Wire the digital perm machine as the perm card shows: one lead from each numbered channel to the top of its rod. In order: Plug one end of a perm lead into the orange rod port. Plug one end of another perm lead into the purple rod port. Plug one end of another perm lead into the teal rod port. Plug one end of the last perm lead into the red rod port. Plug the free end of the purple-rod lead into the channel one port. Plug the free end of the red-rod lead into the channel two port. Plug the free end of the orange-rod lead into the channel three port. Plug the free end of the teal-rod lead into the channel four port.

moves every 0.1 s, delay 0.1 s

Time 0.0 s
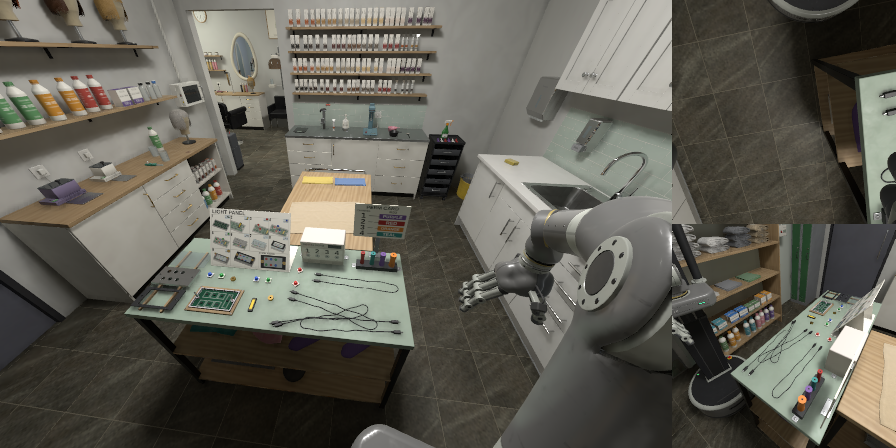C537 R615645337500600500407500536152t500408676i530590678m500590678r470590678e558534268

hold
B500500503
B500500511
B500500521
B500500531
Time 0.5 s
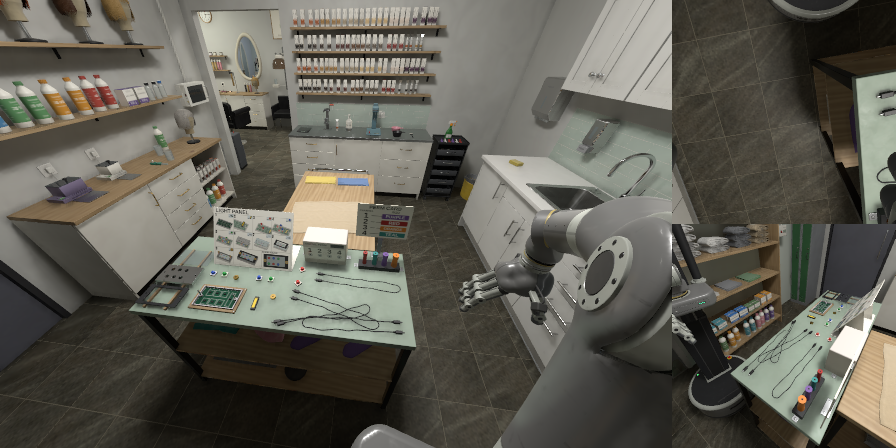C537 R615645337500600500407500536152t500408676i530590678m500590678r470590678e558534268

R499500501 B500500541
B500500550
R499500500 B500500557
R499500500 B500500564
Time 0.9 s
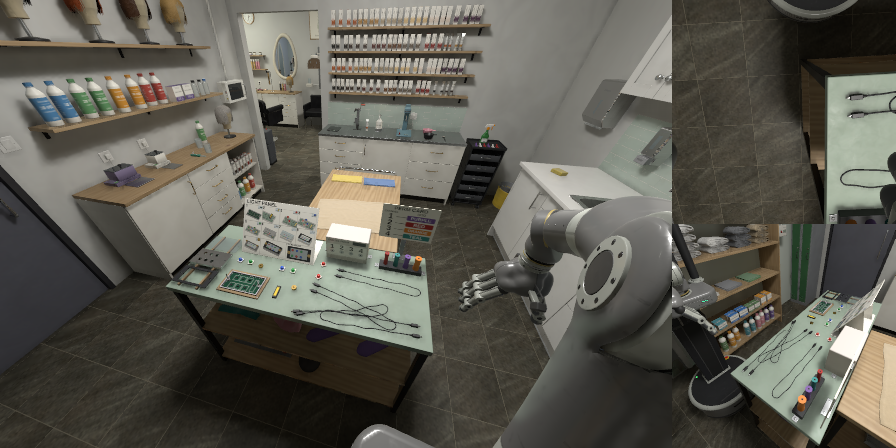C537 R615645337500600500407500536152t500408676i530590678m500590678r470590678e559534268

B500500569
B500500573
B500500576
B500500577
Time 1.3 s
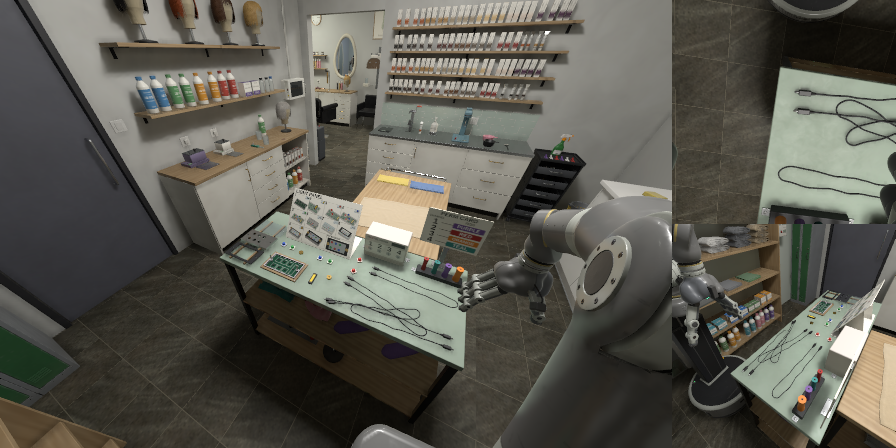C537 R615645337500600500407500536152t500408676i530590678m500590678r470590678e558534268

B500500577
B500500575
B500500572
B500500568
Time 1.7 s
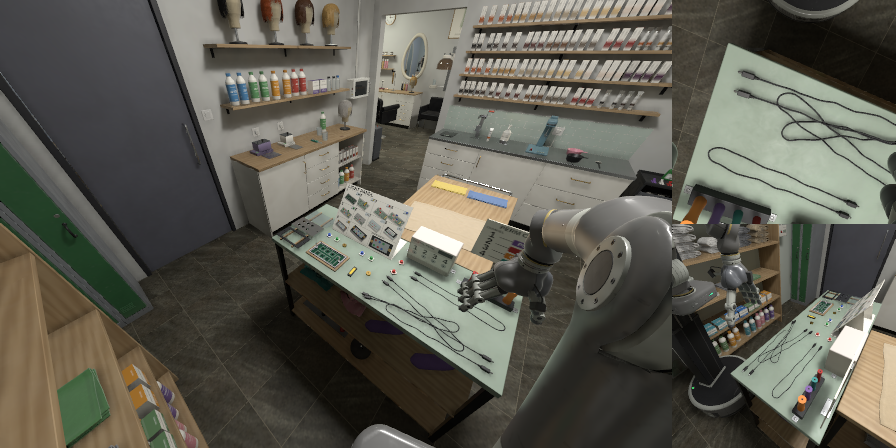C537 R615645338500600500407500536152t500408676i530590678m500590678r470590678e559534268

B500500562
B500500555
B500500547
B500500538
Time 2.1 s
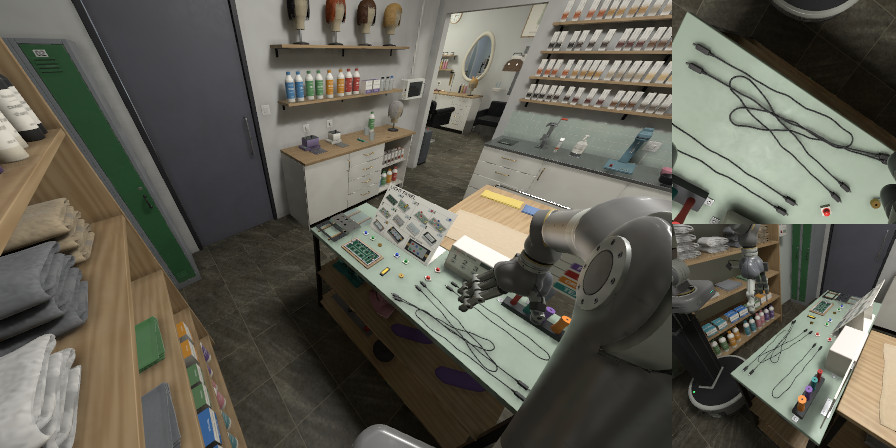C537 R615645338500600500407500536152t500408676i530590678m500590678r470590678e559534268

B500500529
R501500499 B500500519
B500500508
hold
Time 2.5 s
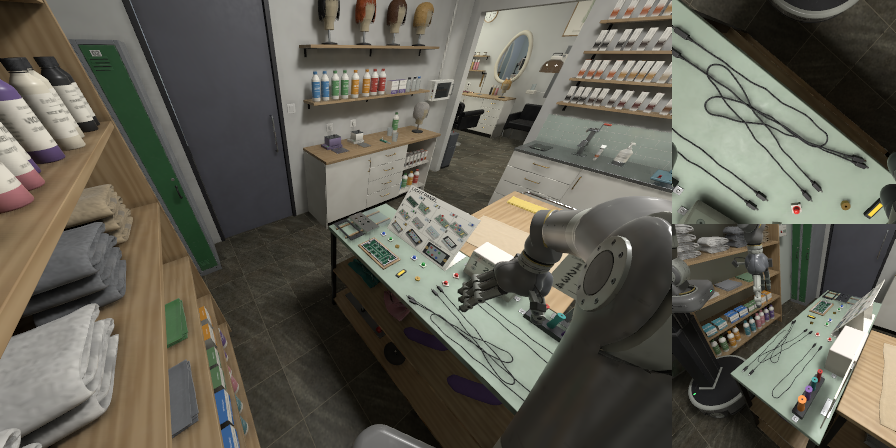C537 R615645337500600500407500536152t500408676i530590678m500590678r470590678e558534268

B500500501
B500500503
B500500505
B500500506
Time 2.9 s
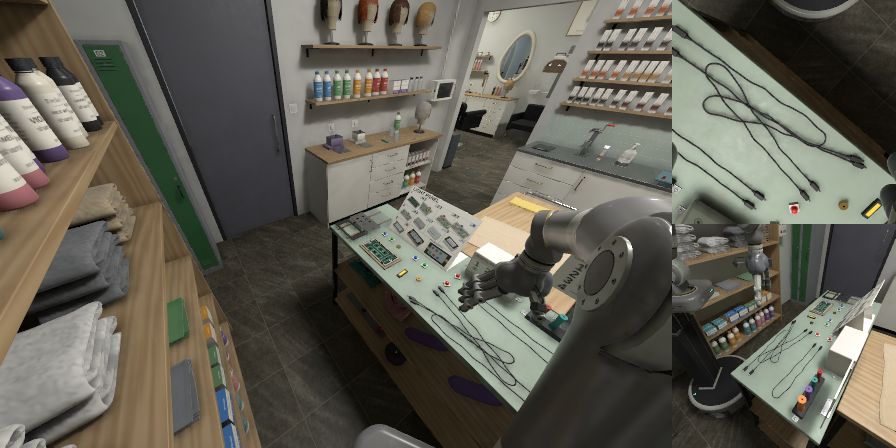C537 R615645337500600500407500536152t500408676i530590678m500590678r470590678e558534268

B500500508
B500500509
B500500510
B500500511
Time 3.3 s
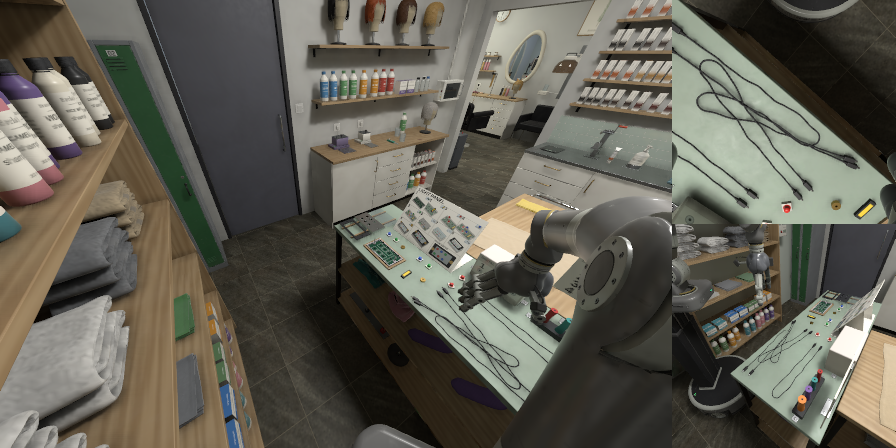C537 R615645337500600500407500536152t500408676i530590678m500590678r470590678e558534268

B500500513
B500500514
B500500514
B500500515
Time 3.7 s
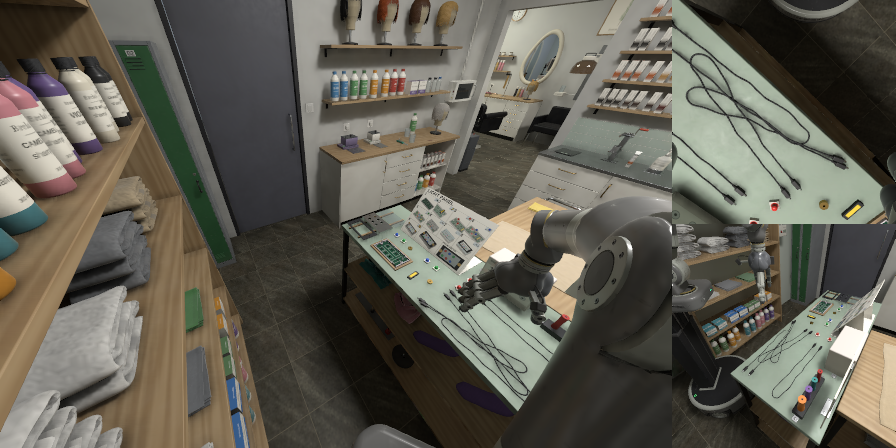C537 R615645337500600500407500536152t500408676i530590678m500590678r470590678e558534268

B500500516
B500500517
B500500517
B500500517
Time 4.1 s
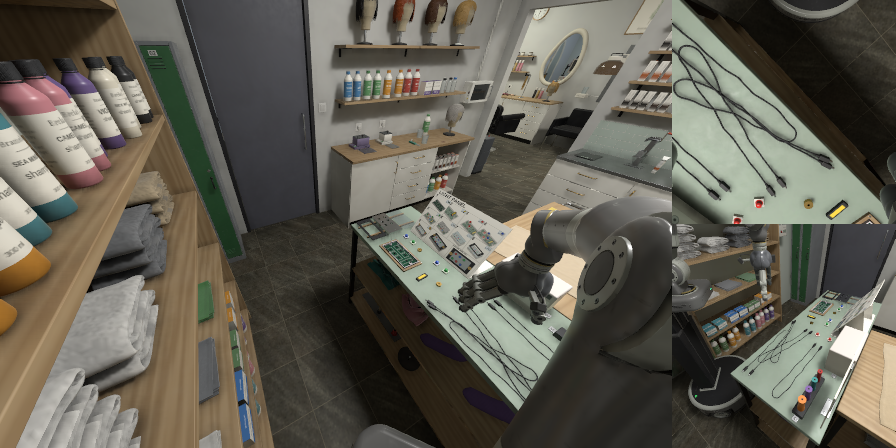C537 R615645337500600500407500536152t500408676i530590678m500590678r470590678e558534268

B500500517
B500500517
B500500517
B500500517
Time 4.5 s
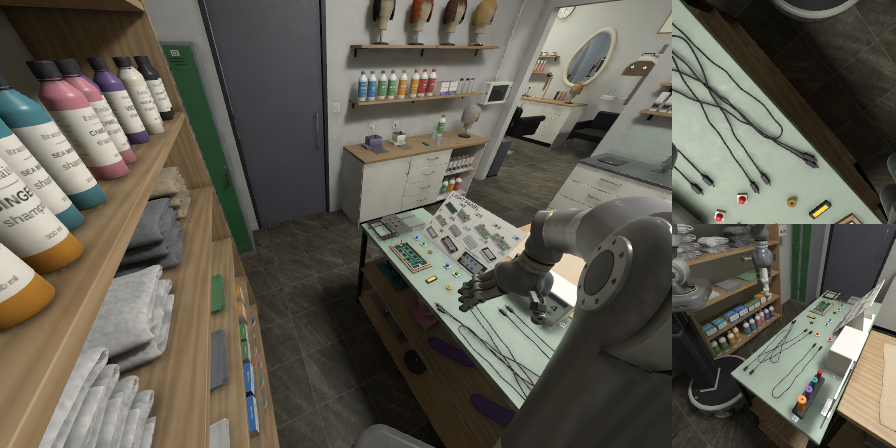C537 R615645337500600500407500536152t500408676i530590678m500590678r470590678e558534268

B500500516
B500500516
B500500515
B500500514
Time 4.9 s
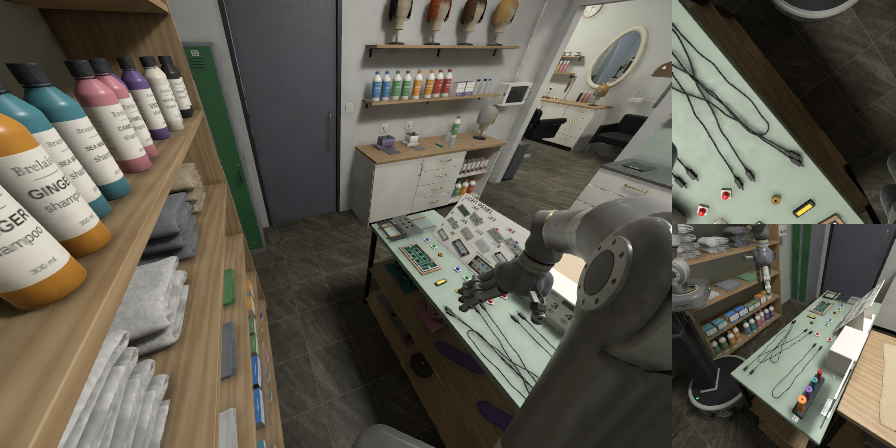C537 R615645337500600500407500536152t500408676i530590678m500590678r470590678e558534268

B500500514
B500500513
B500500512
B500500510
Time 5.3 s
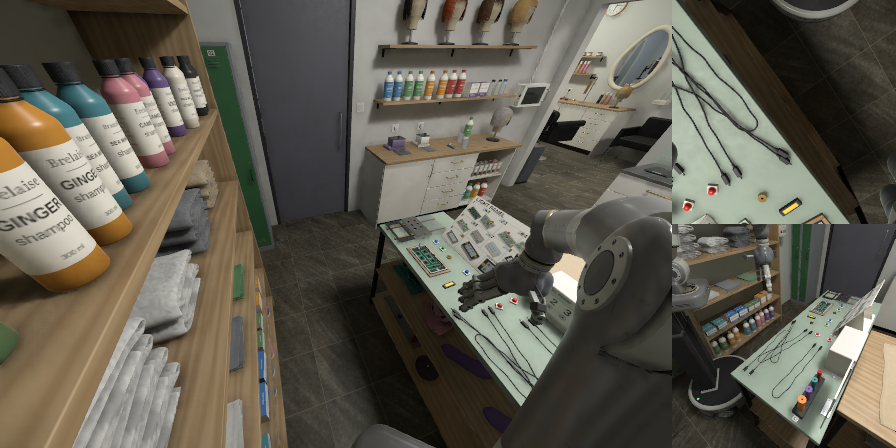C537 R615645337500600500407500536152t500408676i530590678m500590678r470590678e558534268

B500500509
B500500508
B500500507
B500500505
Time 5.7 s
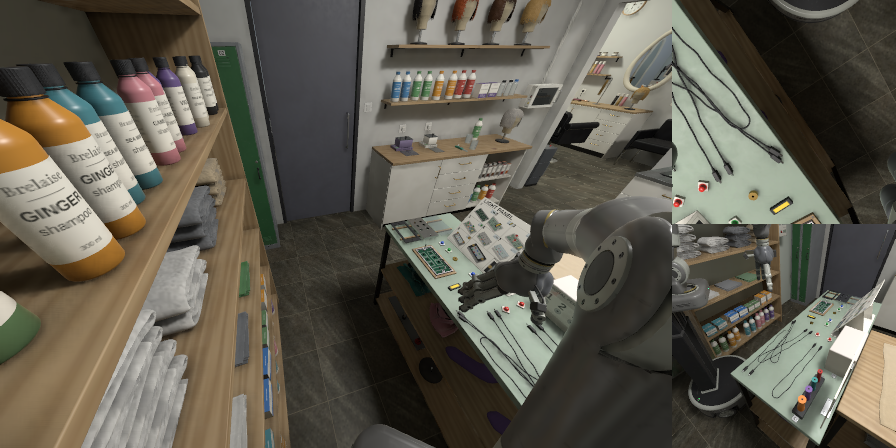C537 R615645337500600500407500536152t500408676i530590678m500590678r470590678e558534268

B500500503
B500500502
hold
hold
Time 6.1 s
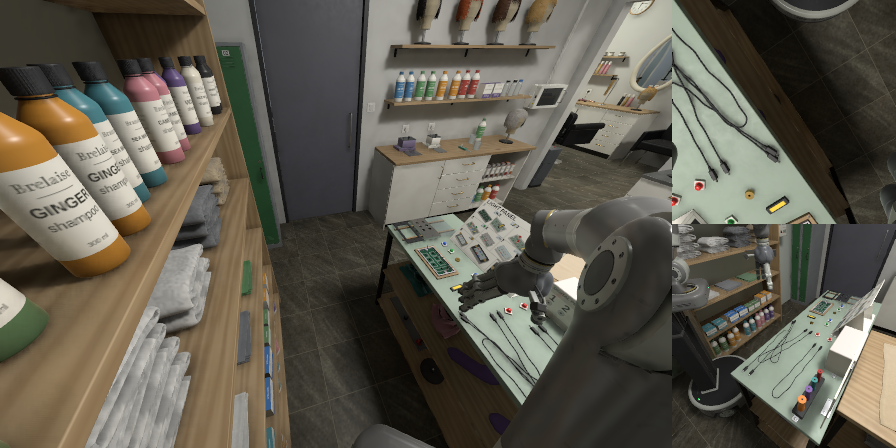C537 R615645337500600500407500536152t500408676i530590678m500590678r470590678e558534268

hold
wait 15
B505500506
B517500518
B531501534
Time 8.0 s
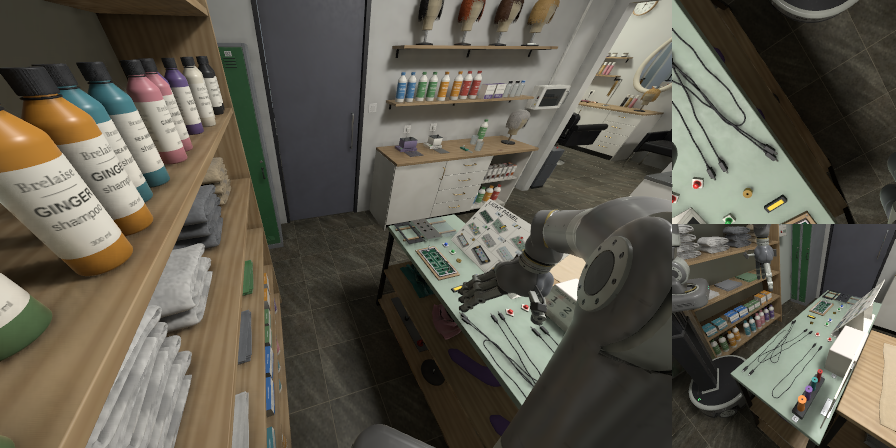C537 R615645338500600500407500536152t500408676i530590678m500590678r470590678e558534268

R500502504 B543502548
R499501503 B551503557
B556503562
R499500501 B557503563
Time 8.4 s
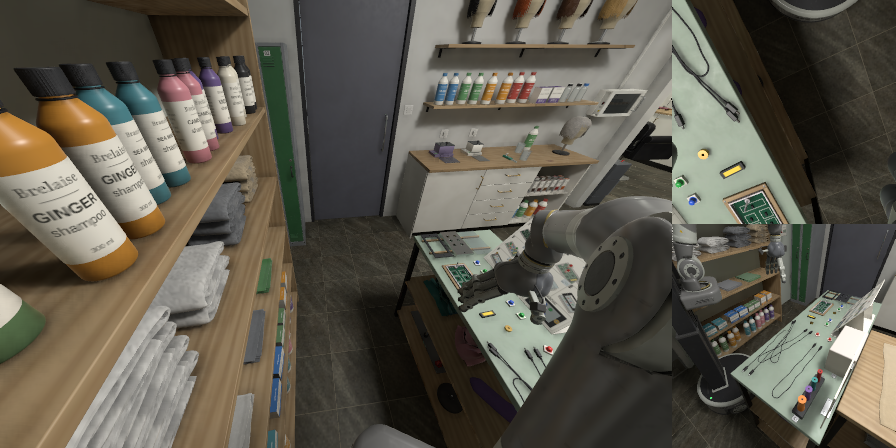C537 R614645337500600500407500536152t500408676i530590678m500590678r470590678e557534265

B554503560
B546502552
B535502539
B523501525
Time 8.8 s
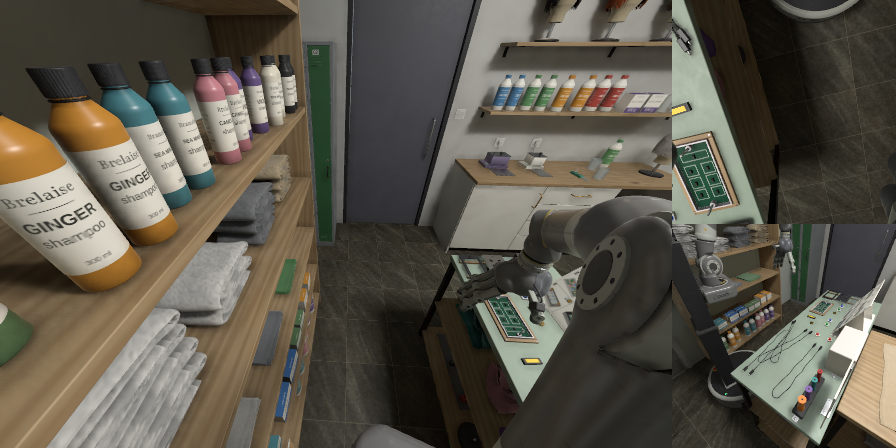C537 R614645337500600500407500536152t500408676i530590678m500590678r470590678e558534267

R501499497
B501500496
B499500490
B499500483
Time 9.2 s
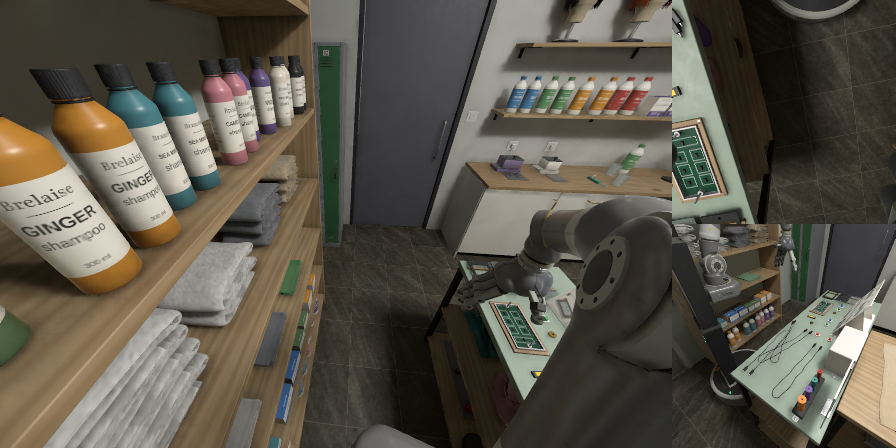C537 R615645338500600500407500536152t500408676i530590678m500590678r470590678e558534269

B500500476
R501500499 B500500470
B500500464
B500500458
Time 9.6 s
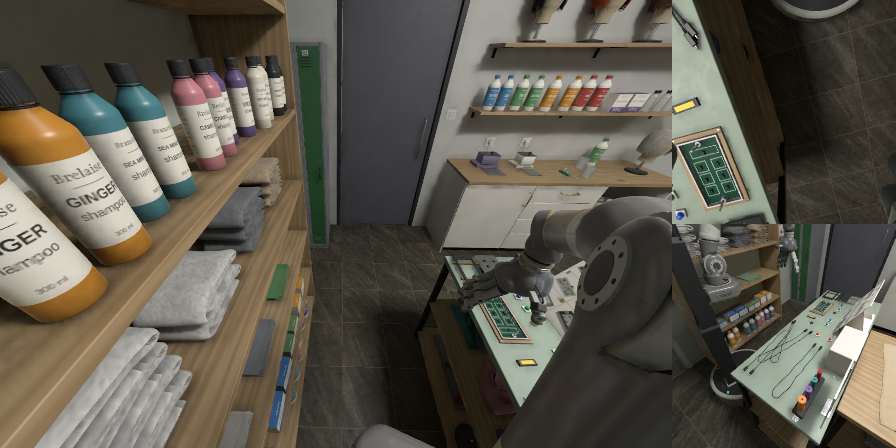C537 R615645337500600500407500536152t500408676i530590678m500590678r470590678e557534268

B500500452
B500500447
B500500442
B500500437
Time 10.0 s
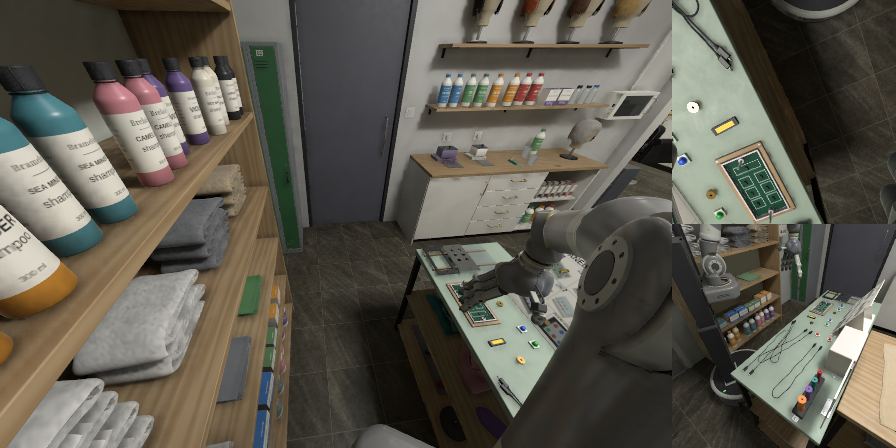C537 R615645337500600500407500536152t500408676i530590678m500590678r470590678e558534268

R501500500 B500500433
B500500429
B500500427
B500500424
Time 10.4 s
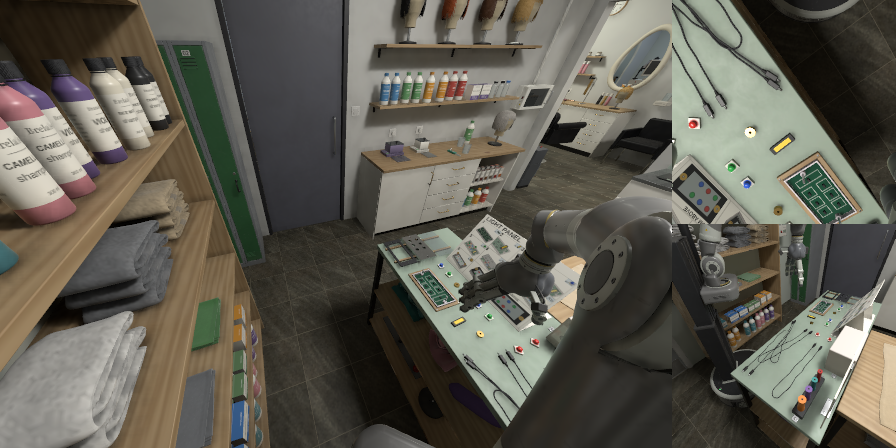C537 R615645337500600500407500536152t500408676i530590678m500590678r470590678e557534269

B500500421
R500500499 B500500419
B500500419
B500500418
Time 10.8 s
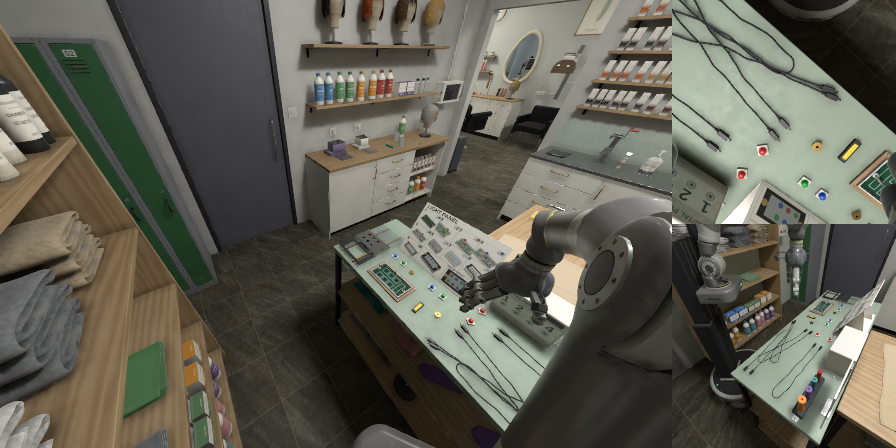C537 R615645337500600500407500536152t500408676i530590678m500590678r470590678e557534269

B500500418
B500500418
B500500419
B500500421
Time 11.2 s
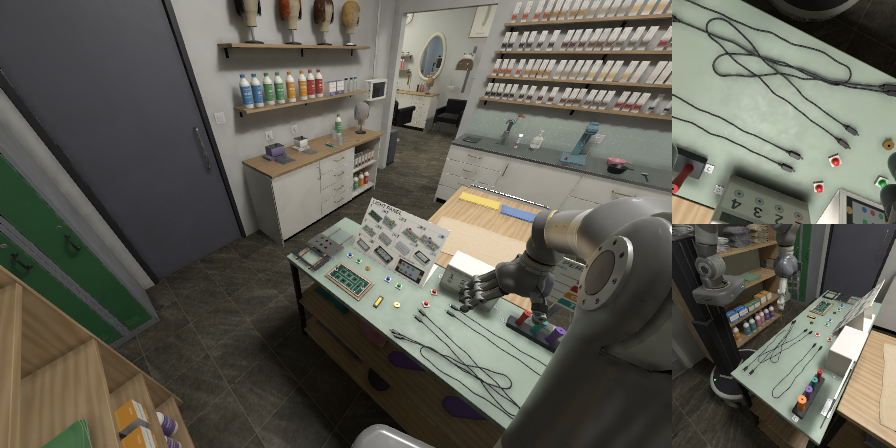C537 R615645337500600500407500536152t500408676i530590678m500590678r470590678e557534269

B500500423
B500500426
B500500430
B500500433
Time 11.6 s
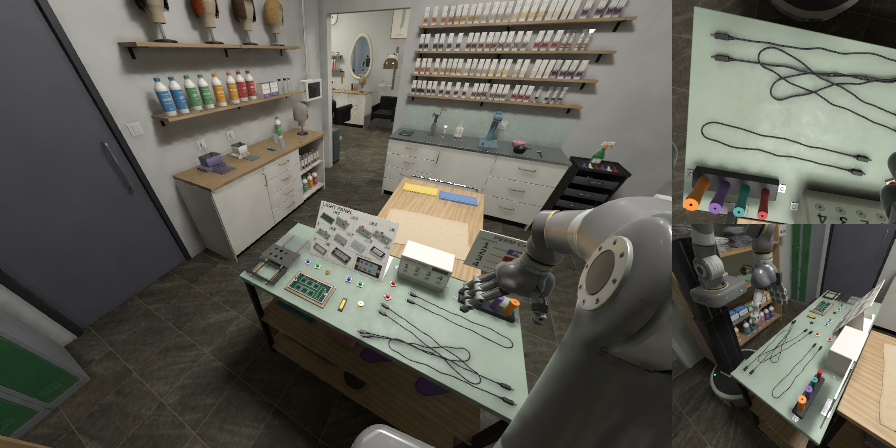C537 R615645337500600500407500536152t500408676i530590678m500590678r470590678e558534268

B500500437
B500500442
B500500447
B500500452
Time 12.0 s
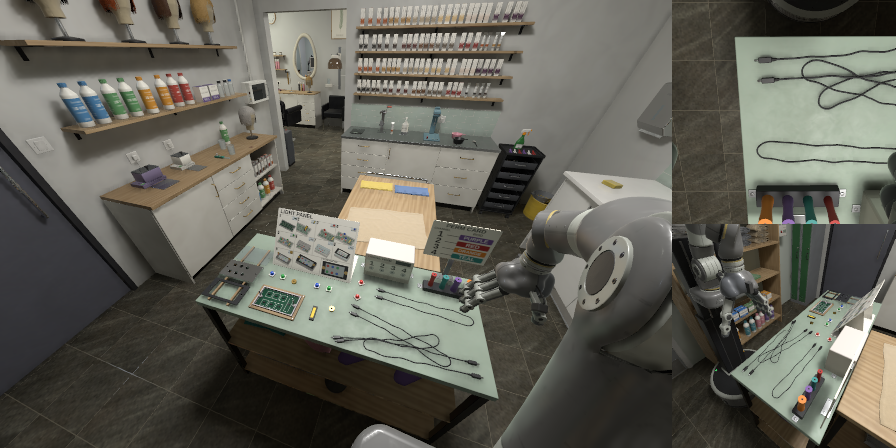C537 R615645337500600500407500536152t500408676i530590678m500590678r470590678e557534269

R499499501 B500500457
B500500463
B500500470
B500500477
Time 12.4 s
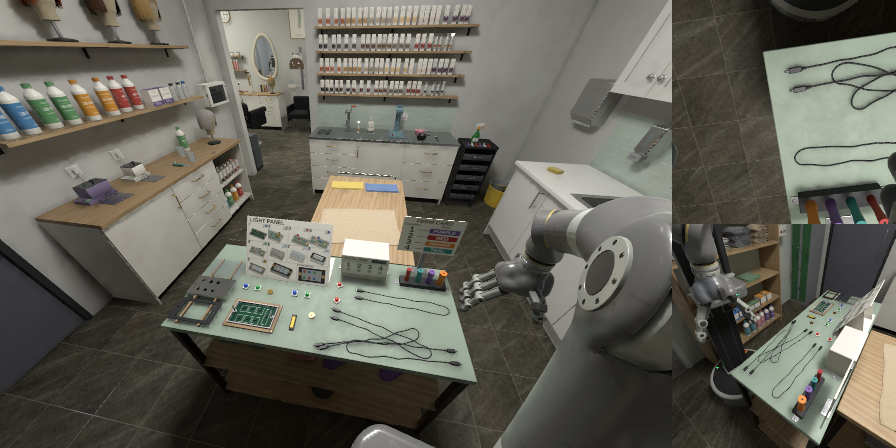C537 R615645337500600500407500536152t500408676i530590678m500590678r470590678e557534268

B500500483
R499500500 B500500489
hold
hold
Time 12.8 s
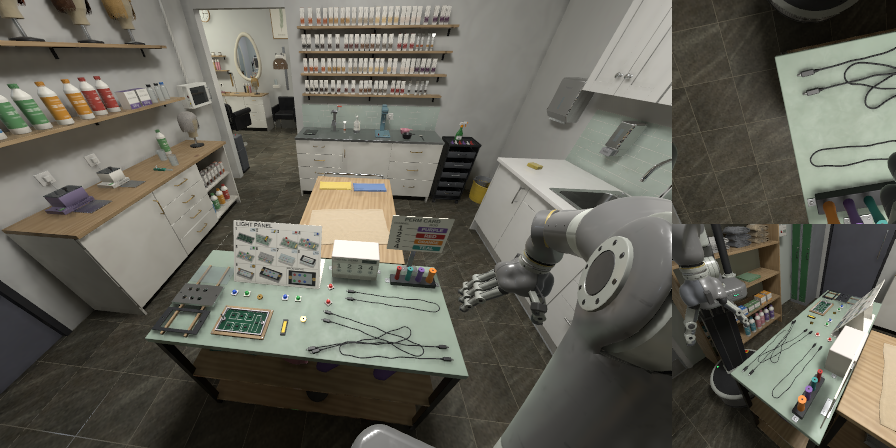C537 R615645337500600500407500536152t500408676i530590678m500590678r470590678e558534268

hold
Ri500502499r500502499 B500500500
Ri500511495r500511495
Ri500517491r500517491
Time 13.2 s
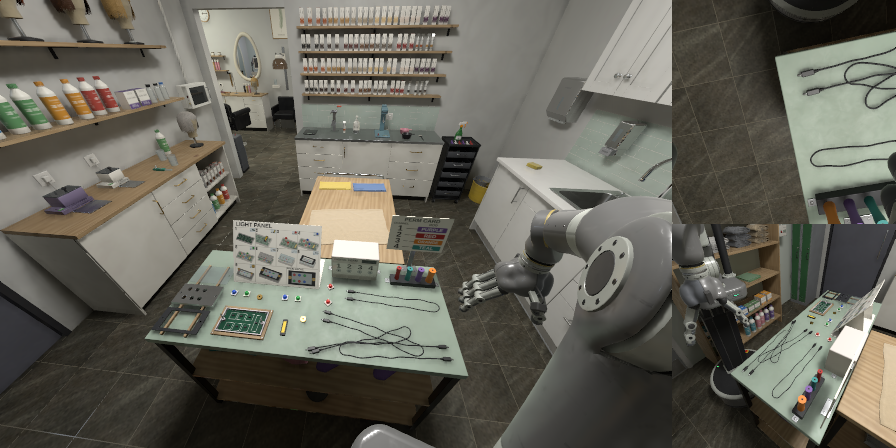C537 R615645337500600500407500536152t500408676i530591678m500590678r470591678e558534268

Ri500523487r500523487
Ri500521487r500521487
Ri500518487r500518487
hold
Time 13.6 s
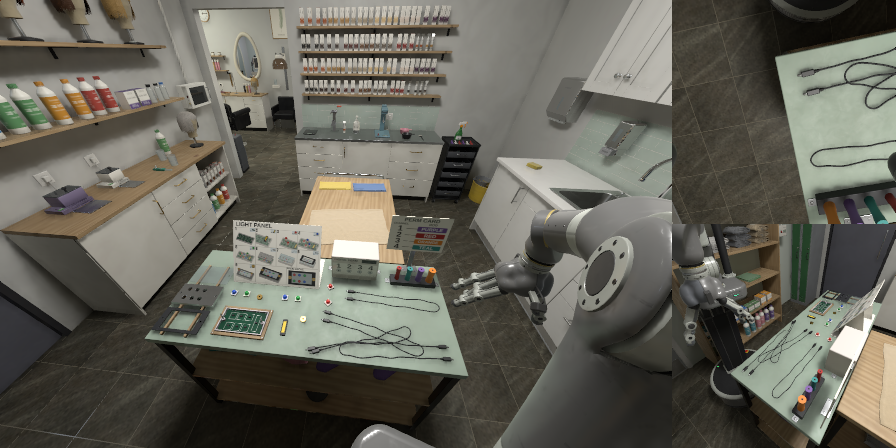C537 R615645337500600500407500536152t500407676i530614665m500590678r470614665e558534268

hold
Ri500503497r500503497
R490502500500499500500t500509500m500492500
R473506500500498500500t500512500m500488500
R459509500500497500500t500511500m500489500
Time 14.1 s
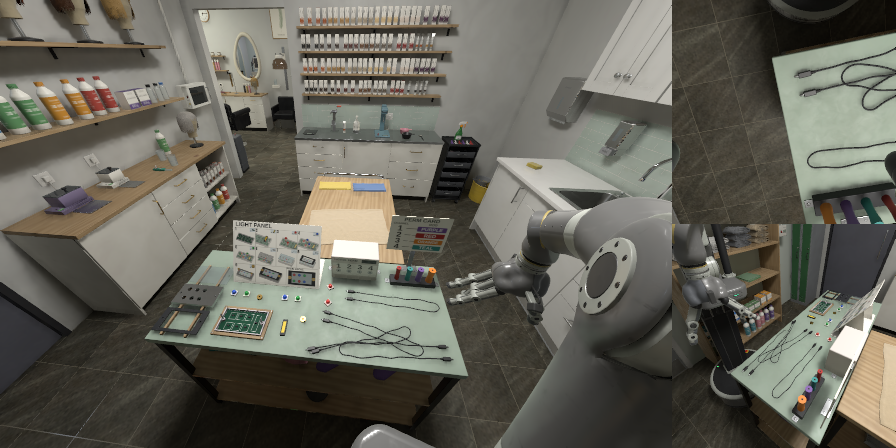C537 R613645337500600500406500535152t500409676i530622660m500588679r470622660e557534267

R451510501500497500500t500509499i500503497m500490499r500503497
R448512501500496500500t500508499m500489499
R448512501500496500500t500507500m500489500
R448511501500496500500t500506500m500488500
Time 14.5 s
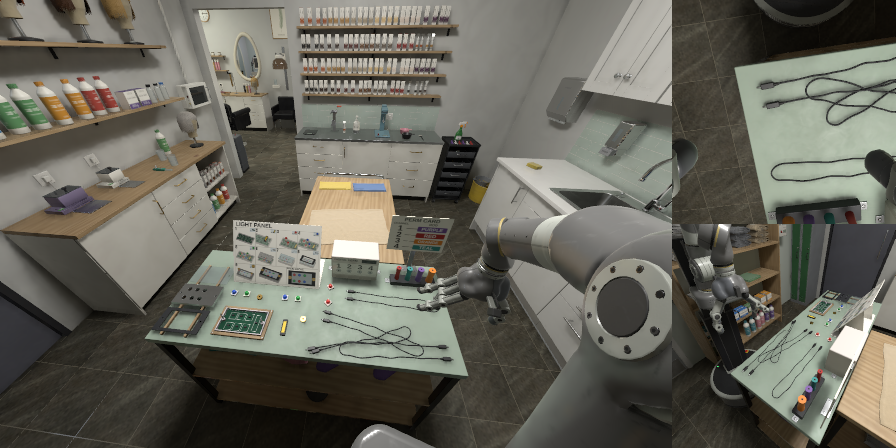C537 R592650338500600500405500531126t500423676i530621660m500572678r470621660e552532262

R448512500500496501500t500507500m500488500
R448512500500496501500t500508500m500488500
R448511501500496501500t500508499m500488500
R454510501500497501500t500508500m500488499
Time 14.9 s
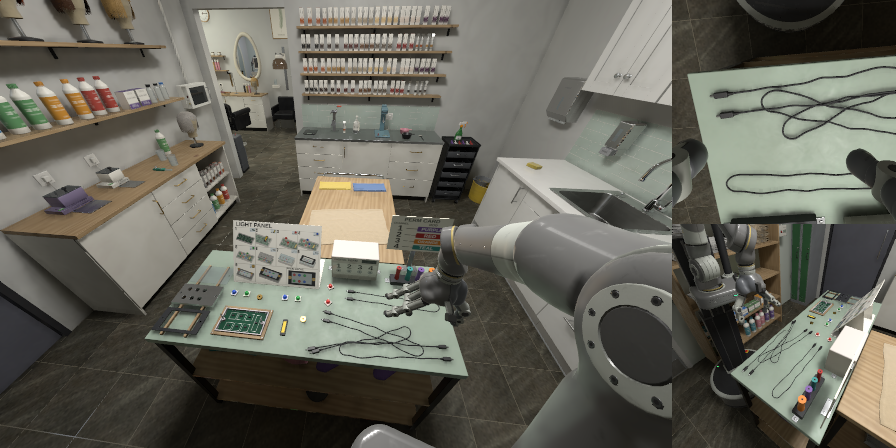C537 R566656338501600500403501524101t500432676i530621660m500556678r470621660e549531259

R466508500500498501500t500509500m500488494
R480505500500498501500t500509500m500488488
R492502500t500510500m500487484
Rt500510500m500489488
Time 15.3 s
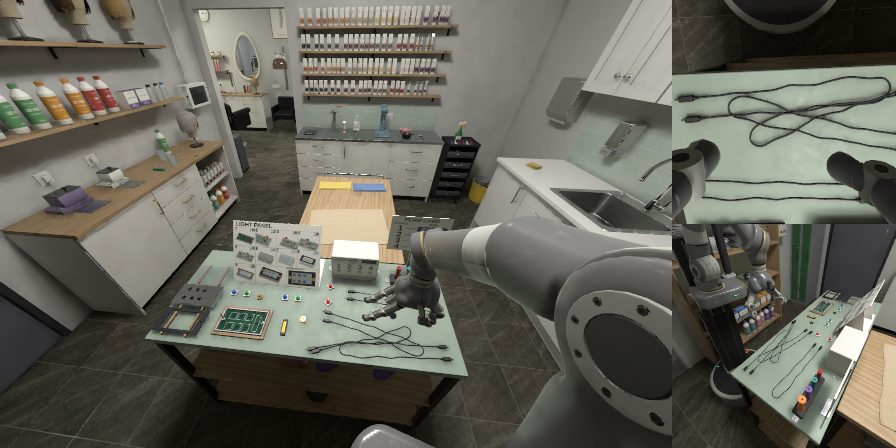C537 R553659339501600500402501521078t500440676i530621660m500541672r470621660e547531260

Rt500510499m500490494
Rt500511492m500491498
Rt500512487m500494500
Rt500512484m500495500
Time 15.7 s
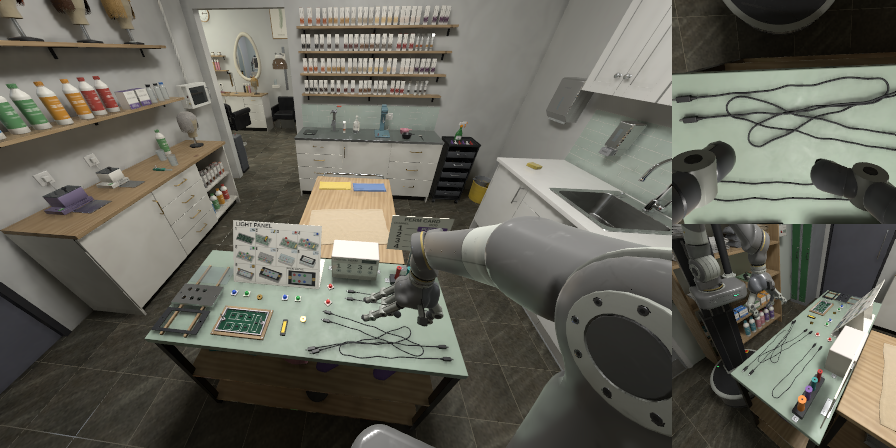C537 R553659339500600500402500521049t500454672i530621660m500527660r470621660e546531260

R499500501501501500500t500511488m500496500
R497500503501503501500t500509494
R496500504501504502500t500507498
R495501506502506503500t500506500
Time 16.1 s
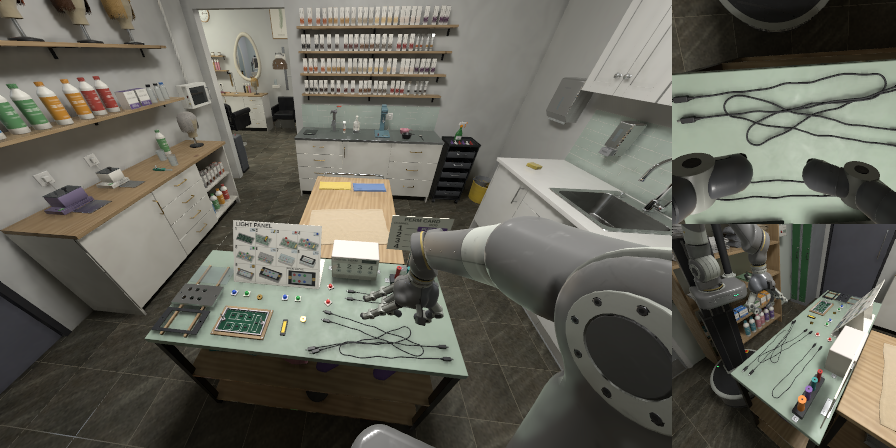C537 R552659339499600501403499523032t500467658i530621660m500523660r470621660e546531260

R493502507503508503500t500505500
R491501509503509504500t500503500m500498499
R489501511503511505500t500504498i500501499m500494497r500501499
R489501513504513506500t500501500i500504497m500498500r500504497
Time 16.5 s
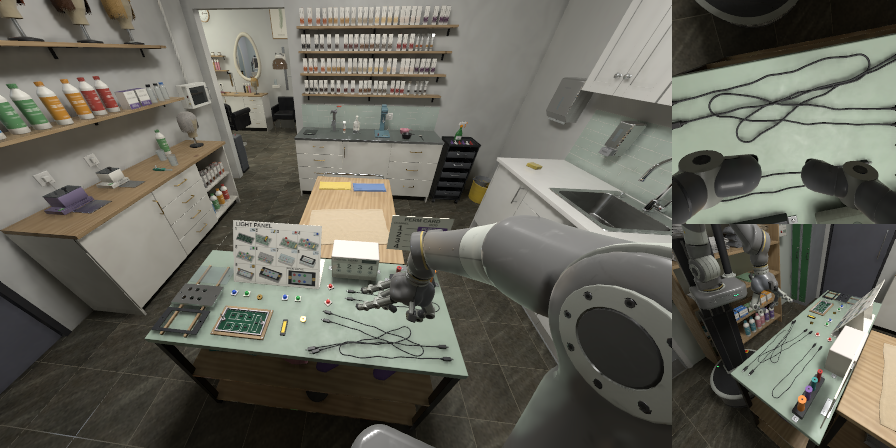C537 R548660344494600505407492536025t500473658i530621660m500521660r470621660e546531261

R488501514504514507500t500503499i500502498m500496498r500502498
R488501515504516507500t500502501i500504496m500503502r500504496
R488500518504518508500m500503501
R487499519504520509500e504501504
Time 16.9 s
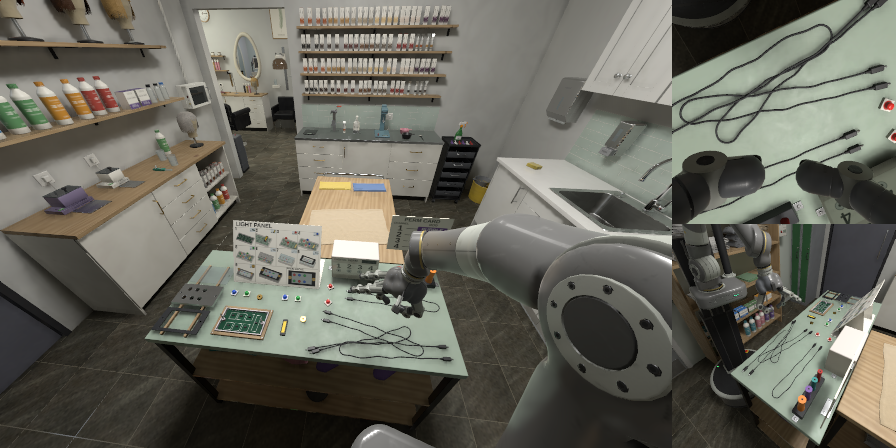C537 R543660351486598513420481557020t500476657i530623658m500519659r470623658e546532263

R488499520505521510500e505501504
R489498522505523511500e504501505
R489497524504525512500e504502506
R491496525504526512500e504502506
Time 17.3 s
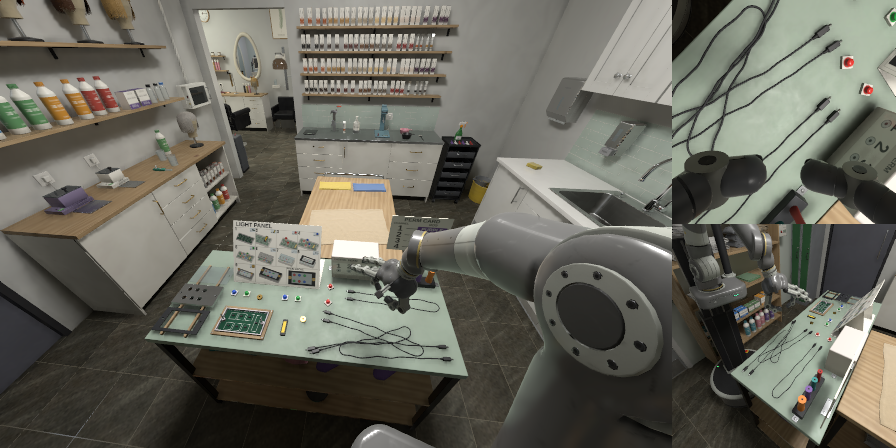C537 R538660359479595524443468576022t500476658i530624657m500521660r470624657e548532266

R493495526504527513500e504502505
R495495526503529514500e504502506
R498495527503530515500e505502507
R501494527503531516500e506502506
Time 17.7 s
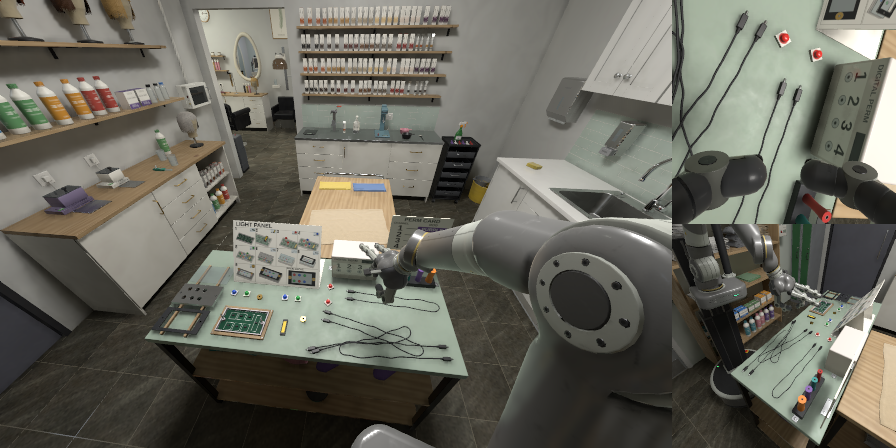C537 R534658371474589538487458590022t500476658i530624657m500521660r470625657e549533269

R503494526502532517500e507502506
R506494525501533517500e507503506
R510495524501534518500e507503506
R513495523501535519500e508502506
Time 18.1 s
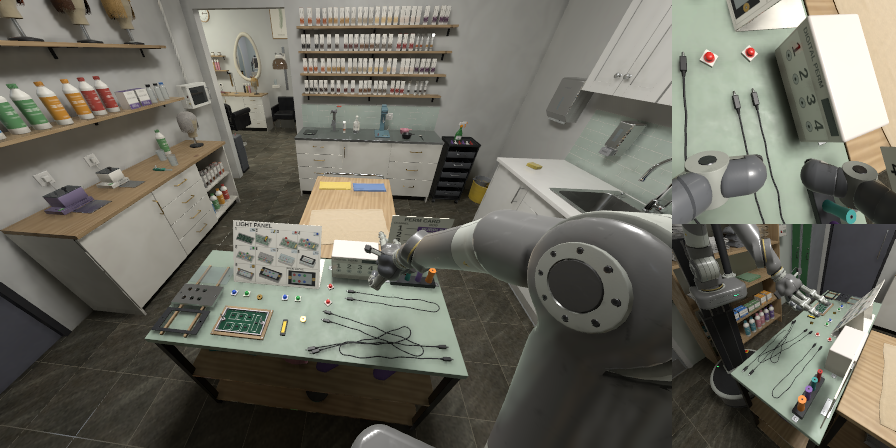C537 R537655385477581554549461578022t500476658i530624657m500521660r470625657e552534272

R516496520500535519500e509502506
R518497517500536519500e510503505
R519499515499536520500e510503505
R521501512499536520500e510503506
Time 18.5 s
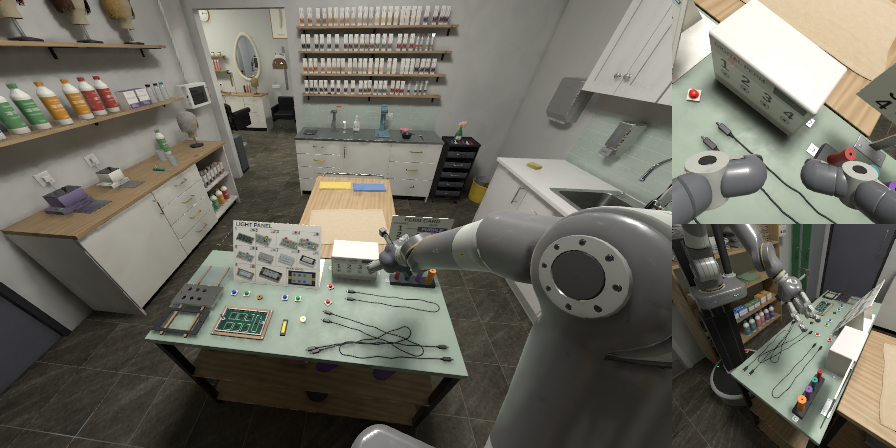C537 R543654392485575564587480544022t500476658i530624657m500521660r470625657e556536275

R521502509499536520500e511503505
R523504506498538521500e512504506
R523506505497541523500e513505508
R518509502497537520500e513506509
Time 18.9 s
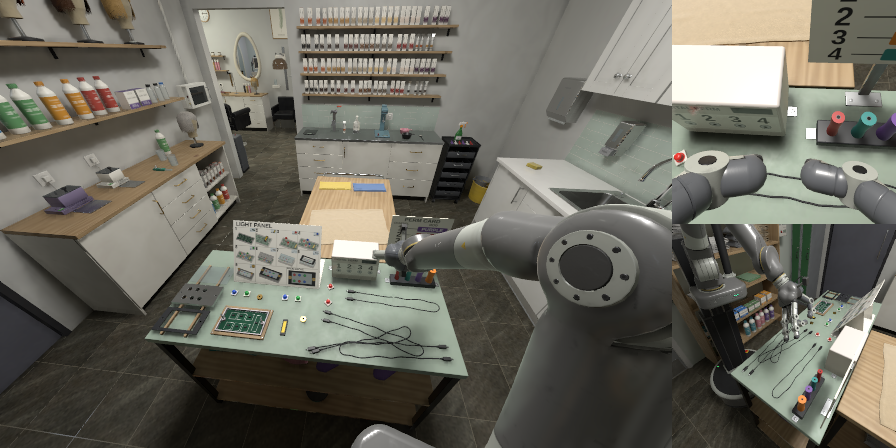C537 R554656397500575566598515484022t500476658i530624657m500521660r470625657e560537278

R512512500496535519500e512507510
R506513499496533518500e513509512
R500515498494531516500e514511515
R494516498493529515500e515513518
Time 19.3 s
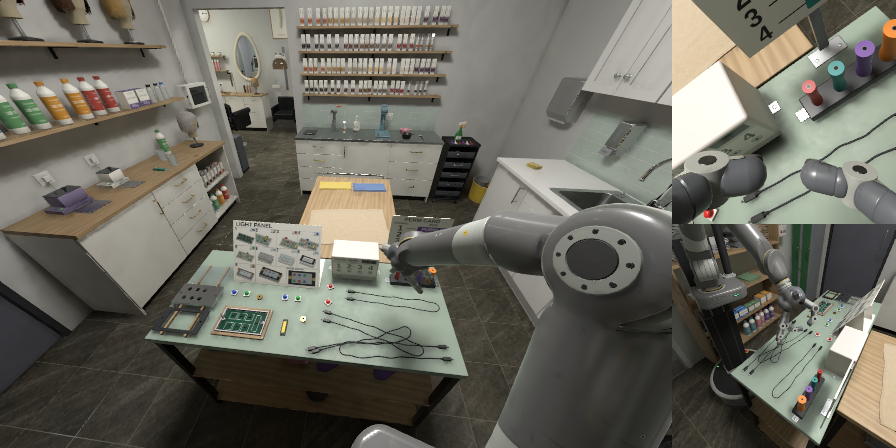C537 R559661396509579560573536441022t500476658i530624657m500521660r470625657e566541282

R486517497493526514500e516515520
R482515497492523513500e515516520
R479512496492520512500e515517520
R476510495491518510500e515518519
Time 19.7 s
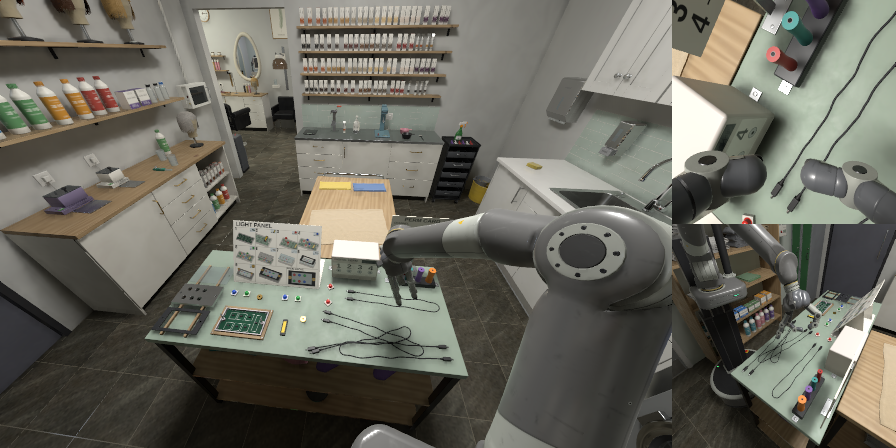C537 R554668395513588546533540414022t500476658i530624657m500521660r470625657e573547290

R476508495491516509500e513519519
R476507495491513509500e512518517
R477504493492512508500e512517515
R478502492492511508500e511517514
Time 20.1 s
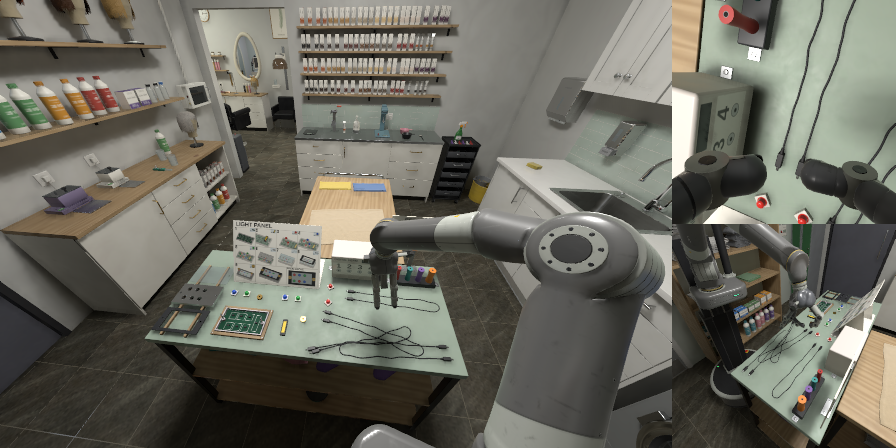C537 R542672392508595529501529404022t500476658i530624657m500521660r470625657e579555298

R479501493492510507500e510516513
R481500493492509506500e509516512
R483499493492508506500e508515510
R485497493493507506500e507514509
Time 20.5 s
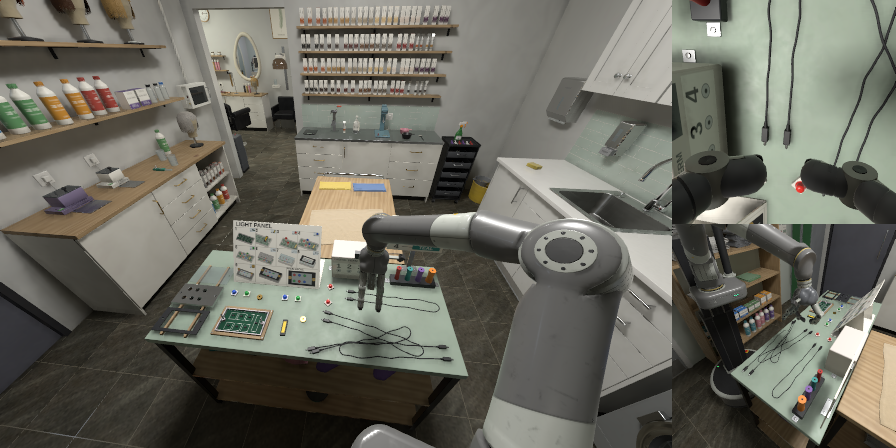C537 R532673388501599517484517403022t500476658i530624657m500521660r470625657e584562303

R487497494494505505500e507512508
R489497495494504504500e505511507
R490497495495504503500e504510506
R492498495496504503500e504508505
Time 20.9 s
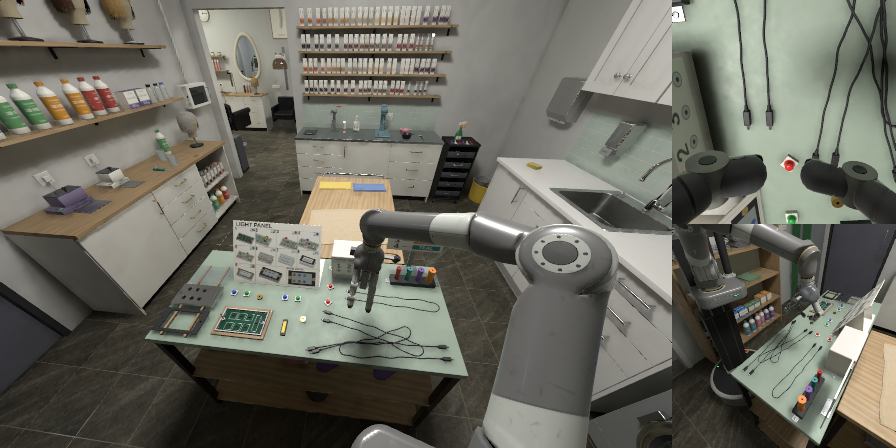C537 R526671385495600508475506403022t500476658i530624657m500521660r470625657e586567307

R494498496496503502500e503506504
R496498498497502502500e502505503
R497499499e502504502
hold
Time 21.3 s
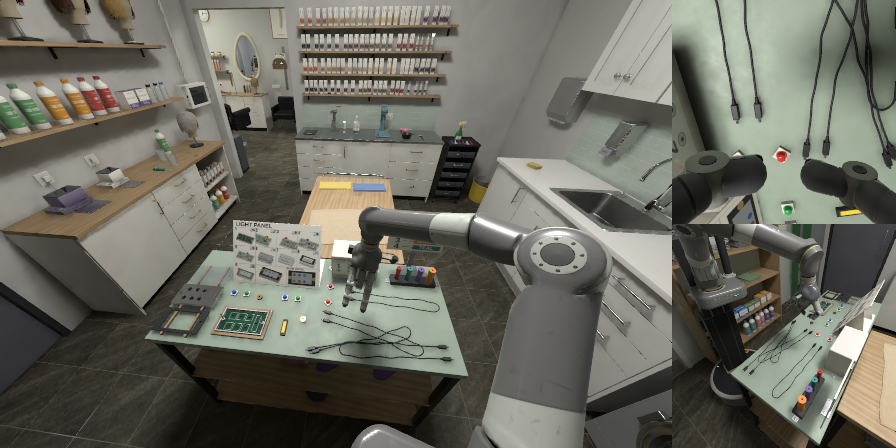C537 R524670384492600503471501404022t500476658i530624657m500521660r470625657e588570308

hold
hold
R489510495499498501500
R477521490499496502500
R470529487499494503500
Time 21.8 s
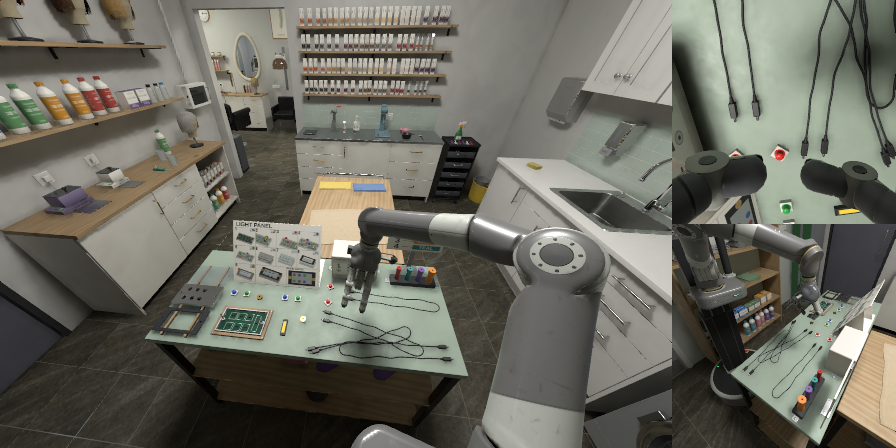C537 R521672383491600502472500404022t500476658i530624657m500521660r470625657e587571310

R467532485499493503500
R468534485499493503500
R468535485499493503500e493523518
R469535485499493504500
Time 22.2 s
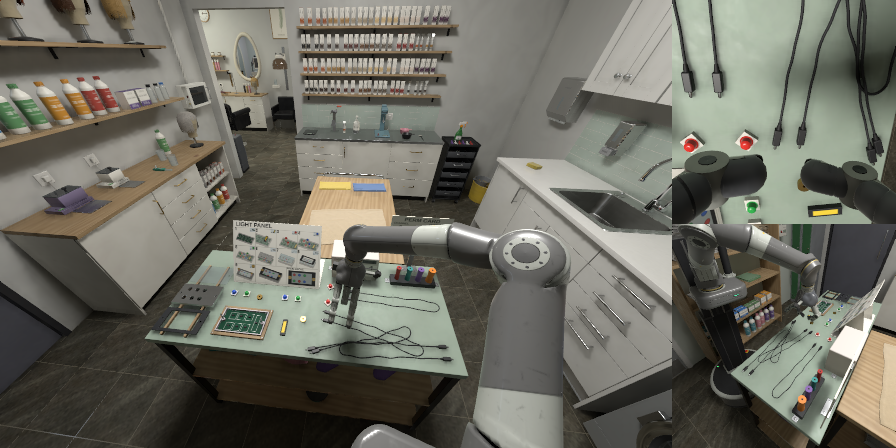C537 R509684377488599500480497402022t500476658i530624657m500521660r470625657e584578317

R471532487499493504500
R479524490500494503500
R486516494500497502500
R493507497500499501500
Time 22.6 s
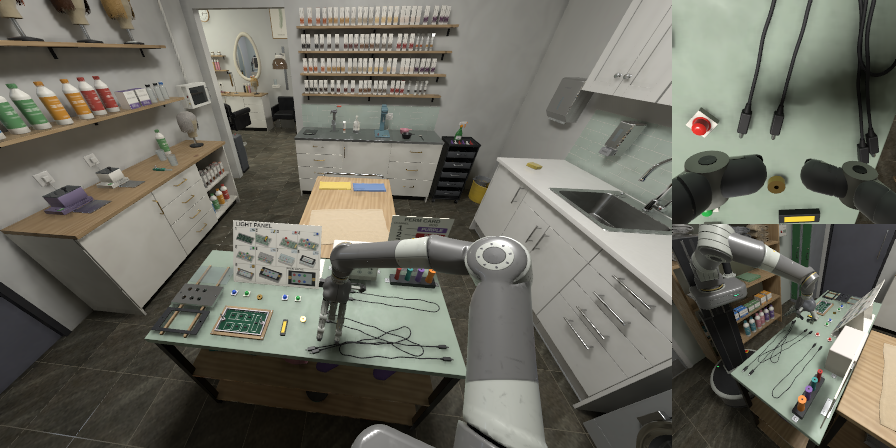C537 R495700371483598496492495400022t500476658i530624657m500521660r470625657e580588324

hold
hold
hold
hold
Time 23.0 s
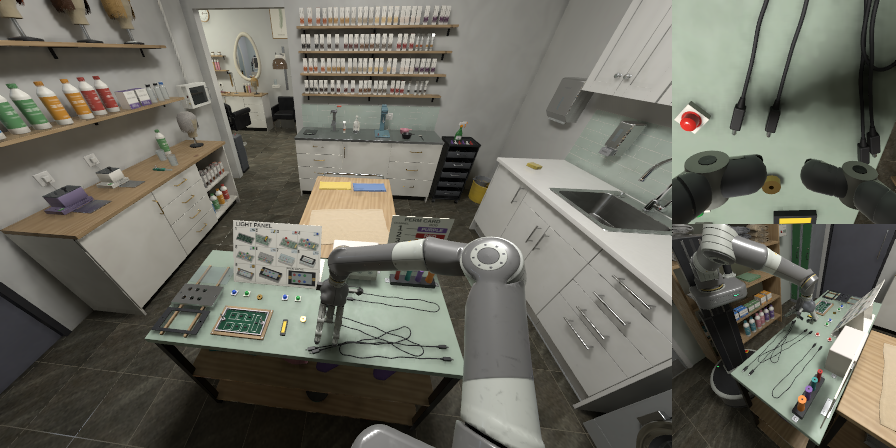C537 R493702370482598496493494400022t500476658i530624657m500521660r470625657e579589325

R499515501
R497531501
R497537501e495524511
R498535501e496524510
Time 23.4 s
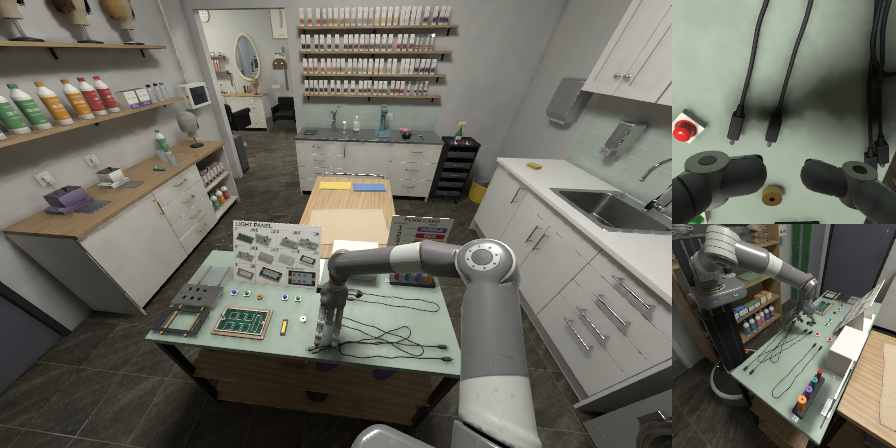C537 R492709371482598496493494400022t500476658i530624657m500521660r470625657e578593327

R499527499e496517507
R499517497e498509503
R499509493
R499504490
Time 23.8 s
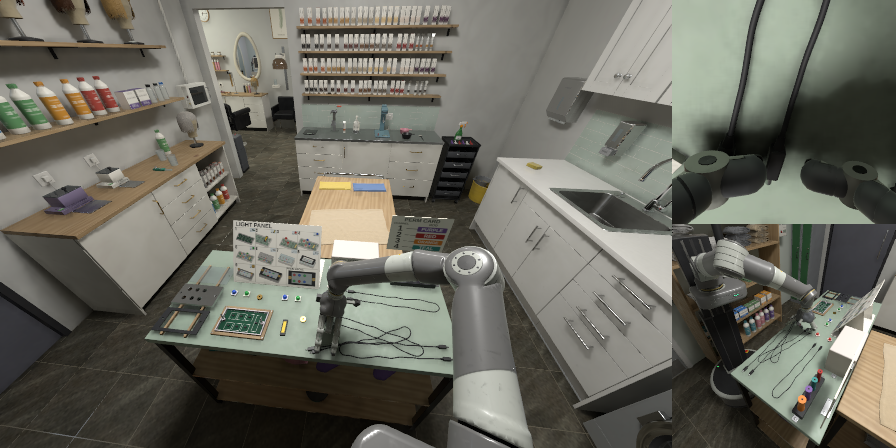C537 R492721370482598495493494400022t500476658i530624657m500521660r470625657e576601330

R499503489
R499503488
R499505490
R499506493
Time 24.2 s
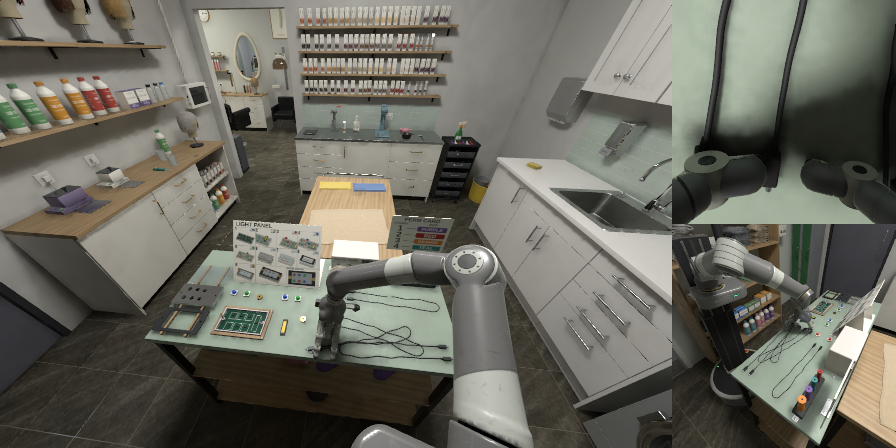C537 R491722366482598497493495400022t500476658i530624657m500521660r470625657e576599330

R500506496
Rt500499501
R500502499
hold
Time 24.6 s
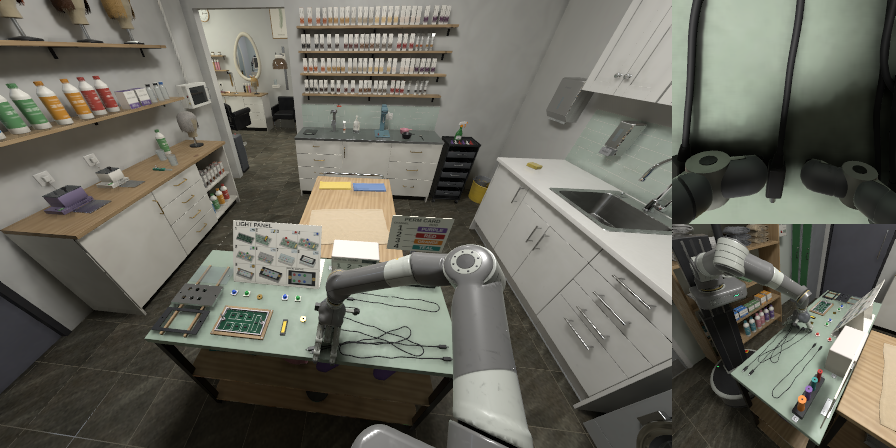C537 R491724364482598496493495400021t500477657i530624657m500521660r470625657e576599330

hold
Rt500504501m500495500
hold
Rm500495500
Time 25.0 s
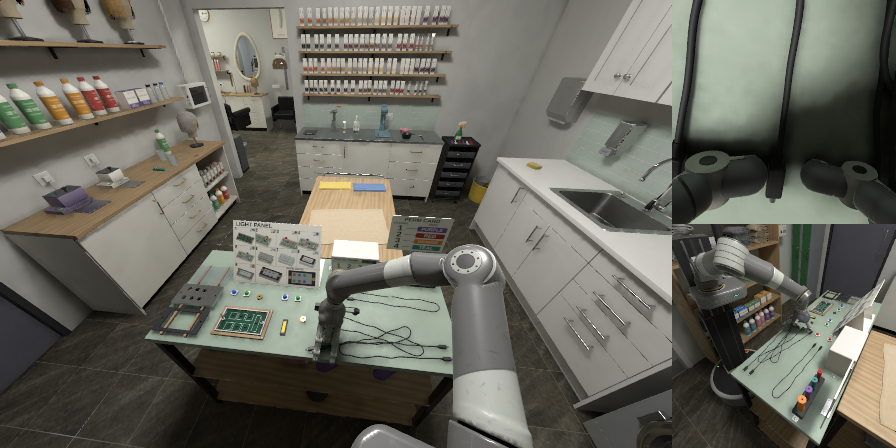C537 R491724364482598496493495400020t500477657i530624657m500521660r470625657e575600330

Rt500503501m500495500
Rt500503501m500495500
Rm500495500
Rt500499500m500499499
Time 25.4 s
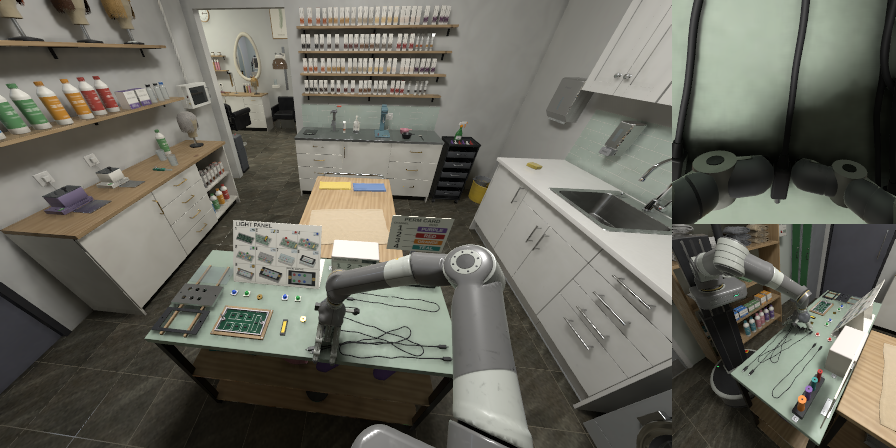C537 R491724364482598496493495400010t500481657i530624657m500515660r470625657e575600330

Rt500501499i500497503m500496497r500497503
Rt500503498i500493506m500493495r500493506
Rt500504498i500493506m500492495r500493506
Rt500505498i500492506m500491496r500492506
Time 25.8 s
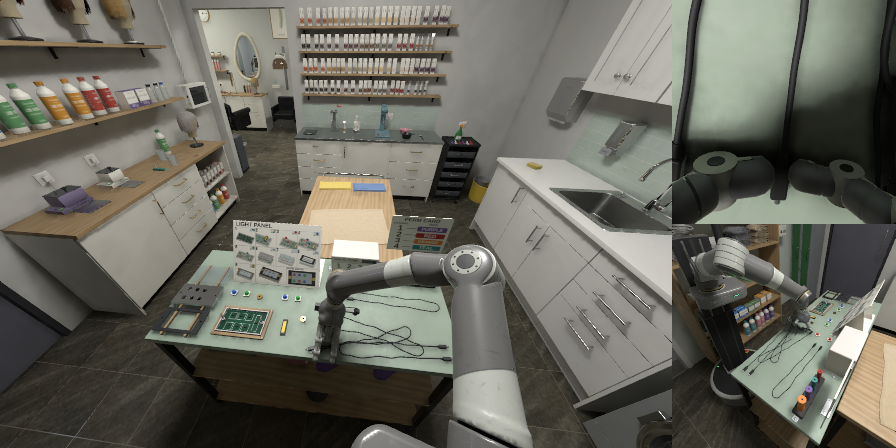C537 R491724364482598496493495400008t500482656i530620661m500513659r470620661e576600330

Ri500492506m500492497r500492506
Ri500492506r500492506
Ri500492506r500492505
Rm500492496r500492505
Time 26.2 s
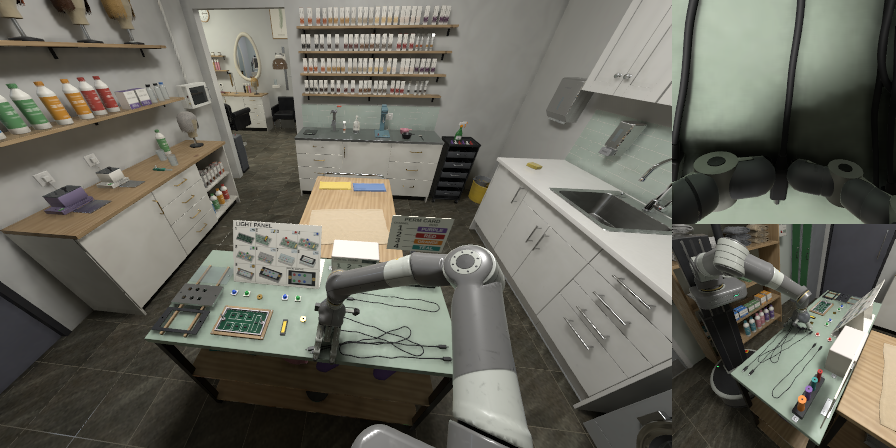C537 R491724364482598496493494400007t500482656i530616664m500512659r470611668e575600330

R500500501i500492505r500492505
R500497501i500492505r500492505
R500493501i500492505r500493504
R501489501t500505498i500492505
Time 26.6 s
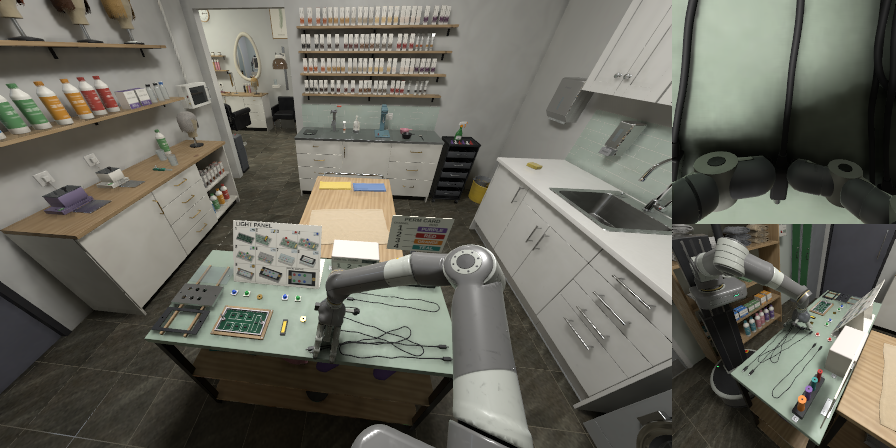C537 R491723364482598495493494400007t500482656i530612666m500512659r470602673e576600330

R503484502501499499500t500504499i500492505m500494497
R509478504502498496500t500502500i500492505m500497499r500498500
R518475508504496493500i500492504r500500499e500478492
R527473512506494490500i500496502m500496498r500502499e499475490
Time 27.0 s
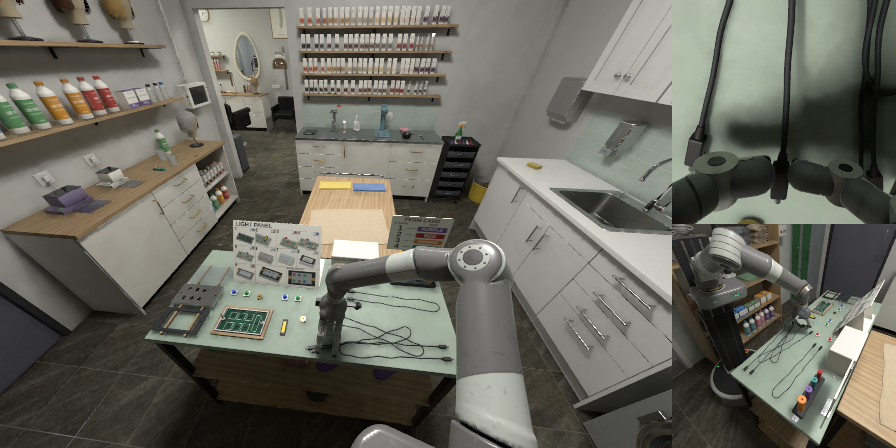C537 R494715365486599498495497400008t500482657i530602673m500513660r470597675e576594328

R533473515506493487500i500499500e496472489
R535473516506492486500t500504499m500495498e493472488
R535473517507491485500t500504498i500498501m500494497r500498501e493474488
R537475517507492485500t500505498i500497502m500493497r500497501
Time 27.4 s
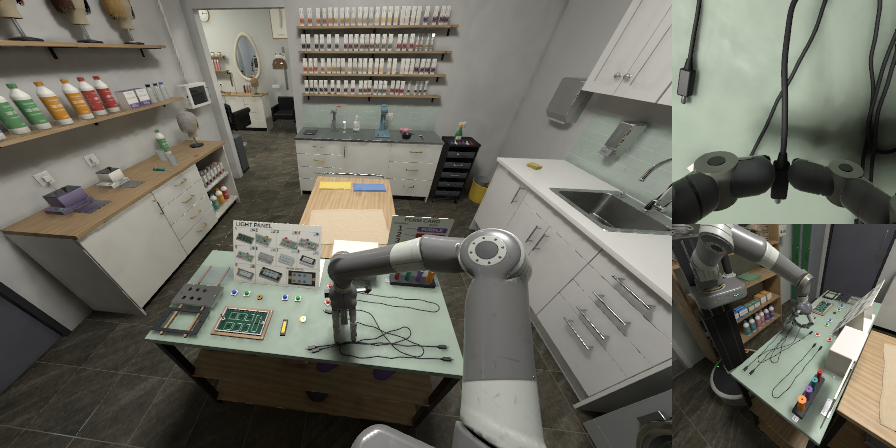C537 R507705371502600505505505400008t500482657i530600674m500513660r470600674e575582323

R538479517507492485500i500496502m500492496r500497501
R539486518507492485500t500505497m500491495r500497501
R540490519508492485500i500498501
R542493519508492485500t500506497m500490495r500498501e499493495
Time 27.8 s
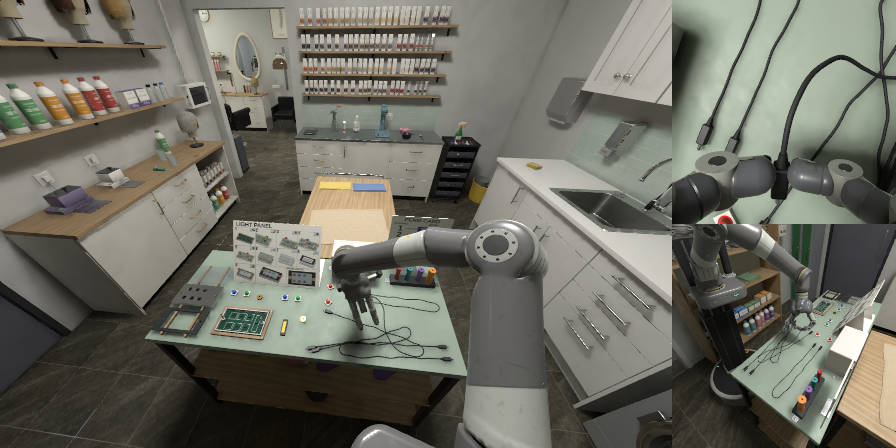C537 R527695380525595520522514404007t500482657i530596676m500512660r470596676e573573318

R542494518507492485500e501496497
R542494519507492485500e501497497
R541494519508492485500e501497497
R541495518508492485500e502498498
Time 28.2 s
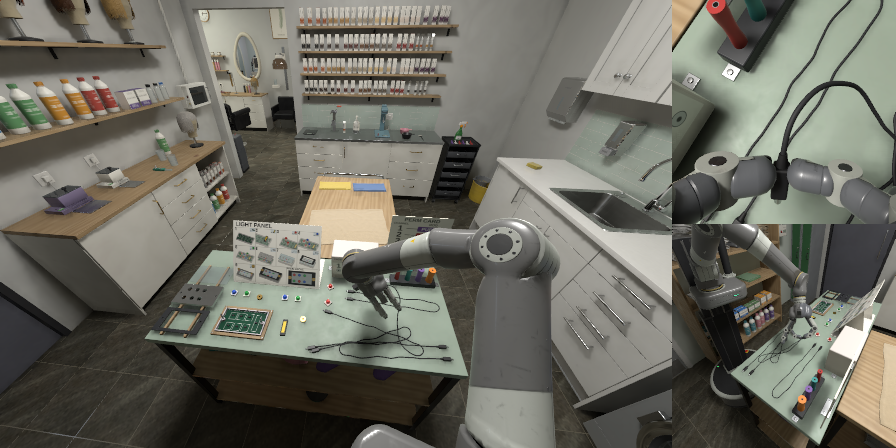C537 R546692389542584534538517409006t500482657i530595676m500512660r470595676e574570316

R542494519508492486500e503500499
R542494519508492486500e505502499
R542494519508492485500e507504500
R542495519508492485500
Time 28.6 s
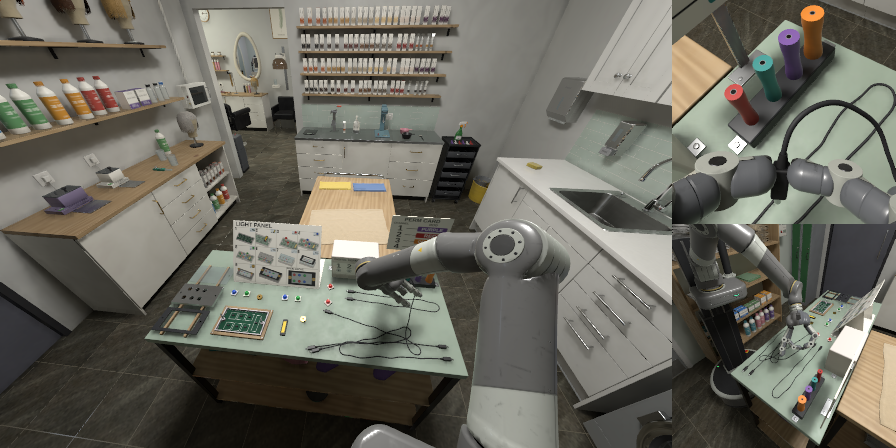C537 R563689396553571547551518416006t500482657i530595676m500512660r470594676e576570315

R542495519508492486500
R541494519507491486500
R541494518507491485500e514511502
R542495518508492485500e517515503
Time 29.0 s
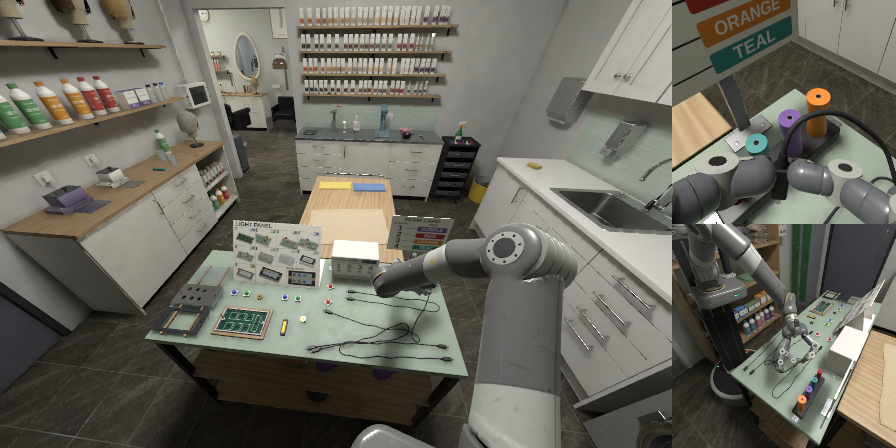C537 R582686405560553560565513425006t500482657i530595676m500512660r470594676e580572315

R541497518508492486500
R538500517508492487500
R534502515507492488500
R530505514506493489500
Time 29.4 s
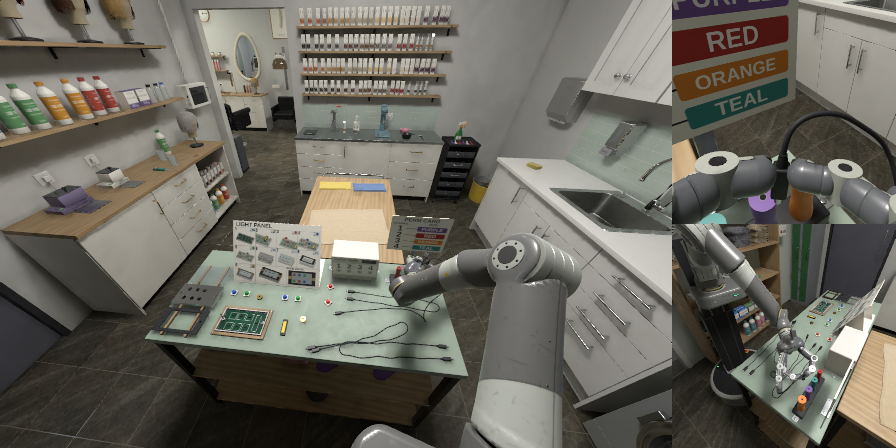C537 R602684414561530574576504435006t500482657i530595676m500512660r470594676e587579316

R525506511505495491500
R518506507504496494500
R511504504503497496500t500505498i500499500m500491496
Rt500503499m500494497
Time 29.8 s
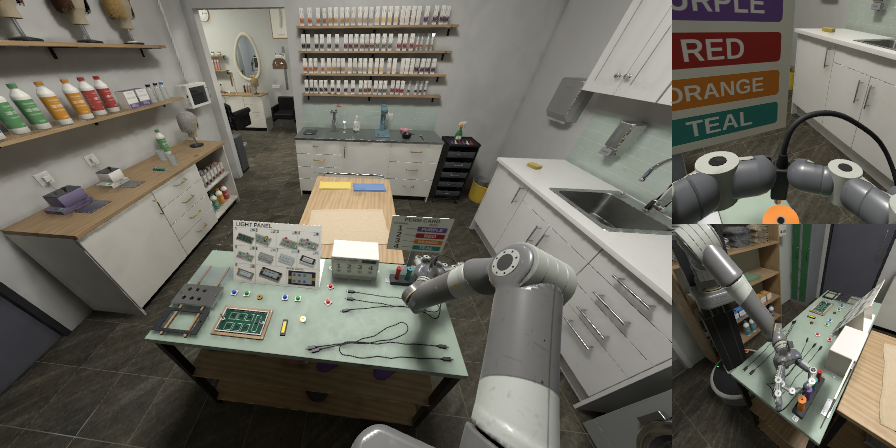C537 R611685418558519579581499441006t500482657i530595676m500512660r470594676e591587318

Rt500502499i500502499m500495498r500502499
Ri500505498r500505498
Ri500506497r500506497
Rt500503499i500505498r500505497
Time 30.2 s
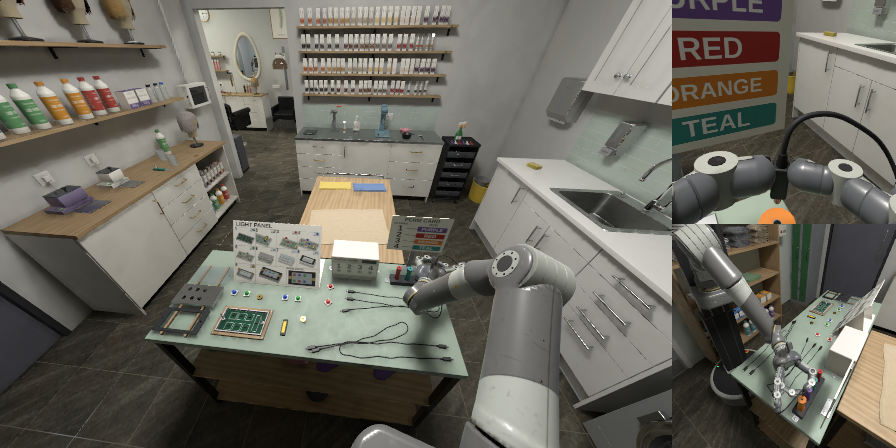C537 R612685419557517580581499442007t500482658i530598675m500513660r470597675e592588318

hold
R500501500499500499500t500505498i500503499m500493496r500503498
R500505500498500499500t500507497i500499500m500489494r500501500
R500508500497500499500i500498501r500497502
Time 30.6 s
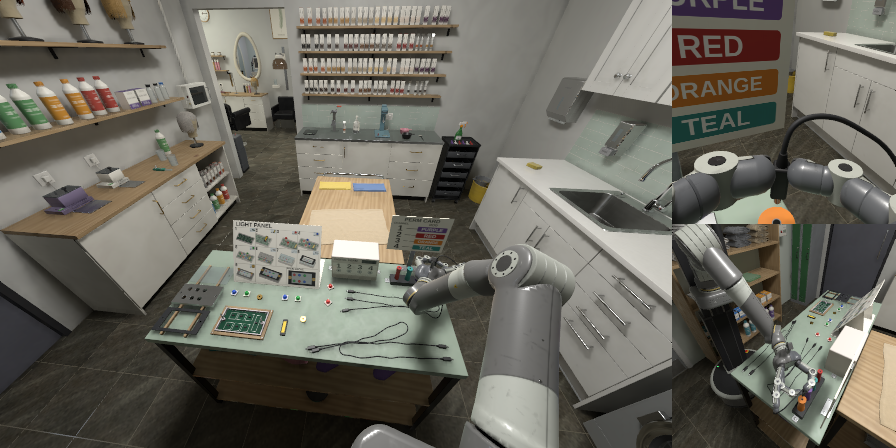C537 R612686419558517580581497442007t500482658i530602673m500512660r470601673e592588318

R501510499i500497502r500495503
R501510499i500495502m500489494r500495503
R500508500i500497501r500496502
R500506500
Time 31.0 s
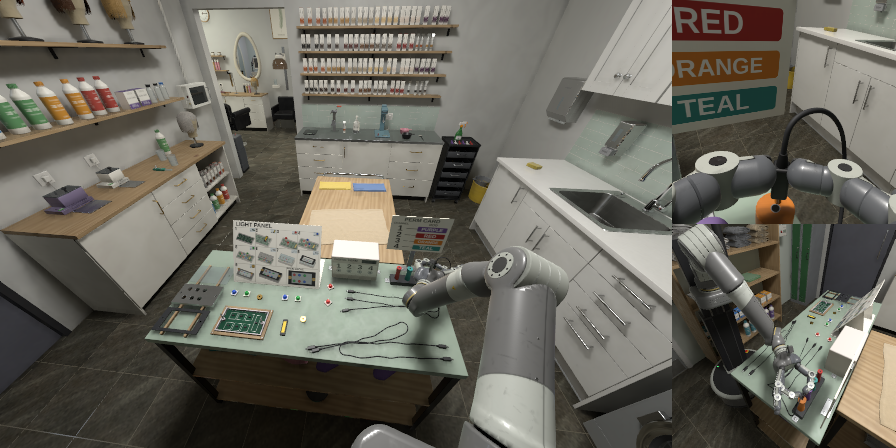C537 R612690419558519580581495442006t500482658i530599675m500512660r470598675e592591320

R500505499i500498501
R500505500
R500505500
R500506500t500507496m500488493
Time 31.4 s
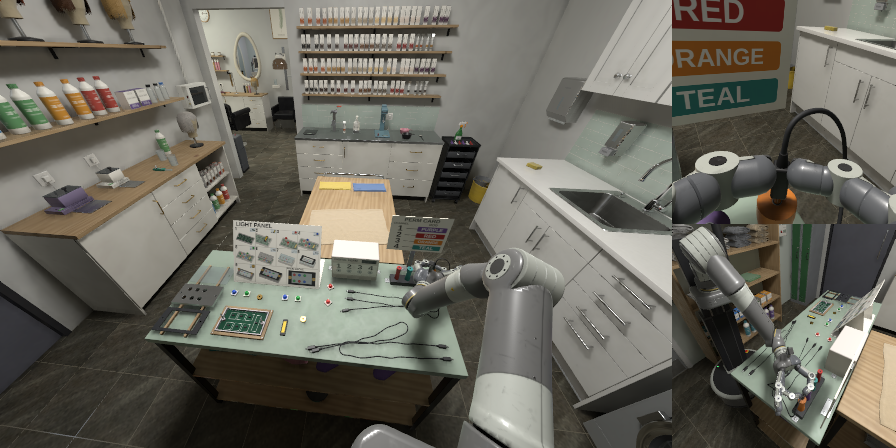C537 R612692419558518580581496442006t500482658i530595676m500512660r470595676e592593320

R501507500t500509495m500485492
R501509501t500510495m500483491
R501510501t500511494m500481489
R501511500t500512494m500479488
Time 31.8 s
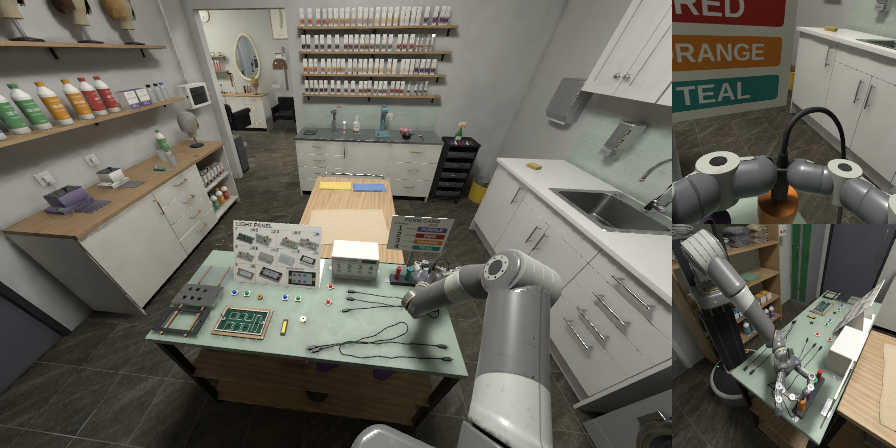C537 R612693420558518580581496442006t500483657i530595676m500512659r470595676e592594321

R501513499t500514493m500477486
R501511500
Rr500499500
hold
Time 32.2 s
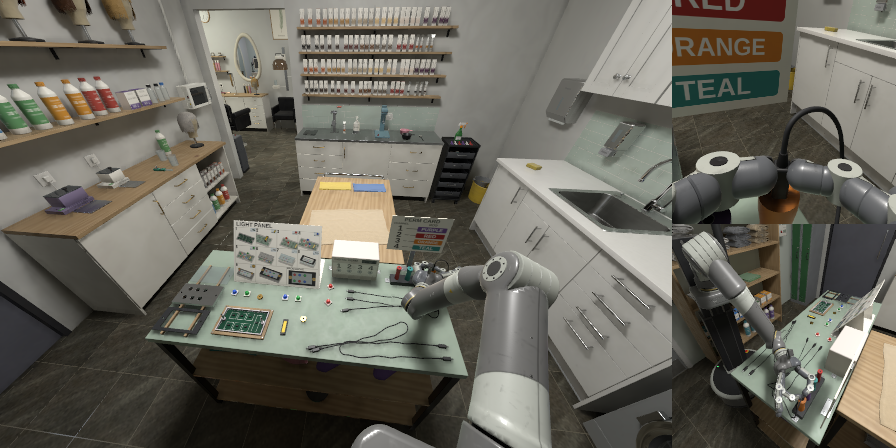C537 R612695420558518580581496442005t500483657i530595676m500512659r470594676e592596322

hold
R501506500
R501503499
R501500499
R501499500
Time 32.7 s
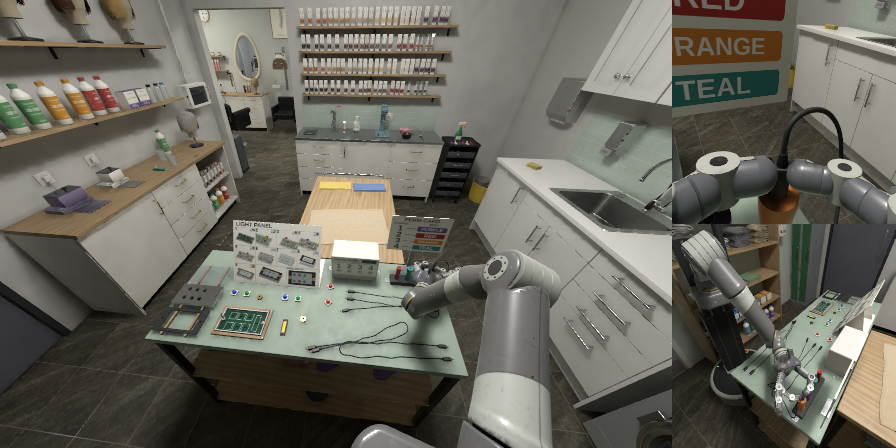C537 R612694419558519580581496442005t500483657i530595676m500512660r470594676e592595321

R501499500
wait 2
Rt500507496m500488493
Rt500501500m500499500
Rt500498500m500501500
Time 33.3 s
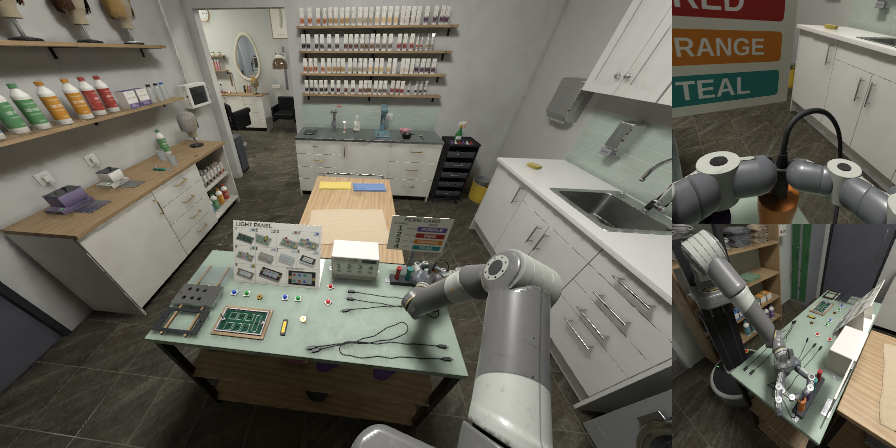C537 R612694419558519580581496442005t500483657i530595676m500512660r470594676e592594321

Rt500497500m500502500
Rt500496500m500503500
Rt500493500i500509496m500509500r500509496
Rt500493500i500517491r500519490
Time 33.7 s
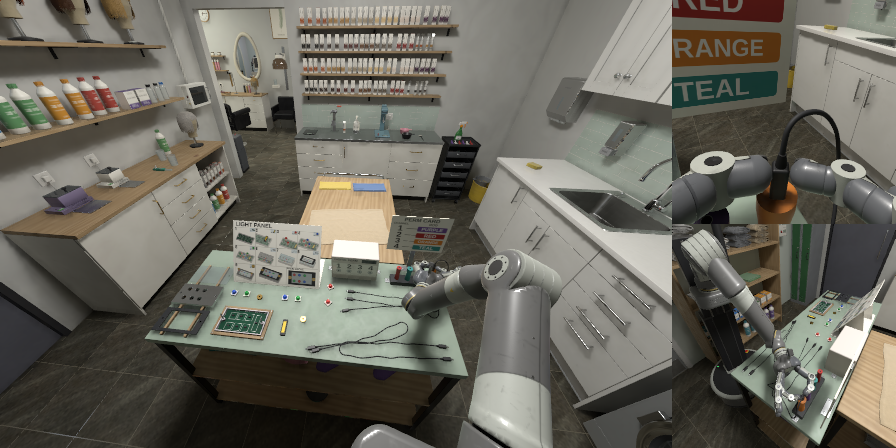C537 R612694419558519580581495442013t500479657i530595676m500515660r470594676e592594321

Rt500497500i500518489m500505499r500520489
Rt500501500i500515490r500516489
Rt500502500i500513490r500512491
Ri500510492r500509492
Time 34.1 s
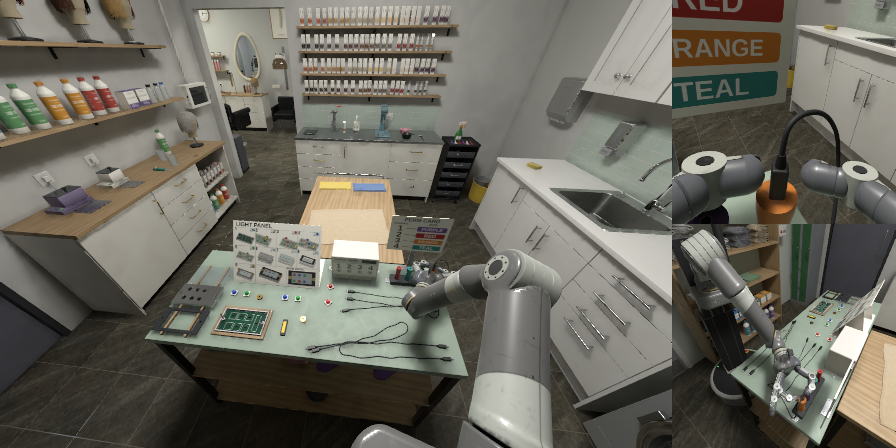C537 R612694419558519580581495442023t500475657i530615665m500521660r470616664e592594321

Ri500507494m500500501
Rr500502498
Rr500503497
Ri500501499r500503497
R497498497r500505496
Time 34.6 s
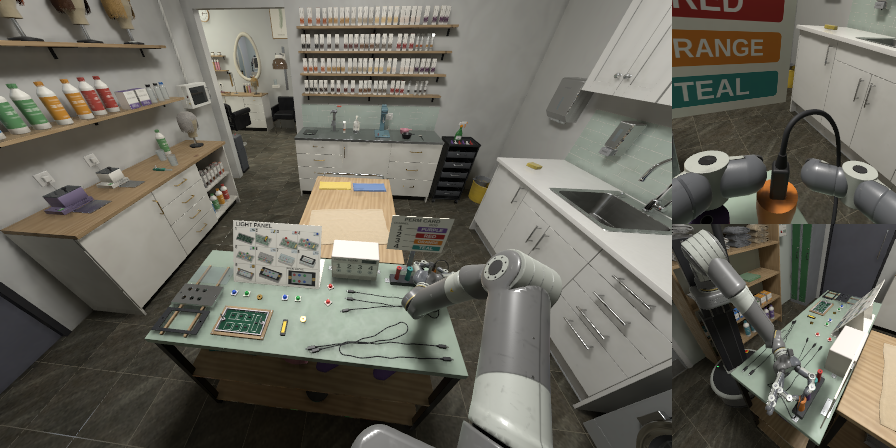C537 R612694419558519580581495442022t500476657i530624658m500522660r470620661e592594321

R493496491
R487493484500501500500r500505496
R482490478500501501500r500504496
R476490478498502504500r500502498
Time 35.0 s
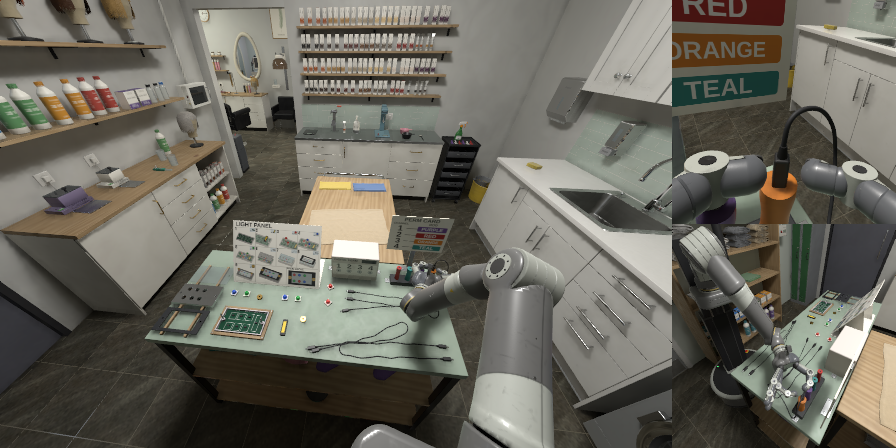C537 R610693416558519579581496442022t500476657i530624657m500522660r470622660e591592320

R472493483496505508500
R470497489494507510500
R468500494493508512500e489485498
R467500496493508514500
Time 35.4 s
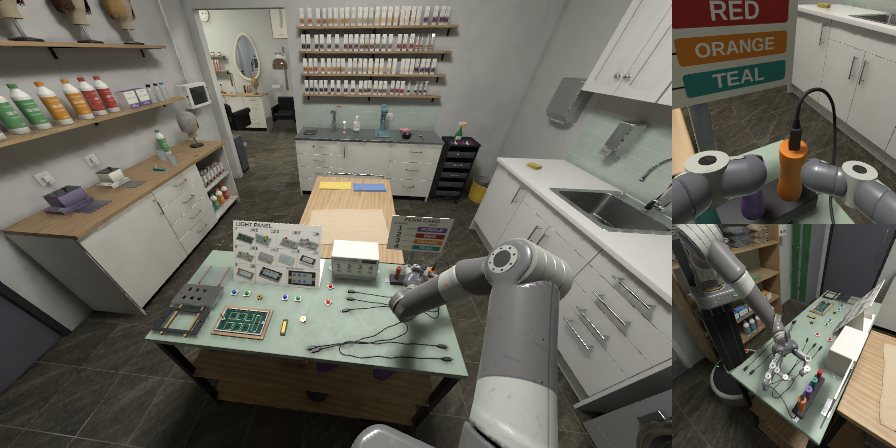C537 R599689408560527576579500438022t500476657i530624657m500522660r470624657e587584318

R468501496492508514500
R468500496492508514500
R467501496492508514500
R468501497492508514500e494494499
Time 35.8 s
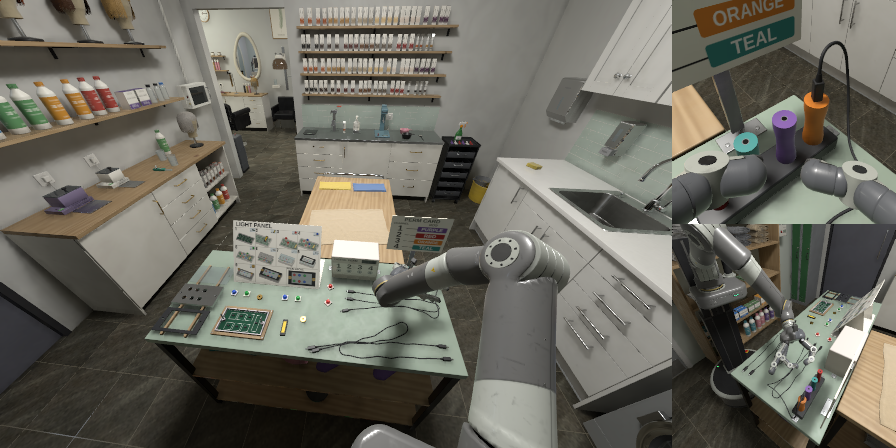C537 R584690405561547564570508429022t500476657i530624657m500522660r470625657e582578318

R470502497492508514500e497497499
R472503496492508515500e497498500
R472504497492508515500e499501501
R474504497492508514500e501504502
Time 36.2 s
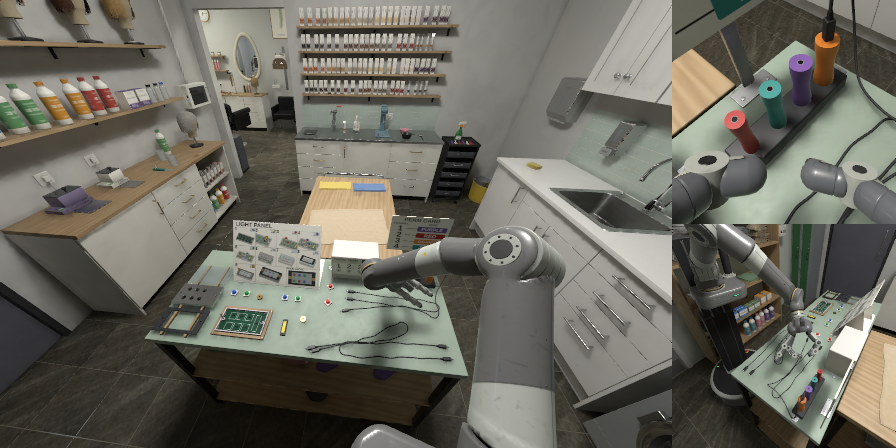C537 R568692403554569549556514418022t500476657i530624657m500522660r470625657e580576317

R475505497492508514500
R475506497493508514500
R475506497493508514500
R475505497492507514500
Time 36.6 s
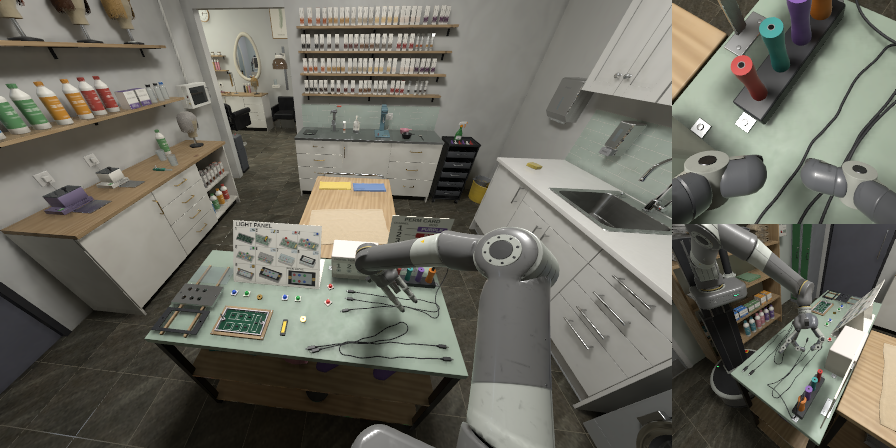C537 R556694401543584534541515410022t500476657i530624657m500522660r470625657e580578319

R475505497492507514500
R475506497492508514500e507515505
R474506497493508515500e508517506
R476506497493508514500e508516505
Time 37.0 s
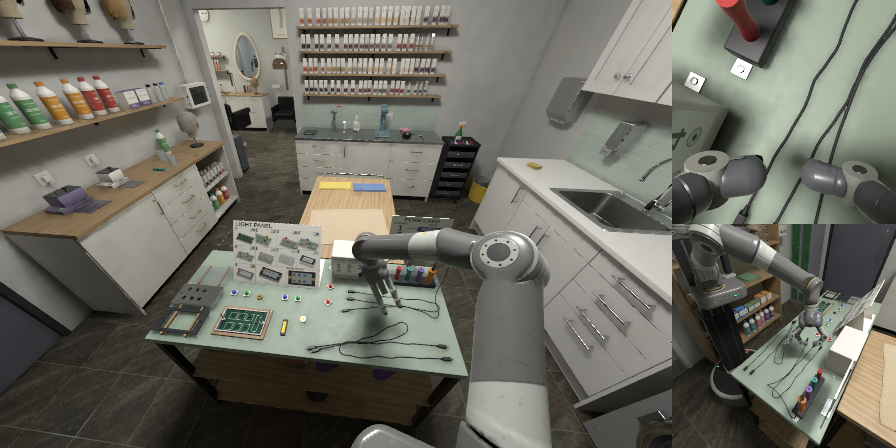C537 R544697400527595519527512404022t500476657i530624657m500522660r470625657e581583321

R476505497492508514500
R475505497492508515500
R475506497493507514500
R475506496493507514500
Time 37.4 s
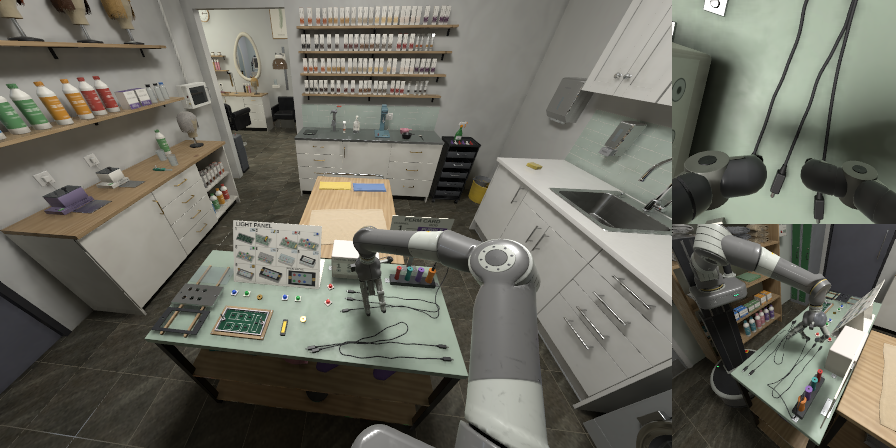C537 R532700398506600506513505401022t500476657i530624657m500522660r470625657e584590323

R476505497493507514500
R481504498495506511500
R487503498496505508500
R492502498498503505500
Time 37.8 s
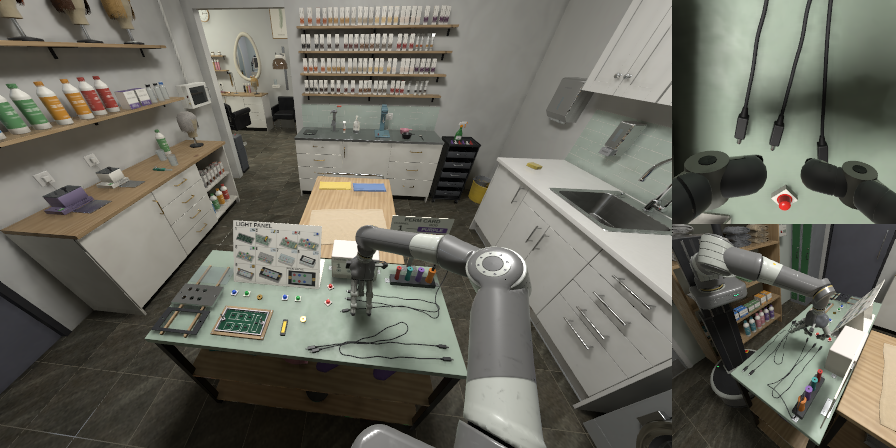C537 R522702397488599496502497400022t500476657i530624657m500522660r470625657e585597325

R497501499
R499500500
hold
hold
R497506493499494500500
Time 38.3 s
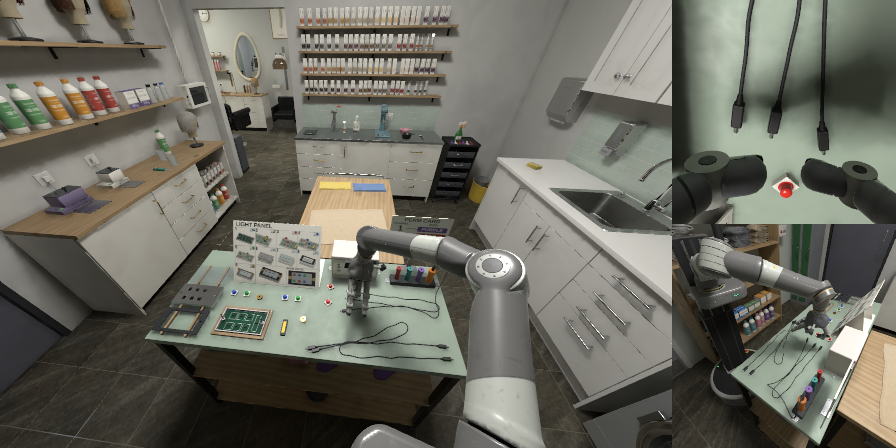C537 R519702397483598495499495400022t500476657i530624657m500522660r470625657e586599326

R493513485499488501500
R491518481500485501500
R491519481501484500500e504514502
R490523481500485500500
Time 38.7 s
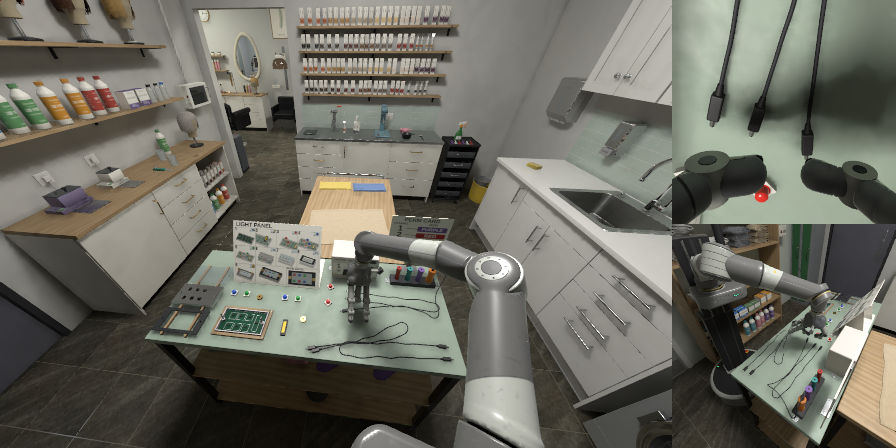C537 R517707391483598492515494401022t500476657i530624657m500522660r470625657e587602326

R491527482500488500500
R493525487500493500500
R497520491500497500500
R501514491
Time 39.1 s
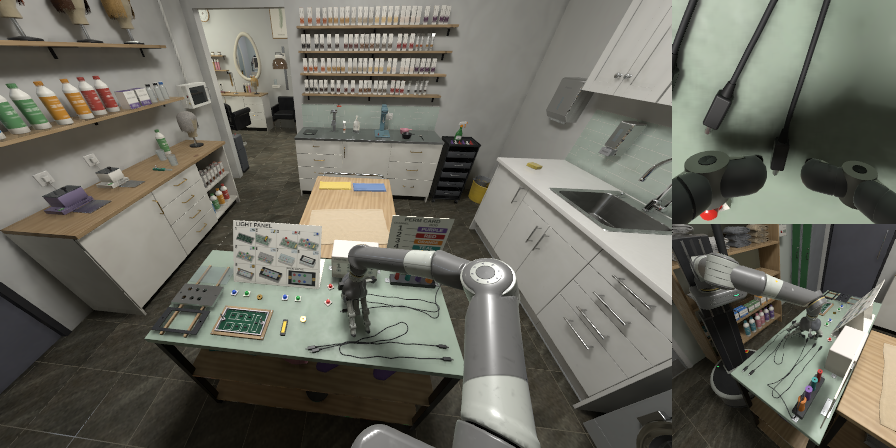C537 R513718384485598489533494406022t500476657i530624657m500522660r470625657e587609328

R503507490
R504503489
R505501486
R507501485
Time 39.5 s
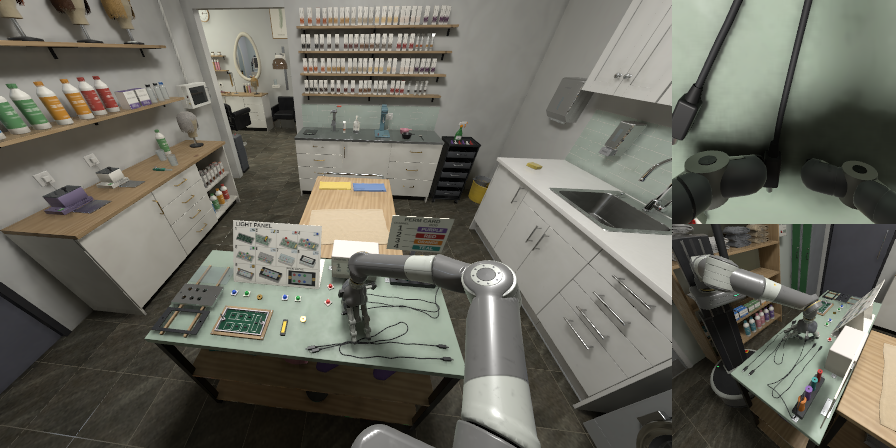C537 R513722379485598489533495406022t500476657i530624657m500522660r470625657e589610327

R507500484
R507498485
R506494489e511496493
R504488497e505495496
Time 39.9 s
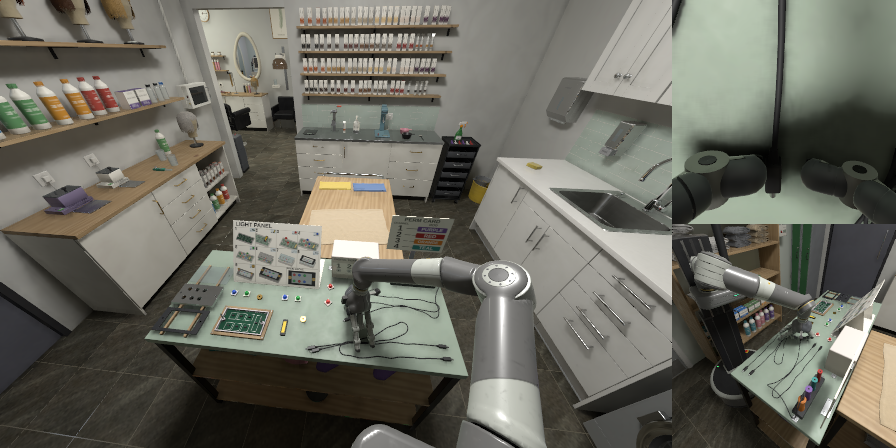C537 R516722372485598489533495406022t500476657i530624657m500522660r470625657e593606324

R501482507499503500500e500492498
R500481522499508500500
R502483534499512500500
R503485541500515500500
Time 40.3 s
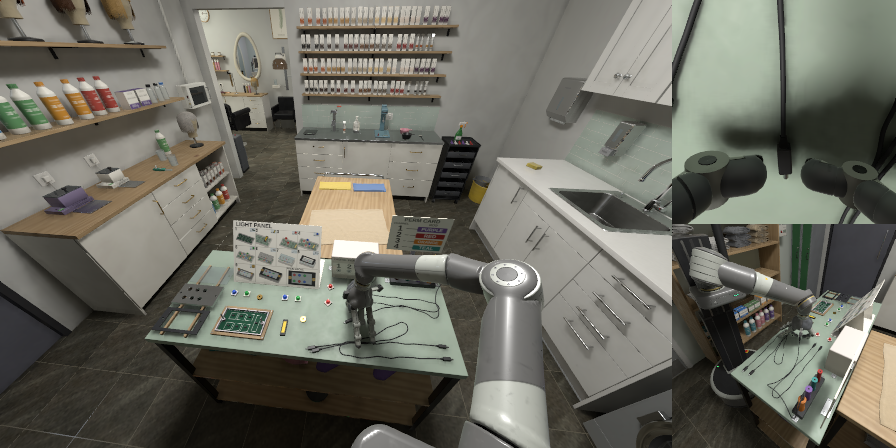C537 R518716376485598490528494404022t500476657i530624657m500522660r470625657e593604323

R504486542500516500500
R503489534500513500500
R503493524501509500500
R501496512501505500500
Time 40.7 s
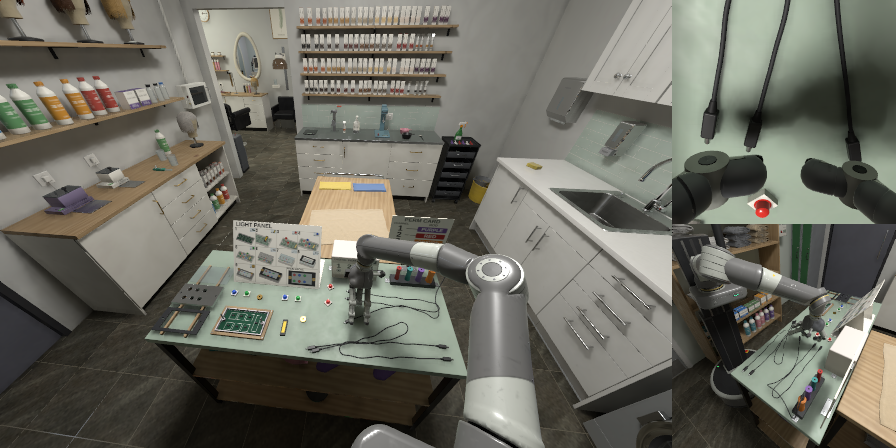C537 R519709393483598492506493400022t500476657i530624657m500522660r470625657e587603326

R500498503
hold
hold
R498516500501499500500
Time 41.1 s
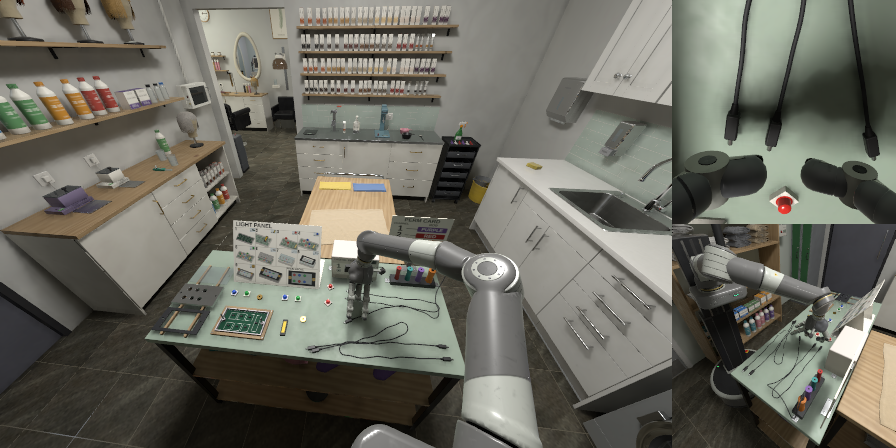C537 R519708396482598494501494400022t500476657i530624657m500522660r470625657e586603327

R496530501501497500500e498522506
R496531501
R498523499
R500514494501500500500
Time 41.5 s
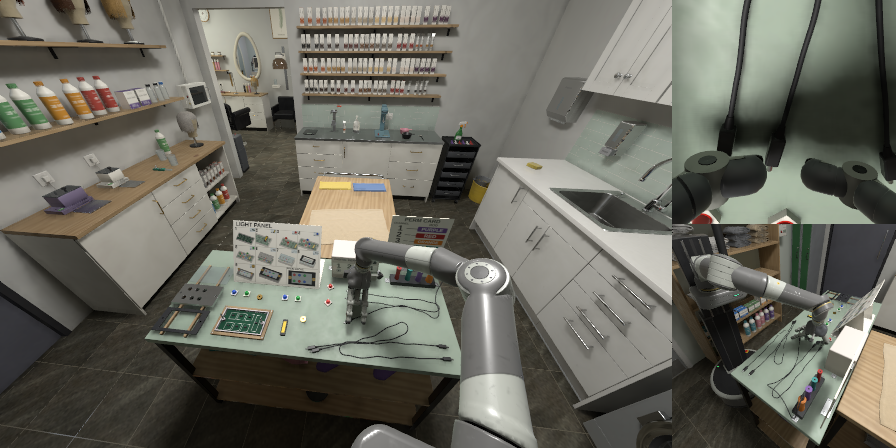C537 R518718396482598494504494400022t500476657i530624657m500522660r470625657e585610329

R500507491
R500503489
R500503487
R500504489t500500501
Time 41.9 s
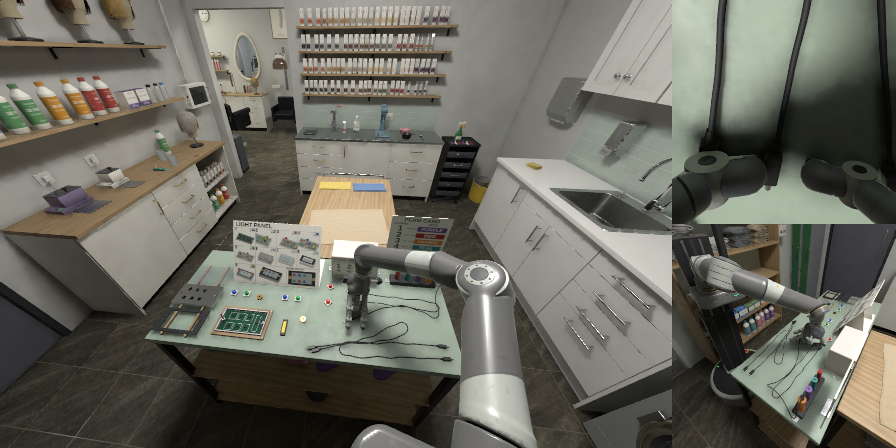C537 R518722393482598495504496400022t500476657i530624657m500522660r470625657e586611329

R500505492
R500505496
R500504498
hold
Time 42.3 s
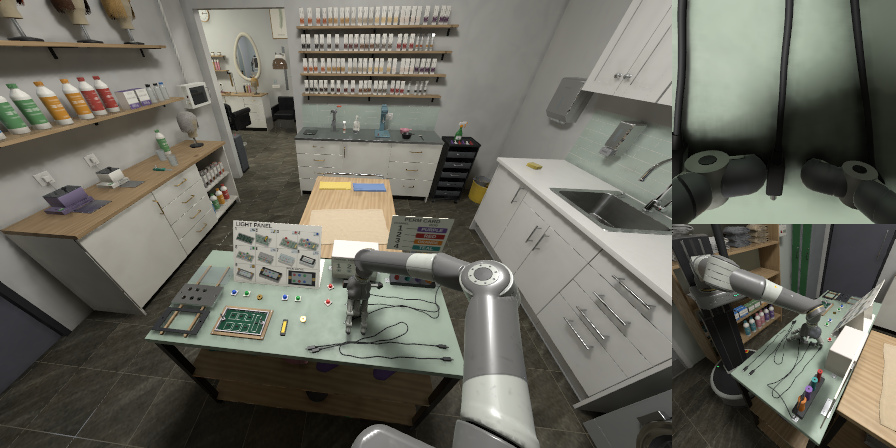C537 R518724390482598495504496400022t500476658i530624657m500522660r470625657e587610328

hold
Rt500503501m500495500
Rt500504501
Rm500495500
Rt500503501m500495500
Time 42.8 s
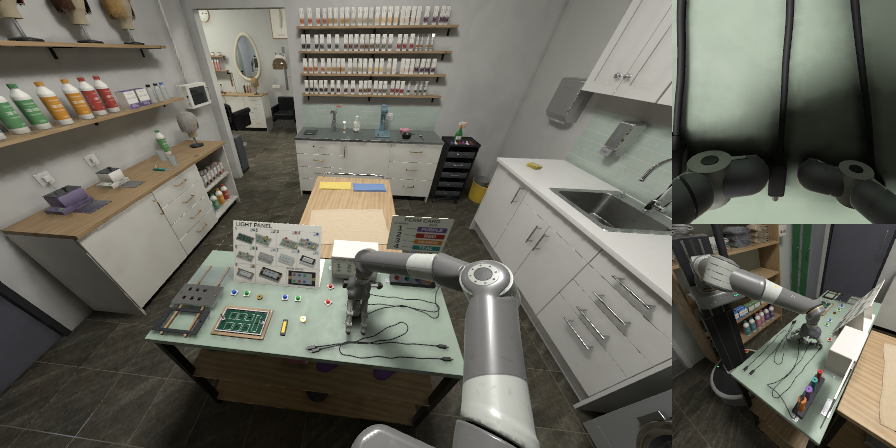C537 R518724390482598495504496400016t500478657i530624657m500518660r470625657e587610328

Rt500503501m500495500
Rm500495500
Rt500499500m500499499
Rt500500499i500498502m500496497r500498502
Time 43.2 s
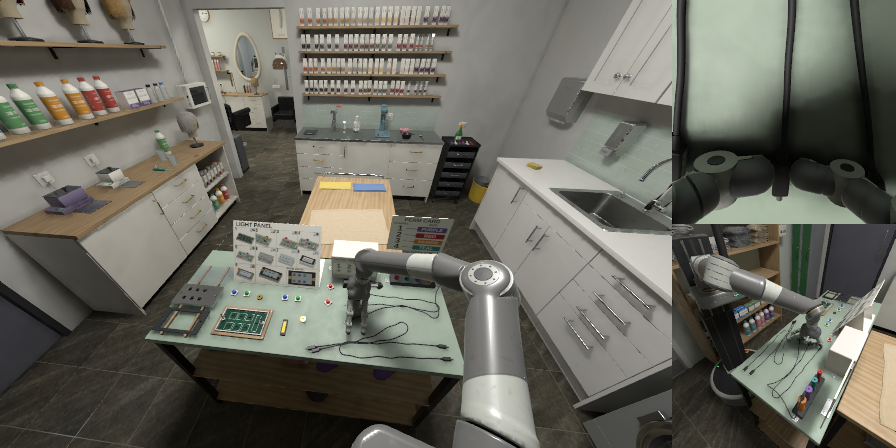C537 R518724390483598495504496400009t500481658i530624657m500514661r470625657e587610328

Rt500503498i500493506m500493496r500493506
Rt500504498i500493506m500491495
Ri500492506m500492496r500492506
Rt500505498i500492506m500492496r500492506
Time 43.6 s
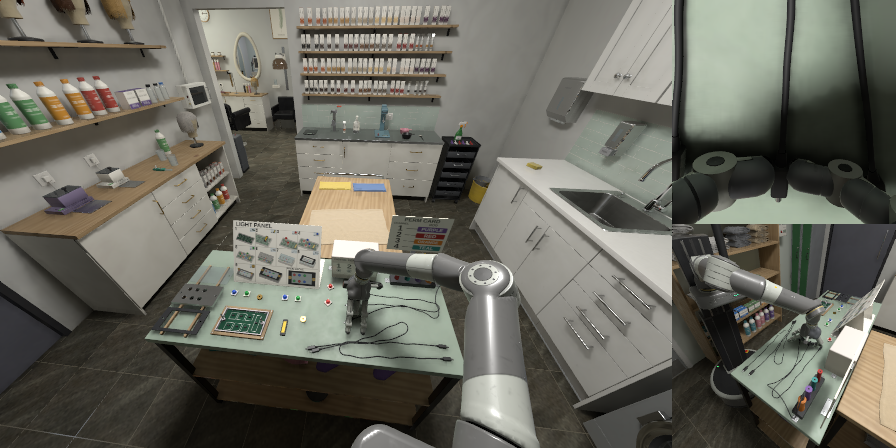C537 R518724390483598495504495400007t500481656i530620661m500512659r470619662e587610328

Rt500505499i500492506r500492506
Ri500492506r500492505
Rr500492505
Ri500492506r500492505
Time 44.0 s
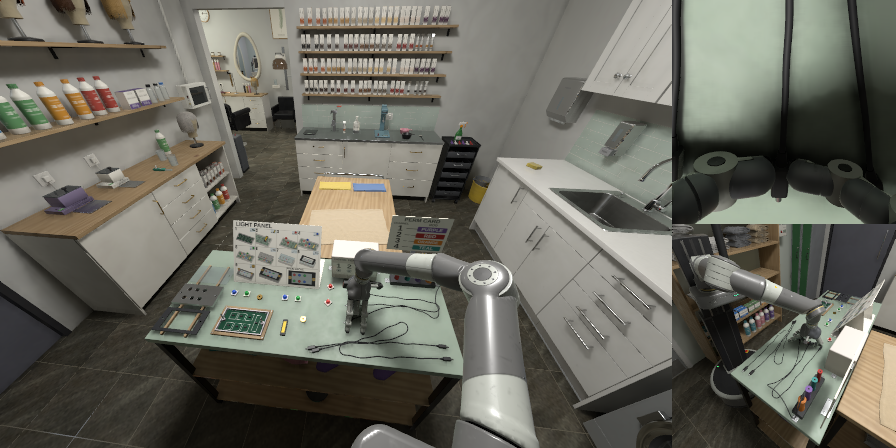C537 R518724390483598494504495400007t500482657i530618663m500512659r470609669e587610328

R500499500501500500500m500491496r500492505
R500495500
R500490501i500492506
R500486501t500504498i500492505m500493496
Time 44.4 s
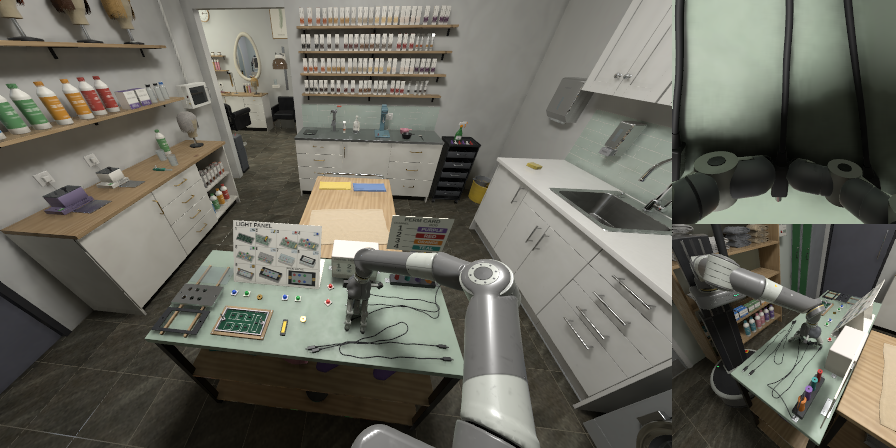C537 R518723389483598494504495400007t500482657i530612667m500512660r470601674e587609328

R504481501502498498500t500502499i500492505m500496498
R509477503503497494500i500495503m500497498r500501499
R515474505505496491500i500496502r500502498e496476495
R519472507507494488500i500498501m500496498
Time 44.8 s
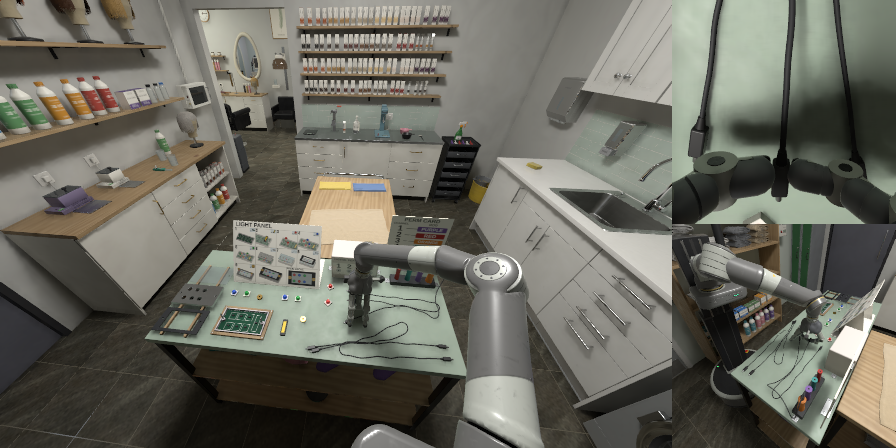C537 R521714391489599498507498400008t500482657i530604672m500513660r470600674e587602326

R523472508508493487500i500499500r500501499
R522472508508493486500i500499500m500495498
R523474508507493486500m500496498
R523477509507493486500i500499501m500495497
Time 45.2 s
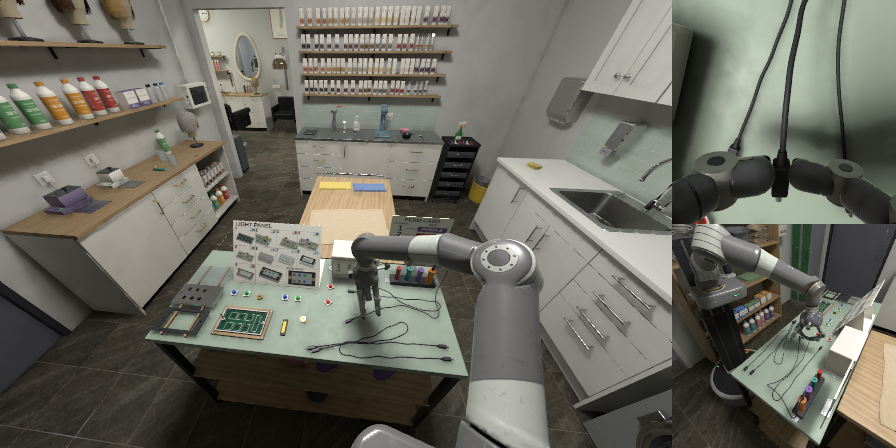C537 R531701394509599510518508402008t500482657i530602673m500513660r470601673e584589323

R525484509508493486500i500498501m500496498r500498501
R526488510508493485500r500499501e493486495
R526492510508493485500m500495498
R526494510508493486500t500503499i500498501m500494497r500498501
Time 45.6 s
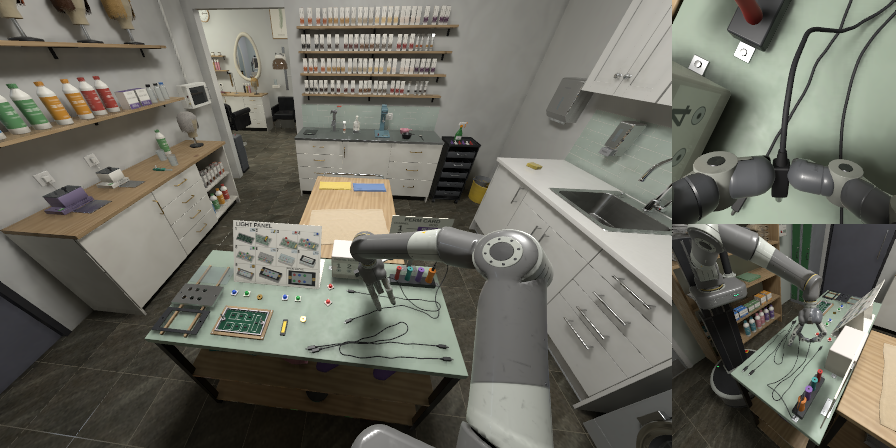C537 R543694399528593523532514406008t500482657i530600674m500513660r470600674e581580320

R526494509508493486500t500504499i500497501m500493497r500496502
R526494509508493486500t500504498i500496502m500492496
R526494510509493486500t500505498m500491496r500497501e497495498
R527494509509493486500m500491495r500497501e499498499
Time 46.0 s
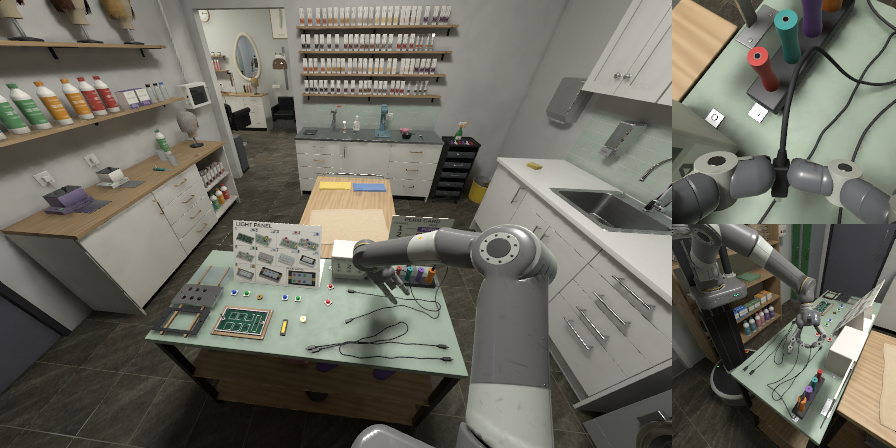C537 R555691404543582538545516412007t500482657i530596675m500512660r470597675e578576318

R527494509508493486500t500506497m500490495
R526494510508493486500i500499500
R526494510509493486500
R527494509509493486500
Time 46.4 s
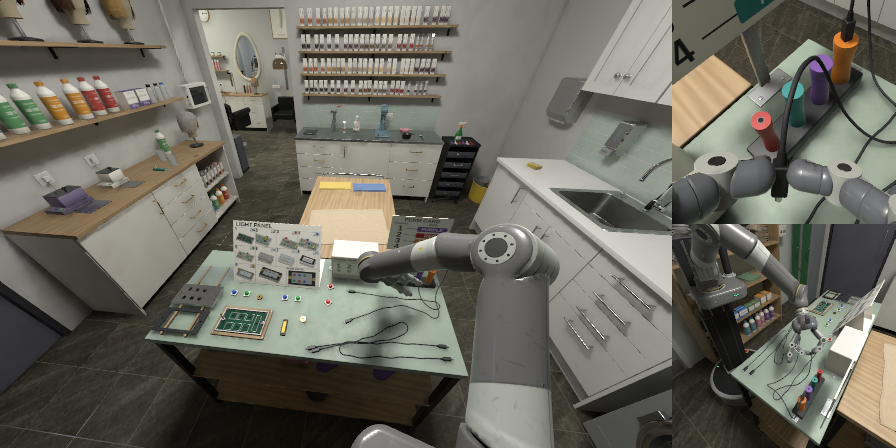C537 R566689408553568551557516419006t500482657i530595676m500512660r470595676e577575318

R527494509508492486500e504506502
R526495509508492486500e506509503
R527495509508493486500e506510504
R527495510508493486500
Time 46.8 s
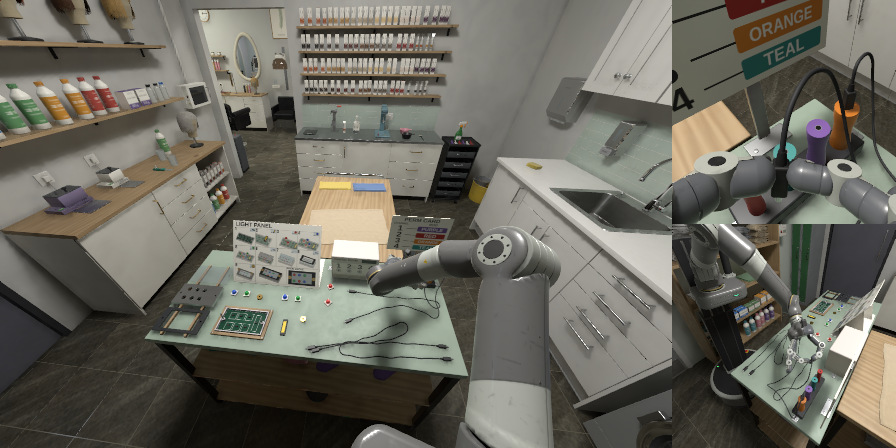C537 R580685413559546566570511430006t500482657i530595676m500512660r470595676e579577318

R528498510508494487500
R528501509508494488500
R527504509507494490500
R525505509506495491500
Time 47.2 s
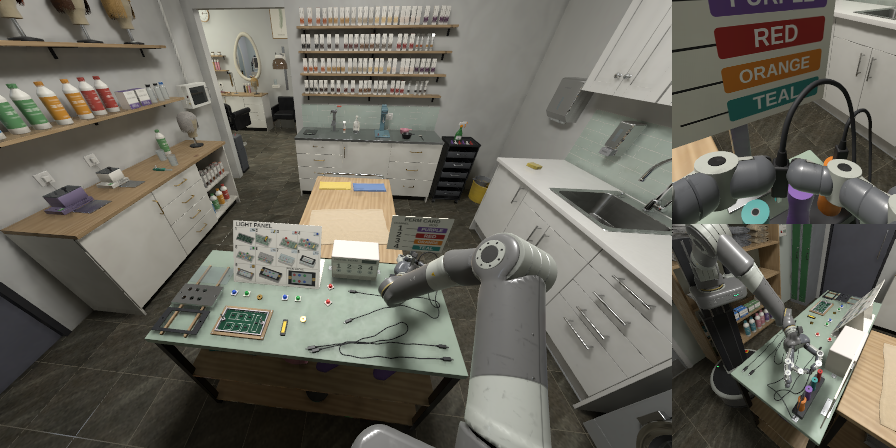C537 R592684417559526576578504438006t500482657i530595676m500512660r470595676e582582320

R519505507504497493500
R512504504503498496500
R506501502502498498500t500505498m500492496
Rt500503499m500495498
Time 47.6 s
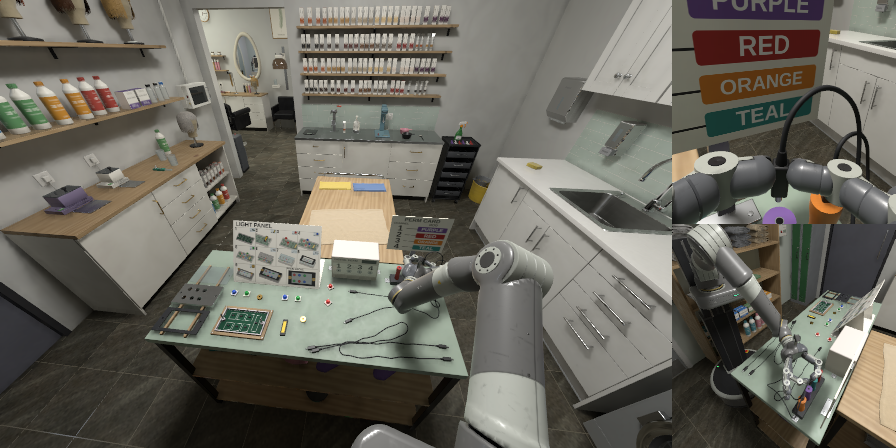C537 R599686420558517580581500441006t500482657i530595676m500512660r470595676e585589322

R500500499t500502499i500503499m500496498r500502499
Ri500505498r500505498
Ri500506498r500506497
Ri500504498
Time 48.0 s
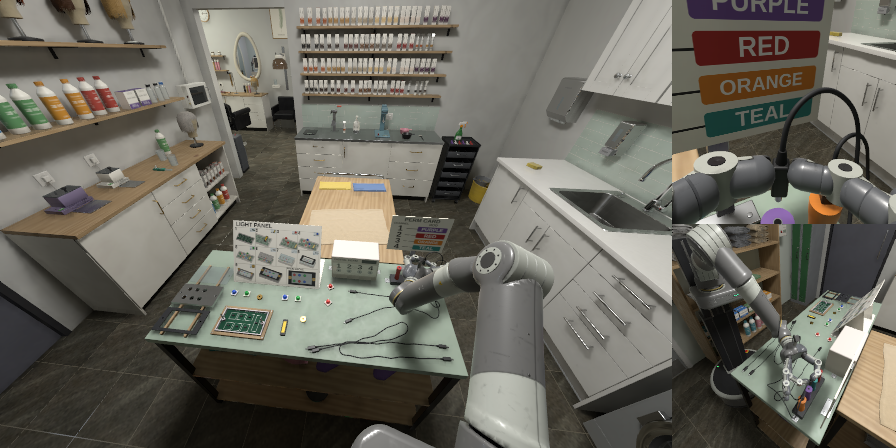C537 R599686420557516581582500442007t500482657i530598675m500513660r470598675e586589322

R500501500t500504499i500503498m500494497r500504498
R500505500498501500500t500506498i500501499m500490495r500501499
R501508500497501500500t500507497i500498501m500489494r500498501
R500509500i500496502m500488494r500495502
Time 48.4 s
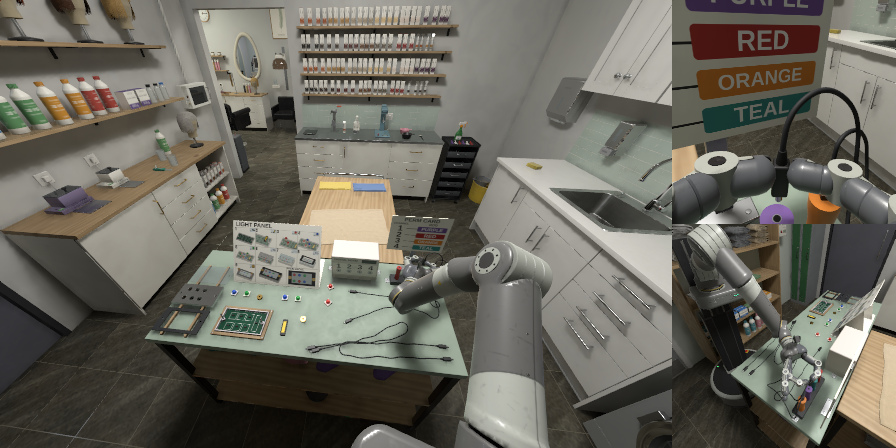C537 R600687420558518580581499442007t500482657i530601673m500512660r470601673e585589322

R500510500i500495503r500495503
R500508501i500496502r500496502
R500506500i500497501
R500506499
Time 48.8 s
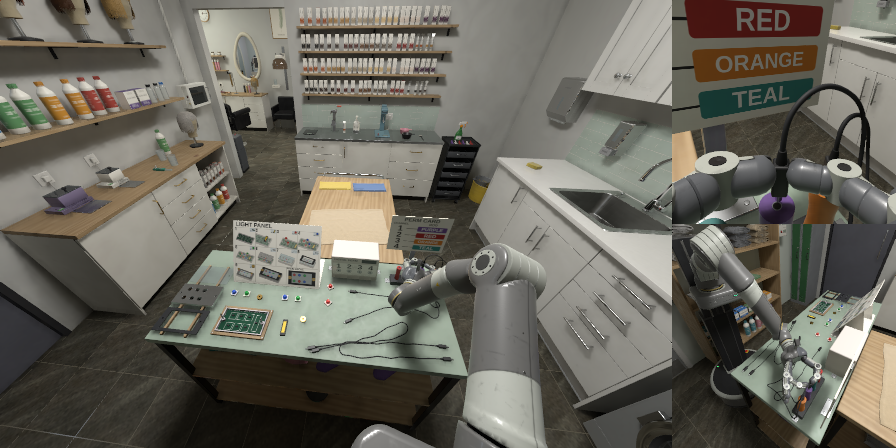C537 R600691420558519580581499442006t500482657i530596676m500512660r470596676e585592323

R500505500
R500505501
R500506500
R500507500t500508496m500487492r500499500
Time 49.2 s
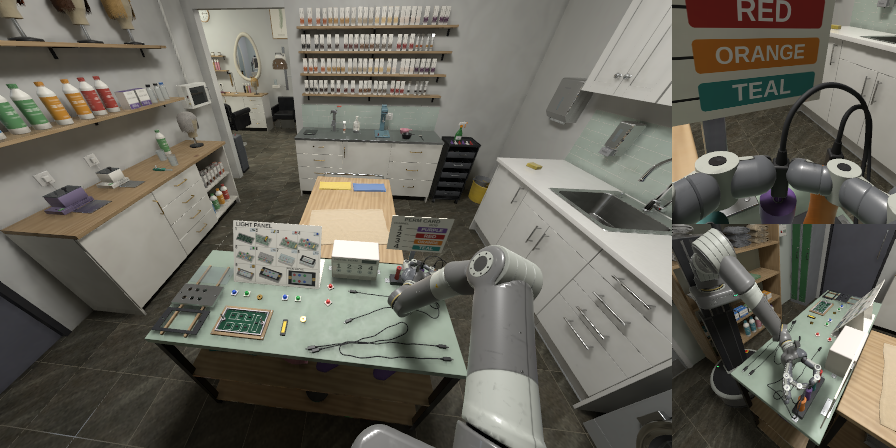C537 R600693421558518580581499442006t500482657i530595676m500512660r470595676e586594324

R501509500t500510495m500484491
R501510500t500511494m500482489
R501511500t500512494m500480488
R502513500t500513493m500478486
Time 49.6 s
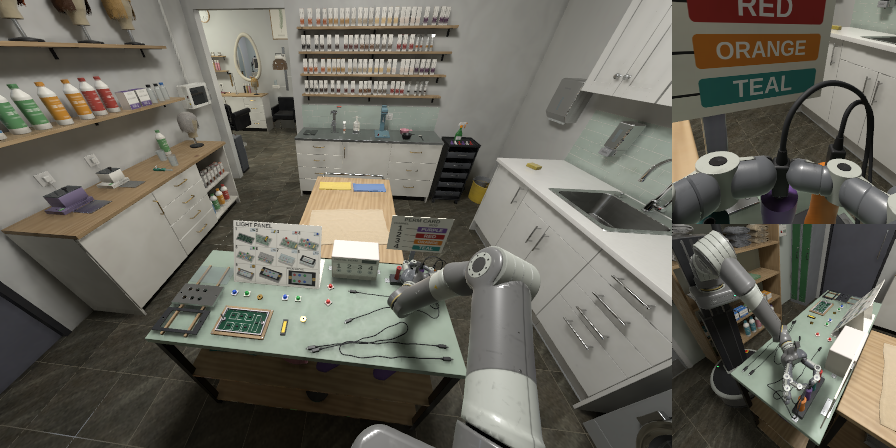C537 R600694421558518580581499442005t500483657i530595676m500512660r470594676e586596325

R502511501t500514493i500499501m500477486
R501511500
hold
hold
R502506500
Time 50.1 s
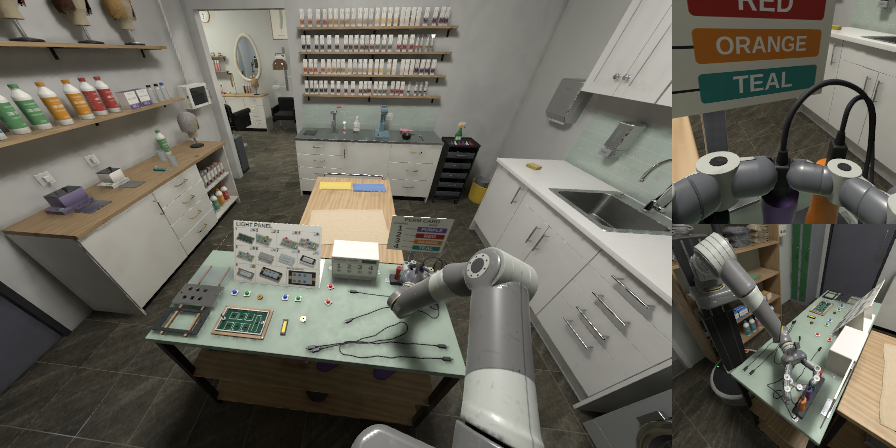C537 R600695421557518580581499442005t500483657i530594676m500512660r470594676e586597326

R501502500
R501500500
R501499500
R501499500
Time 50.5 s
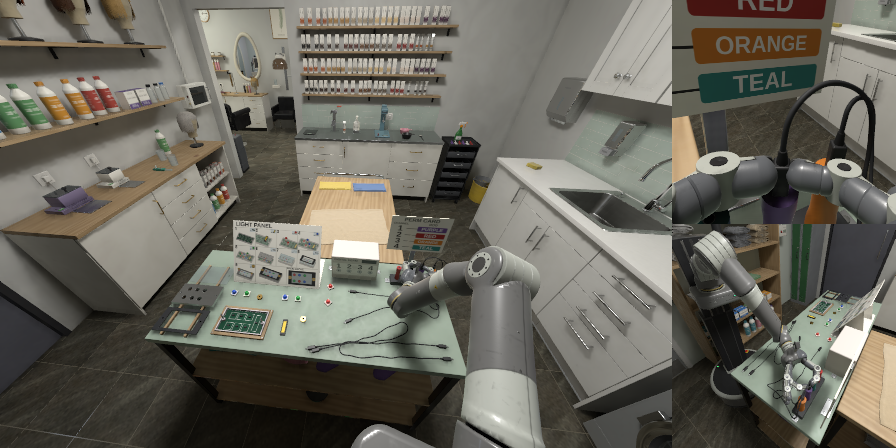C537 R599695420557519580581499442005t500483657i530594677m500512660r470594676e585596325

Rt500512493m500479487r500500501
R501499500t500509496i500498501m500484491r500498501
Rt500507497m500488493
Rt500505498i500499500m500490495r500499501
Rt500502499i500501500m500496498r500501500
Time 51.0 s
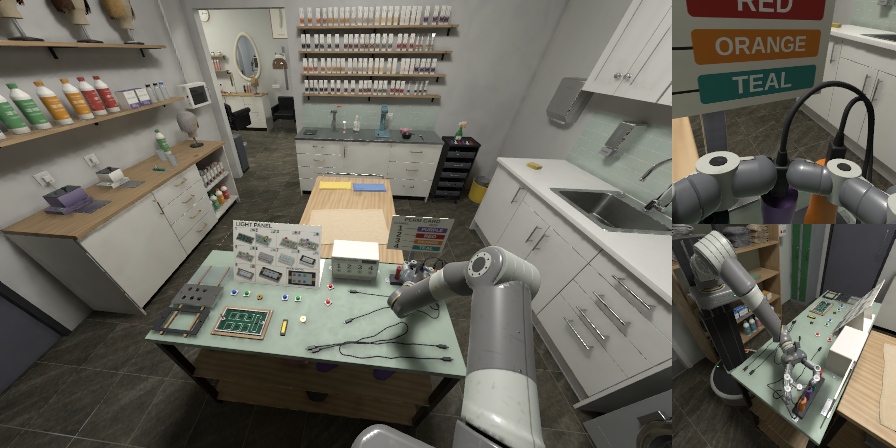C537 R600695420558519580581499442006t500483657i530593677m500512660r470593677e585595325

Rt500499500i500502499m500500499r500502499
Rt500498500m500501500
Rt500497500m500503500
Rt500496500m500504500
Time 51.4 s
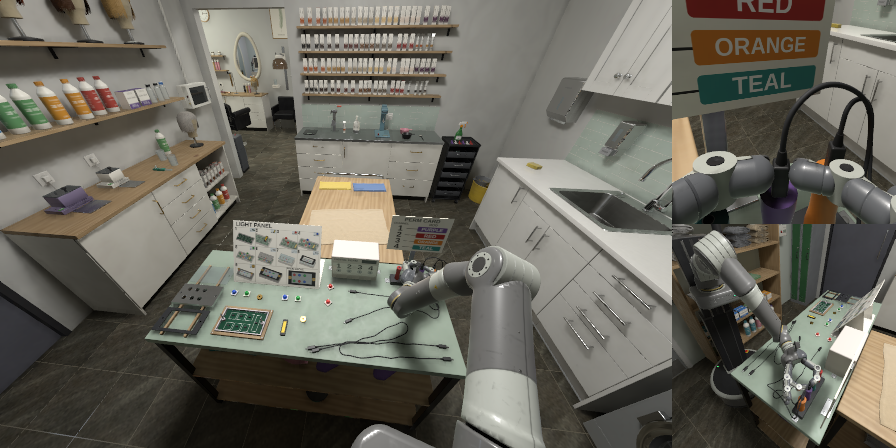C537 R600695420558519580581499442009t500481658i530594677m500513660r470594676e585596325

Rt500493501i500515492m500509500r500514493
Rt500495500i500520489m500507500r500520489
Rt500498500i500523486
Ri500516489r500516489
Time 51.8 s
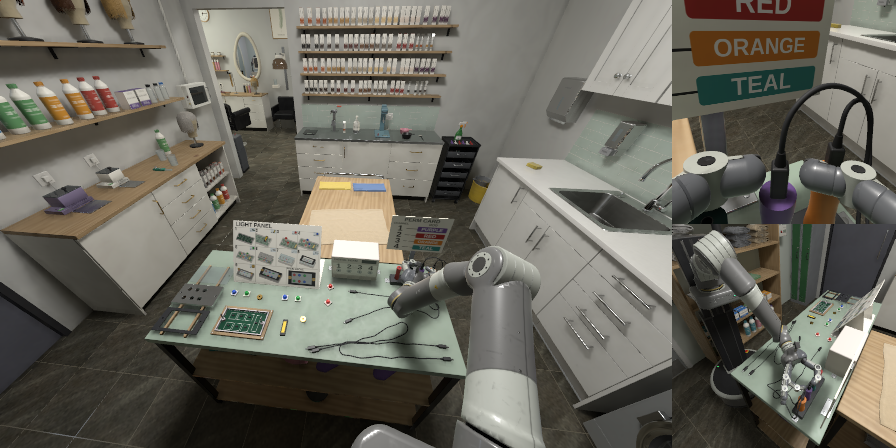C537 R600695420558519580581499442023t500475658i530610668m500521660r470610668e585595325

Rt500501500i500510492r500512491
Ri500506495
Rr500504496
Ri500502498
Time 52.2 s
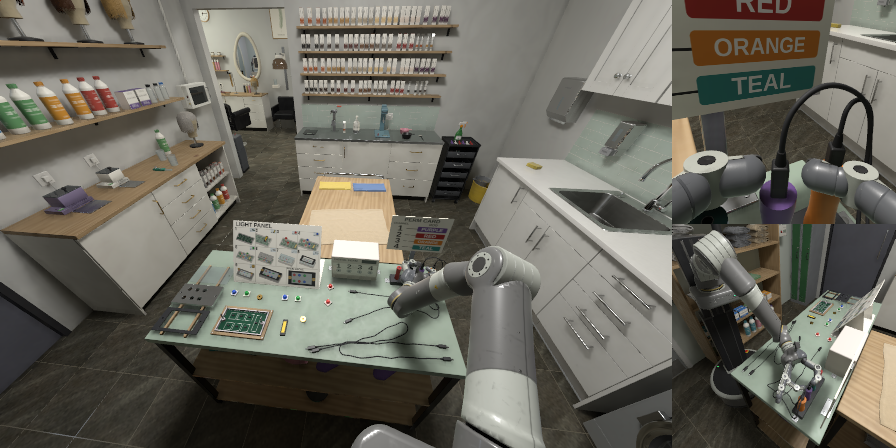C537 R600695420558519580581499442023t500476658i530623658m500522660r470623659e585595325

Rr500502498
R499499499r500505496
R496497493i500503497
R491494487i500503497r500502498
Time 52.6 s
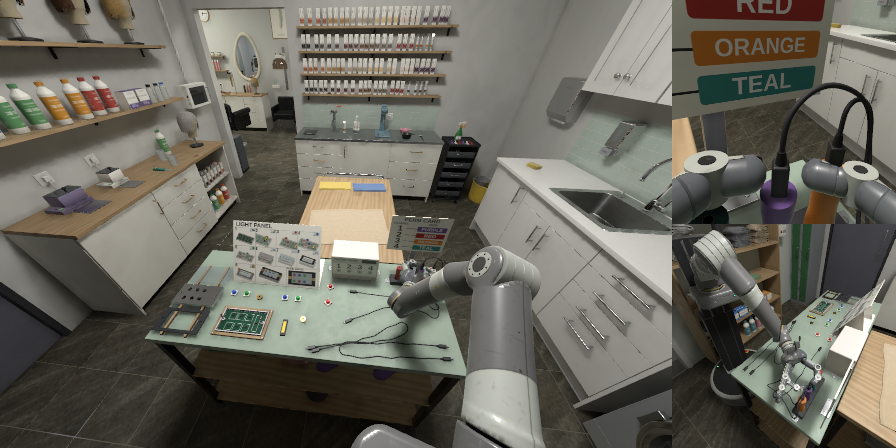C537 R599694420558519580581499442023t500476658i530622659m500522660r470624658e585595325

R486491480499500500500
R484489476498498501500
R488492477495495503500e505476486
R494495481491493504500i500504496e508472481
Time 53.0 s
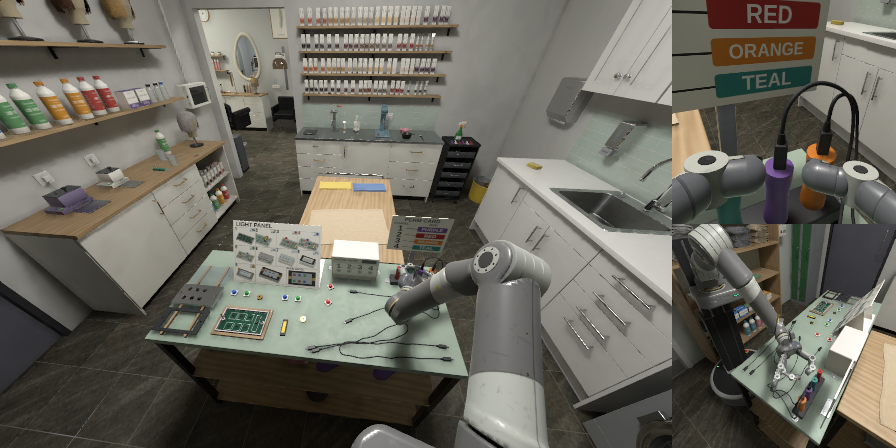C537 R593691411555522581583498444023t500476658i530622659m500522660r470625657e585589322

R499497485489491505500
R501499488487490506500
R502500488486489506500
R502500488486489506500
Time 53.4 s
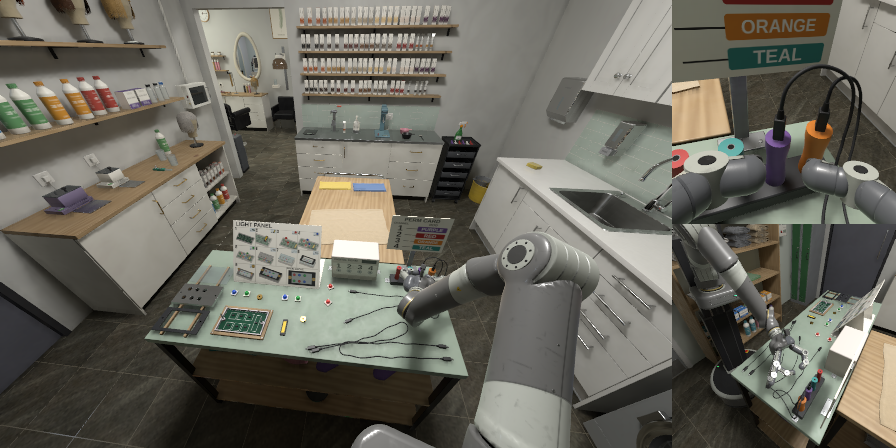C537 R592690404542540582590497456023t500476658i530622659m500522660r470625657e588576313

R502500488486489505500
R502500488485488504500
R502500487485488503500
R503500487485489503500
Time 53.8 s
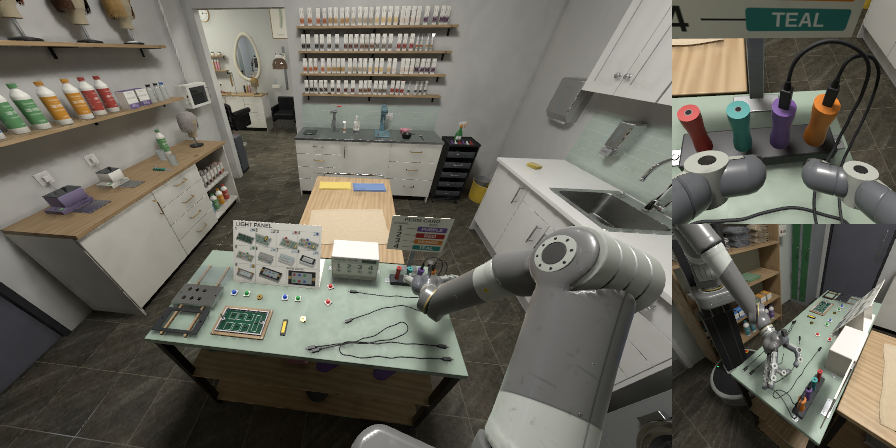C537 R592691399525559577596495473023t500476658i530622659m500522660r470625657e589564302

R503500488485489503500
R502500489485489502500
R502500489485489501500
R502499489484490500500
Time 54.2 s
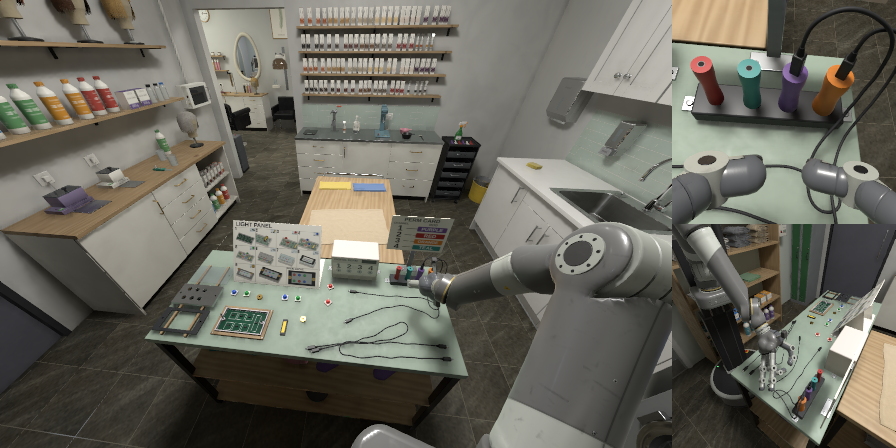C537 R592691393511575565599494490023t500476658i530622659m500522660r470625657e588557295

R502499488484490500500
R501499489485489499500
R502500489485489498500
R501501489485490498500
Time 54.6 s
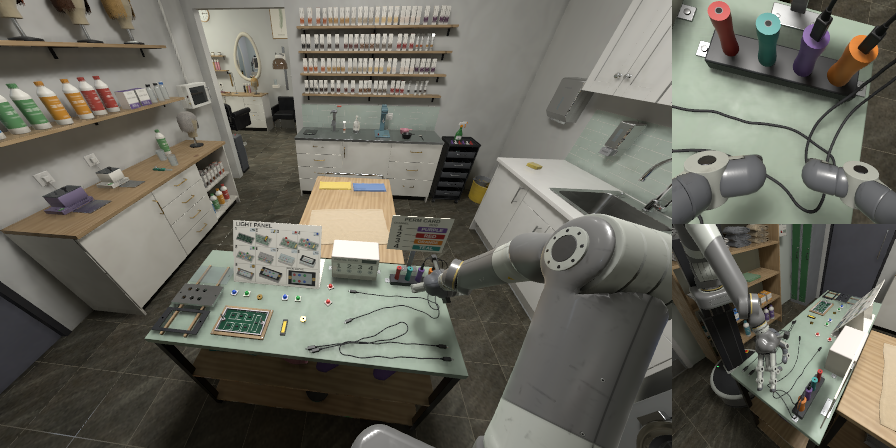C537 R593691387502588547599493508023t500476658i530622659m500522660r470625657e581553294

R501501490485490497500
R502501490486489496500
R502502490486489494500
R501503490486490494500
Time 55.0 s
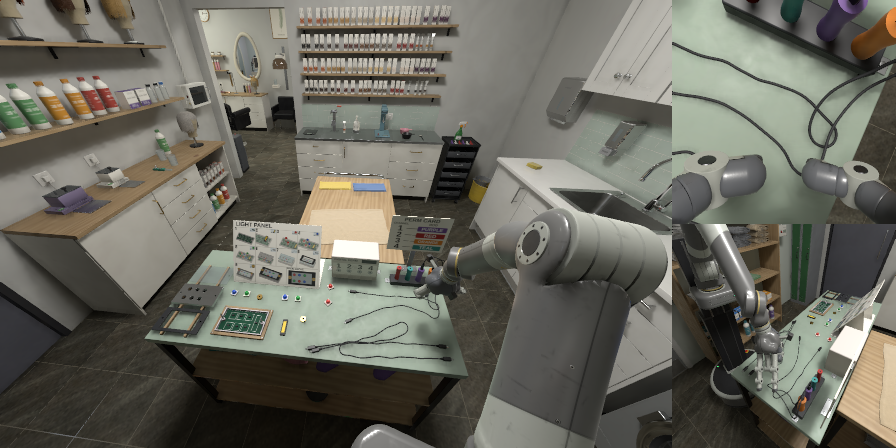C537 R594692382501596527596492526023t500476658i530622659m500522660r470625657e575553298

R500503491486490494500
R501504491487489493500
R501504490487489493500
R501504490488488494500
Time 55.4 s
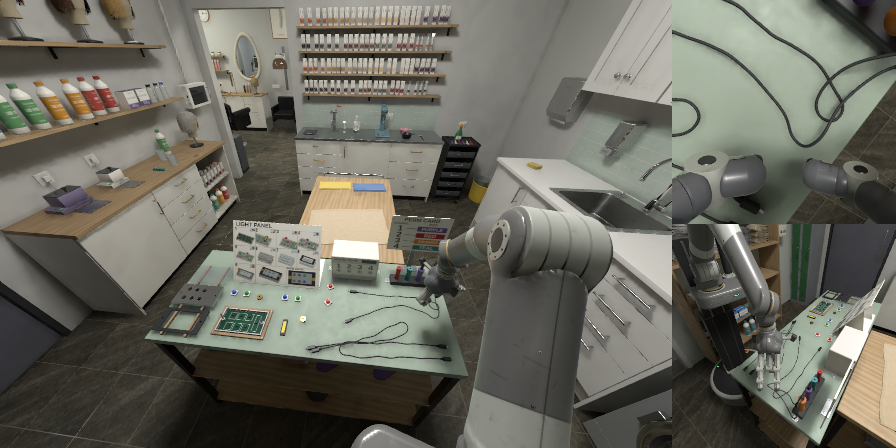C537 R594693377507599508589490544023t500476658i530622659m500522660r470625657e568555303

R501504489491486495500
R502504487494485497500
R501504485496484498500
R501504485498483499500
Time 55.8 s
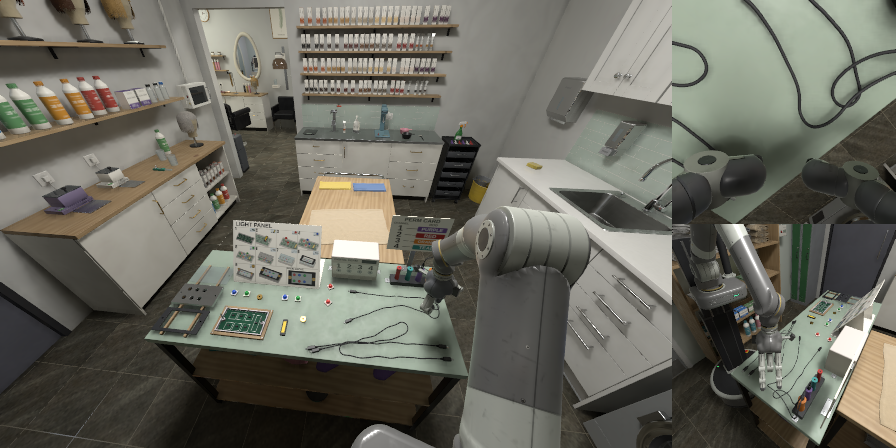C537 R595695371512599498577492563023t500476658i530622659m500522660r470625657e565556306

R502504485498483499500
R502504485498483499500
R501504485499482499500
R502504485499482499500
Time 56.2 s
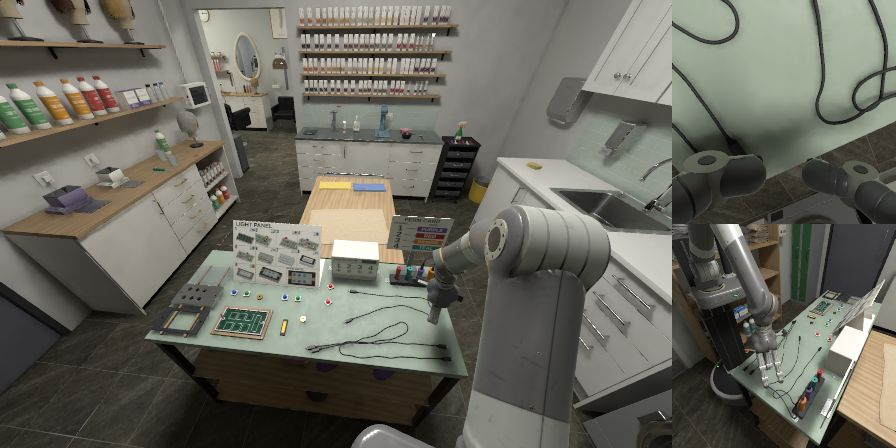C537 R596697365514599499560492580023t500476658i530622659m500522660r470625657e567554303

R502504484499483499500
R501504484499483499500
R501504485499483499500
R502504485499482499500
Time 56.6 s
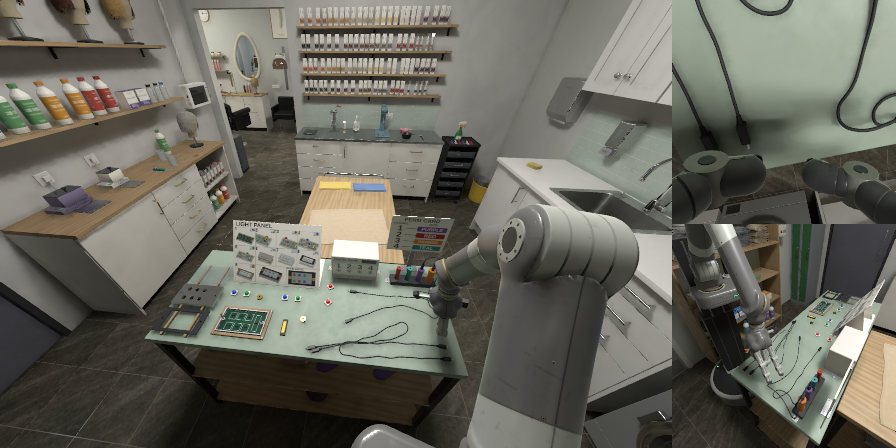C537 R596699357516599502532493595023t500476658i530622659m500522660r470625657e568552299

R502505484498482499500
R502504485499483499500
R502503486499484499500
R501503486499485499500
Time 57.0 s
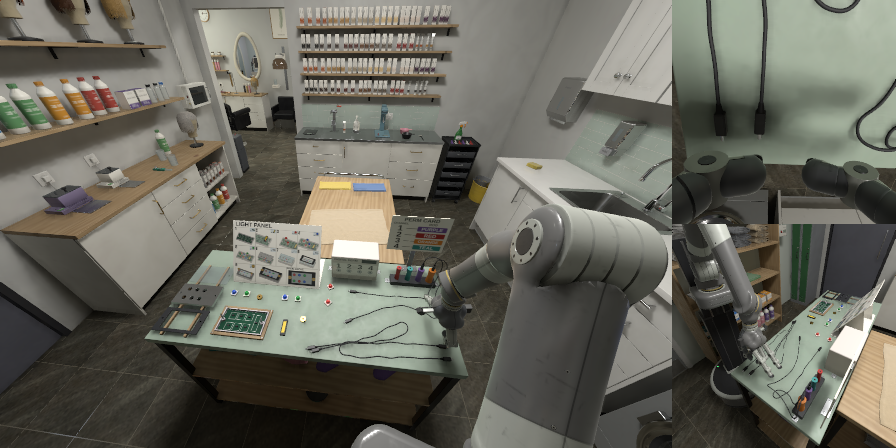C537 R597701351517598505504494600023t500476658i530622659m500522660r470625657e570550296

R501503489500488499500
R501502493500493500500
R501501497499497500500
hold
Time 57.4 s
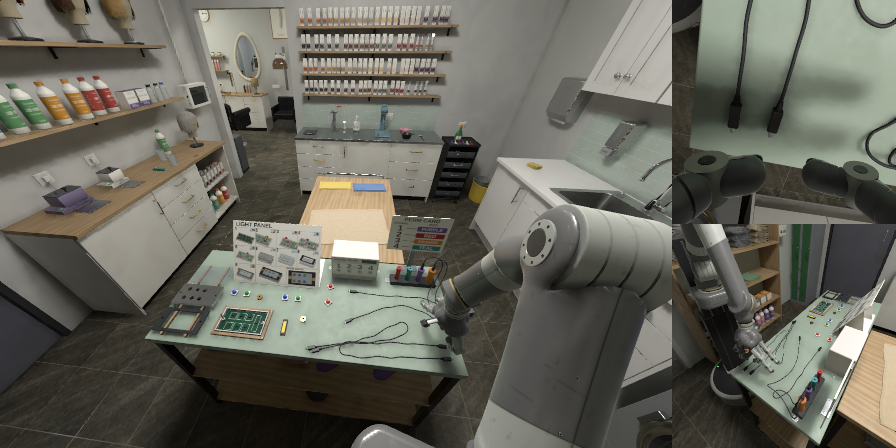C537 R597702347517598507489495599023t500476658i530622659m500522660r470625657e571549294

R499500500500500500500
hold
hold
R503518501500503500500
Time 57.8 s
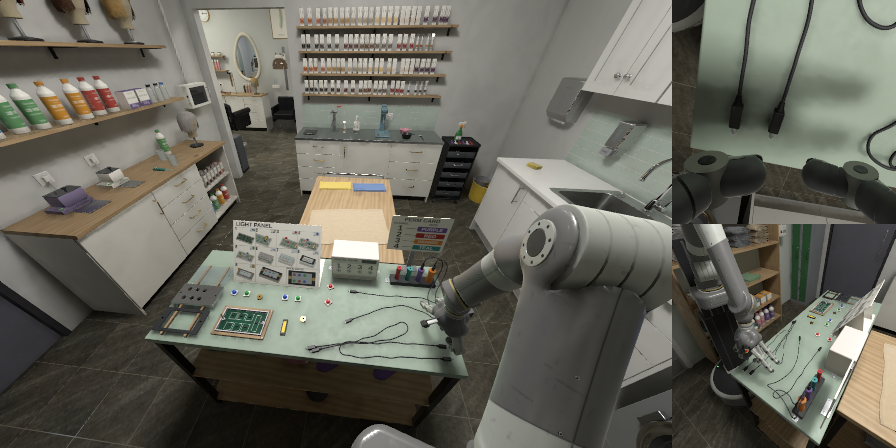C537 R597702346517598507488495599023t500476658i530622659m500522660r470625657e571549294

R505535501500505500500
R504540502500504500500
R503536502501503500500
R502526501
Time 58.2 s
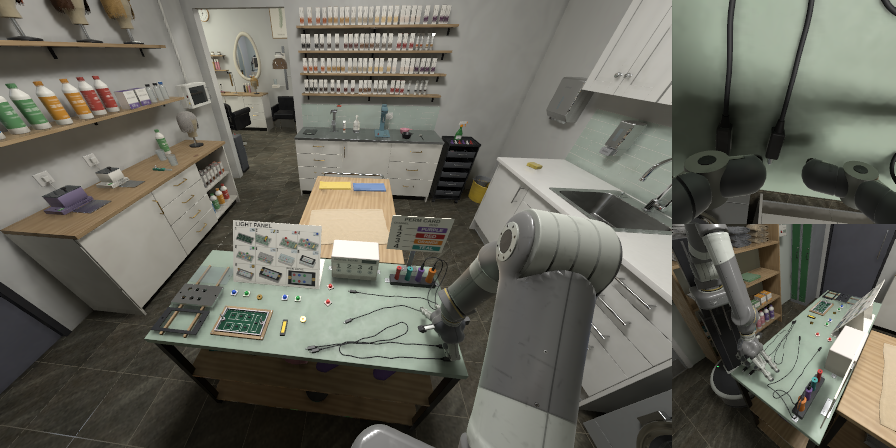C537 R599716347517598506494495600023t500476658i530622659m500522660r470625657e572556303

R501515504
R500507509
R500503511
R500504511
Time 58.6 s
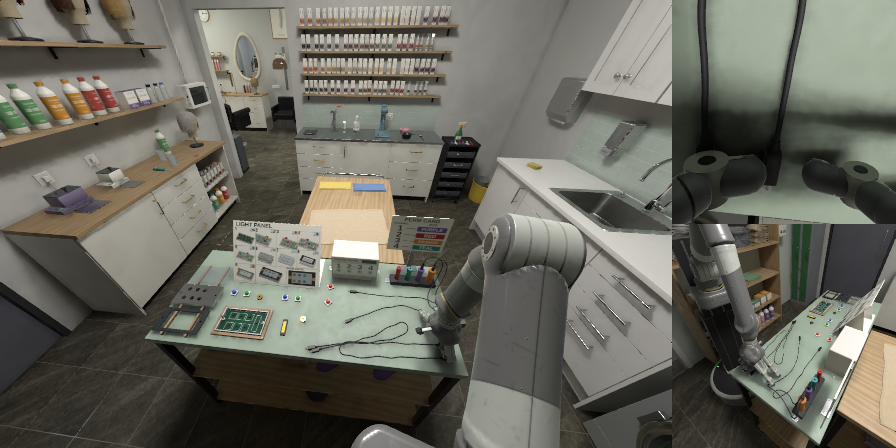C537 R599722350517598506495495600023t500476657i530622659m500522660r470625657e572563310

R500505509
R500504506
R500504502
hold
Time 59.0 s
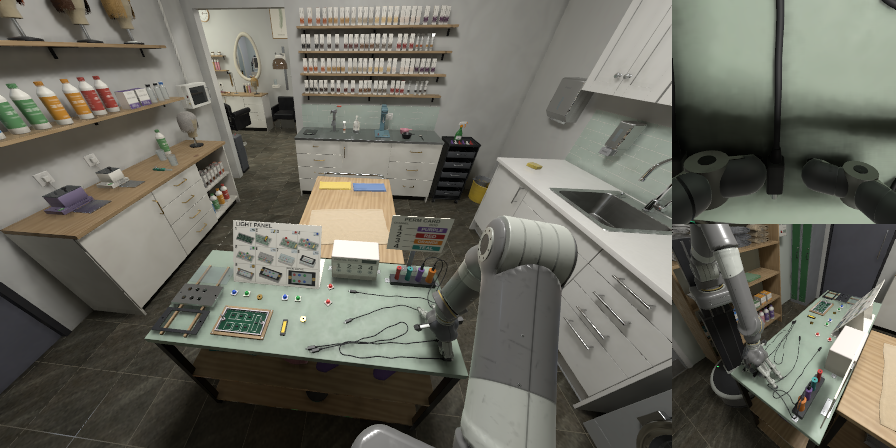C537 R599724353517598506495495600023t500476657i530622659m500522660r470625657e573565312

R500502501t500500501i500505495
hold
Ri500506494
Rt500503501i500503497m500495499
Rt500504501i500502498m500495500
Ri500501499m500495500
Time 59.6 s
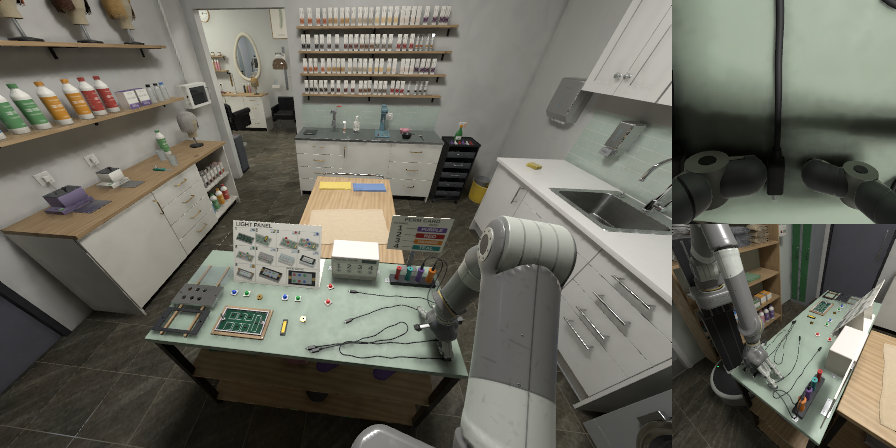C537 R599724353517598506495495600021t500477657i530624658m500521660r470625657e573565312

Rt500503501m500495500
Rt500502501m500495500
Rt500503501m500495500
Rt500503501m500495500
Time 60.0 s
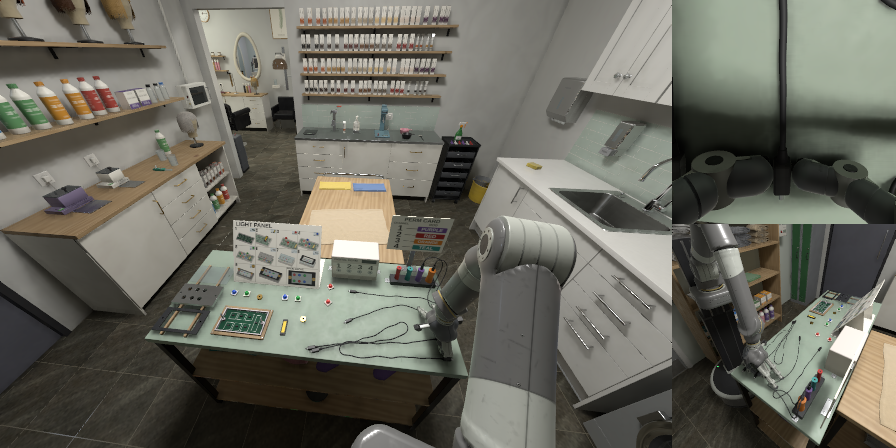C537 R599724353517598506495495600011t500481657i530623659m500515660r470625657e573566312

Rt500499500m500497499
Rt500503499i500499501m500493497r500495504
Rt500505497i500495504m500490494r500493506
Rt500506498i500491507m500490495r500493506
Rm500490495r500492506
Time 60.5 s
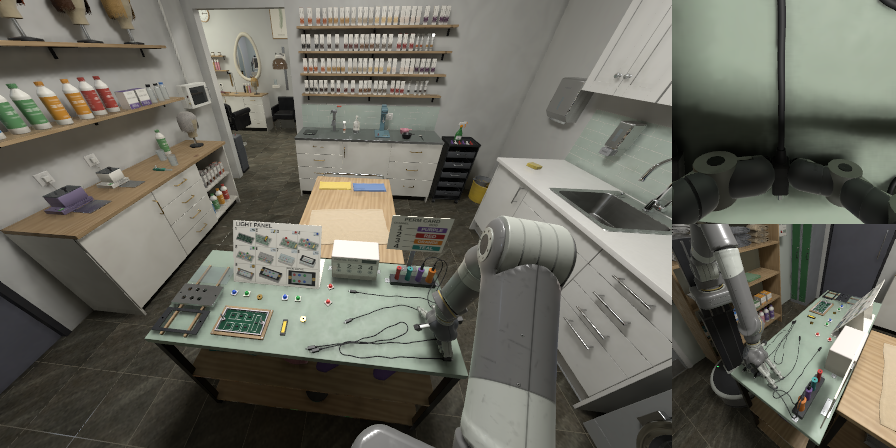C537 R599724353517598506495494600007t500482657i530622659m500512660r470621660e573565312

Rr500492506
Rr500492506
Ri500492506r500492505
R501501498r500492505
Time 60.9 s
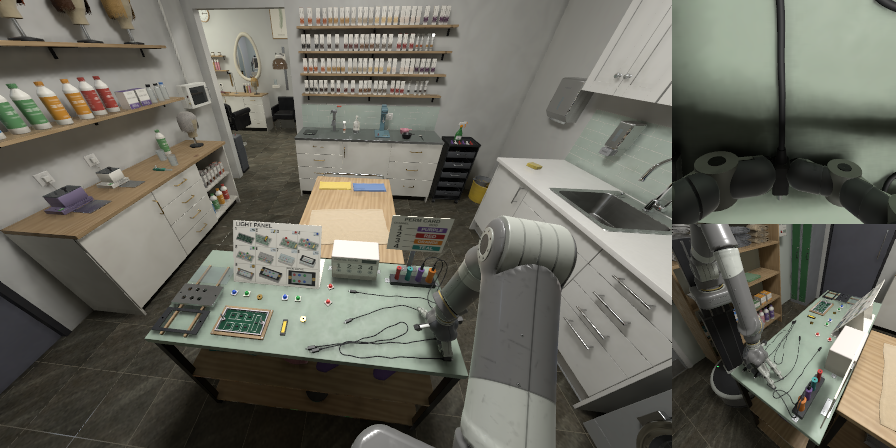C537 R599724354517598508495493600006t500482657i530620661m500512660r470612667e573565312

R501499498r500492504
R500495498t500506498i500492506r500492504
R500490498
R500486500499501499500t500505498i500492505m500491495r500493503
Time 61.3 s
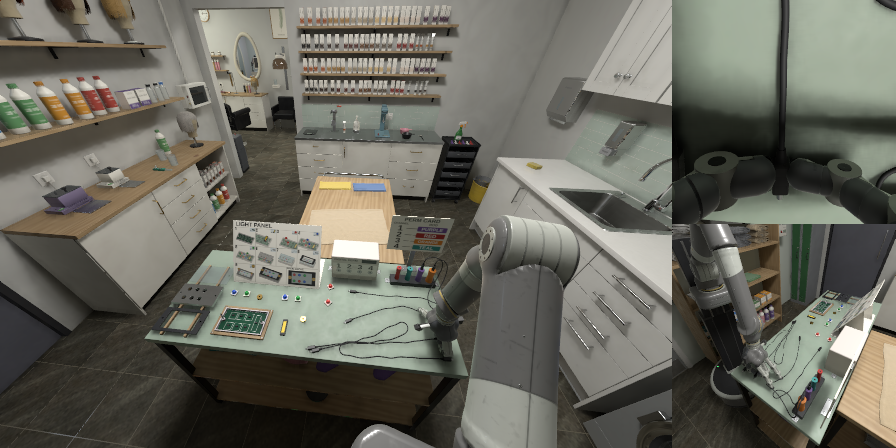C537 R599723353517598508495493600006t500482657i530617663m500512660r470603672e573564311

R500481503499504500500t500503499i500492505m500494497
R499478507500508501500i500492505r500499500e504488487
R498477511500512501500i500492505r500503499e502490489
R498477513500516501500i500493504m500493496r500502499
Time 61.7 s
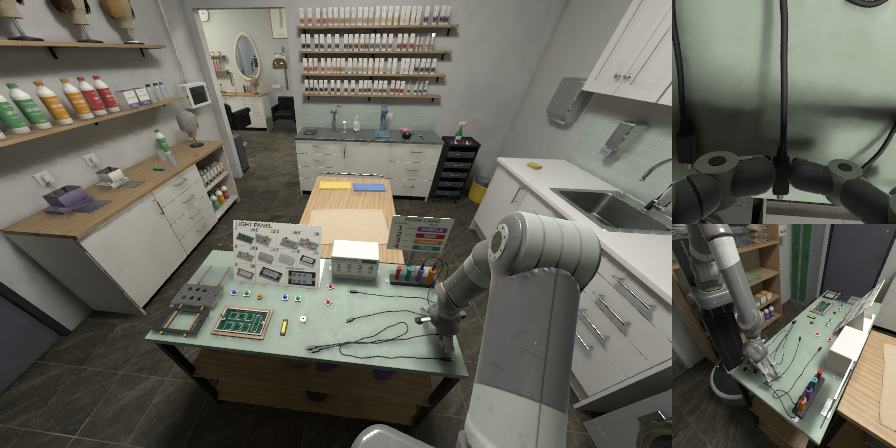C537 R599715355517598506501494600007t500482658i530606671m500512661r470596676e573560307

R497477515500517501500t500504498m500492496r500500501
R496477516501517502500t500505498i500496502m500491496r500498501
R497477516501518502500i500497501m500490495r500497501
R497477516501518501500t500506497i500497501m500489494
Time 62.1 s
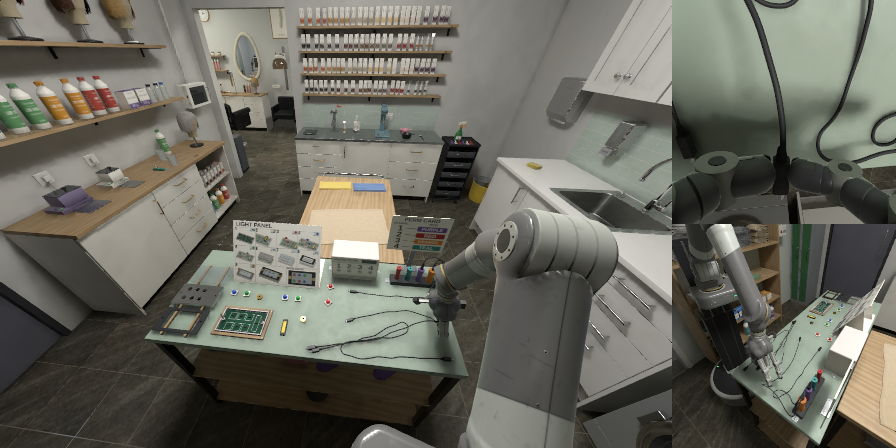C537 R598706360516599503523494597007t500482658i530600674m500512661r470598675e571556304

R496481516501518501500i500497501
R497485516501518501500
R498490516501517501500i500498501
R497494517501517501500
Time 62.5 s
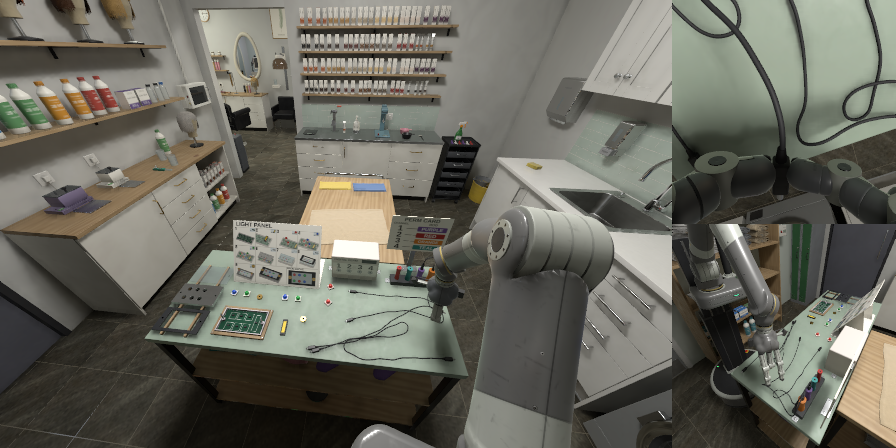C537 R597696368515599500553492584006t500482658i530596676m500512661r470595676e568555304

R496496518502517501500
R497495517502517501500
R497495516504516503500
R497496516507515504500
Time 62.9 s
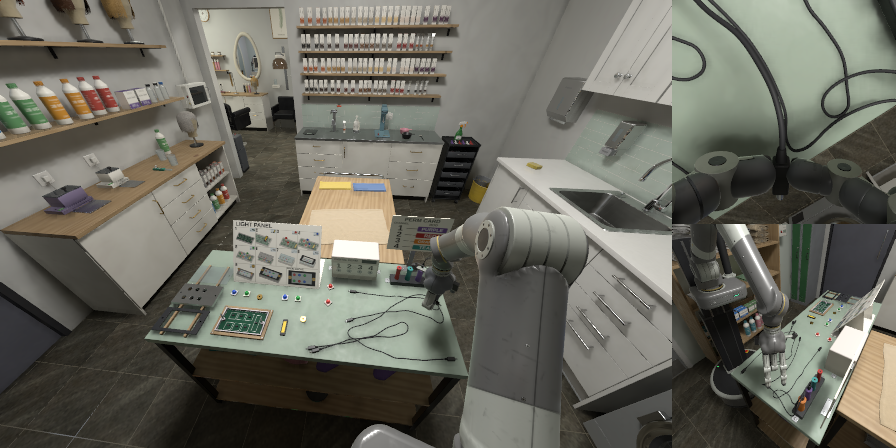C537 R595693376513599498574492567006t500482658i530595676m500512661r470595676e566558307

R497496515508515505500
R497495515509515506500
R497496515509514506500
R497496514510514506500
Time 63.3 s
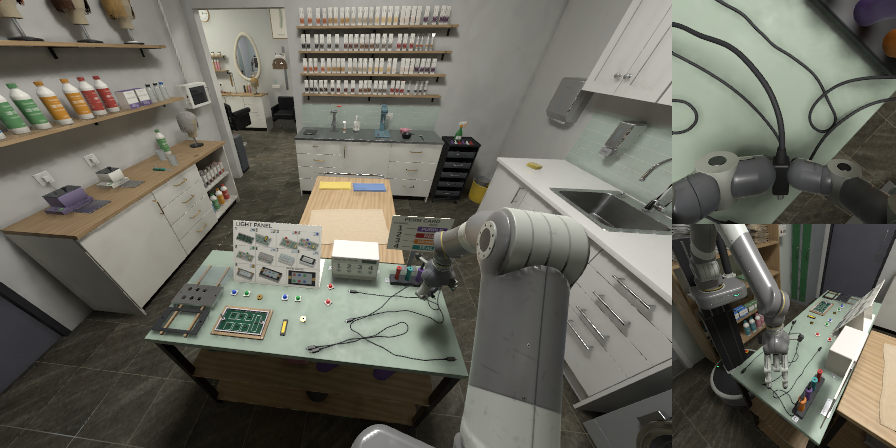C537 R594691383506600507588491546006t500482658i530594676m500512661r470595676e567558307

R498497513512513505500t500505498m500491495
R498497511513511504500t500506497m500490494
R498496510514510504500
R498496511515510504500
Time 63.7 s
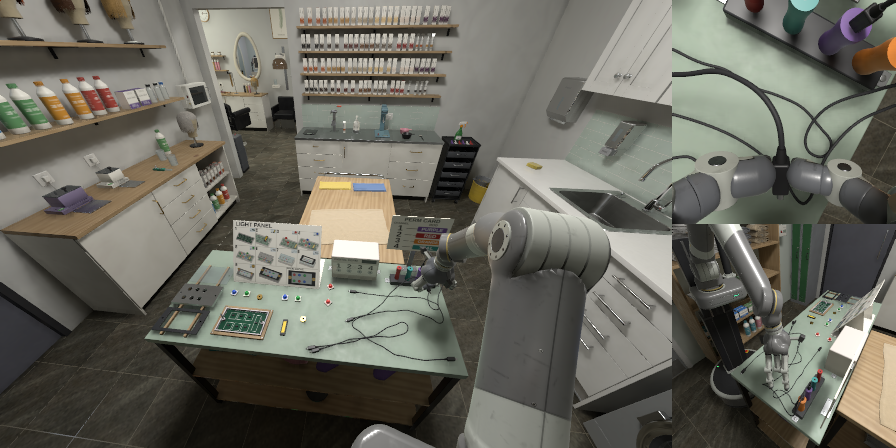C537 R592690389502597523596492526006t500482658i530594676m500512661r470595676e570556304

R498497510515510504500
R498497510515510504500
R497497510515510503500
R497497510515510503500
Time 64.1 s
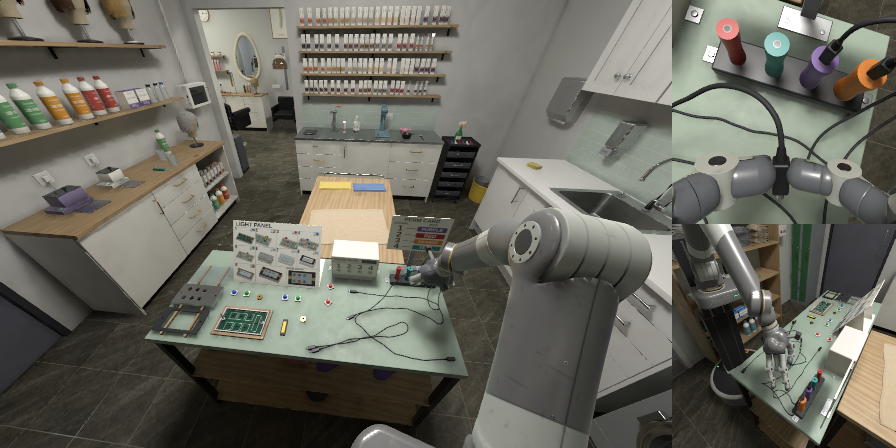C537 R591688395502590544599494509006t500482658i530594676m500512660r470595676e575554299

R497497511516510502500
R498497511516510501500
R498497510515510500500
R497498510515510499500e507508506
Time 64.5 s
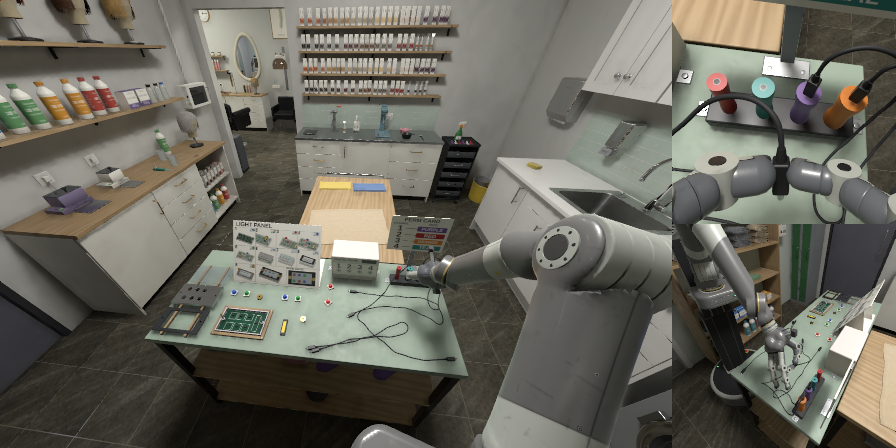C537 R590687400507579560600496494006t500482658i530594676m500512660r470595676e582555296

R496498510515510498500e503510511
R496498510515510498500
R497498510515511498500
R498498511515511498500
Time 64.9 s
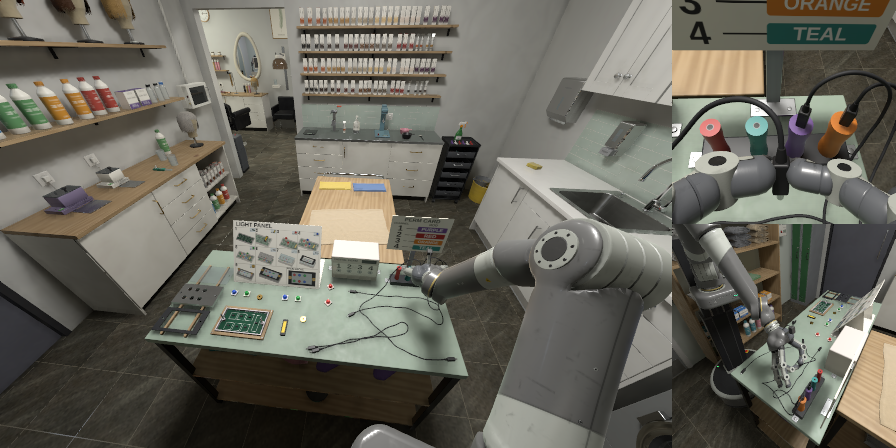C537 R590685405521562576597498476006t500482658i530594676m500512660r470595676e585559300

R497499513515510497500
R496501515515511496500
R496503518515511495500
R495505520514511494500
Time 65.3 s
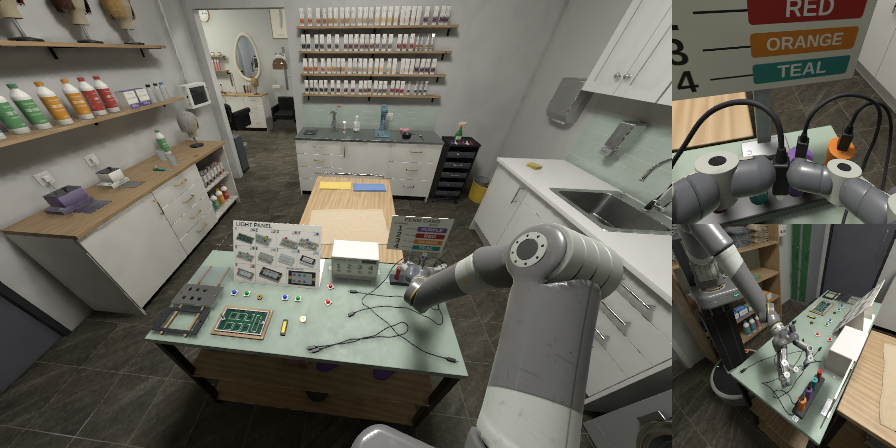C537 R589684411536543583591501460006t500482658i530594676m500512660r470595676e584569310

R495506519513511494500
R495505517512510494500
R497504513509508495500
R498503509506505497500
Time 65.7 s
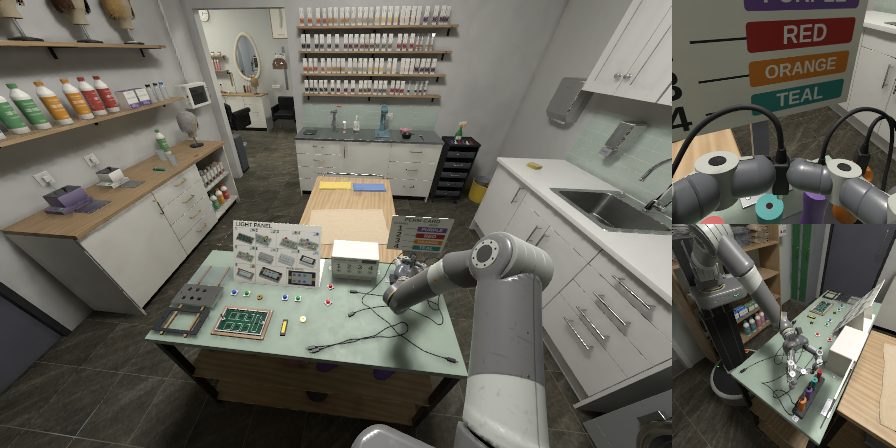C537 R588686418550525583585503448006t500482658i530594676m500512660r470595676e580584322

R499501504504503498500t500505498m500491495
Rm500492496r500499501
Rt500503499i500501500m500495497r500501500
Ri500504498r500503499
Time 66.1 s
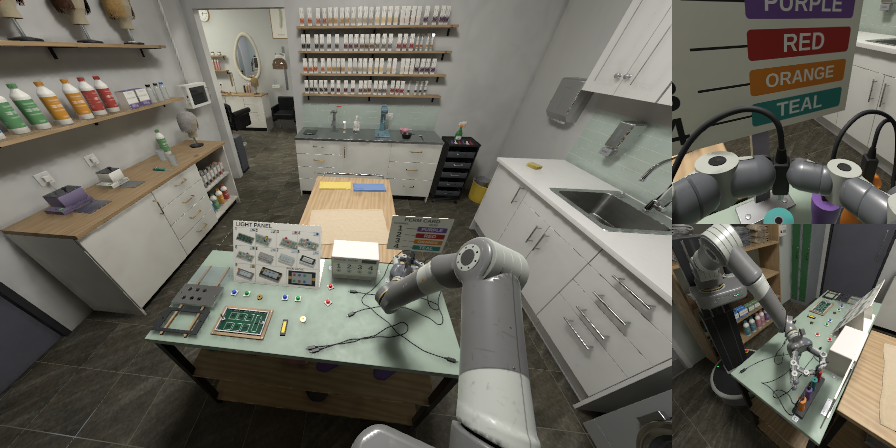C537 R587686421557516581581504442006t500482658i530594676m500512660r470595676e578590326

Ri500506497m500494497r500506497
R499504501t500505498m500490495
R499508502499500500500t500507496i500501499m500488493r500501499
R500510502i500497501r500498501
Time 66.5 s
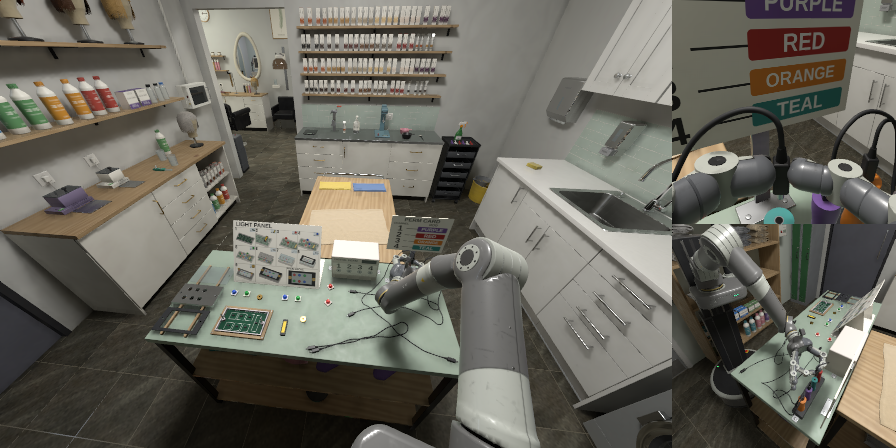C537 R587686421557516581581504442007t500482658i530599674m500513661r470599674e577591326

R500510500t500507497i500496502r500496502
R499509499
R500507500
R500505500
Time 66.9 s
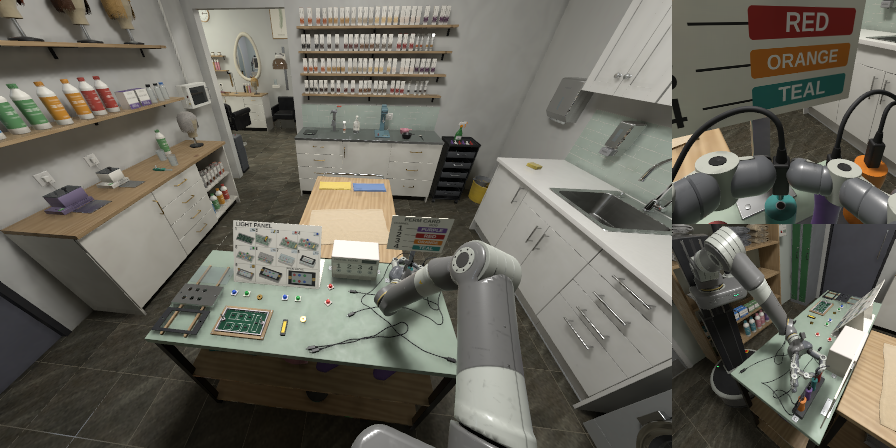C537 R587691422557517580581503442006t500482657i530597675m500512660r470597675e577594328

R500505500
R500505500
R500506500t500507496i500499500m500487493r500498501
R501507500t500509495m500485491
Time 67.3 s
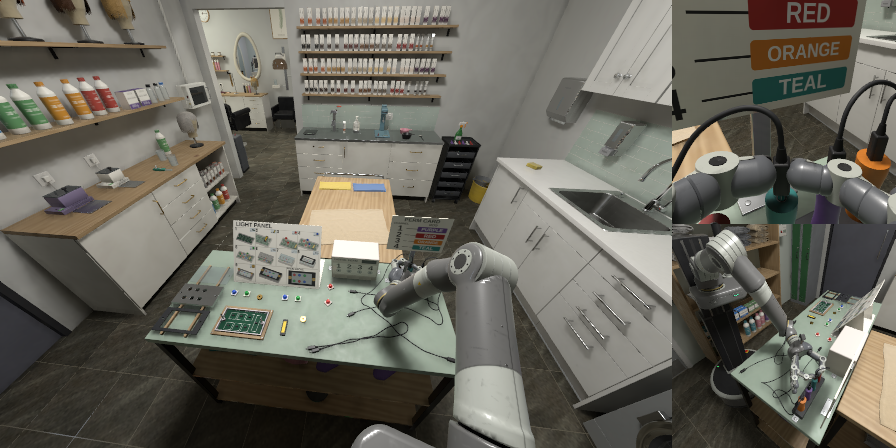C537 R587693422557516581581503442006t500482658i530596676m500512660r470596676e577596329

R501508500t500510495m500482490
R501509501t500511494m500480488
R501511501t500512494m500478487
R501513500t500514493m500476485
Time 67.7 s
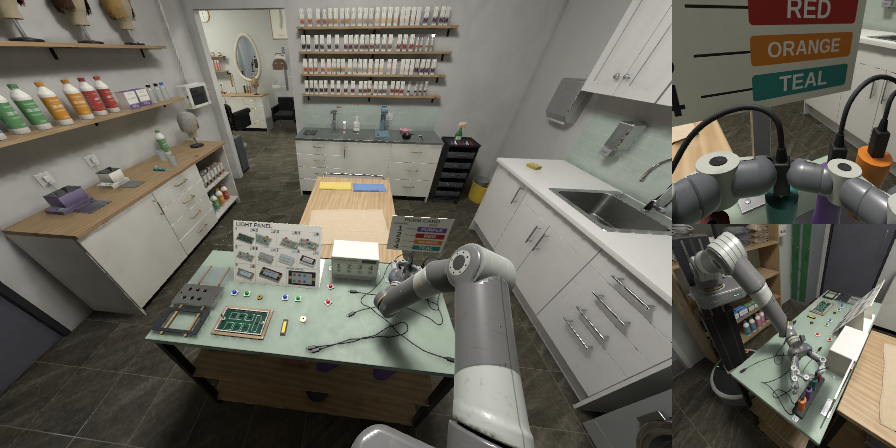C537 R587695423557516581581503442006t500483657i530595676m500512660r470595676e577597329

R500512501
hold
Rm500476485
hold
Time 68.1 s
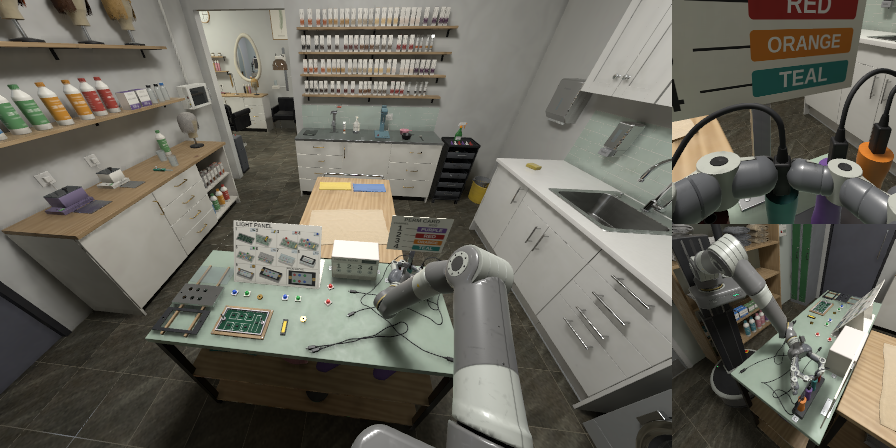C537 R587696423557516581581503442005t500483657i530595676m500512660r470595676e577599330

hold
R501507500
R500503500
R500500500
R500499500
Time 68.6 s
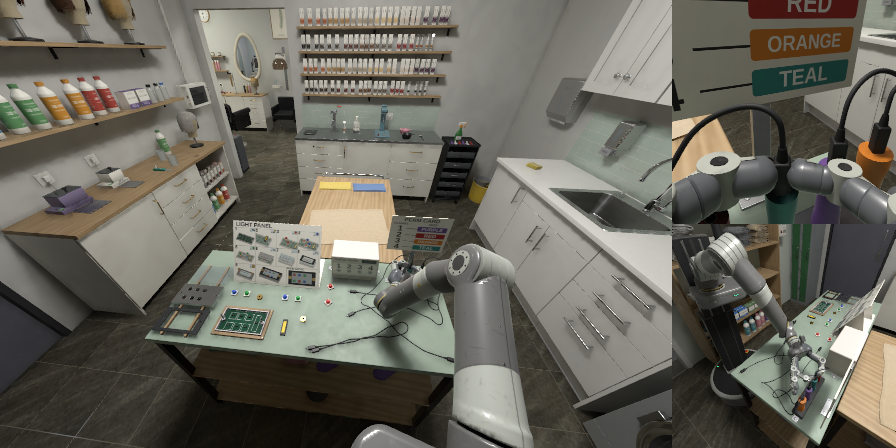C537 R587695422557517581581503442005t500483657i530595676m500512660r470595676e577597329

R500499500
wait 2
Rt500507496m500487493
Rt500500499m500499500
Rt500498500m500501500
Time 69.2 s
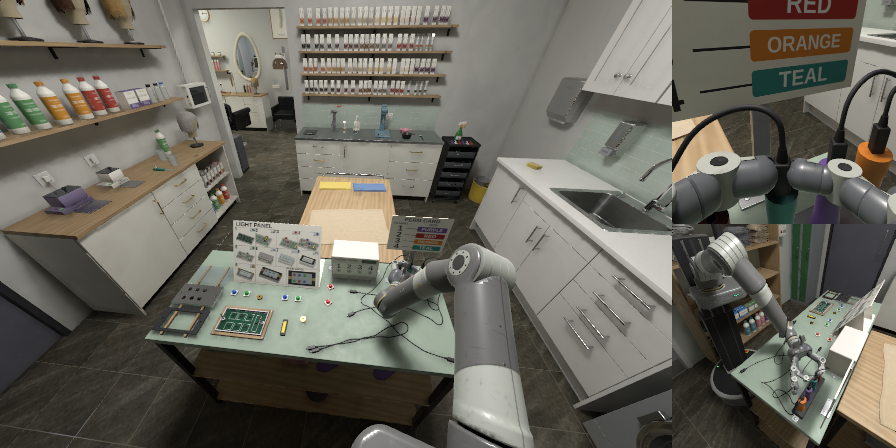C537 R587695422557517580581503442006t500483657i530595676m500512660r470595676e577597329

Rt500497500m500502500
Rt500496500m500503500
Rt500493500i500509496m500508499r500509496
Ri500516491m500508499r500519490
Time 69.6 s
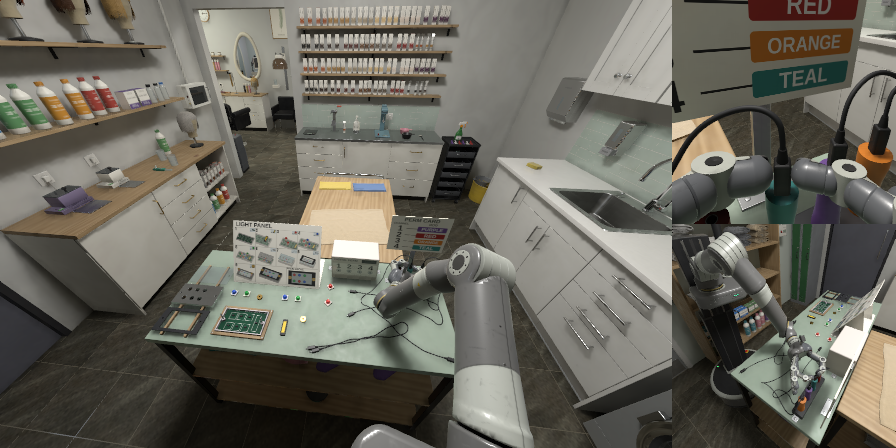C537 R587695422557517581581503442013t500479657i530595676m500516661r470595676e577597329

Rt500498501i500517490m500505500r500519489
Ri500516489r500515490
Ri500512492r500511492
Ri500509494r500510492
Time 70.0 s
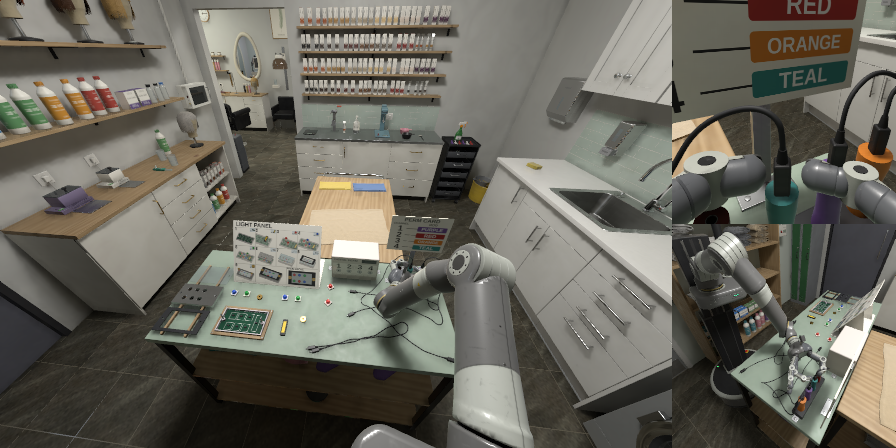C537 R587695422557517580581503442023t500476658i530615664m500522660r470616664e577597329

Ri500507495
Ri500504496
Rr500502498
Ri500501499
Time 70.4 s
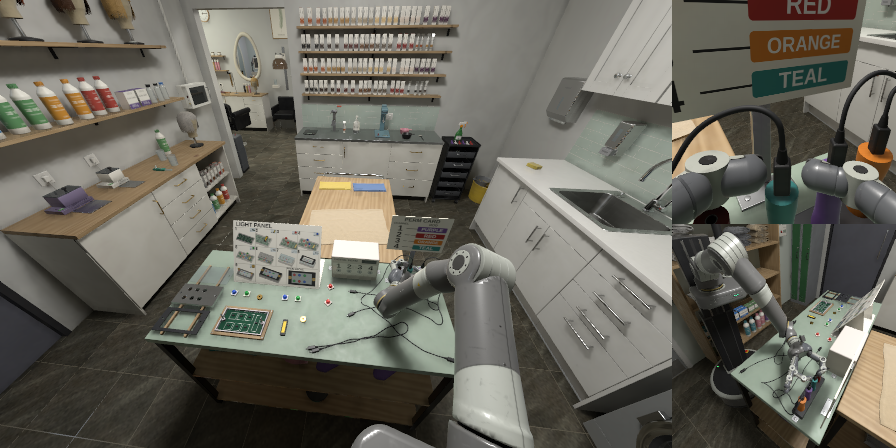C537 R587695422557517580581503442022t500476658i530623659m500522660r470624658e577597329

R498498497i500503497
R494496490i500503497r500503498
R487493482500500501500i500505496
R480490475499501502500r500502498
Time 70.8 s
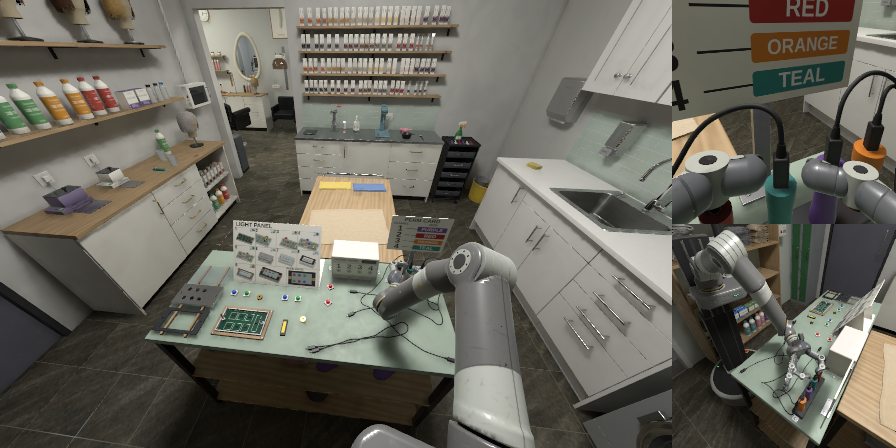C537 R585694419557517580581503442022t500476658i530620661m500522660r470623658e577596328

R474490472498503504500i500505496
R468493472497505508500
R464496473495507511500e490484496
R462499475493508513500e489485496
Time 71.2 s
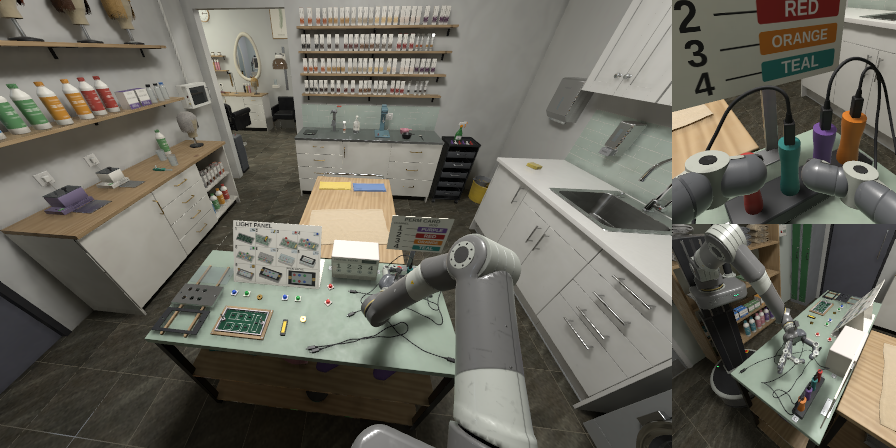C537 R572691406559526577578508438022t500476658i530624657m500522660r470625657e573588326

R461500476492508514500e488485496
R460500475492509514500e488486496
R461500475492509514500
R461500475492509515500
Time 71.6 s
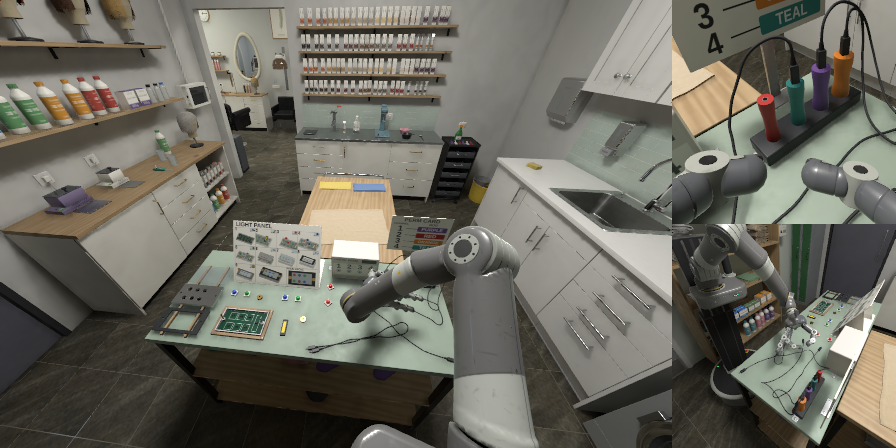C537 R555691395560546565567516427022t500476658i530625657m500522660r470625657e569581325

R461501476492509515500e492490496
R462502477492508514500e495493497
R465502478492508515500e497494497
R466503479492509515500e499496498
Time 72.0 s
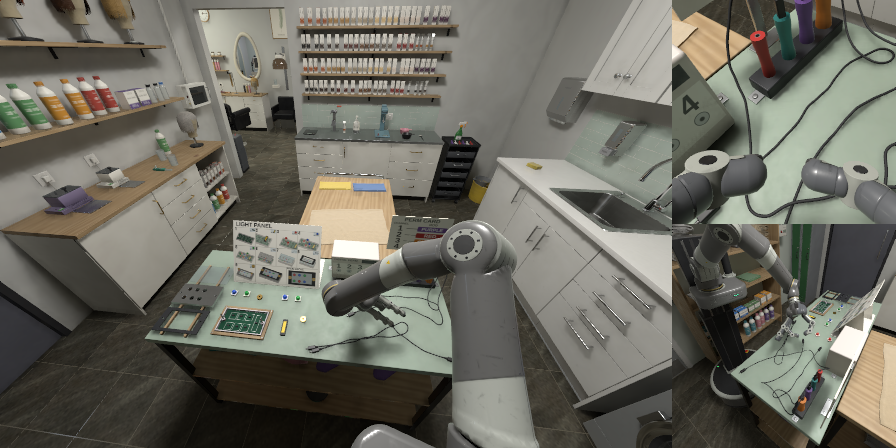C537 R538692384555565552553521418022t500476658i530625657m500522660r470625657e565577323

R467505479492509515500e501499499
R468506480492508515500e503501499
R468505481492508515500e505502500
R468504480492509515500e506504501
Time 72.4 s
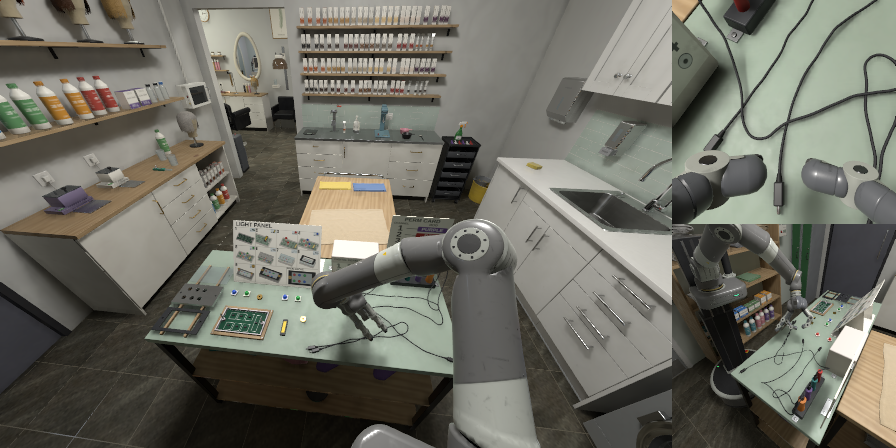C537 R523694375544582537537521409022t500476658i530625657m500522660r470625657e565575322

R469505480492508515500e507505502
R469506480493508515500e508506502
R468505480493509515500e508508503
R468505480492508515500
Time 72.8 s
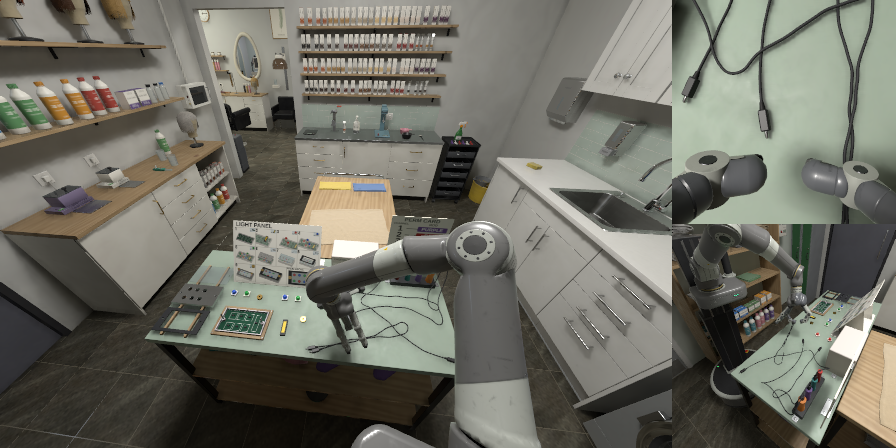C537 R509697365529593523520518404022t500476658i530625657m500522660r470625657e567577323

R469505481492508515500
R469504481492508516500
R468504480492508516500e513517505
R469505480492508515500e513518505
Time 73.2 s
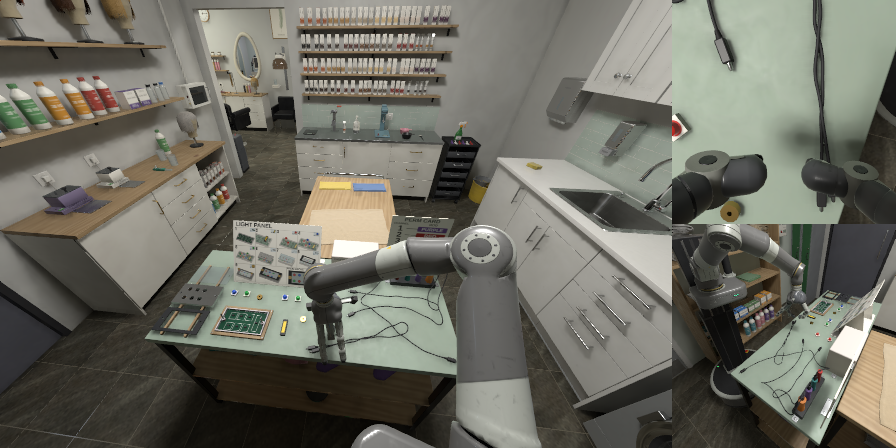C537 R495699356509599510505509401022t500476658i530625657m500522660r470625657e570581324

R470506481493508515500e512518505
R470505481493508514500e512518505
R476503484494506512500
R483502489496504509500
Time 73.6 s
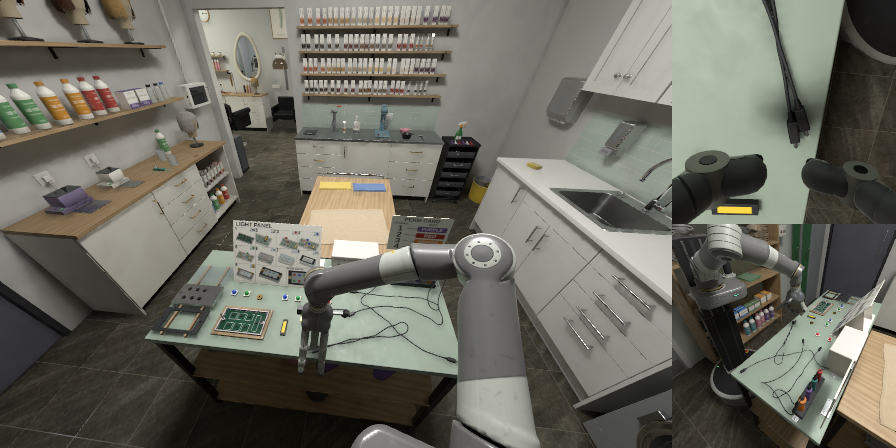C537 R481701347489599499491498400022t500476658i530625657m500522660r470625657e574588326

R490502494497503506500
R496501497
hold
hold
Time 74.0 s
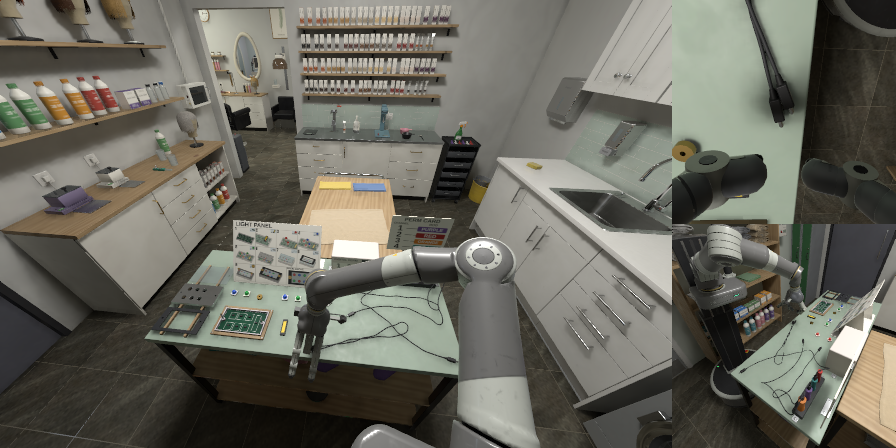C537 R477701345482598497488494401022t500476658i530625657m500522660r470625657e576591327

R496510500500493500500
R492522499501486500500
R490530499501485500500e492531513
R491531499500486500500
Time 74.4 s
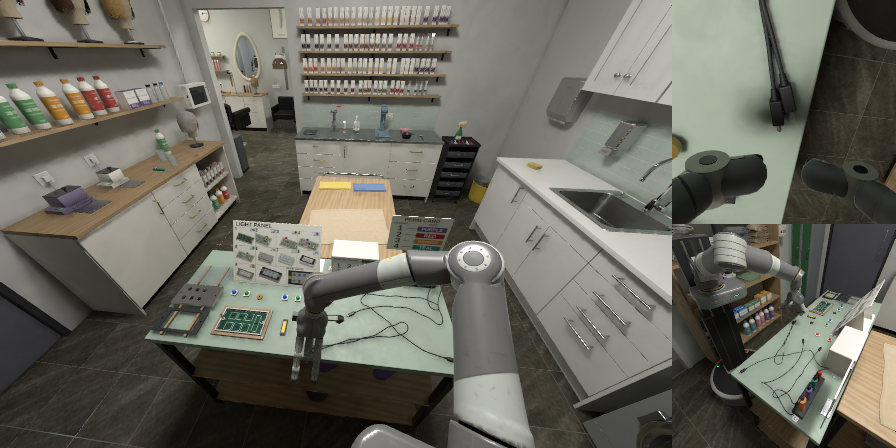C537 R475708345483598495502495400022t500476658i530625657m500522660r470625657e575596329

R494529498500490501500
R496526499501496501500
R498519500
R500513502500501500500e497511503
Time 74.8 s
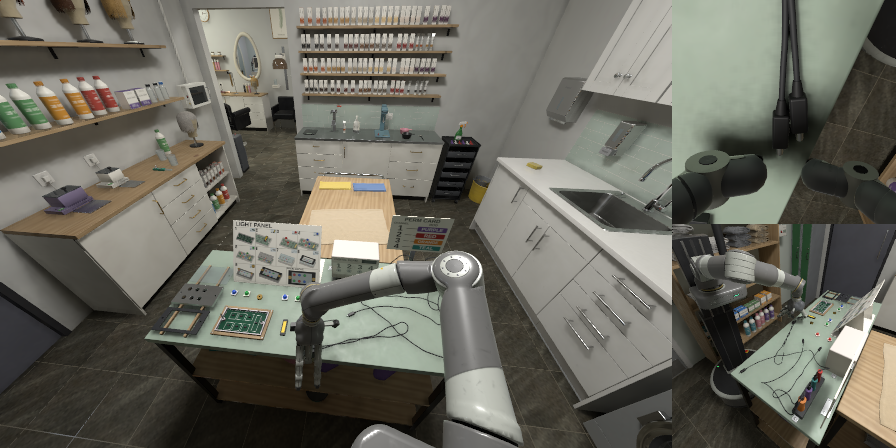C537 R472720344483598493514495401022t500476658i530625657m500522660r470625657e571608334

R501507506500504500500e501506501
R501503509500506500500e500501500
R501500510500507500500e499499500
R500499511500507500500e500499500
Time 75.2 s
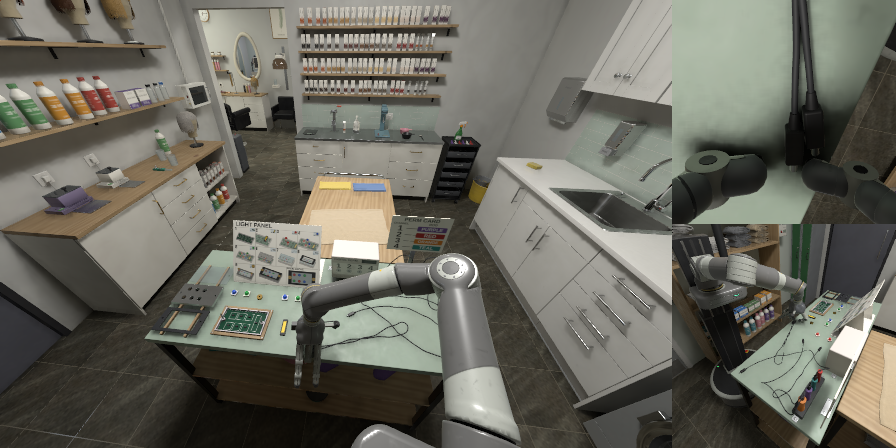C537 R472723347483598493509495401022t500476658i530625657m500522660r470625657e570611334

R502500513500508500500e499499500
R503500513500509500500e502497499
R503499514501509500500e502497499
R504500513501509500500
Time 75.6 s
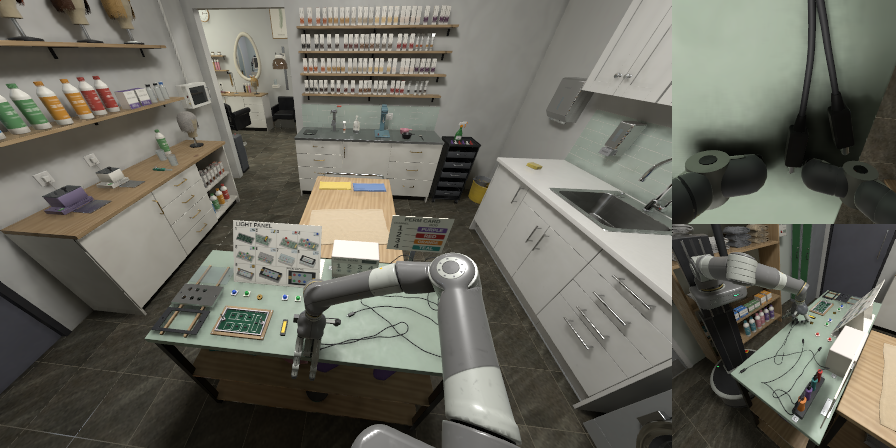C537 R473723353482598496495495400022t500476658i530625657m500522660r470625657e571610334

R503500511500508500500
R502499509500506500500
R501499505
hold
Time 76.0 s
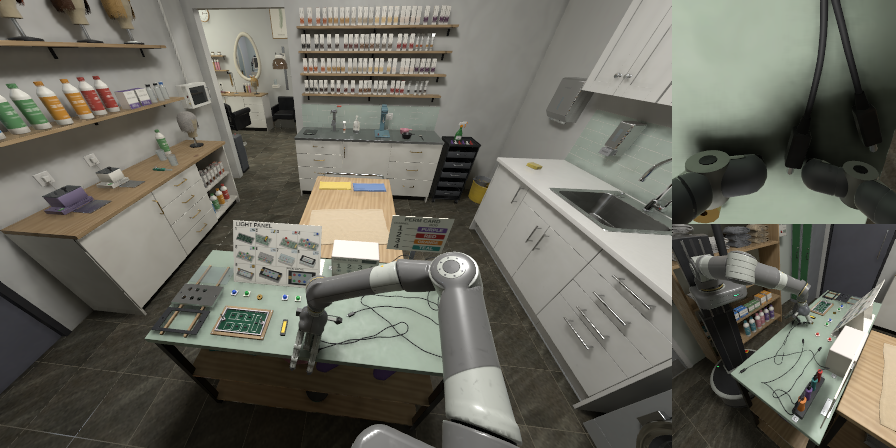C537 R474723358482598498484495401022t500476658i530625657m500522660r470625657e571609334

hold
R504500498500506500500
R508499497500513500500
R511498497500514500500
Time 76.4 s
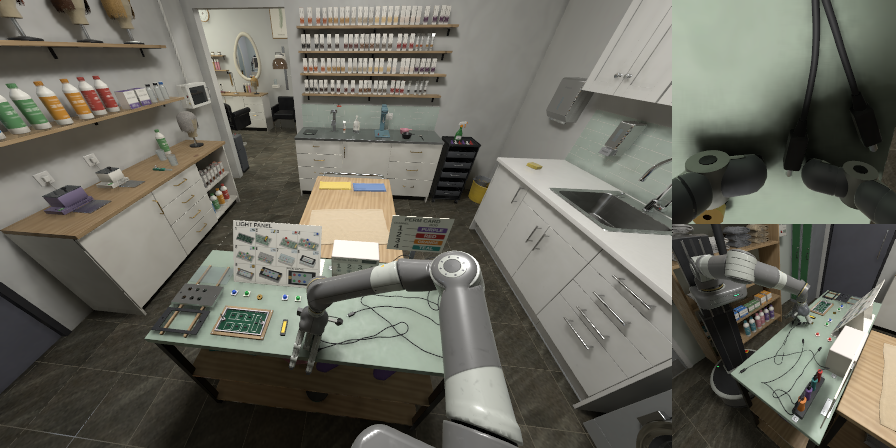C537 R475723357482598499477495403022t500476658i530625657m500522660r470625657e571608334

R511499499500512500500e507492496
R509501501500509500500
R507503503500505500500
R505504503500503500500
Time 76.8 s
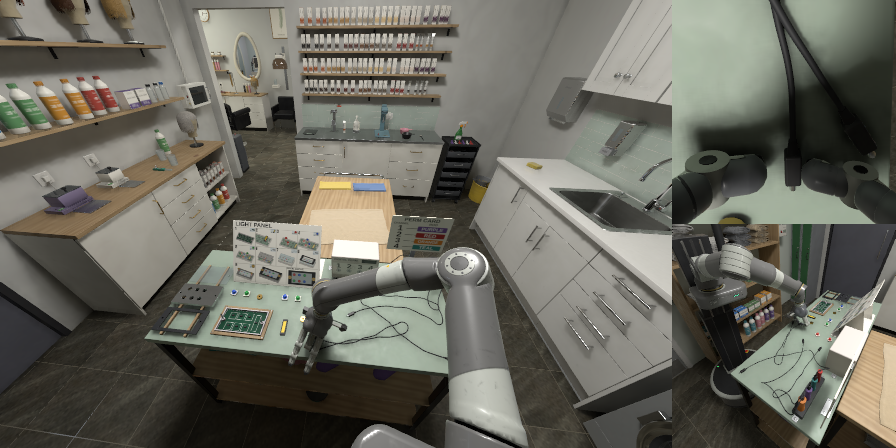C537 R479723357482598502461495408022t500476658i530625657m500522660r470625657e573604332

R502505502
hold
Rt500499501
Rt500498501
hold
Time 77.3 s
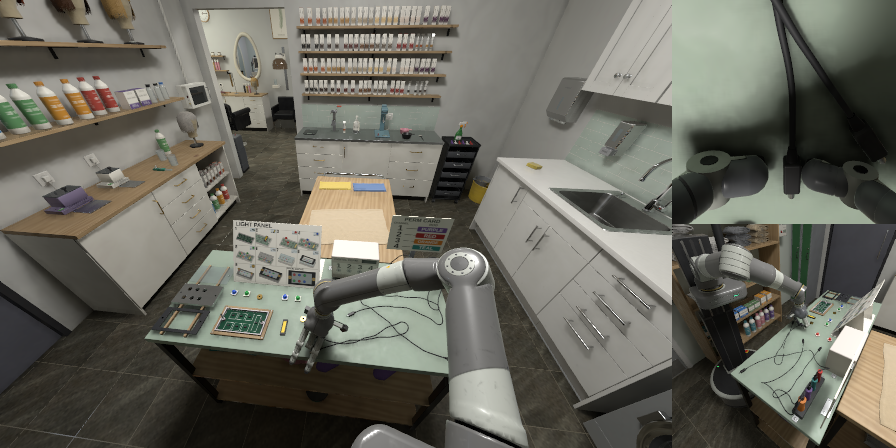C537 R480724358482598503459495409021t500477657i530625657m500522660r470625657e573604332

Rt500502501m500495500
Rt500504501
Rm500495500
Rt500503501m500495500
Rt500503501m500495500
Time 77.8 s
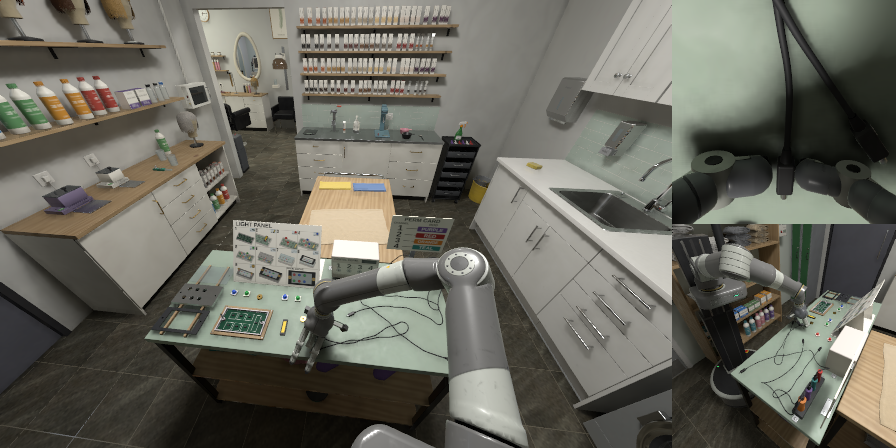C537 R480724358482598503460495409013t500480657i530625657m500517660r470625657e573604332

Rm500495500
Rt500498500m500499499
Rt500500499i500498502m500496497r500498502
R500502499t500502498i500495505m500493496r500493506
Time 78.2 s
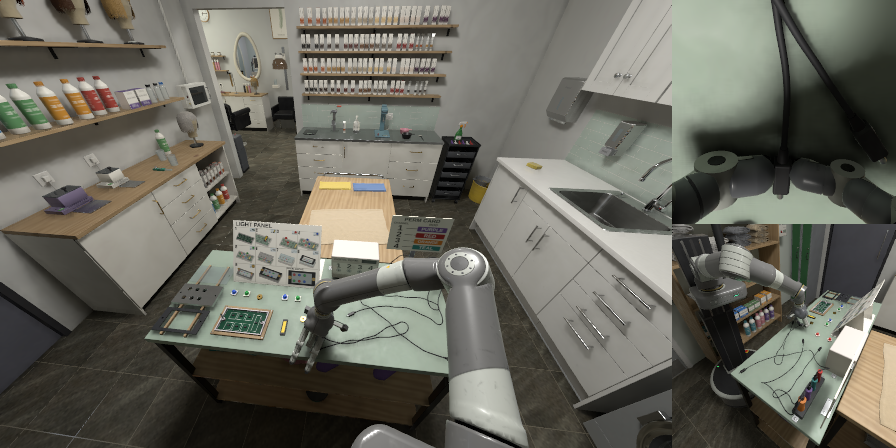C537 R480724358482598503460495409009t500481657i530625657m500514660r470625657e573604332

Rt500505498i500493506m500491495
Ri500492507m500492496r500493506
Ri500492506r500492506
Rt500505499i500492506m500492497r500492506
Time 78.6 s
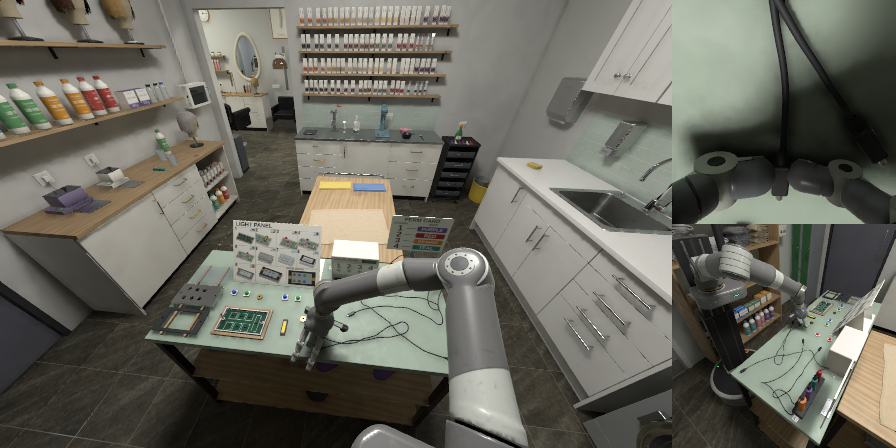C537 R481724358482598503460495409007t500482656i530617663m500512659r470618663e573604332

Ri500492506r500492506
Ri500492505r500492505
hold
R500498499i500498501m500491495r500497502
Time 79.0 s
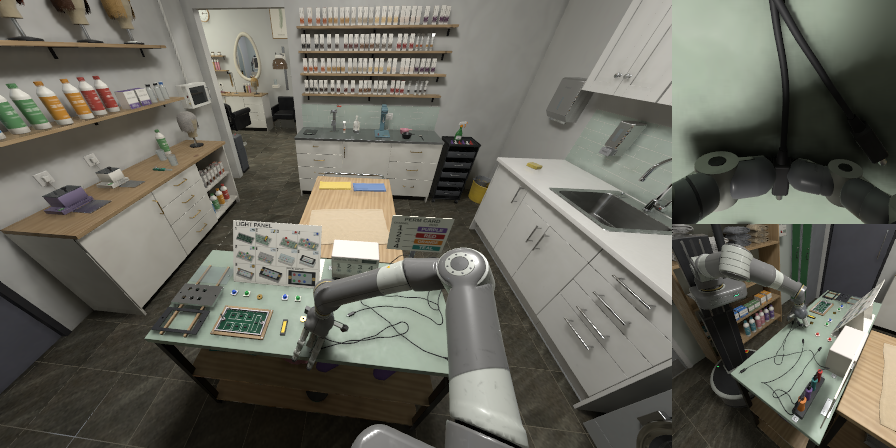C537 R481724358482598503460495409007t500482657i530607671m500512660r470607671e573604332

R500494499i500496502r500496502
R500489500i500495503m500492496
R501485501t500502499m500495498r500497501
R505481504501498497500i500498501m500496498r500499500e501486496
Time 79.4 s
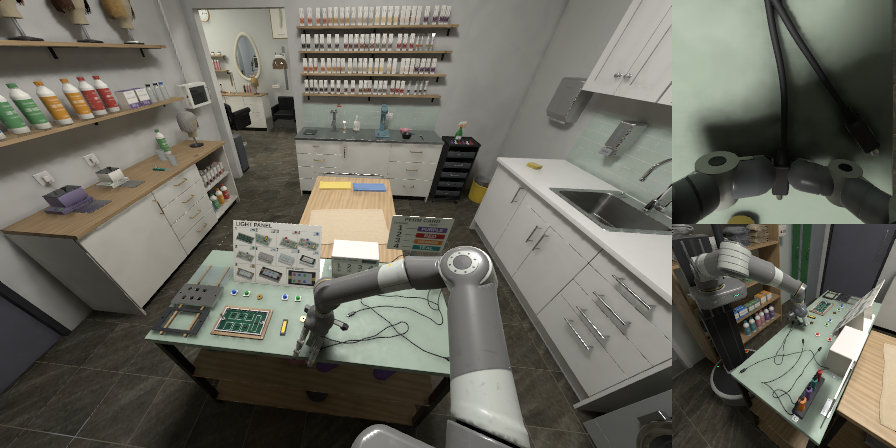C537 R481721358482598503460495409007t500482657i530602673m500513660r470602673e574602331

R510477507502496493500i500501499r500499500e497483496
R516475511503494490500
R522475515503492487500t500503499i500499500m500494497r500498501
R524475518504490486500t500504498i500497501r500496502
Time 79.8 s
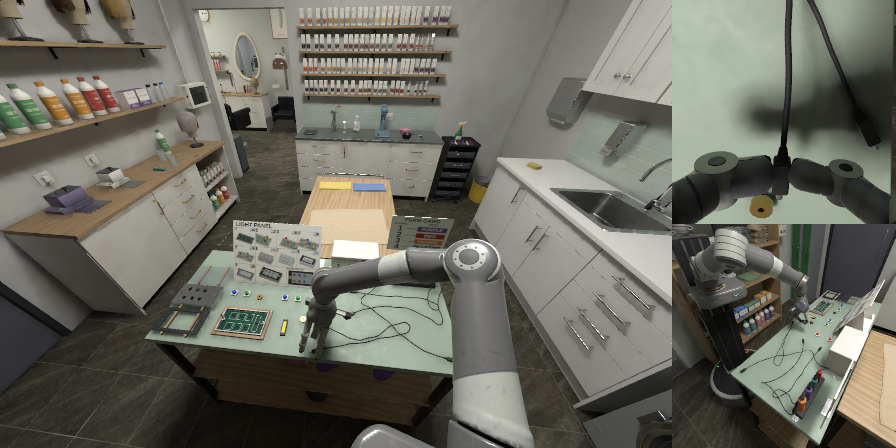C537 R487711362493600506466503406007t500482657i530602673m500513660r470601673e573594329

R525475518504490485500i500496502m500492496r500496502
R526476518504491485500t500505498i500495502r500496502e488480494
R526477519505491485500m500491495r500497501e489483494
R527482519505490484500e489486495
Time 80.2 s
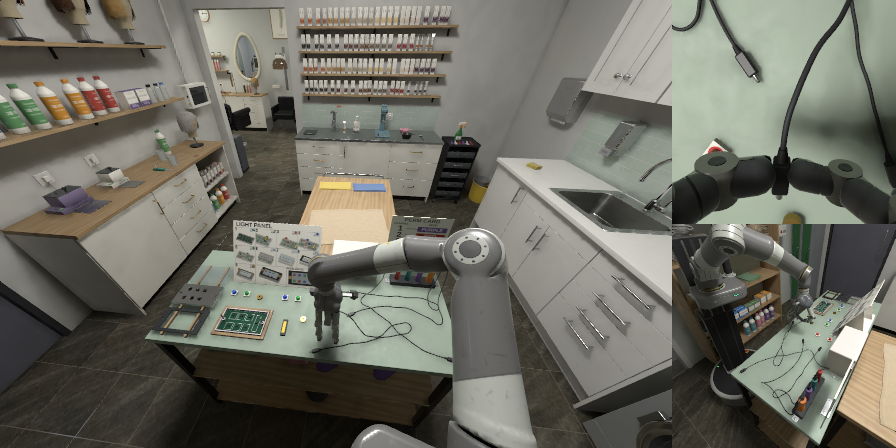C537 R499700370513598512483514403007t500482657i530597675m500513660r470597676e569584326

R527487519505490484500t500506498m500490495e488490497
R528492521505491485500e489493499
R529495521505491485500e491496500
R529495521505490485500e492498500
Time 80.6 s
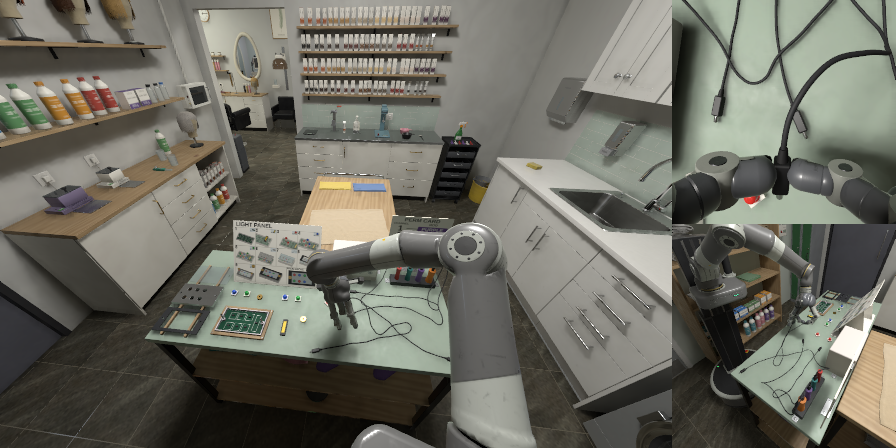C537 R512694379532592522502523403006t500483657i530595676m500513660r470595676e565580325

R529495520505490485500e494499500
R529495520505491485500e495499501
R529495520505491485500e496500501
R529495520505490485500e497501501
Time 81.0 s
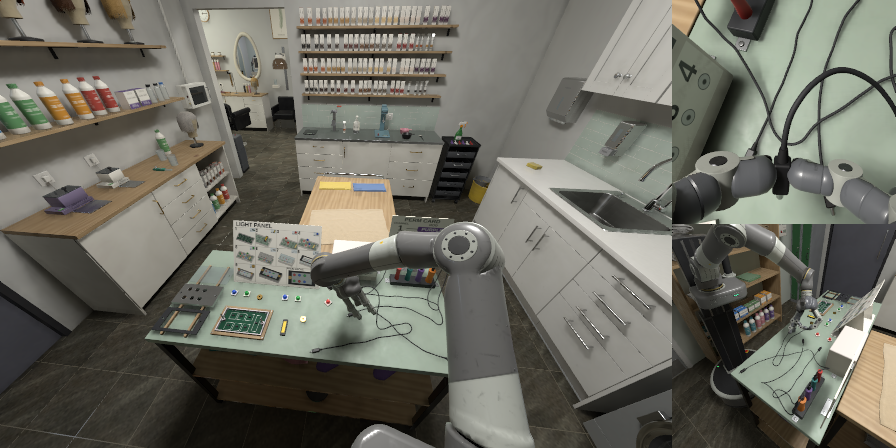C537 R525692389548581534522527406006t500483658i530595676m500513660r470595676e563579325

R529495520505490485500e499502501
R529495520505490485500e500503502
R529496520506490485500e501504502
R529495520506490486500e503505502
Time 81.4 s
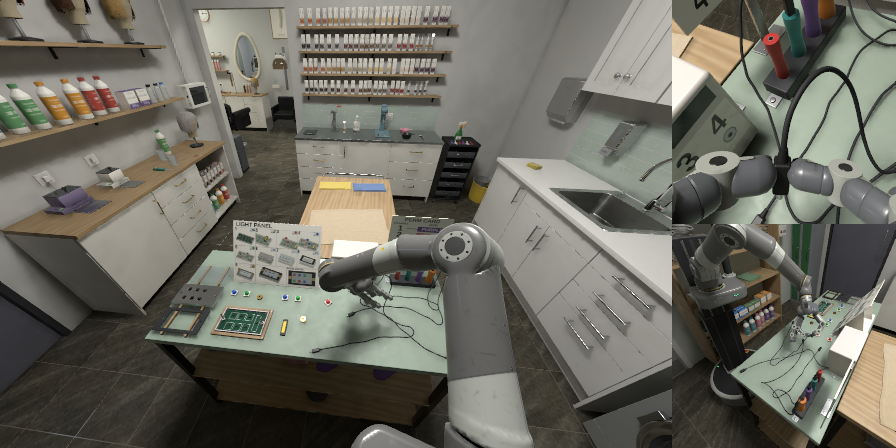C537 R539689398558566548542526413006t500483657i530595676m500513660r470595676e563580325

R529495520505490486500e504505502
R529495520505491485500e505506502
R529495520505490485500
R529496520505490486500
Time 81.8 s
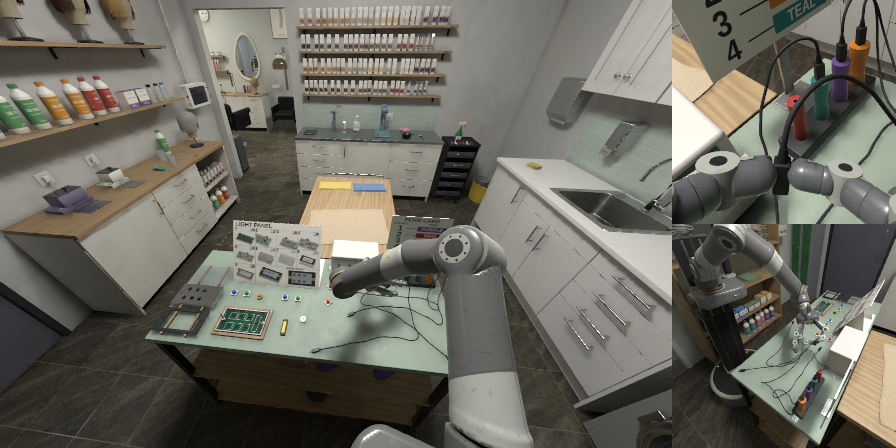C537 R552686408563548561560520422006t500483658i530595676m500513660r470595676e564582326

R530497520505490486500
R529499520505491486500
R527501519505491487500e511513504
R525504517504491488500e512515504
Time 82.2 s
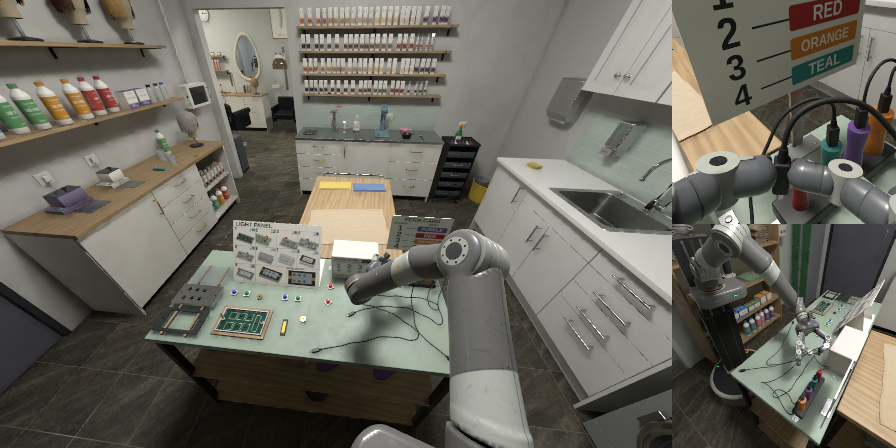C537 R563685416562532571572512432006t500483658i530595676m500513660r470595676e567585327

R524506515504492489500
R518505512503494492500
R511504508502496495500
R505502503t500505498i500499501
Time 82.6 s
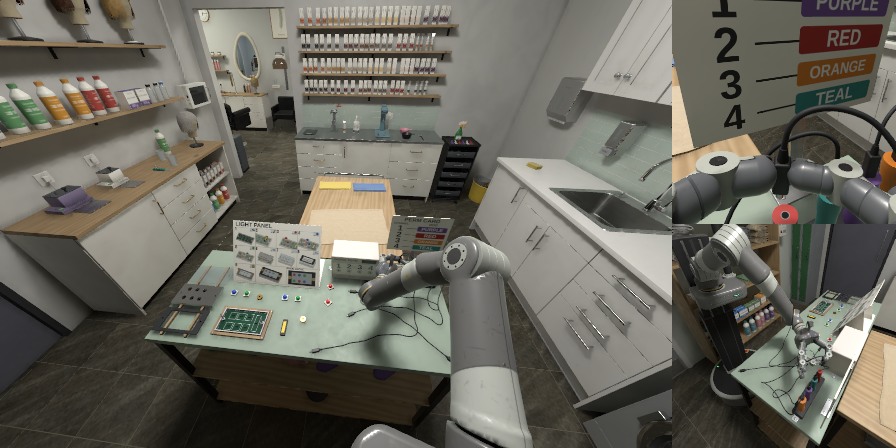C537 R573686423557518580581502441006t500483658i530595676m500513660r470595676e571591328

R502501500t500503499m500494497
Ri500502499r500502499
R500500500i500505498r500505498
R500501500i500506497m500493497r500506497
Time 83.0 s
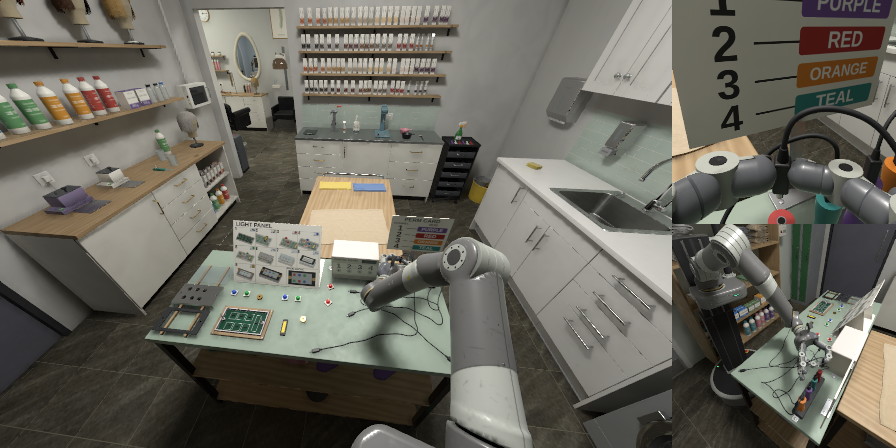C537 R574687424557517581582501442007t500482658i530596676m500513660r470596676e572592329

R501504500499500499500t500506497m500490495r500504498
R501507499497501499500t500507496i500499500m500488493r500499500
R501509499i500497501r500497502
R500509500i500496502r500496502
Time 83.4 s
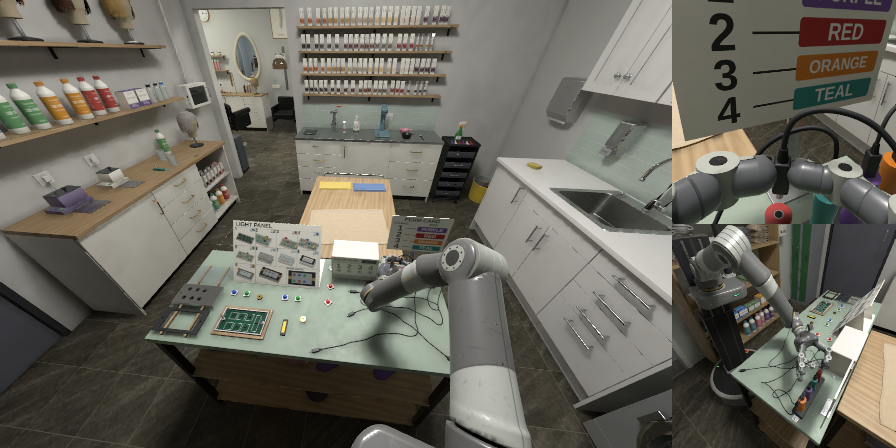C537 R575689423558518580581499442006t500483658i530599674m500512660r470599674e572593329

R500509500m500488494
R500507500
R500506500
R500505500i500498501r500499501
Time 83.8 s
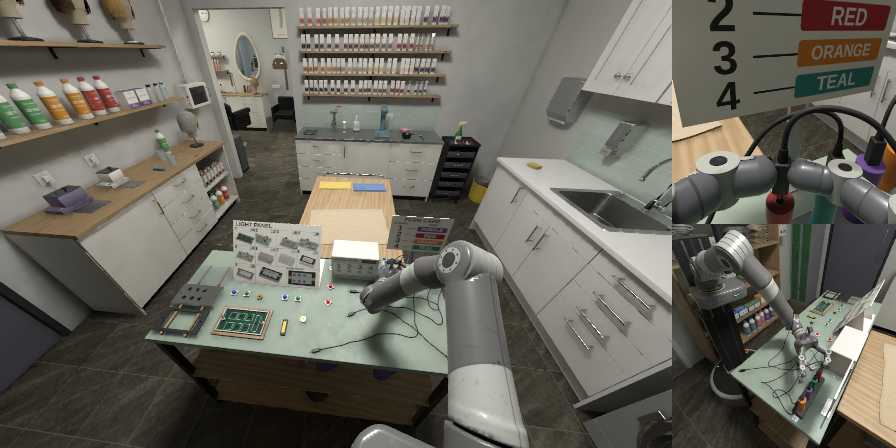C537 R575693424558518580581499442006t500483657i530596676m500512660r470596675e571596330

R501505500
R501506500t500508496m500486492
R501507500t500509495m500484490r500499500
R501509500t500511494m500482489
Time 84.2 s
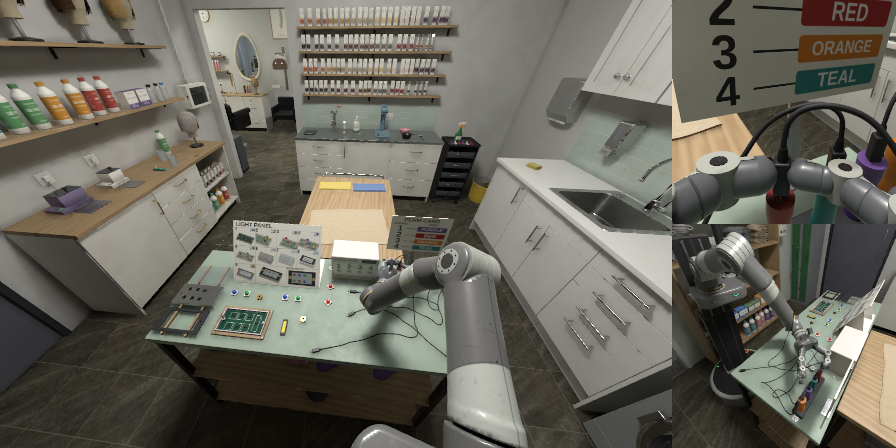C537 R575694424558518580581499442006t500483657i530595676m500512660r470595676e571598331

R501510500t500512494m500480488
R501512500t500513493m500478486
R501513500t500514493m500477486
R501511501
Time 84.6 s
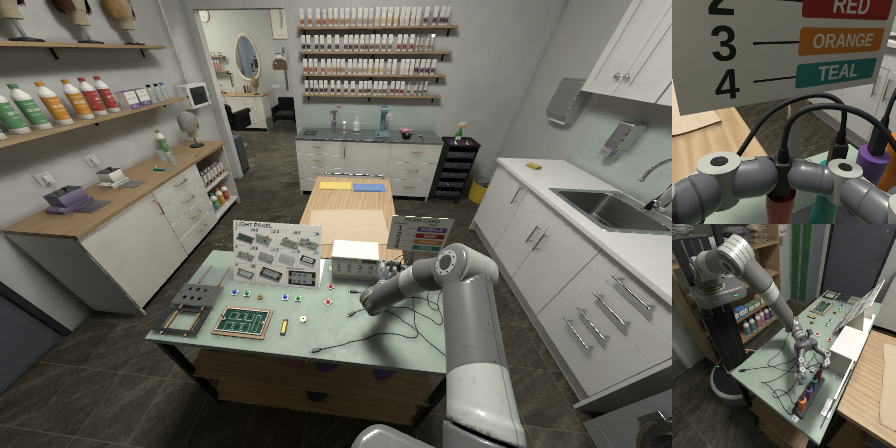C537 R575696424558518580581499442005t500484656i530595676m500512659r470595676e571599332

hold
hold
R501507500
R501502500
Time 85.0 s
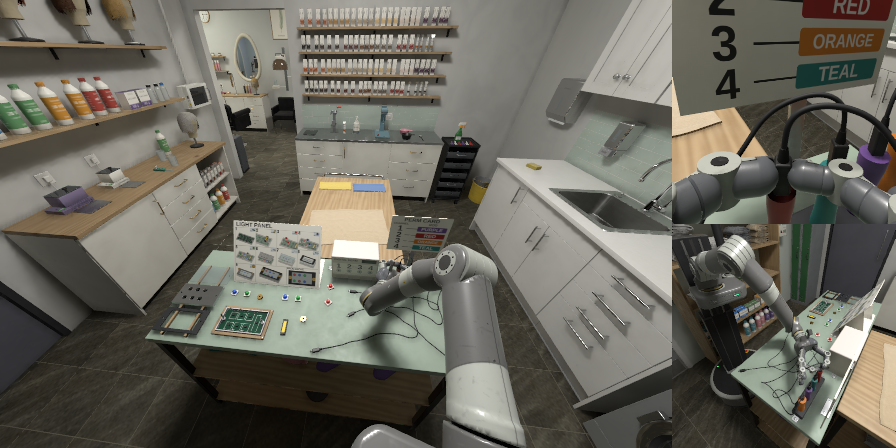C537 R575696424558517580581499442005t500484656i530595676m500512660r470595676e571600332

R501500500
R501499500
R501498500
Rt500512494m500478487r500499500
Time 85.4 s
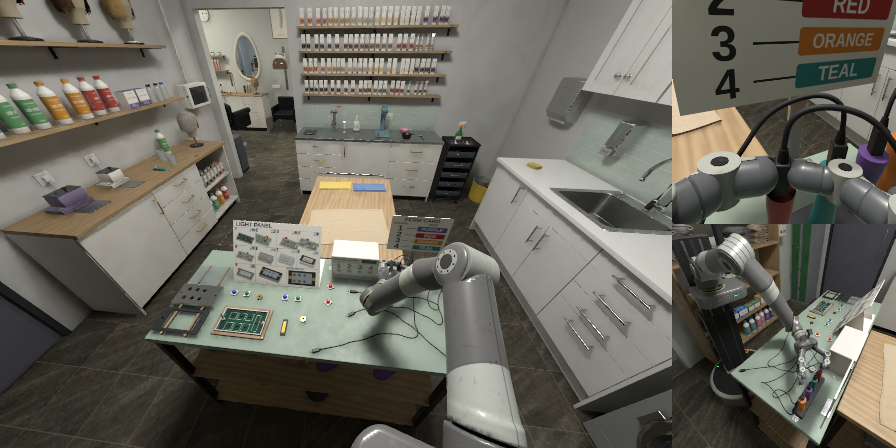C537 R575695423558519580581499442005t500484657i530595676m500512660r470595676e571598331

Rt500510495i500499500m500482490r500499501
Rt500511494m500480488
Rt500512493i500501500m500479487r500501500
Rt500508496i500509496m500486491r500508496
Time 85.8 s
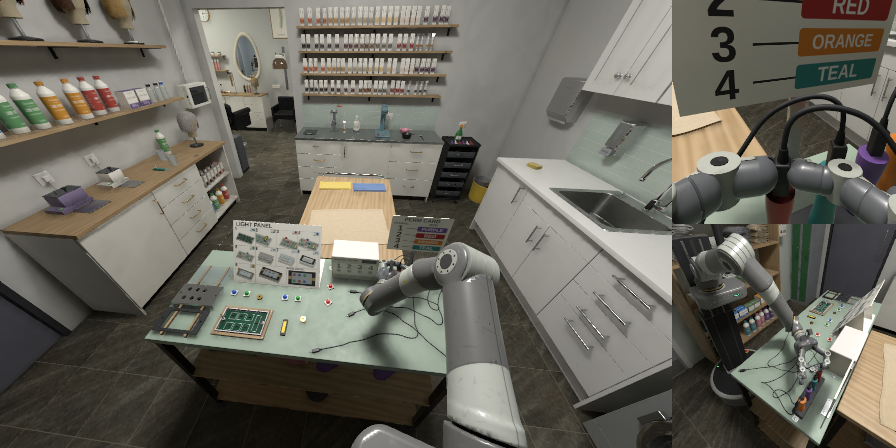C537 R575695423558518580581499442005t500484657i530594677m500512660r470594677e571598331

Rt500499499i500517491m500499497r500517491
Rt500493502i500522486m500508500r500522487
Rt500492501i500520486m500510500r500519487
R500500500t500493502i500515489m500510501r500514489
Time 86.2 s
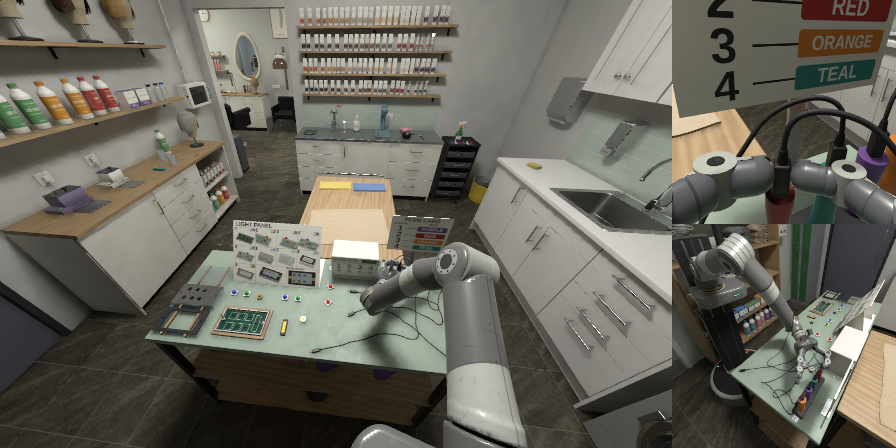C537 R575695424558518580581499442013t500480657i530613666m500516659r470613667e571598331

Rt500497500i500509493m500504500r500509492
Rt500498500
Rm500499500
hold
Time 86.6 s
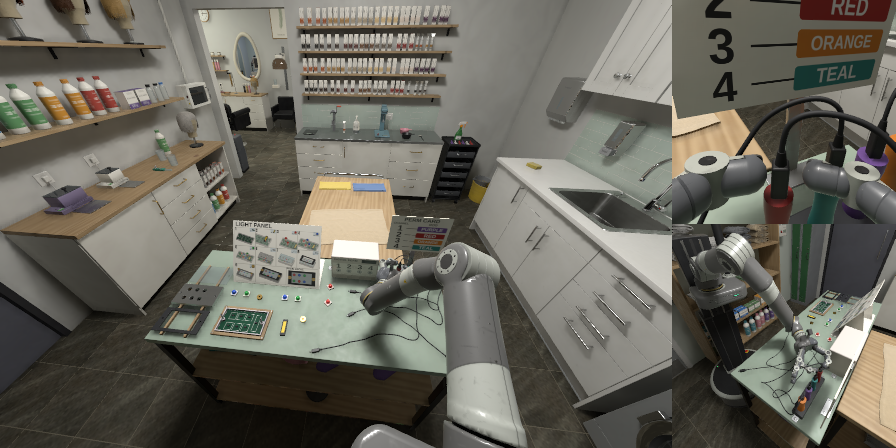C537 R575695424558518580581499441023t500476658i530625657m500523660r470624657e571598331

hold
R494497493
R489494485e500494498
R482491476500500500500
R479489468500501501500
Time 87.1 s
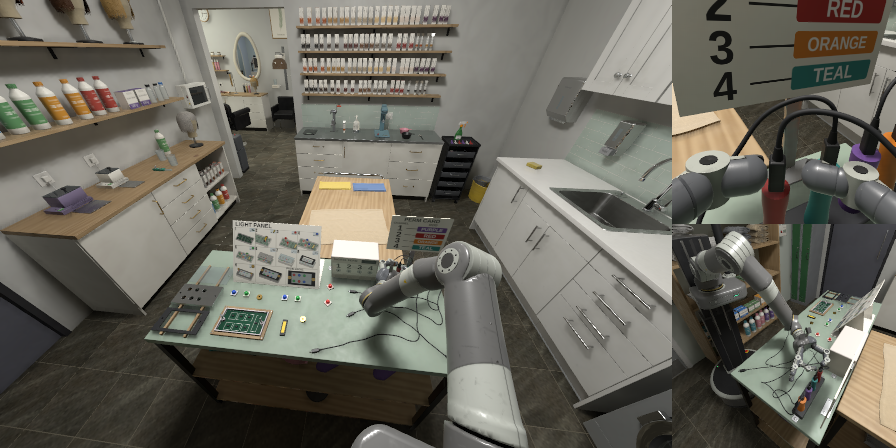C537 R574694421558518579581499441022t500477658i530625657m500522660r470624657e571597330

R481492461499503504500
R484496456498505507500t500501500
R485498453498506508500e496485495
R486500453497506509500e496485494
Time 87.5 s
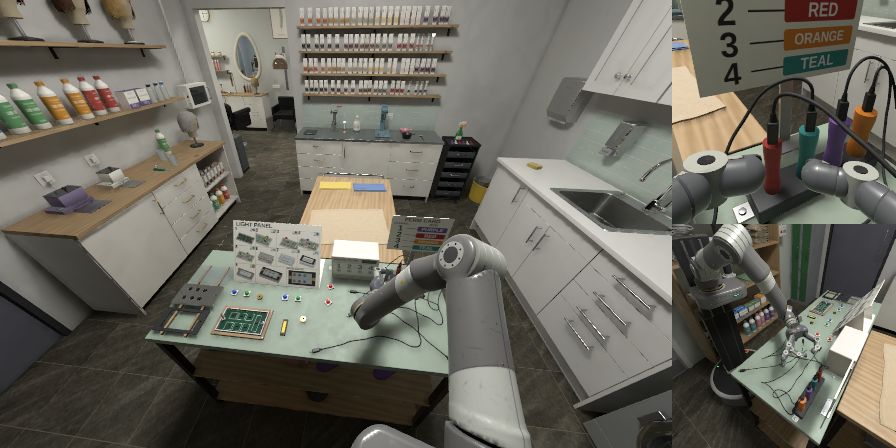C537 R564691404559524578579503439023t500475658i530625657m500522660r470624657e569589328

R487501457497507510500e495485494
R488500463497508510500e495486494
R489500475496509512500e500487493
R490501486496509514500e506488492
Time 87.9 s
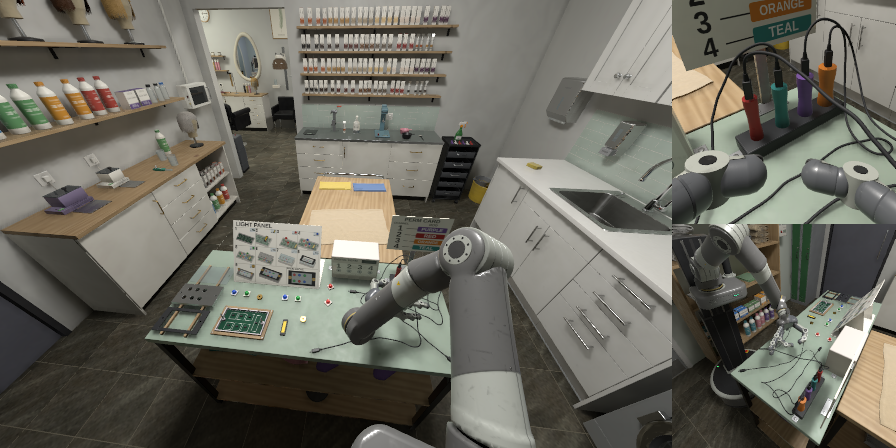C537 R558691385561536571572512432022t500476658i530625657m500522660r470624657e567582325

R490501493496509514500e510490492
R490500496495509515500
R490499498495510515500
R490499499495509515500
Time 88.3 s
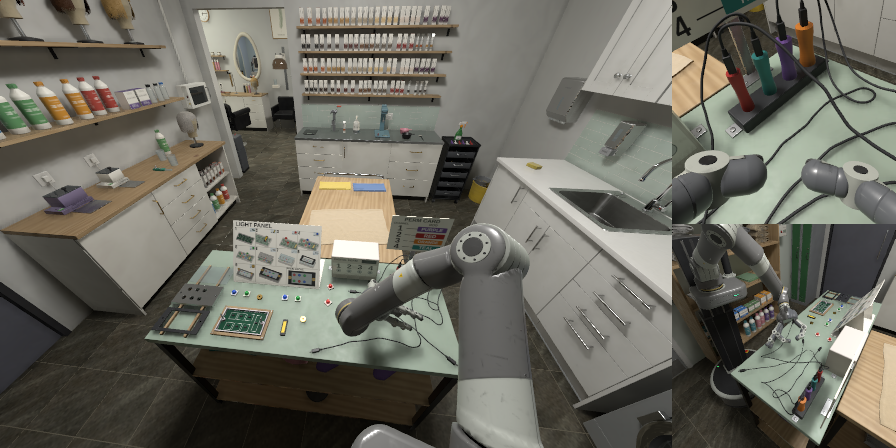C537 R553691380560553560558522422022t500476658i530625657m500522660r470624657e571578322

R490500499495509516500
R491500498496509516500e519497491
R491500498496508515500e519499492
R490500498495508515500e518500492
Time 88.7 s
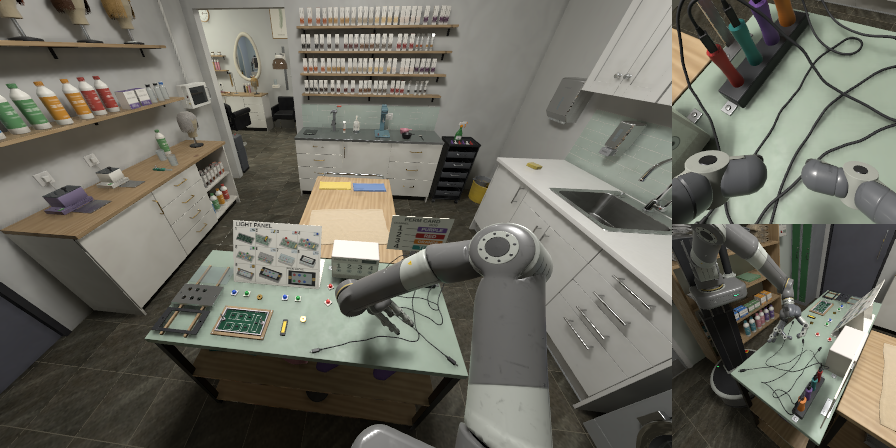C537 R549692379553570547540529413022t500476658i530625657m500522660r470624657e577575318

R490499499495509515500e518501492
R491500499496509515500
R491500498496509516500
R490500498496509516500
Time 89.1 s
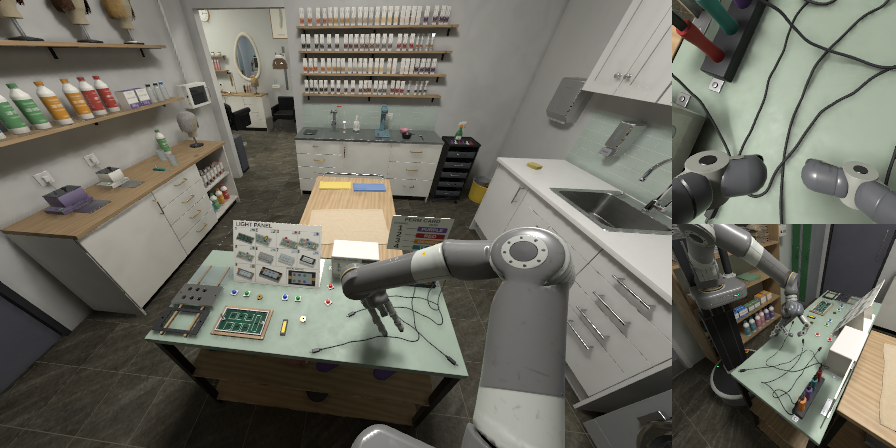C537 R544692378541584536520530407022t500476658i530625657m500522660r470624657e584575314

R490500499496509515500
R491500498496508515500e522510494
R491500498496508516500
R491500498495509516500
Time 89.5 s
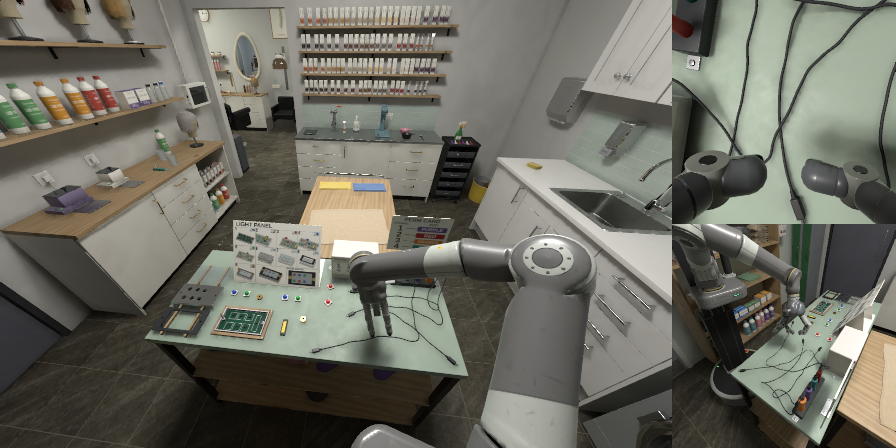C537 R539692377525593526500527404022t500476658i530625657m500522660r470624657e593577311

R490500498495509515500
R490500499496508515500
R491500499496508515500
R491501500496509515500e521520494
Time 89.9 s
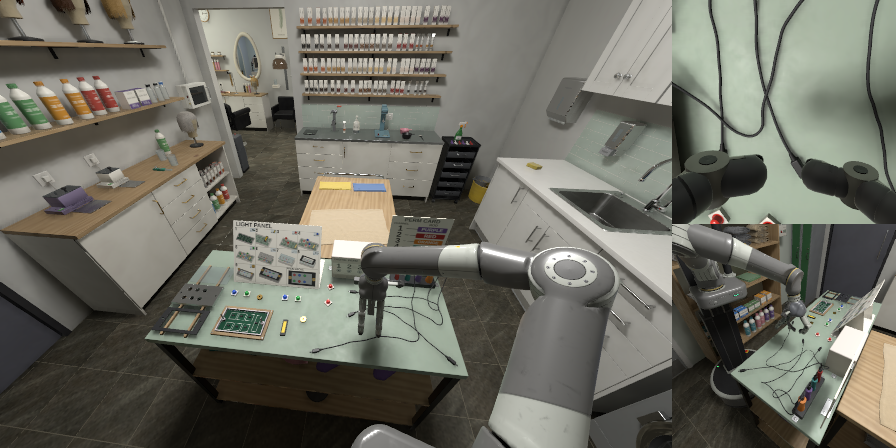C537 R535692376507598518483519403022t500476658i530625657m500522660r470624657e601582308

R492503509496508515500
R493507519496507514500
R495512531497507512500
R495515541498507511500
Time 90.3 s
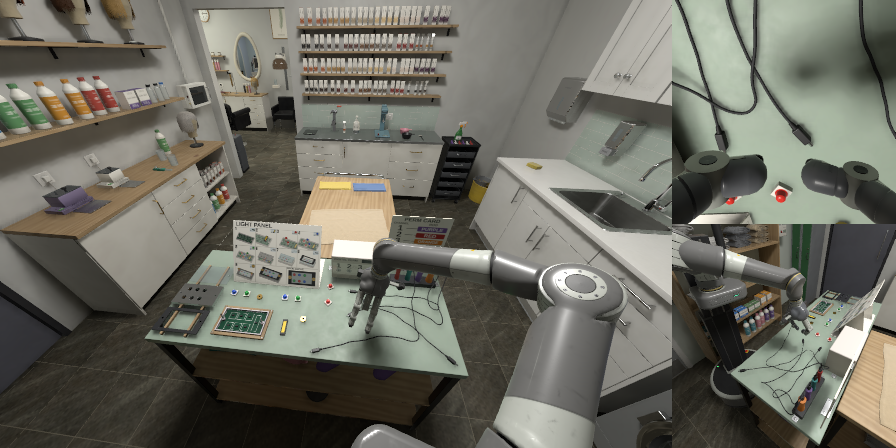C537 R530693381485598512466506406022t500476658i530625657m500522660r470624657e608592308

R496515544498506510500e496539518
R497515541498505509500e494538517
R498511532499504507500e493528513
R498507521500503504500
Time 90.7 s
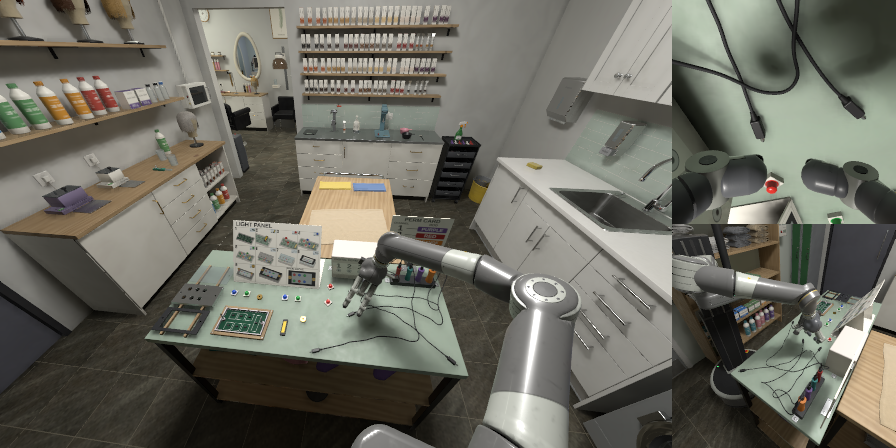C537 R528700399470595510457496410022t500476658i530625657m500522660r470624657e606608316

R499503509
R500501502
hold
hold
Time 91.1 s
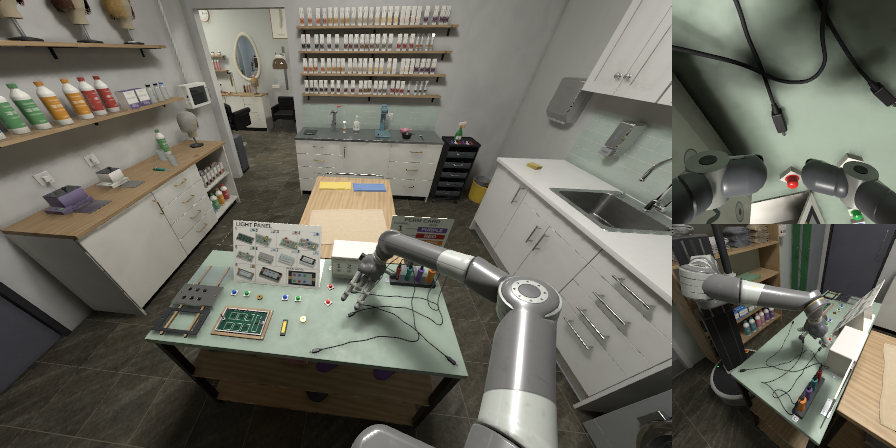C537 R527702404467594510455494411022t500476658i530625657m500522660r470624657e604613318

R493515503500505501500
R487531505500511501500
R487538506500510500500
R490536505501507500500e491517508
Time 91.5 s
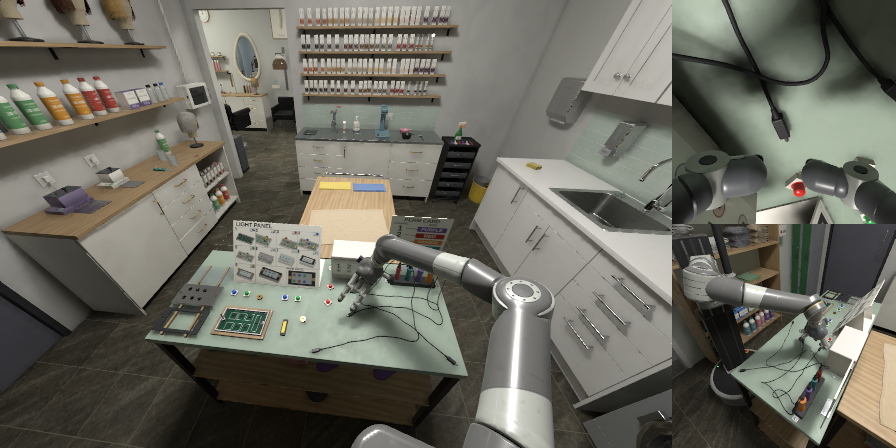C537 R525707405467594512450493414022t500476658i530625657m500522660r470624657e602615320

R495528501501502500500e496517504
R498517499501496500500e499515502
R500508498501490500500
R500504497500485500500
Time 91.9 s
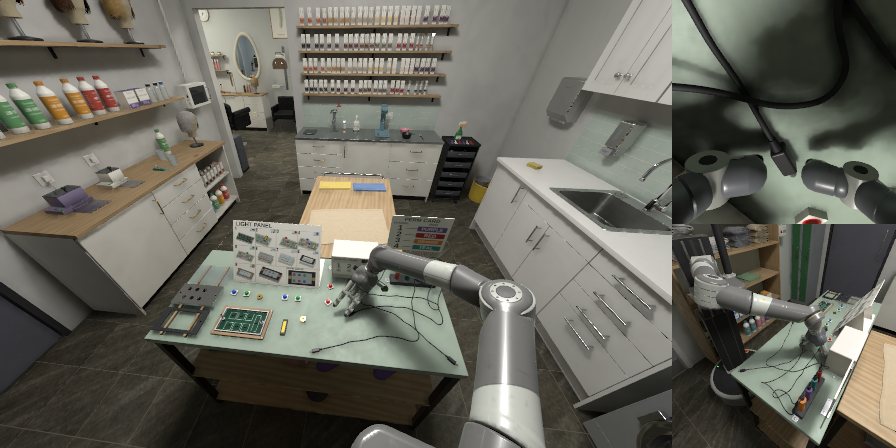C537 R522721407468594514446494416022t500476658i530625657m500522660r470624657e599622323

R500502497500483500500i500499501
R499501497500482500500i500500499
R500500497500482500500
R500501497500483500500
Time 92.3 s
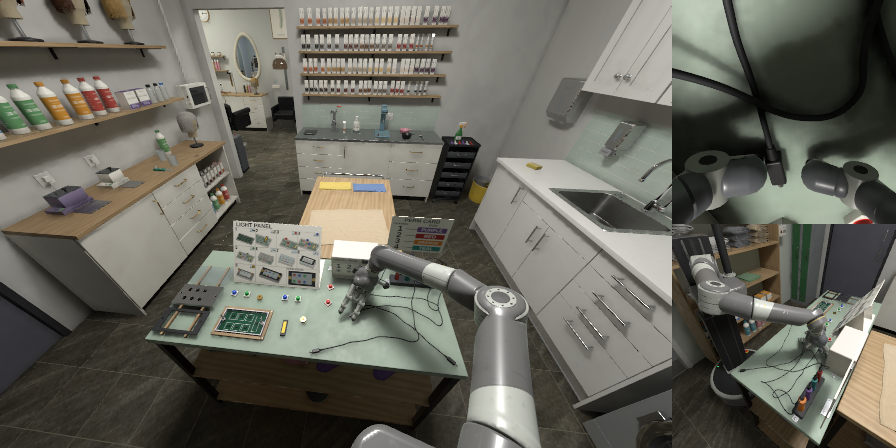C537 R522723405465594505469494405022t500476658i530624658m500522660r470624657e598628323

R500503497500487500500i500503497
R499504497500491500500i500503497
R499504497500495500500i500503497
R500504499i500501500
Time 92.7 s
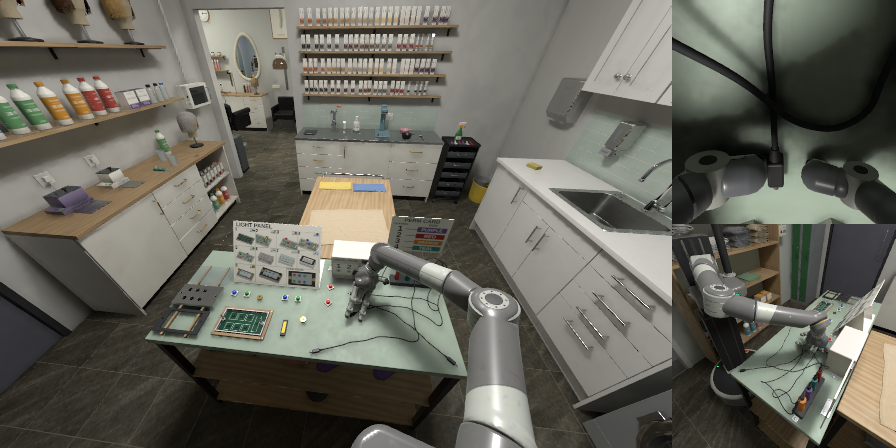C537 R522724404465593498489494401022t500476658i530620661m500522660r470624657e596632324

Ri500503497
Rt500499500i500503497
Rt500499501i500505496
Ri500504496
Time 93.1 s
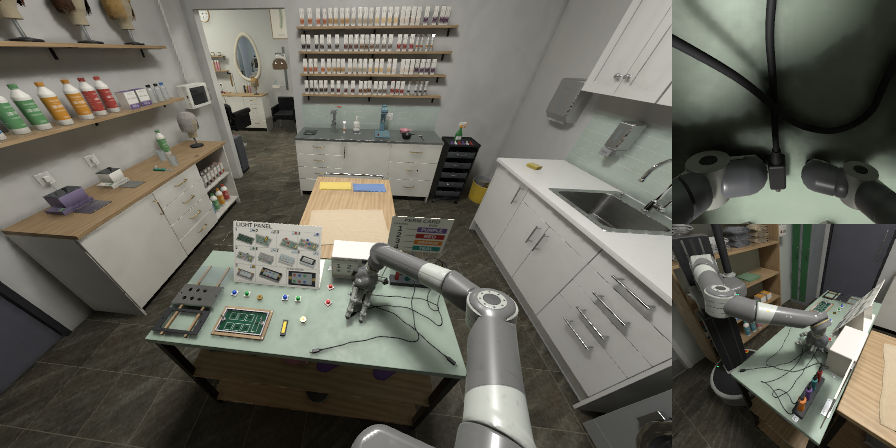C537 R521724404465594498491494401022t500477657i530622659m500522660r470624657e596632325

Rt500503501i500502498m500496500
Rt500504501i500500501m500495500
Rm500495500
Rt500503501i500499501m500495500
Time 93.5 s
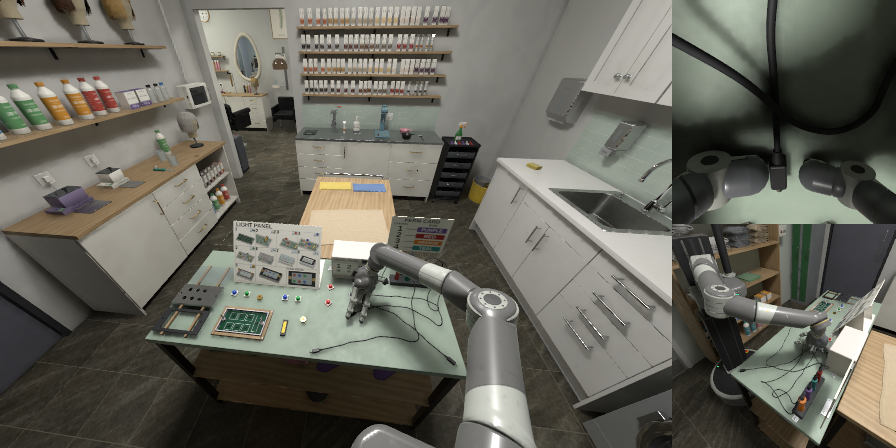C537 R521724404465594498491494401017t500479657i530626656m500519660r470624657e596632325

Rt500503501m500495500
Rm500495500
Rt500500501m500499500
Rt500500499i500501499m500497498r500499501
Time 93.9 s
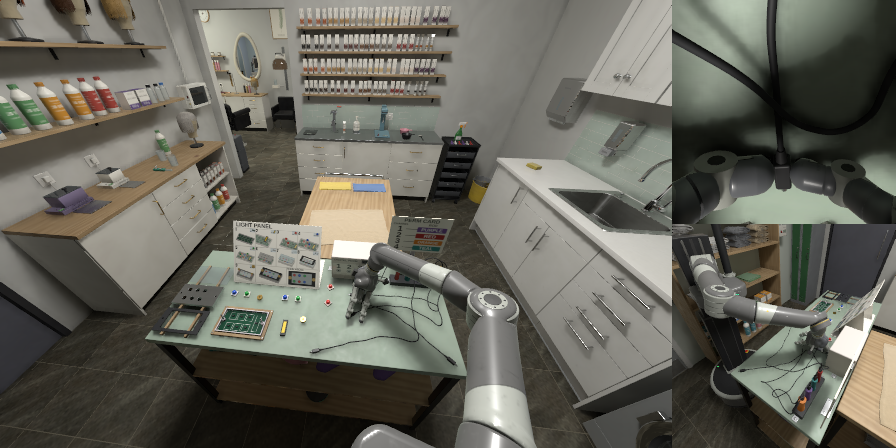C537 R521724404465594498491494401009t500482658i530623659m500514660r470624657e596632325

Rt500502498i500498502m500494496r500496504
Rt500504497i500493505m500492495r500493506
Rt500504498i500490508m500493496r500492506
Rt500504499i500489509m500493497r500492506
Ri500490508r500492506
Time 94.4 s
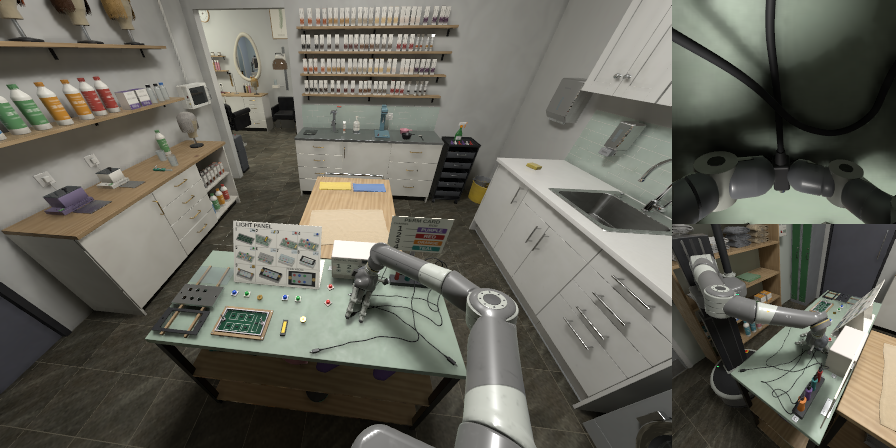C537 R521725403465594497491493401007t500482656i530620661m500513659r470618662e596632325

Ri500490508r500492505
Rt500505498m500492497r500492505
R500502501r500492505
R500500501i500490507r500492505
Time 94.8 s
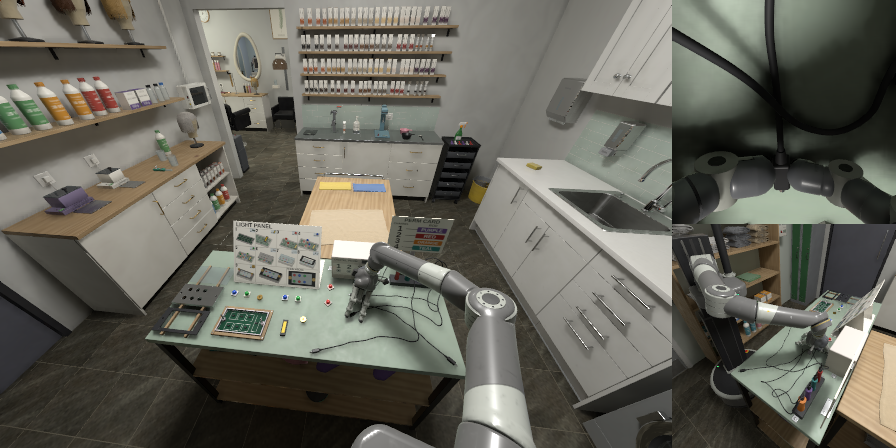C537 R521724403465594496491492401007t500482657i530618663m500513659r470609668e595632325

R500496501r500492505e506500496
R500491501m500493496r500491504
R500487501i500492505
R500483501500503502500t500504499i500492505m500494497r500496502
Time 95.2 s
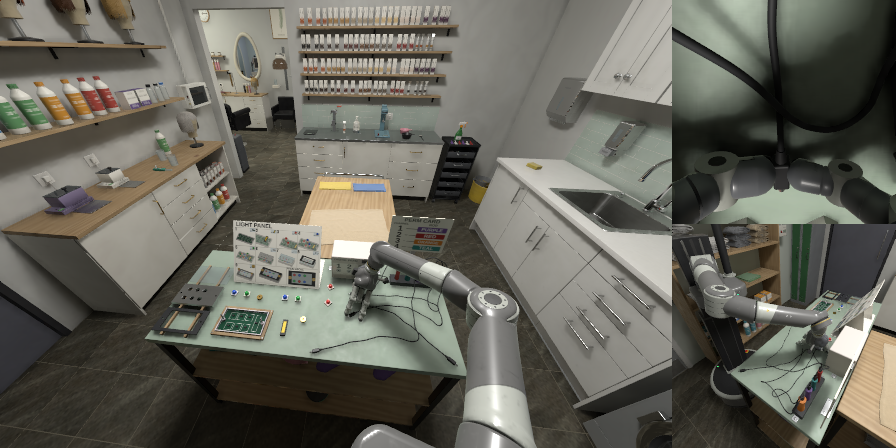C537 R521722403465594497491493401007t500482657i530611668m500512660r470599674e596631325

R499482500498506504500t500502499i500493504m500496498r500500501
R498482501496509506500t500502500i500497502m500497499r500505498
R497484501494511507500i500500499r500507496
R497486501493513508500t500502499m500496498r500508496
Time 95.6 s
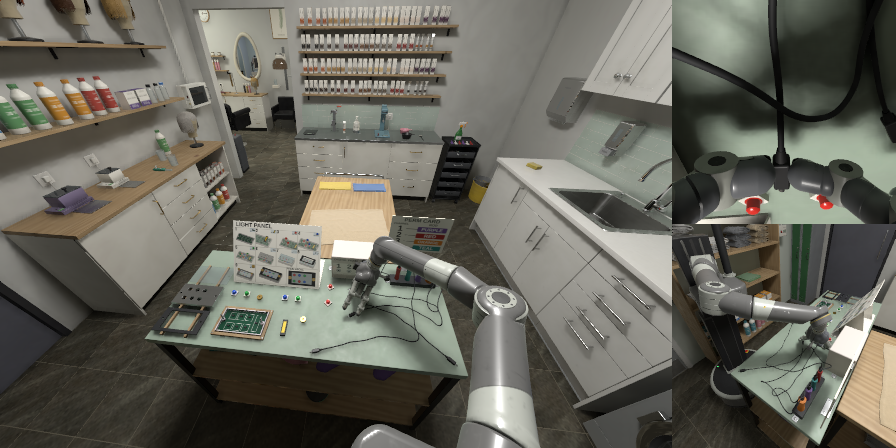C537 R521715404461592497485491402007t500482657i530604672m500513660r470596676e598628323

R496486501492514509500i500500499m500495497r500504498
R496487501492513509500t500503498i500498501r500499500
R496489501493513509500t500504498i500495503m500494497r500496502e508508495
R495492501493513509500i500494503m500493496r500494503
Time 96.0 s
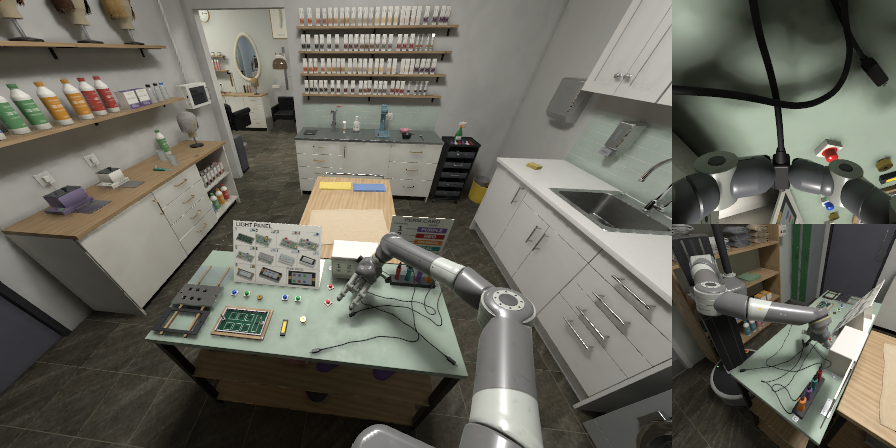C537 R519709404449586497467477408008t500482658i530604672m500513660r470604672e601628322

R493495501493513509500t500505498i500494503
R492498502493513509500r500496502e506515495
R492500502493514509500i500497502m500492496r500497501e509522491
R493500502493514509500e508520492
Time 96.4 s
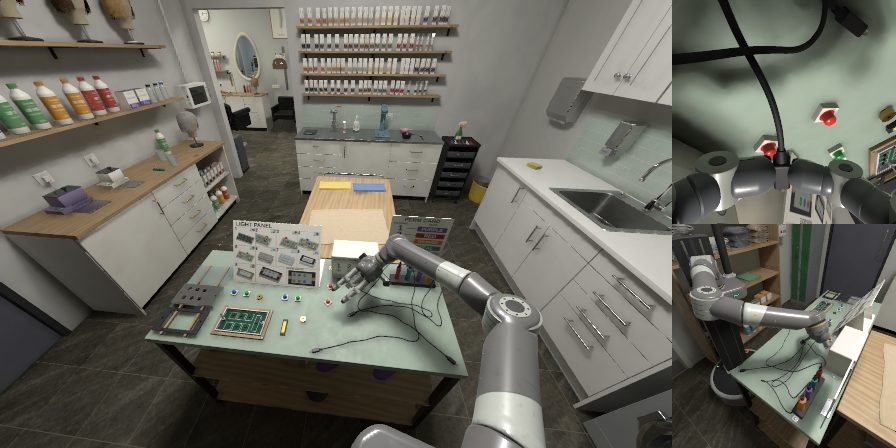C537 R516705405436577500452460422007t500482657i530597675m500513660r470597675e605632319

R493499502493513509500
R492500502493513509500
R491500502493514509500
R492500502493514509500e508516490
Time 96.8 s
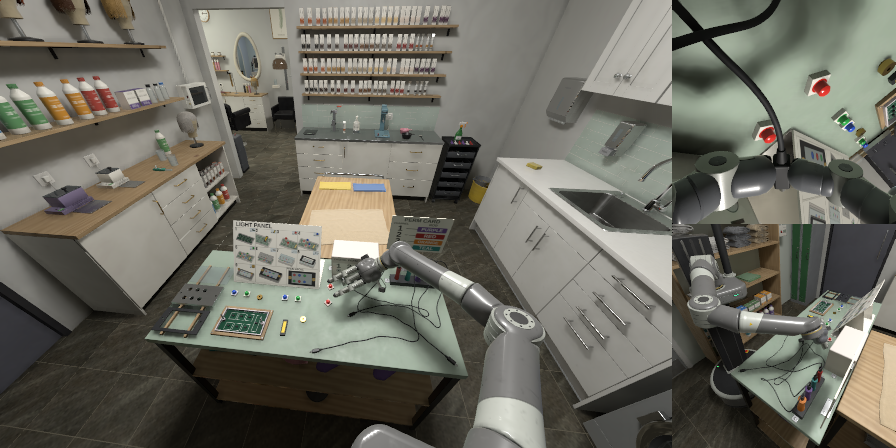C537 R512705406427568507443445439007t500482658i530595676m500513660r470595676e608639316

R493500501493513509500e507520490
R492500501493513509500e507519489
R492499503493514508500e507513490
R492499502494514508500e506507493
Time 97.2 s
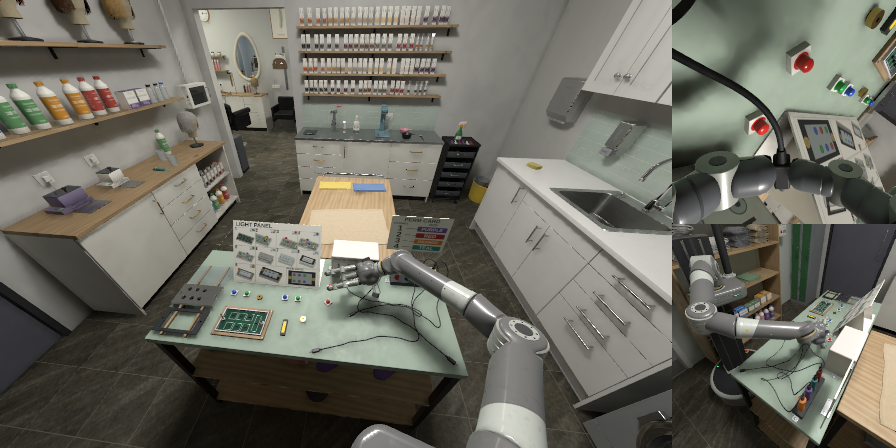C537 R508704407421559516441431458007t500482658i530595676m500513660r470595676e611646311

R493499502494513509500e507507491
R493500502493513509500e506508491
R492501502493514509500
R493501503493514509500
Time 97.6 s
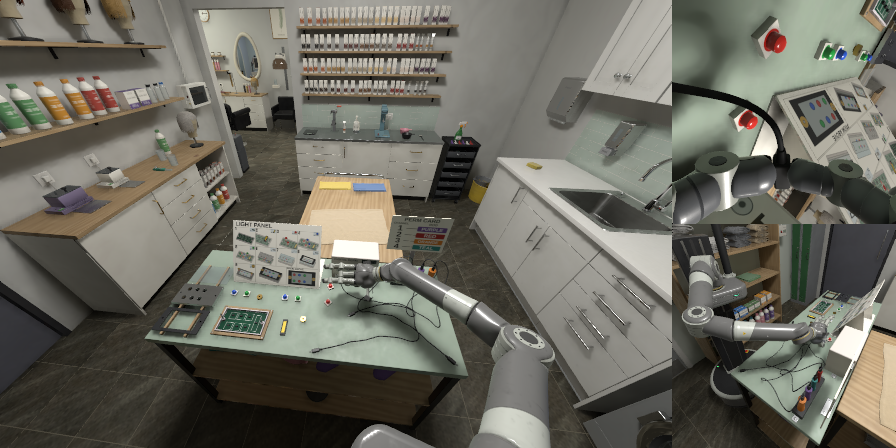C537 R504704409418550527444420479007t500482658i530595676m500513660r470595676e613649308

R495504505493513508500
R497509509494513508500
R499513512494512508500
R500512510495509506500
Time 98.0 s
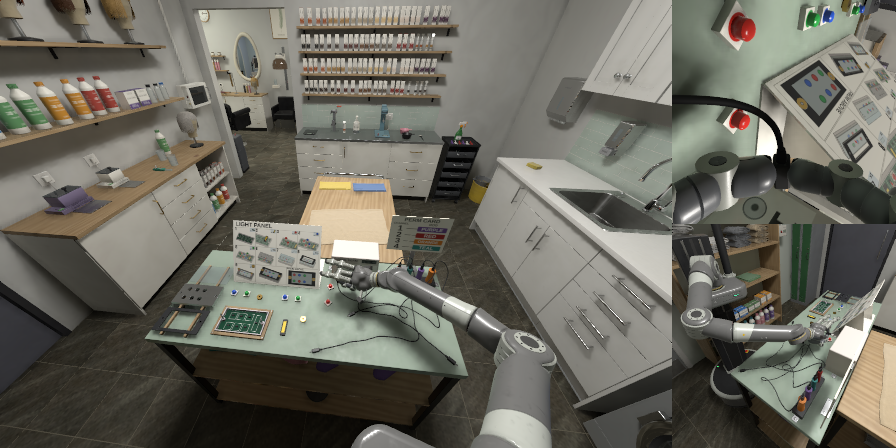C537 R502706412419543539453412499007t500482658i530595676m500513660r470595676e614652307

R501508507497506504500
R500504503t500504498i500499500m500493497r500499501
R500501501500501500500t500502499i500501499m500496498r500501500
Ri500506497r500505498
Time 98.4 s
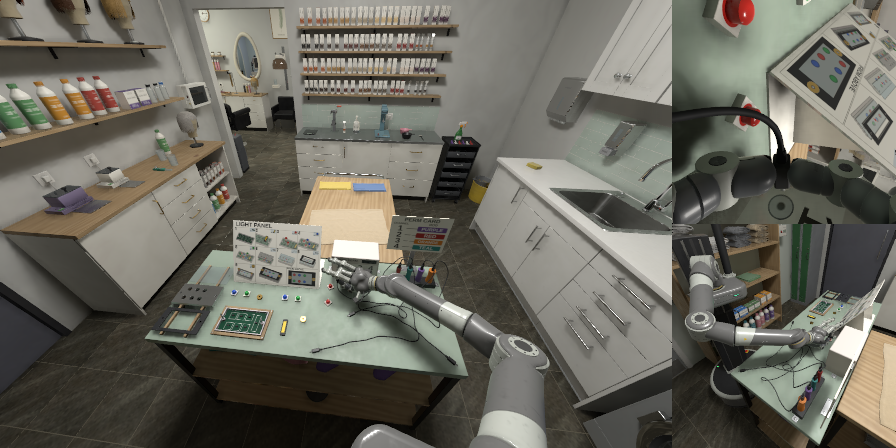C537 R502710415420540545459409508007t500482658i530595677m500513660r470595676e612656306

Ri500509496m500496498r500508496
R500500500501501500500i500509496r500509495
R500500501501502500500i500507496m500497498r500508496
R501500502500503500500i500506496r500506496
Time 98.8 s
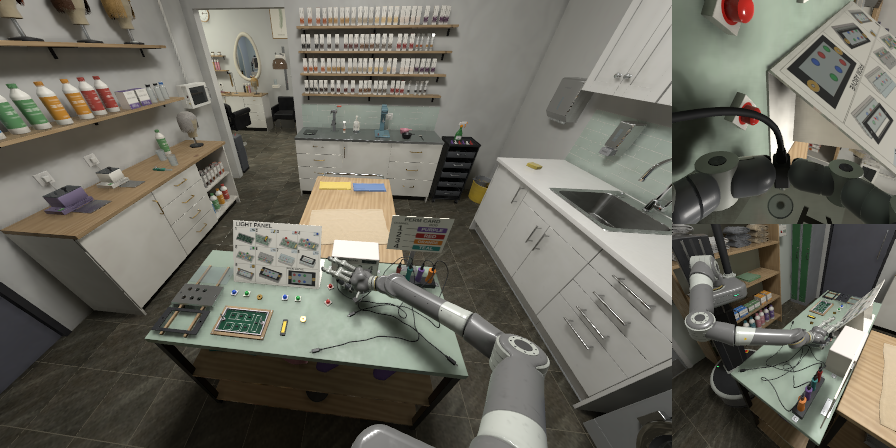C537 R502710415420540545459409508007t500482658i530601673m500513660r470601674e612656306

R501500505500503499500r500505497
R500500507i500504498
R500499508
R501499508
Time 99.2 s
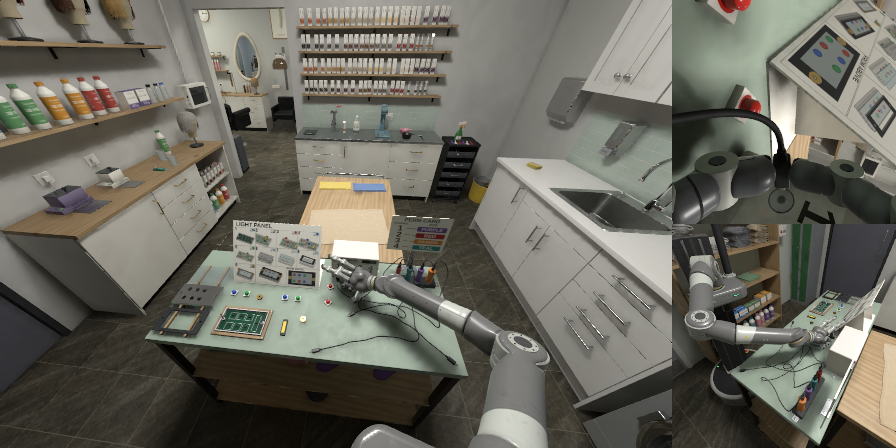C537 R502710417422540548459409509008t500482658i530608669m500513660r470608669e612654308

R501500507
R501501506i500501499m500496499r500501499
R501500506
R501499505
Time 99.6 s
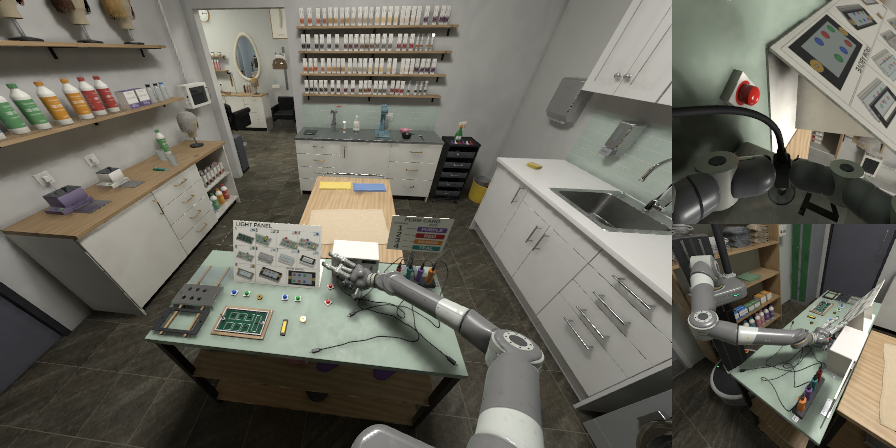C537 R503710421422540548459409509008t500482658i530610668m500513660r470609668e610655309

hold
R500500501
R500500501
hold
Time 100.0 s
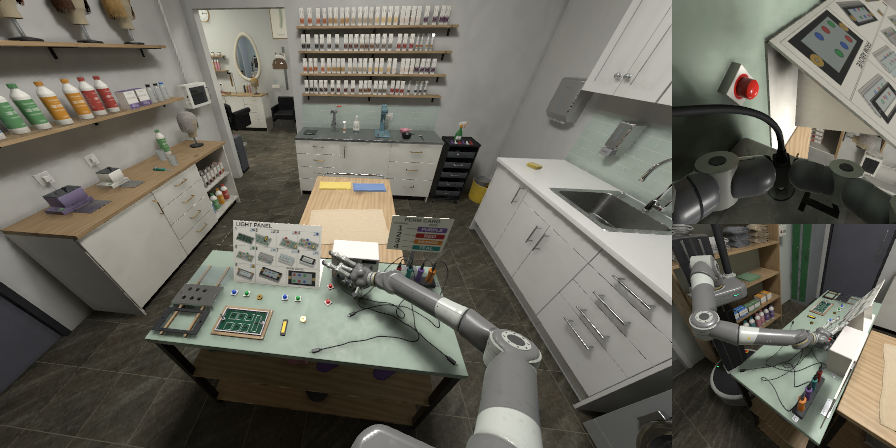C537 R503710422422540548459409509008t500482657i530611668m500513661r470610668e610655309

Rm500495497r500501500
R500500501t500505498i500499501m500490495r500500501
R500501502t500509495i500496502m500484490r500496503
R500501504t500513493i500494504m500479487r500494504
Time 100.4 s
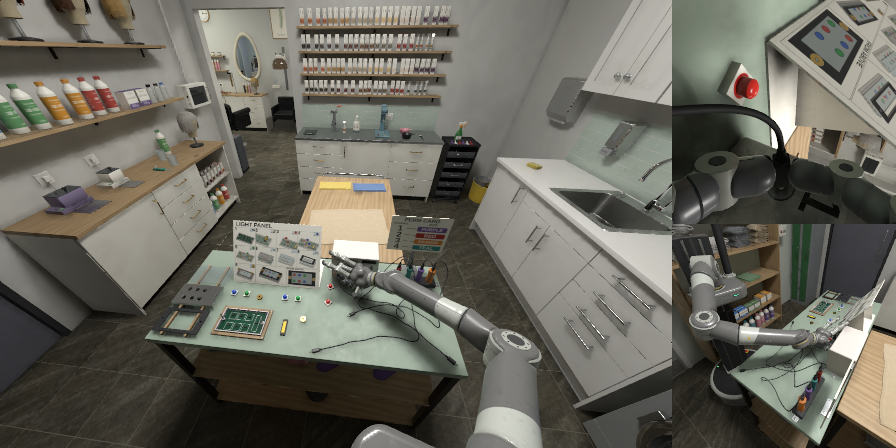C537 R503710422422540548459409509007t500482657i530611668m500513660r470611667e610655309

R499501507t500514492i500493504m500478486
R500502508i500492504r500494503
R500502510i500494503r500494503
R500502512i500493503r500493504
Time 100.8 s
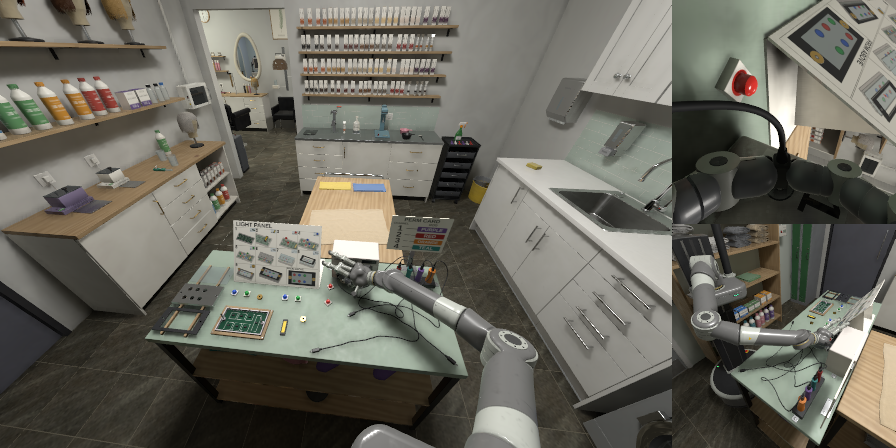C537 R503710424422540548459409508005t500483657i530603672m500512659r470607670e608656311

R501502512i500494503r500492505
R500502510
hold
Rr500492504
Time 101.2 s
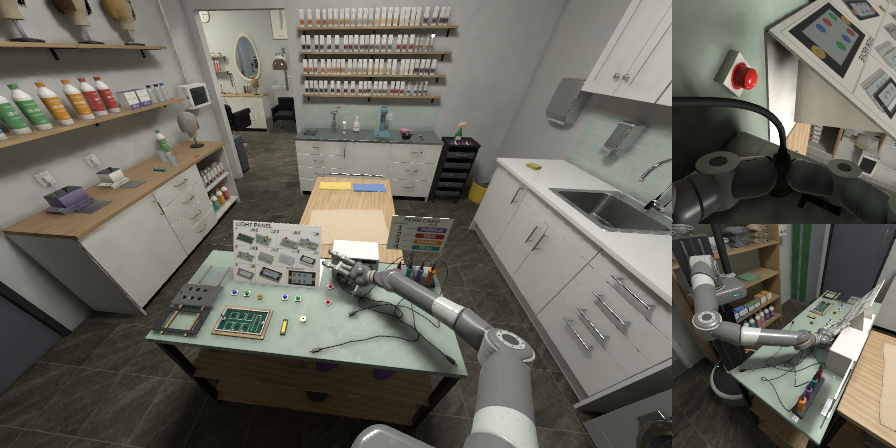C537 R503710425422540549458409507005t500483657i530597675m500512659r470607670e607657312

hold
R500502508
R501501505r500491504
R501500502
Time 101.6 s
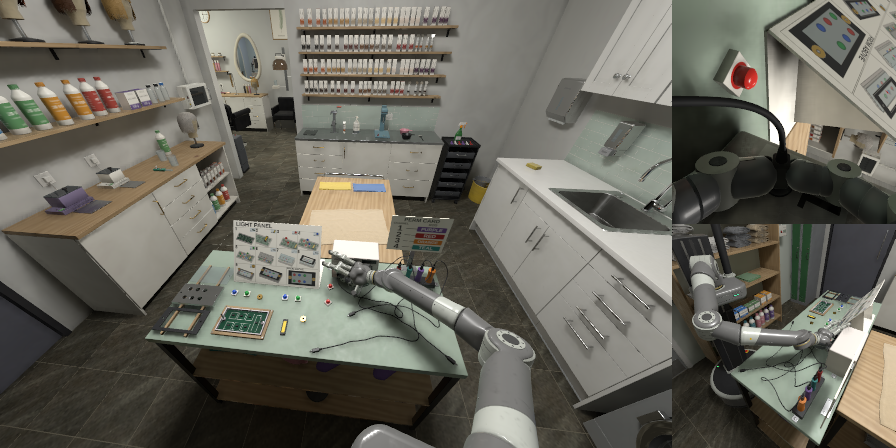C537 R503710425422540549458409507005t500483657i530595676m500511659r470605671e607656311

R501500500498500501500
R501501498
hold
hold
Rt500511494m500483490r500496502
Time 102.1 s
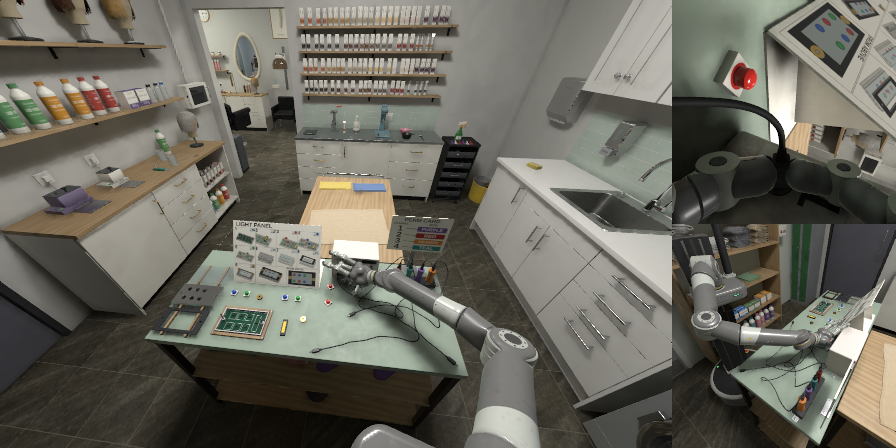C537 R503709424422540549458409508005t500483657i530595676m500511659r470603672e608655310

Rt500504498m500494497r500499501
Rt500499500m500501500r500499500
Rt500498500m500502500r500499500
Rt500496500m500502500
R500500499t500496500m500503499
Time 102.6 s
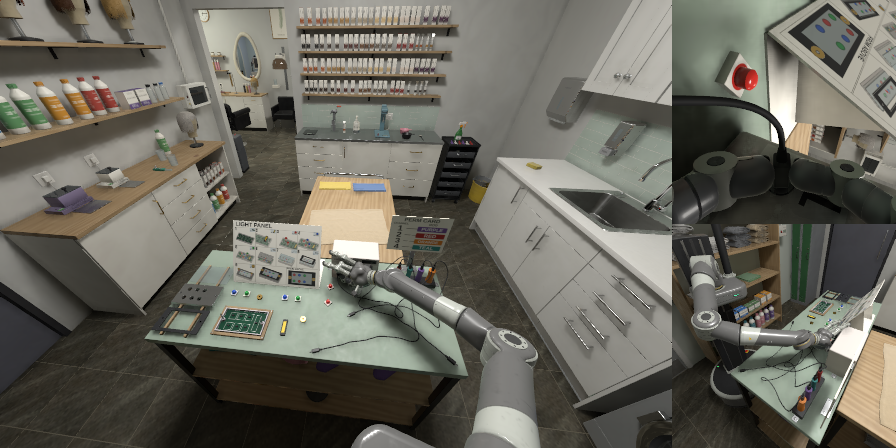C537 R503710424422540548459409509009t500481657i530595676m500514660r470605670e608656310

Rt500493500i500514492m500509499r500508496
Rt500496500i500520489m500508500r500516490
Rt500498500i500520488m500505500r500514491
Ri500516489m500501501r500511492
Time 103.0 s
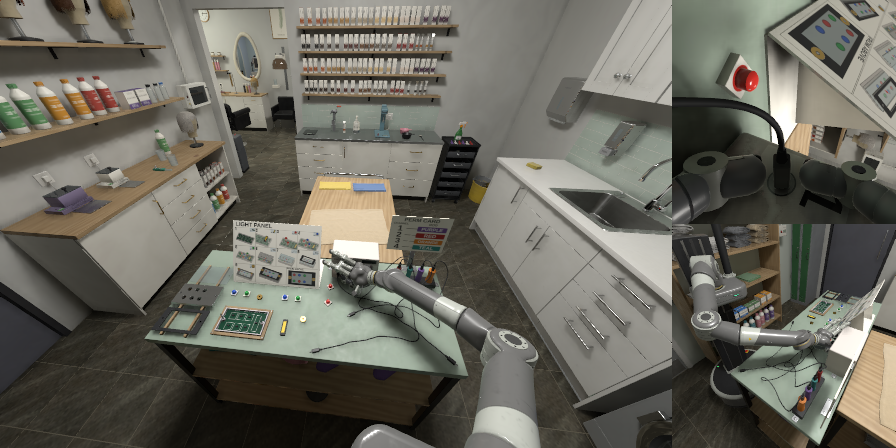C537 R503710424422540548459409509022t500476657i530610668m500521660r470615664e608656310

Ri500510492r500506495
Ri500507494r500504497
Rr500502498
Ri500504496
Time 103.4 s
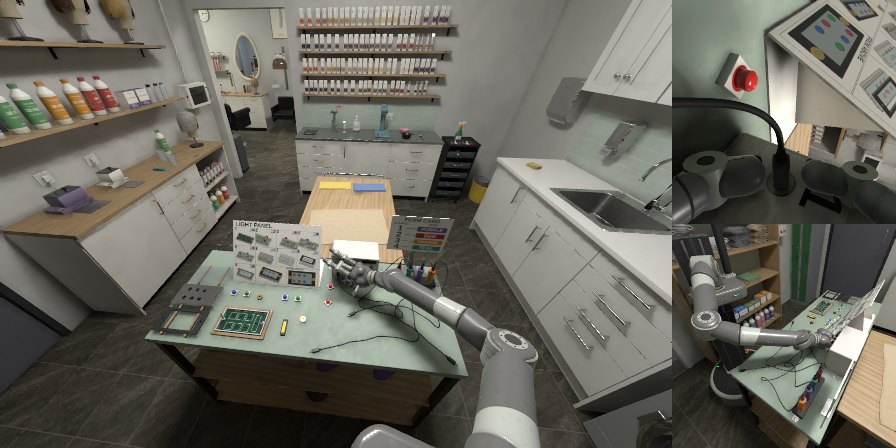C537 R503710424422540548459409509023t500475657i530621660m500522660r470624657e608656310

hold
R501500499r500504497
R506497495i500504496
R511493489i500503497r500503497
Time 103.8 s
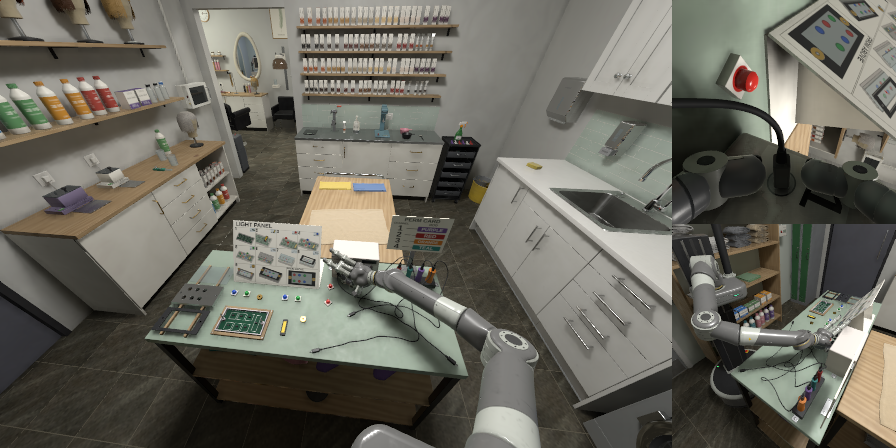C537 R504710423422540548459409509023t500476657i530622660m500522660r470623659e609656310

R514490482501498499500
R513490477502495497500
R506491475504491495500
R498493474506487494500i500503497
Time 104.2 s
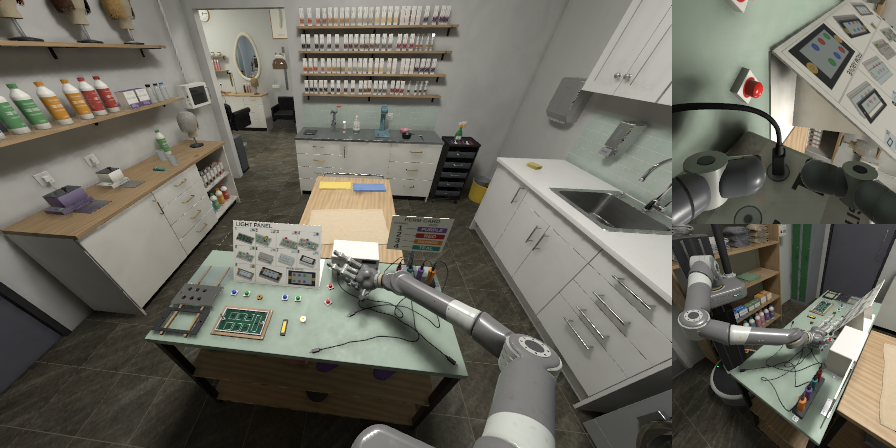C537 R509706416422541547457410506023t500476657i530621660m500522660r470625657e616652304

R493495474507485493500
R491495475507485493500
R492494475508485492500i500503497
R492494475508484492500
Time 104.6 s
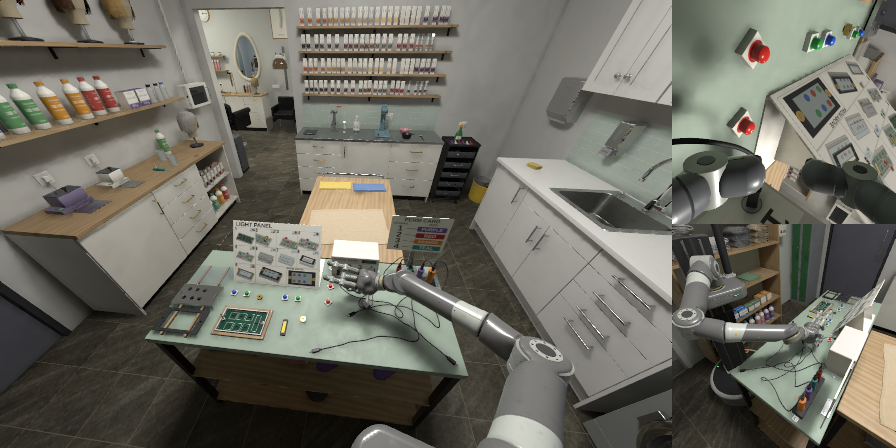C537 R506703403418546533447417484023t500476657i530620662m500522660r470625657e619650302

R491495475507484492500i500503497
R491496475507485492500i500503497e500494502
R491496476507485493500i500506494e500494502
R492496477507485493500e499491504
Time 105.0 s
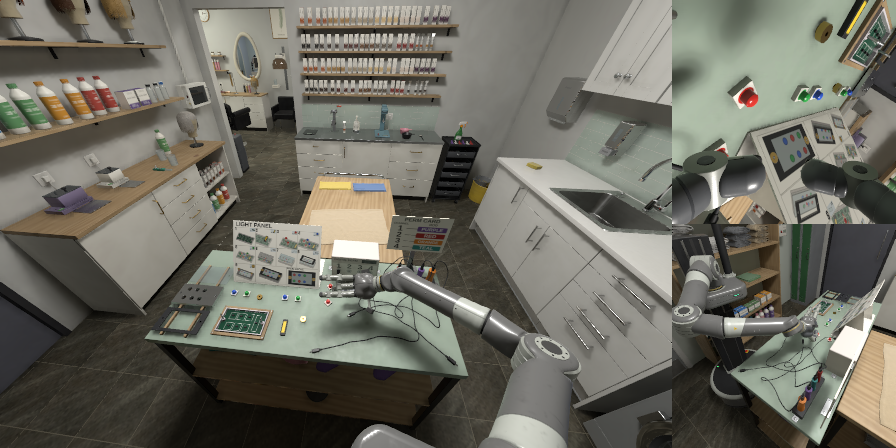C537 R502701391418553520443427462023t500476657i530617663m500522660r470625657e620646302

R492497478507485492500e498490505
R493499479507485492500e496490507
R493500479507485492500
R493501479507485492500
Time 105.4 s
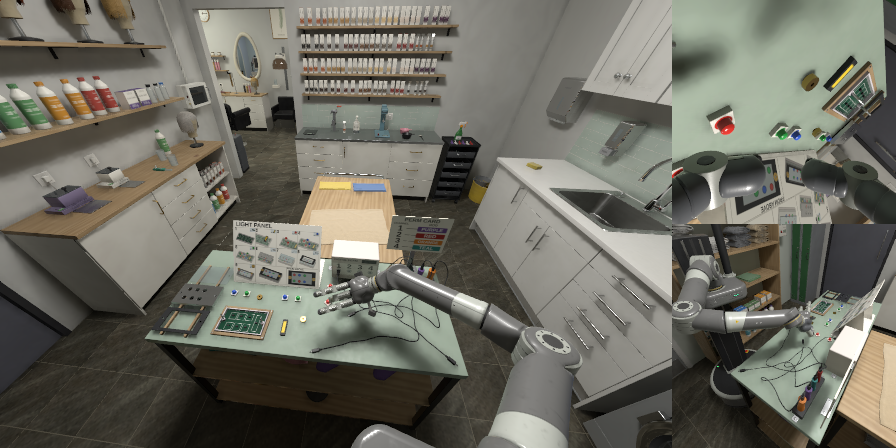C537 R499701381421561508447439441023t500476657i530619662m500522660r470625657e619642304

R493501480507485492500
R493500480507485492500
R493500480507485492500
R492500480507485492500
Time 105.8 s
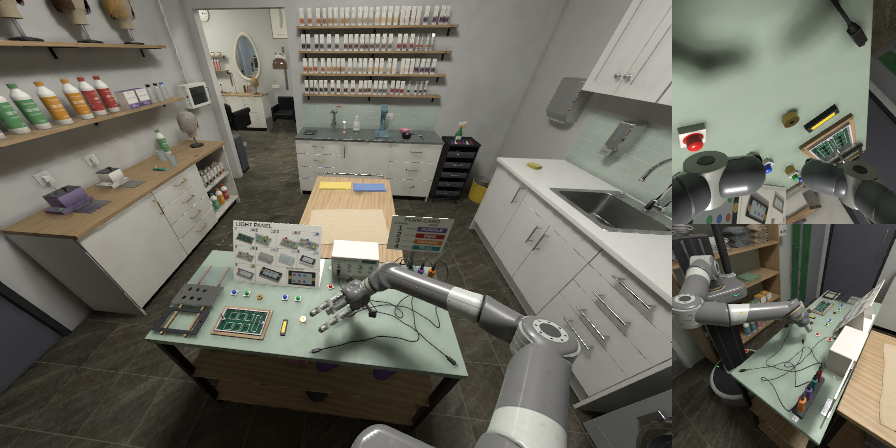C537 R496701372429571498456454423023t500476657i530619662m500522660r470625657e617636307

R493500480507485492500e493490508
R493501479507485493500e494489509
R494501480508485493500e491485509
R493500480508485492500e491485509
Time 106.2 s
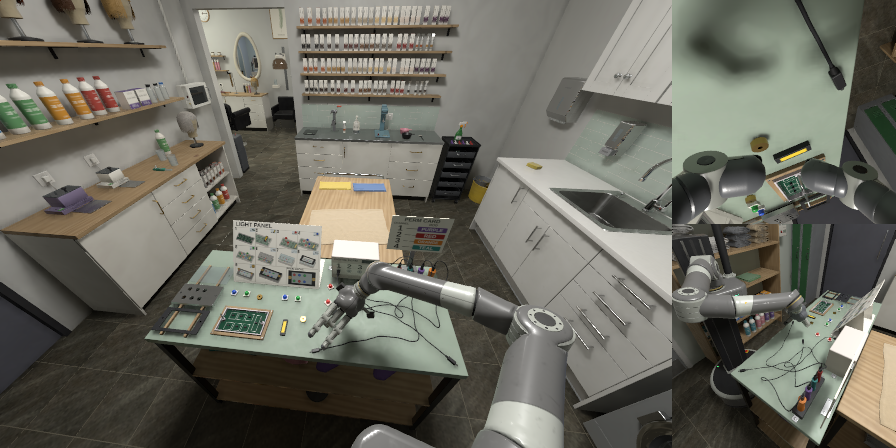C537 R493702364438578492468466411023t500476657i530619662m500522660r470625657e614630311

R493500480507486492500
R493500480507486492500
R493500480507485492500
R494500480507485492500
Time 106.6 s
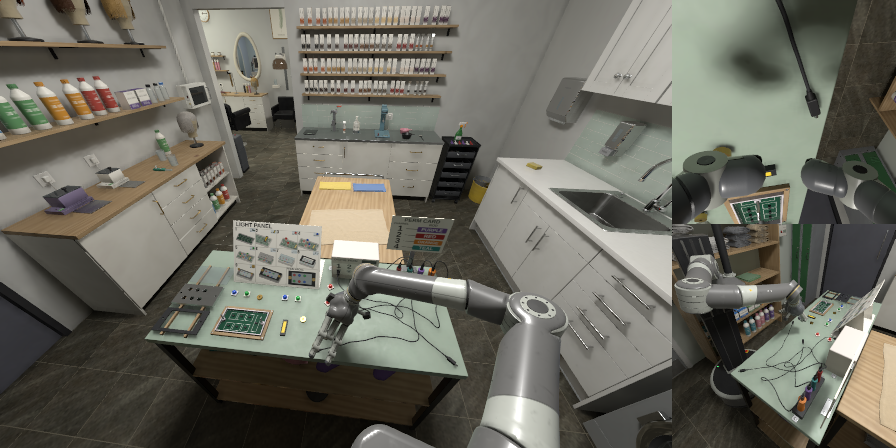C537 R490702354452587489489482402023t500476657i530619662m500522660r470625657e610623315

R494500481507486492500e487486509
R494500482507487493500
R495500486505490495500
R497500491503494496500
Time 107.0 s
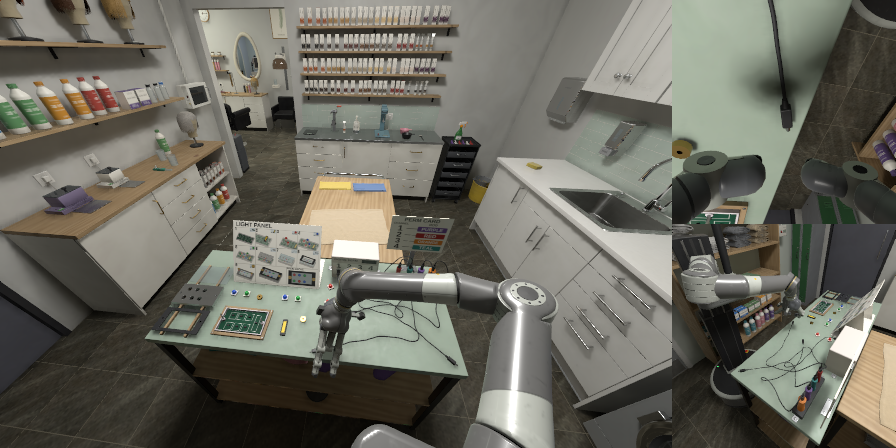C537 R488702346463592490507492401023t500476657i530619662m500522660r470625657e604616319

R499500495501497498500
hold
hold
hold
R495515500500499500500
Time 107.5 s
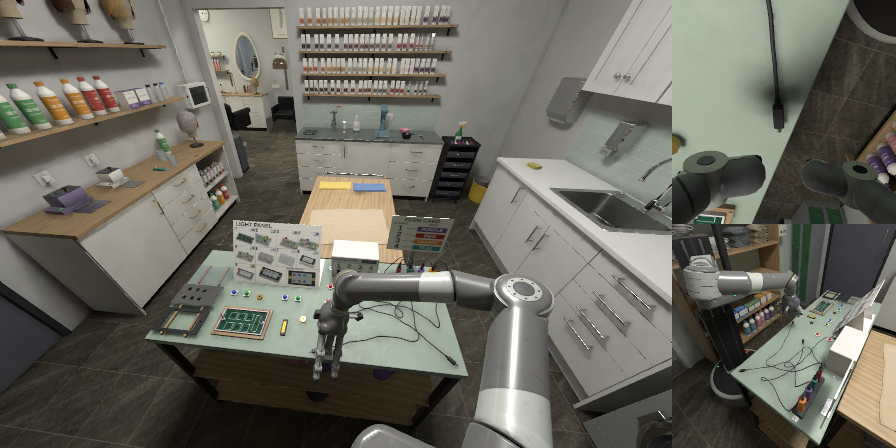C537 R487702344467594491512494401023t500476657i530619662m500522660r470625657e601613320

R491530500e490520509
R490536500500499500500e490527509
R493535500e492525507
R497527500500500500500e495519504
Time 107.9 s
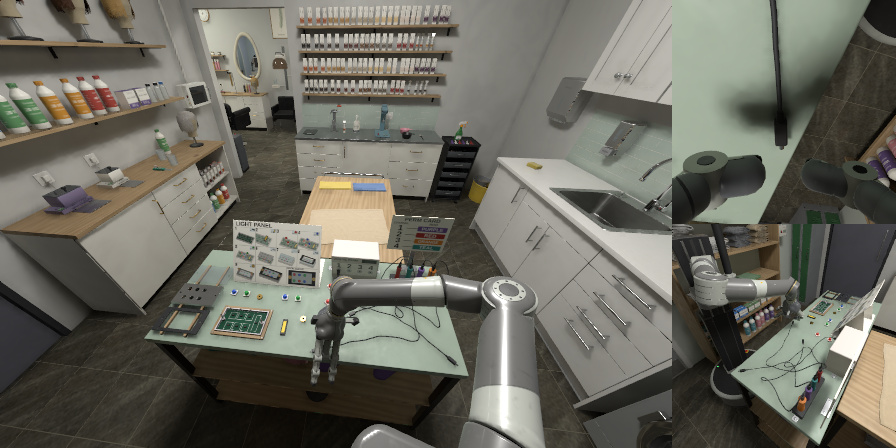C537 R485711344467594490514494401023t500476657i530619662m500522660r470625657e598620323

R498519501
R499513503
R500508503
R500505502
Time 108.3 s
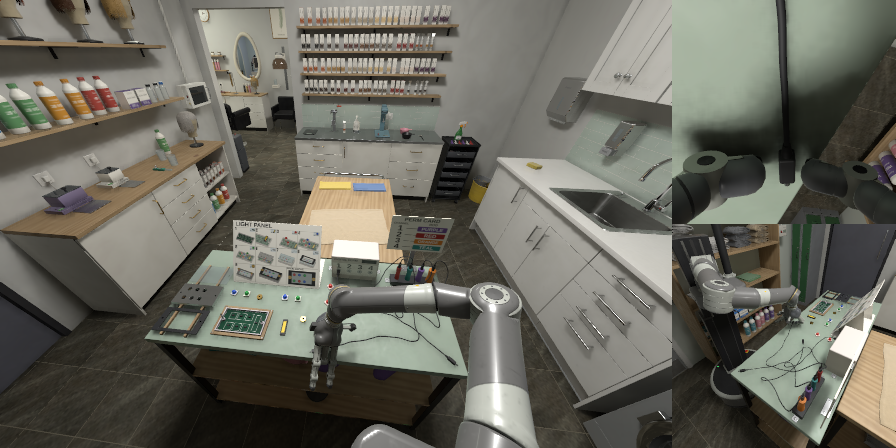C537 R483723344467594489514494401023t500476657i530619662m500522660r470625657e596627325

R500504502
Rt500500501
hold
Rt500499503
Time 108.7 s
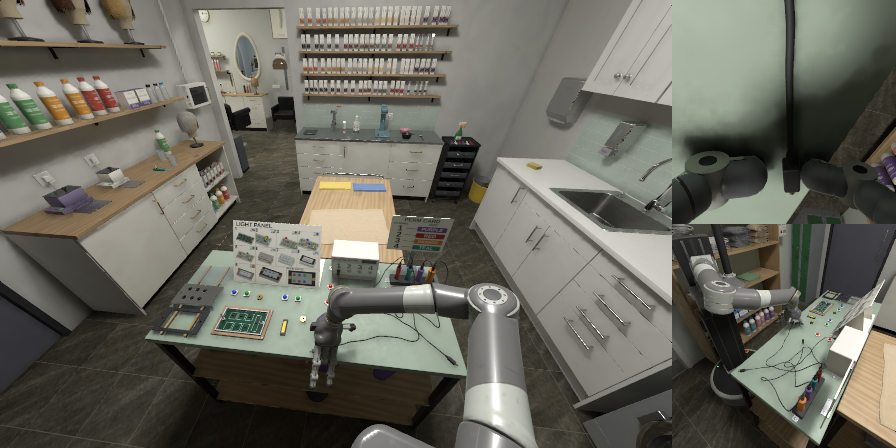C537 R483724345467594490514494401021t500477656i530619662m500522660r470625657e595628325

hold
Rt500501502m500496499
Rt500503502m500495500
Rt500503501m500495500
Rt500503501m500495500
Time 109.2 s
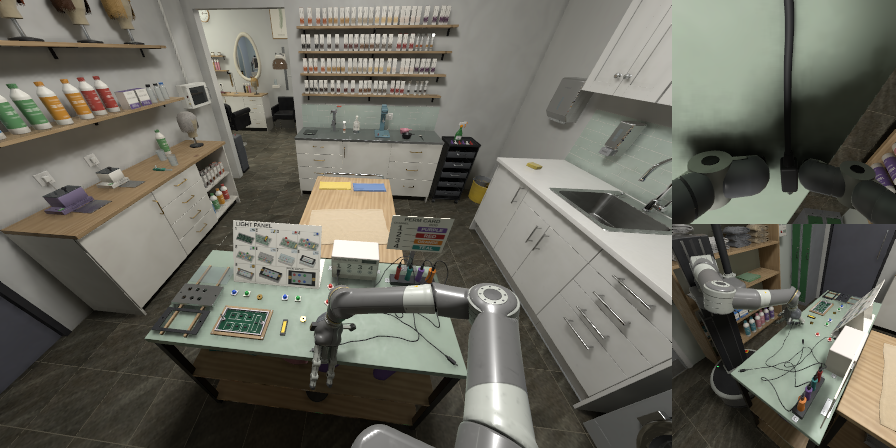C537 R483724346467594490514495401017t500479657i530619662m500519660r470625657e595628325

Rt500503501m500495500
Rm500495500
Rt500500501m500499500
Rt500499500i500505495m500497498r500498501
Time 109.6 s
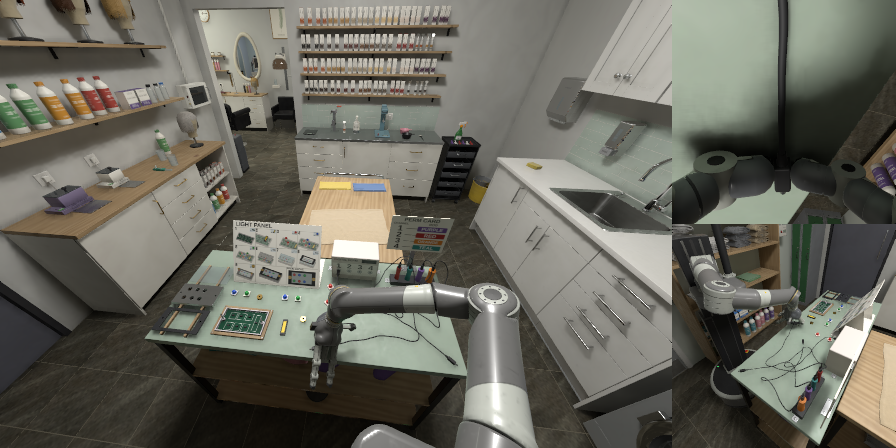C537 R483724346467594490514495401010t500481657i530619662m500514660r470625657e595628325

Rt500502499i500502498m500494496r500493506
Rt500503498i500497502m500492495r500493506
Ri500495504m500493496r500492506
Rt500504499i500495504m500493497r500492506
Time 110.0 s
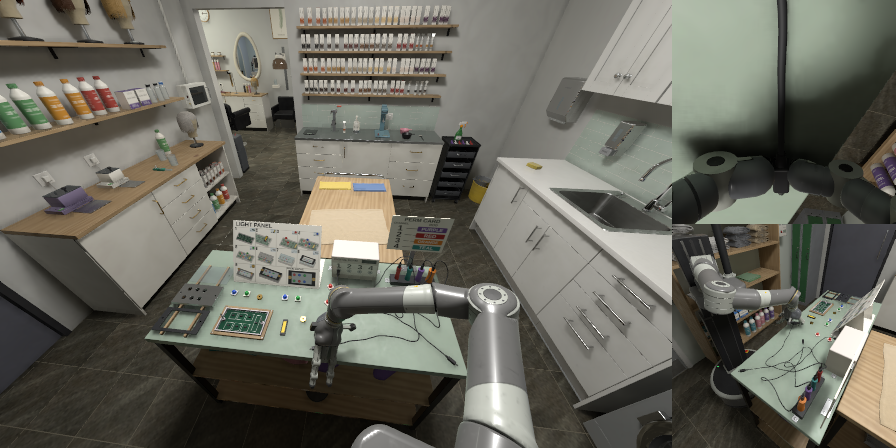C537 R483724346467594490514494401007t500482656i530614666m500512659r470619662e595628325

Ri500497502r500492506
Ri500498501r500492505
Rt500504499i500498501m500493497r500492505
Ri500497502r500492505
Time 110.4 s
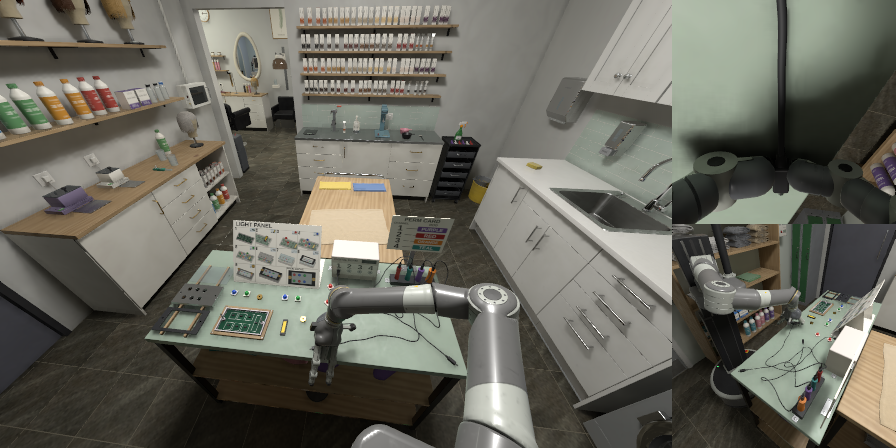C537 R483724346467594490514494401007t500482656i530609669m500512659r470610668e595628325

R500499499i500495503r500492505
R500496499r500492504
R500490500m500494497r500493503
R500486500t500502500i500498501m500497499e504495498
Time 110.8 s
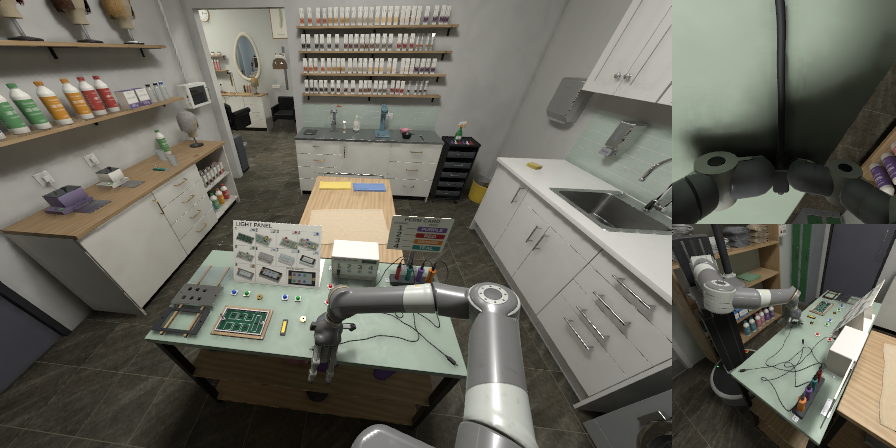C537 R483723345467594490514494401007t500482657i530604672m500512660r470599674e595627325

R501483502498503501500t500501500i500500499r500502499e506495496
R502482504496506503500i500502499r500506497
R504483507495509505500i500502499r500508496
R505485510494512507500i500502499r500506497
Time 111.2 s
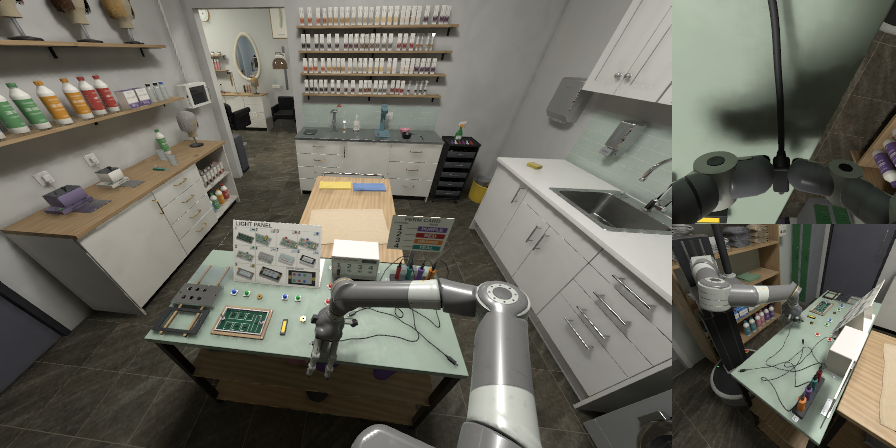C537 R483715347463592489508491401008t500481657i530605672m500513660r470600673e598624324

R506487511492514507500t500502499i500502498r500504498
R506488511492514507500t500503499i500501499m500496498r500501499
R505488512492514508500i500498501m500495498r500498501e519511486
R506488513492514508500t500504498i500494503m500494497r500494503e518514486
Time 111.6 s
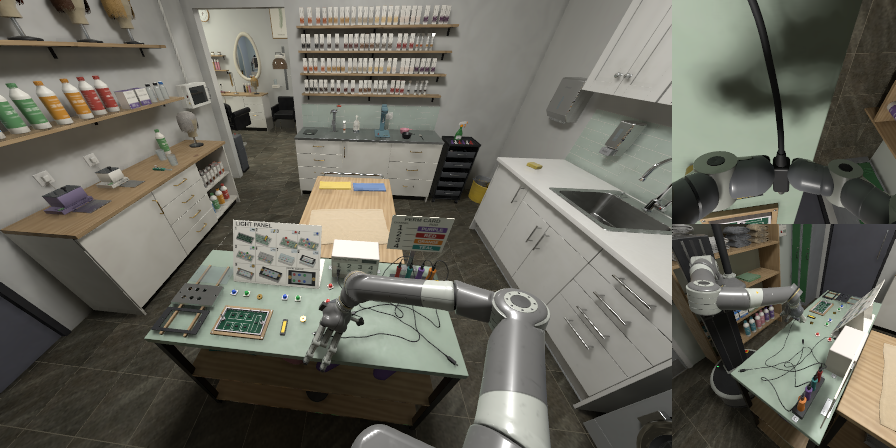C537 R486709351451586488488479403008t500481657i530606671m500513660r470605671e605625319

R508491515493514508500i500493504r500493504
R510495518493514507500t500504498i500494503m500493496r500494503
R511497521492514507500i500494503r500495502
R512499524492515508500t500505498m500492496
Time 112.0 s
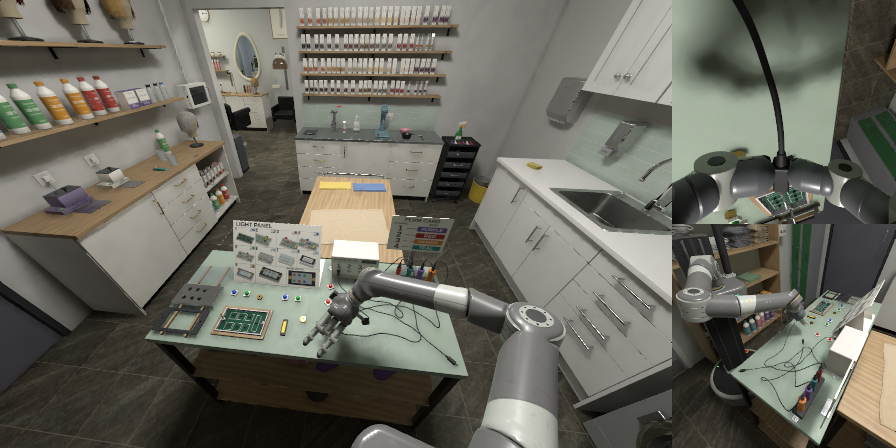C537 R489705359439578490470466411007t500482657i530599674m500512660r470598675e612631313

R513500525493515508500i500497501r500498501e511520487
R513500524493514508500
R513500524493514508500
R512500524493514507500
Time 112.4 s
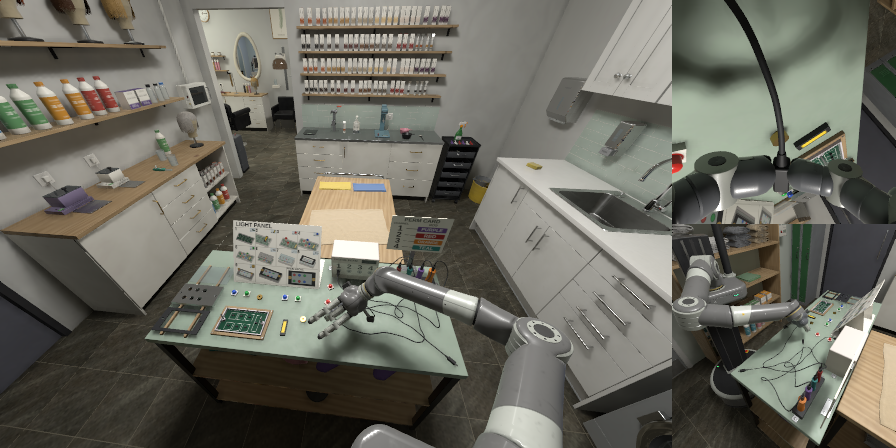C537 R495705370428569496457451424007t500482657i530595676m500512660r470595676e616638308

R512500524492515507500
R513500524492515507500e505515491
R513500524493514508500
R512499524493514508500
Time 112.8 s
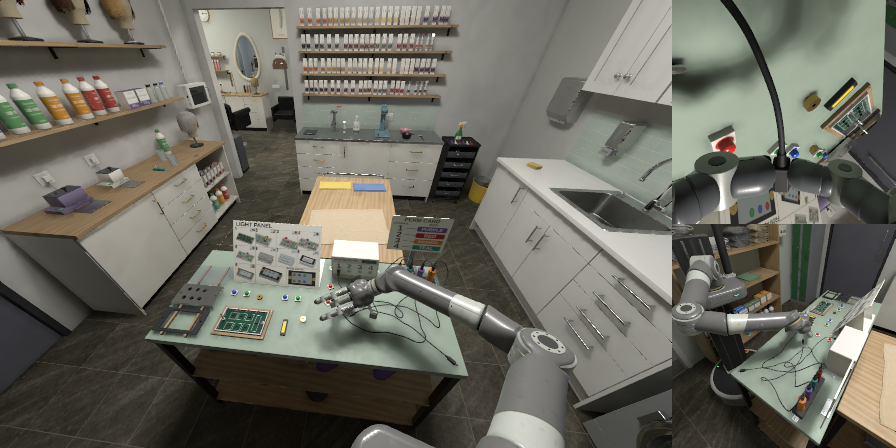C537 R500705381421561506448438442007t500482657i530595676m500512660r470595676e618644304

R512500524493515507500
R513500524493515507500
R513500524493514507500
R513500524493514507500
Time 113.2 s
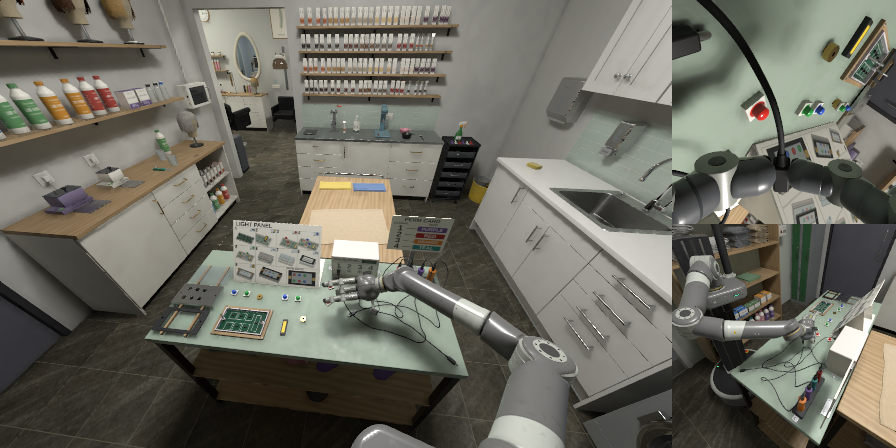C537 R506704392417553517445426462007t500482657i530595676m500512660r470595676e619649301

R512500524493515508500
R512500524493515508500
R511502523492515507500
R509505522492514507500
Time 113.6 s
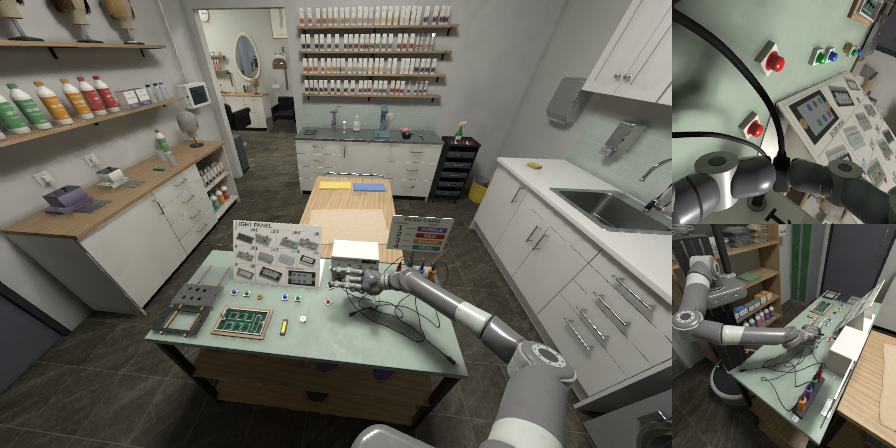C537 R511704404416546530448416484007t500482657i530595676m500512660r470595676e619652300

R507509519493514507500
R504512516494514507500
R502510512496511505500
R501508507497507503500
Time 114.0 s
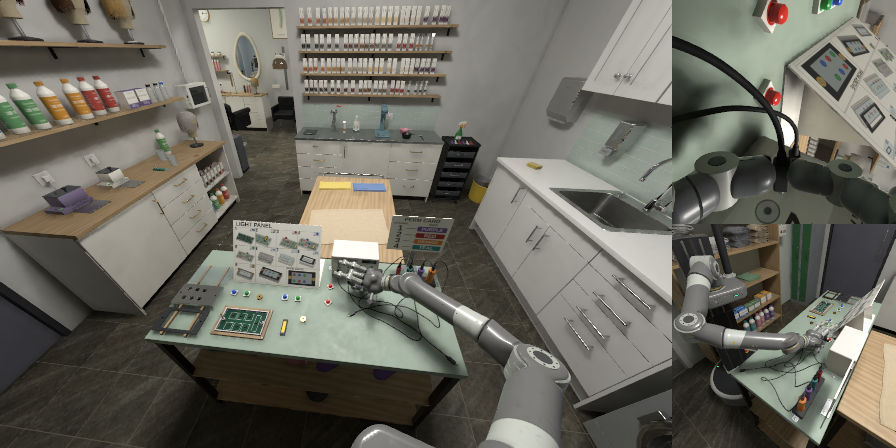C537 R514708412419541542456410503007t500482657i530595676m500512660r470595676e618655300

R501504504t500504498i500499500m500494497
R500501501500501500500t500503499i500501500m500496499r500501500
Rt500502499i500505498m500497499r500505498
Ri500508496r500508496
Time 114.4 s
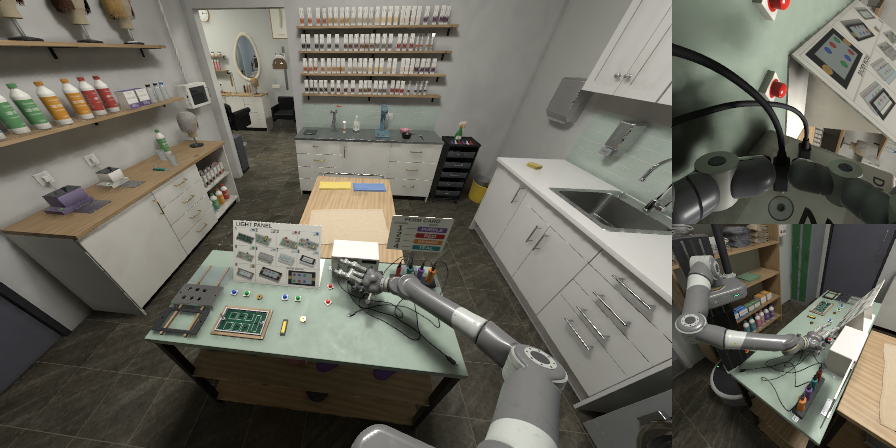C537 R514710413420540545458409507007t500482657i530596676m500513660r470596676e618656300

Ri500508496r500508496
R500500501501501500500i500508496r500507496
R500499503501503500500i500507496r500506496
R500499505i500505497r500505497
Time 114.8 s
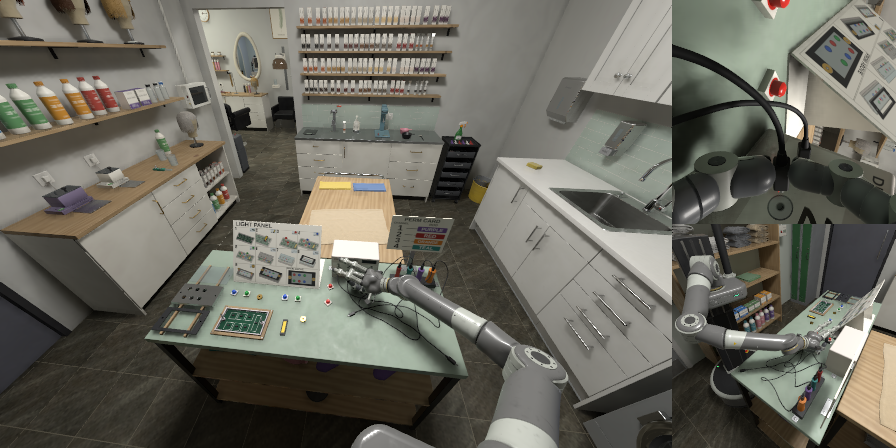C537 R514710414421540547458409507008t500482657i530605671m500513661r470605671e618656300

R501500507r500504498
R501501508
R501500508
R501499507i500502499r500501499e496505502
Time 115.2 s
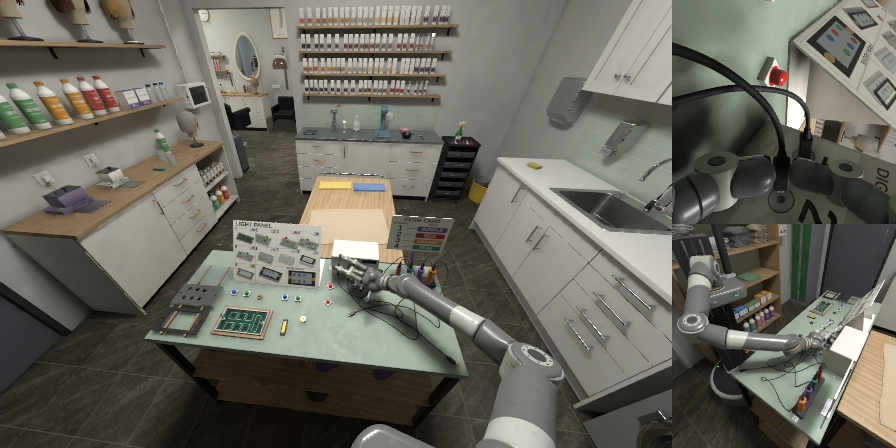C537 R515710417422540548459409507008t500482657i530609669m500513661r470610669e617656301

R500500506
R500500505
R501499505
R501500503
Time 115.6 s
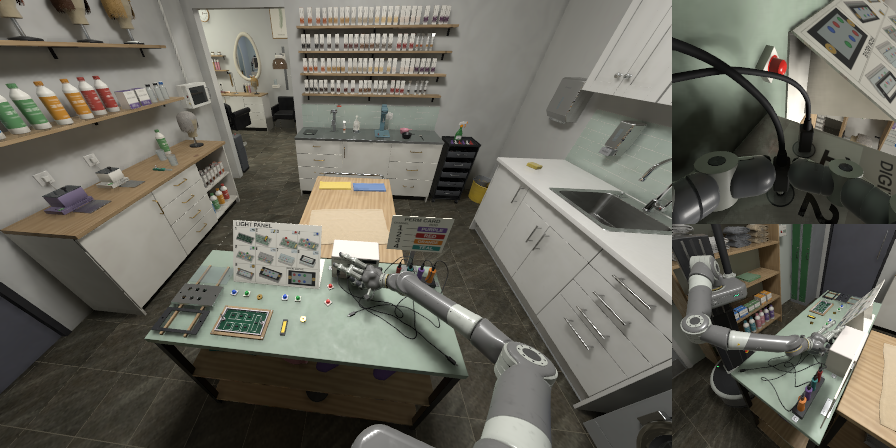C537 R515710420422540548458409507007t500482657i530611668m500513661r470610668e615658302

hold
hold
R500500502
R500500503t500505498i500499500m500492496r500499500
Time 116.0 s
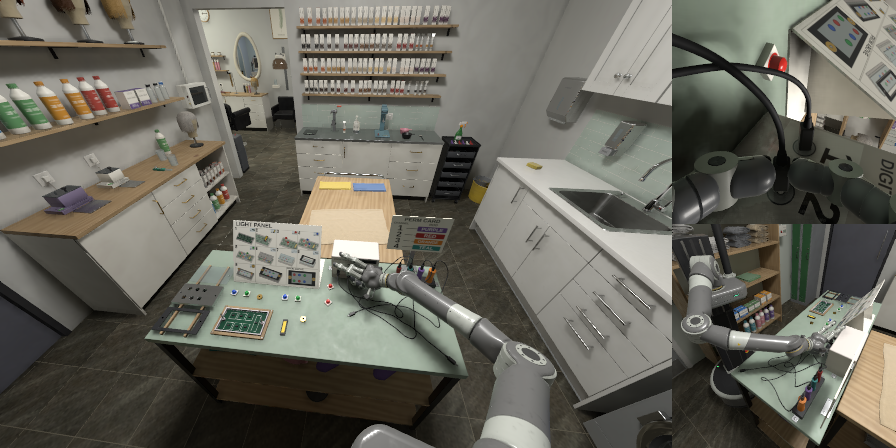C537 R515710420422540548458409507007t500482657i530611668m500513660r470610668e615658303

R500501505t500509496i500498501m500486492r500497502
R500502507t500514493i500495503m500479487r500494504
R500501509t500514492i500492505m500478486r500493504
R500501510i500492505r500492505
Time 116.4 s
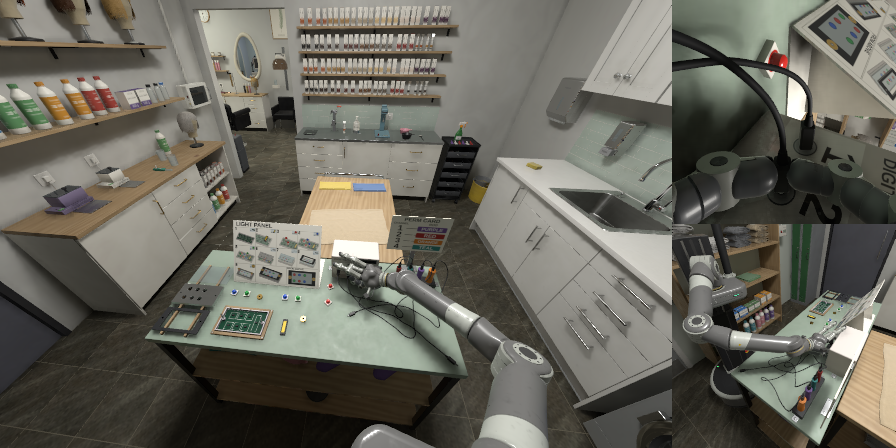C537 R515710422421540548458409507005t500484656i530607670m500512660r470607670e614659304

R501501512t500513493i500492504r500492505
R501501514m500477486r500492505
Ri500496502
Ri500496502
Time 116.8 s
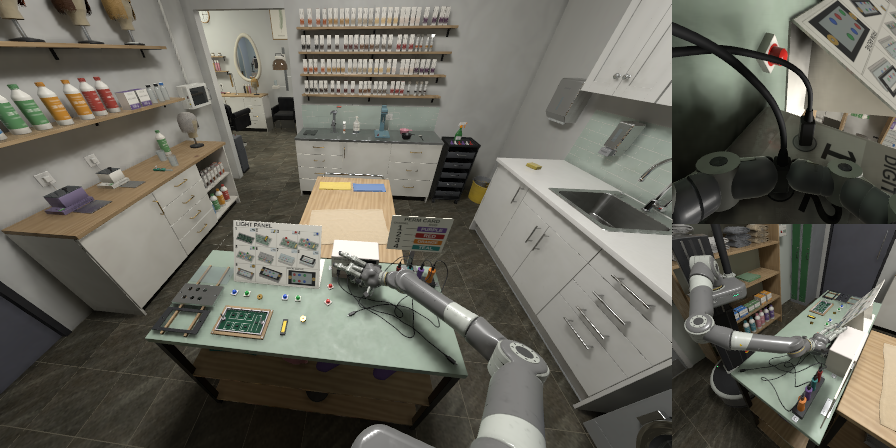C537 R515710424421539548458409506005t500483656i530598675m500512659r470607670e612660305

hold
hold
R501501506
R501500502
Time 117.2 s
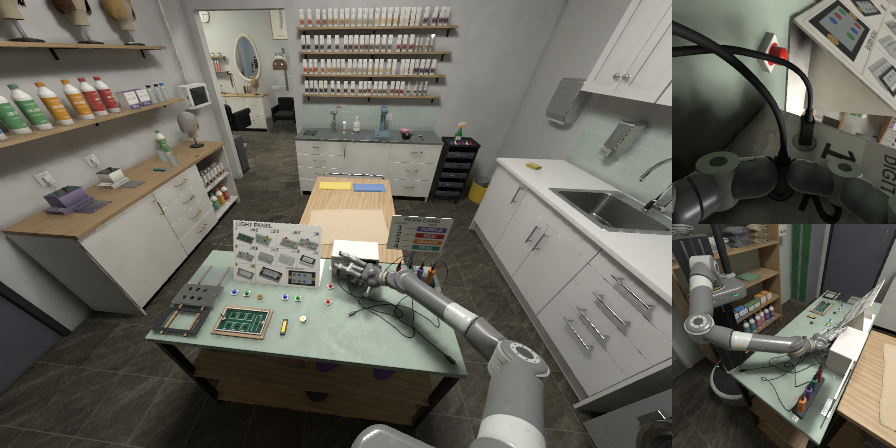C537 R515710424422539548458409506005t500483656i530595676m500512659r470607670e612660305

R501500500
R501500499
hold
hold
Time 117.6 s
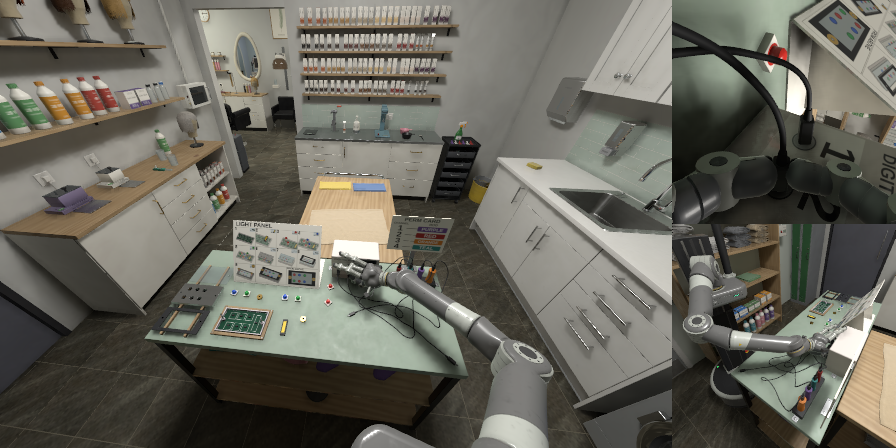C537 R515710422422540548458410506005t500483657i530595676m500512660r470605671e614658304

R500501499t500507497m500488494r500496502
Rt500500499m500499500r500500501
Rt500498500m500501500r500500501
Rt500497500m500502500r500499501
R500501500t500497499m500503499r500494503
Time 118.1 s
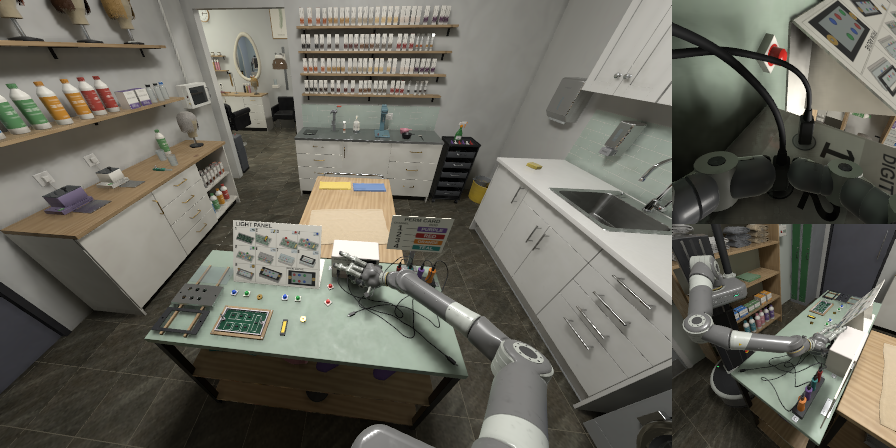C537 R515709422422540548458410507008t500481657i530595676m500513661r470610669e614658304

Rt500494500i500508496m500509499r500500499
Rt500493500i500517491r500507494
Ri500517490m500505500r500509493
Rt500500501i500516489r500514488
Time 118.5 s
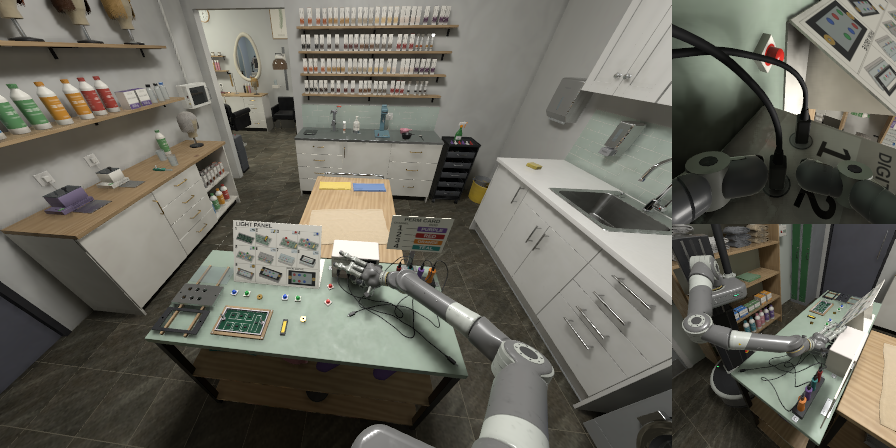C537 R515709422422539548458409506018t500477657i530599674m500518660r470610669e614658304

Ri500513490r500513488
Ri500511491r500512489
Ri500507494r500508493
hold
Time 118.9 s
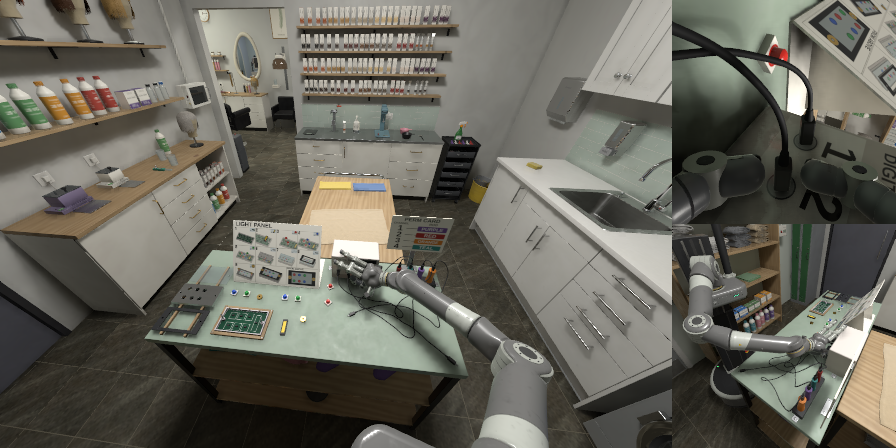C537 R515710422422540548458409507023t500475658i530619662m500521660r470619662e614658304

hold
R505497495r500502498
R512494489
R516491485500498499500i500501500
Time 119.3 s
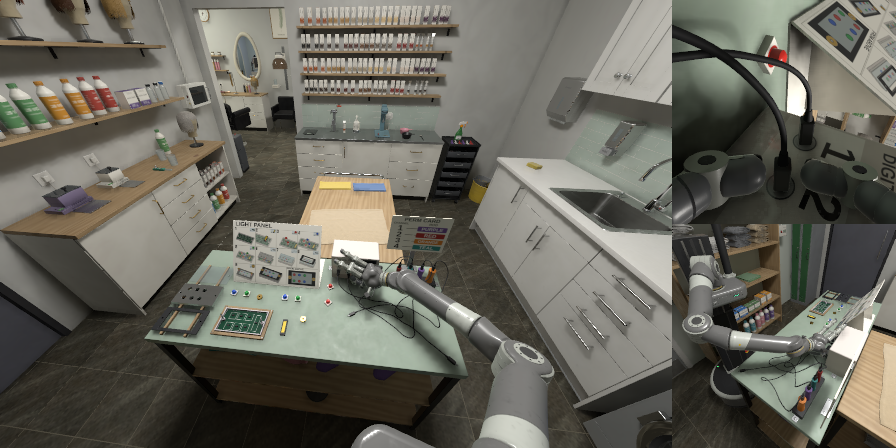C537 R515710422422540548458409507022t500476658i530624657m500521660r470624657e615658303

R516491483500495497500
R511492485499492493500
R505494489499489491500
R501496492498487489500e494483514
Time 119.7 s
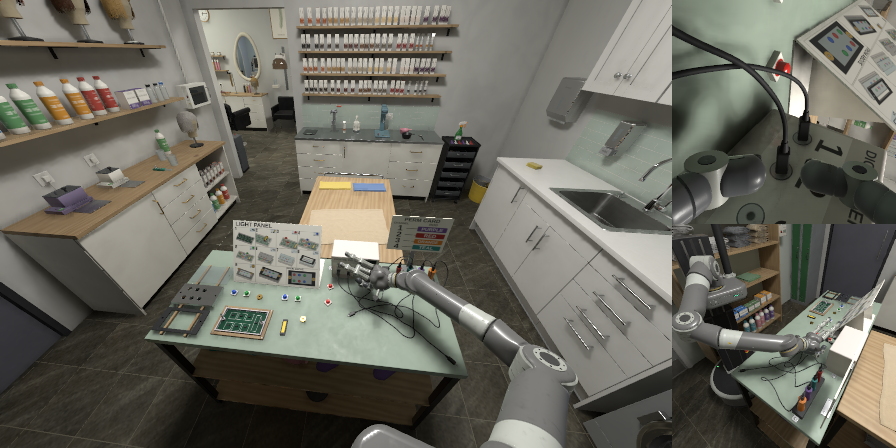C537 R522706414421544543453412505022t500476658i530625657m500521660r470623659e620652299

R500497494498486488500e490486517
R499496494498485489500e489483517
R499496494498486489500e487479520
R499496494499486488500e486478520
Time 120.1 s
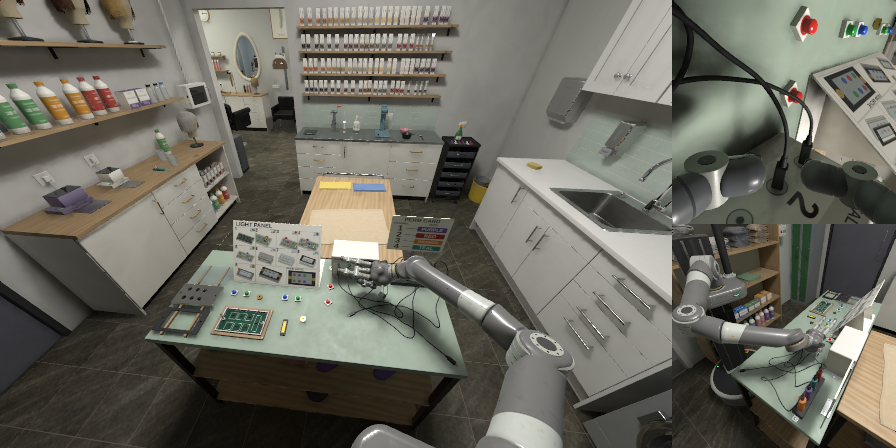C537 R523705410423558525439421495022t500476658i530625657m500521660r470623659e617645305

R499497493500486488500
R499497493500486488500
R500496494501486488500
R499496494501486488500
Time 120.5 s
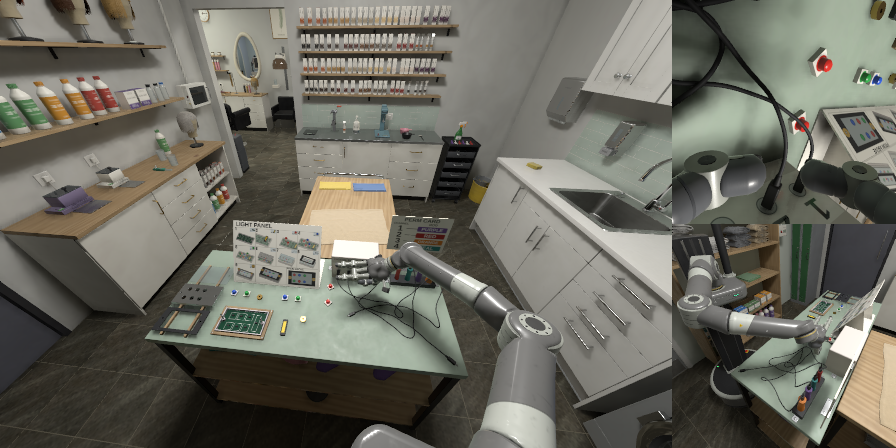C537 R523704407431571509428433481022t500476658i530625657m500521660r470623659e612636313

R499497493502487488500
R499497493502487488500
R500497493502486488500
R499496493503486488500
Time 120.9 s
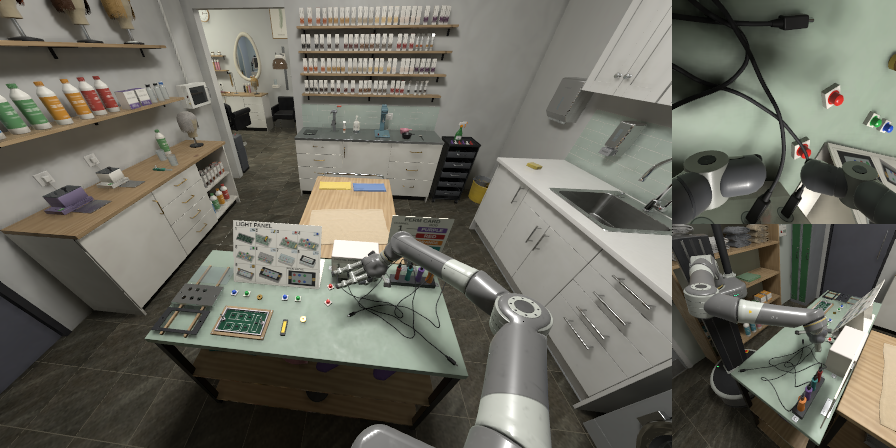C537 R523703404442582500423445466022t500476658i530625657m500521660r470623659e606627318

R499497493503487488500
R500498493504487488500
R499499494505487489500e490490506
R500500494505487490500e492491504
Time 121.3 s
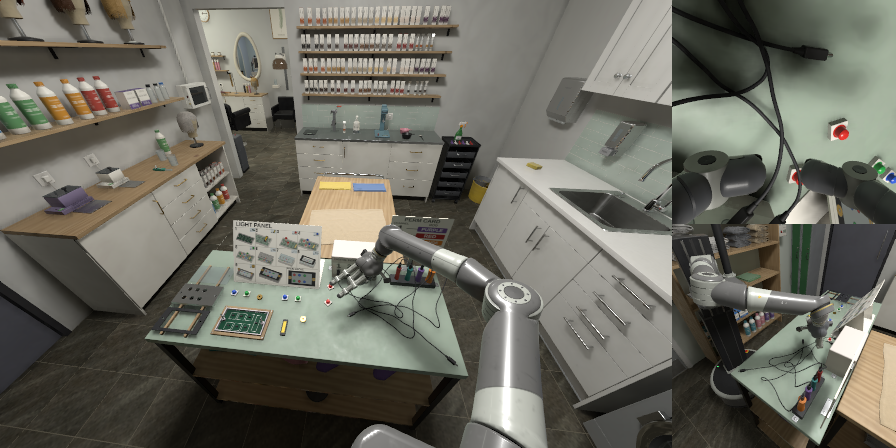C537 R523702400461592493425464445022t500476658i530625657m500521660r470623659e600619322

R500501494506487490500e492489504
R500500494506486490500
R499499494506486490500
R499500493506486492500
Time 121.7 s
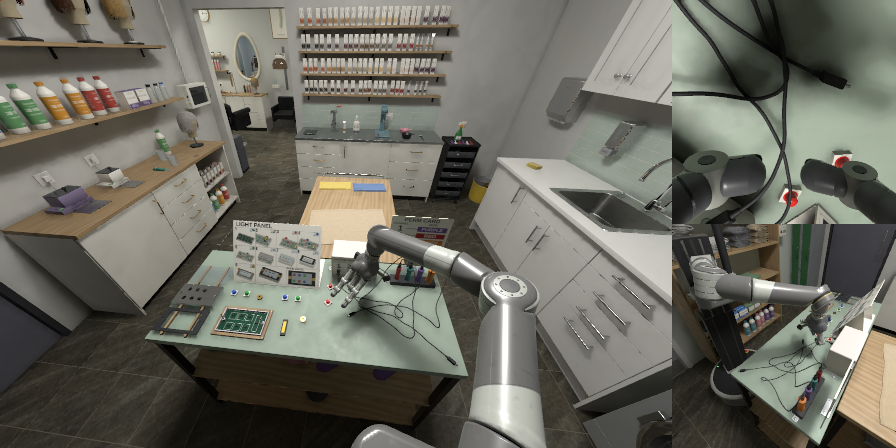C537 R523702398477597495434481428022t500476658i530625657m500521660r470623659e597614324

R500500493505486496500
R501500492503484500500
R501500492502483502500e510510495
R500501492502483503500e511514495
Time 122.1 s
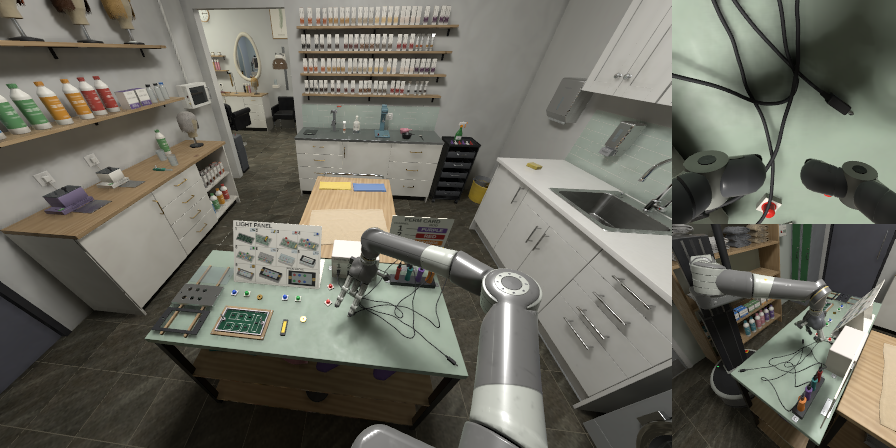C537 R523702395485599498452491413022t500476658i530625657m500521660r470623659e597612323

R500500492502483504500e511514495
R499500492502483504500e510513495
R500501492501483504500
R500500492501483504500
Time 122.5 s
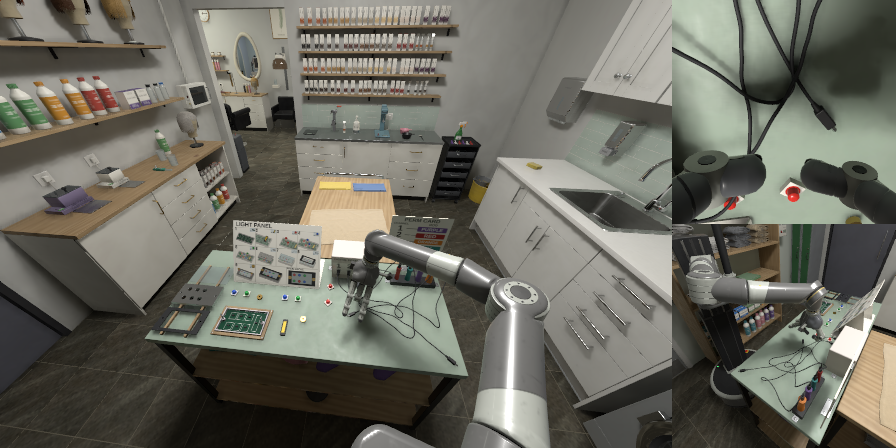C537 R523702392481598497474492404022t500476658i530625657m500521660r470623659e602618321

R500500492501483504500
R500500491500483504500e505514497
R500500492500483504500e505516498
R500501492499483505500
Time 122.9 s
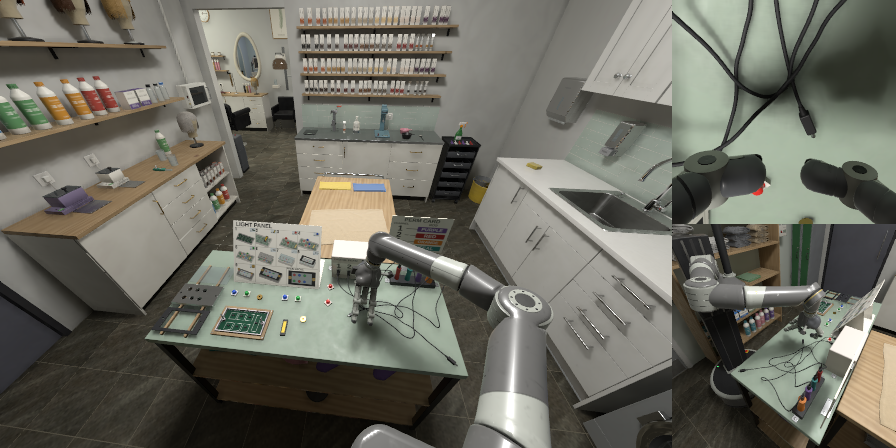C537 R523702387476597492505493400022t500476658i530625657m500521660r470623659e605624319

R500501492499483504500
R500501493499484504500
R500500493499485504500
R500500495499489503500
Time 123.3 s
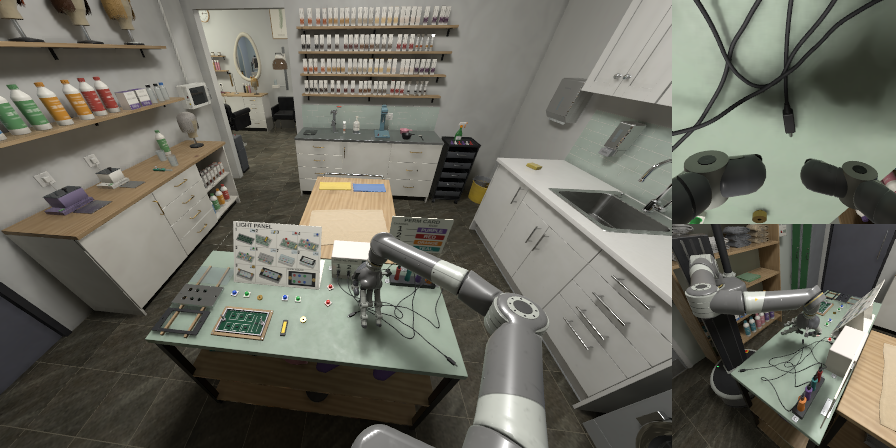C537 R523703384472595485531494405022t500476658i530625657m500521660r470623659e605629319

R500500497499493501500e498507501
R500500498
R499500499500499500500
R500499500
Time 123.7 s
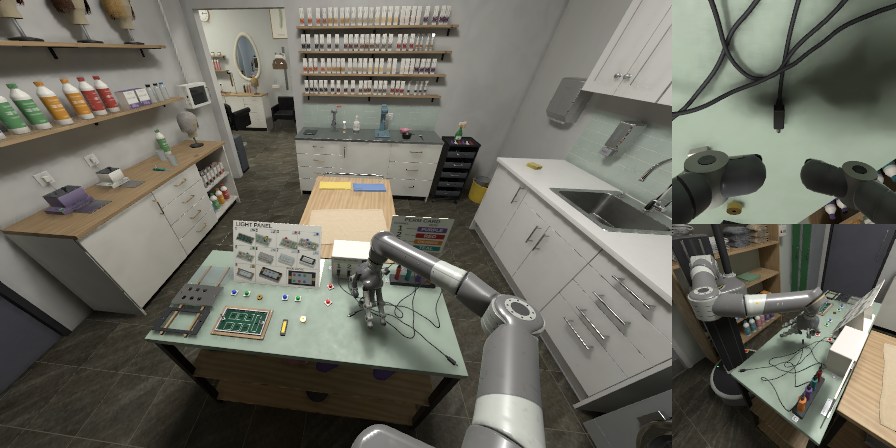C537 R523702382472594480543494410022t500476658i530625657m500521660r470623659e605631319

hold
R499503500
R496516497
R493531495
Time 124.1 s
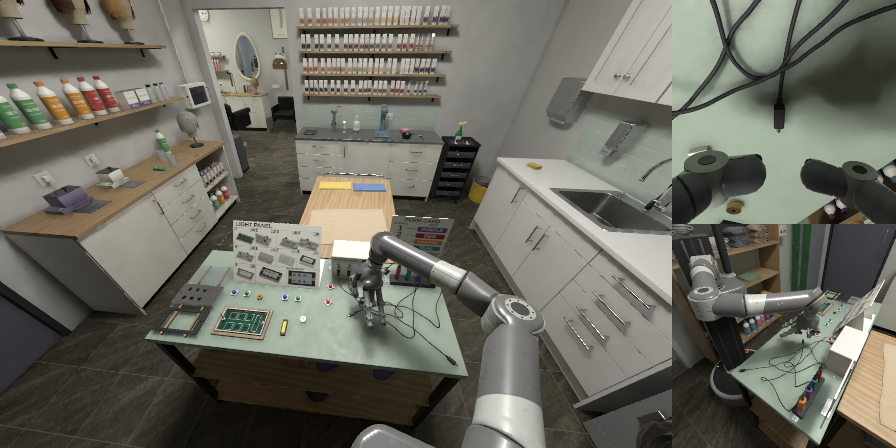C537 R523703382472594480543494410022t500476658i530625657m500521660r470623659e604631319

R492539495500499500500e495525501
R493539497e495529499
R497531498e496522499
R500520499500500500500e498512499
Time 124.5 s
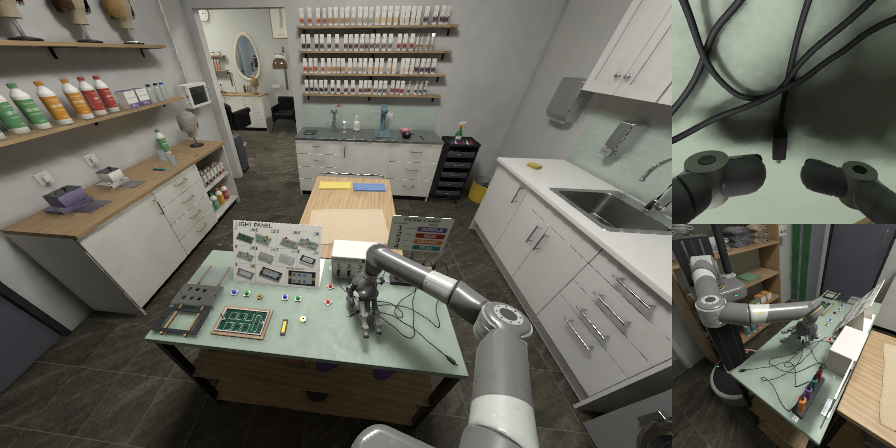C537 R520716380472594479544494410022t500476658i530625657m500521660r470623659e602641319

R500511499e500507498
R499505500e500503499
R500503500e500500500
hold
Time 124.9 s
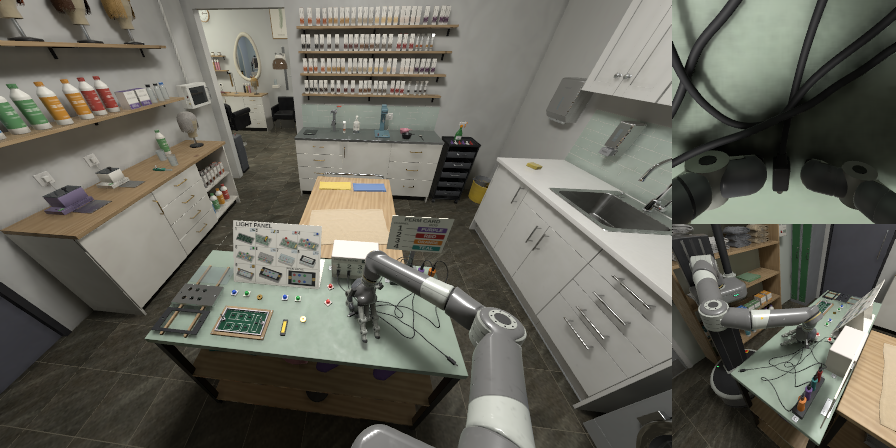C537 R519724380472594480544494410021t500476657i530625657m500521660r470623659e602645319

hold
hold
Rt500504501m500495500r500502498
hold
Rm500495500
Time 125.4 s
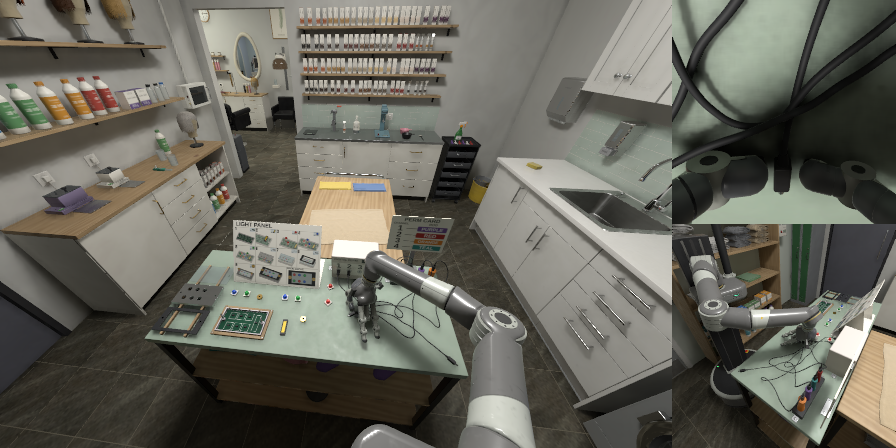C537 R519724380472594480544494410020t500477657i530625657m500520660r470623659e602645319

Rt500503501m500495500
Rm500495500
Rt500503501m500495500
Rt500499500m500498499
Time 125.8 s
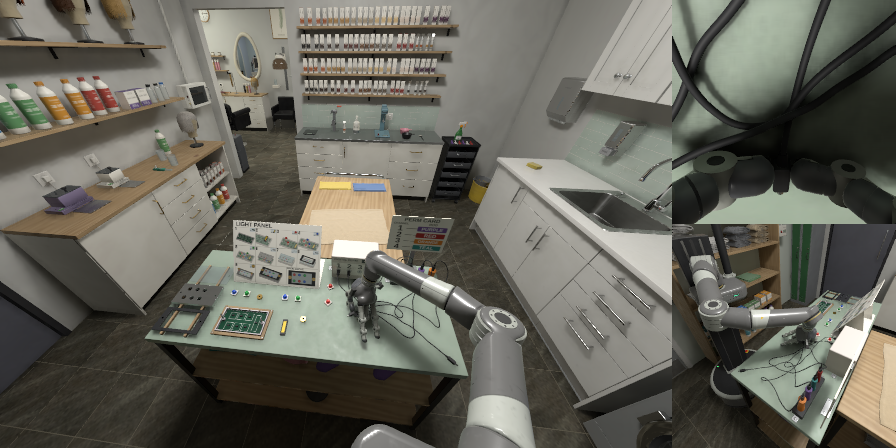C537 R519724380472594480544494410010t500481657i530625657m500514660r470622660e602645319

Rt500502499i500497503m500495497r500501499
Rt500504498i500493506m500491495r500496503
R500502499i500493506r500493506
Rt500505499i500492507r500492506
Rm500492496r500494504
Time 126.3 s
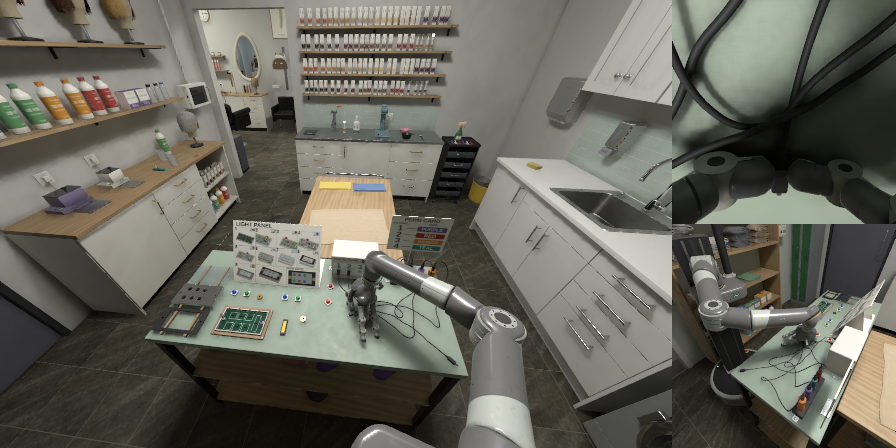C537 R519724380472594480544494410007t500482656i530622659m500512659r470616665e602645319

Ri500492507r500495503
Ri500489508r500494504
Rr500493504
Ri500492506r500493504
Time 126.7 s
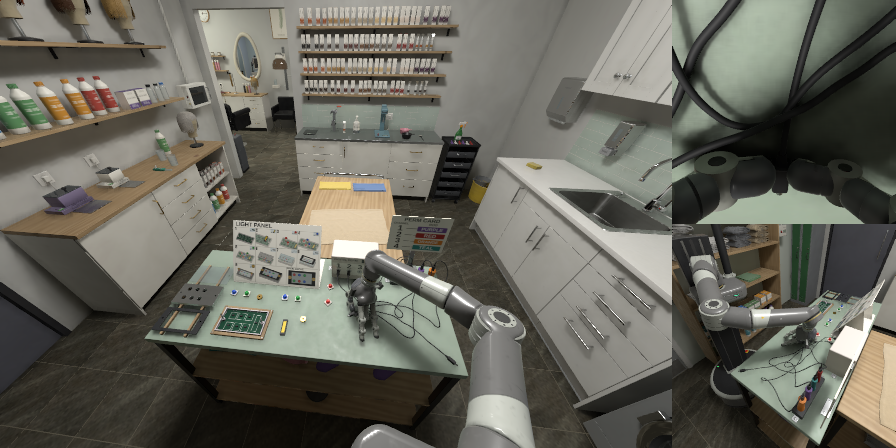C537 R519724380472594479544493411007t500482657i530620662m500512659r470609669e601644320

Re502493500
Ri500492506r500495502e502487501
Re502485501
R500501500i500492506r500496502
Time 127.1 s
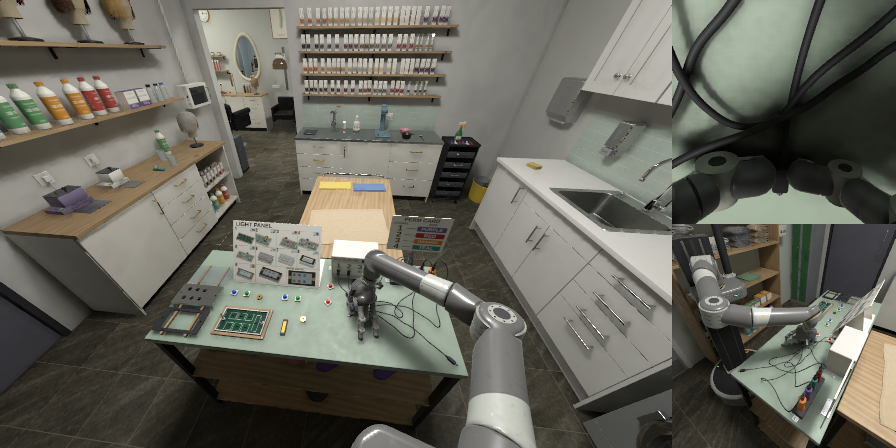C537 R519724380473594479544493411006t500482657i530619662m500512660r470602673e601640321

R500498500r500495502
R500493500
R500487500i500492506
R500484500501503501500t500504498i500492505m500493497
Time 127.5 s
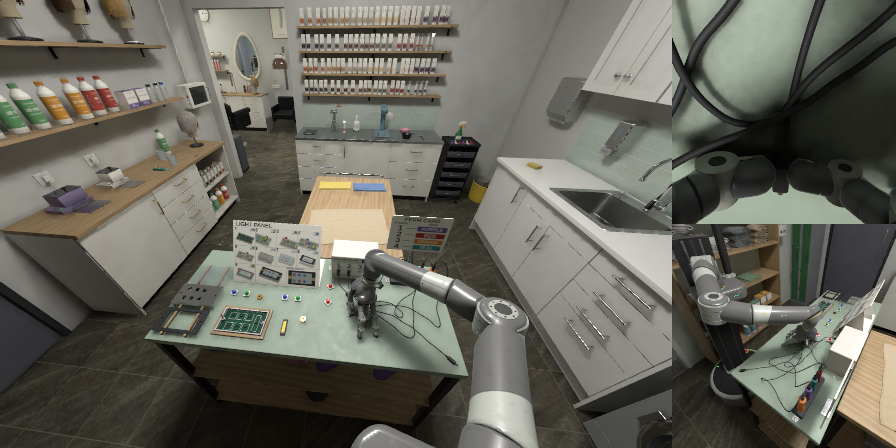C537 R519722380473594479544493411007t500482657i530614665m500512660r470595676e601637321

R500482501501506499500t500502499i500493505m500496498r500501500
R501482503501510498500i500497502m500496499r500506497
R501485503501514497500m500495498r500507497
R502487504500517496500t500503499i500504497
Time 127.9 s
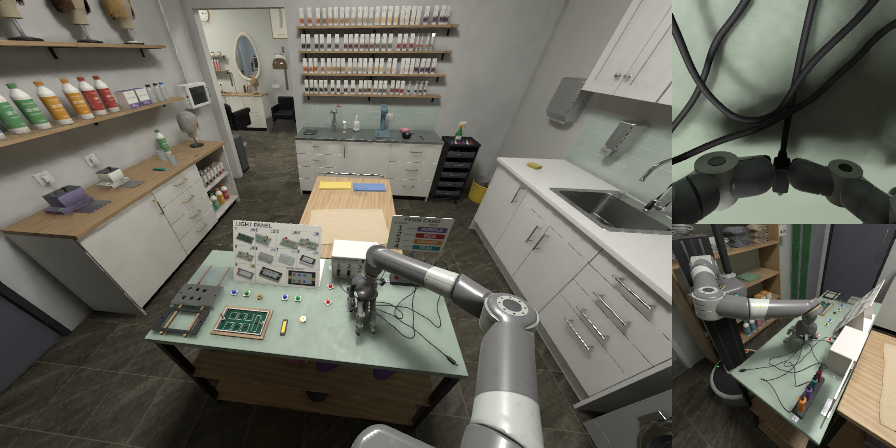C537 R519715380472594483535494407007t500482657i530608671m500513660r470596676e603630320

R501487504500518496500t500504499i500505496m500493497r500501500
R501487504500517496500t500504498i500505496m500493496r500496502e500480499
R501488504500517496500t500505498i500503498m500492496e500483499
R502490505500518496500e498483500
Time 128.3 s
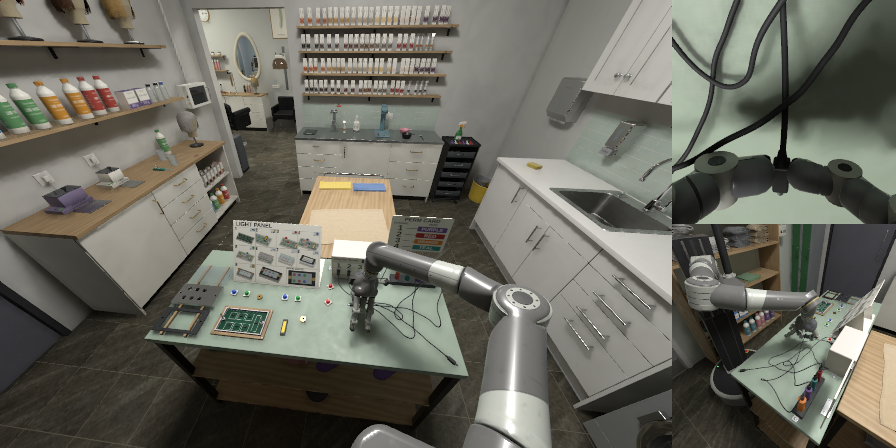C537 R520709382474596491509493401007t500482658i530605672m500512660r470600674e604620319

R502493506499518496500r500497501
R501496507499517496500r500497501
R502497509499517495500i500503498
R503498509498517496500
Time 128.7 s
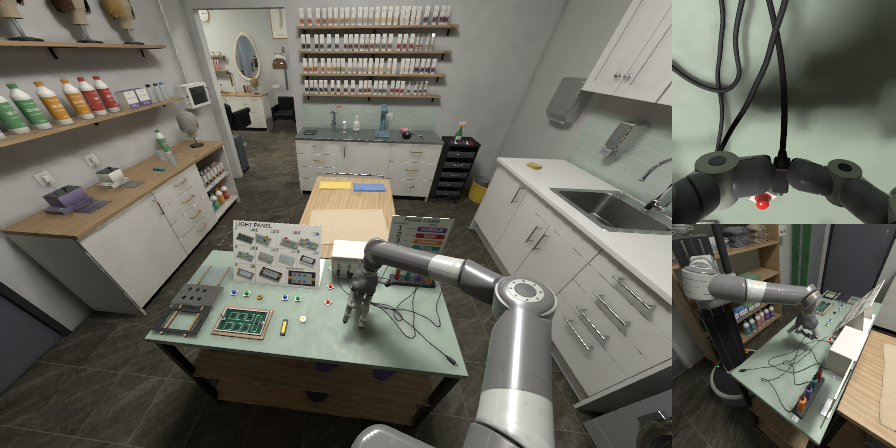C537 R521706385479598496480492402007t500482658i530605672m500512660r470595676e602613320

R503499509497517497500e491491504
R504500509496517498500e493495503
R503500508495517501500e495499503
R503499509495517502500e497501502
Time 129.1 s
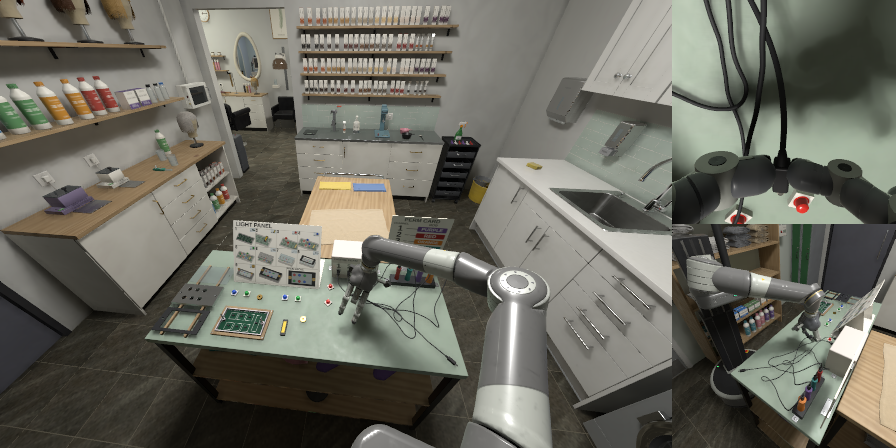C537 R522706389482598497454489412007t500482658i530605672m500512660r470595676e598608322

R503499509494516503500
R503500508494516505500
R502500508494516506500
R503499507494515508500
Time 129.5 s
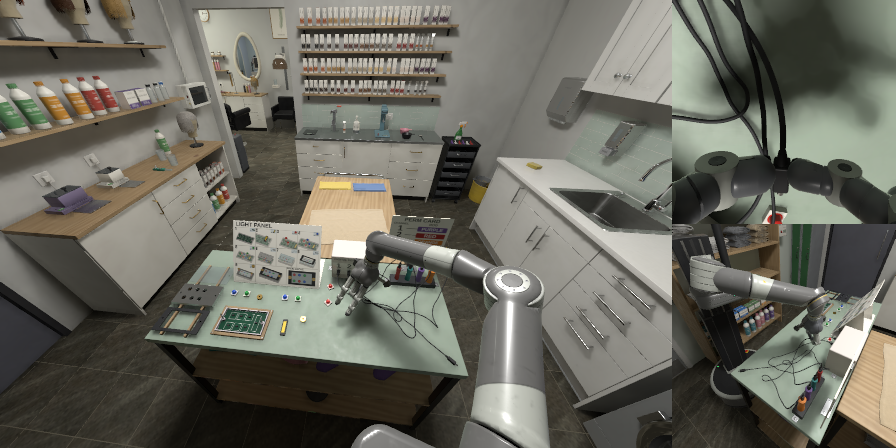C537 R524705393476597493434478428007t500482658i530605672m500512660r470595676e597609322

R503500507495514510500
R503500507495513511500
R502499507495513511500
R502500506496514511500e517523491
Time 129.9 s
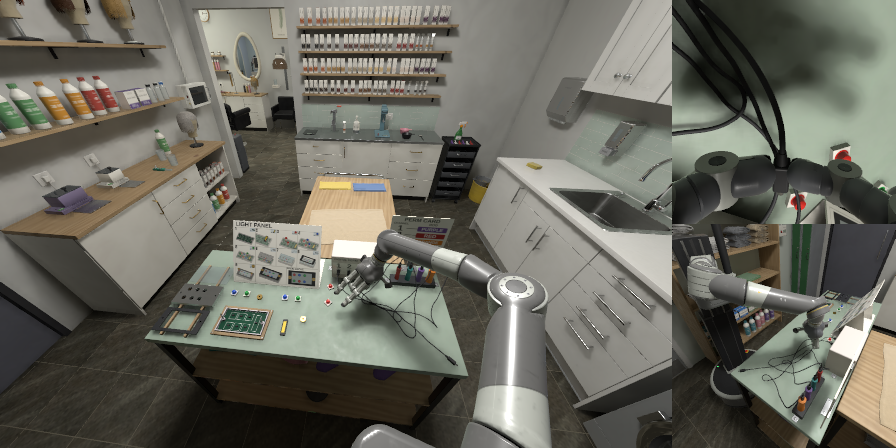C537 R524705397461592492424463447007t500482658i530605672m500512660r470595676e600614321

R502499506496514512500e520530488
R503500506496514512500e517528489
R503500507497513512500t500504498m500493497
R502500506498513512500m500493496e518532483
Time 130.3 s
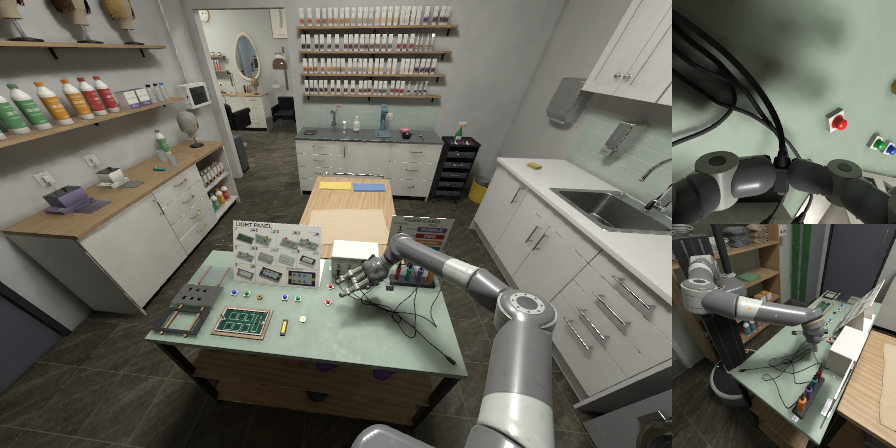C537 R525705400444583497423446467007t500482658i530605672m500512660r470595676e608625317

R502499506499514512500m500493497
R503500505499514512500m500494497
R503500506500514512500
R502500506500514513500m500493496
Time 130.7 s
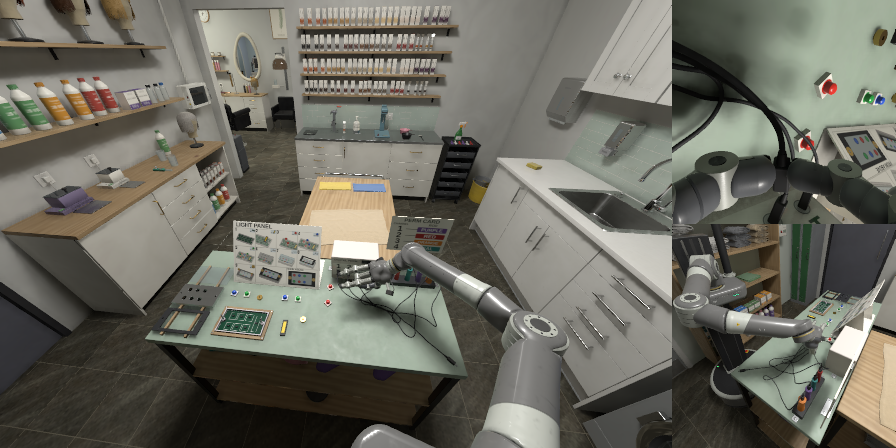C537 R526705403430571508429432484007t500482658i530605672m500512660r470595676e615637309

R502501507500514513500m500493497
R502504507500514512500t500505497m500493496
R502507508501515512500m500492496
R501509509502514511500
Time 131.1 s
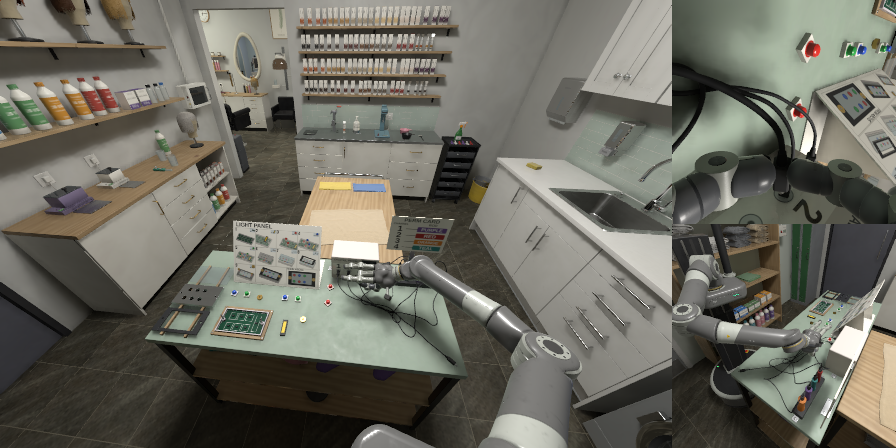C537 R526706406422557524441419499007t500482658i530605672m500512660r470595676e620646301

R501510509502514511500
R501509508502512509500e502523487
R501507506502508507500e502514490
R500504503501505504500t500504498m500493497
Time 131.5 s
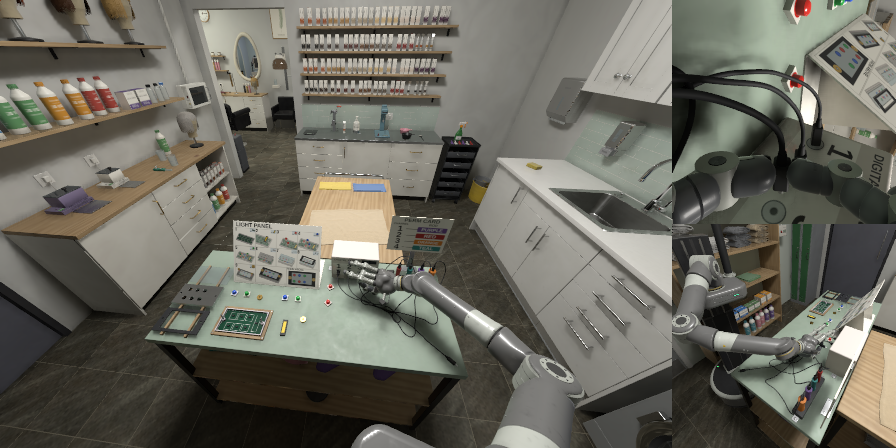C537 R527709411420544542455411507007t500482658i530605672m500512660r470595676e622658294

Rt500503499i500503498m500496498r500501500
Rt500502499i500506496r500506497
Ri500507495r500508496
Ri500507495m500496498r500508496
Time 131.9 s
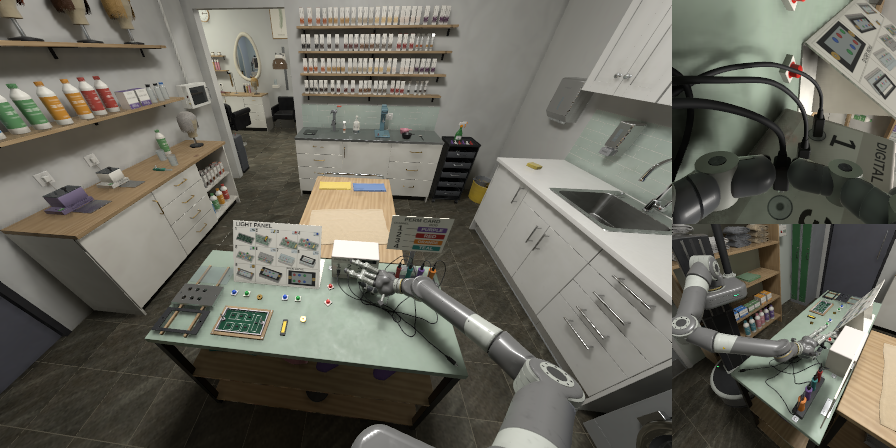C537 R527710412421540545459409508007t500482658i530606672m500513660r470596676e622659293

R500500500i500506496r500507497
hold
hold
R500501502501501500500i500503498m500497499r500502498
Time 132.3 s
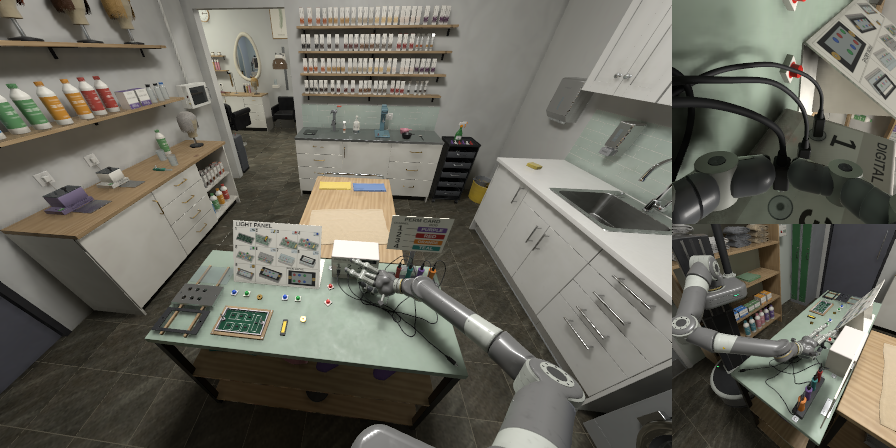C537 R527710411421540545459409508007t500482658i530612667m500513660r470606671e622659293

R500501504502501500500i500502498r500503498e499499502
R501501505i500502498m500496498
R501500507r500502498
R501500508
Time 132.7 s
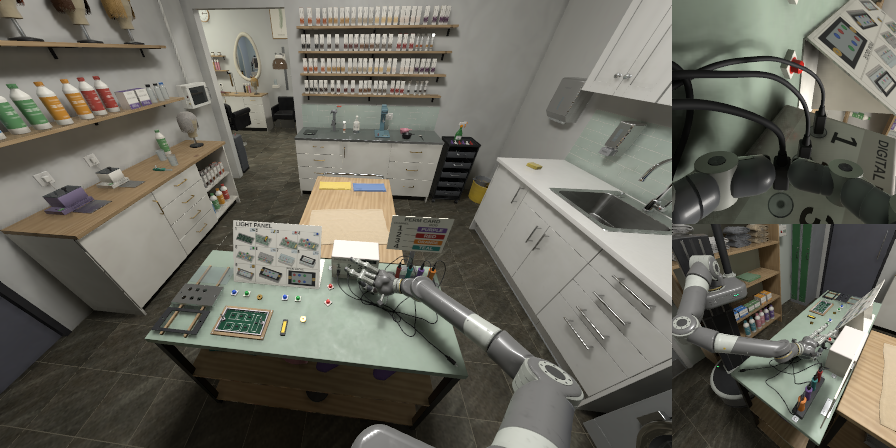C537 R527710413421540547459409507007t500482658i530612667m500513661r470609669e622659293

R501500508
R500500507
R501500507
R501500506
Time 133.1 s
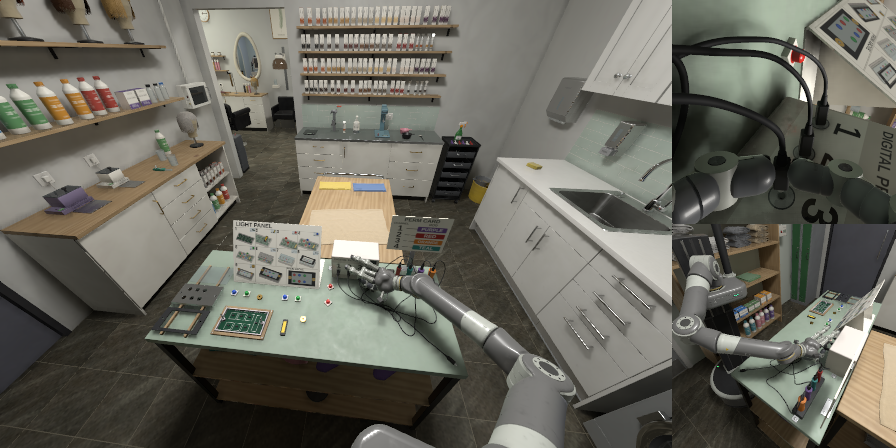C537 R528710417421540547459409507007t500482658i530611668m500513660r470609668e620659296

R500500505
hold
R500499501
hold
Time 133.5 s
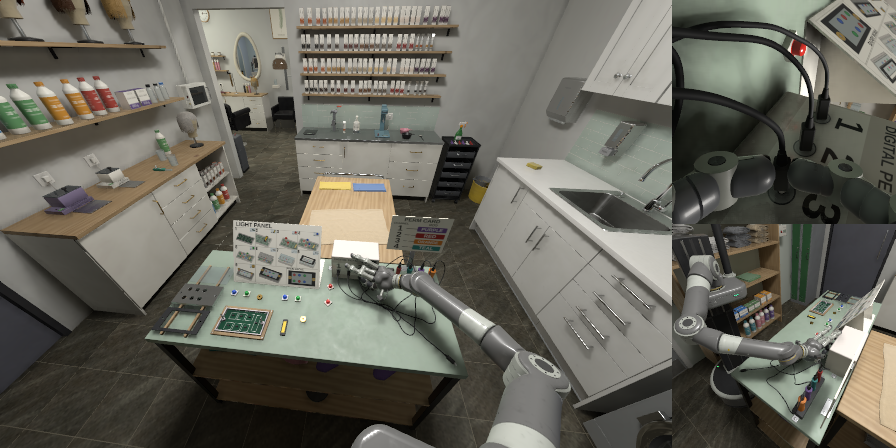C537 R528710418421540547459409507007t500482658i530611668m500512660r470609668e619660297

hold
R500501502t500503499i500504497m500495498r500499501
R500501503t500506497m500491495
R500501505t500511495m500483491r500498502
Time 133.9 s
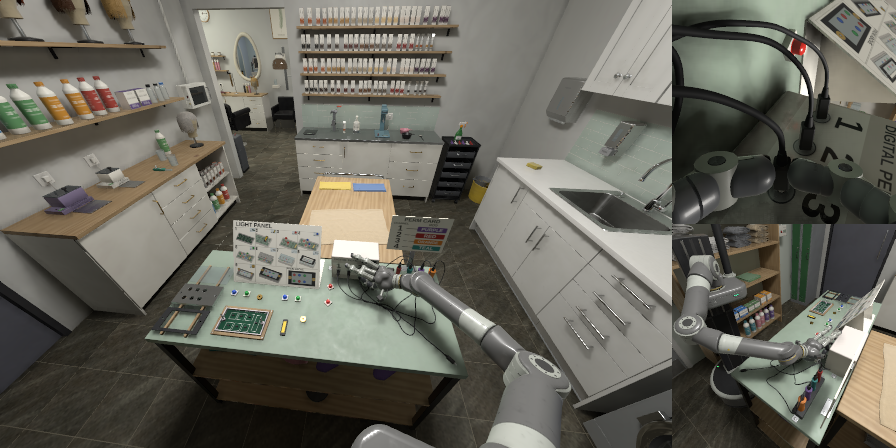C537 R528710419421540547459409507007t500482658i530611668m500512660r470609668e618660297

R500501507t500515492i500501499m500477486r500494504
R500501509i500499501r500492505
R501502510i500498501r500492504
R501502511m500477486r500492504
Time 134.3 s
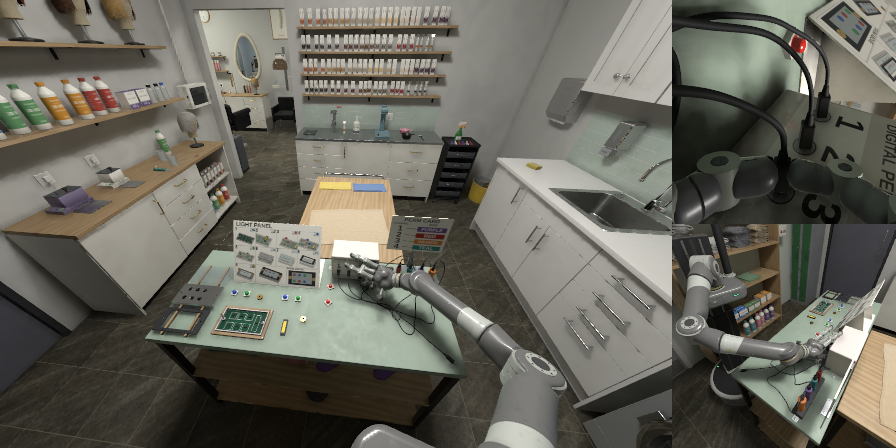C537 R527710420421540546458409506005t500484657i530610669m500512660r470606671e617660299

R501502512i500499501r500492504
Ri500495503r500491504
R500502510
Ri500497502r500492504
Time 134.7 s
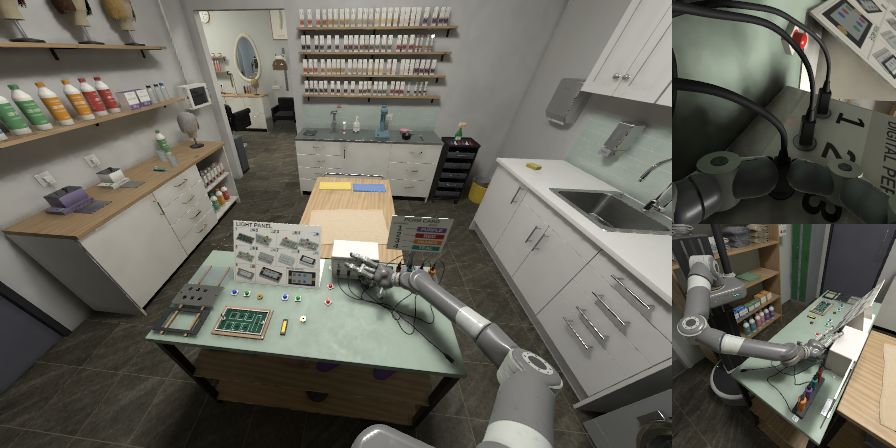C537 R528710422421539547458409505005t500484657i530608670m500512660r470605671e616661300

Ri500497501r500494503
R501502509
R501501506
R501500502i500495502
R501500500i500494503
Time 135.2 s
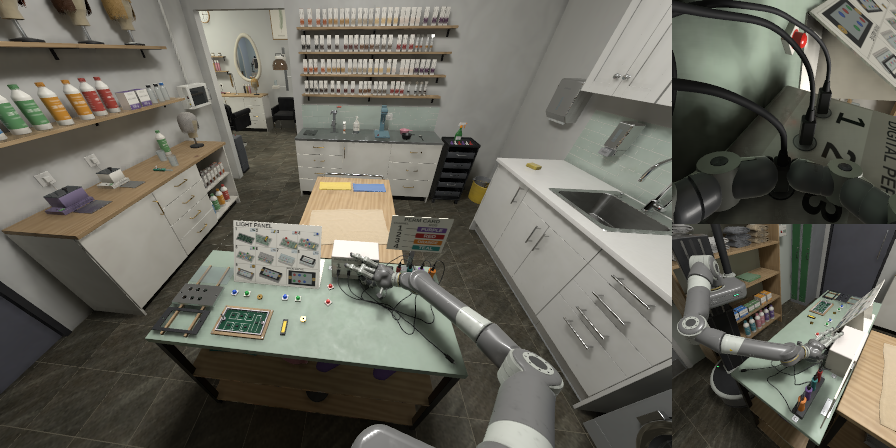C537 R528710422421539547458409506005t500484657i530602673m500512659r470605670e617660300

R501500499
Ri500496502r500495503
hold
hold
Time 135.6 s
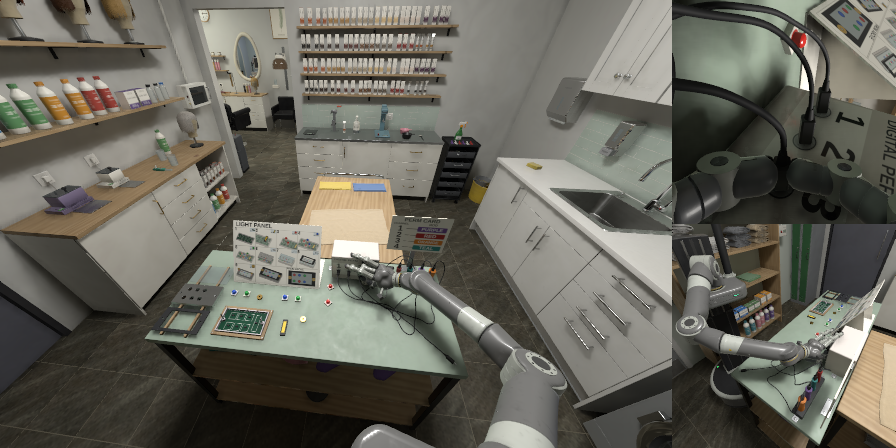C537 R528710421421540547458409507005t500483657i530596676m500512660r470604671e618659299

Rt500513493i500501499m500478486r500496502
Rt500506496i500511494m500488492r500505498
Rt500497500i500520489m500502498r500508495
Rt500493502i500520488m500509500r500513491
R500500499t500492501i500516489m500510500r500515489
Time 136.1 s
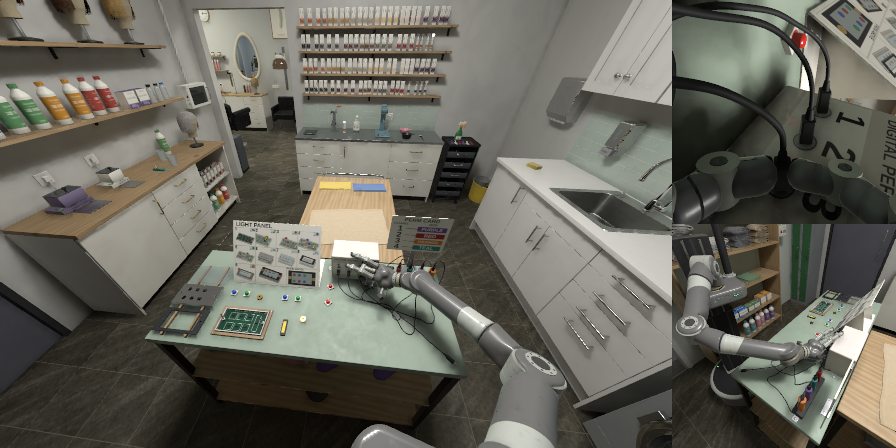C537 R528710421421540547458409507007t500483657i530605671m500513660r470609669e617660299

Ri500511491m500509501r500510492
Rt500497500i500508493m500504501r500507495
Rm500501500r500504497
Ri500504496m500499500
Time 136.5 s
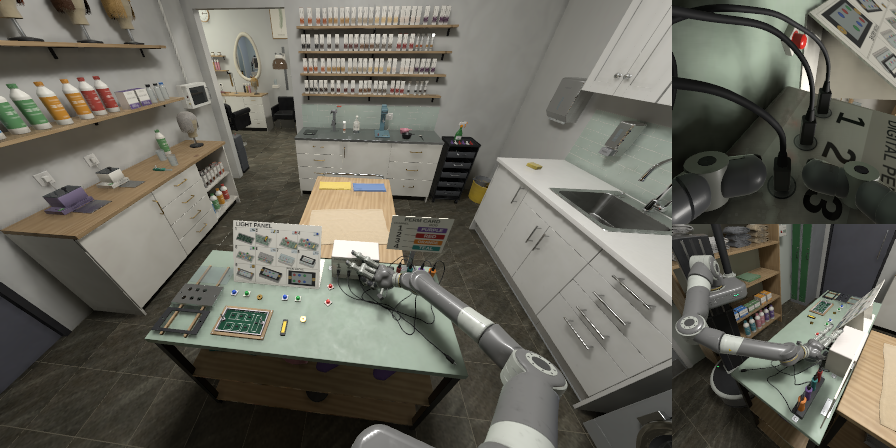C537 R528710420421540547459409507024t500476658i530622660m500523660r470623659e618660298

Rt500501500
hold
Ri500505496
hold
R502499498i500503497
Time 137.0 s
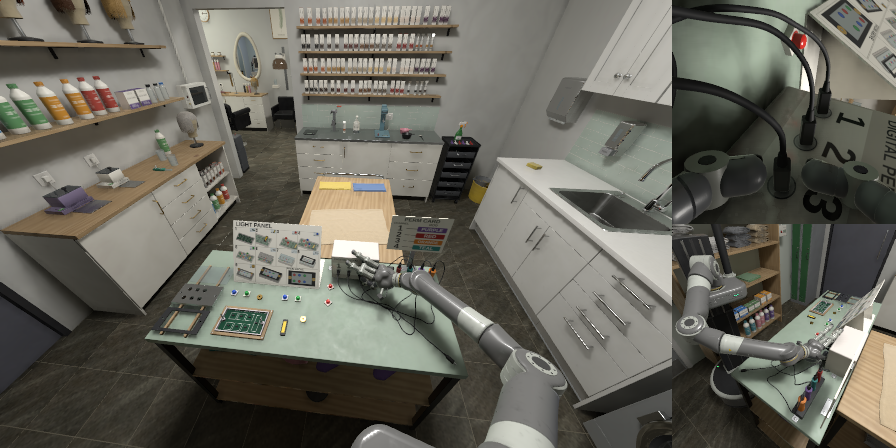C537 R528710420421540547459409507022t500476658i530622659m500522660r470625657e618659298

R508496494
R513492488500499499500i500499500e511498487
R516489483500497498500e513497484
R515488480499494497500e512494486
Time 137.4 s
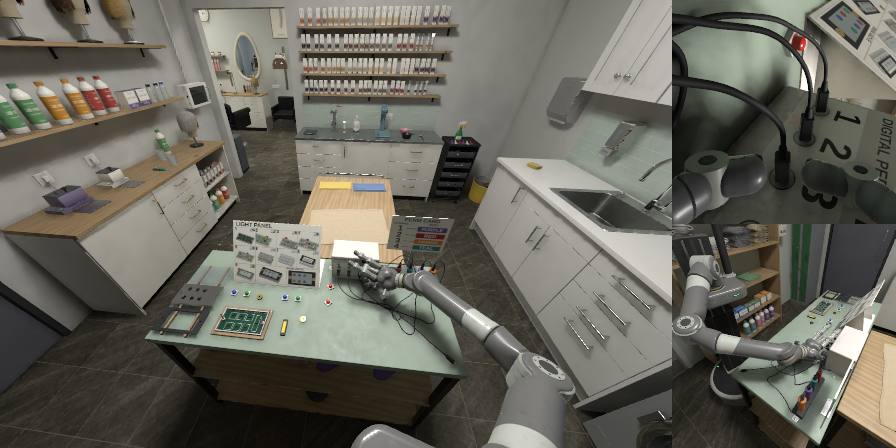C537 R531708417421540547458410507022t500476658i530625657m500522660r470625657e620659295

R511488481499490494500i500501500
R506488483499486492500i500500501e503481506
R502488484498485491500i500500501e498486510
R501488485498484490500e496485512
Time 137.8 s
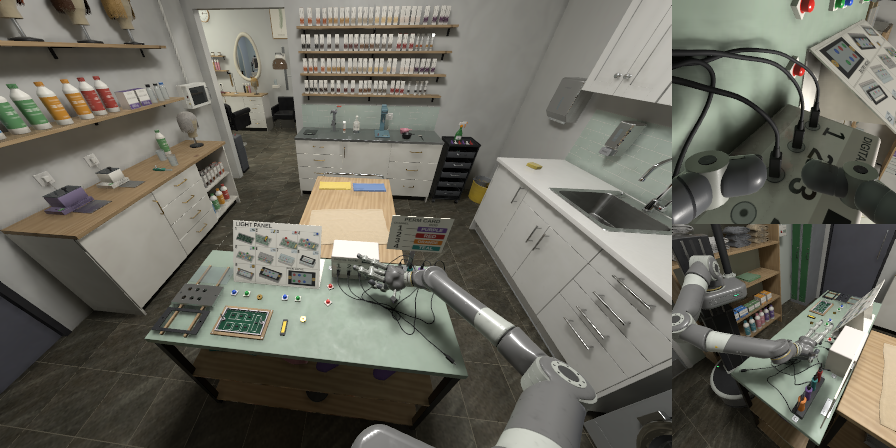C537 R536704410420546538451413502022t500476658i530626656m500522660r470625657e624653293

R501488485499484490500
R501488485499484490500i500501499
R501488485500484490500
R502490486501484490500
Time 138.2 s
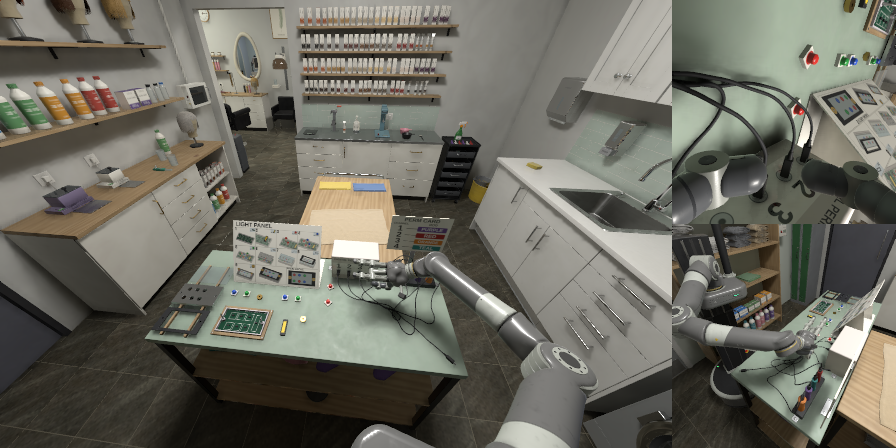C537 R537698401421560516438422490022t500476658i530623658m500522660r470625657e623645298

R503492487501484490500
R504495488501484490500
R505497489502484490500
R506499490502484490500
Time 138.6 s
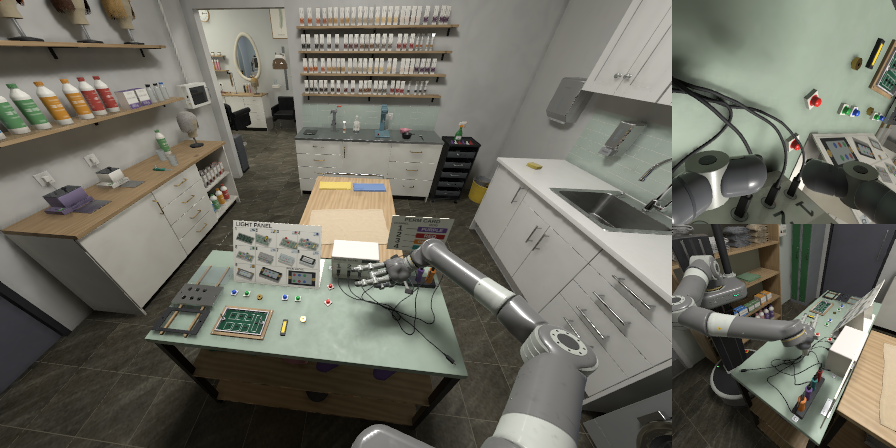C537 R538695395428570501432431475022t500476658i530623658m500522660r470625657e621635303

R507499490502484490500e490488512
R506499490503485491500
R506500490504485491500
R506500489504485490500
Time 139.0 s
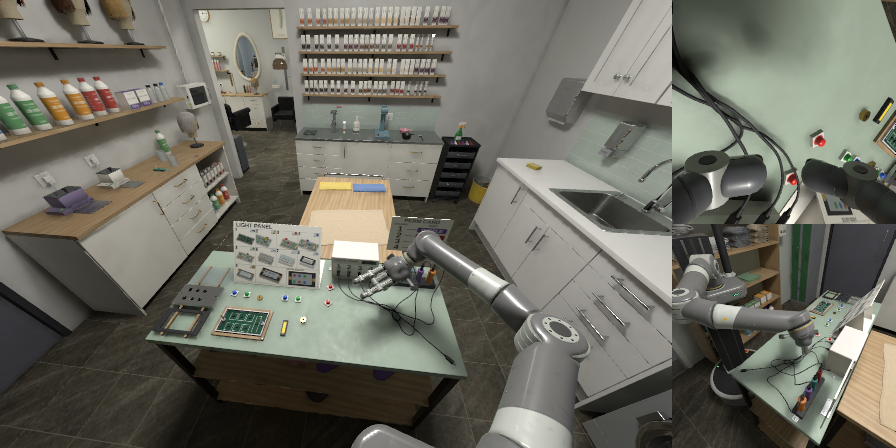C537 R542696390442581488432444453022t500476658i530623658m500522660r470625657e618631307

R506499489504485491500
R507499489505485491500
R508500490506485491500
R507499490506485492500e501493498
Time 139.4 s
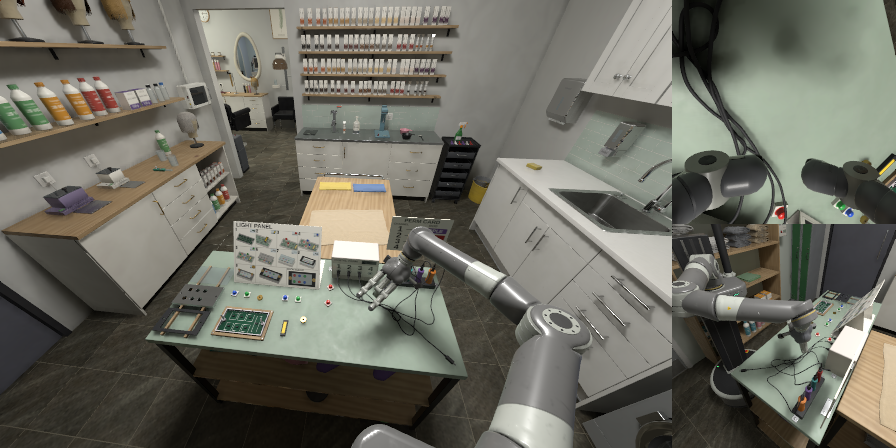C537 R545696385458589482438458434022t500476658i530623658m500522660r470625657e617624308

R507499489506485492500e502494497
R508499489506485492500e503494496
R507499489507485494500
R507500488507485495500
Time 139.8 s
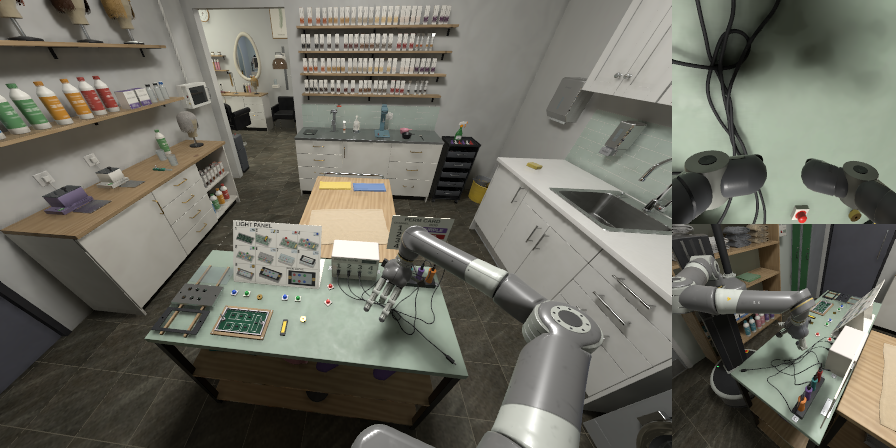C537 R548695381472594483449471419022t500476658i530623658m500522660r470625657e618620307

R508499488507485494500
R508499489507484495500e506492492
R507500489506484496500e507496491
R509500488505484496500e508500490
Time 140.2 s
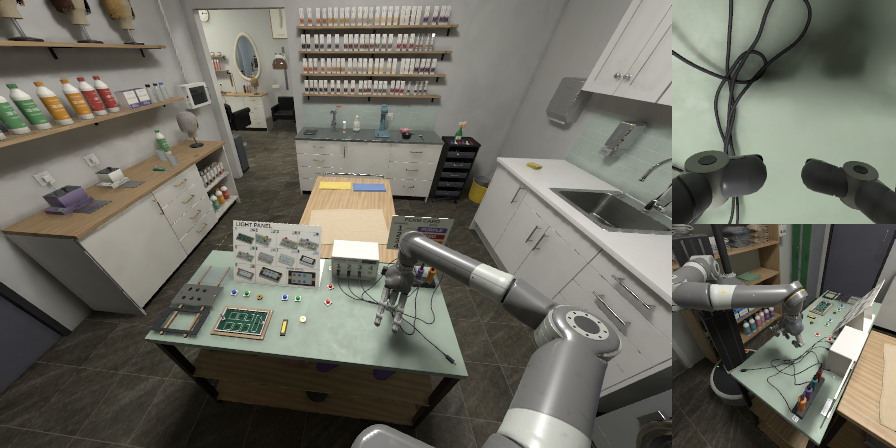C537 R552695375485598490471486405022t500476658i530623658m500522660r470625657e621618303

R509499487503483498500e508502490
R509499487501483499500e508505490
R509500487500483500500e506508493
R509500487499482500500e507506491
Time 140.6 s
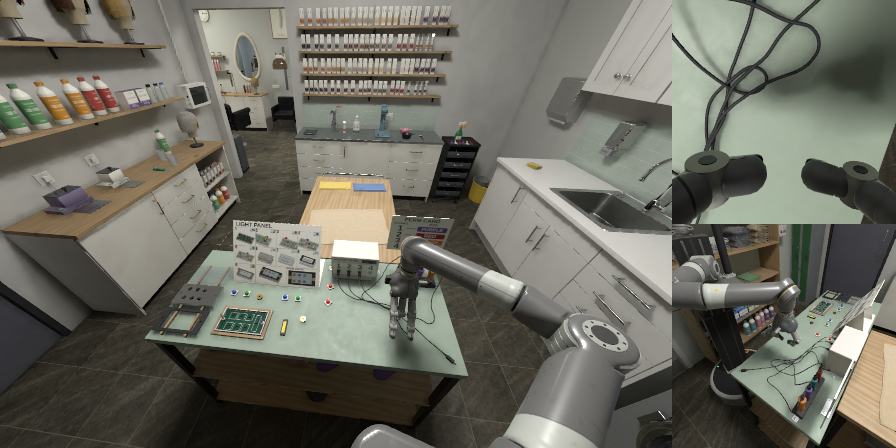C537 R556694370490599493493492401022t500476658i530623658m500522660r470625657e625619298

R510500488500482500500e505506493
R511501489500482499500e505506493
R512501491499483499500e506507495
R512503492499483500500
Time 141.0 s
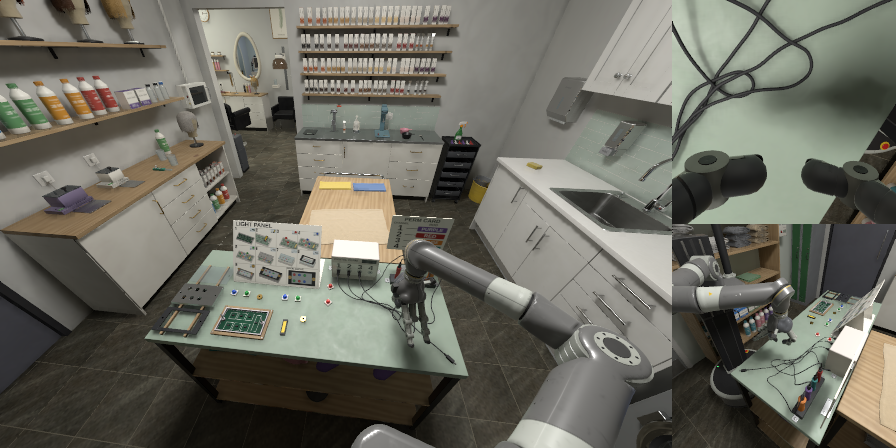C537 R561694364494599490525492403022t500476658i530623658m500522660r470625657e628622294

R512503493500482500500
R512503492500482500500e505510492
R512502492499483500500e505510492
R513502492499483500500e504508493
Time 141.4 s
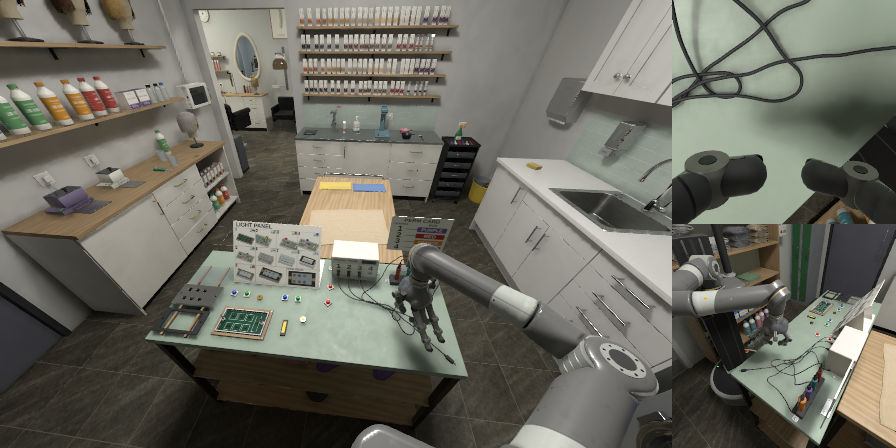C537 R566696360496599489551492414022t500476658i530623658m500522660r470625657e630627290

R512502492499482500500e505509491
R512502492499482501500e504510492
R512503493499483501500e503510493
R512504492498483501500e503510493
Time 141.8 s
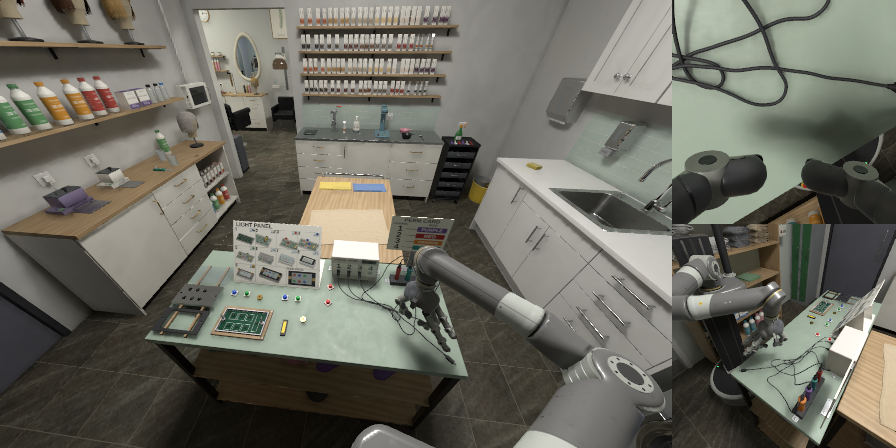C537 R572697357499599487573492432022t500476658i530623658m500522660r470625657e632631286

R512502492498482501500e503507493
R512503492497482502500e503508493
R512502492497483501500e501508496
R512502493497483501500
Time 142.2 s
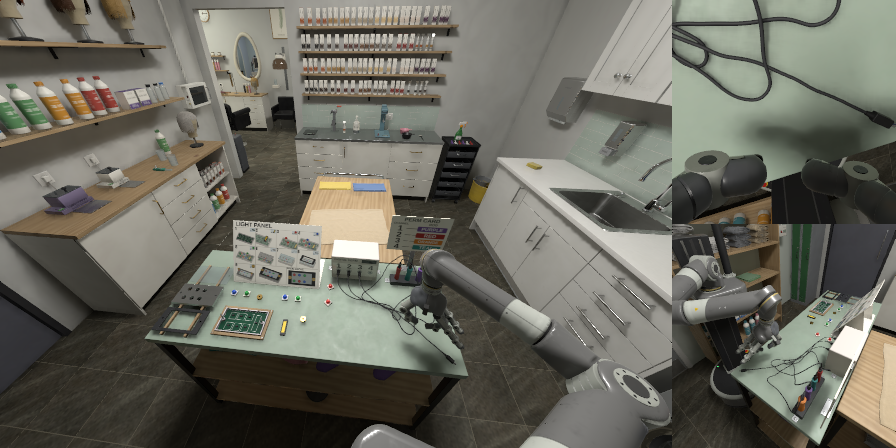C537 R578698353500599484589493455022t500476658i530623658m500522660r470625657e633635283

R512502492497483501500
R512503492497483501500
R512503492497482500500
R512502493497483500500
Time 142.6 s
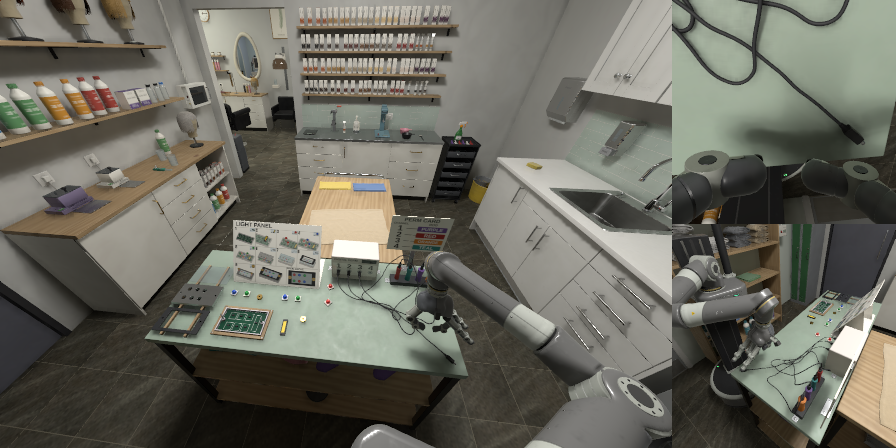C537 R583699349503598480598493481022t500476658i530623658m500522660r470625657e634638280

R512502493496483500500e502495497
R512503492496482500500e502493497
R512502492497483500500e503492495
R511502492497483499500e504489494
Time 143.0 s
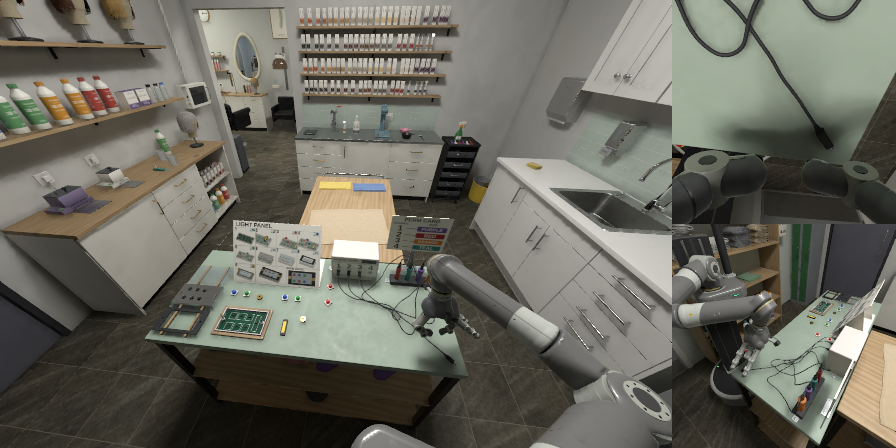C537 R589700346509597477599493509022t500476658i530623658m500522660r470625657e635637278

R512502492497482499500e503491495
R512502493497483499500e503495494
R512502492497483499500e503492494
R511502492497483499500e503491494
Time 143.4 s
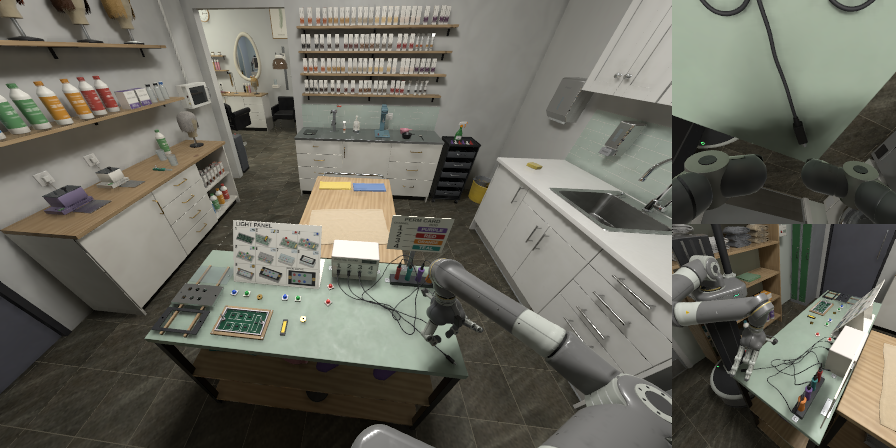C537 R594701343515596476594493533022t500476658i530623658m500522660r470625657e637634276

R510502493497484498500e503494494
R510502494498485498500e502494495
R508502495498489499500e502497495
R505500497499494500500e500501498
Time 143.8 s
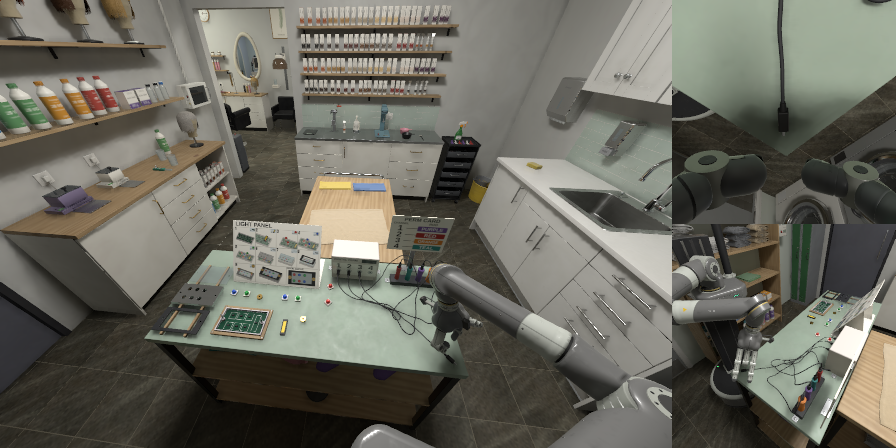C537 R599702339524594477581493559022t500476658i530623658m500522660r470625657e638630273

R501500499e500501499
Re500500500
hold
hold
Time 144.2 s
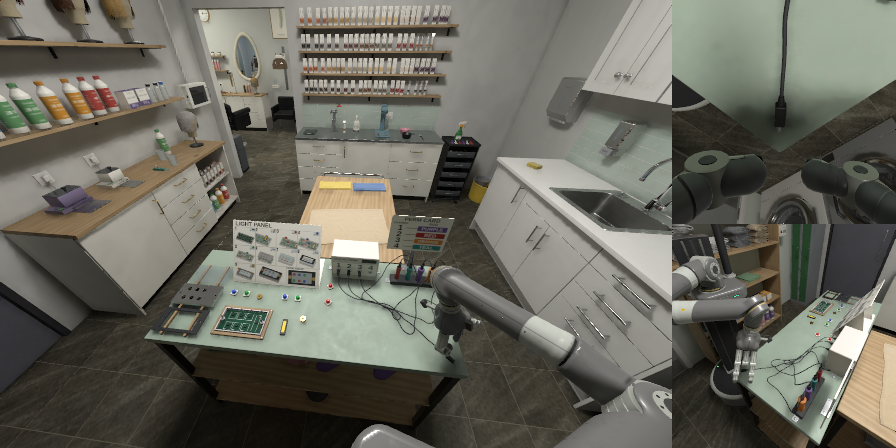C537 R600702338525594478577494563022t500476658i530623658m500522660r470625657e638630272

R503516498499501499500
R506533496e500527495
R506539496e499537492
R505538496500501500500e498536491
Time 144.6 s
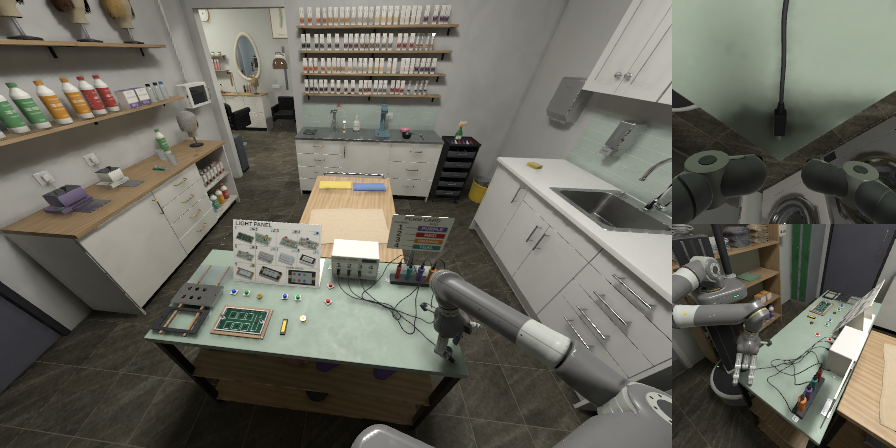C537 R602709337526594476578494562022t500476658i530623658m500522660r470625657e638635271

R502530497e497528494
R500519499e497518497
R500510500
R500505500
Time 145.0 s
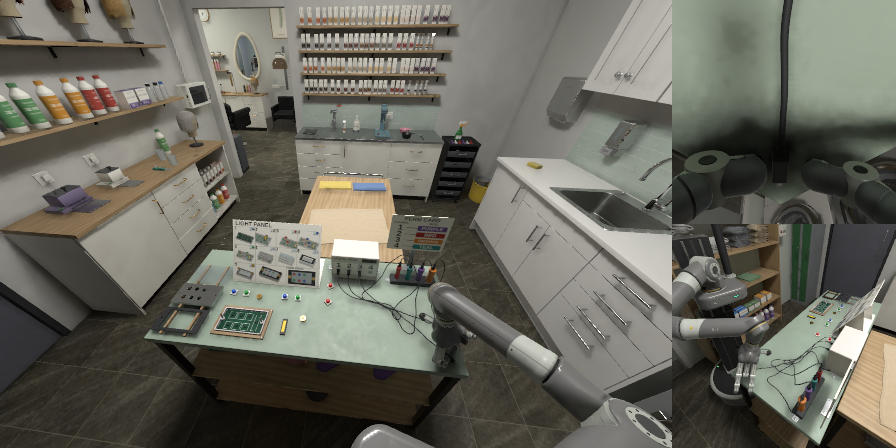C537 R603722336526594476578495562022t500476658i530623658m500522660r470625657e637648269

hold
Rt500499501
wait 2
Rt500504501m500495500
hold
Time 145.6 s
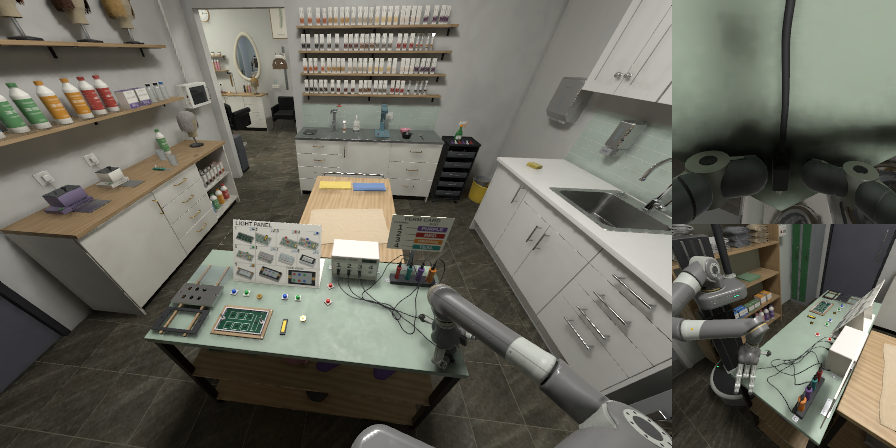C537 R603723336525594476578495562022t500477657i530623658m500522660r470625657e637649269

Rm500495500
Rt500503501m500495500
Rm500495500
Rt500502501m500495500
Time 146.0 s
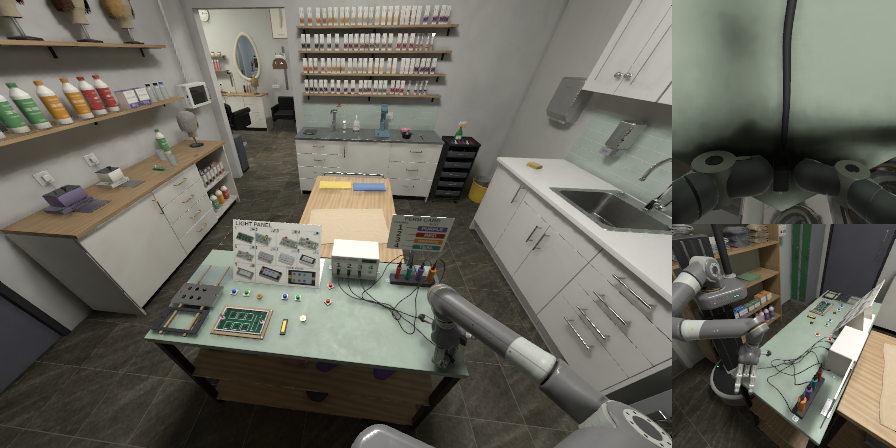C537 R603723336525594476578495562012t500481657i530623658m500516660r470625657e637649269

Rt500498501m500499500
Rt500500499i500500499m500497498r500498501
Rt500502499i500496503m500494496r500495505
Rt500504498i500493506m500492495r500493506
Ri500493506r500492506
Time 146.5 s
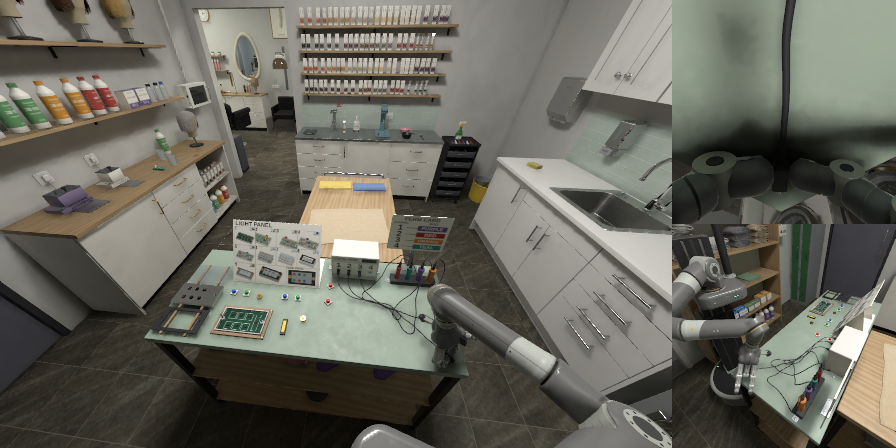C537 R603723336525594476578495562008t500481656i530620661m500513660r470623659e637649269

Rt500505499i500493505m500493497r500492506
Ri500492506r500492506
Rr500492505
Ri500492506r500492505
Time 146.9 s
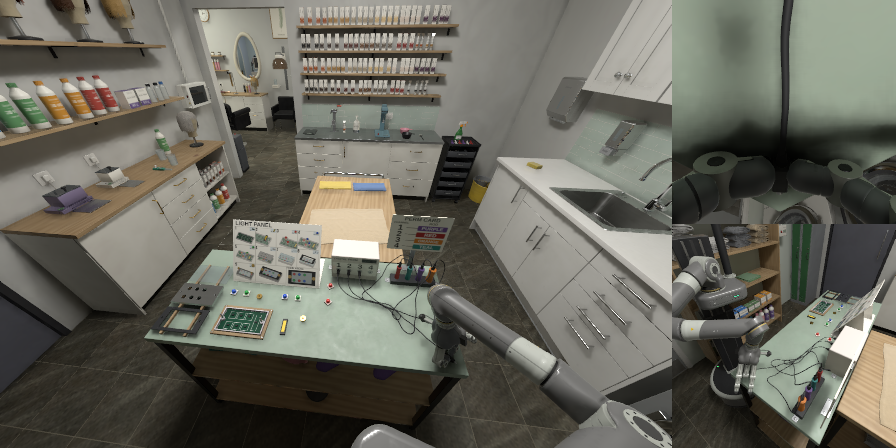C537 R603723336526594476579494562007t500482657i530616665m500512659r470613666e637649269

R499500500r500492505
R499497499r500492505
R499492499r500492505
R499487499
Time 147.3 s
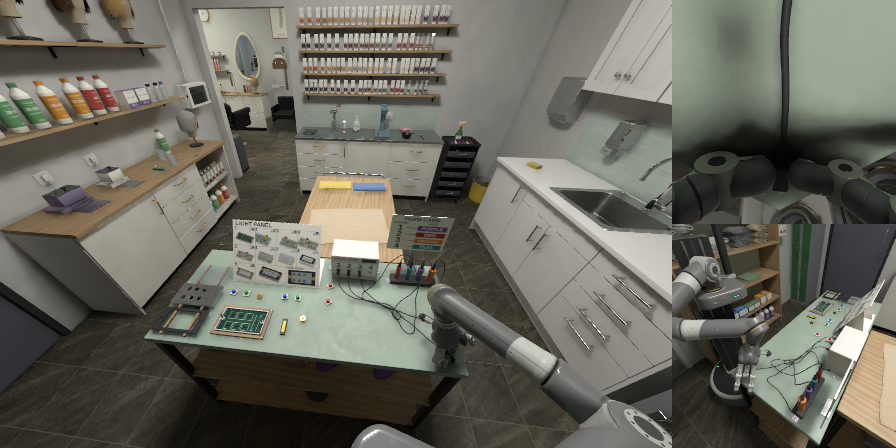C537 R603722336526594477579493561007t500482657i530613667m500512659r470604672e637648269

R497484500500502500500e502486503
R496483501501506500500t500503499m500496498e502485503
R493484501501510501500t500501499i500501499m500498499r500503498e502484503
R490487501502514501500i500504497r500505497
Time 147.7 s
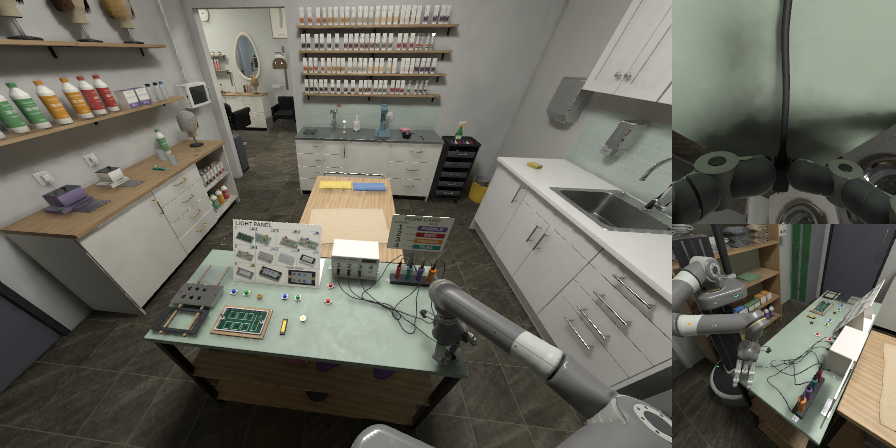C537 R602716336525594476581493558007t500482657i530608670m500513660r470598676e638641270

R489489501503517501500t500502499i500505496m500497499r500505496
R489490501503518502500m500496499r500503498
R489490500503518502500t500503499i500504497m500495498r500499500e501487500
R488490500503518501500t500504498i500502498m500494497r500496502e500489501
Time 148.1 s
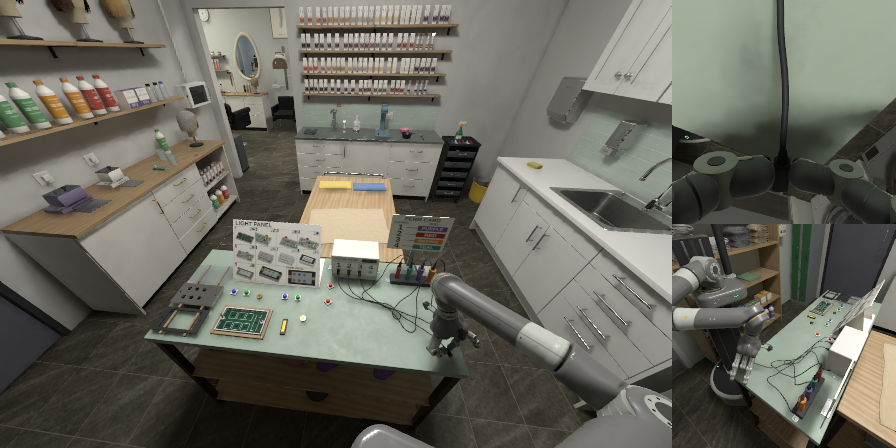C537 R597710337517595475593493536008t500482657i530608670m500513660r470603672e638634271

R488490501503518501500i500502499m500494497r500494503e501489499
R489490501503518500500i500502499m500493497r500495503e501487499
R488490501503518500500t500504498r500496502e501488499
R488489501503518500500t500505498m500493497r500497501e501488498
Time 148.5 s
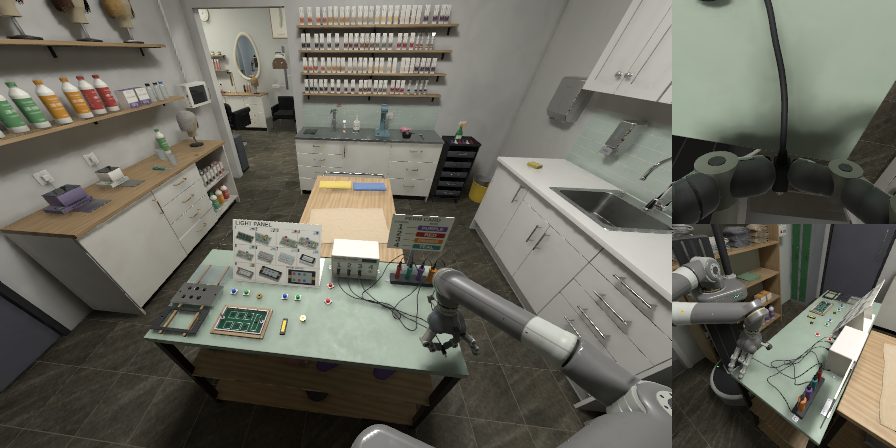C537 R592706337510597476599492508007t500482657i530607671m500513660r470598675e638628271

R488491501503517500500e500489499
R488493503503517500500e500490500
R487494505503518499500e500490501
R487496507503518499500e498492505
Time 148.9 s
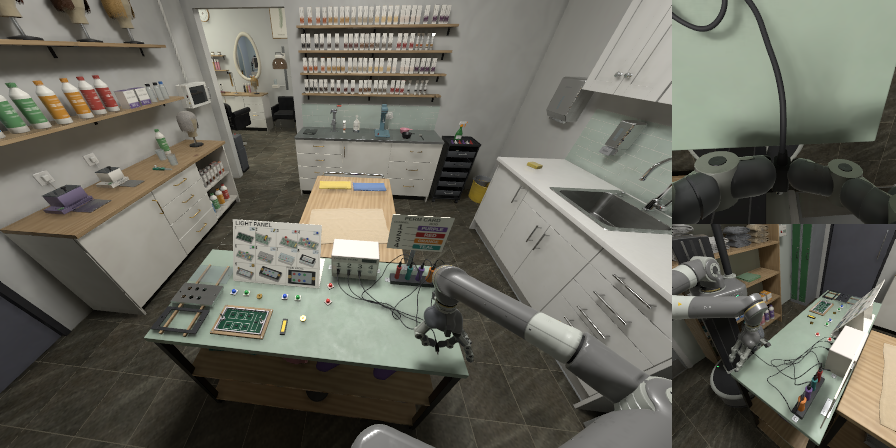C537 R586702338504598479598492480007t500482657i530608670m500512660r470595676e638623272

R486498508503518499500
R487498509503517498500
R486499508503517498500e497493507
R486498508503518499500e497494506
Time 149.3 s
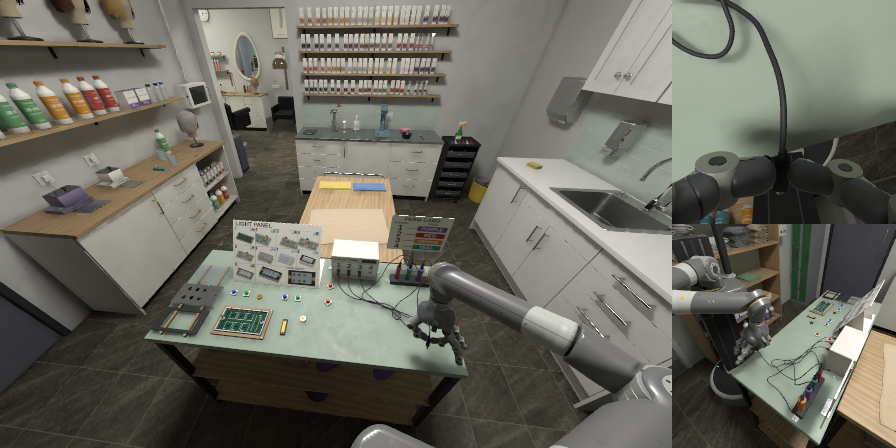C537 R581701341501598482589491456007t500482657i530608670m500512660r470595676e637619275

R487498509502518499500e496491508
R487498509502518499500e495490509
R486499509502518499500e494490510
R486499508501518499500e493491512
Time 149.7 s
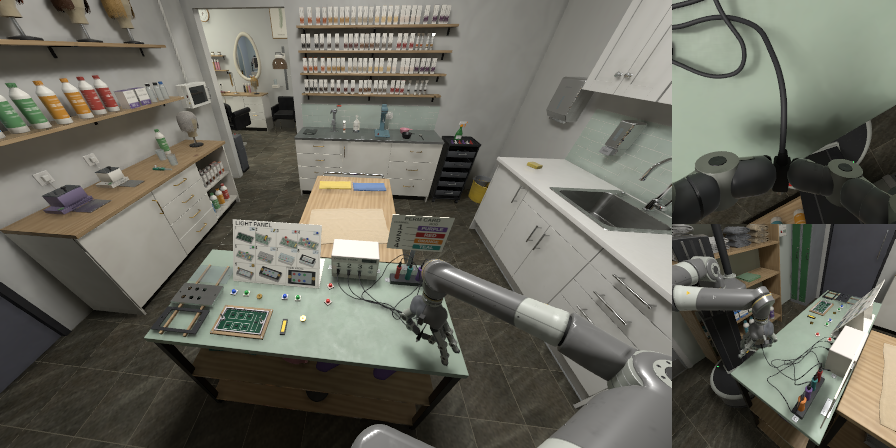C537 R574700346499599486571491430007t500482657i530608670m500512660r470595676e635614279

R486498508501518499500e494491510
R486498509501517500500e493490510
R486498509500517500500e493493511
R486498509500518500500
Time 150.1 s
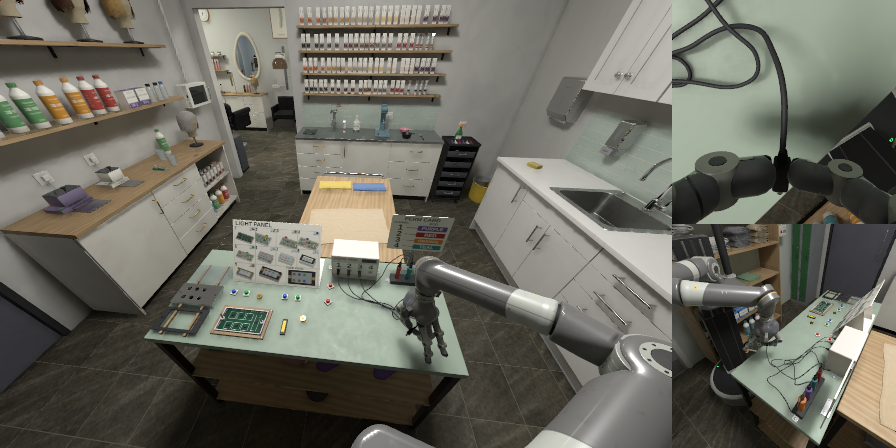C537 R567699350497599488548491413007t500482657i530608670m500512660r470595676e632610284

R487499509501518500500
R487498508501518500500
R487498508500518500500e493494509
R486498509500518500500
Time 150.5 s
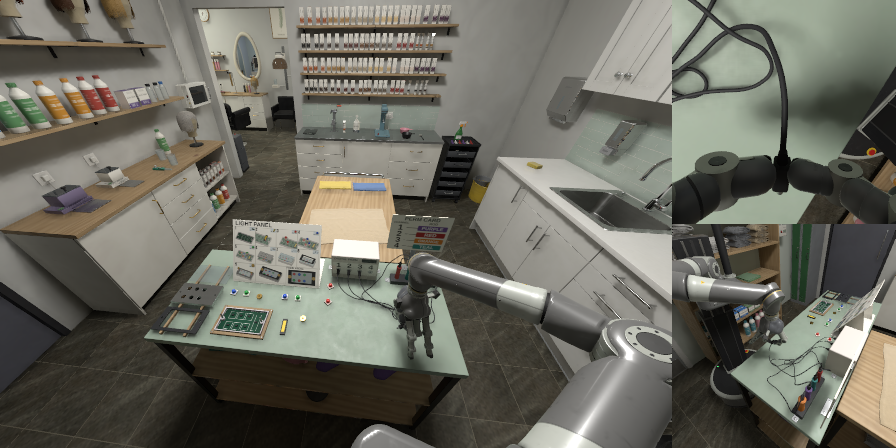C537 R562699353494599489525491404007t500482657i530608670m500512660r470595676e628605289

R487499510500518501500
R488499511499517501500
R489500514498517501500e491497512
R491501518497518501500e490500514
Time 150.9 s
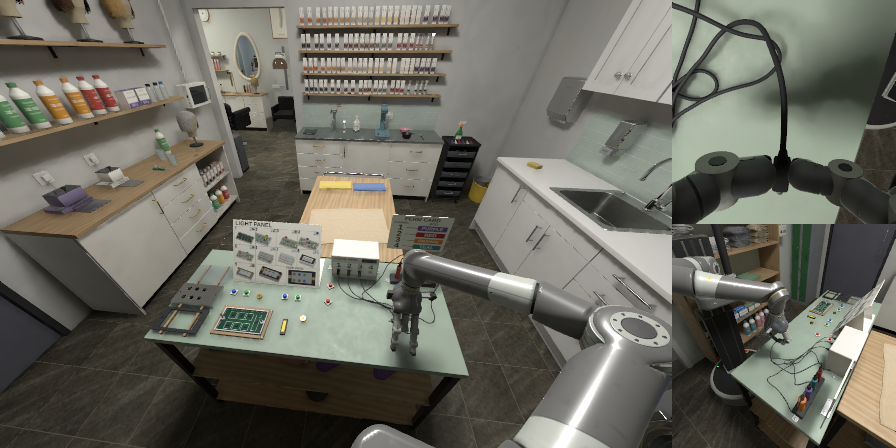C537 R555698358491599490493490401007t500482657i530608670m500512660r470595676e624602294

R492502519496517502500e490501514
R492501519496516503500e490502514
R492501519495516504500e491505513
R493502518494516505500e493508511
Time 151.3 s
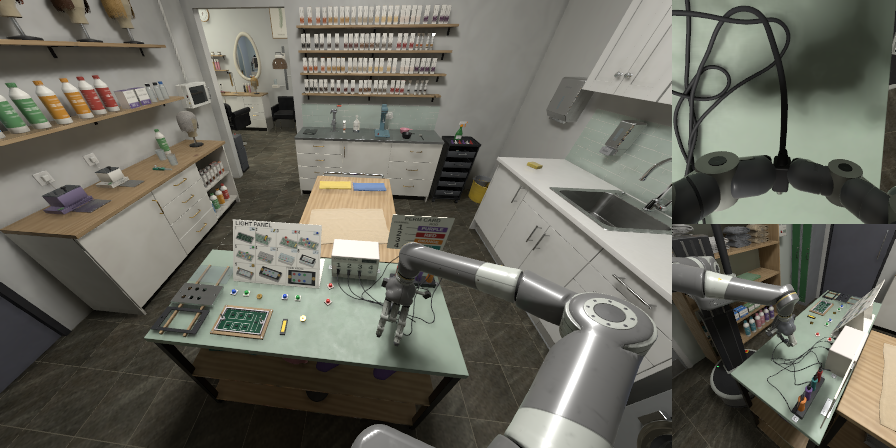C537 R551699367485598488468483407007t500482657i530608670m500512660r470595676e619602300

R494502517493516506500e494510510
R494502516493515507500e495512510
R494502516493515508500e496513509
R493501517493515508500e496513508
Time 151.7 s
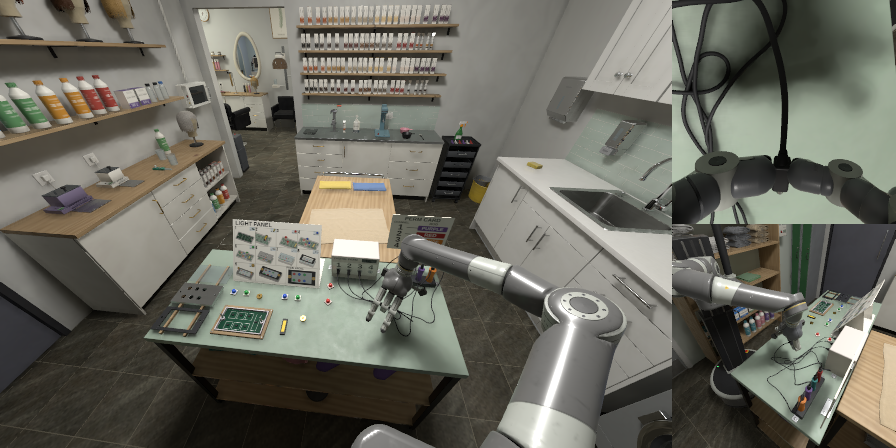C537 R548700374472594482448470420007t500482657i530608670m500512660r470595676e616606305

R494501517494515508500e498515506
R494501516495515508500e503524502
R494502516495515509500e507534498
R494502516495515509500e506536498
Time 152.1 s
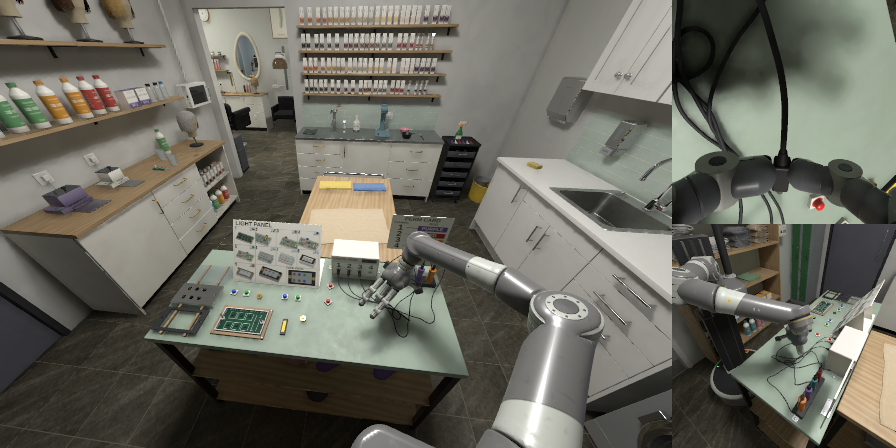C537 R545700382457588481436455438007t500482657i530609670m500512660r470595676e616614308

R494502516496515509500e503521499
R494502516497515509500
R494501516497515509500
R494501516497515510500
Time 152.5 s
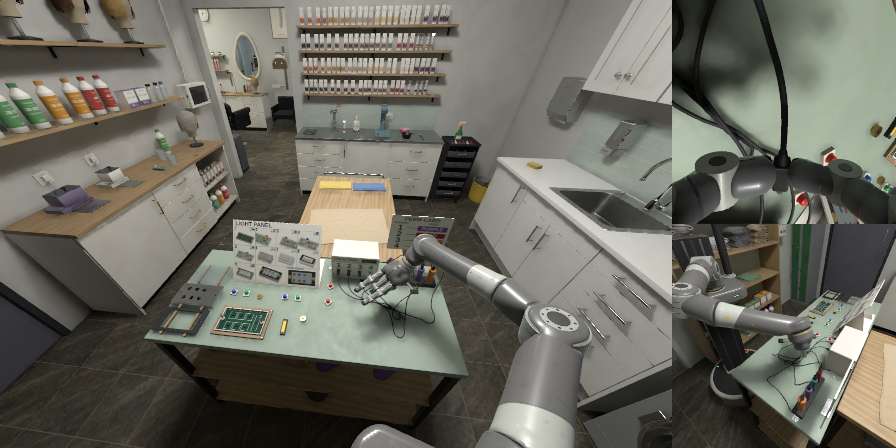C537 R542701389441580487431442457007t500482657i530609670m500512660r470595676e617625308

R495502515498516510500
R495502515498516510500
R496503515499515510500
R498506514500516510500
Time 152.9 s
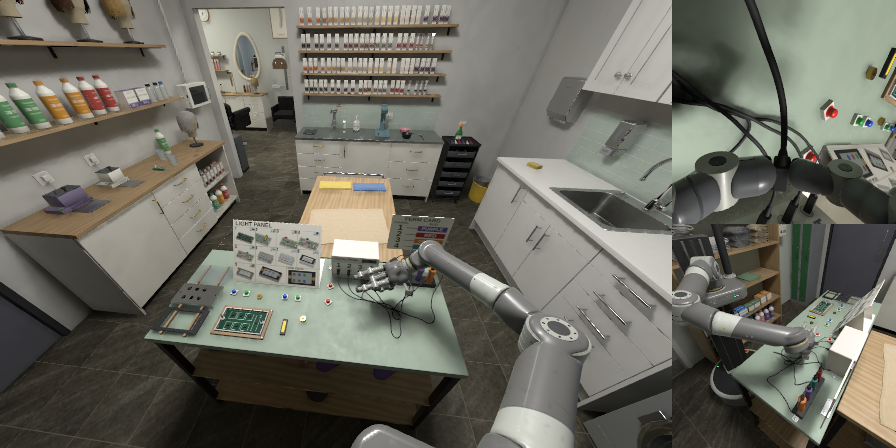C537 R539701397428569499433430477007t500482657i530609670m500512660r470595676e619632306

R500507512500516510500
R501507510500516510500
R501508510501516510500e510526481
R502509511501516510500e508527482
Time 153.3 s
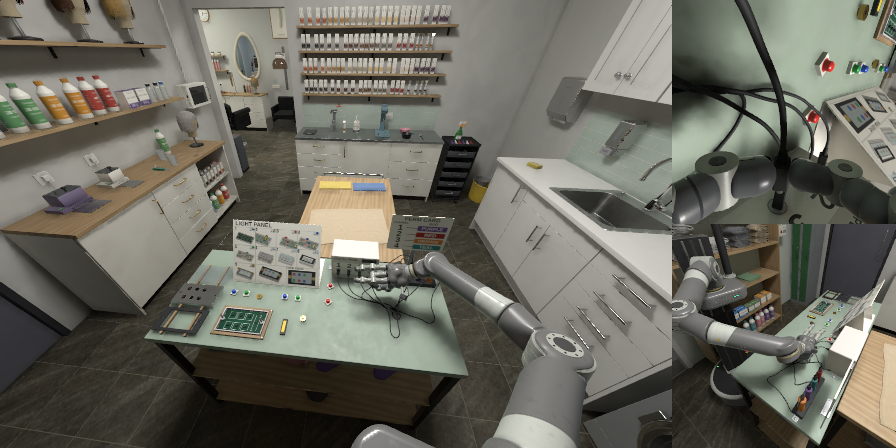C537 R538704403420558517440420493007t500482657i530609670m500512660r470595676e623640300

R501508510502515510500e507525481
R501508510502515509500e505525482
R501507508502513507500e504523482
R501505505502509505500e501520488
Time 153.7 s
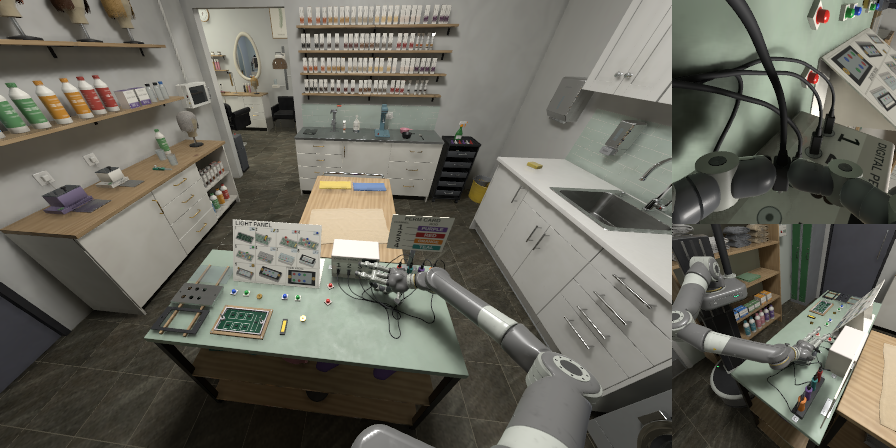C537 R539707408419545537453412505007t500482657i530609670m500512660r470595676e625651292

R501502503501505503500e500514492
Rt500503498i500499500m500495498
Rt500502499i500501499m500497499r500503499
Ri500503498r500507497
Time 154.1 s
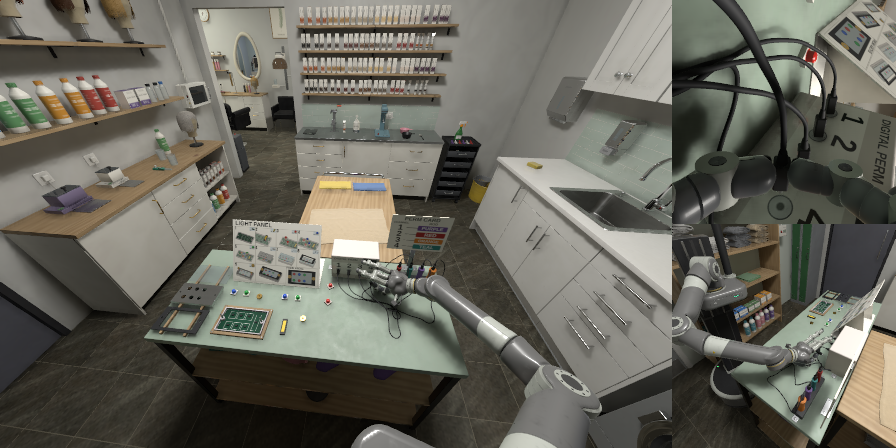C537 R540708410420541545458410507007t500482657i530608670m500512660r470595676e625657288

R500501500500501500500i500501499r500509496
Ri500501499r500508496
Ri500502498
Ri500500499r500503498
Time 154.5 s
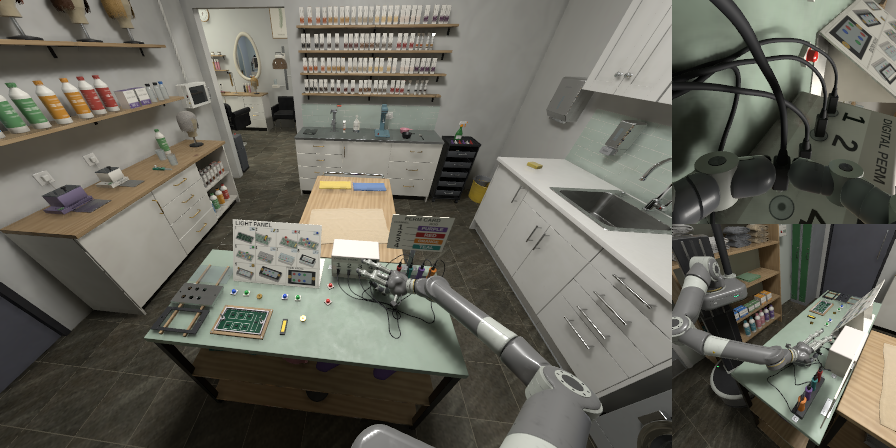C537 R540709410421541545458410508007t500482657i530609669m500513661r470603672e626657288

Ri500499501r500503498e501495501
Ri500499501r500503498e501490505
R499499500r500503498e501488506
R500500501501500500500i500501499r500503498e500494504
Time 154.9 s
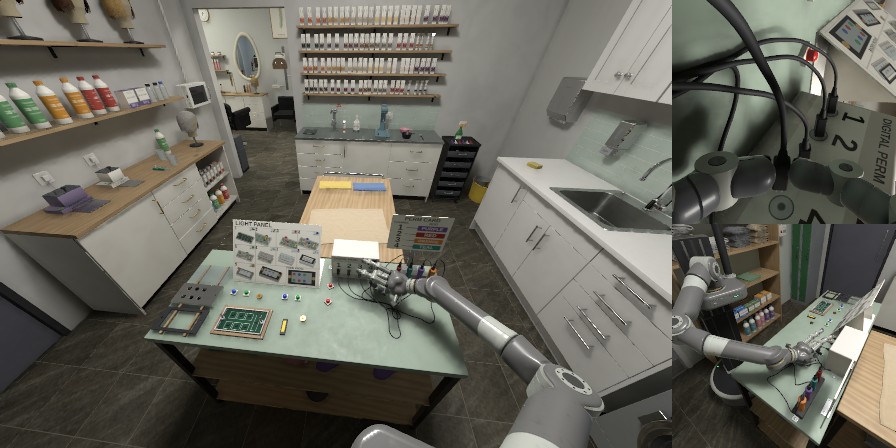C537 R539709410421541546458410508007t500482657i530610669m500513661r470607670e626655289

R500499502503499500500e499506498
R500499504503499501500
R501500507502500501500
R501500508e495506504
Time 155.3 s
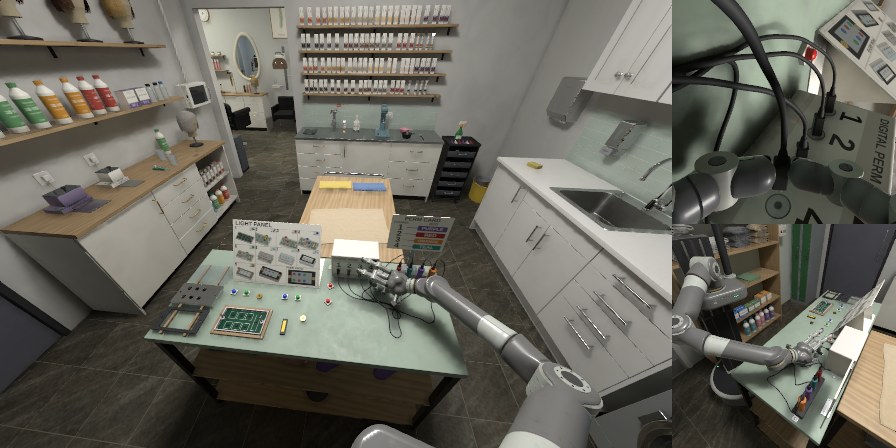C537 R539708411420539546458409505007t500482657i530610668m500513661r470610668e625656289

R500500508e495504505
R500500507e496502505
R501500507e497500504
R501500506e497500504
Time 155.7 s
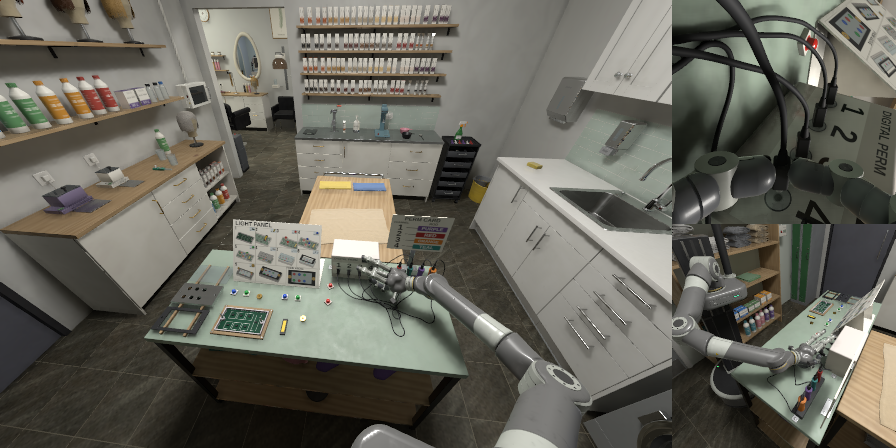C537 R540709415420538546458409504007t500482657i530611668m500513661r470610668e623658291

R501500505e497500505
R500500504e498500503
Re499500501
hold
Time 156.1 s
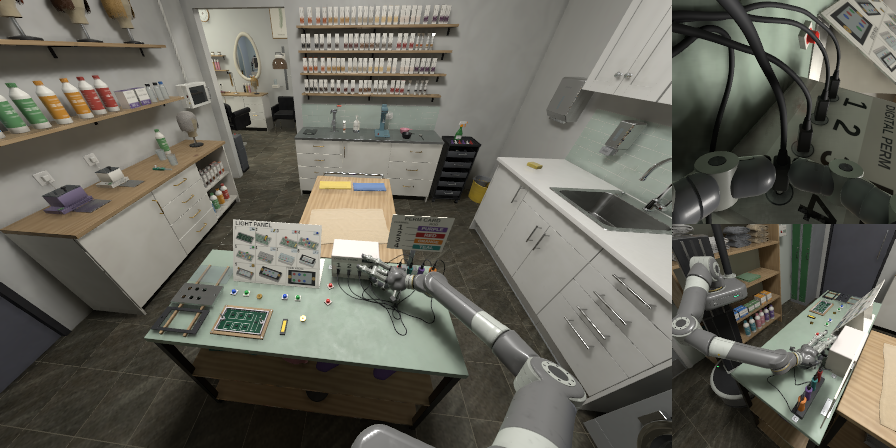C537 R540709417420538546459409504007t500482657i530611668m500513661r470610668e622658293

hold
hold
R500500501t500505498m500492496
R500500502t500509495i500498501m500485492r500498501
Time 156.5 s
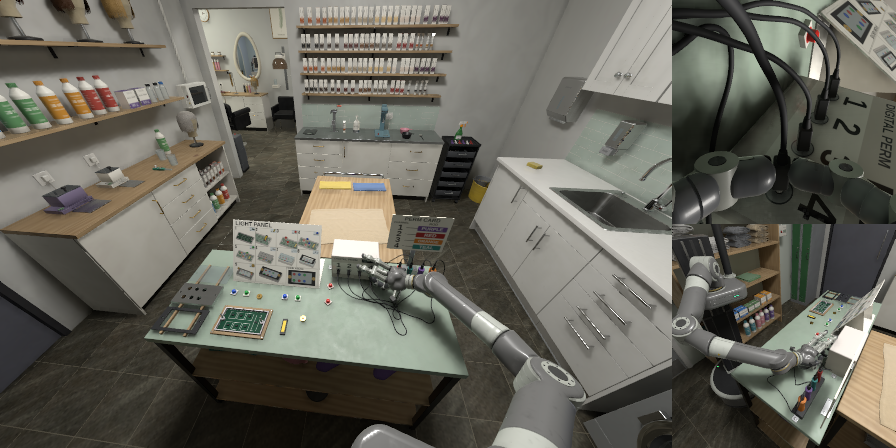C537 R540709417420538546459409504007t500482657i530611668m500513661r470610668e622658293

R499501505t500514492i500494503m500478486r500495503
R499501507t500514492i500492505m500478486r500492505
R500501508t500514492i500492505m500478486r500492504
R500501509i500492504r500492504
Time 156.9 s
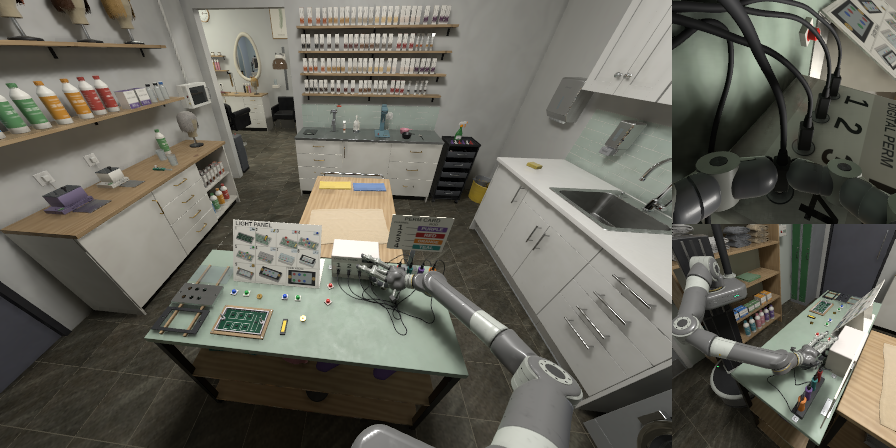C537 R540709418420538546458409504005t500483656i530605671m500512660r470606671e621658294

R500501511i500494503r500492504e494503506
R499501512t500514493i500495502m500477485r500493504e493505507
R499501509e494505505
hold
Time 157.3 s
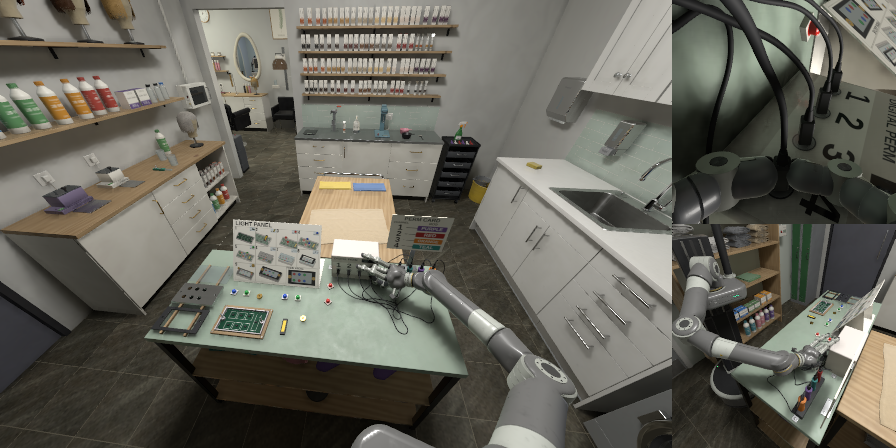C537 R540709421420538546458409503005t500483656i530597675m500512660r470604671e620660296

hold
hold
R499500505i500499501m500477486r500492504
R500499502
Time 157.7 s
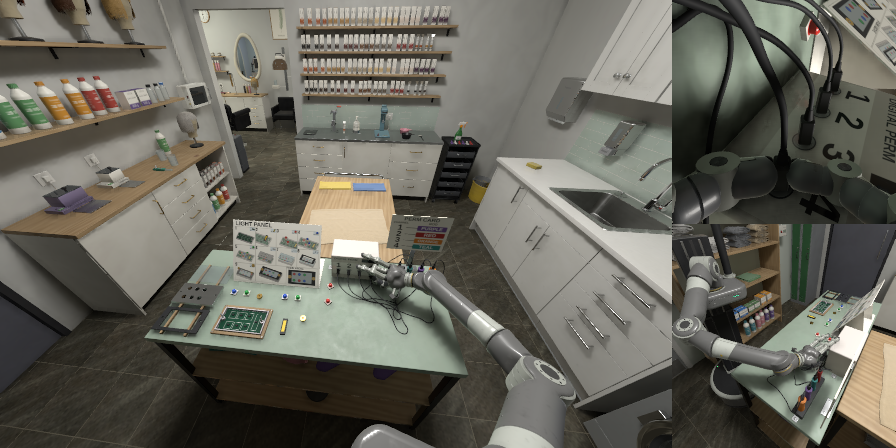C537 R540709421420538547459409503005t500483656i530596676m500512660r470604671e620661296

R500499500
R500500499499500500500
R499500499
hold
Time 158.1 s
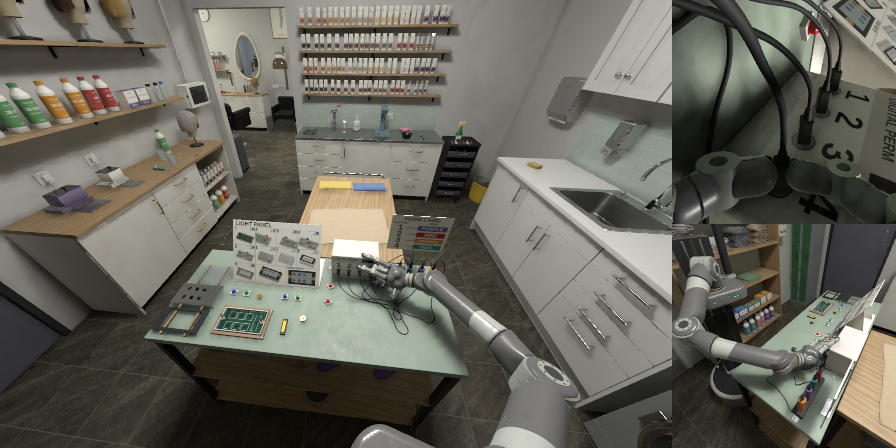C537 R540709419421538547458409504005t500483657i530595676m500511660r470603672e621660294

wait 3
R499500499
hold
hold
Rt500507496m500488493r500496502
Rt500500499m500499500r500500501
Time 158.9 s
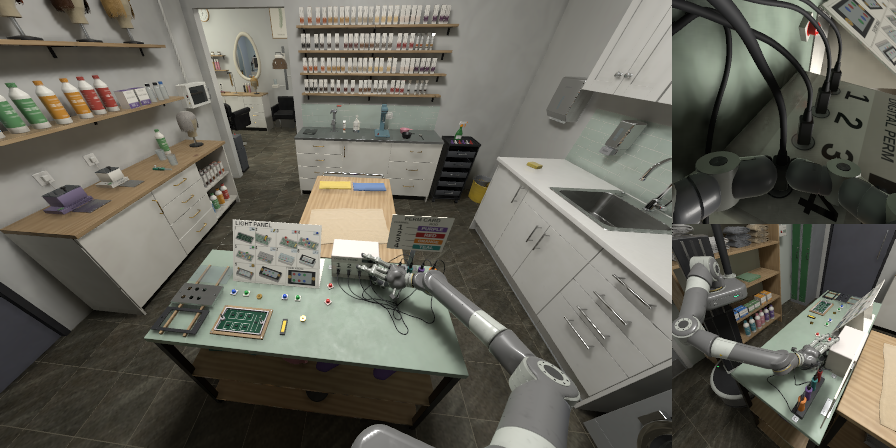C537 R540709419420539547458409504005t500483657i530595676m500511660r470603672e621660294

Rt500498500m500501500r500500501
R499501499t500497500m500502500r500499500
R499501499t500497500m500503499
Rt500493500i500508496m500509499r500503498
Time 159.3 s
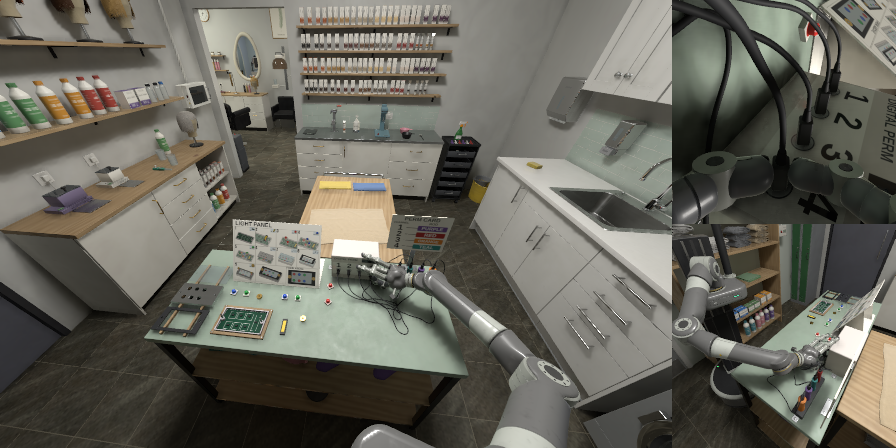C537 R540708419420538547458409504009t500481657i530595676m500513661r470605671e621660294

Rt500493500i500517491m500509499r500508495
Rt500497500i500522486m500506500r500515490
Rt500500501i500519487r500516489
Ri500512491r500510492
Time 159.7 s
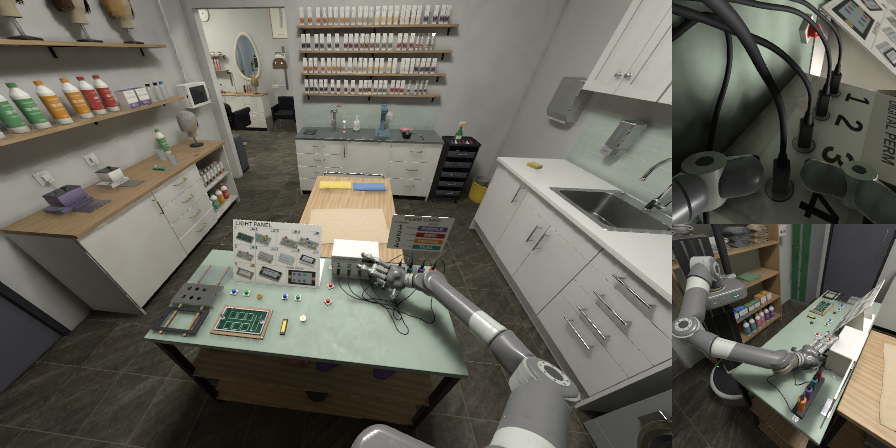C537 R540709419420539547458409504024t500474657i530610668m500522660r470612666e621660294

Ri500508494r500506495
Rt500501500
Ri500502498r500503497
Ri500503497r500505496
hold
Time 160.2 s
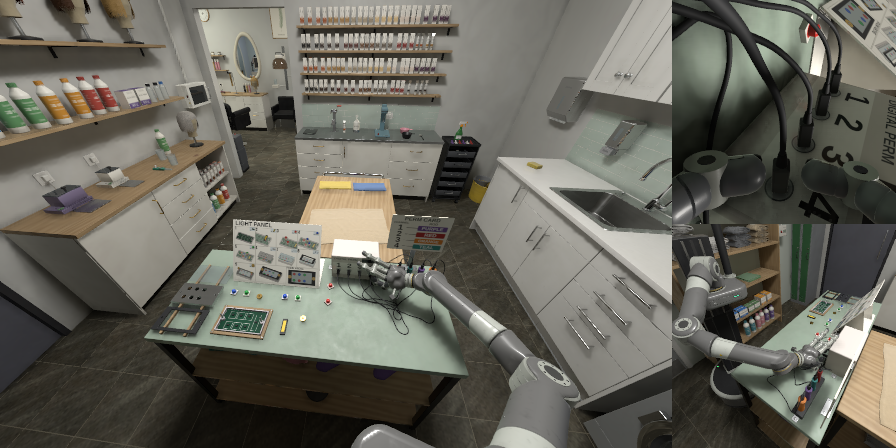C537 R540709419420539547458409504023t500476658i530622659m500522660r470621661e621660294

hold
hold
R501499501
hold
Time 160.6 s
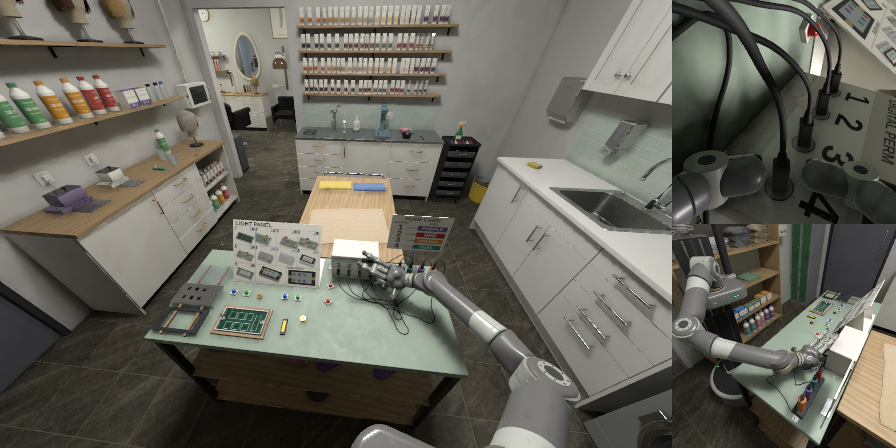C537 R540709419420539547458409504023t500476658i530622659m500522660r470623658e621660294

R500500500
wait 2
R505497496
R511494490
R515491482
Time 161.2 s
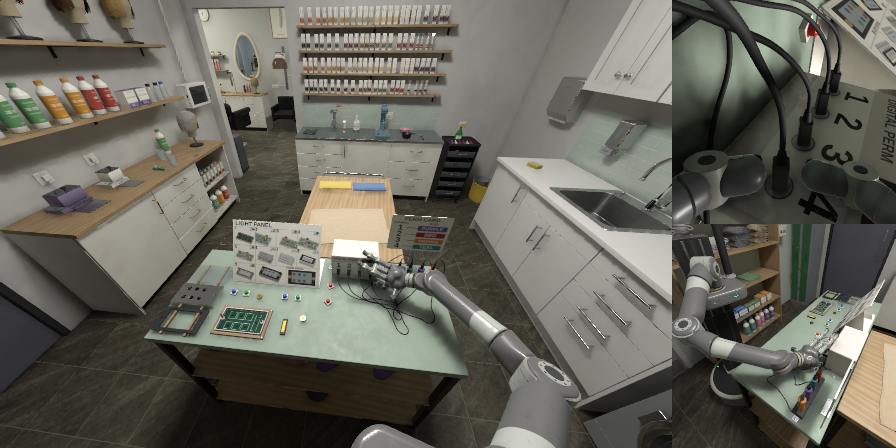C537 R541708418420539547458409504023t500476658i530622659m500522660r470623658e622659293

R514489475
R508488467
R502487460e518498466
R497487458e516500463
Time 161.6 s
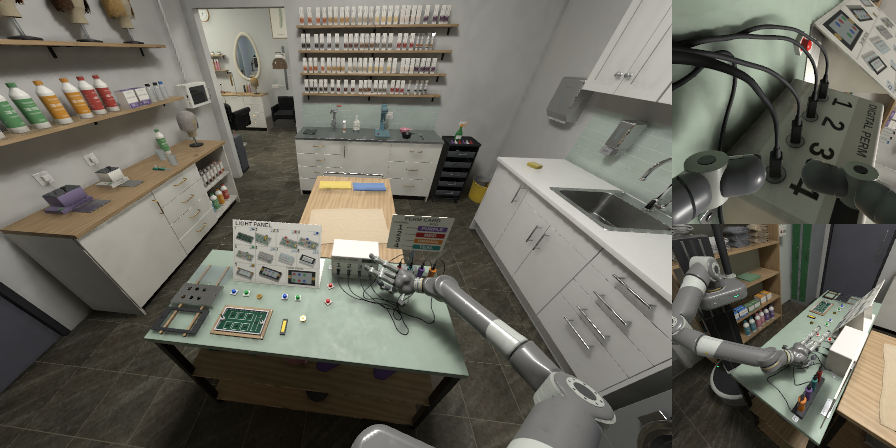C537 R546704407421539547458409504023t500476658i530622659m500522660r470623658e629656282

R494487457e515494465
R493487457e515488466
R493487457e513488467
R494488458e510489469
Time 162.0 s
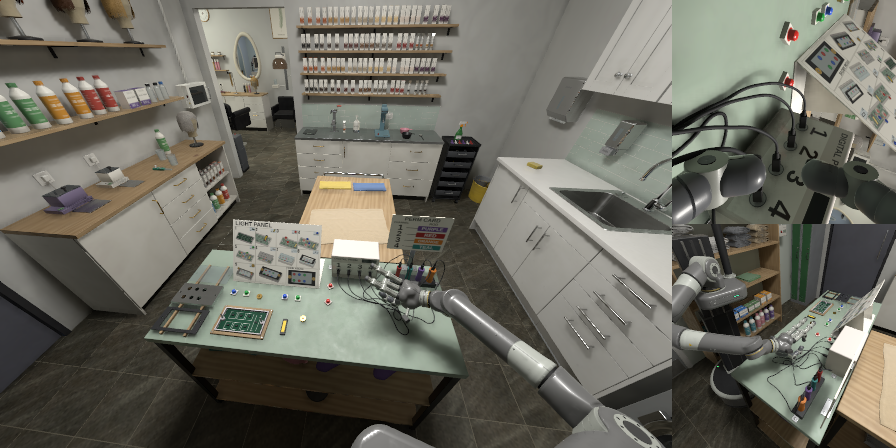C537 R544698388421539547458409504023t500476658i530622659m500522660r470623658e636653266

R494489462e508489471
R495492472e505492479
R497495483e503495487
R499498492e501499494
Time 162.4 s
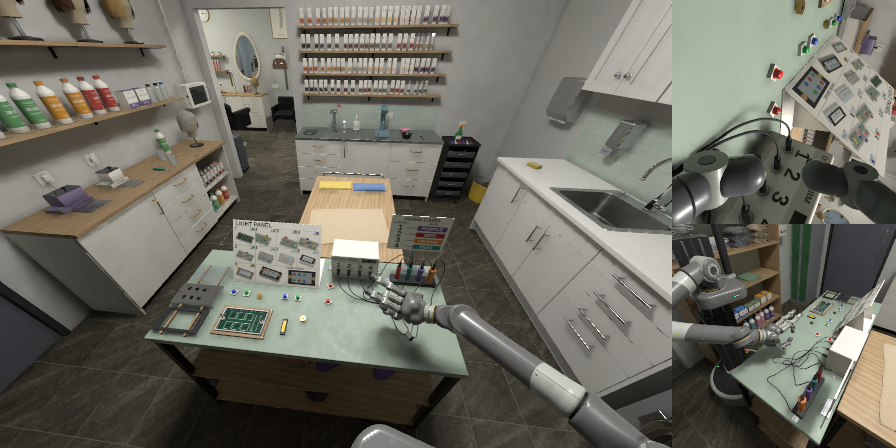C537 R541693372421539547458409504023t500476658i530622659m500522660r470623658e640648253

hold
hold
hold
hold
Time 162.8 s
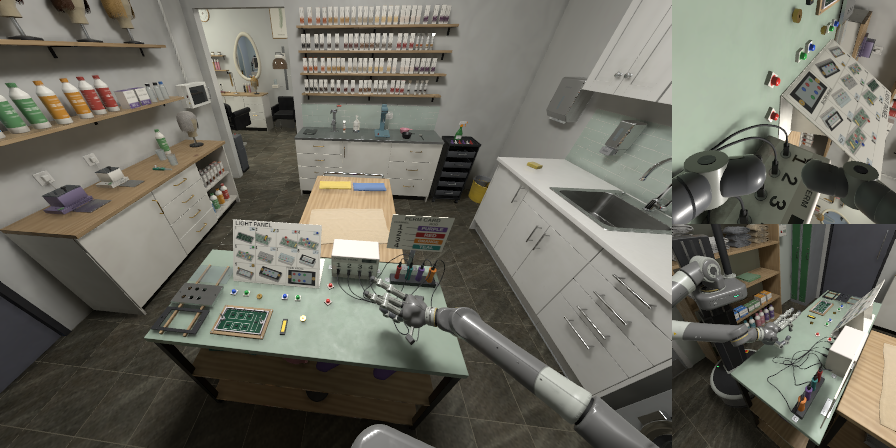C537 R541692370420539547458409504023t500476658i530622659m500522660r470623658e640647251

hold
hold
hold
hold
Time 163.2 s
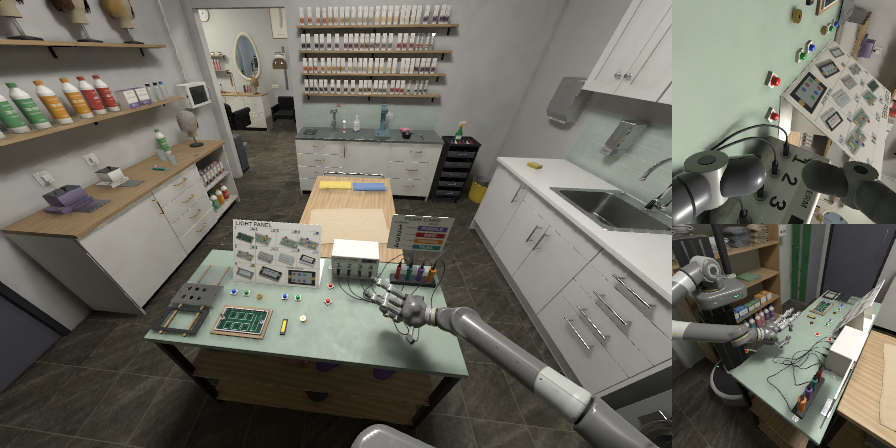C537 R541692370420539547458409504023t500476658i530622659m500522660r470623658e640647251

hold
hold
hold
hold
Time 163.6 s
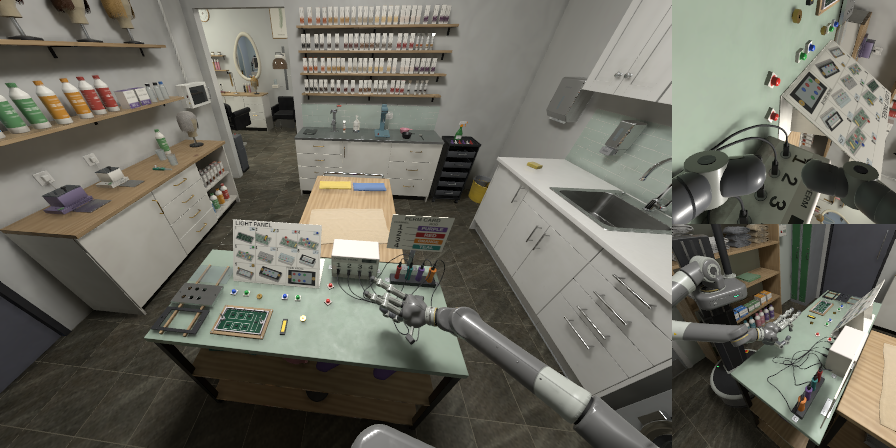C537 R541692370420539547458409504023t500476658i530622659m500522660r470623658e640647251

done
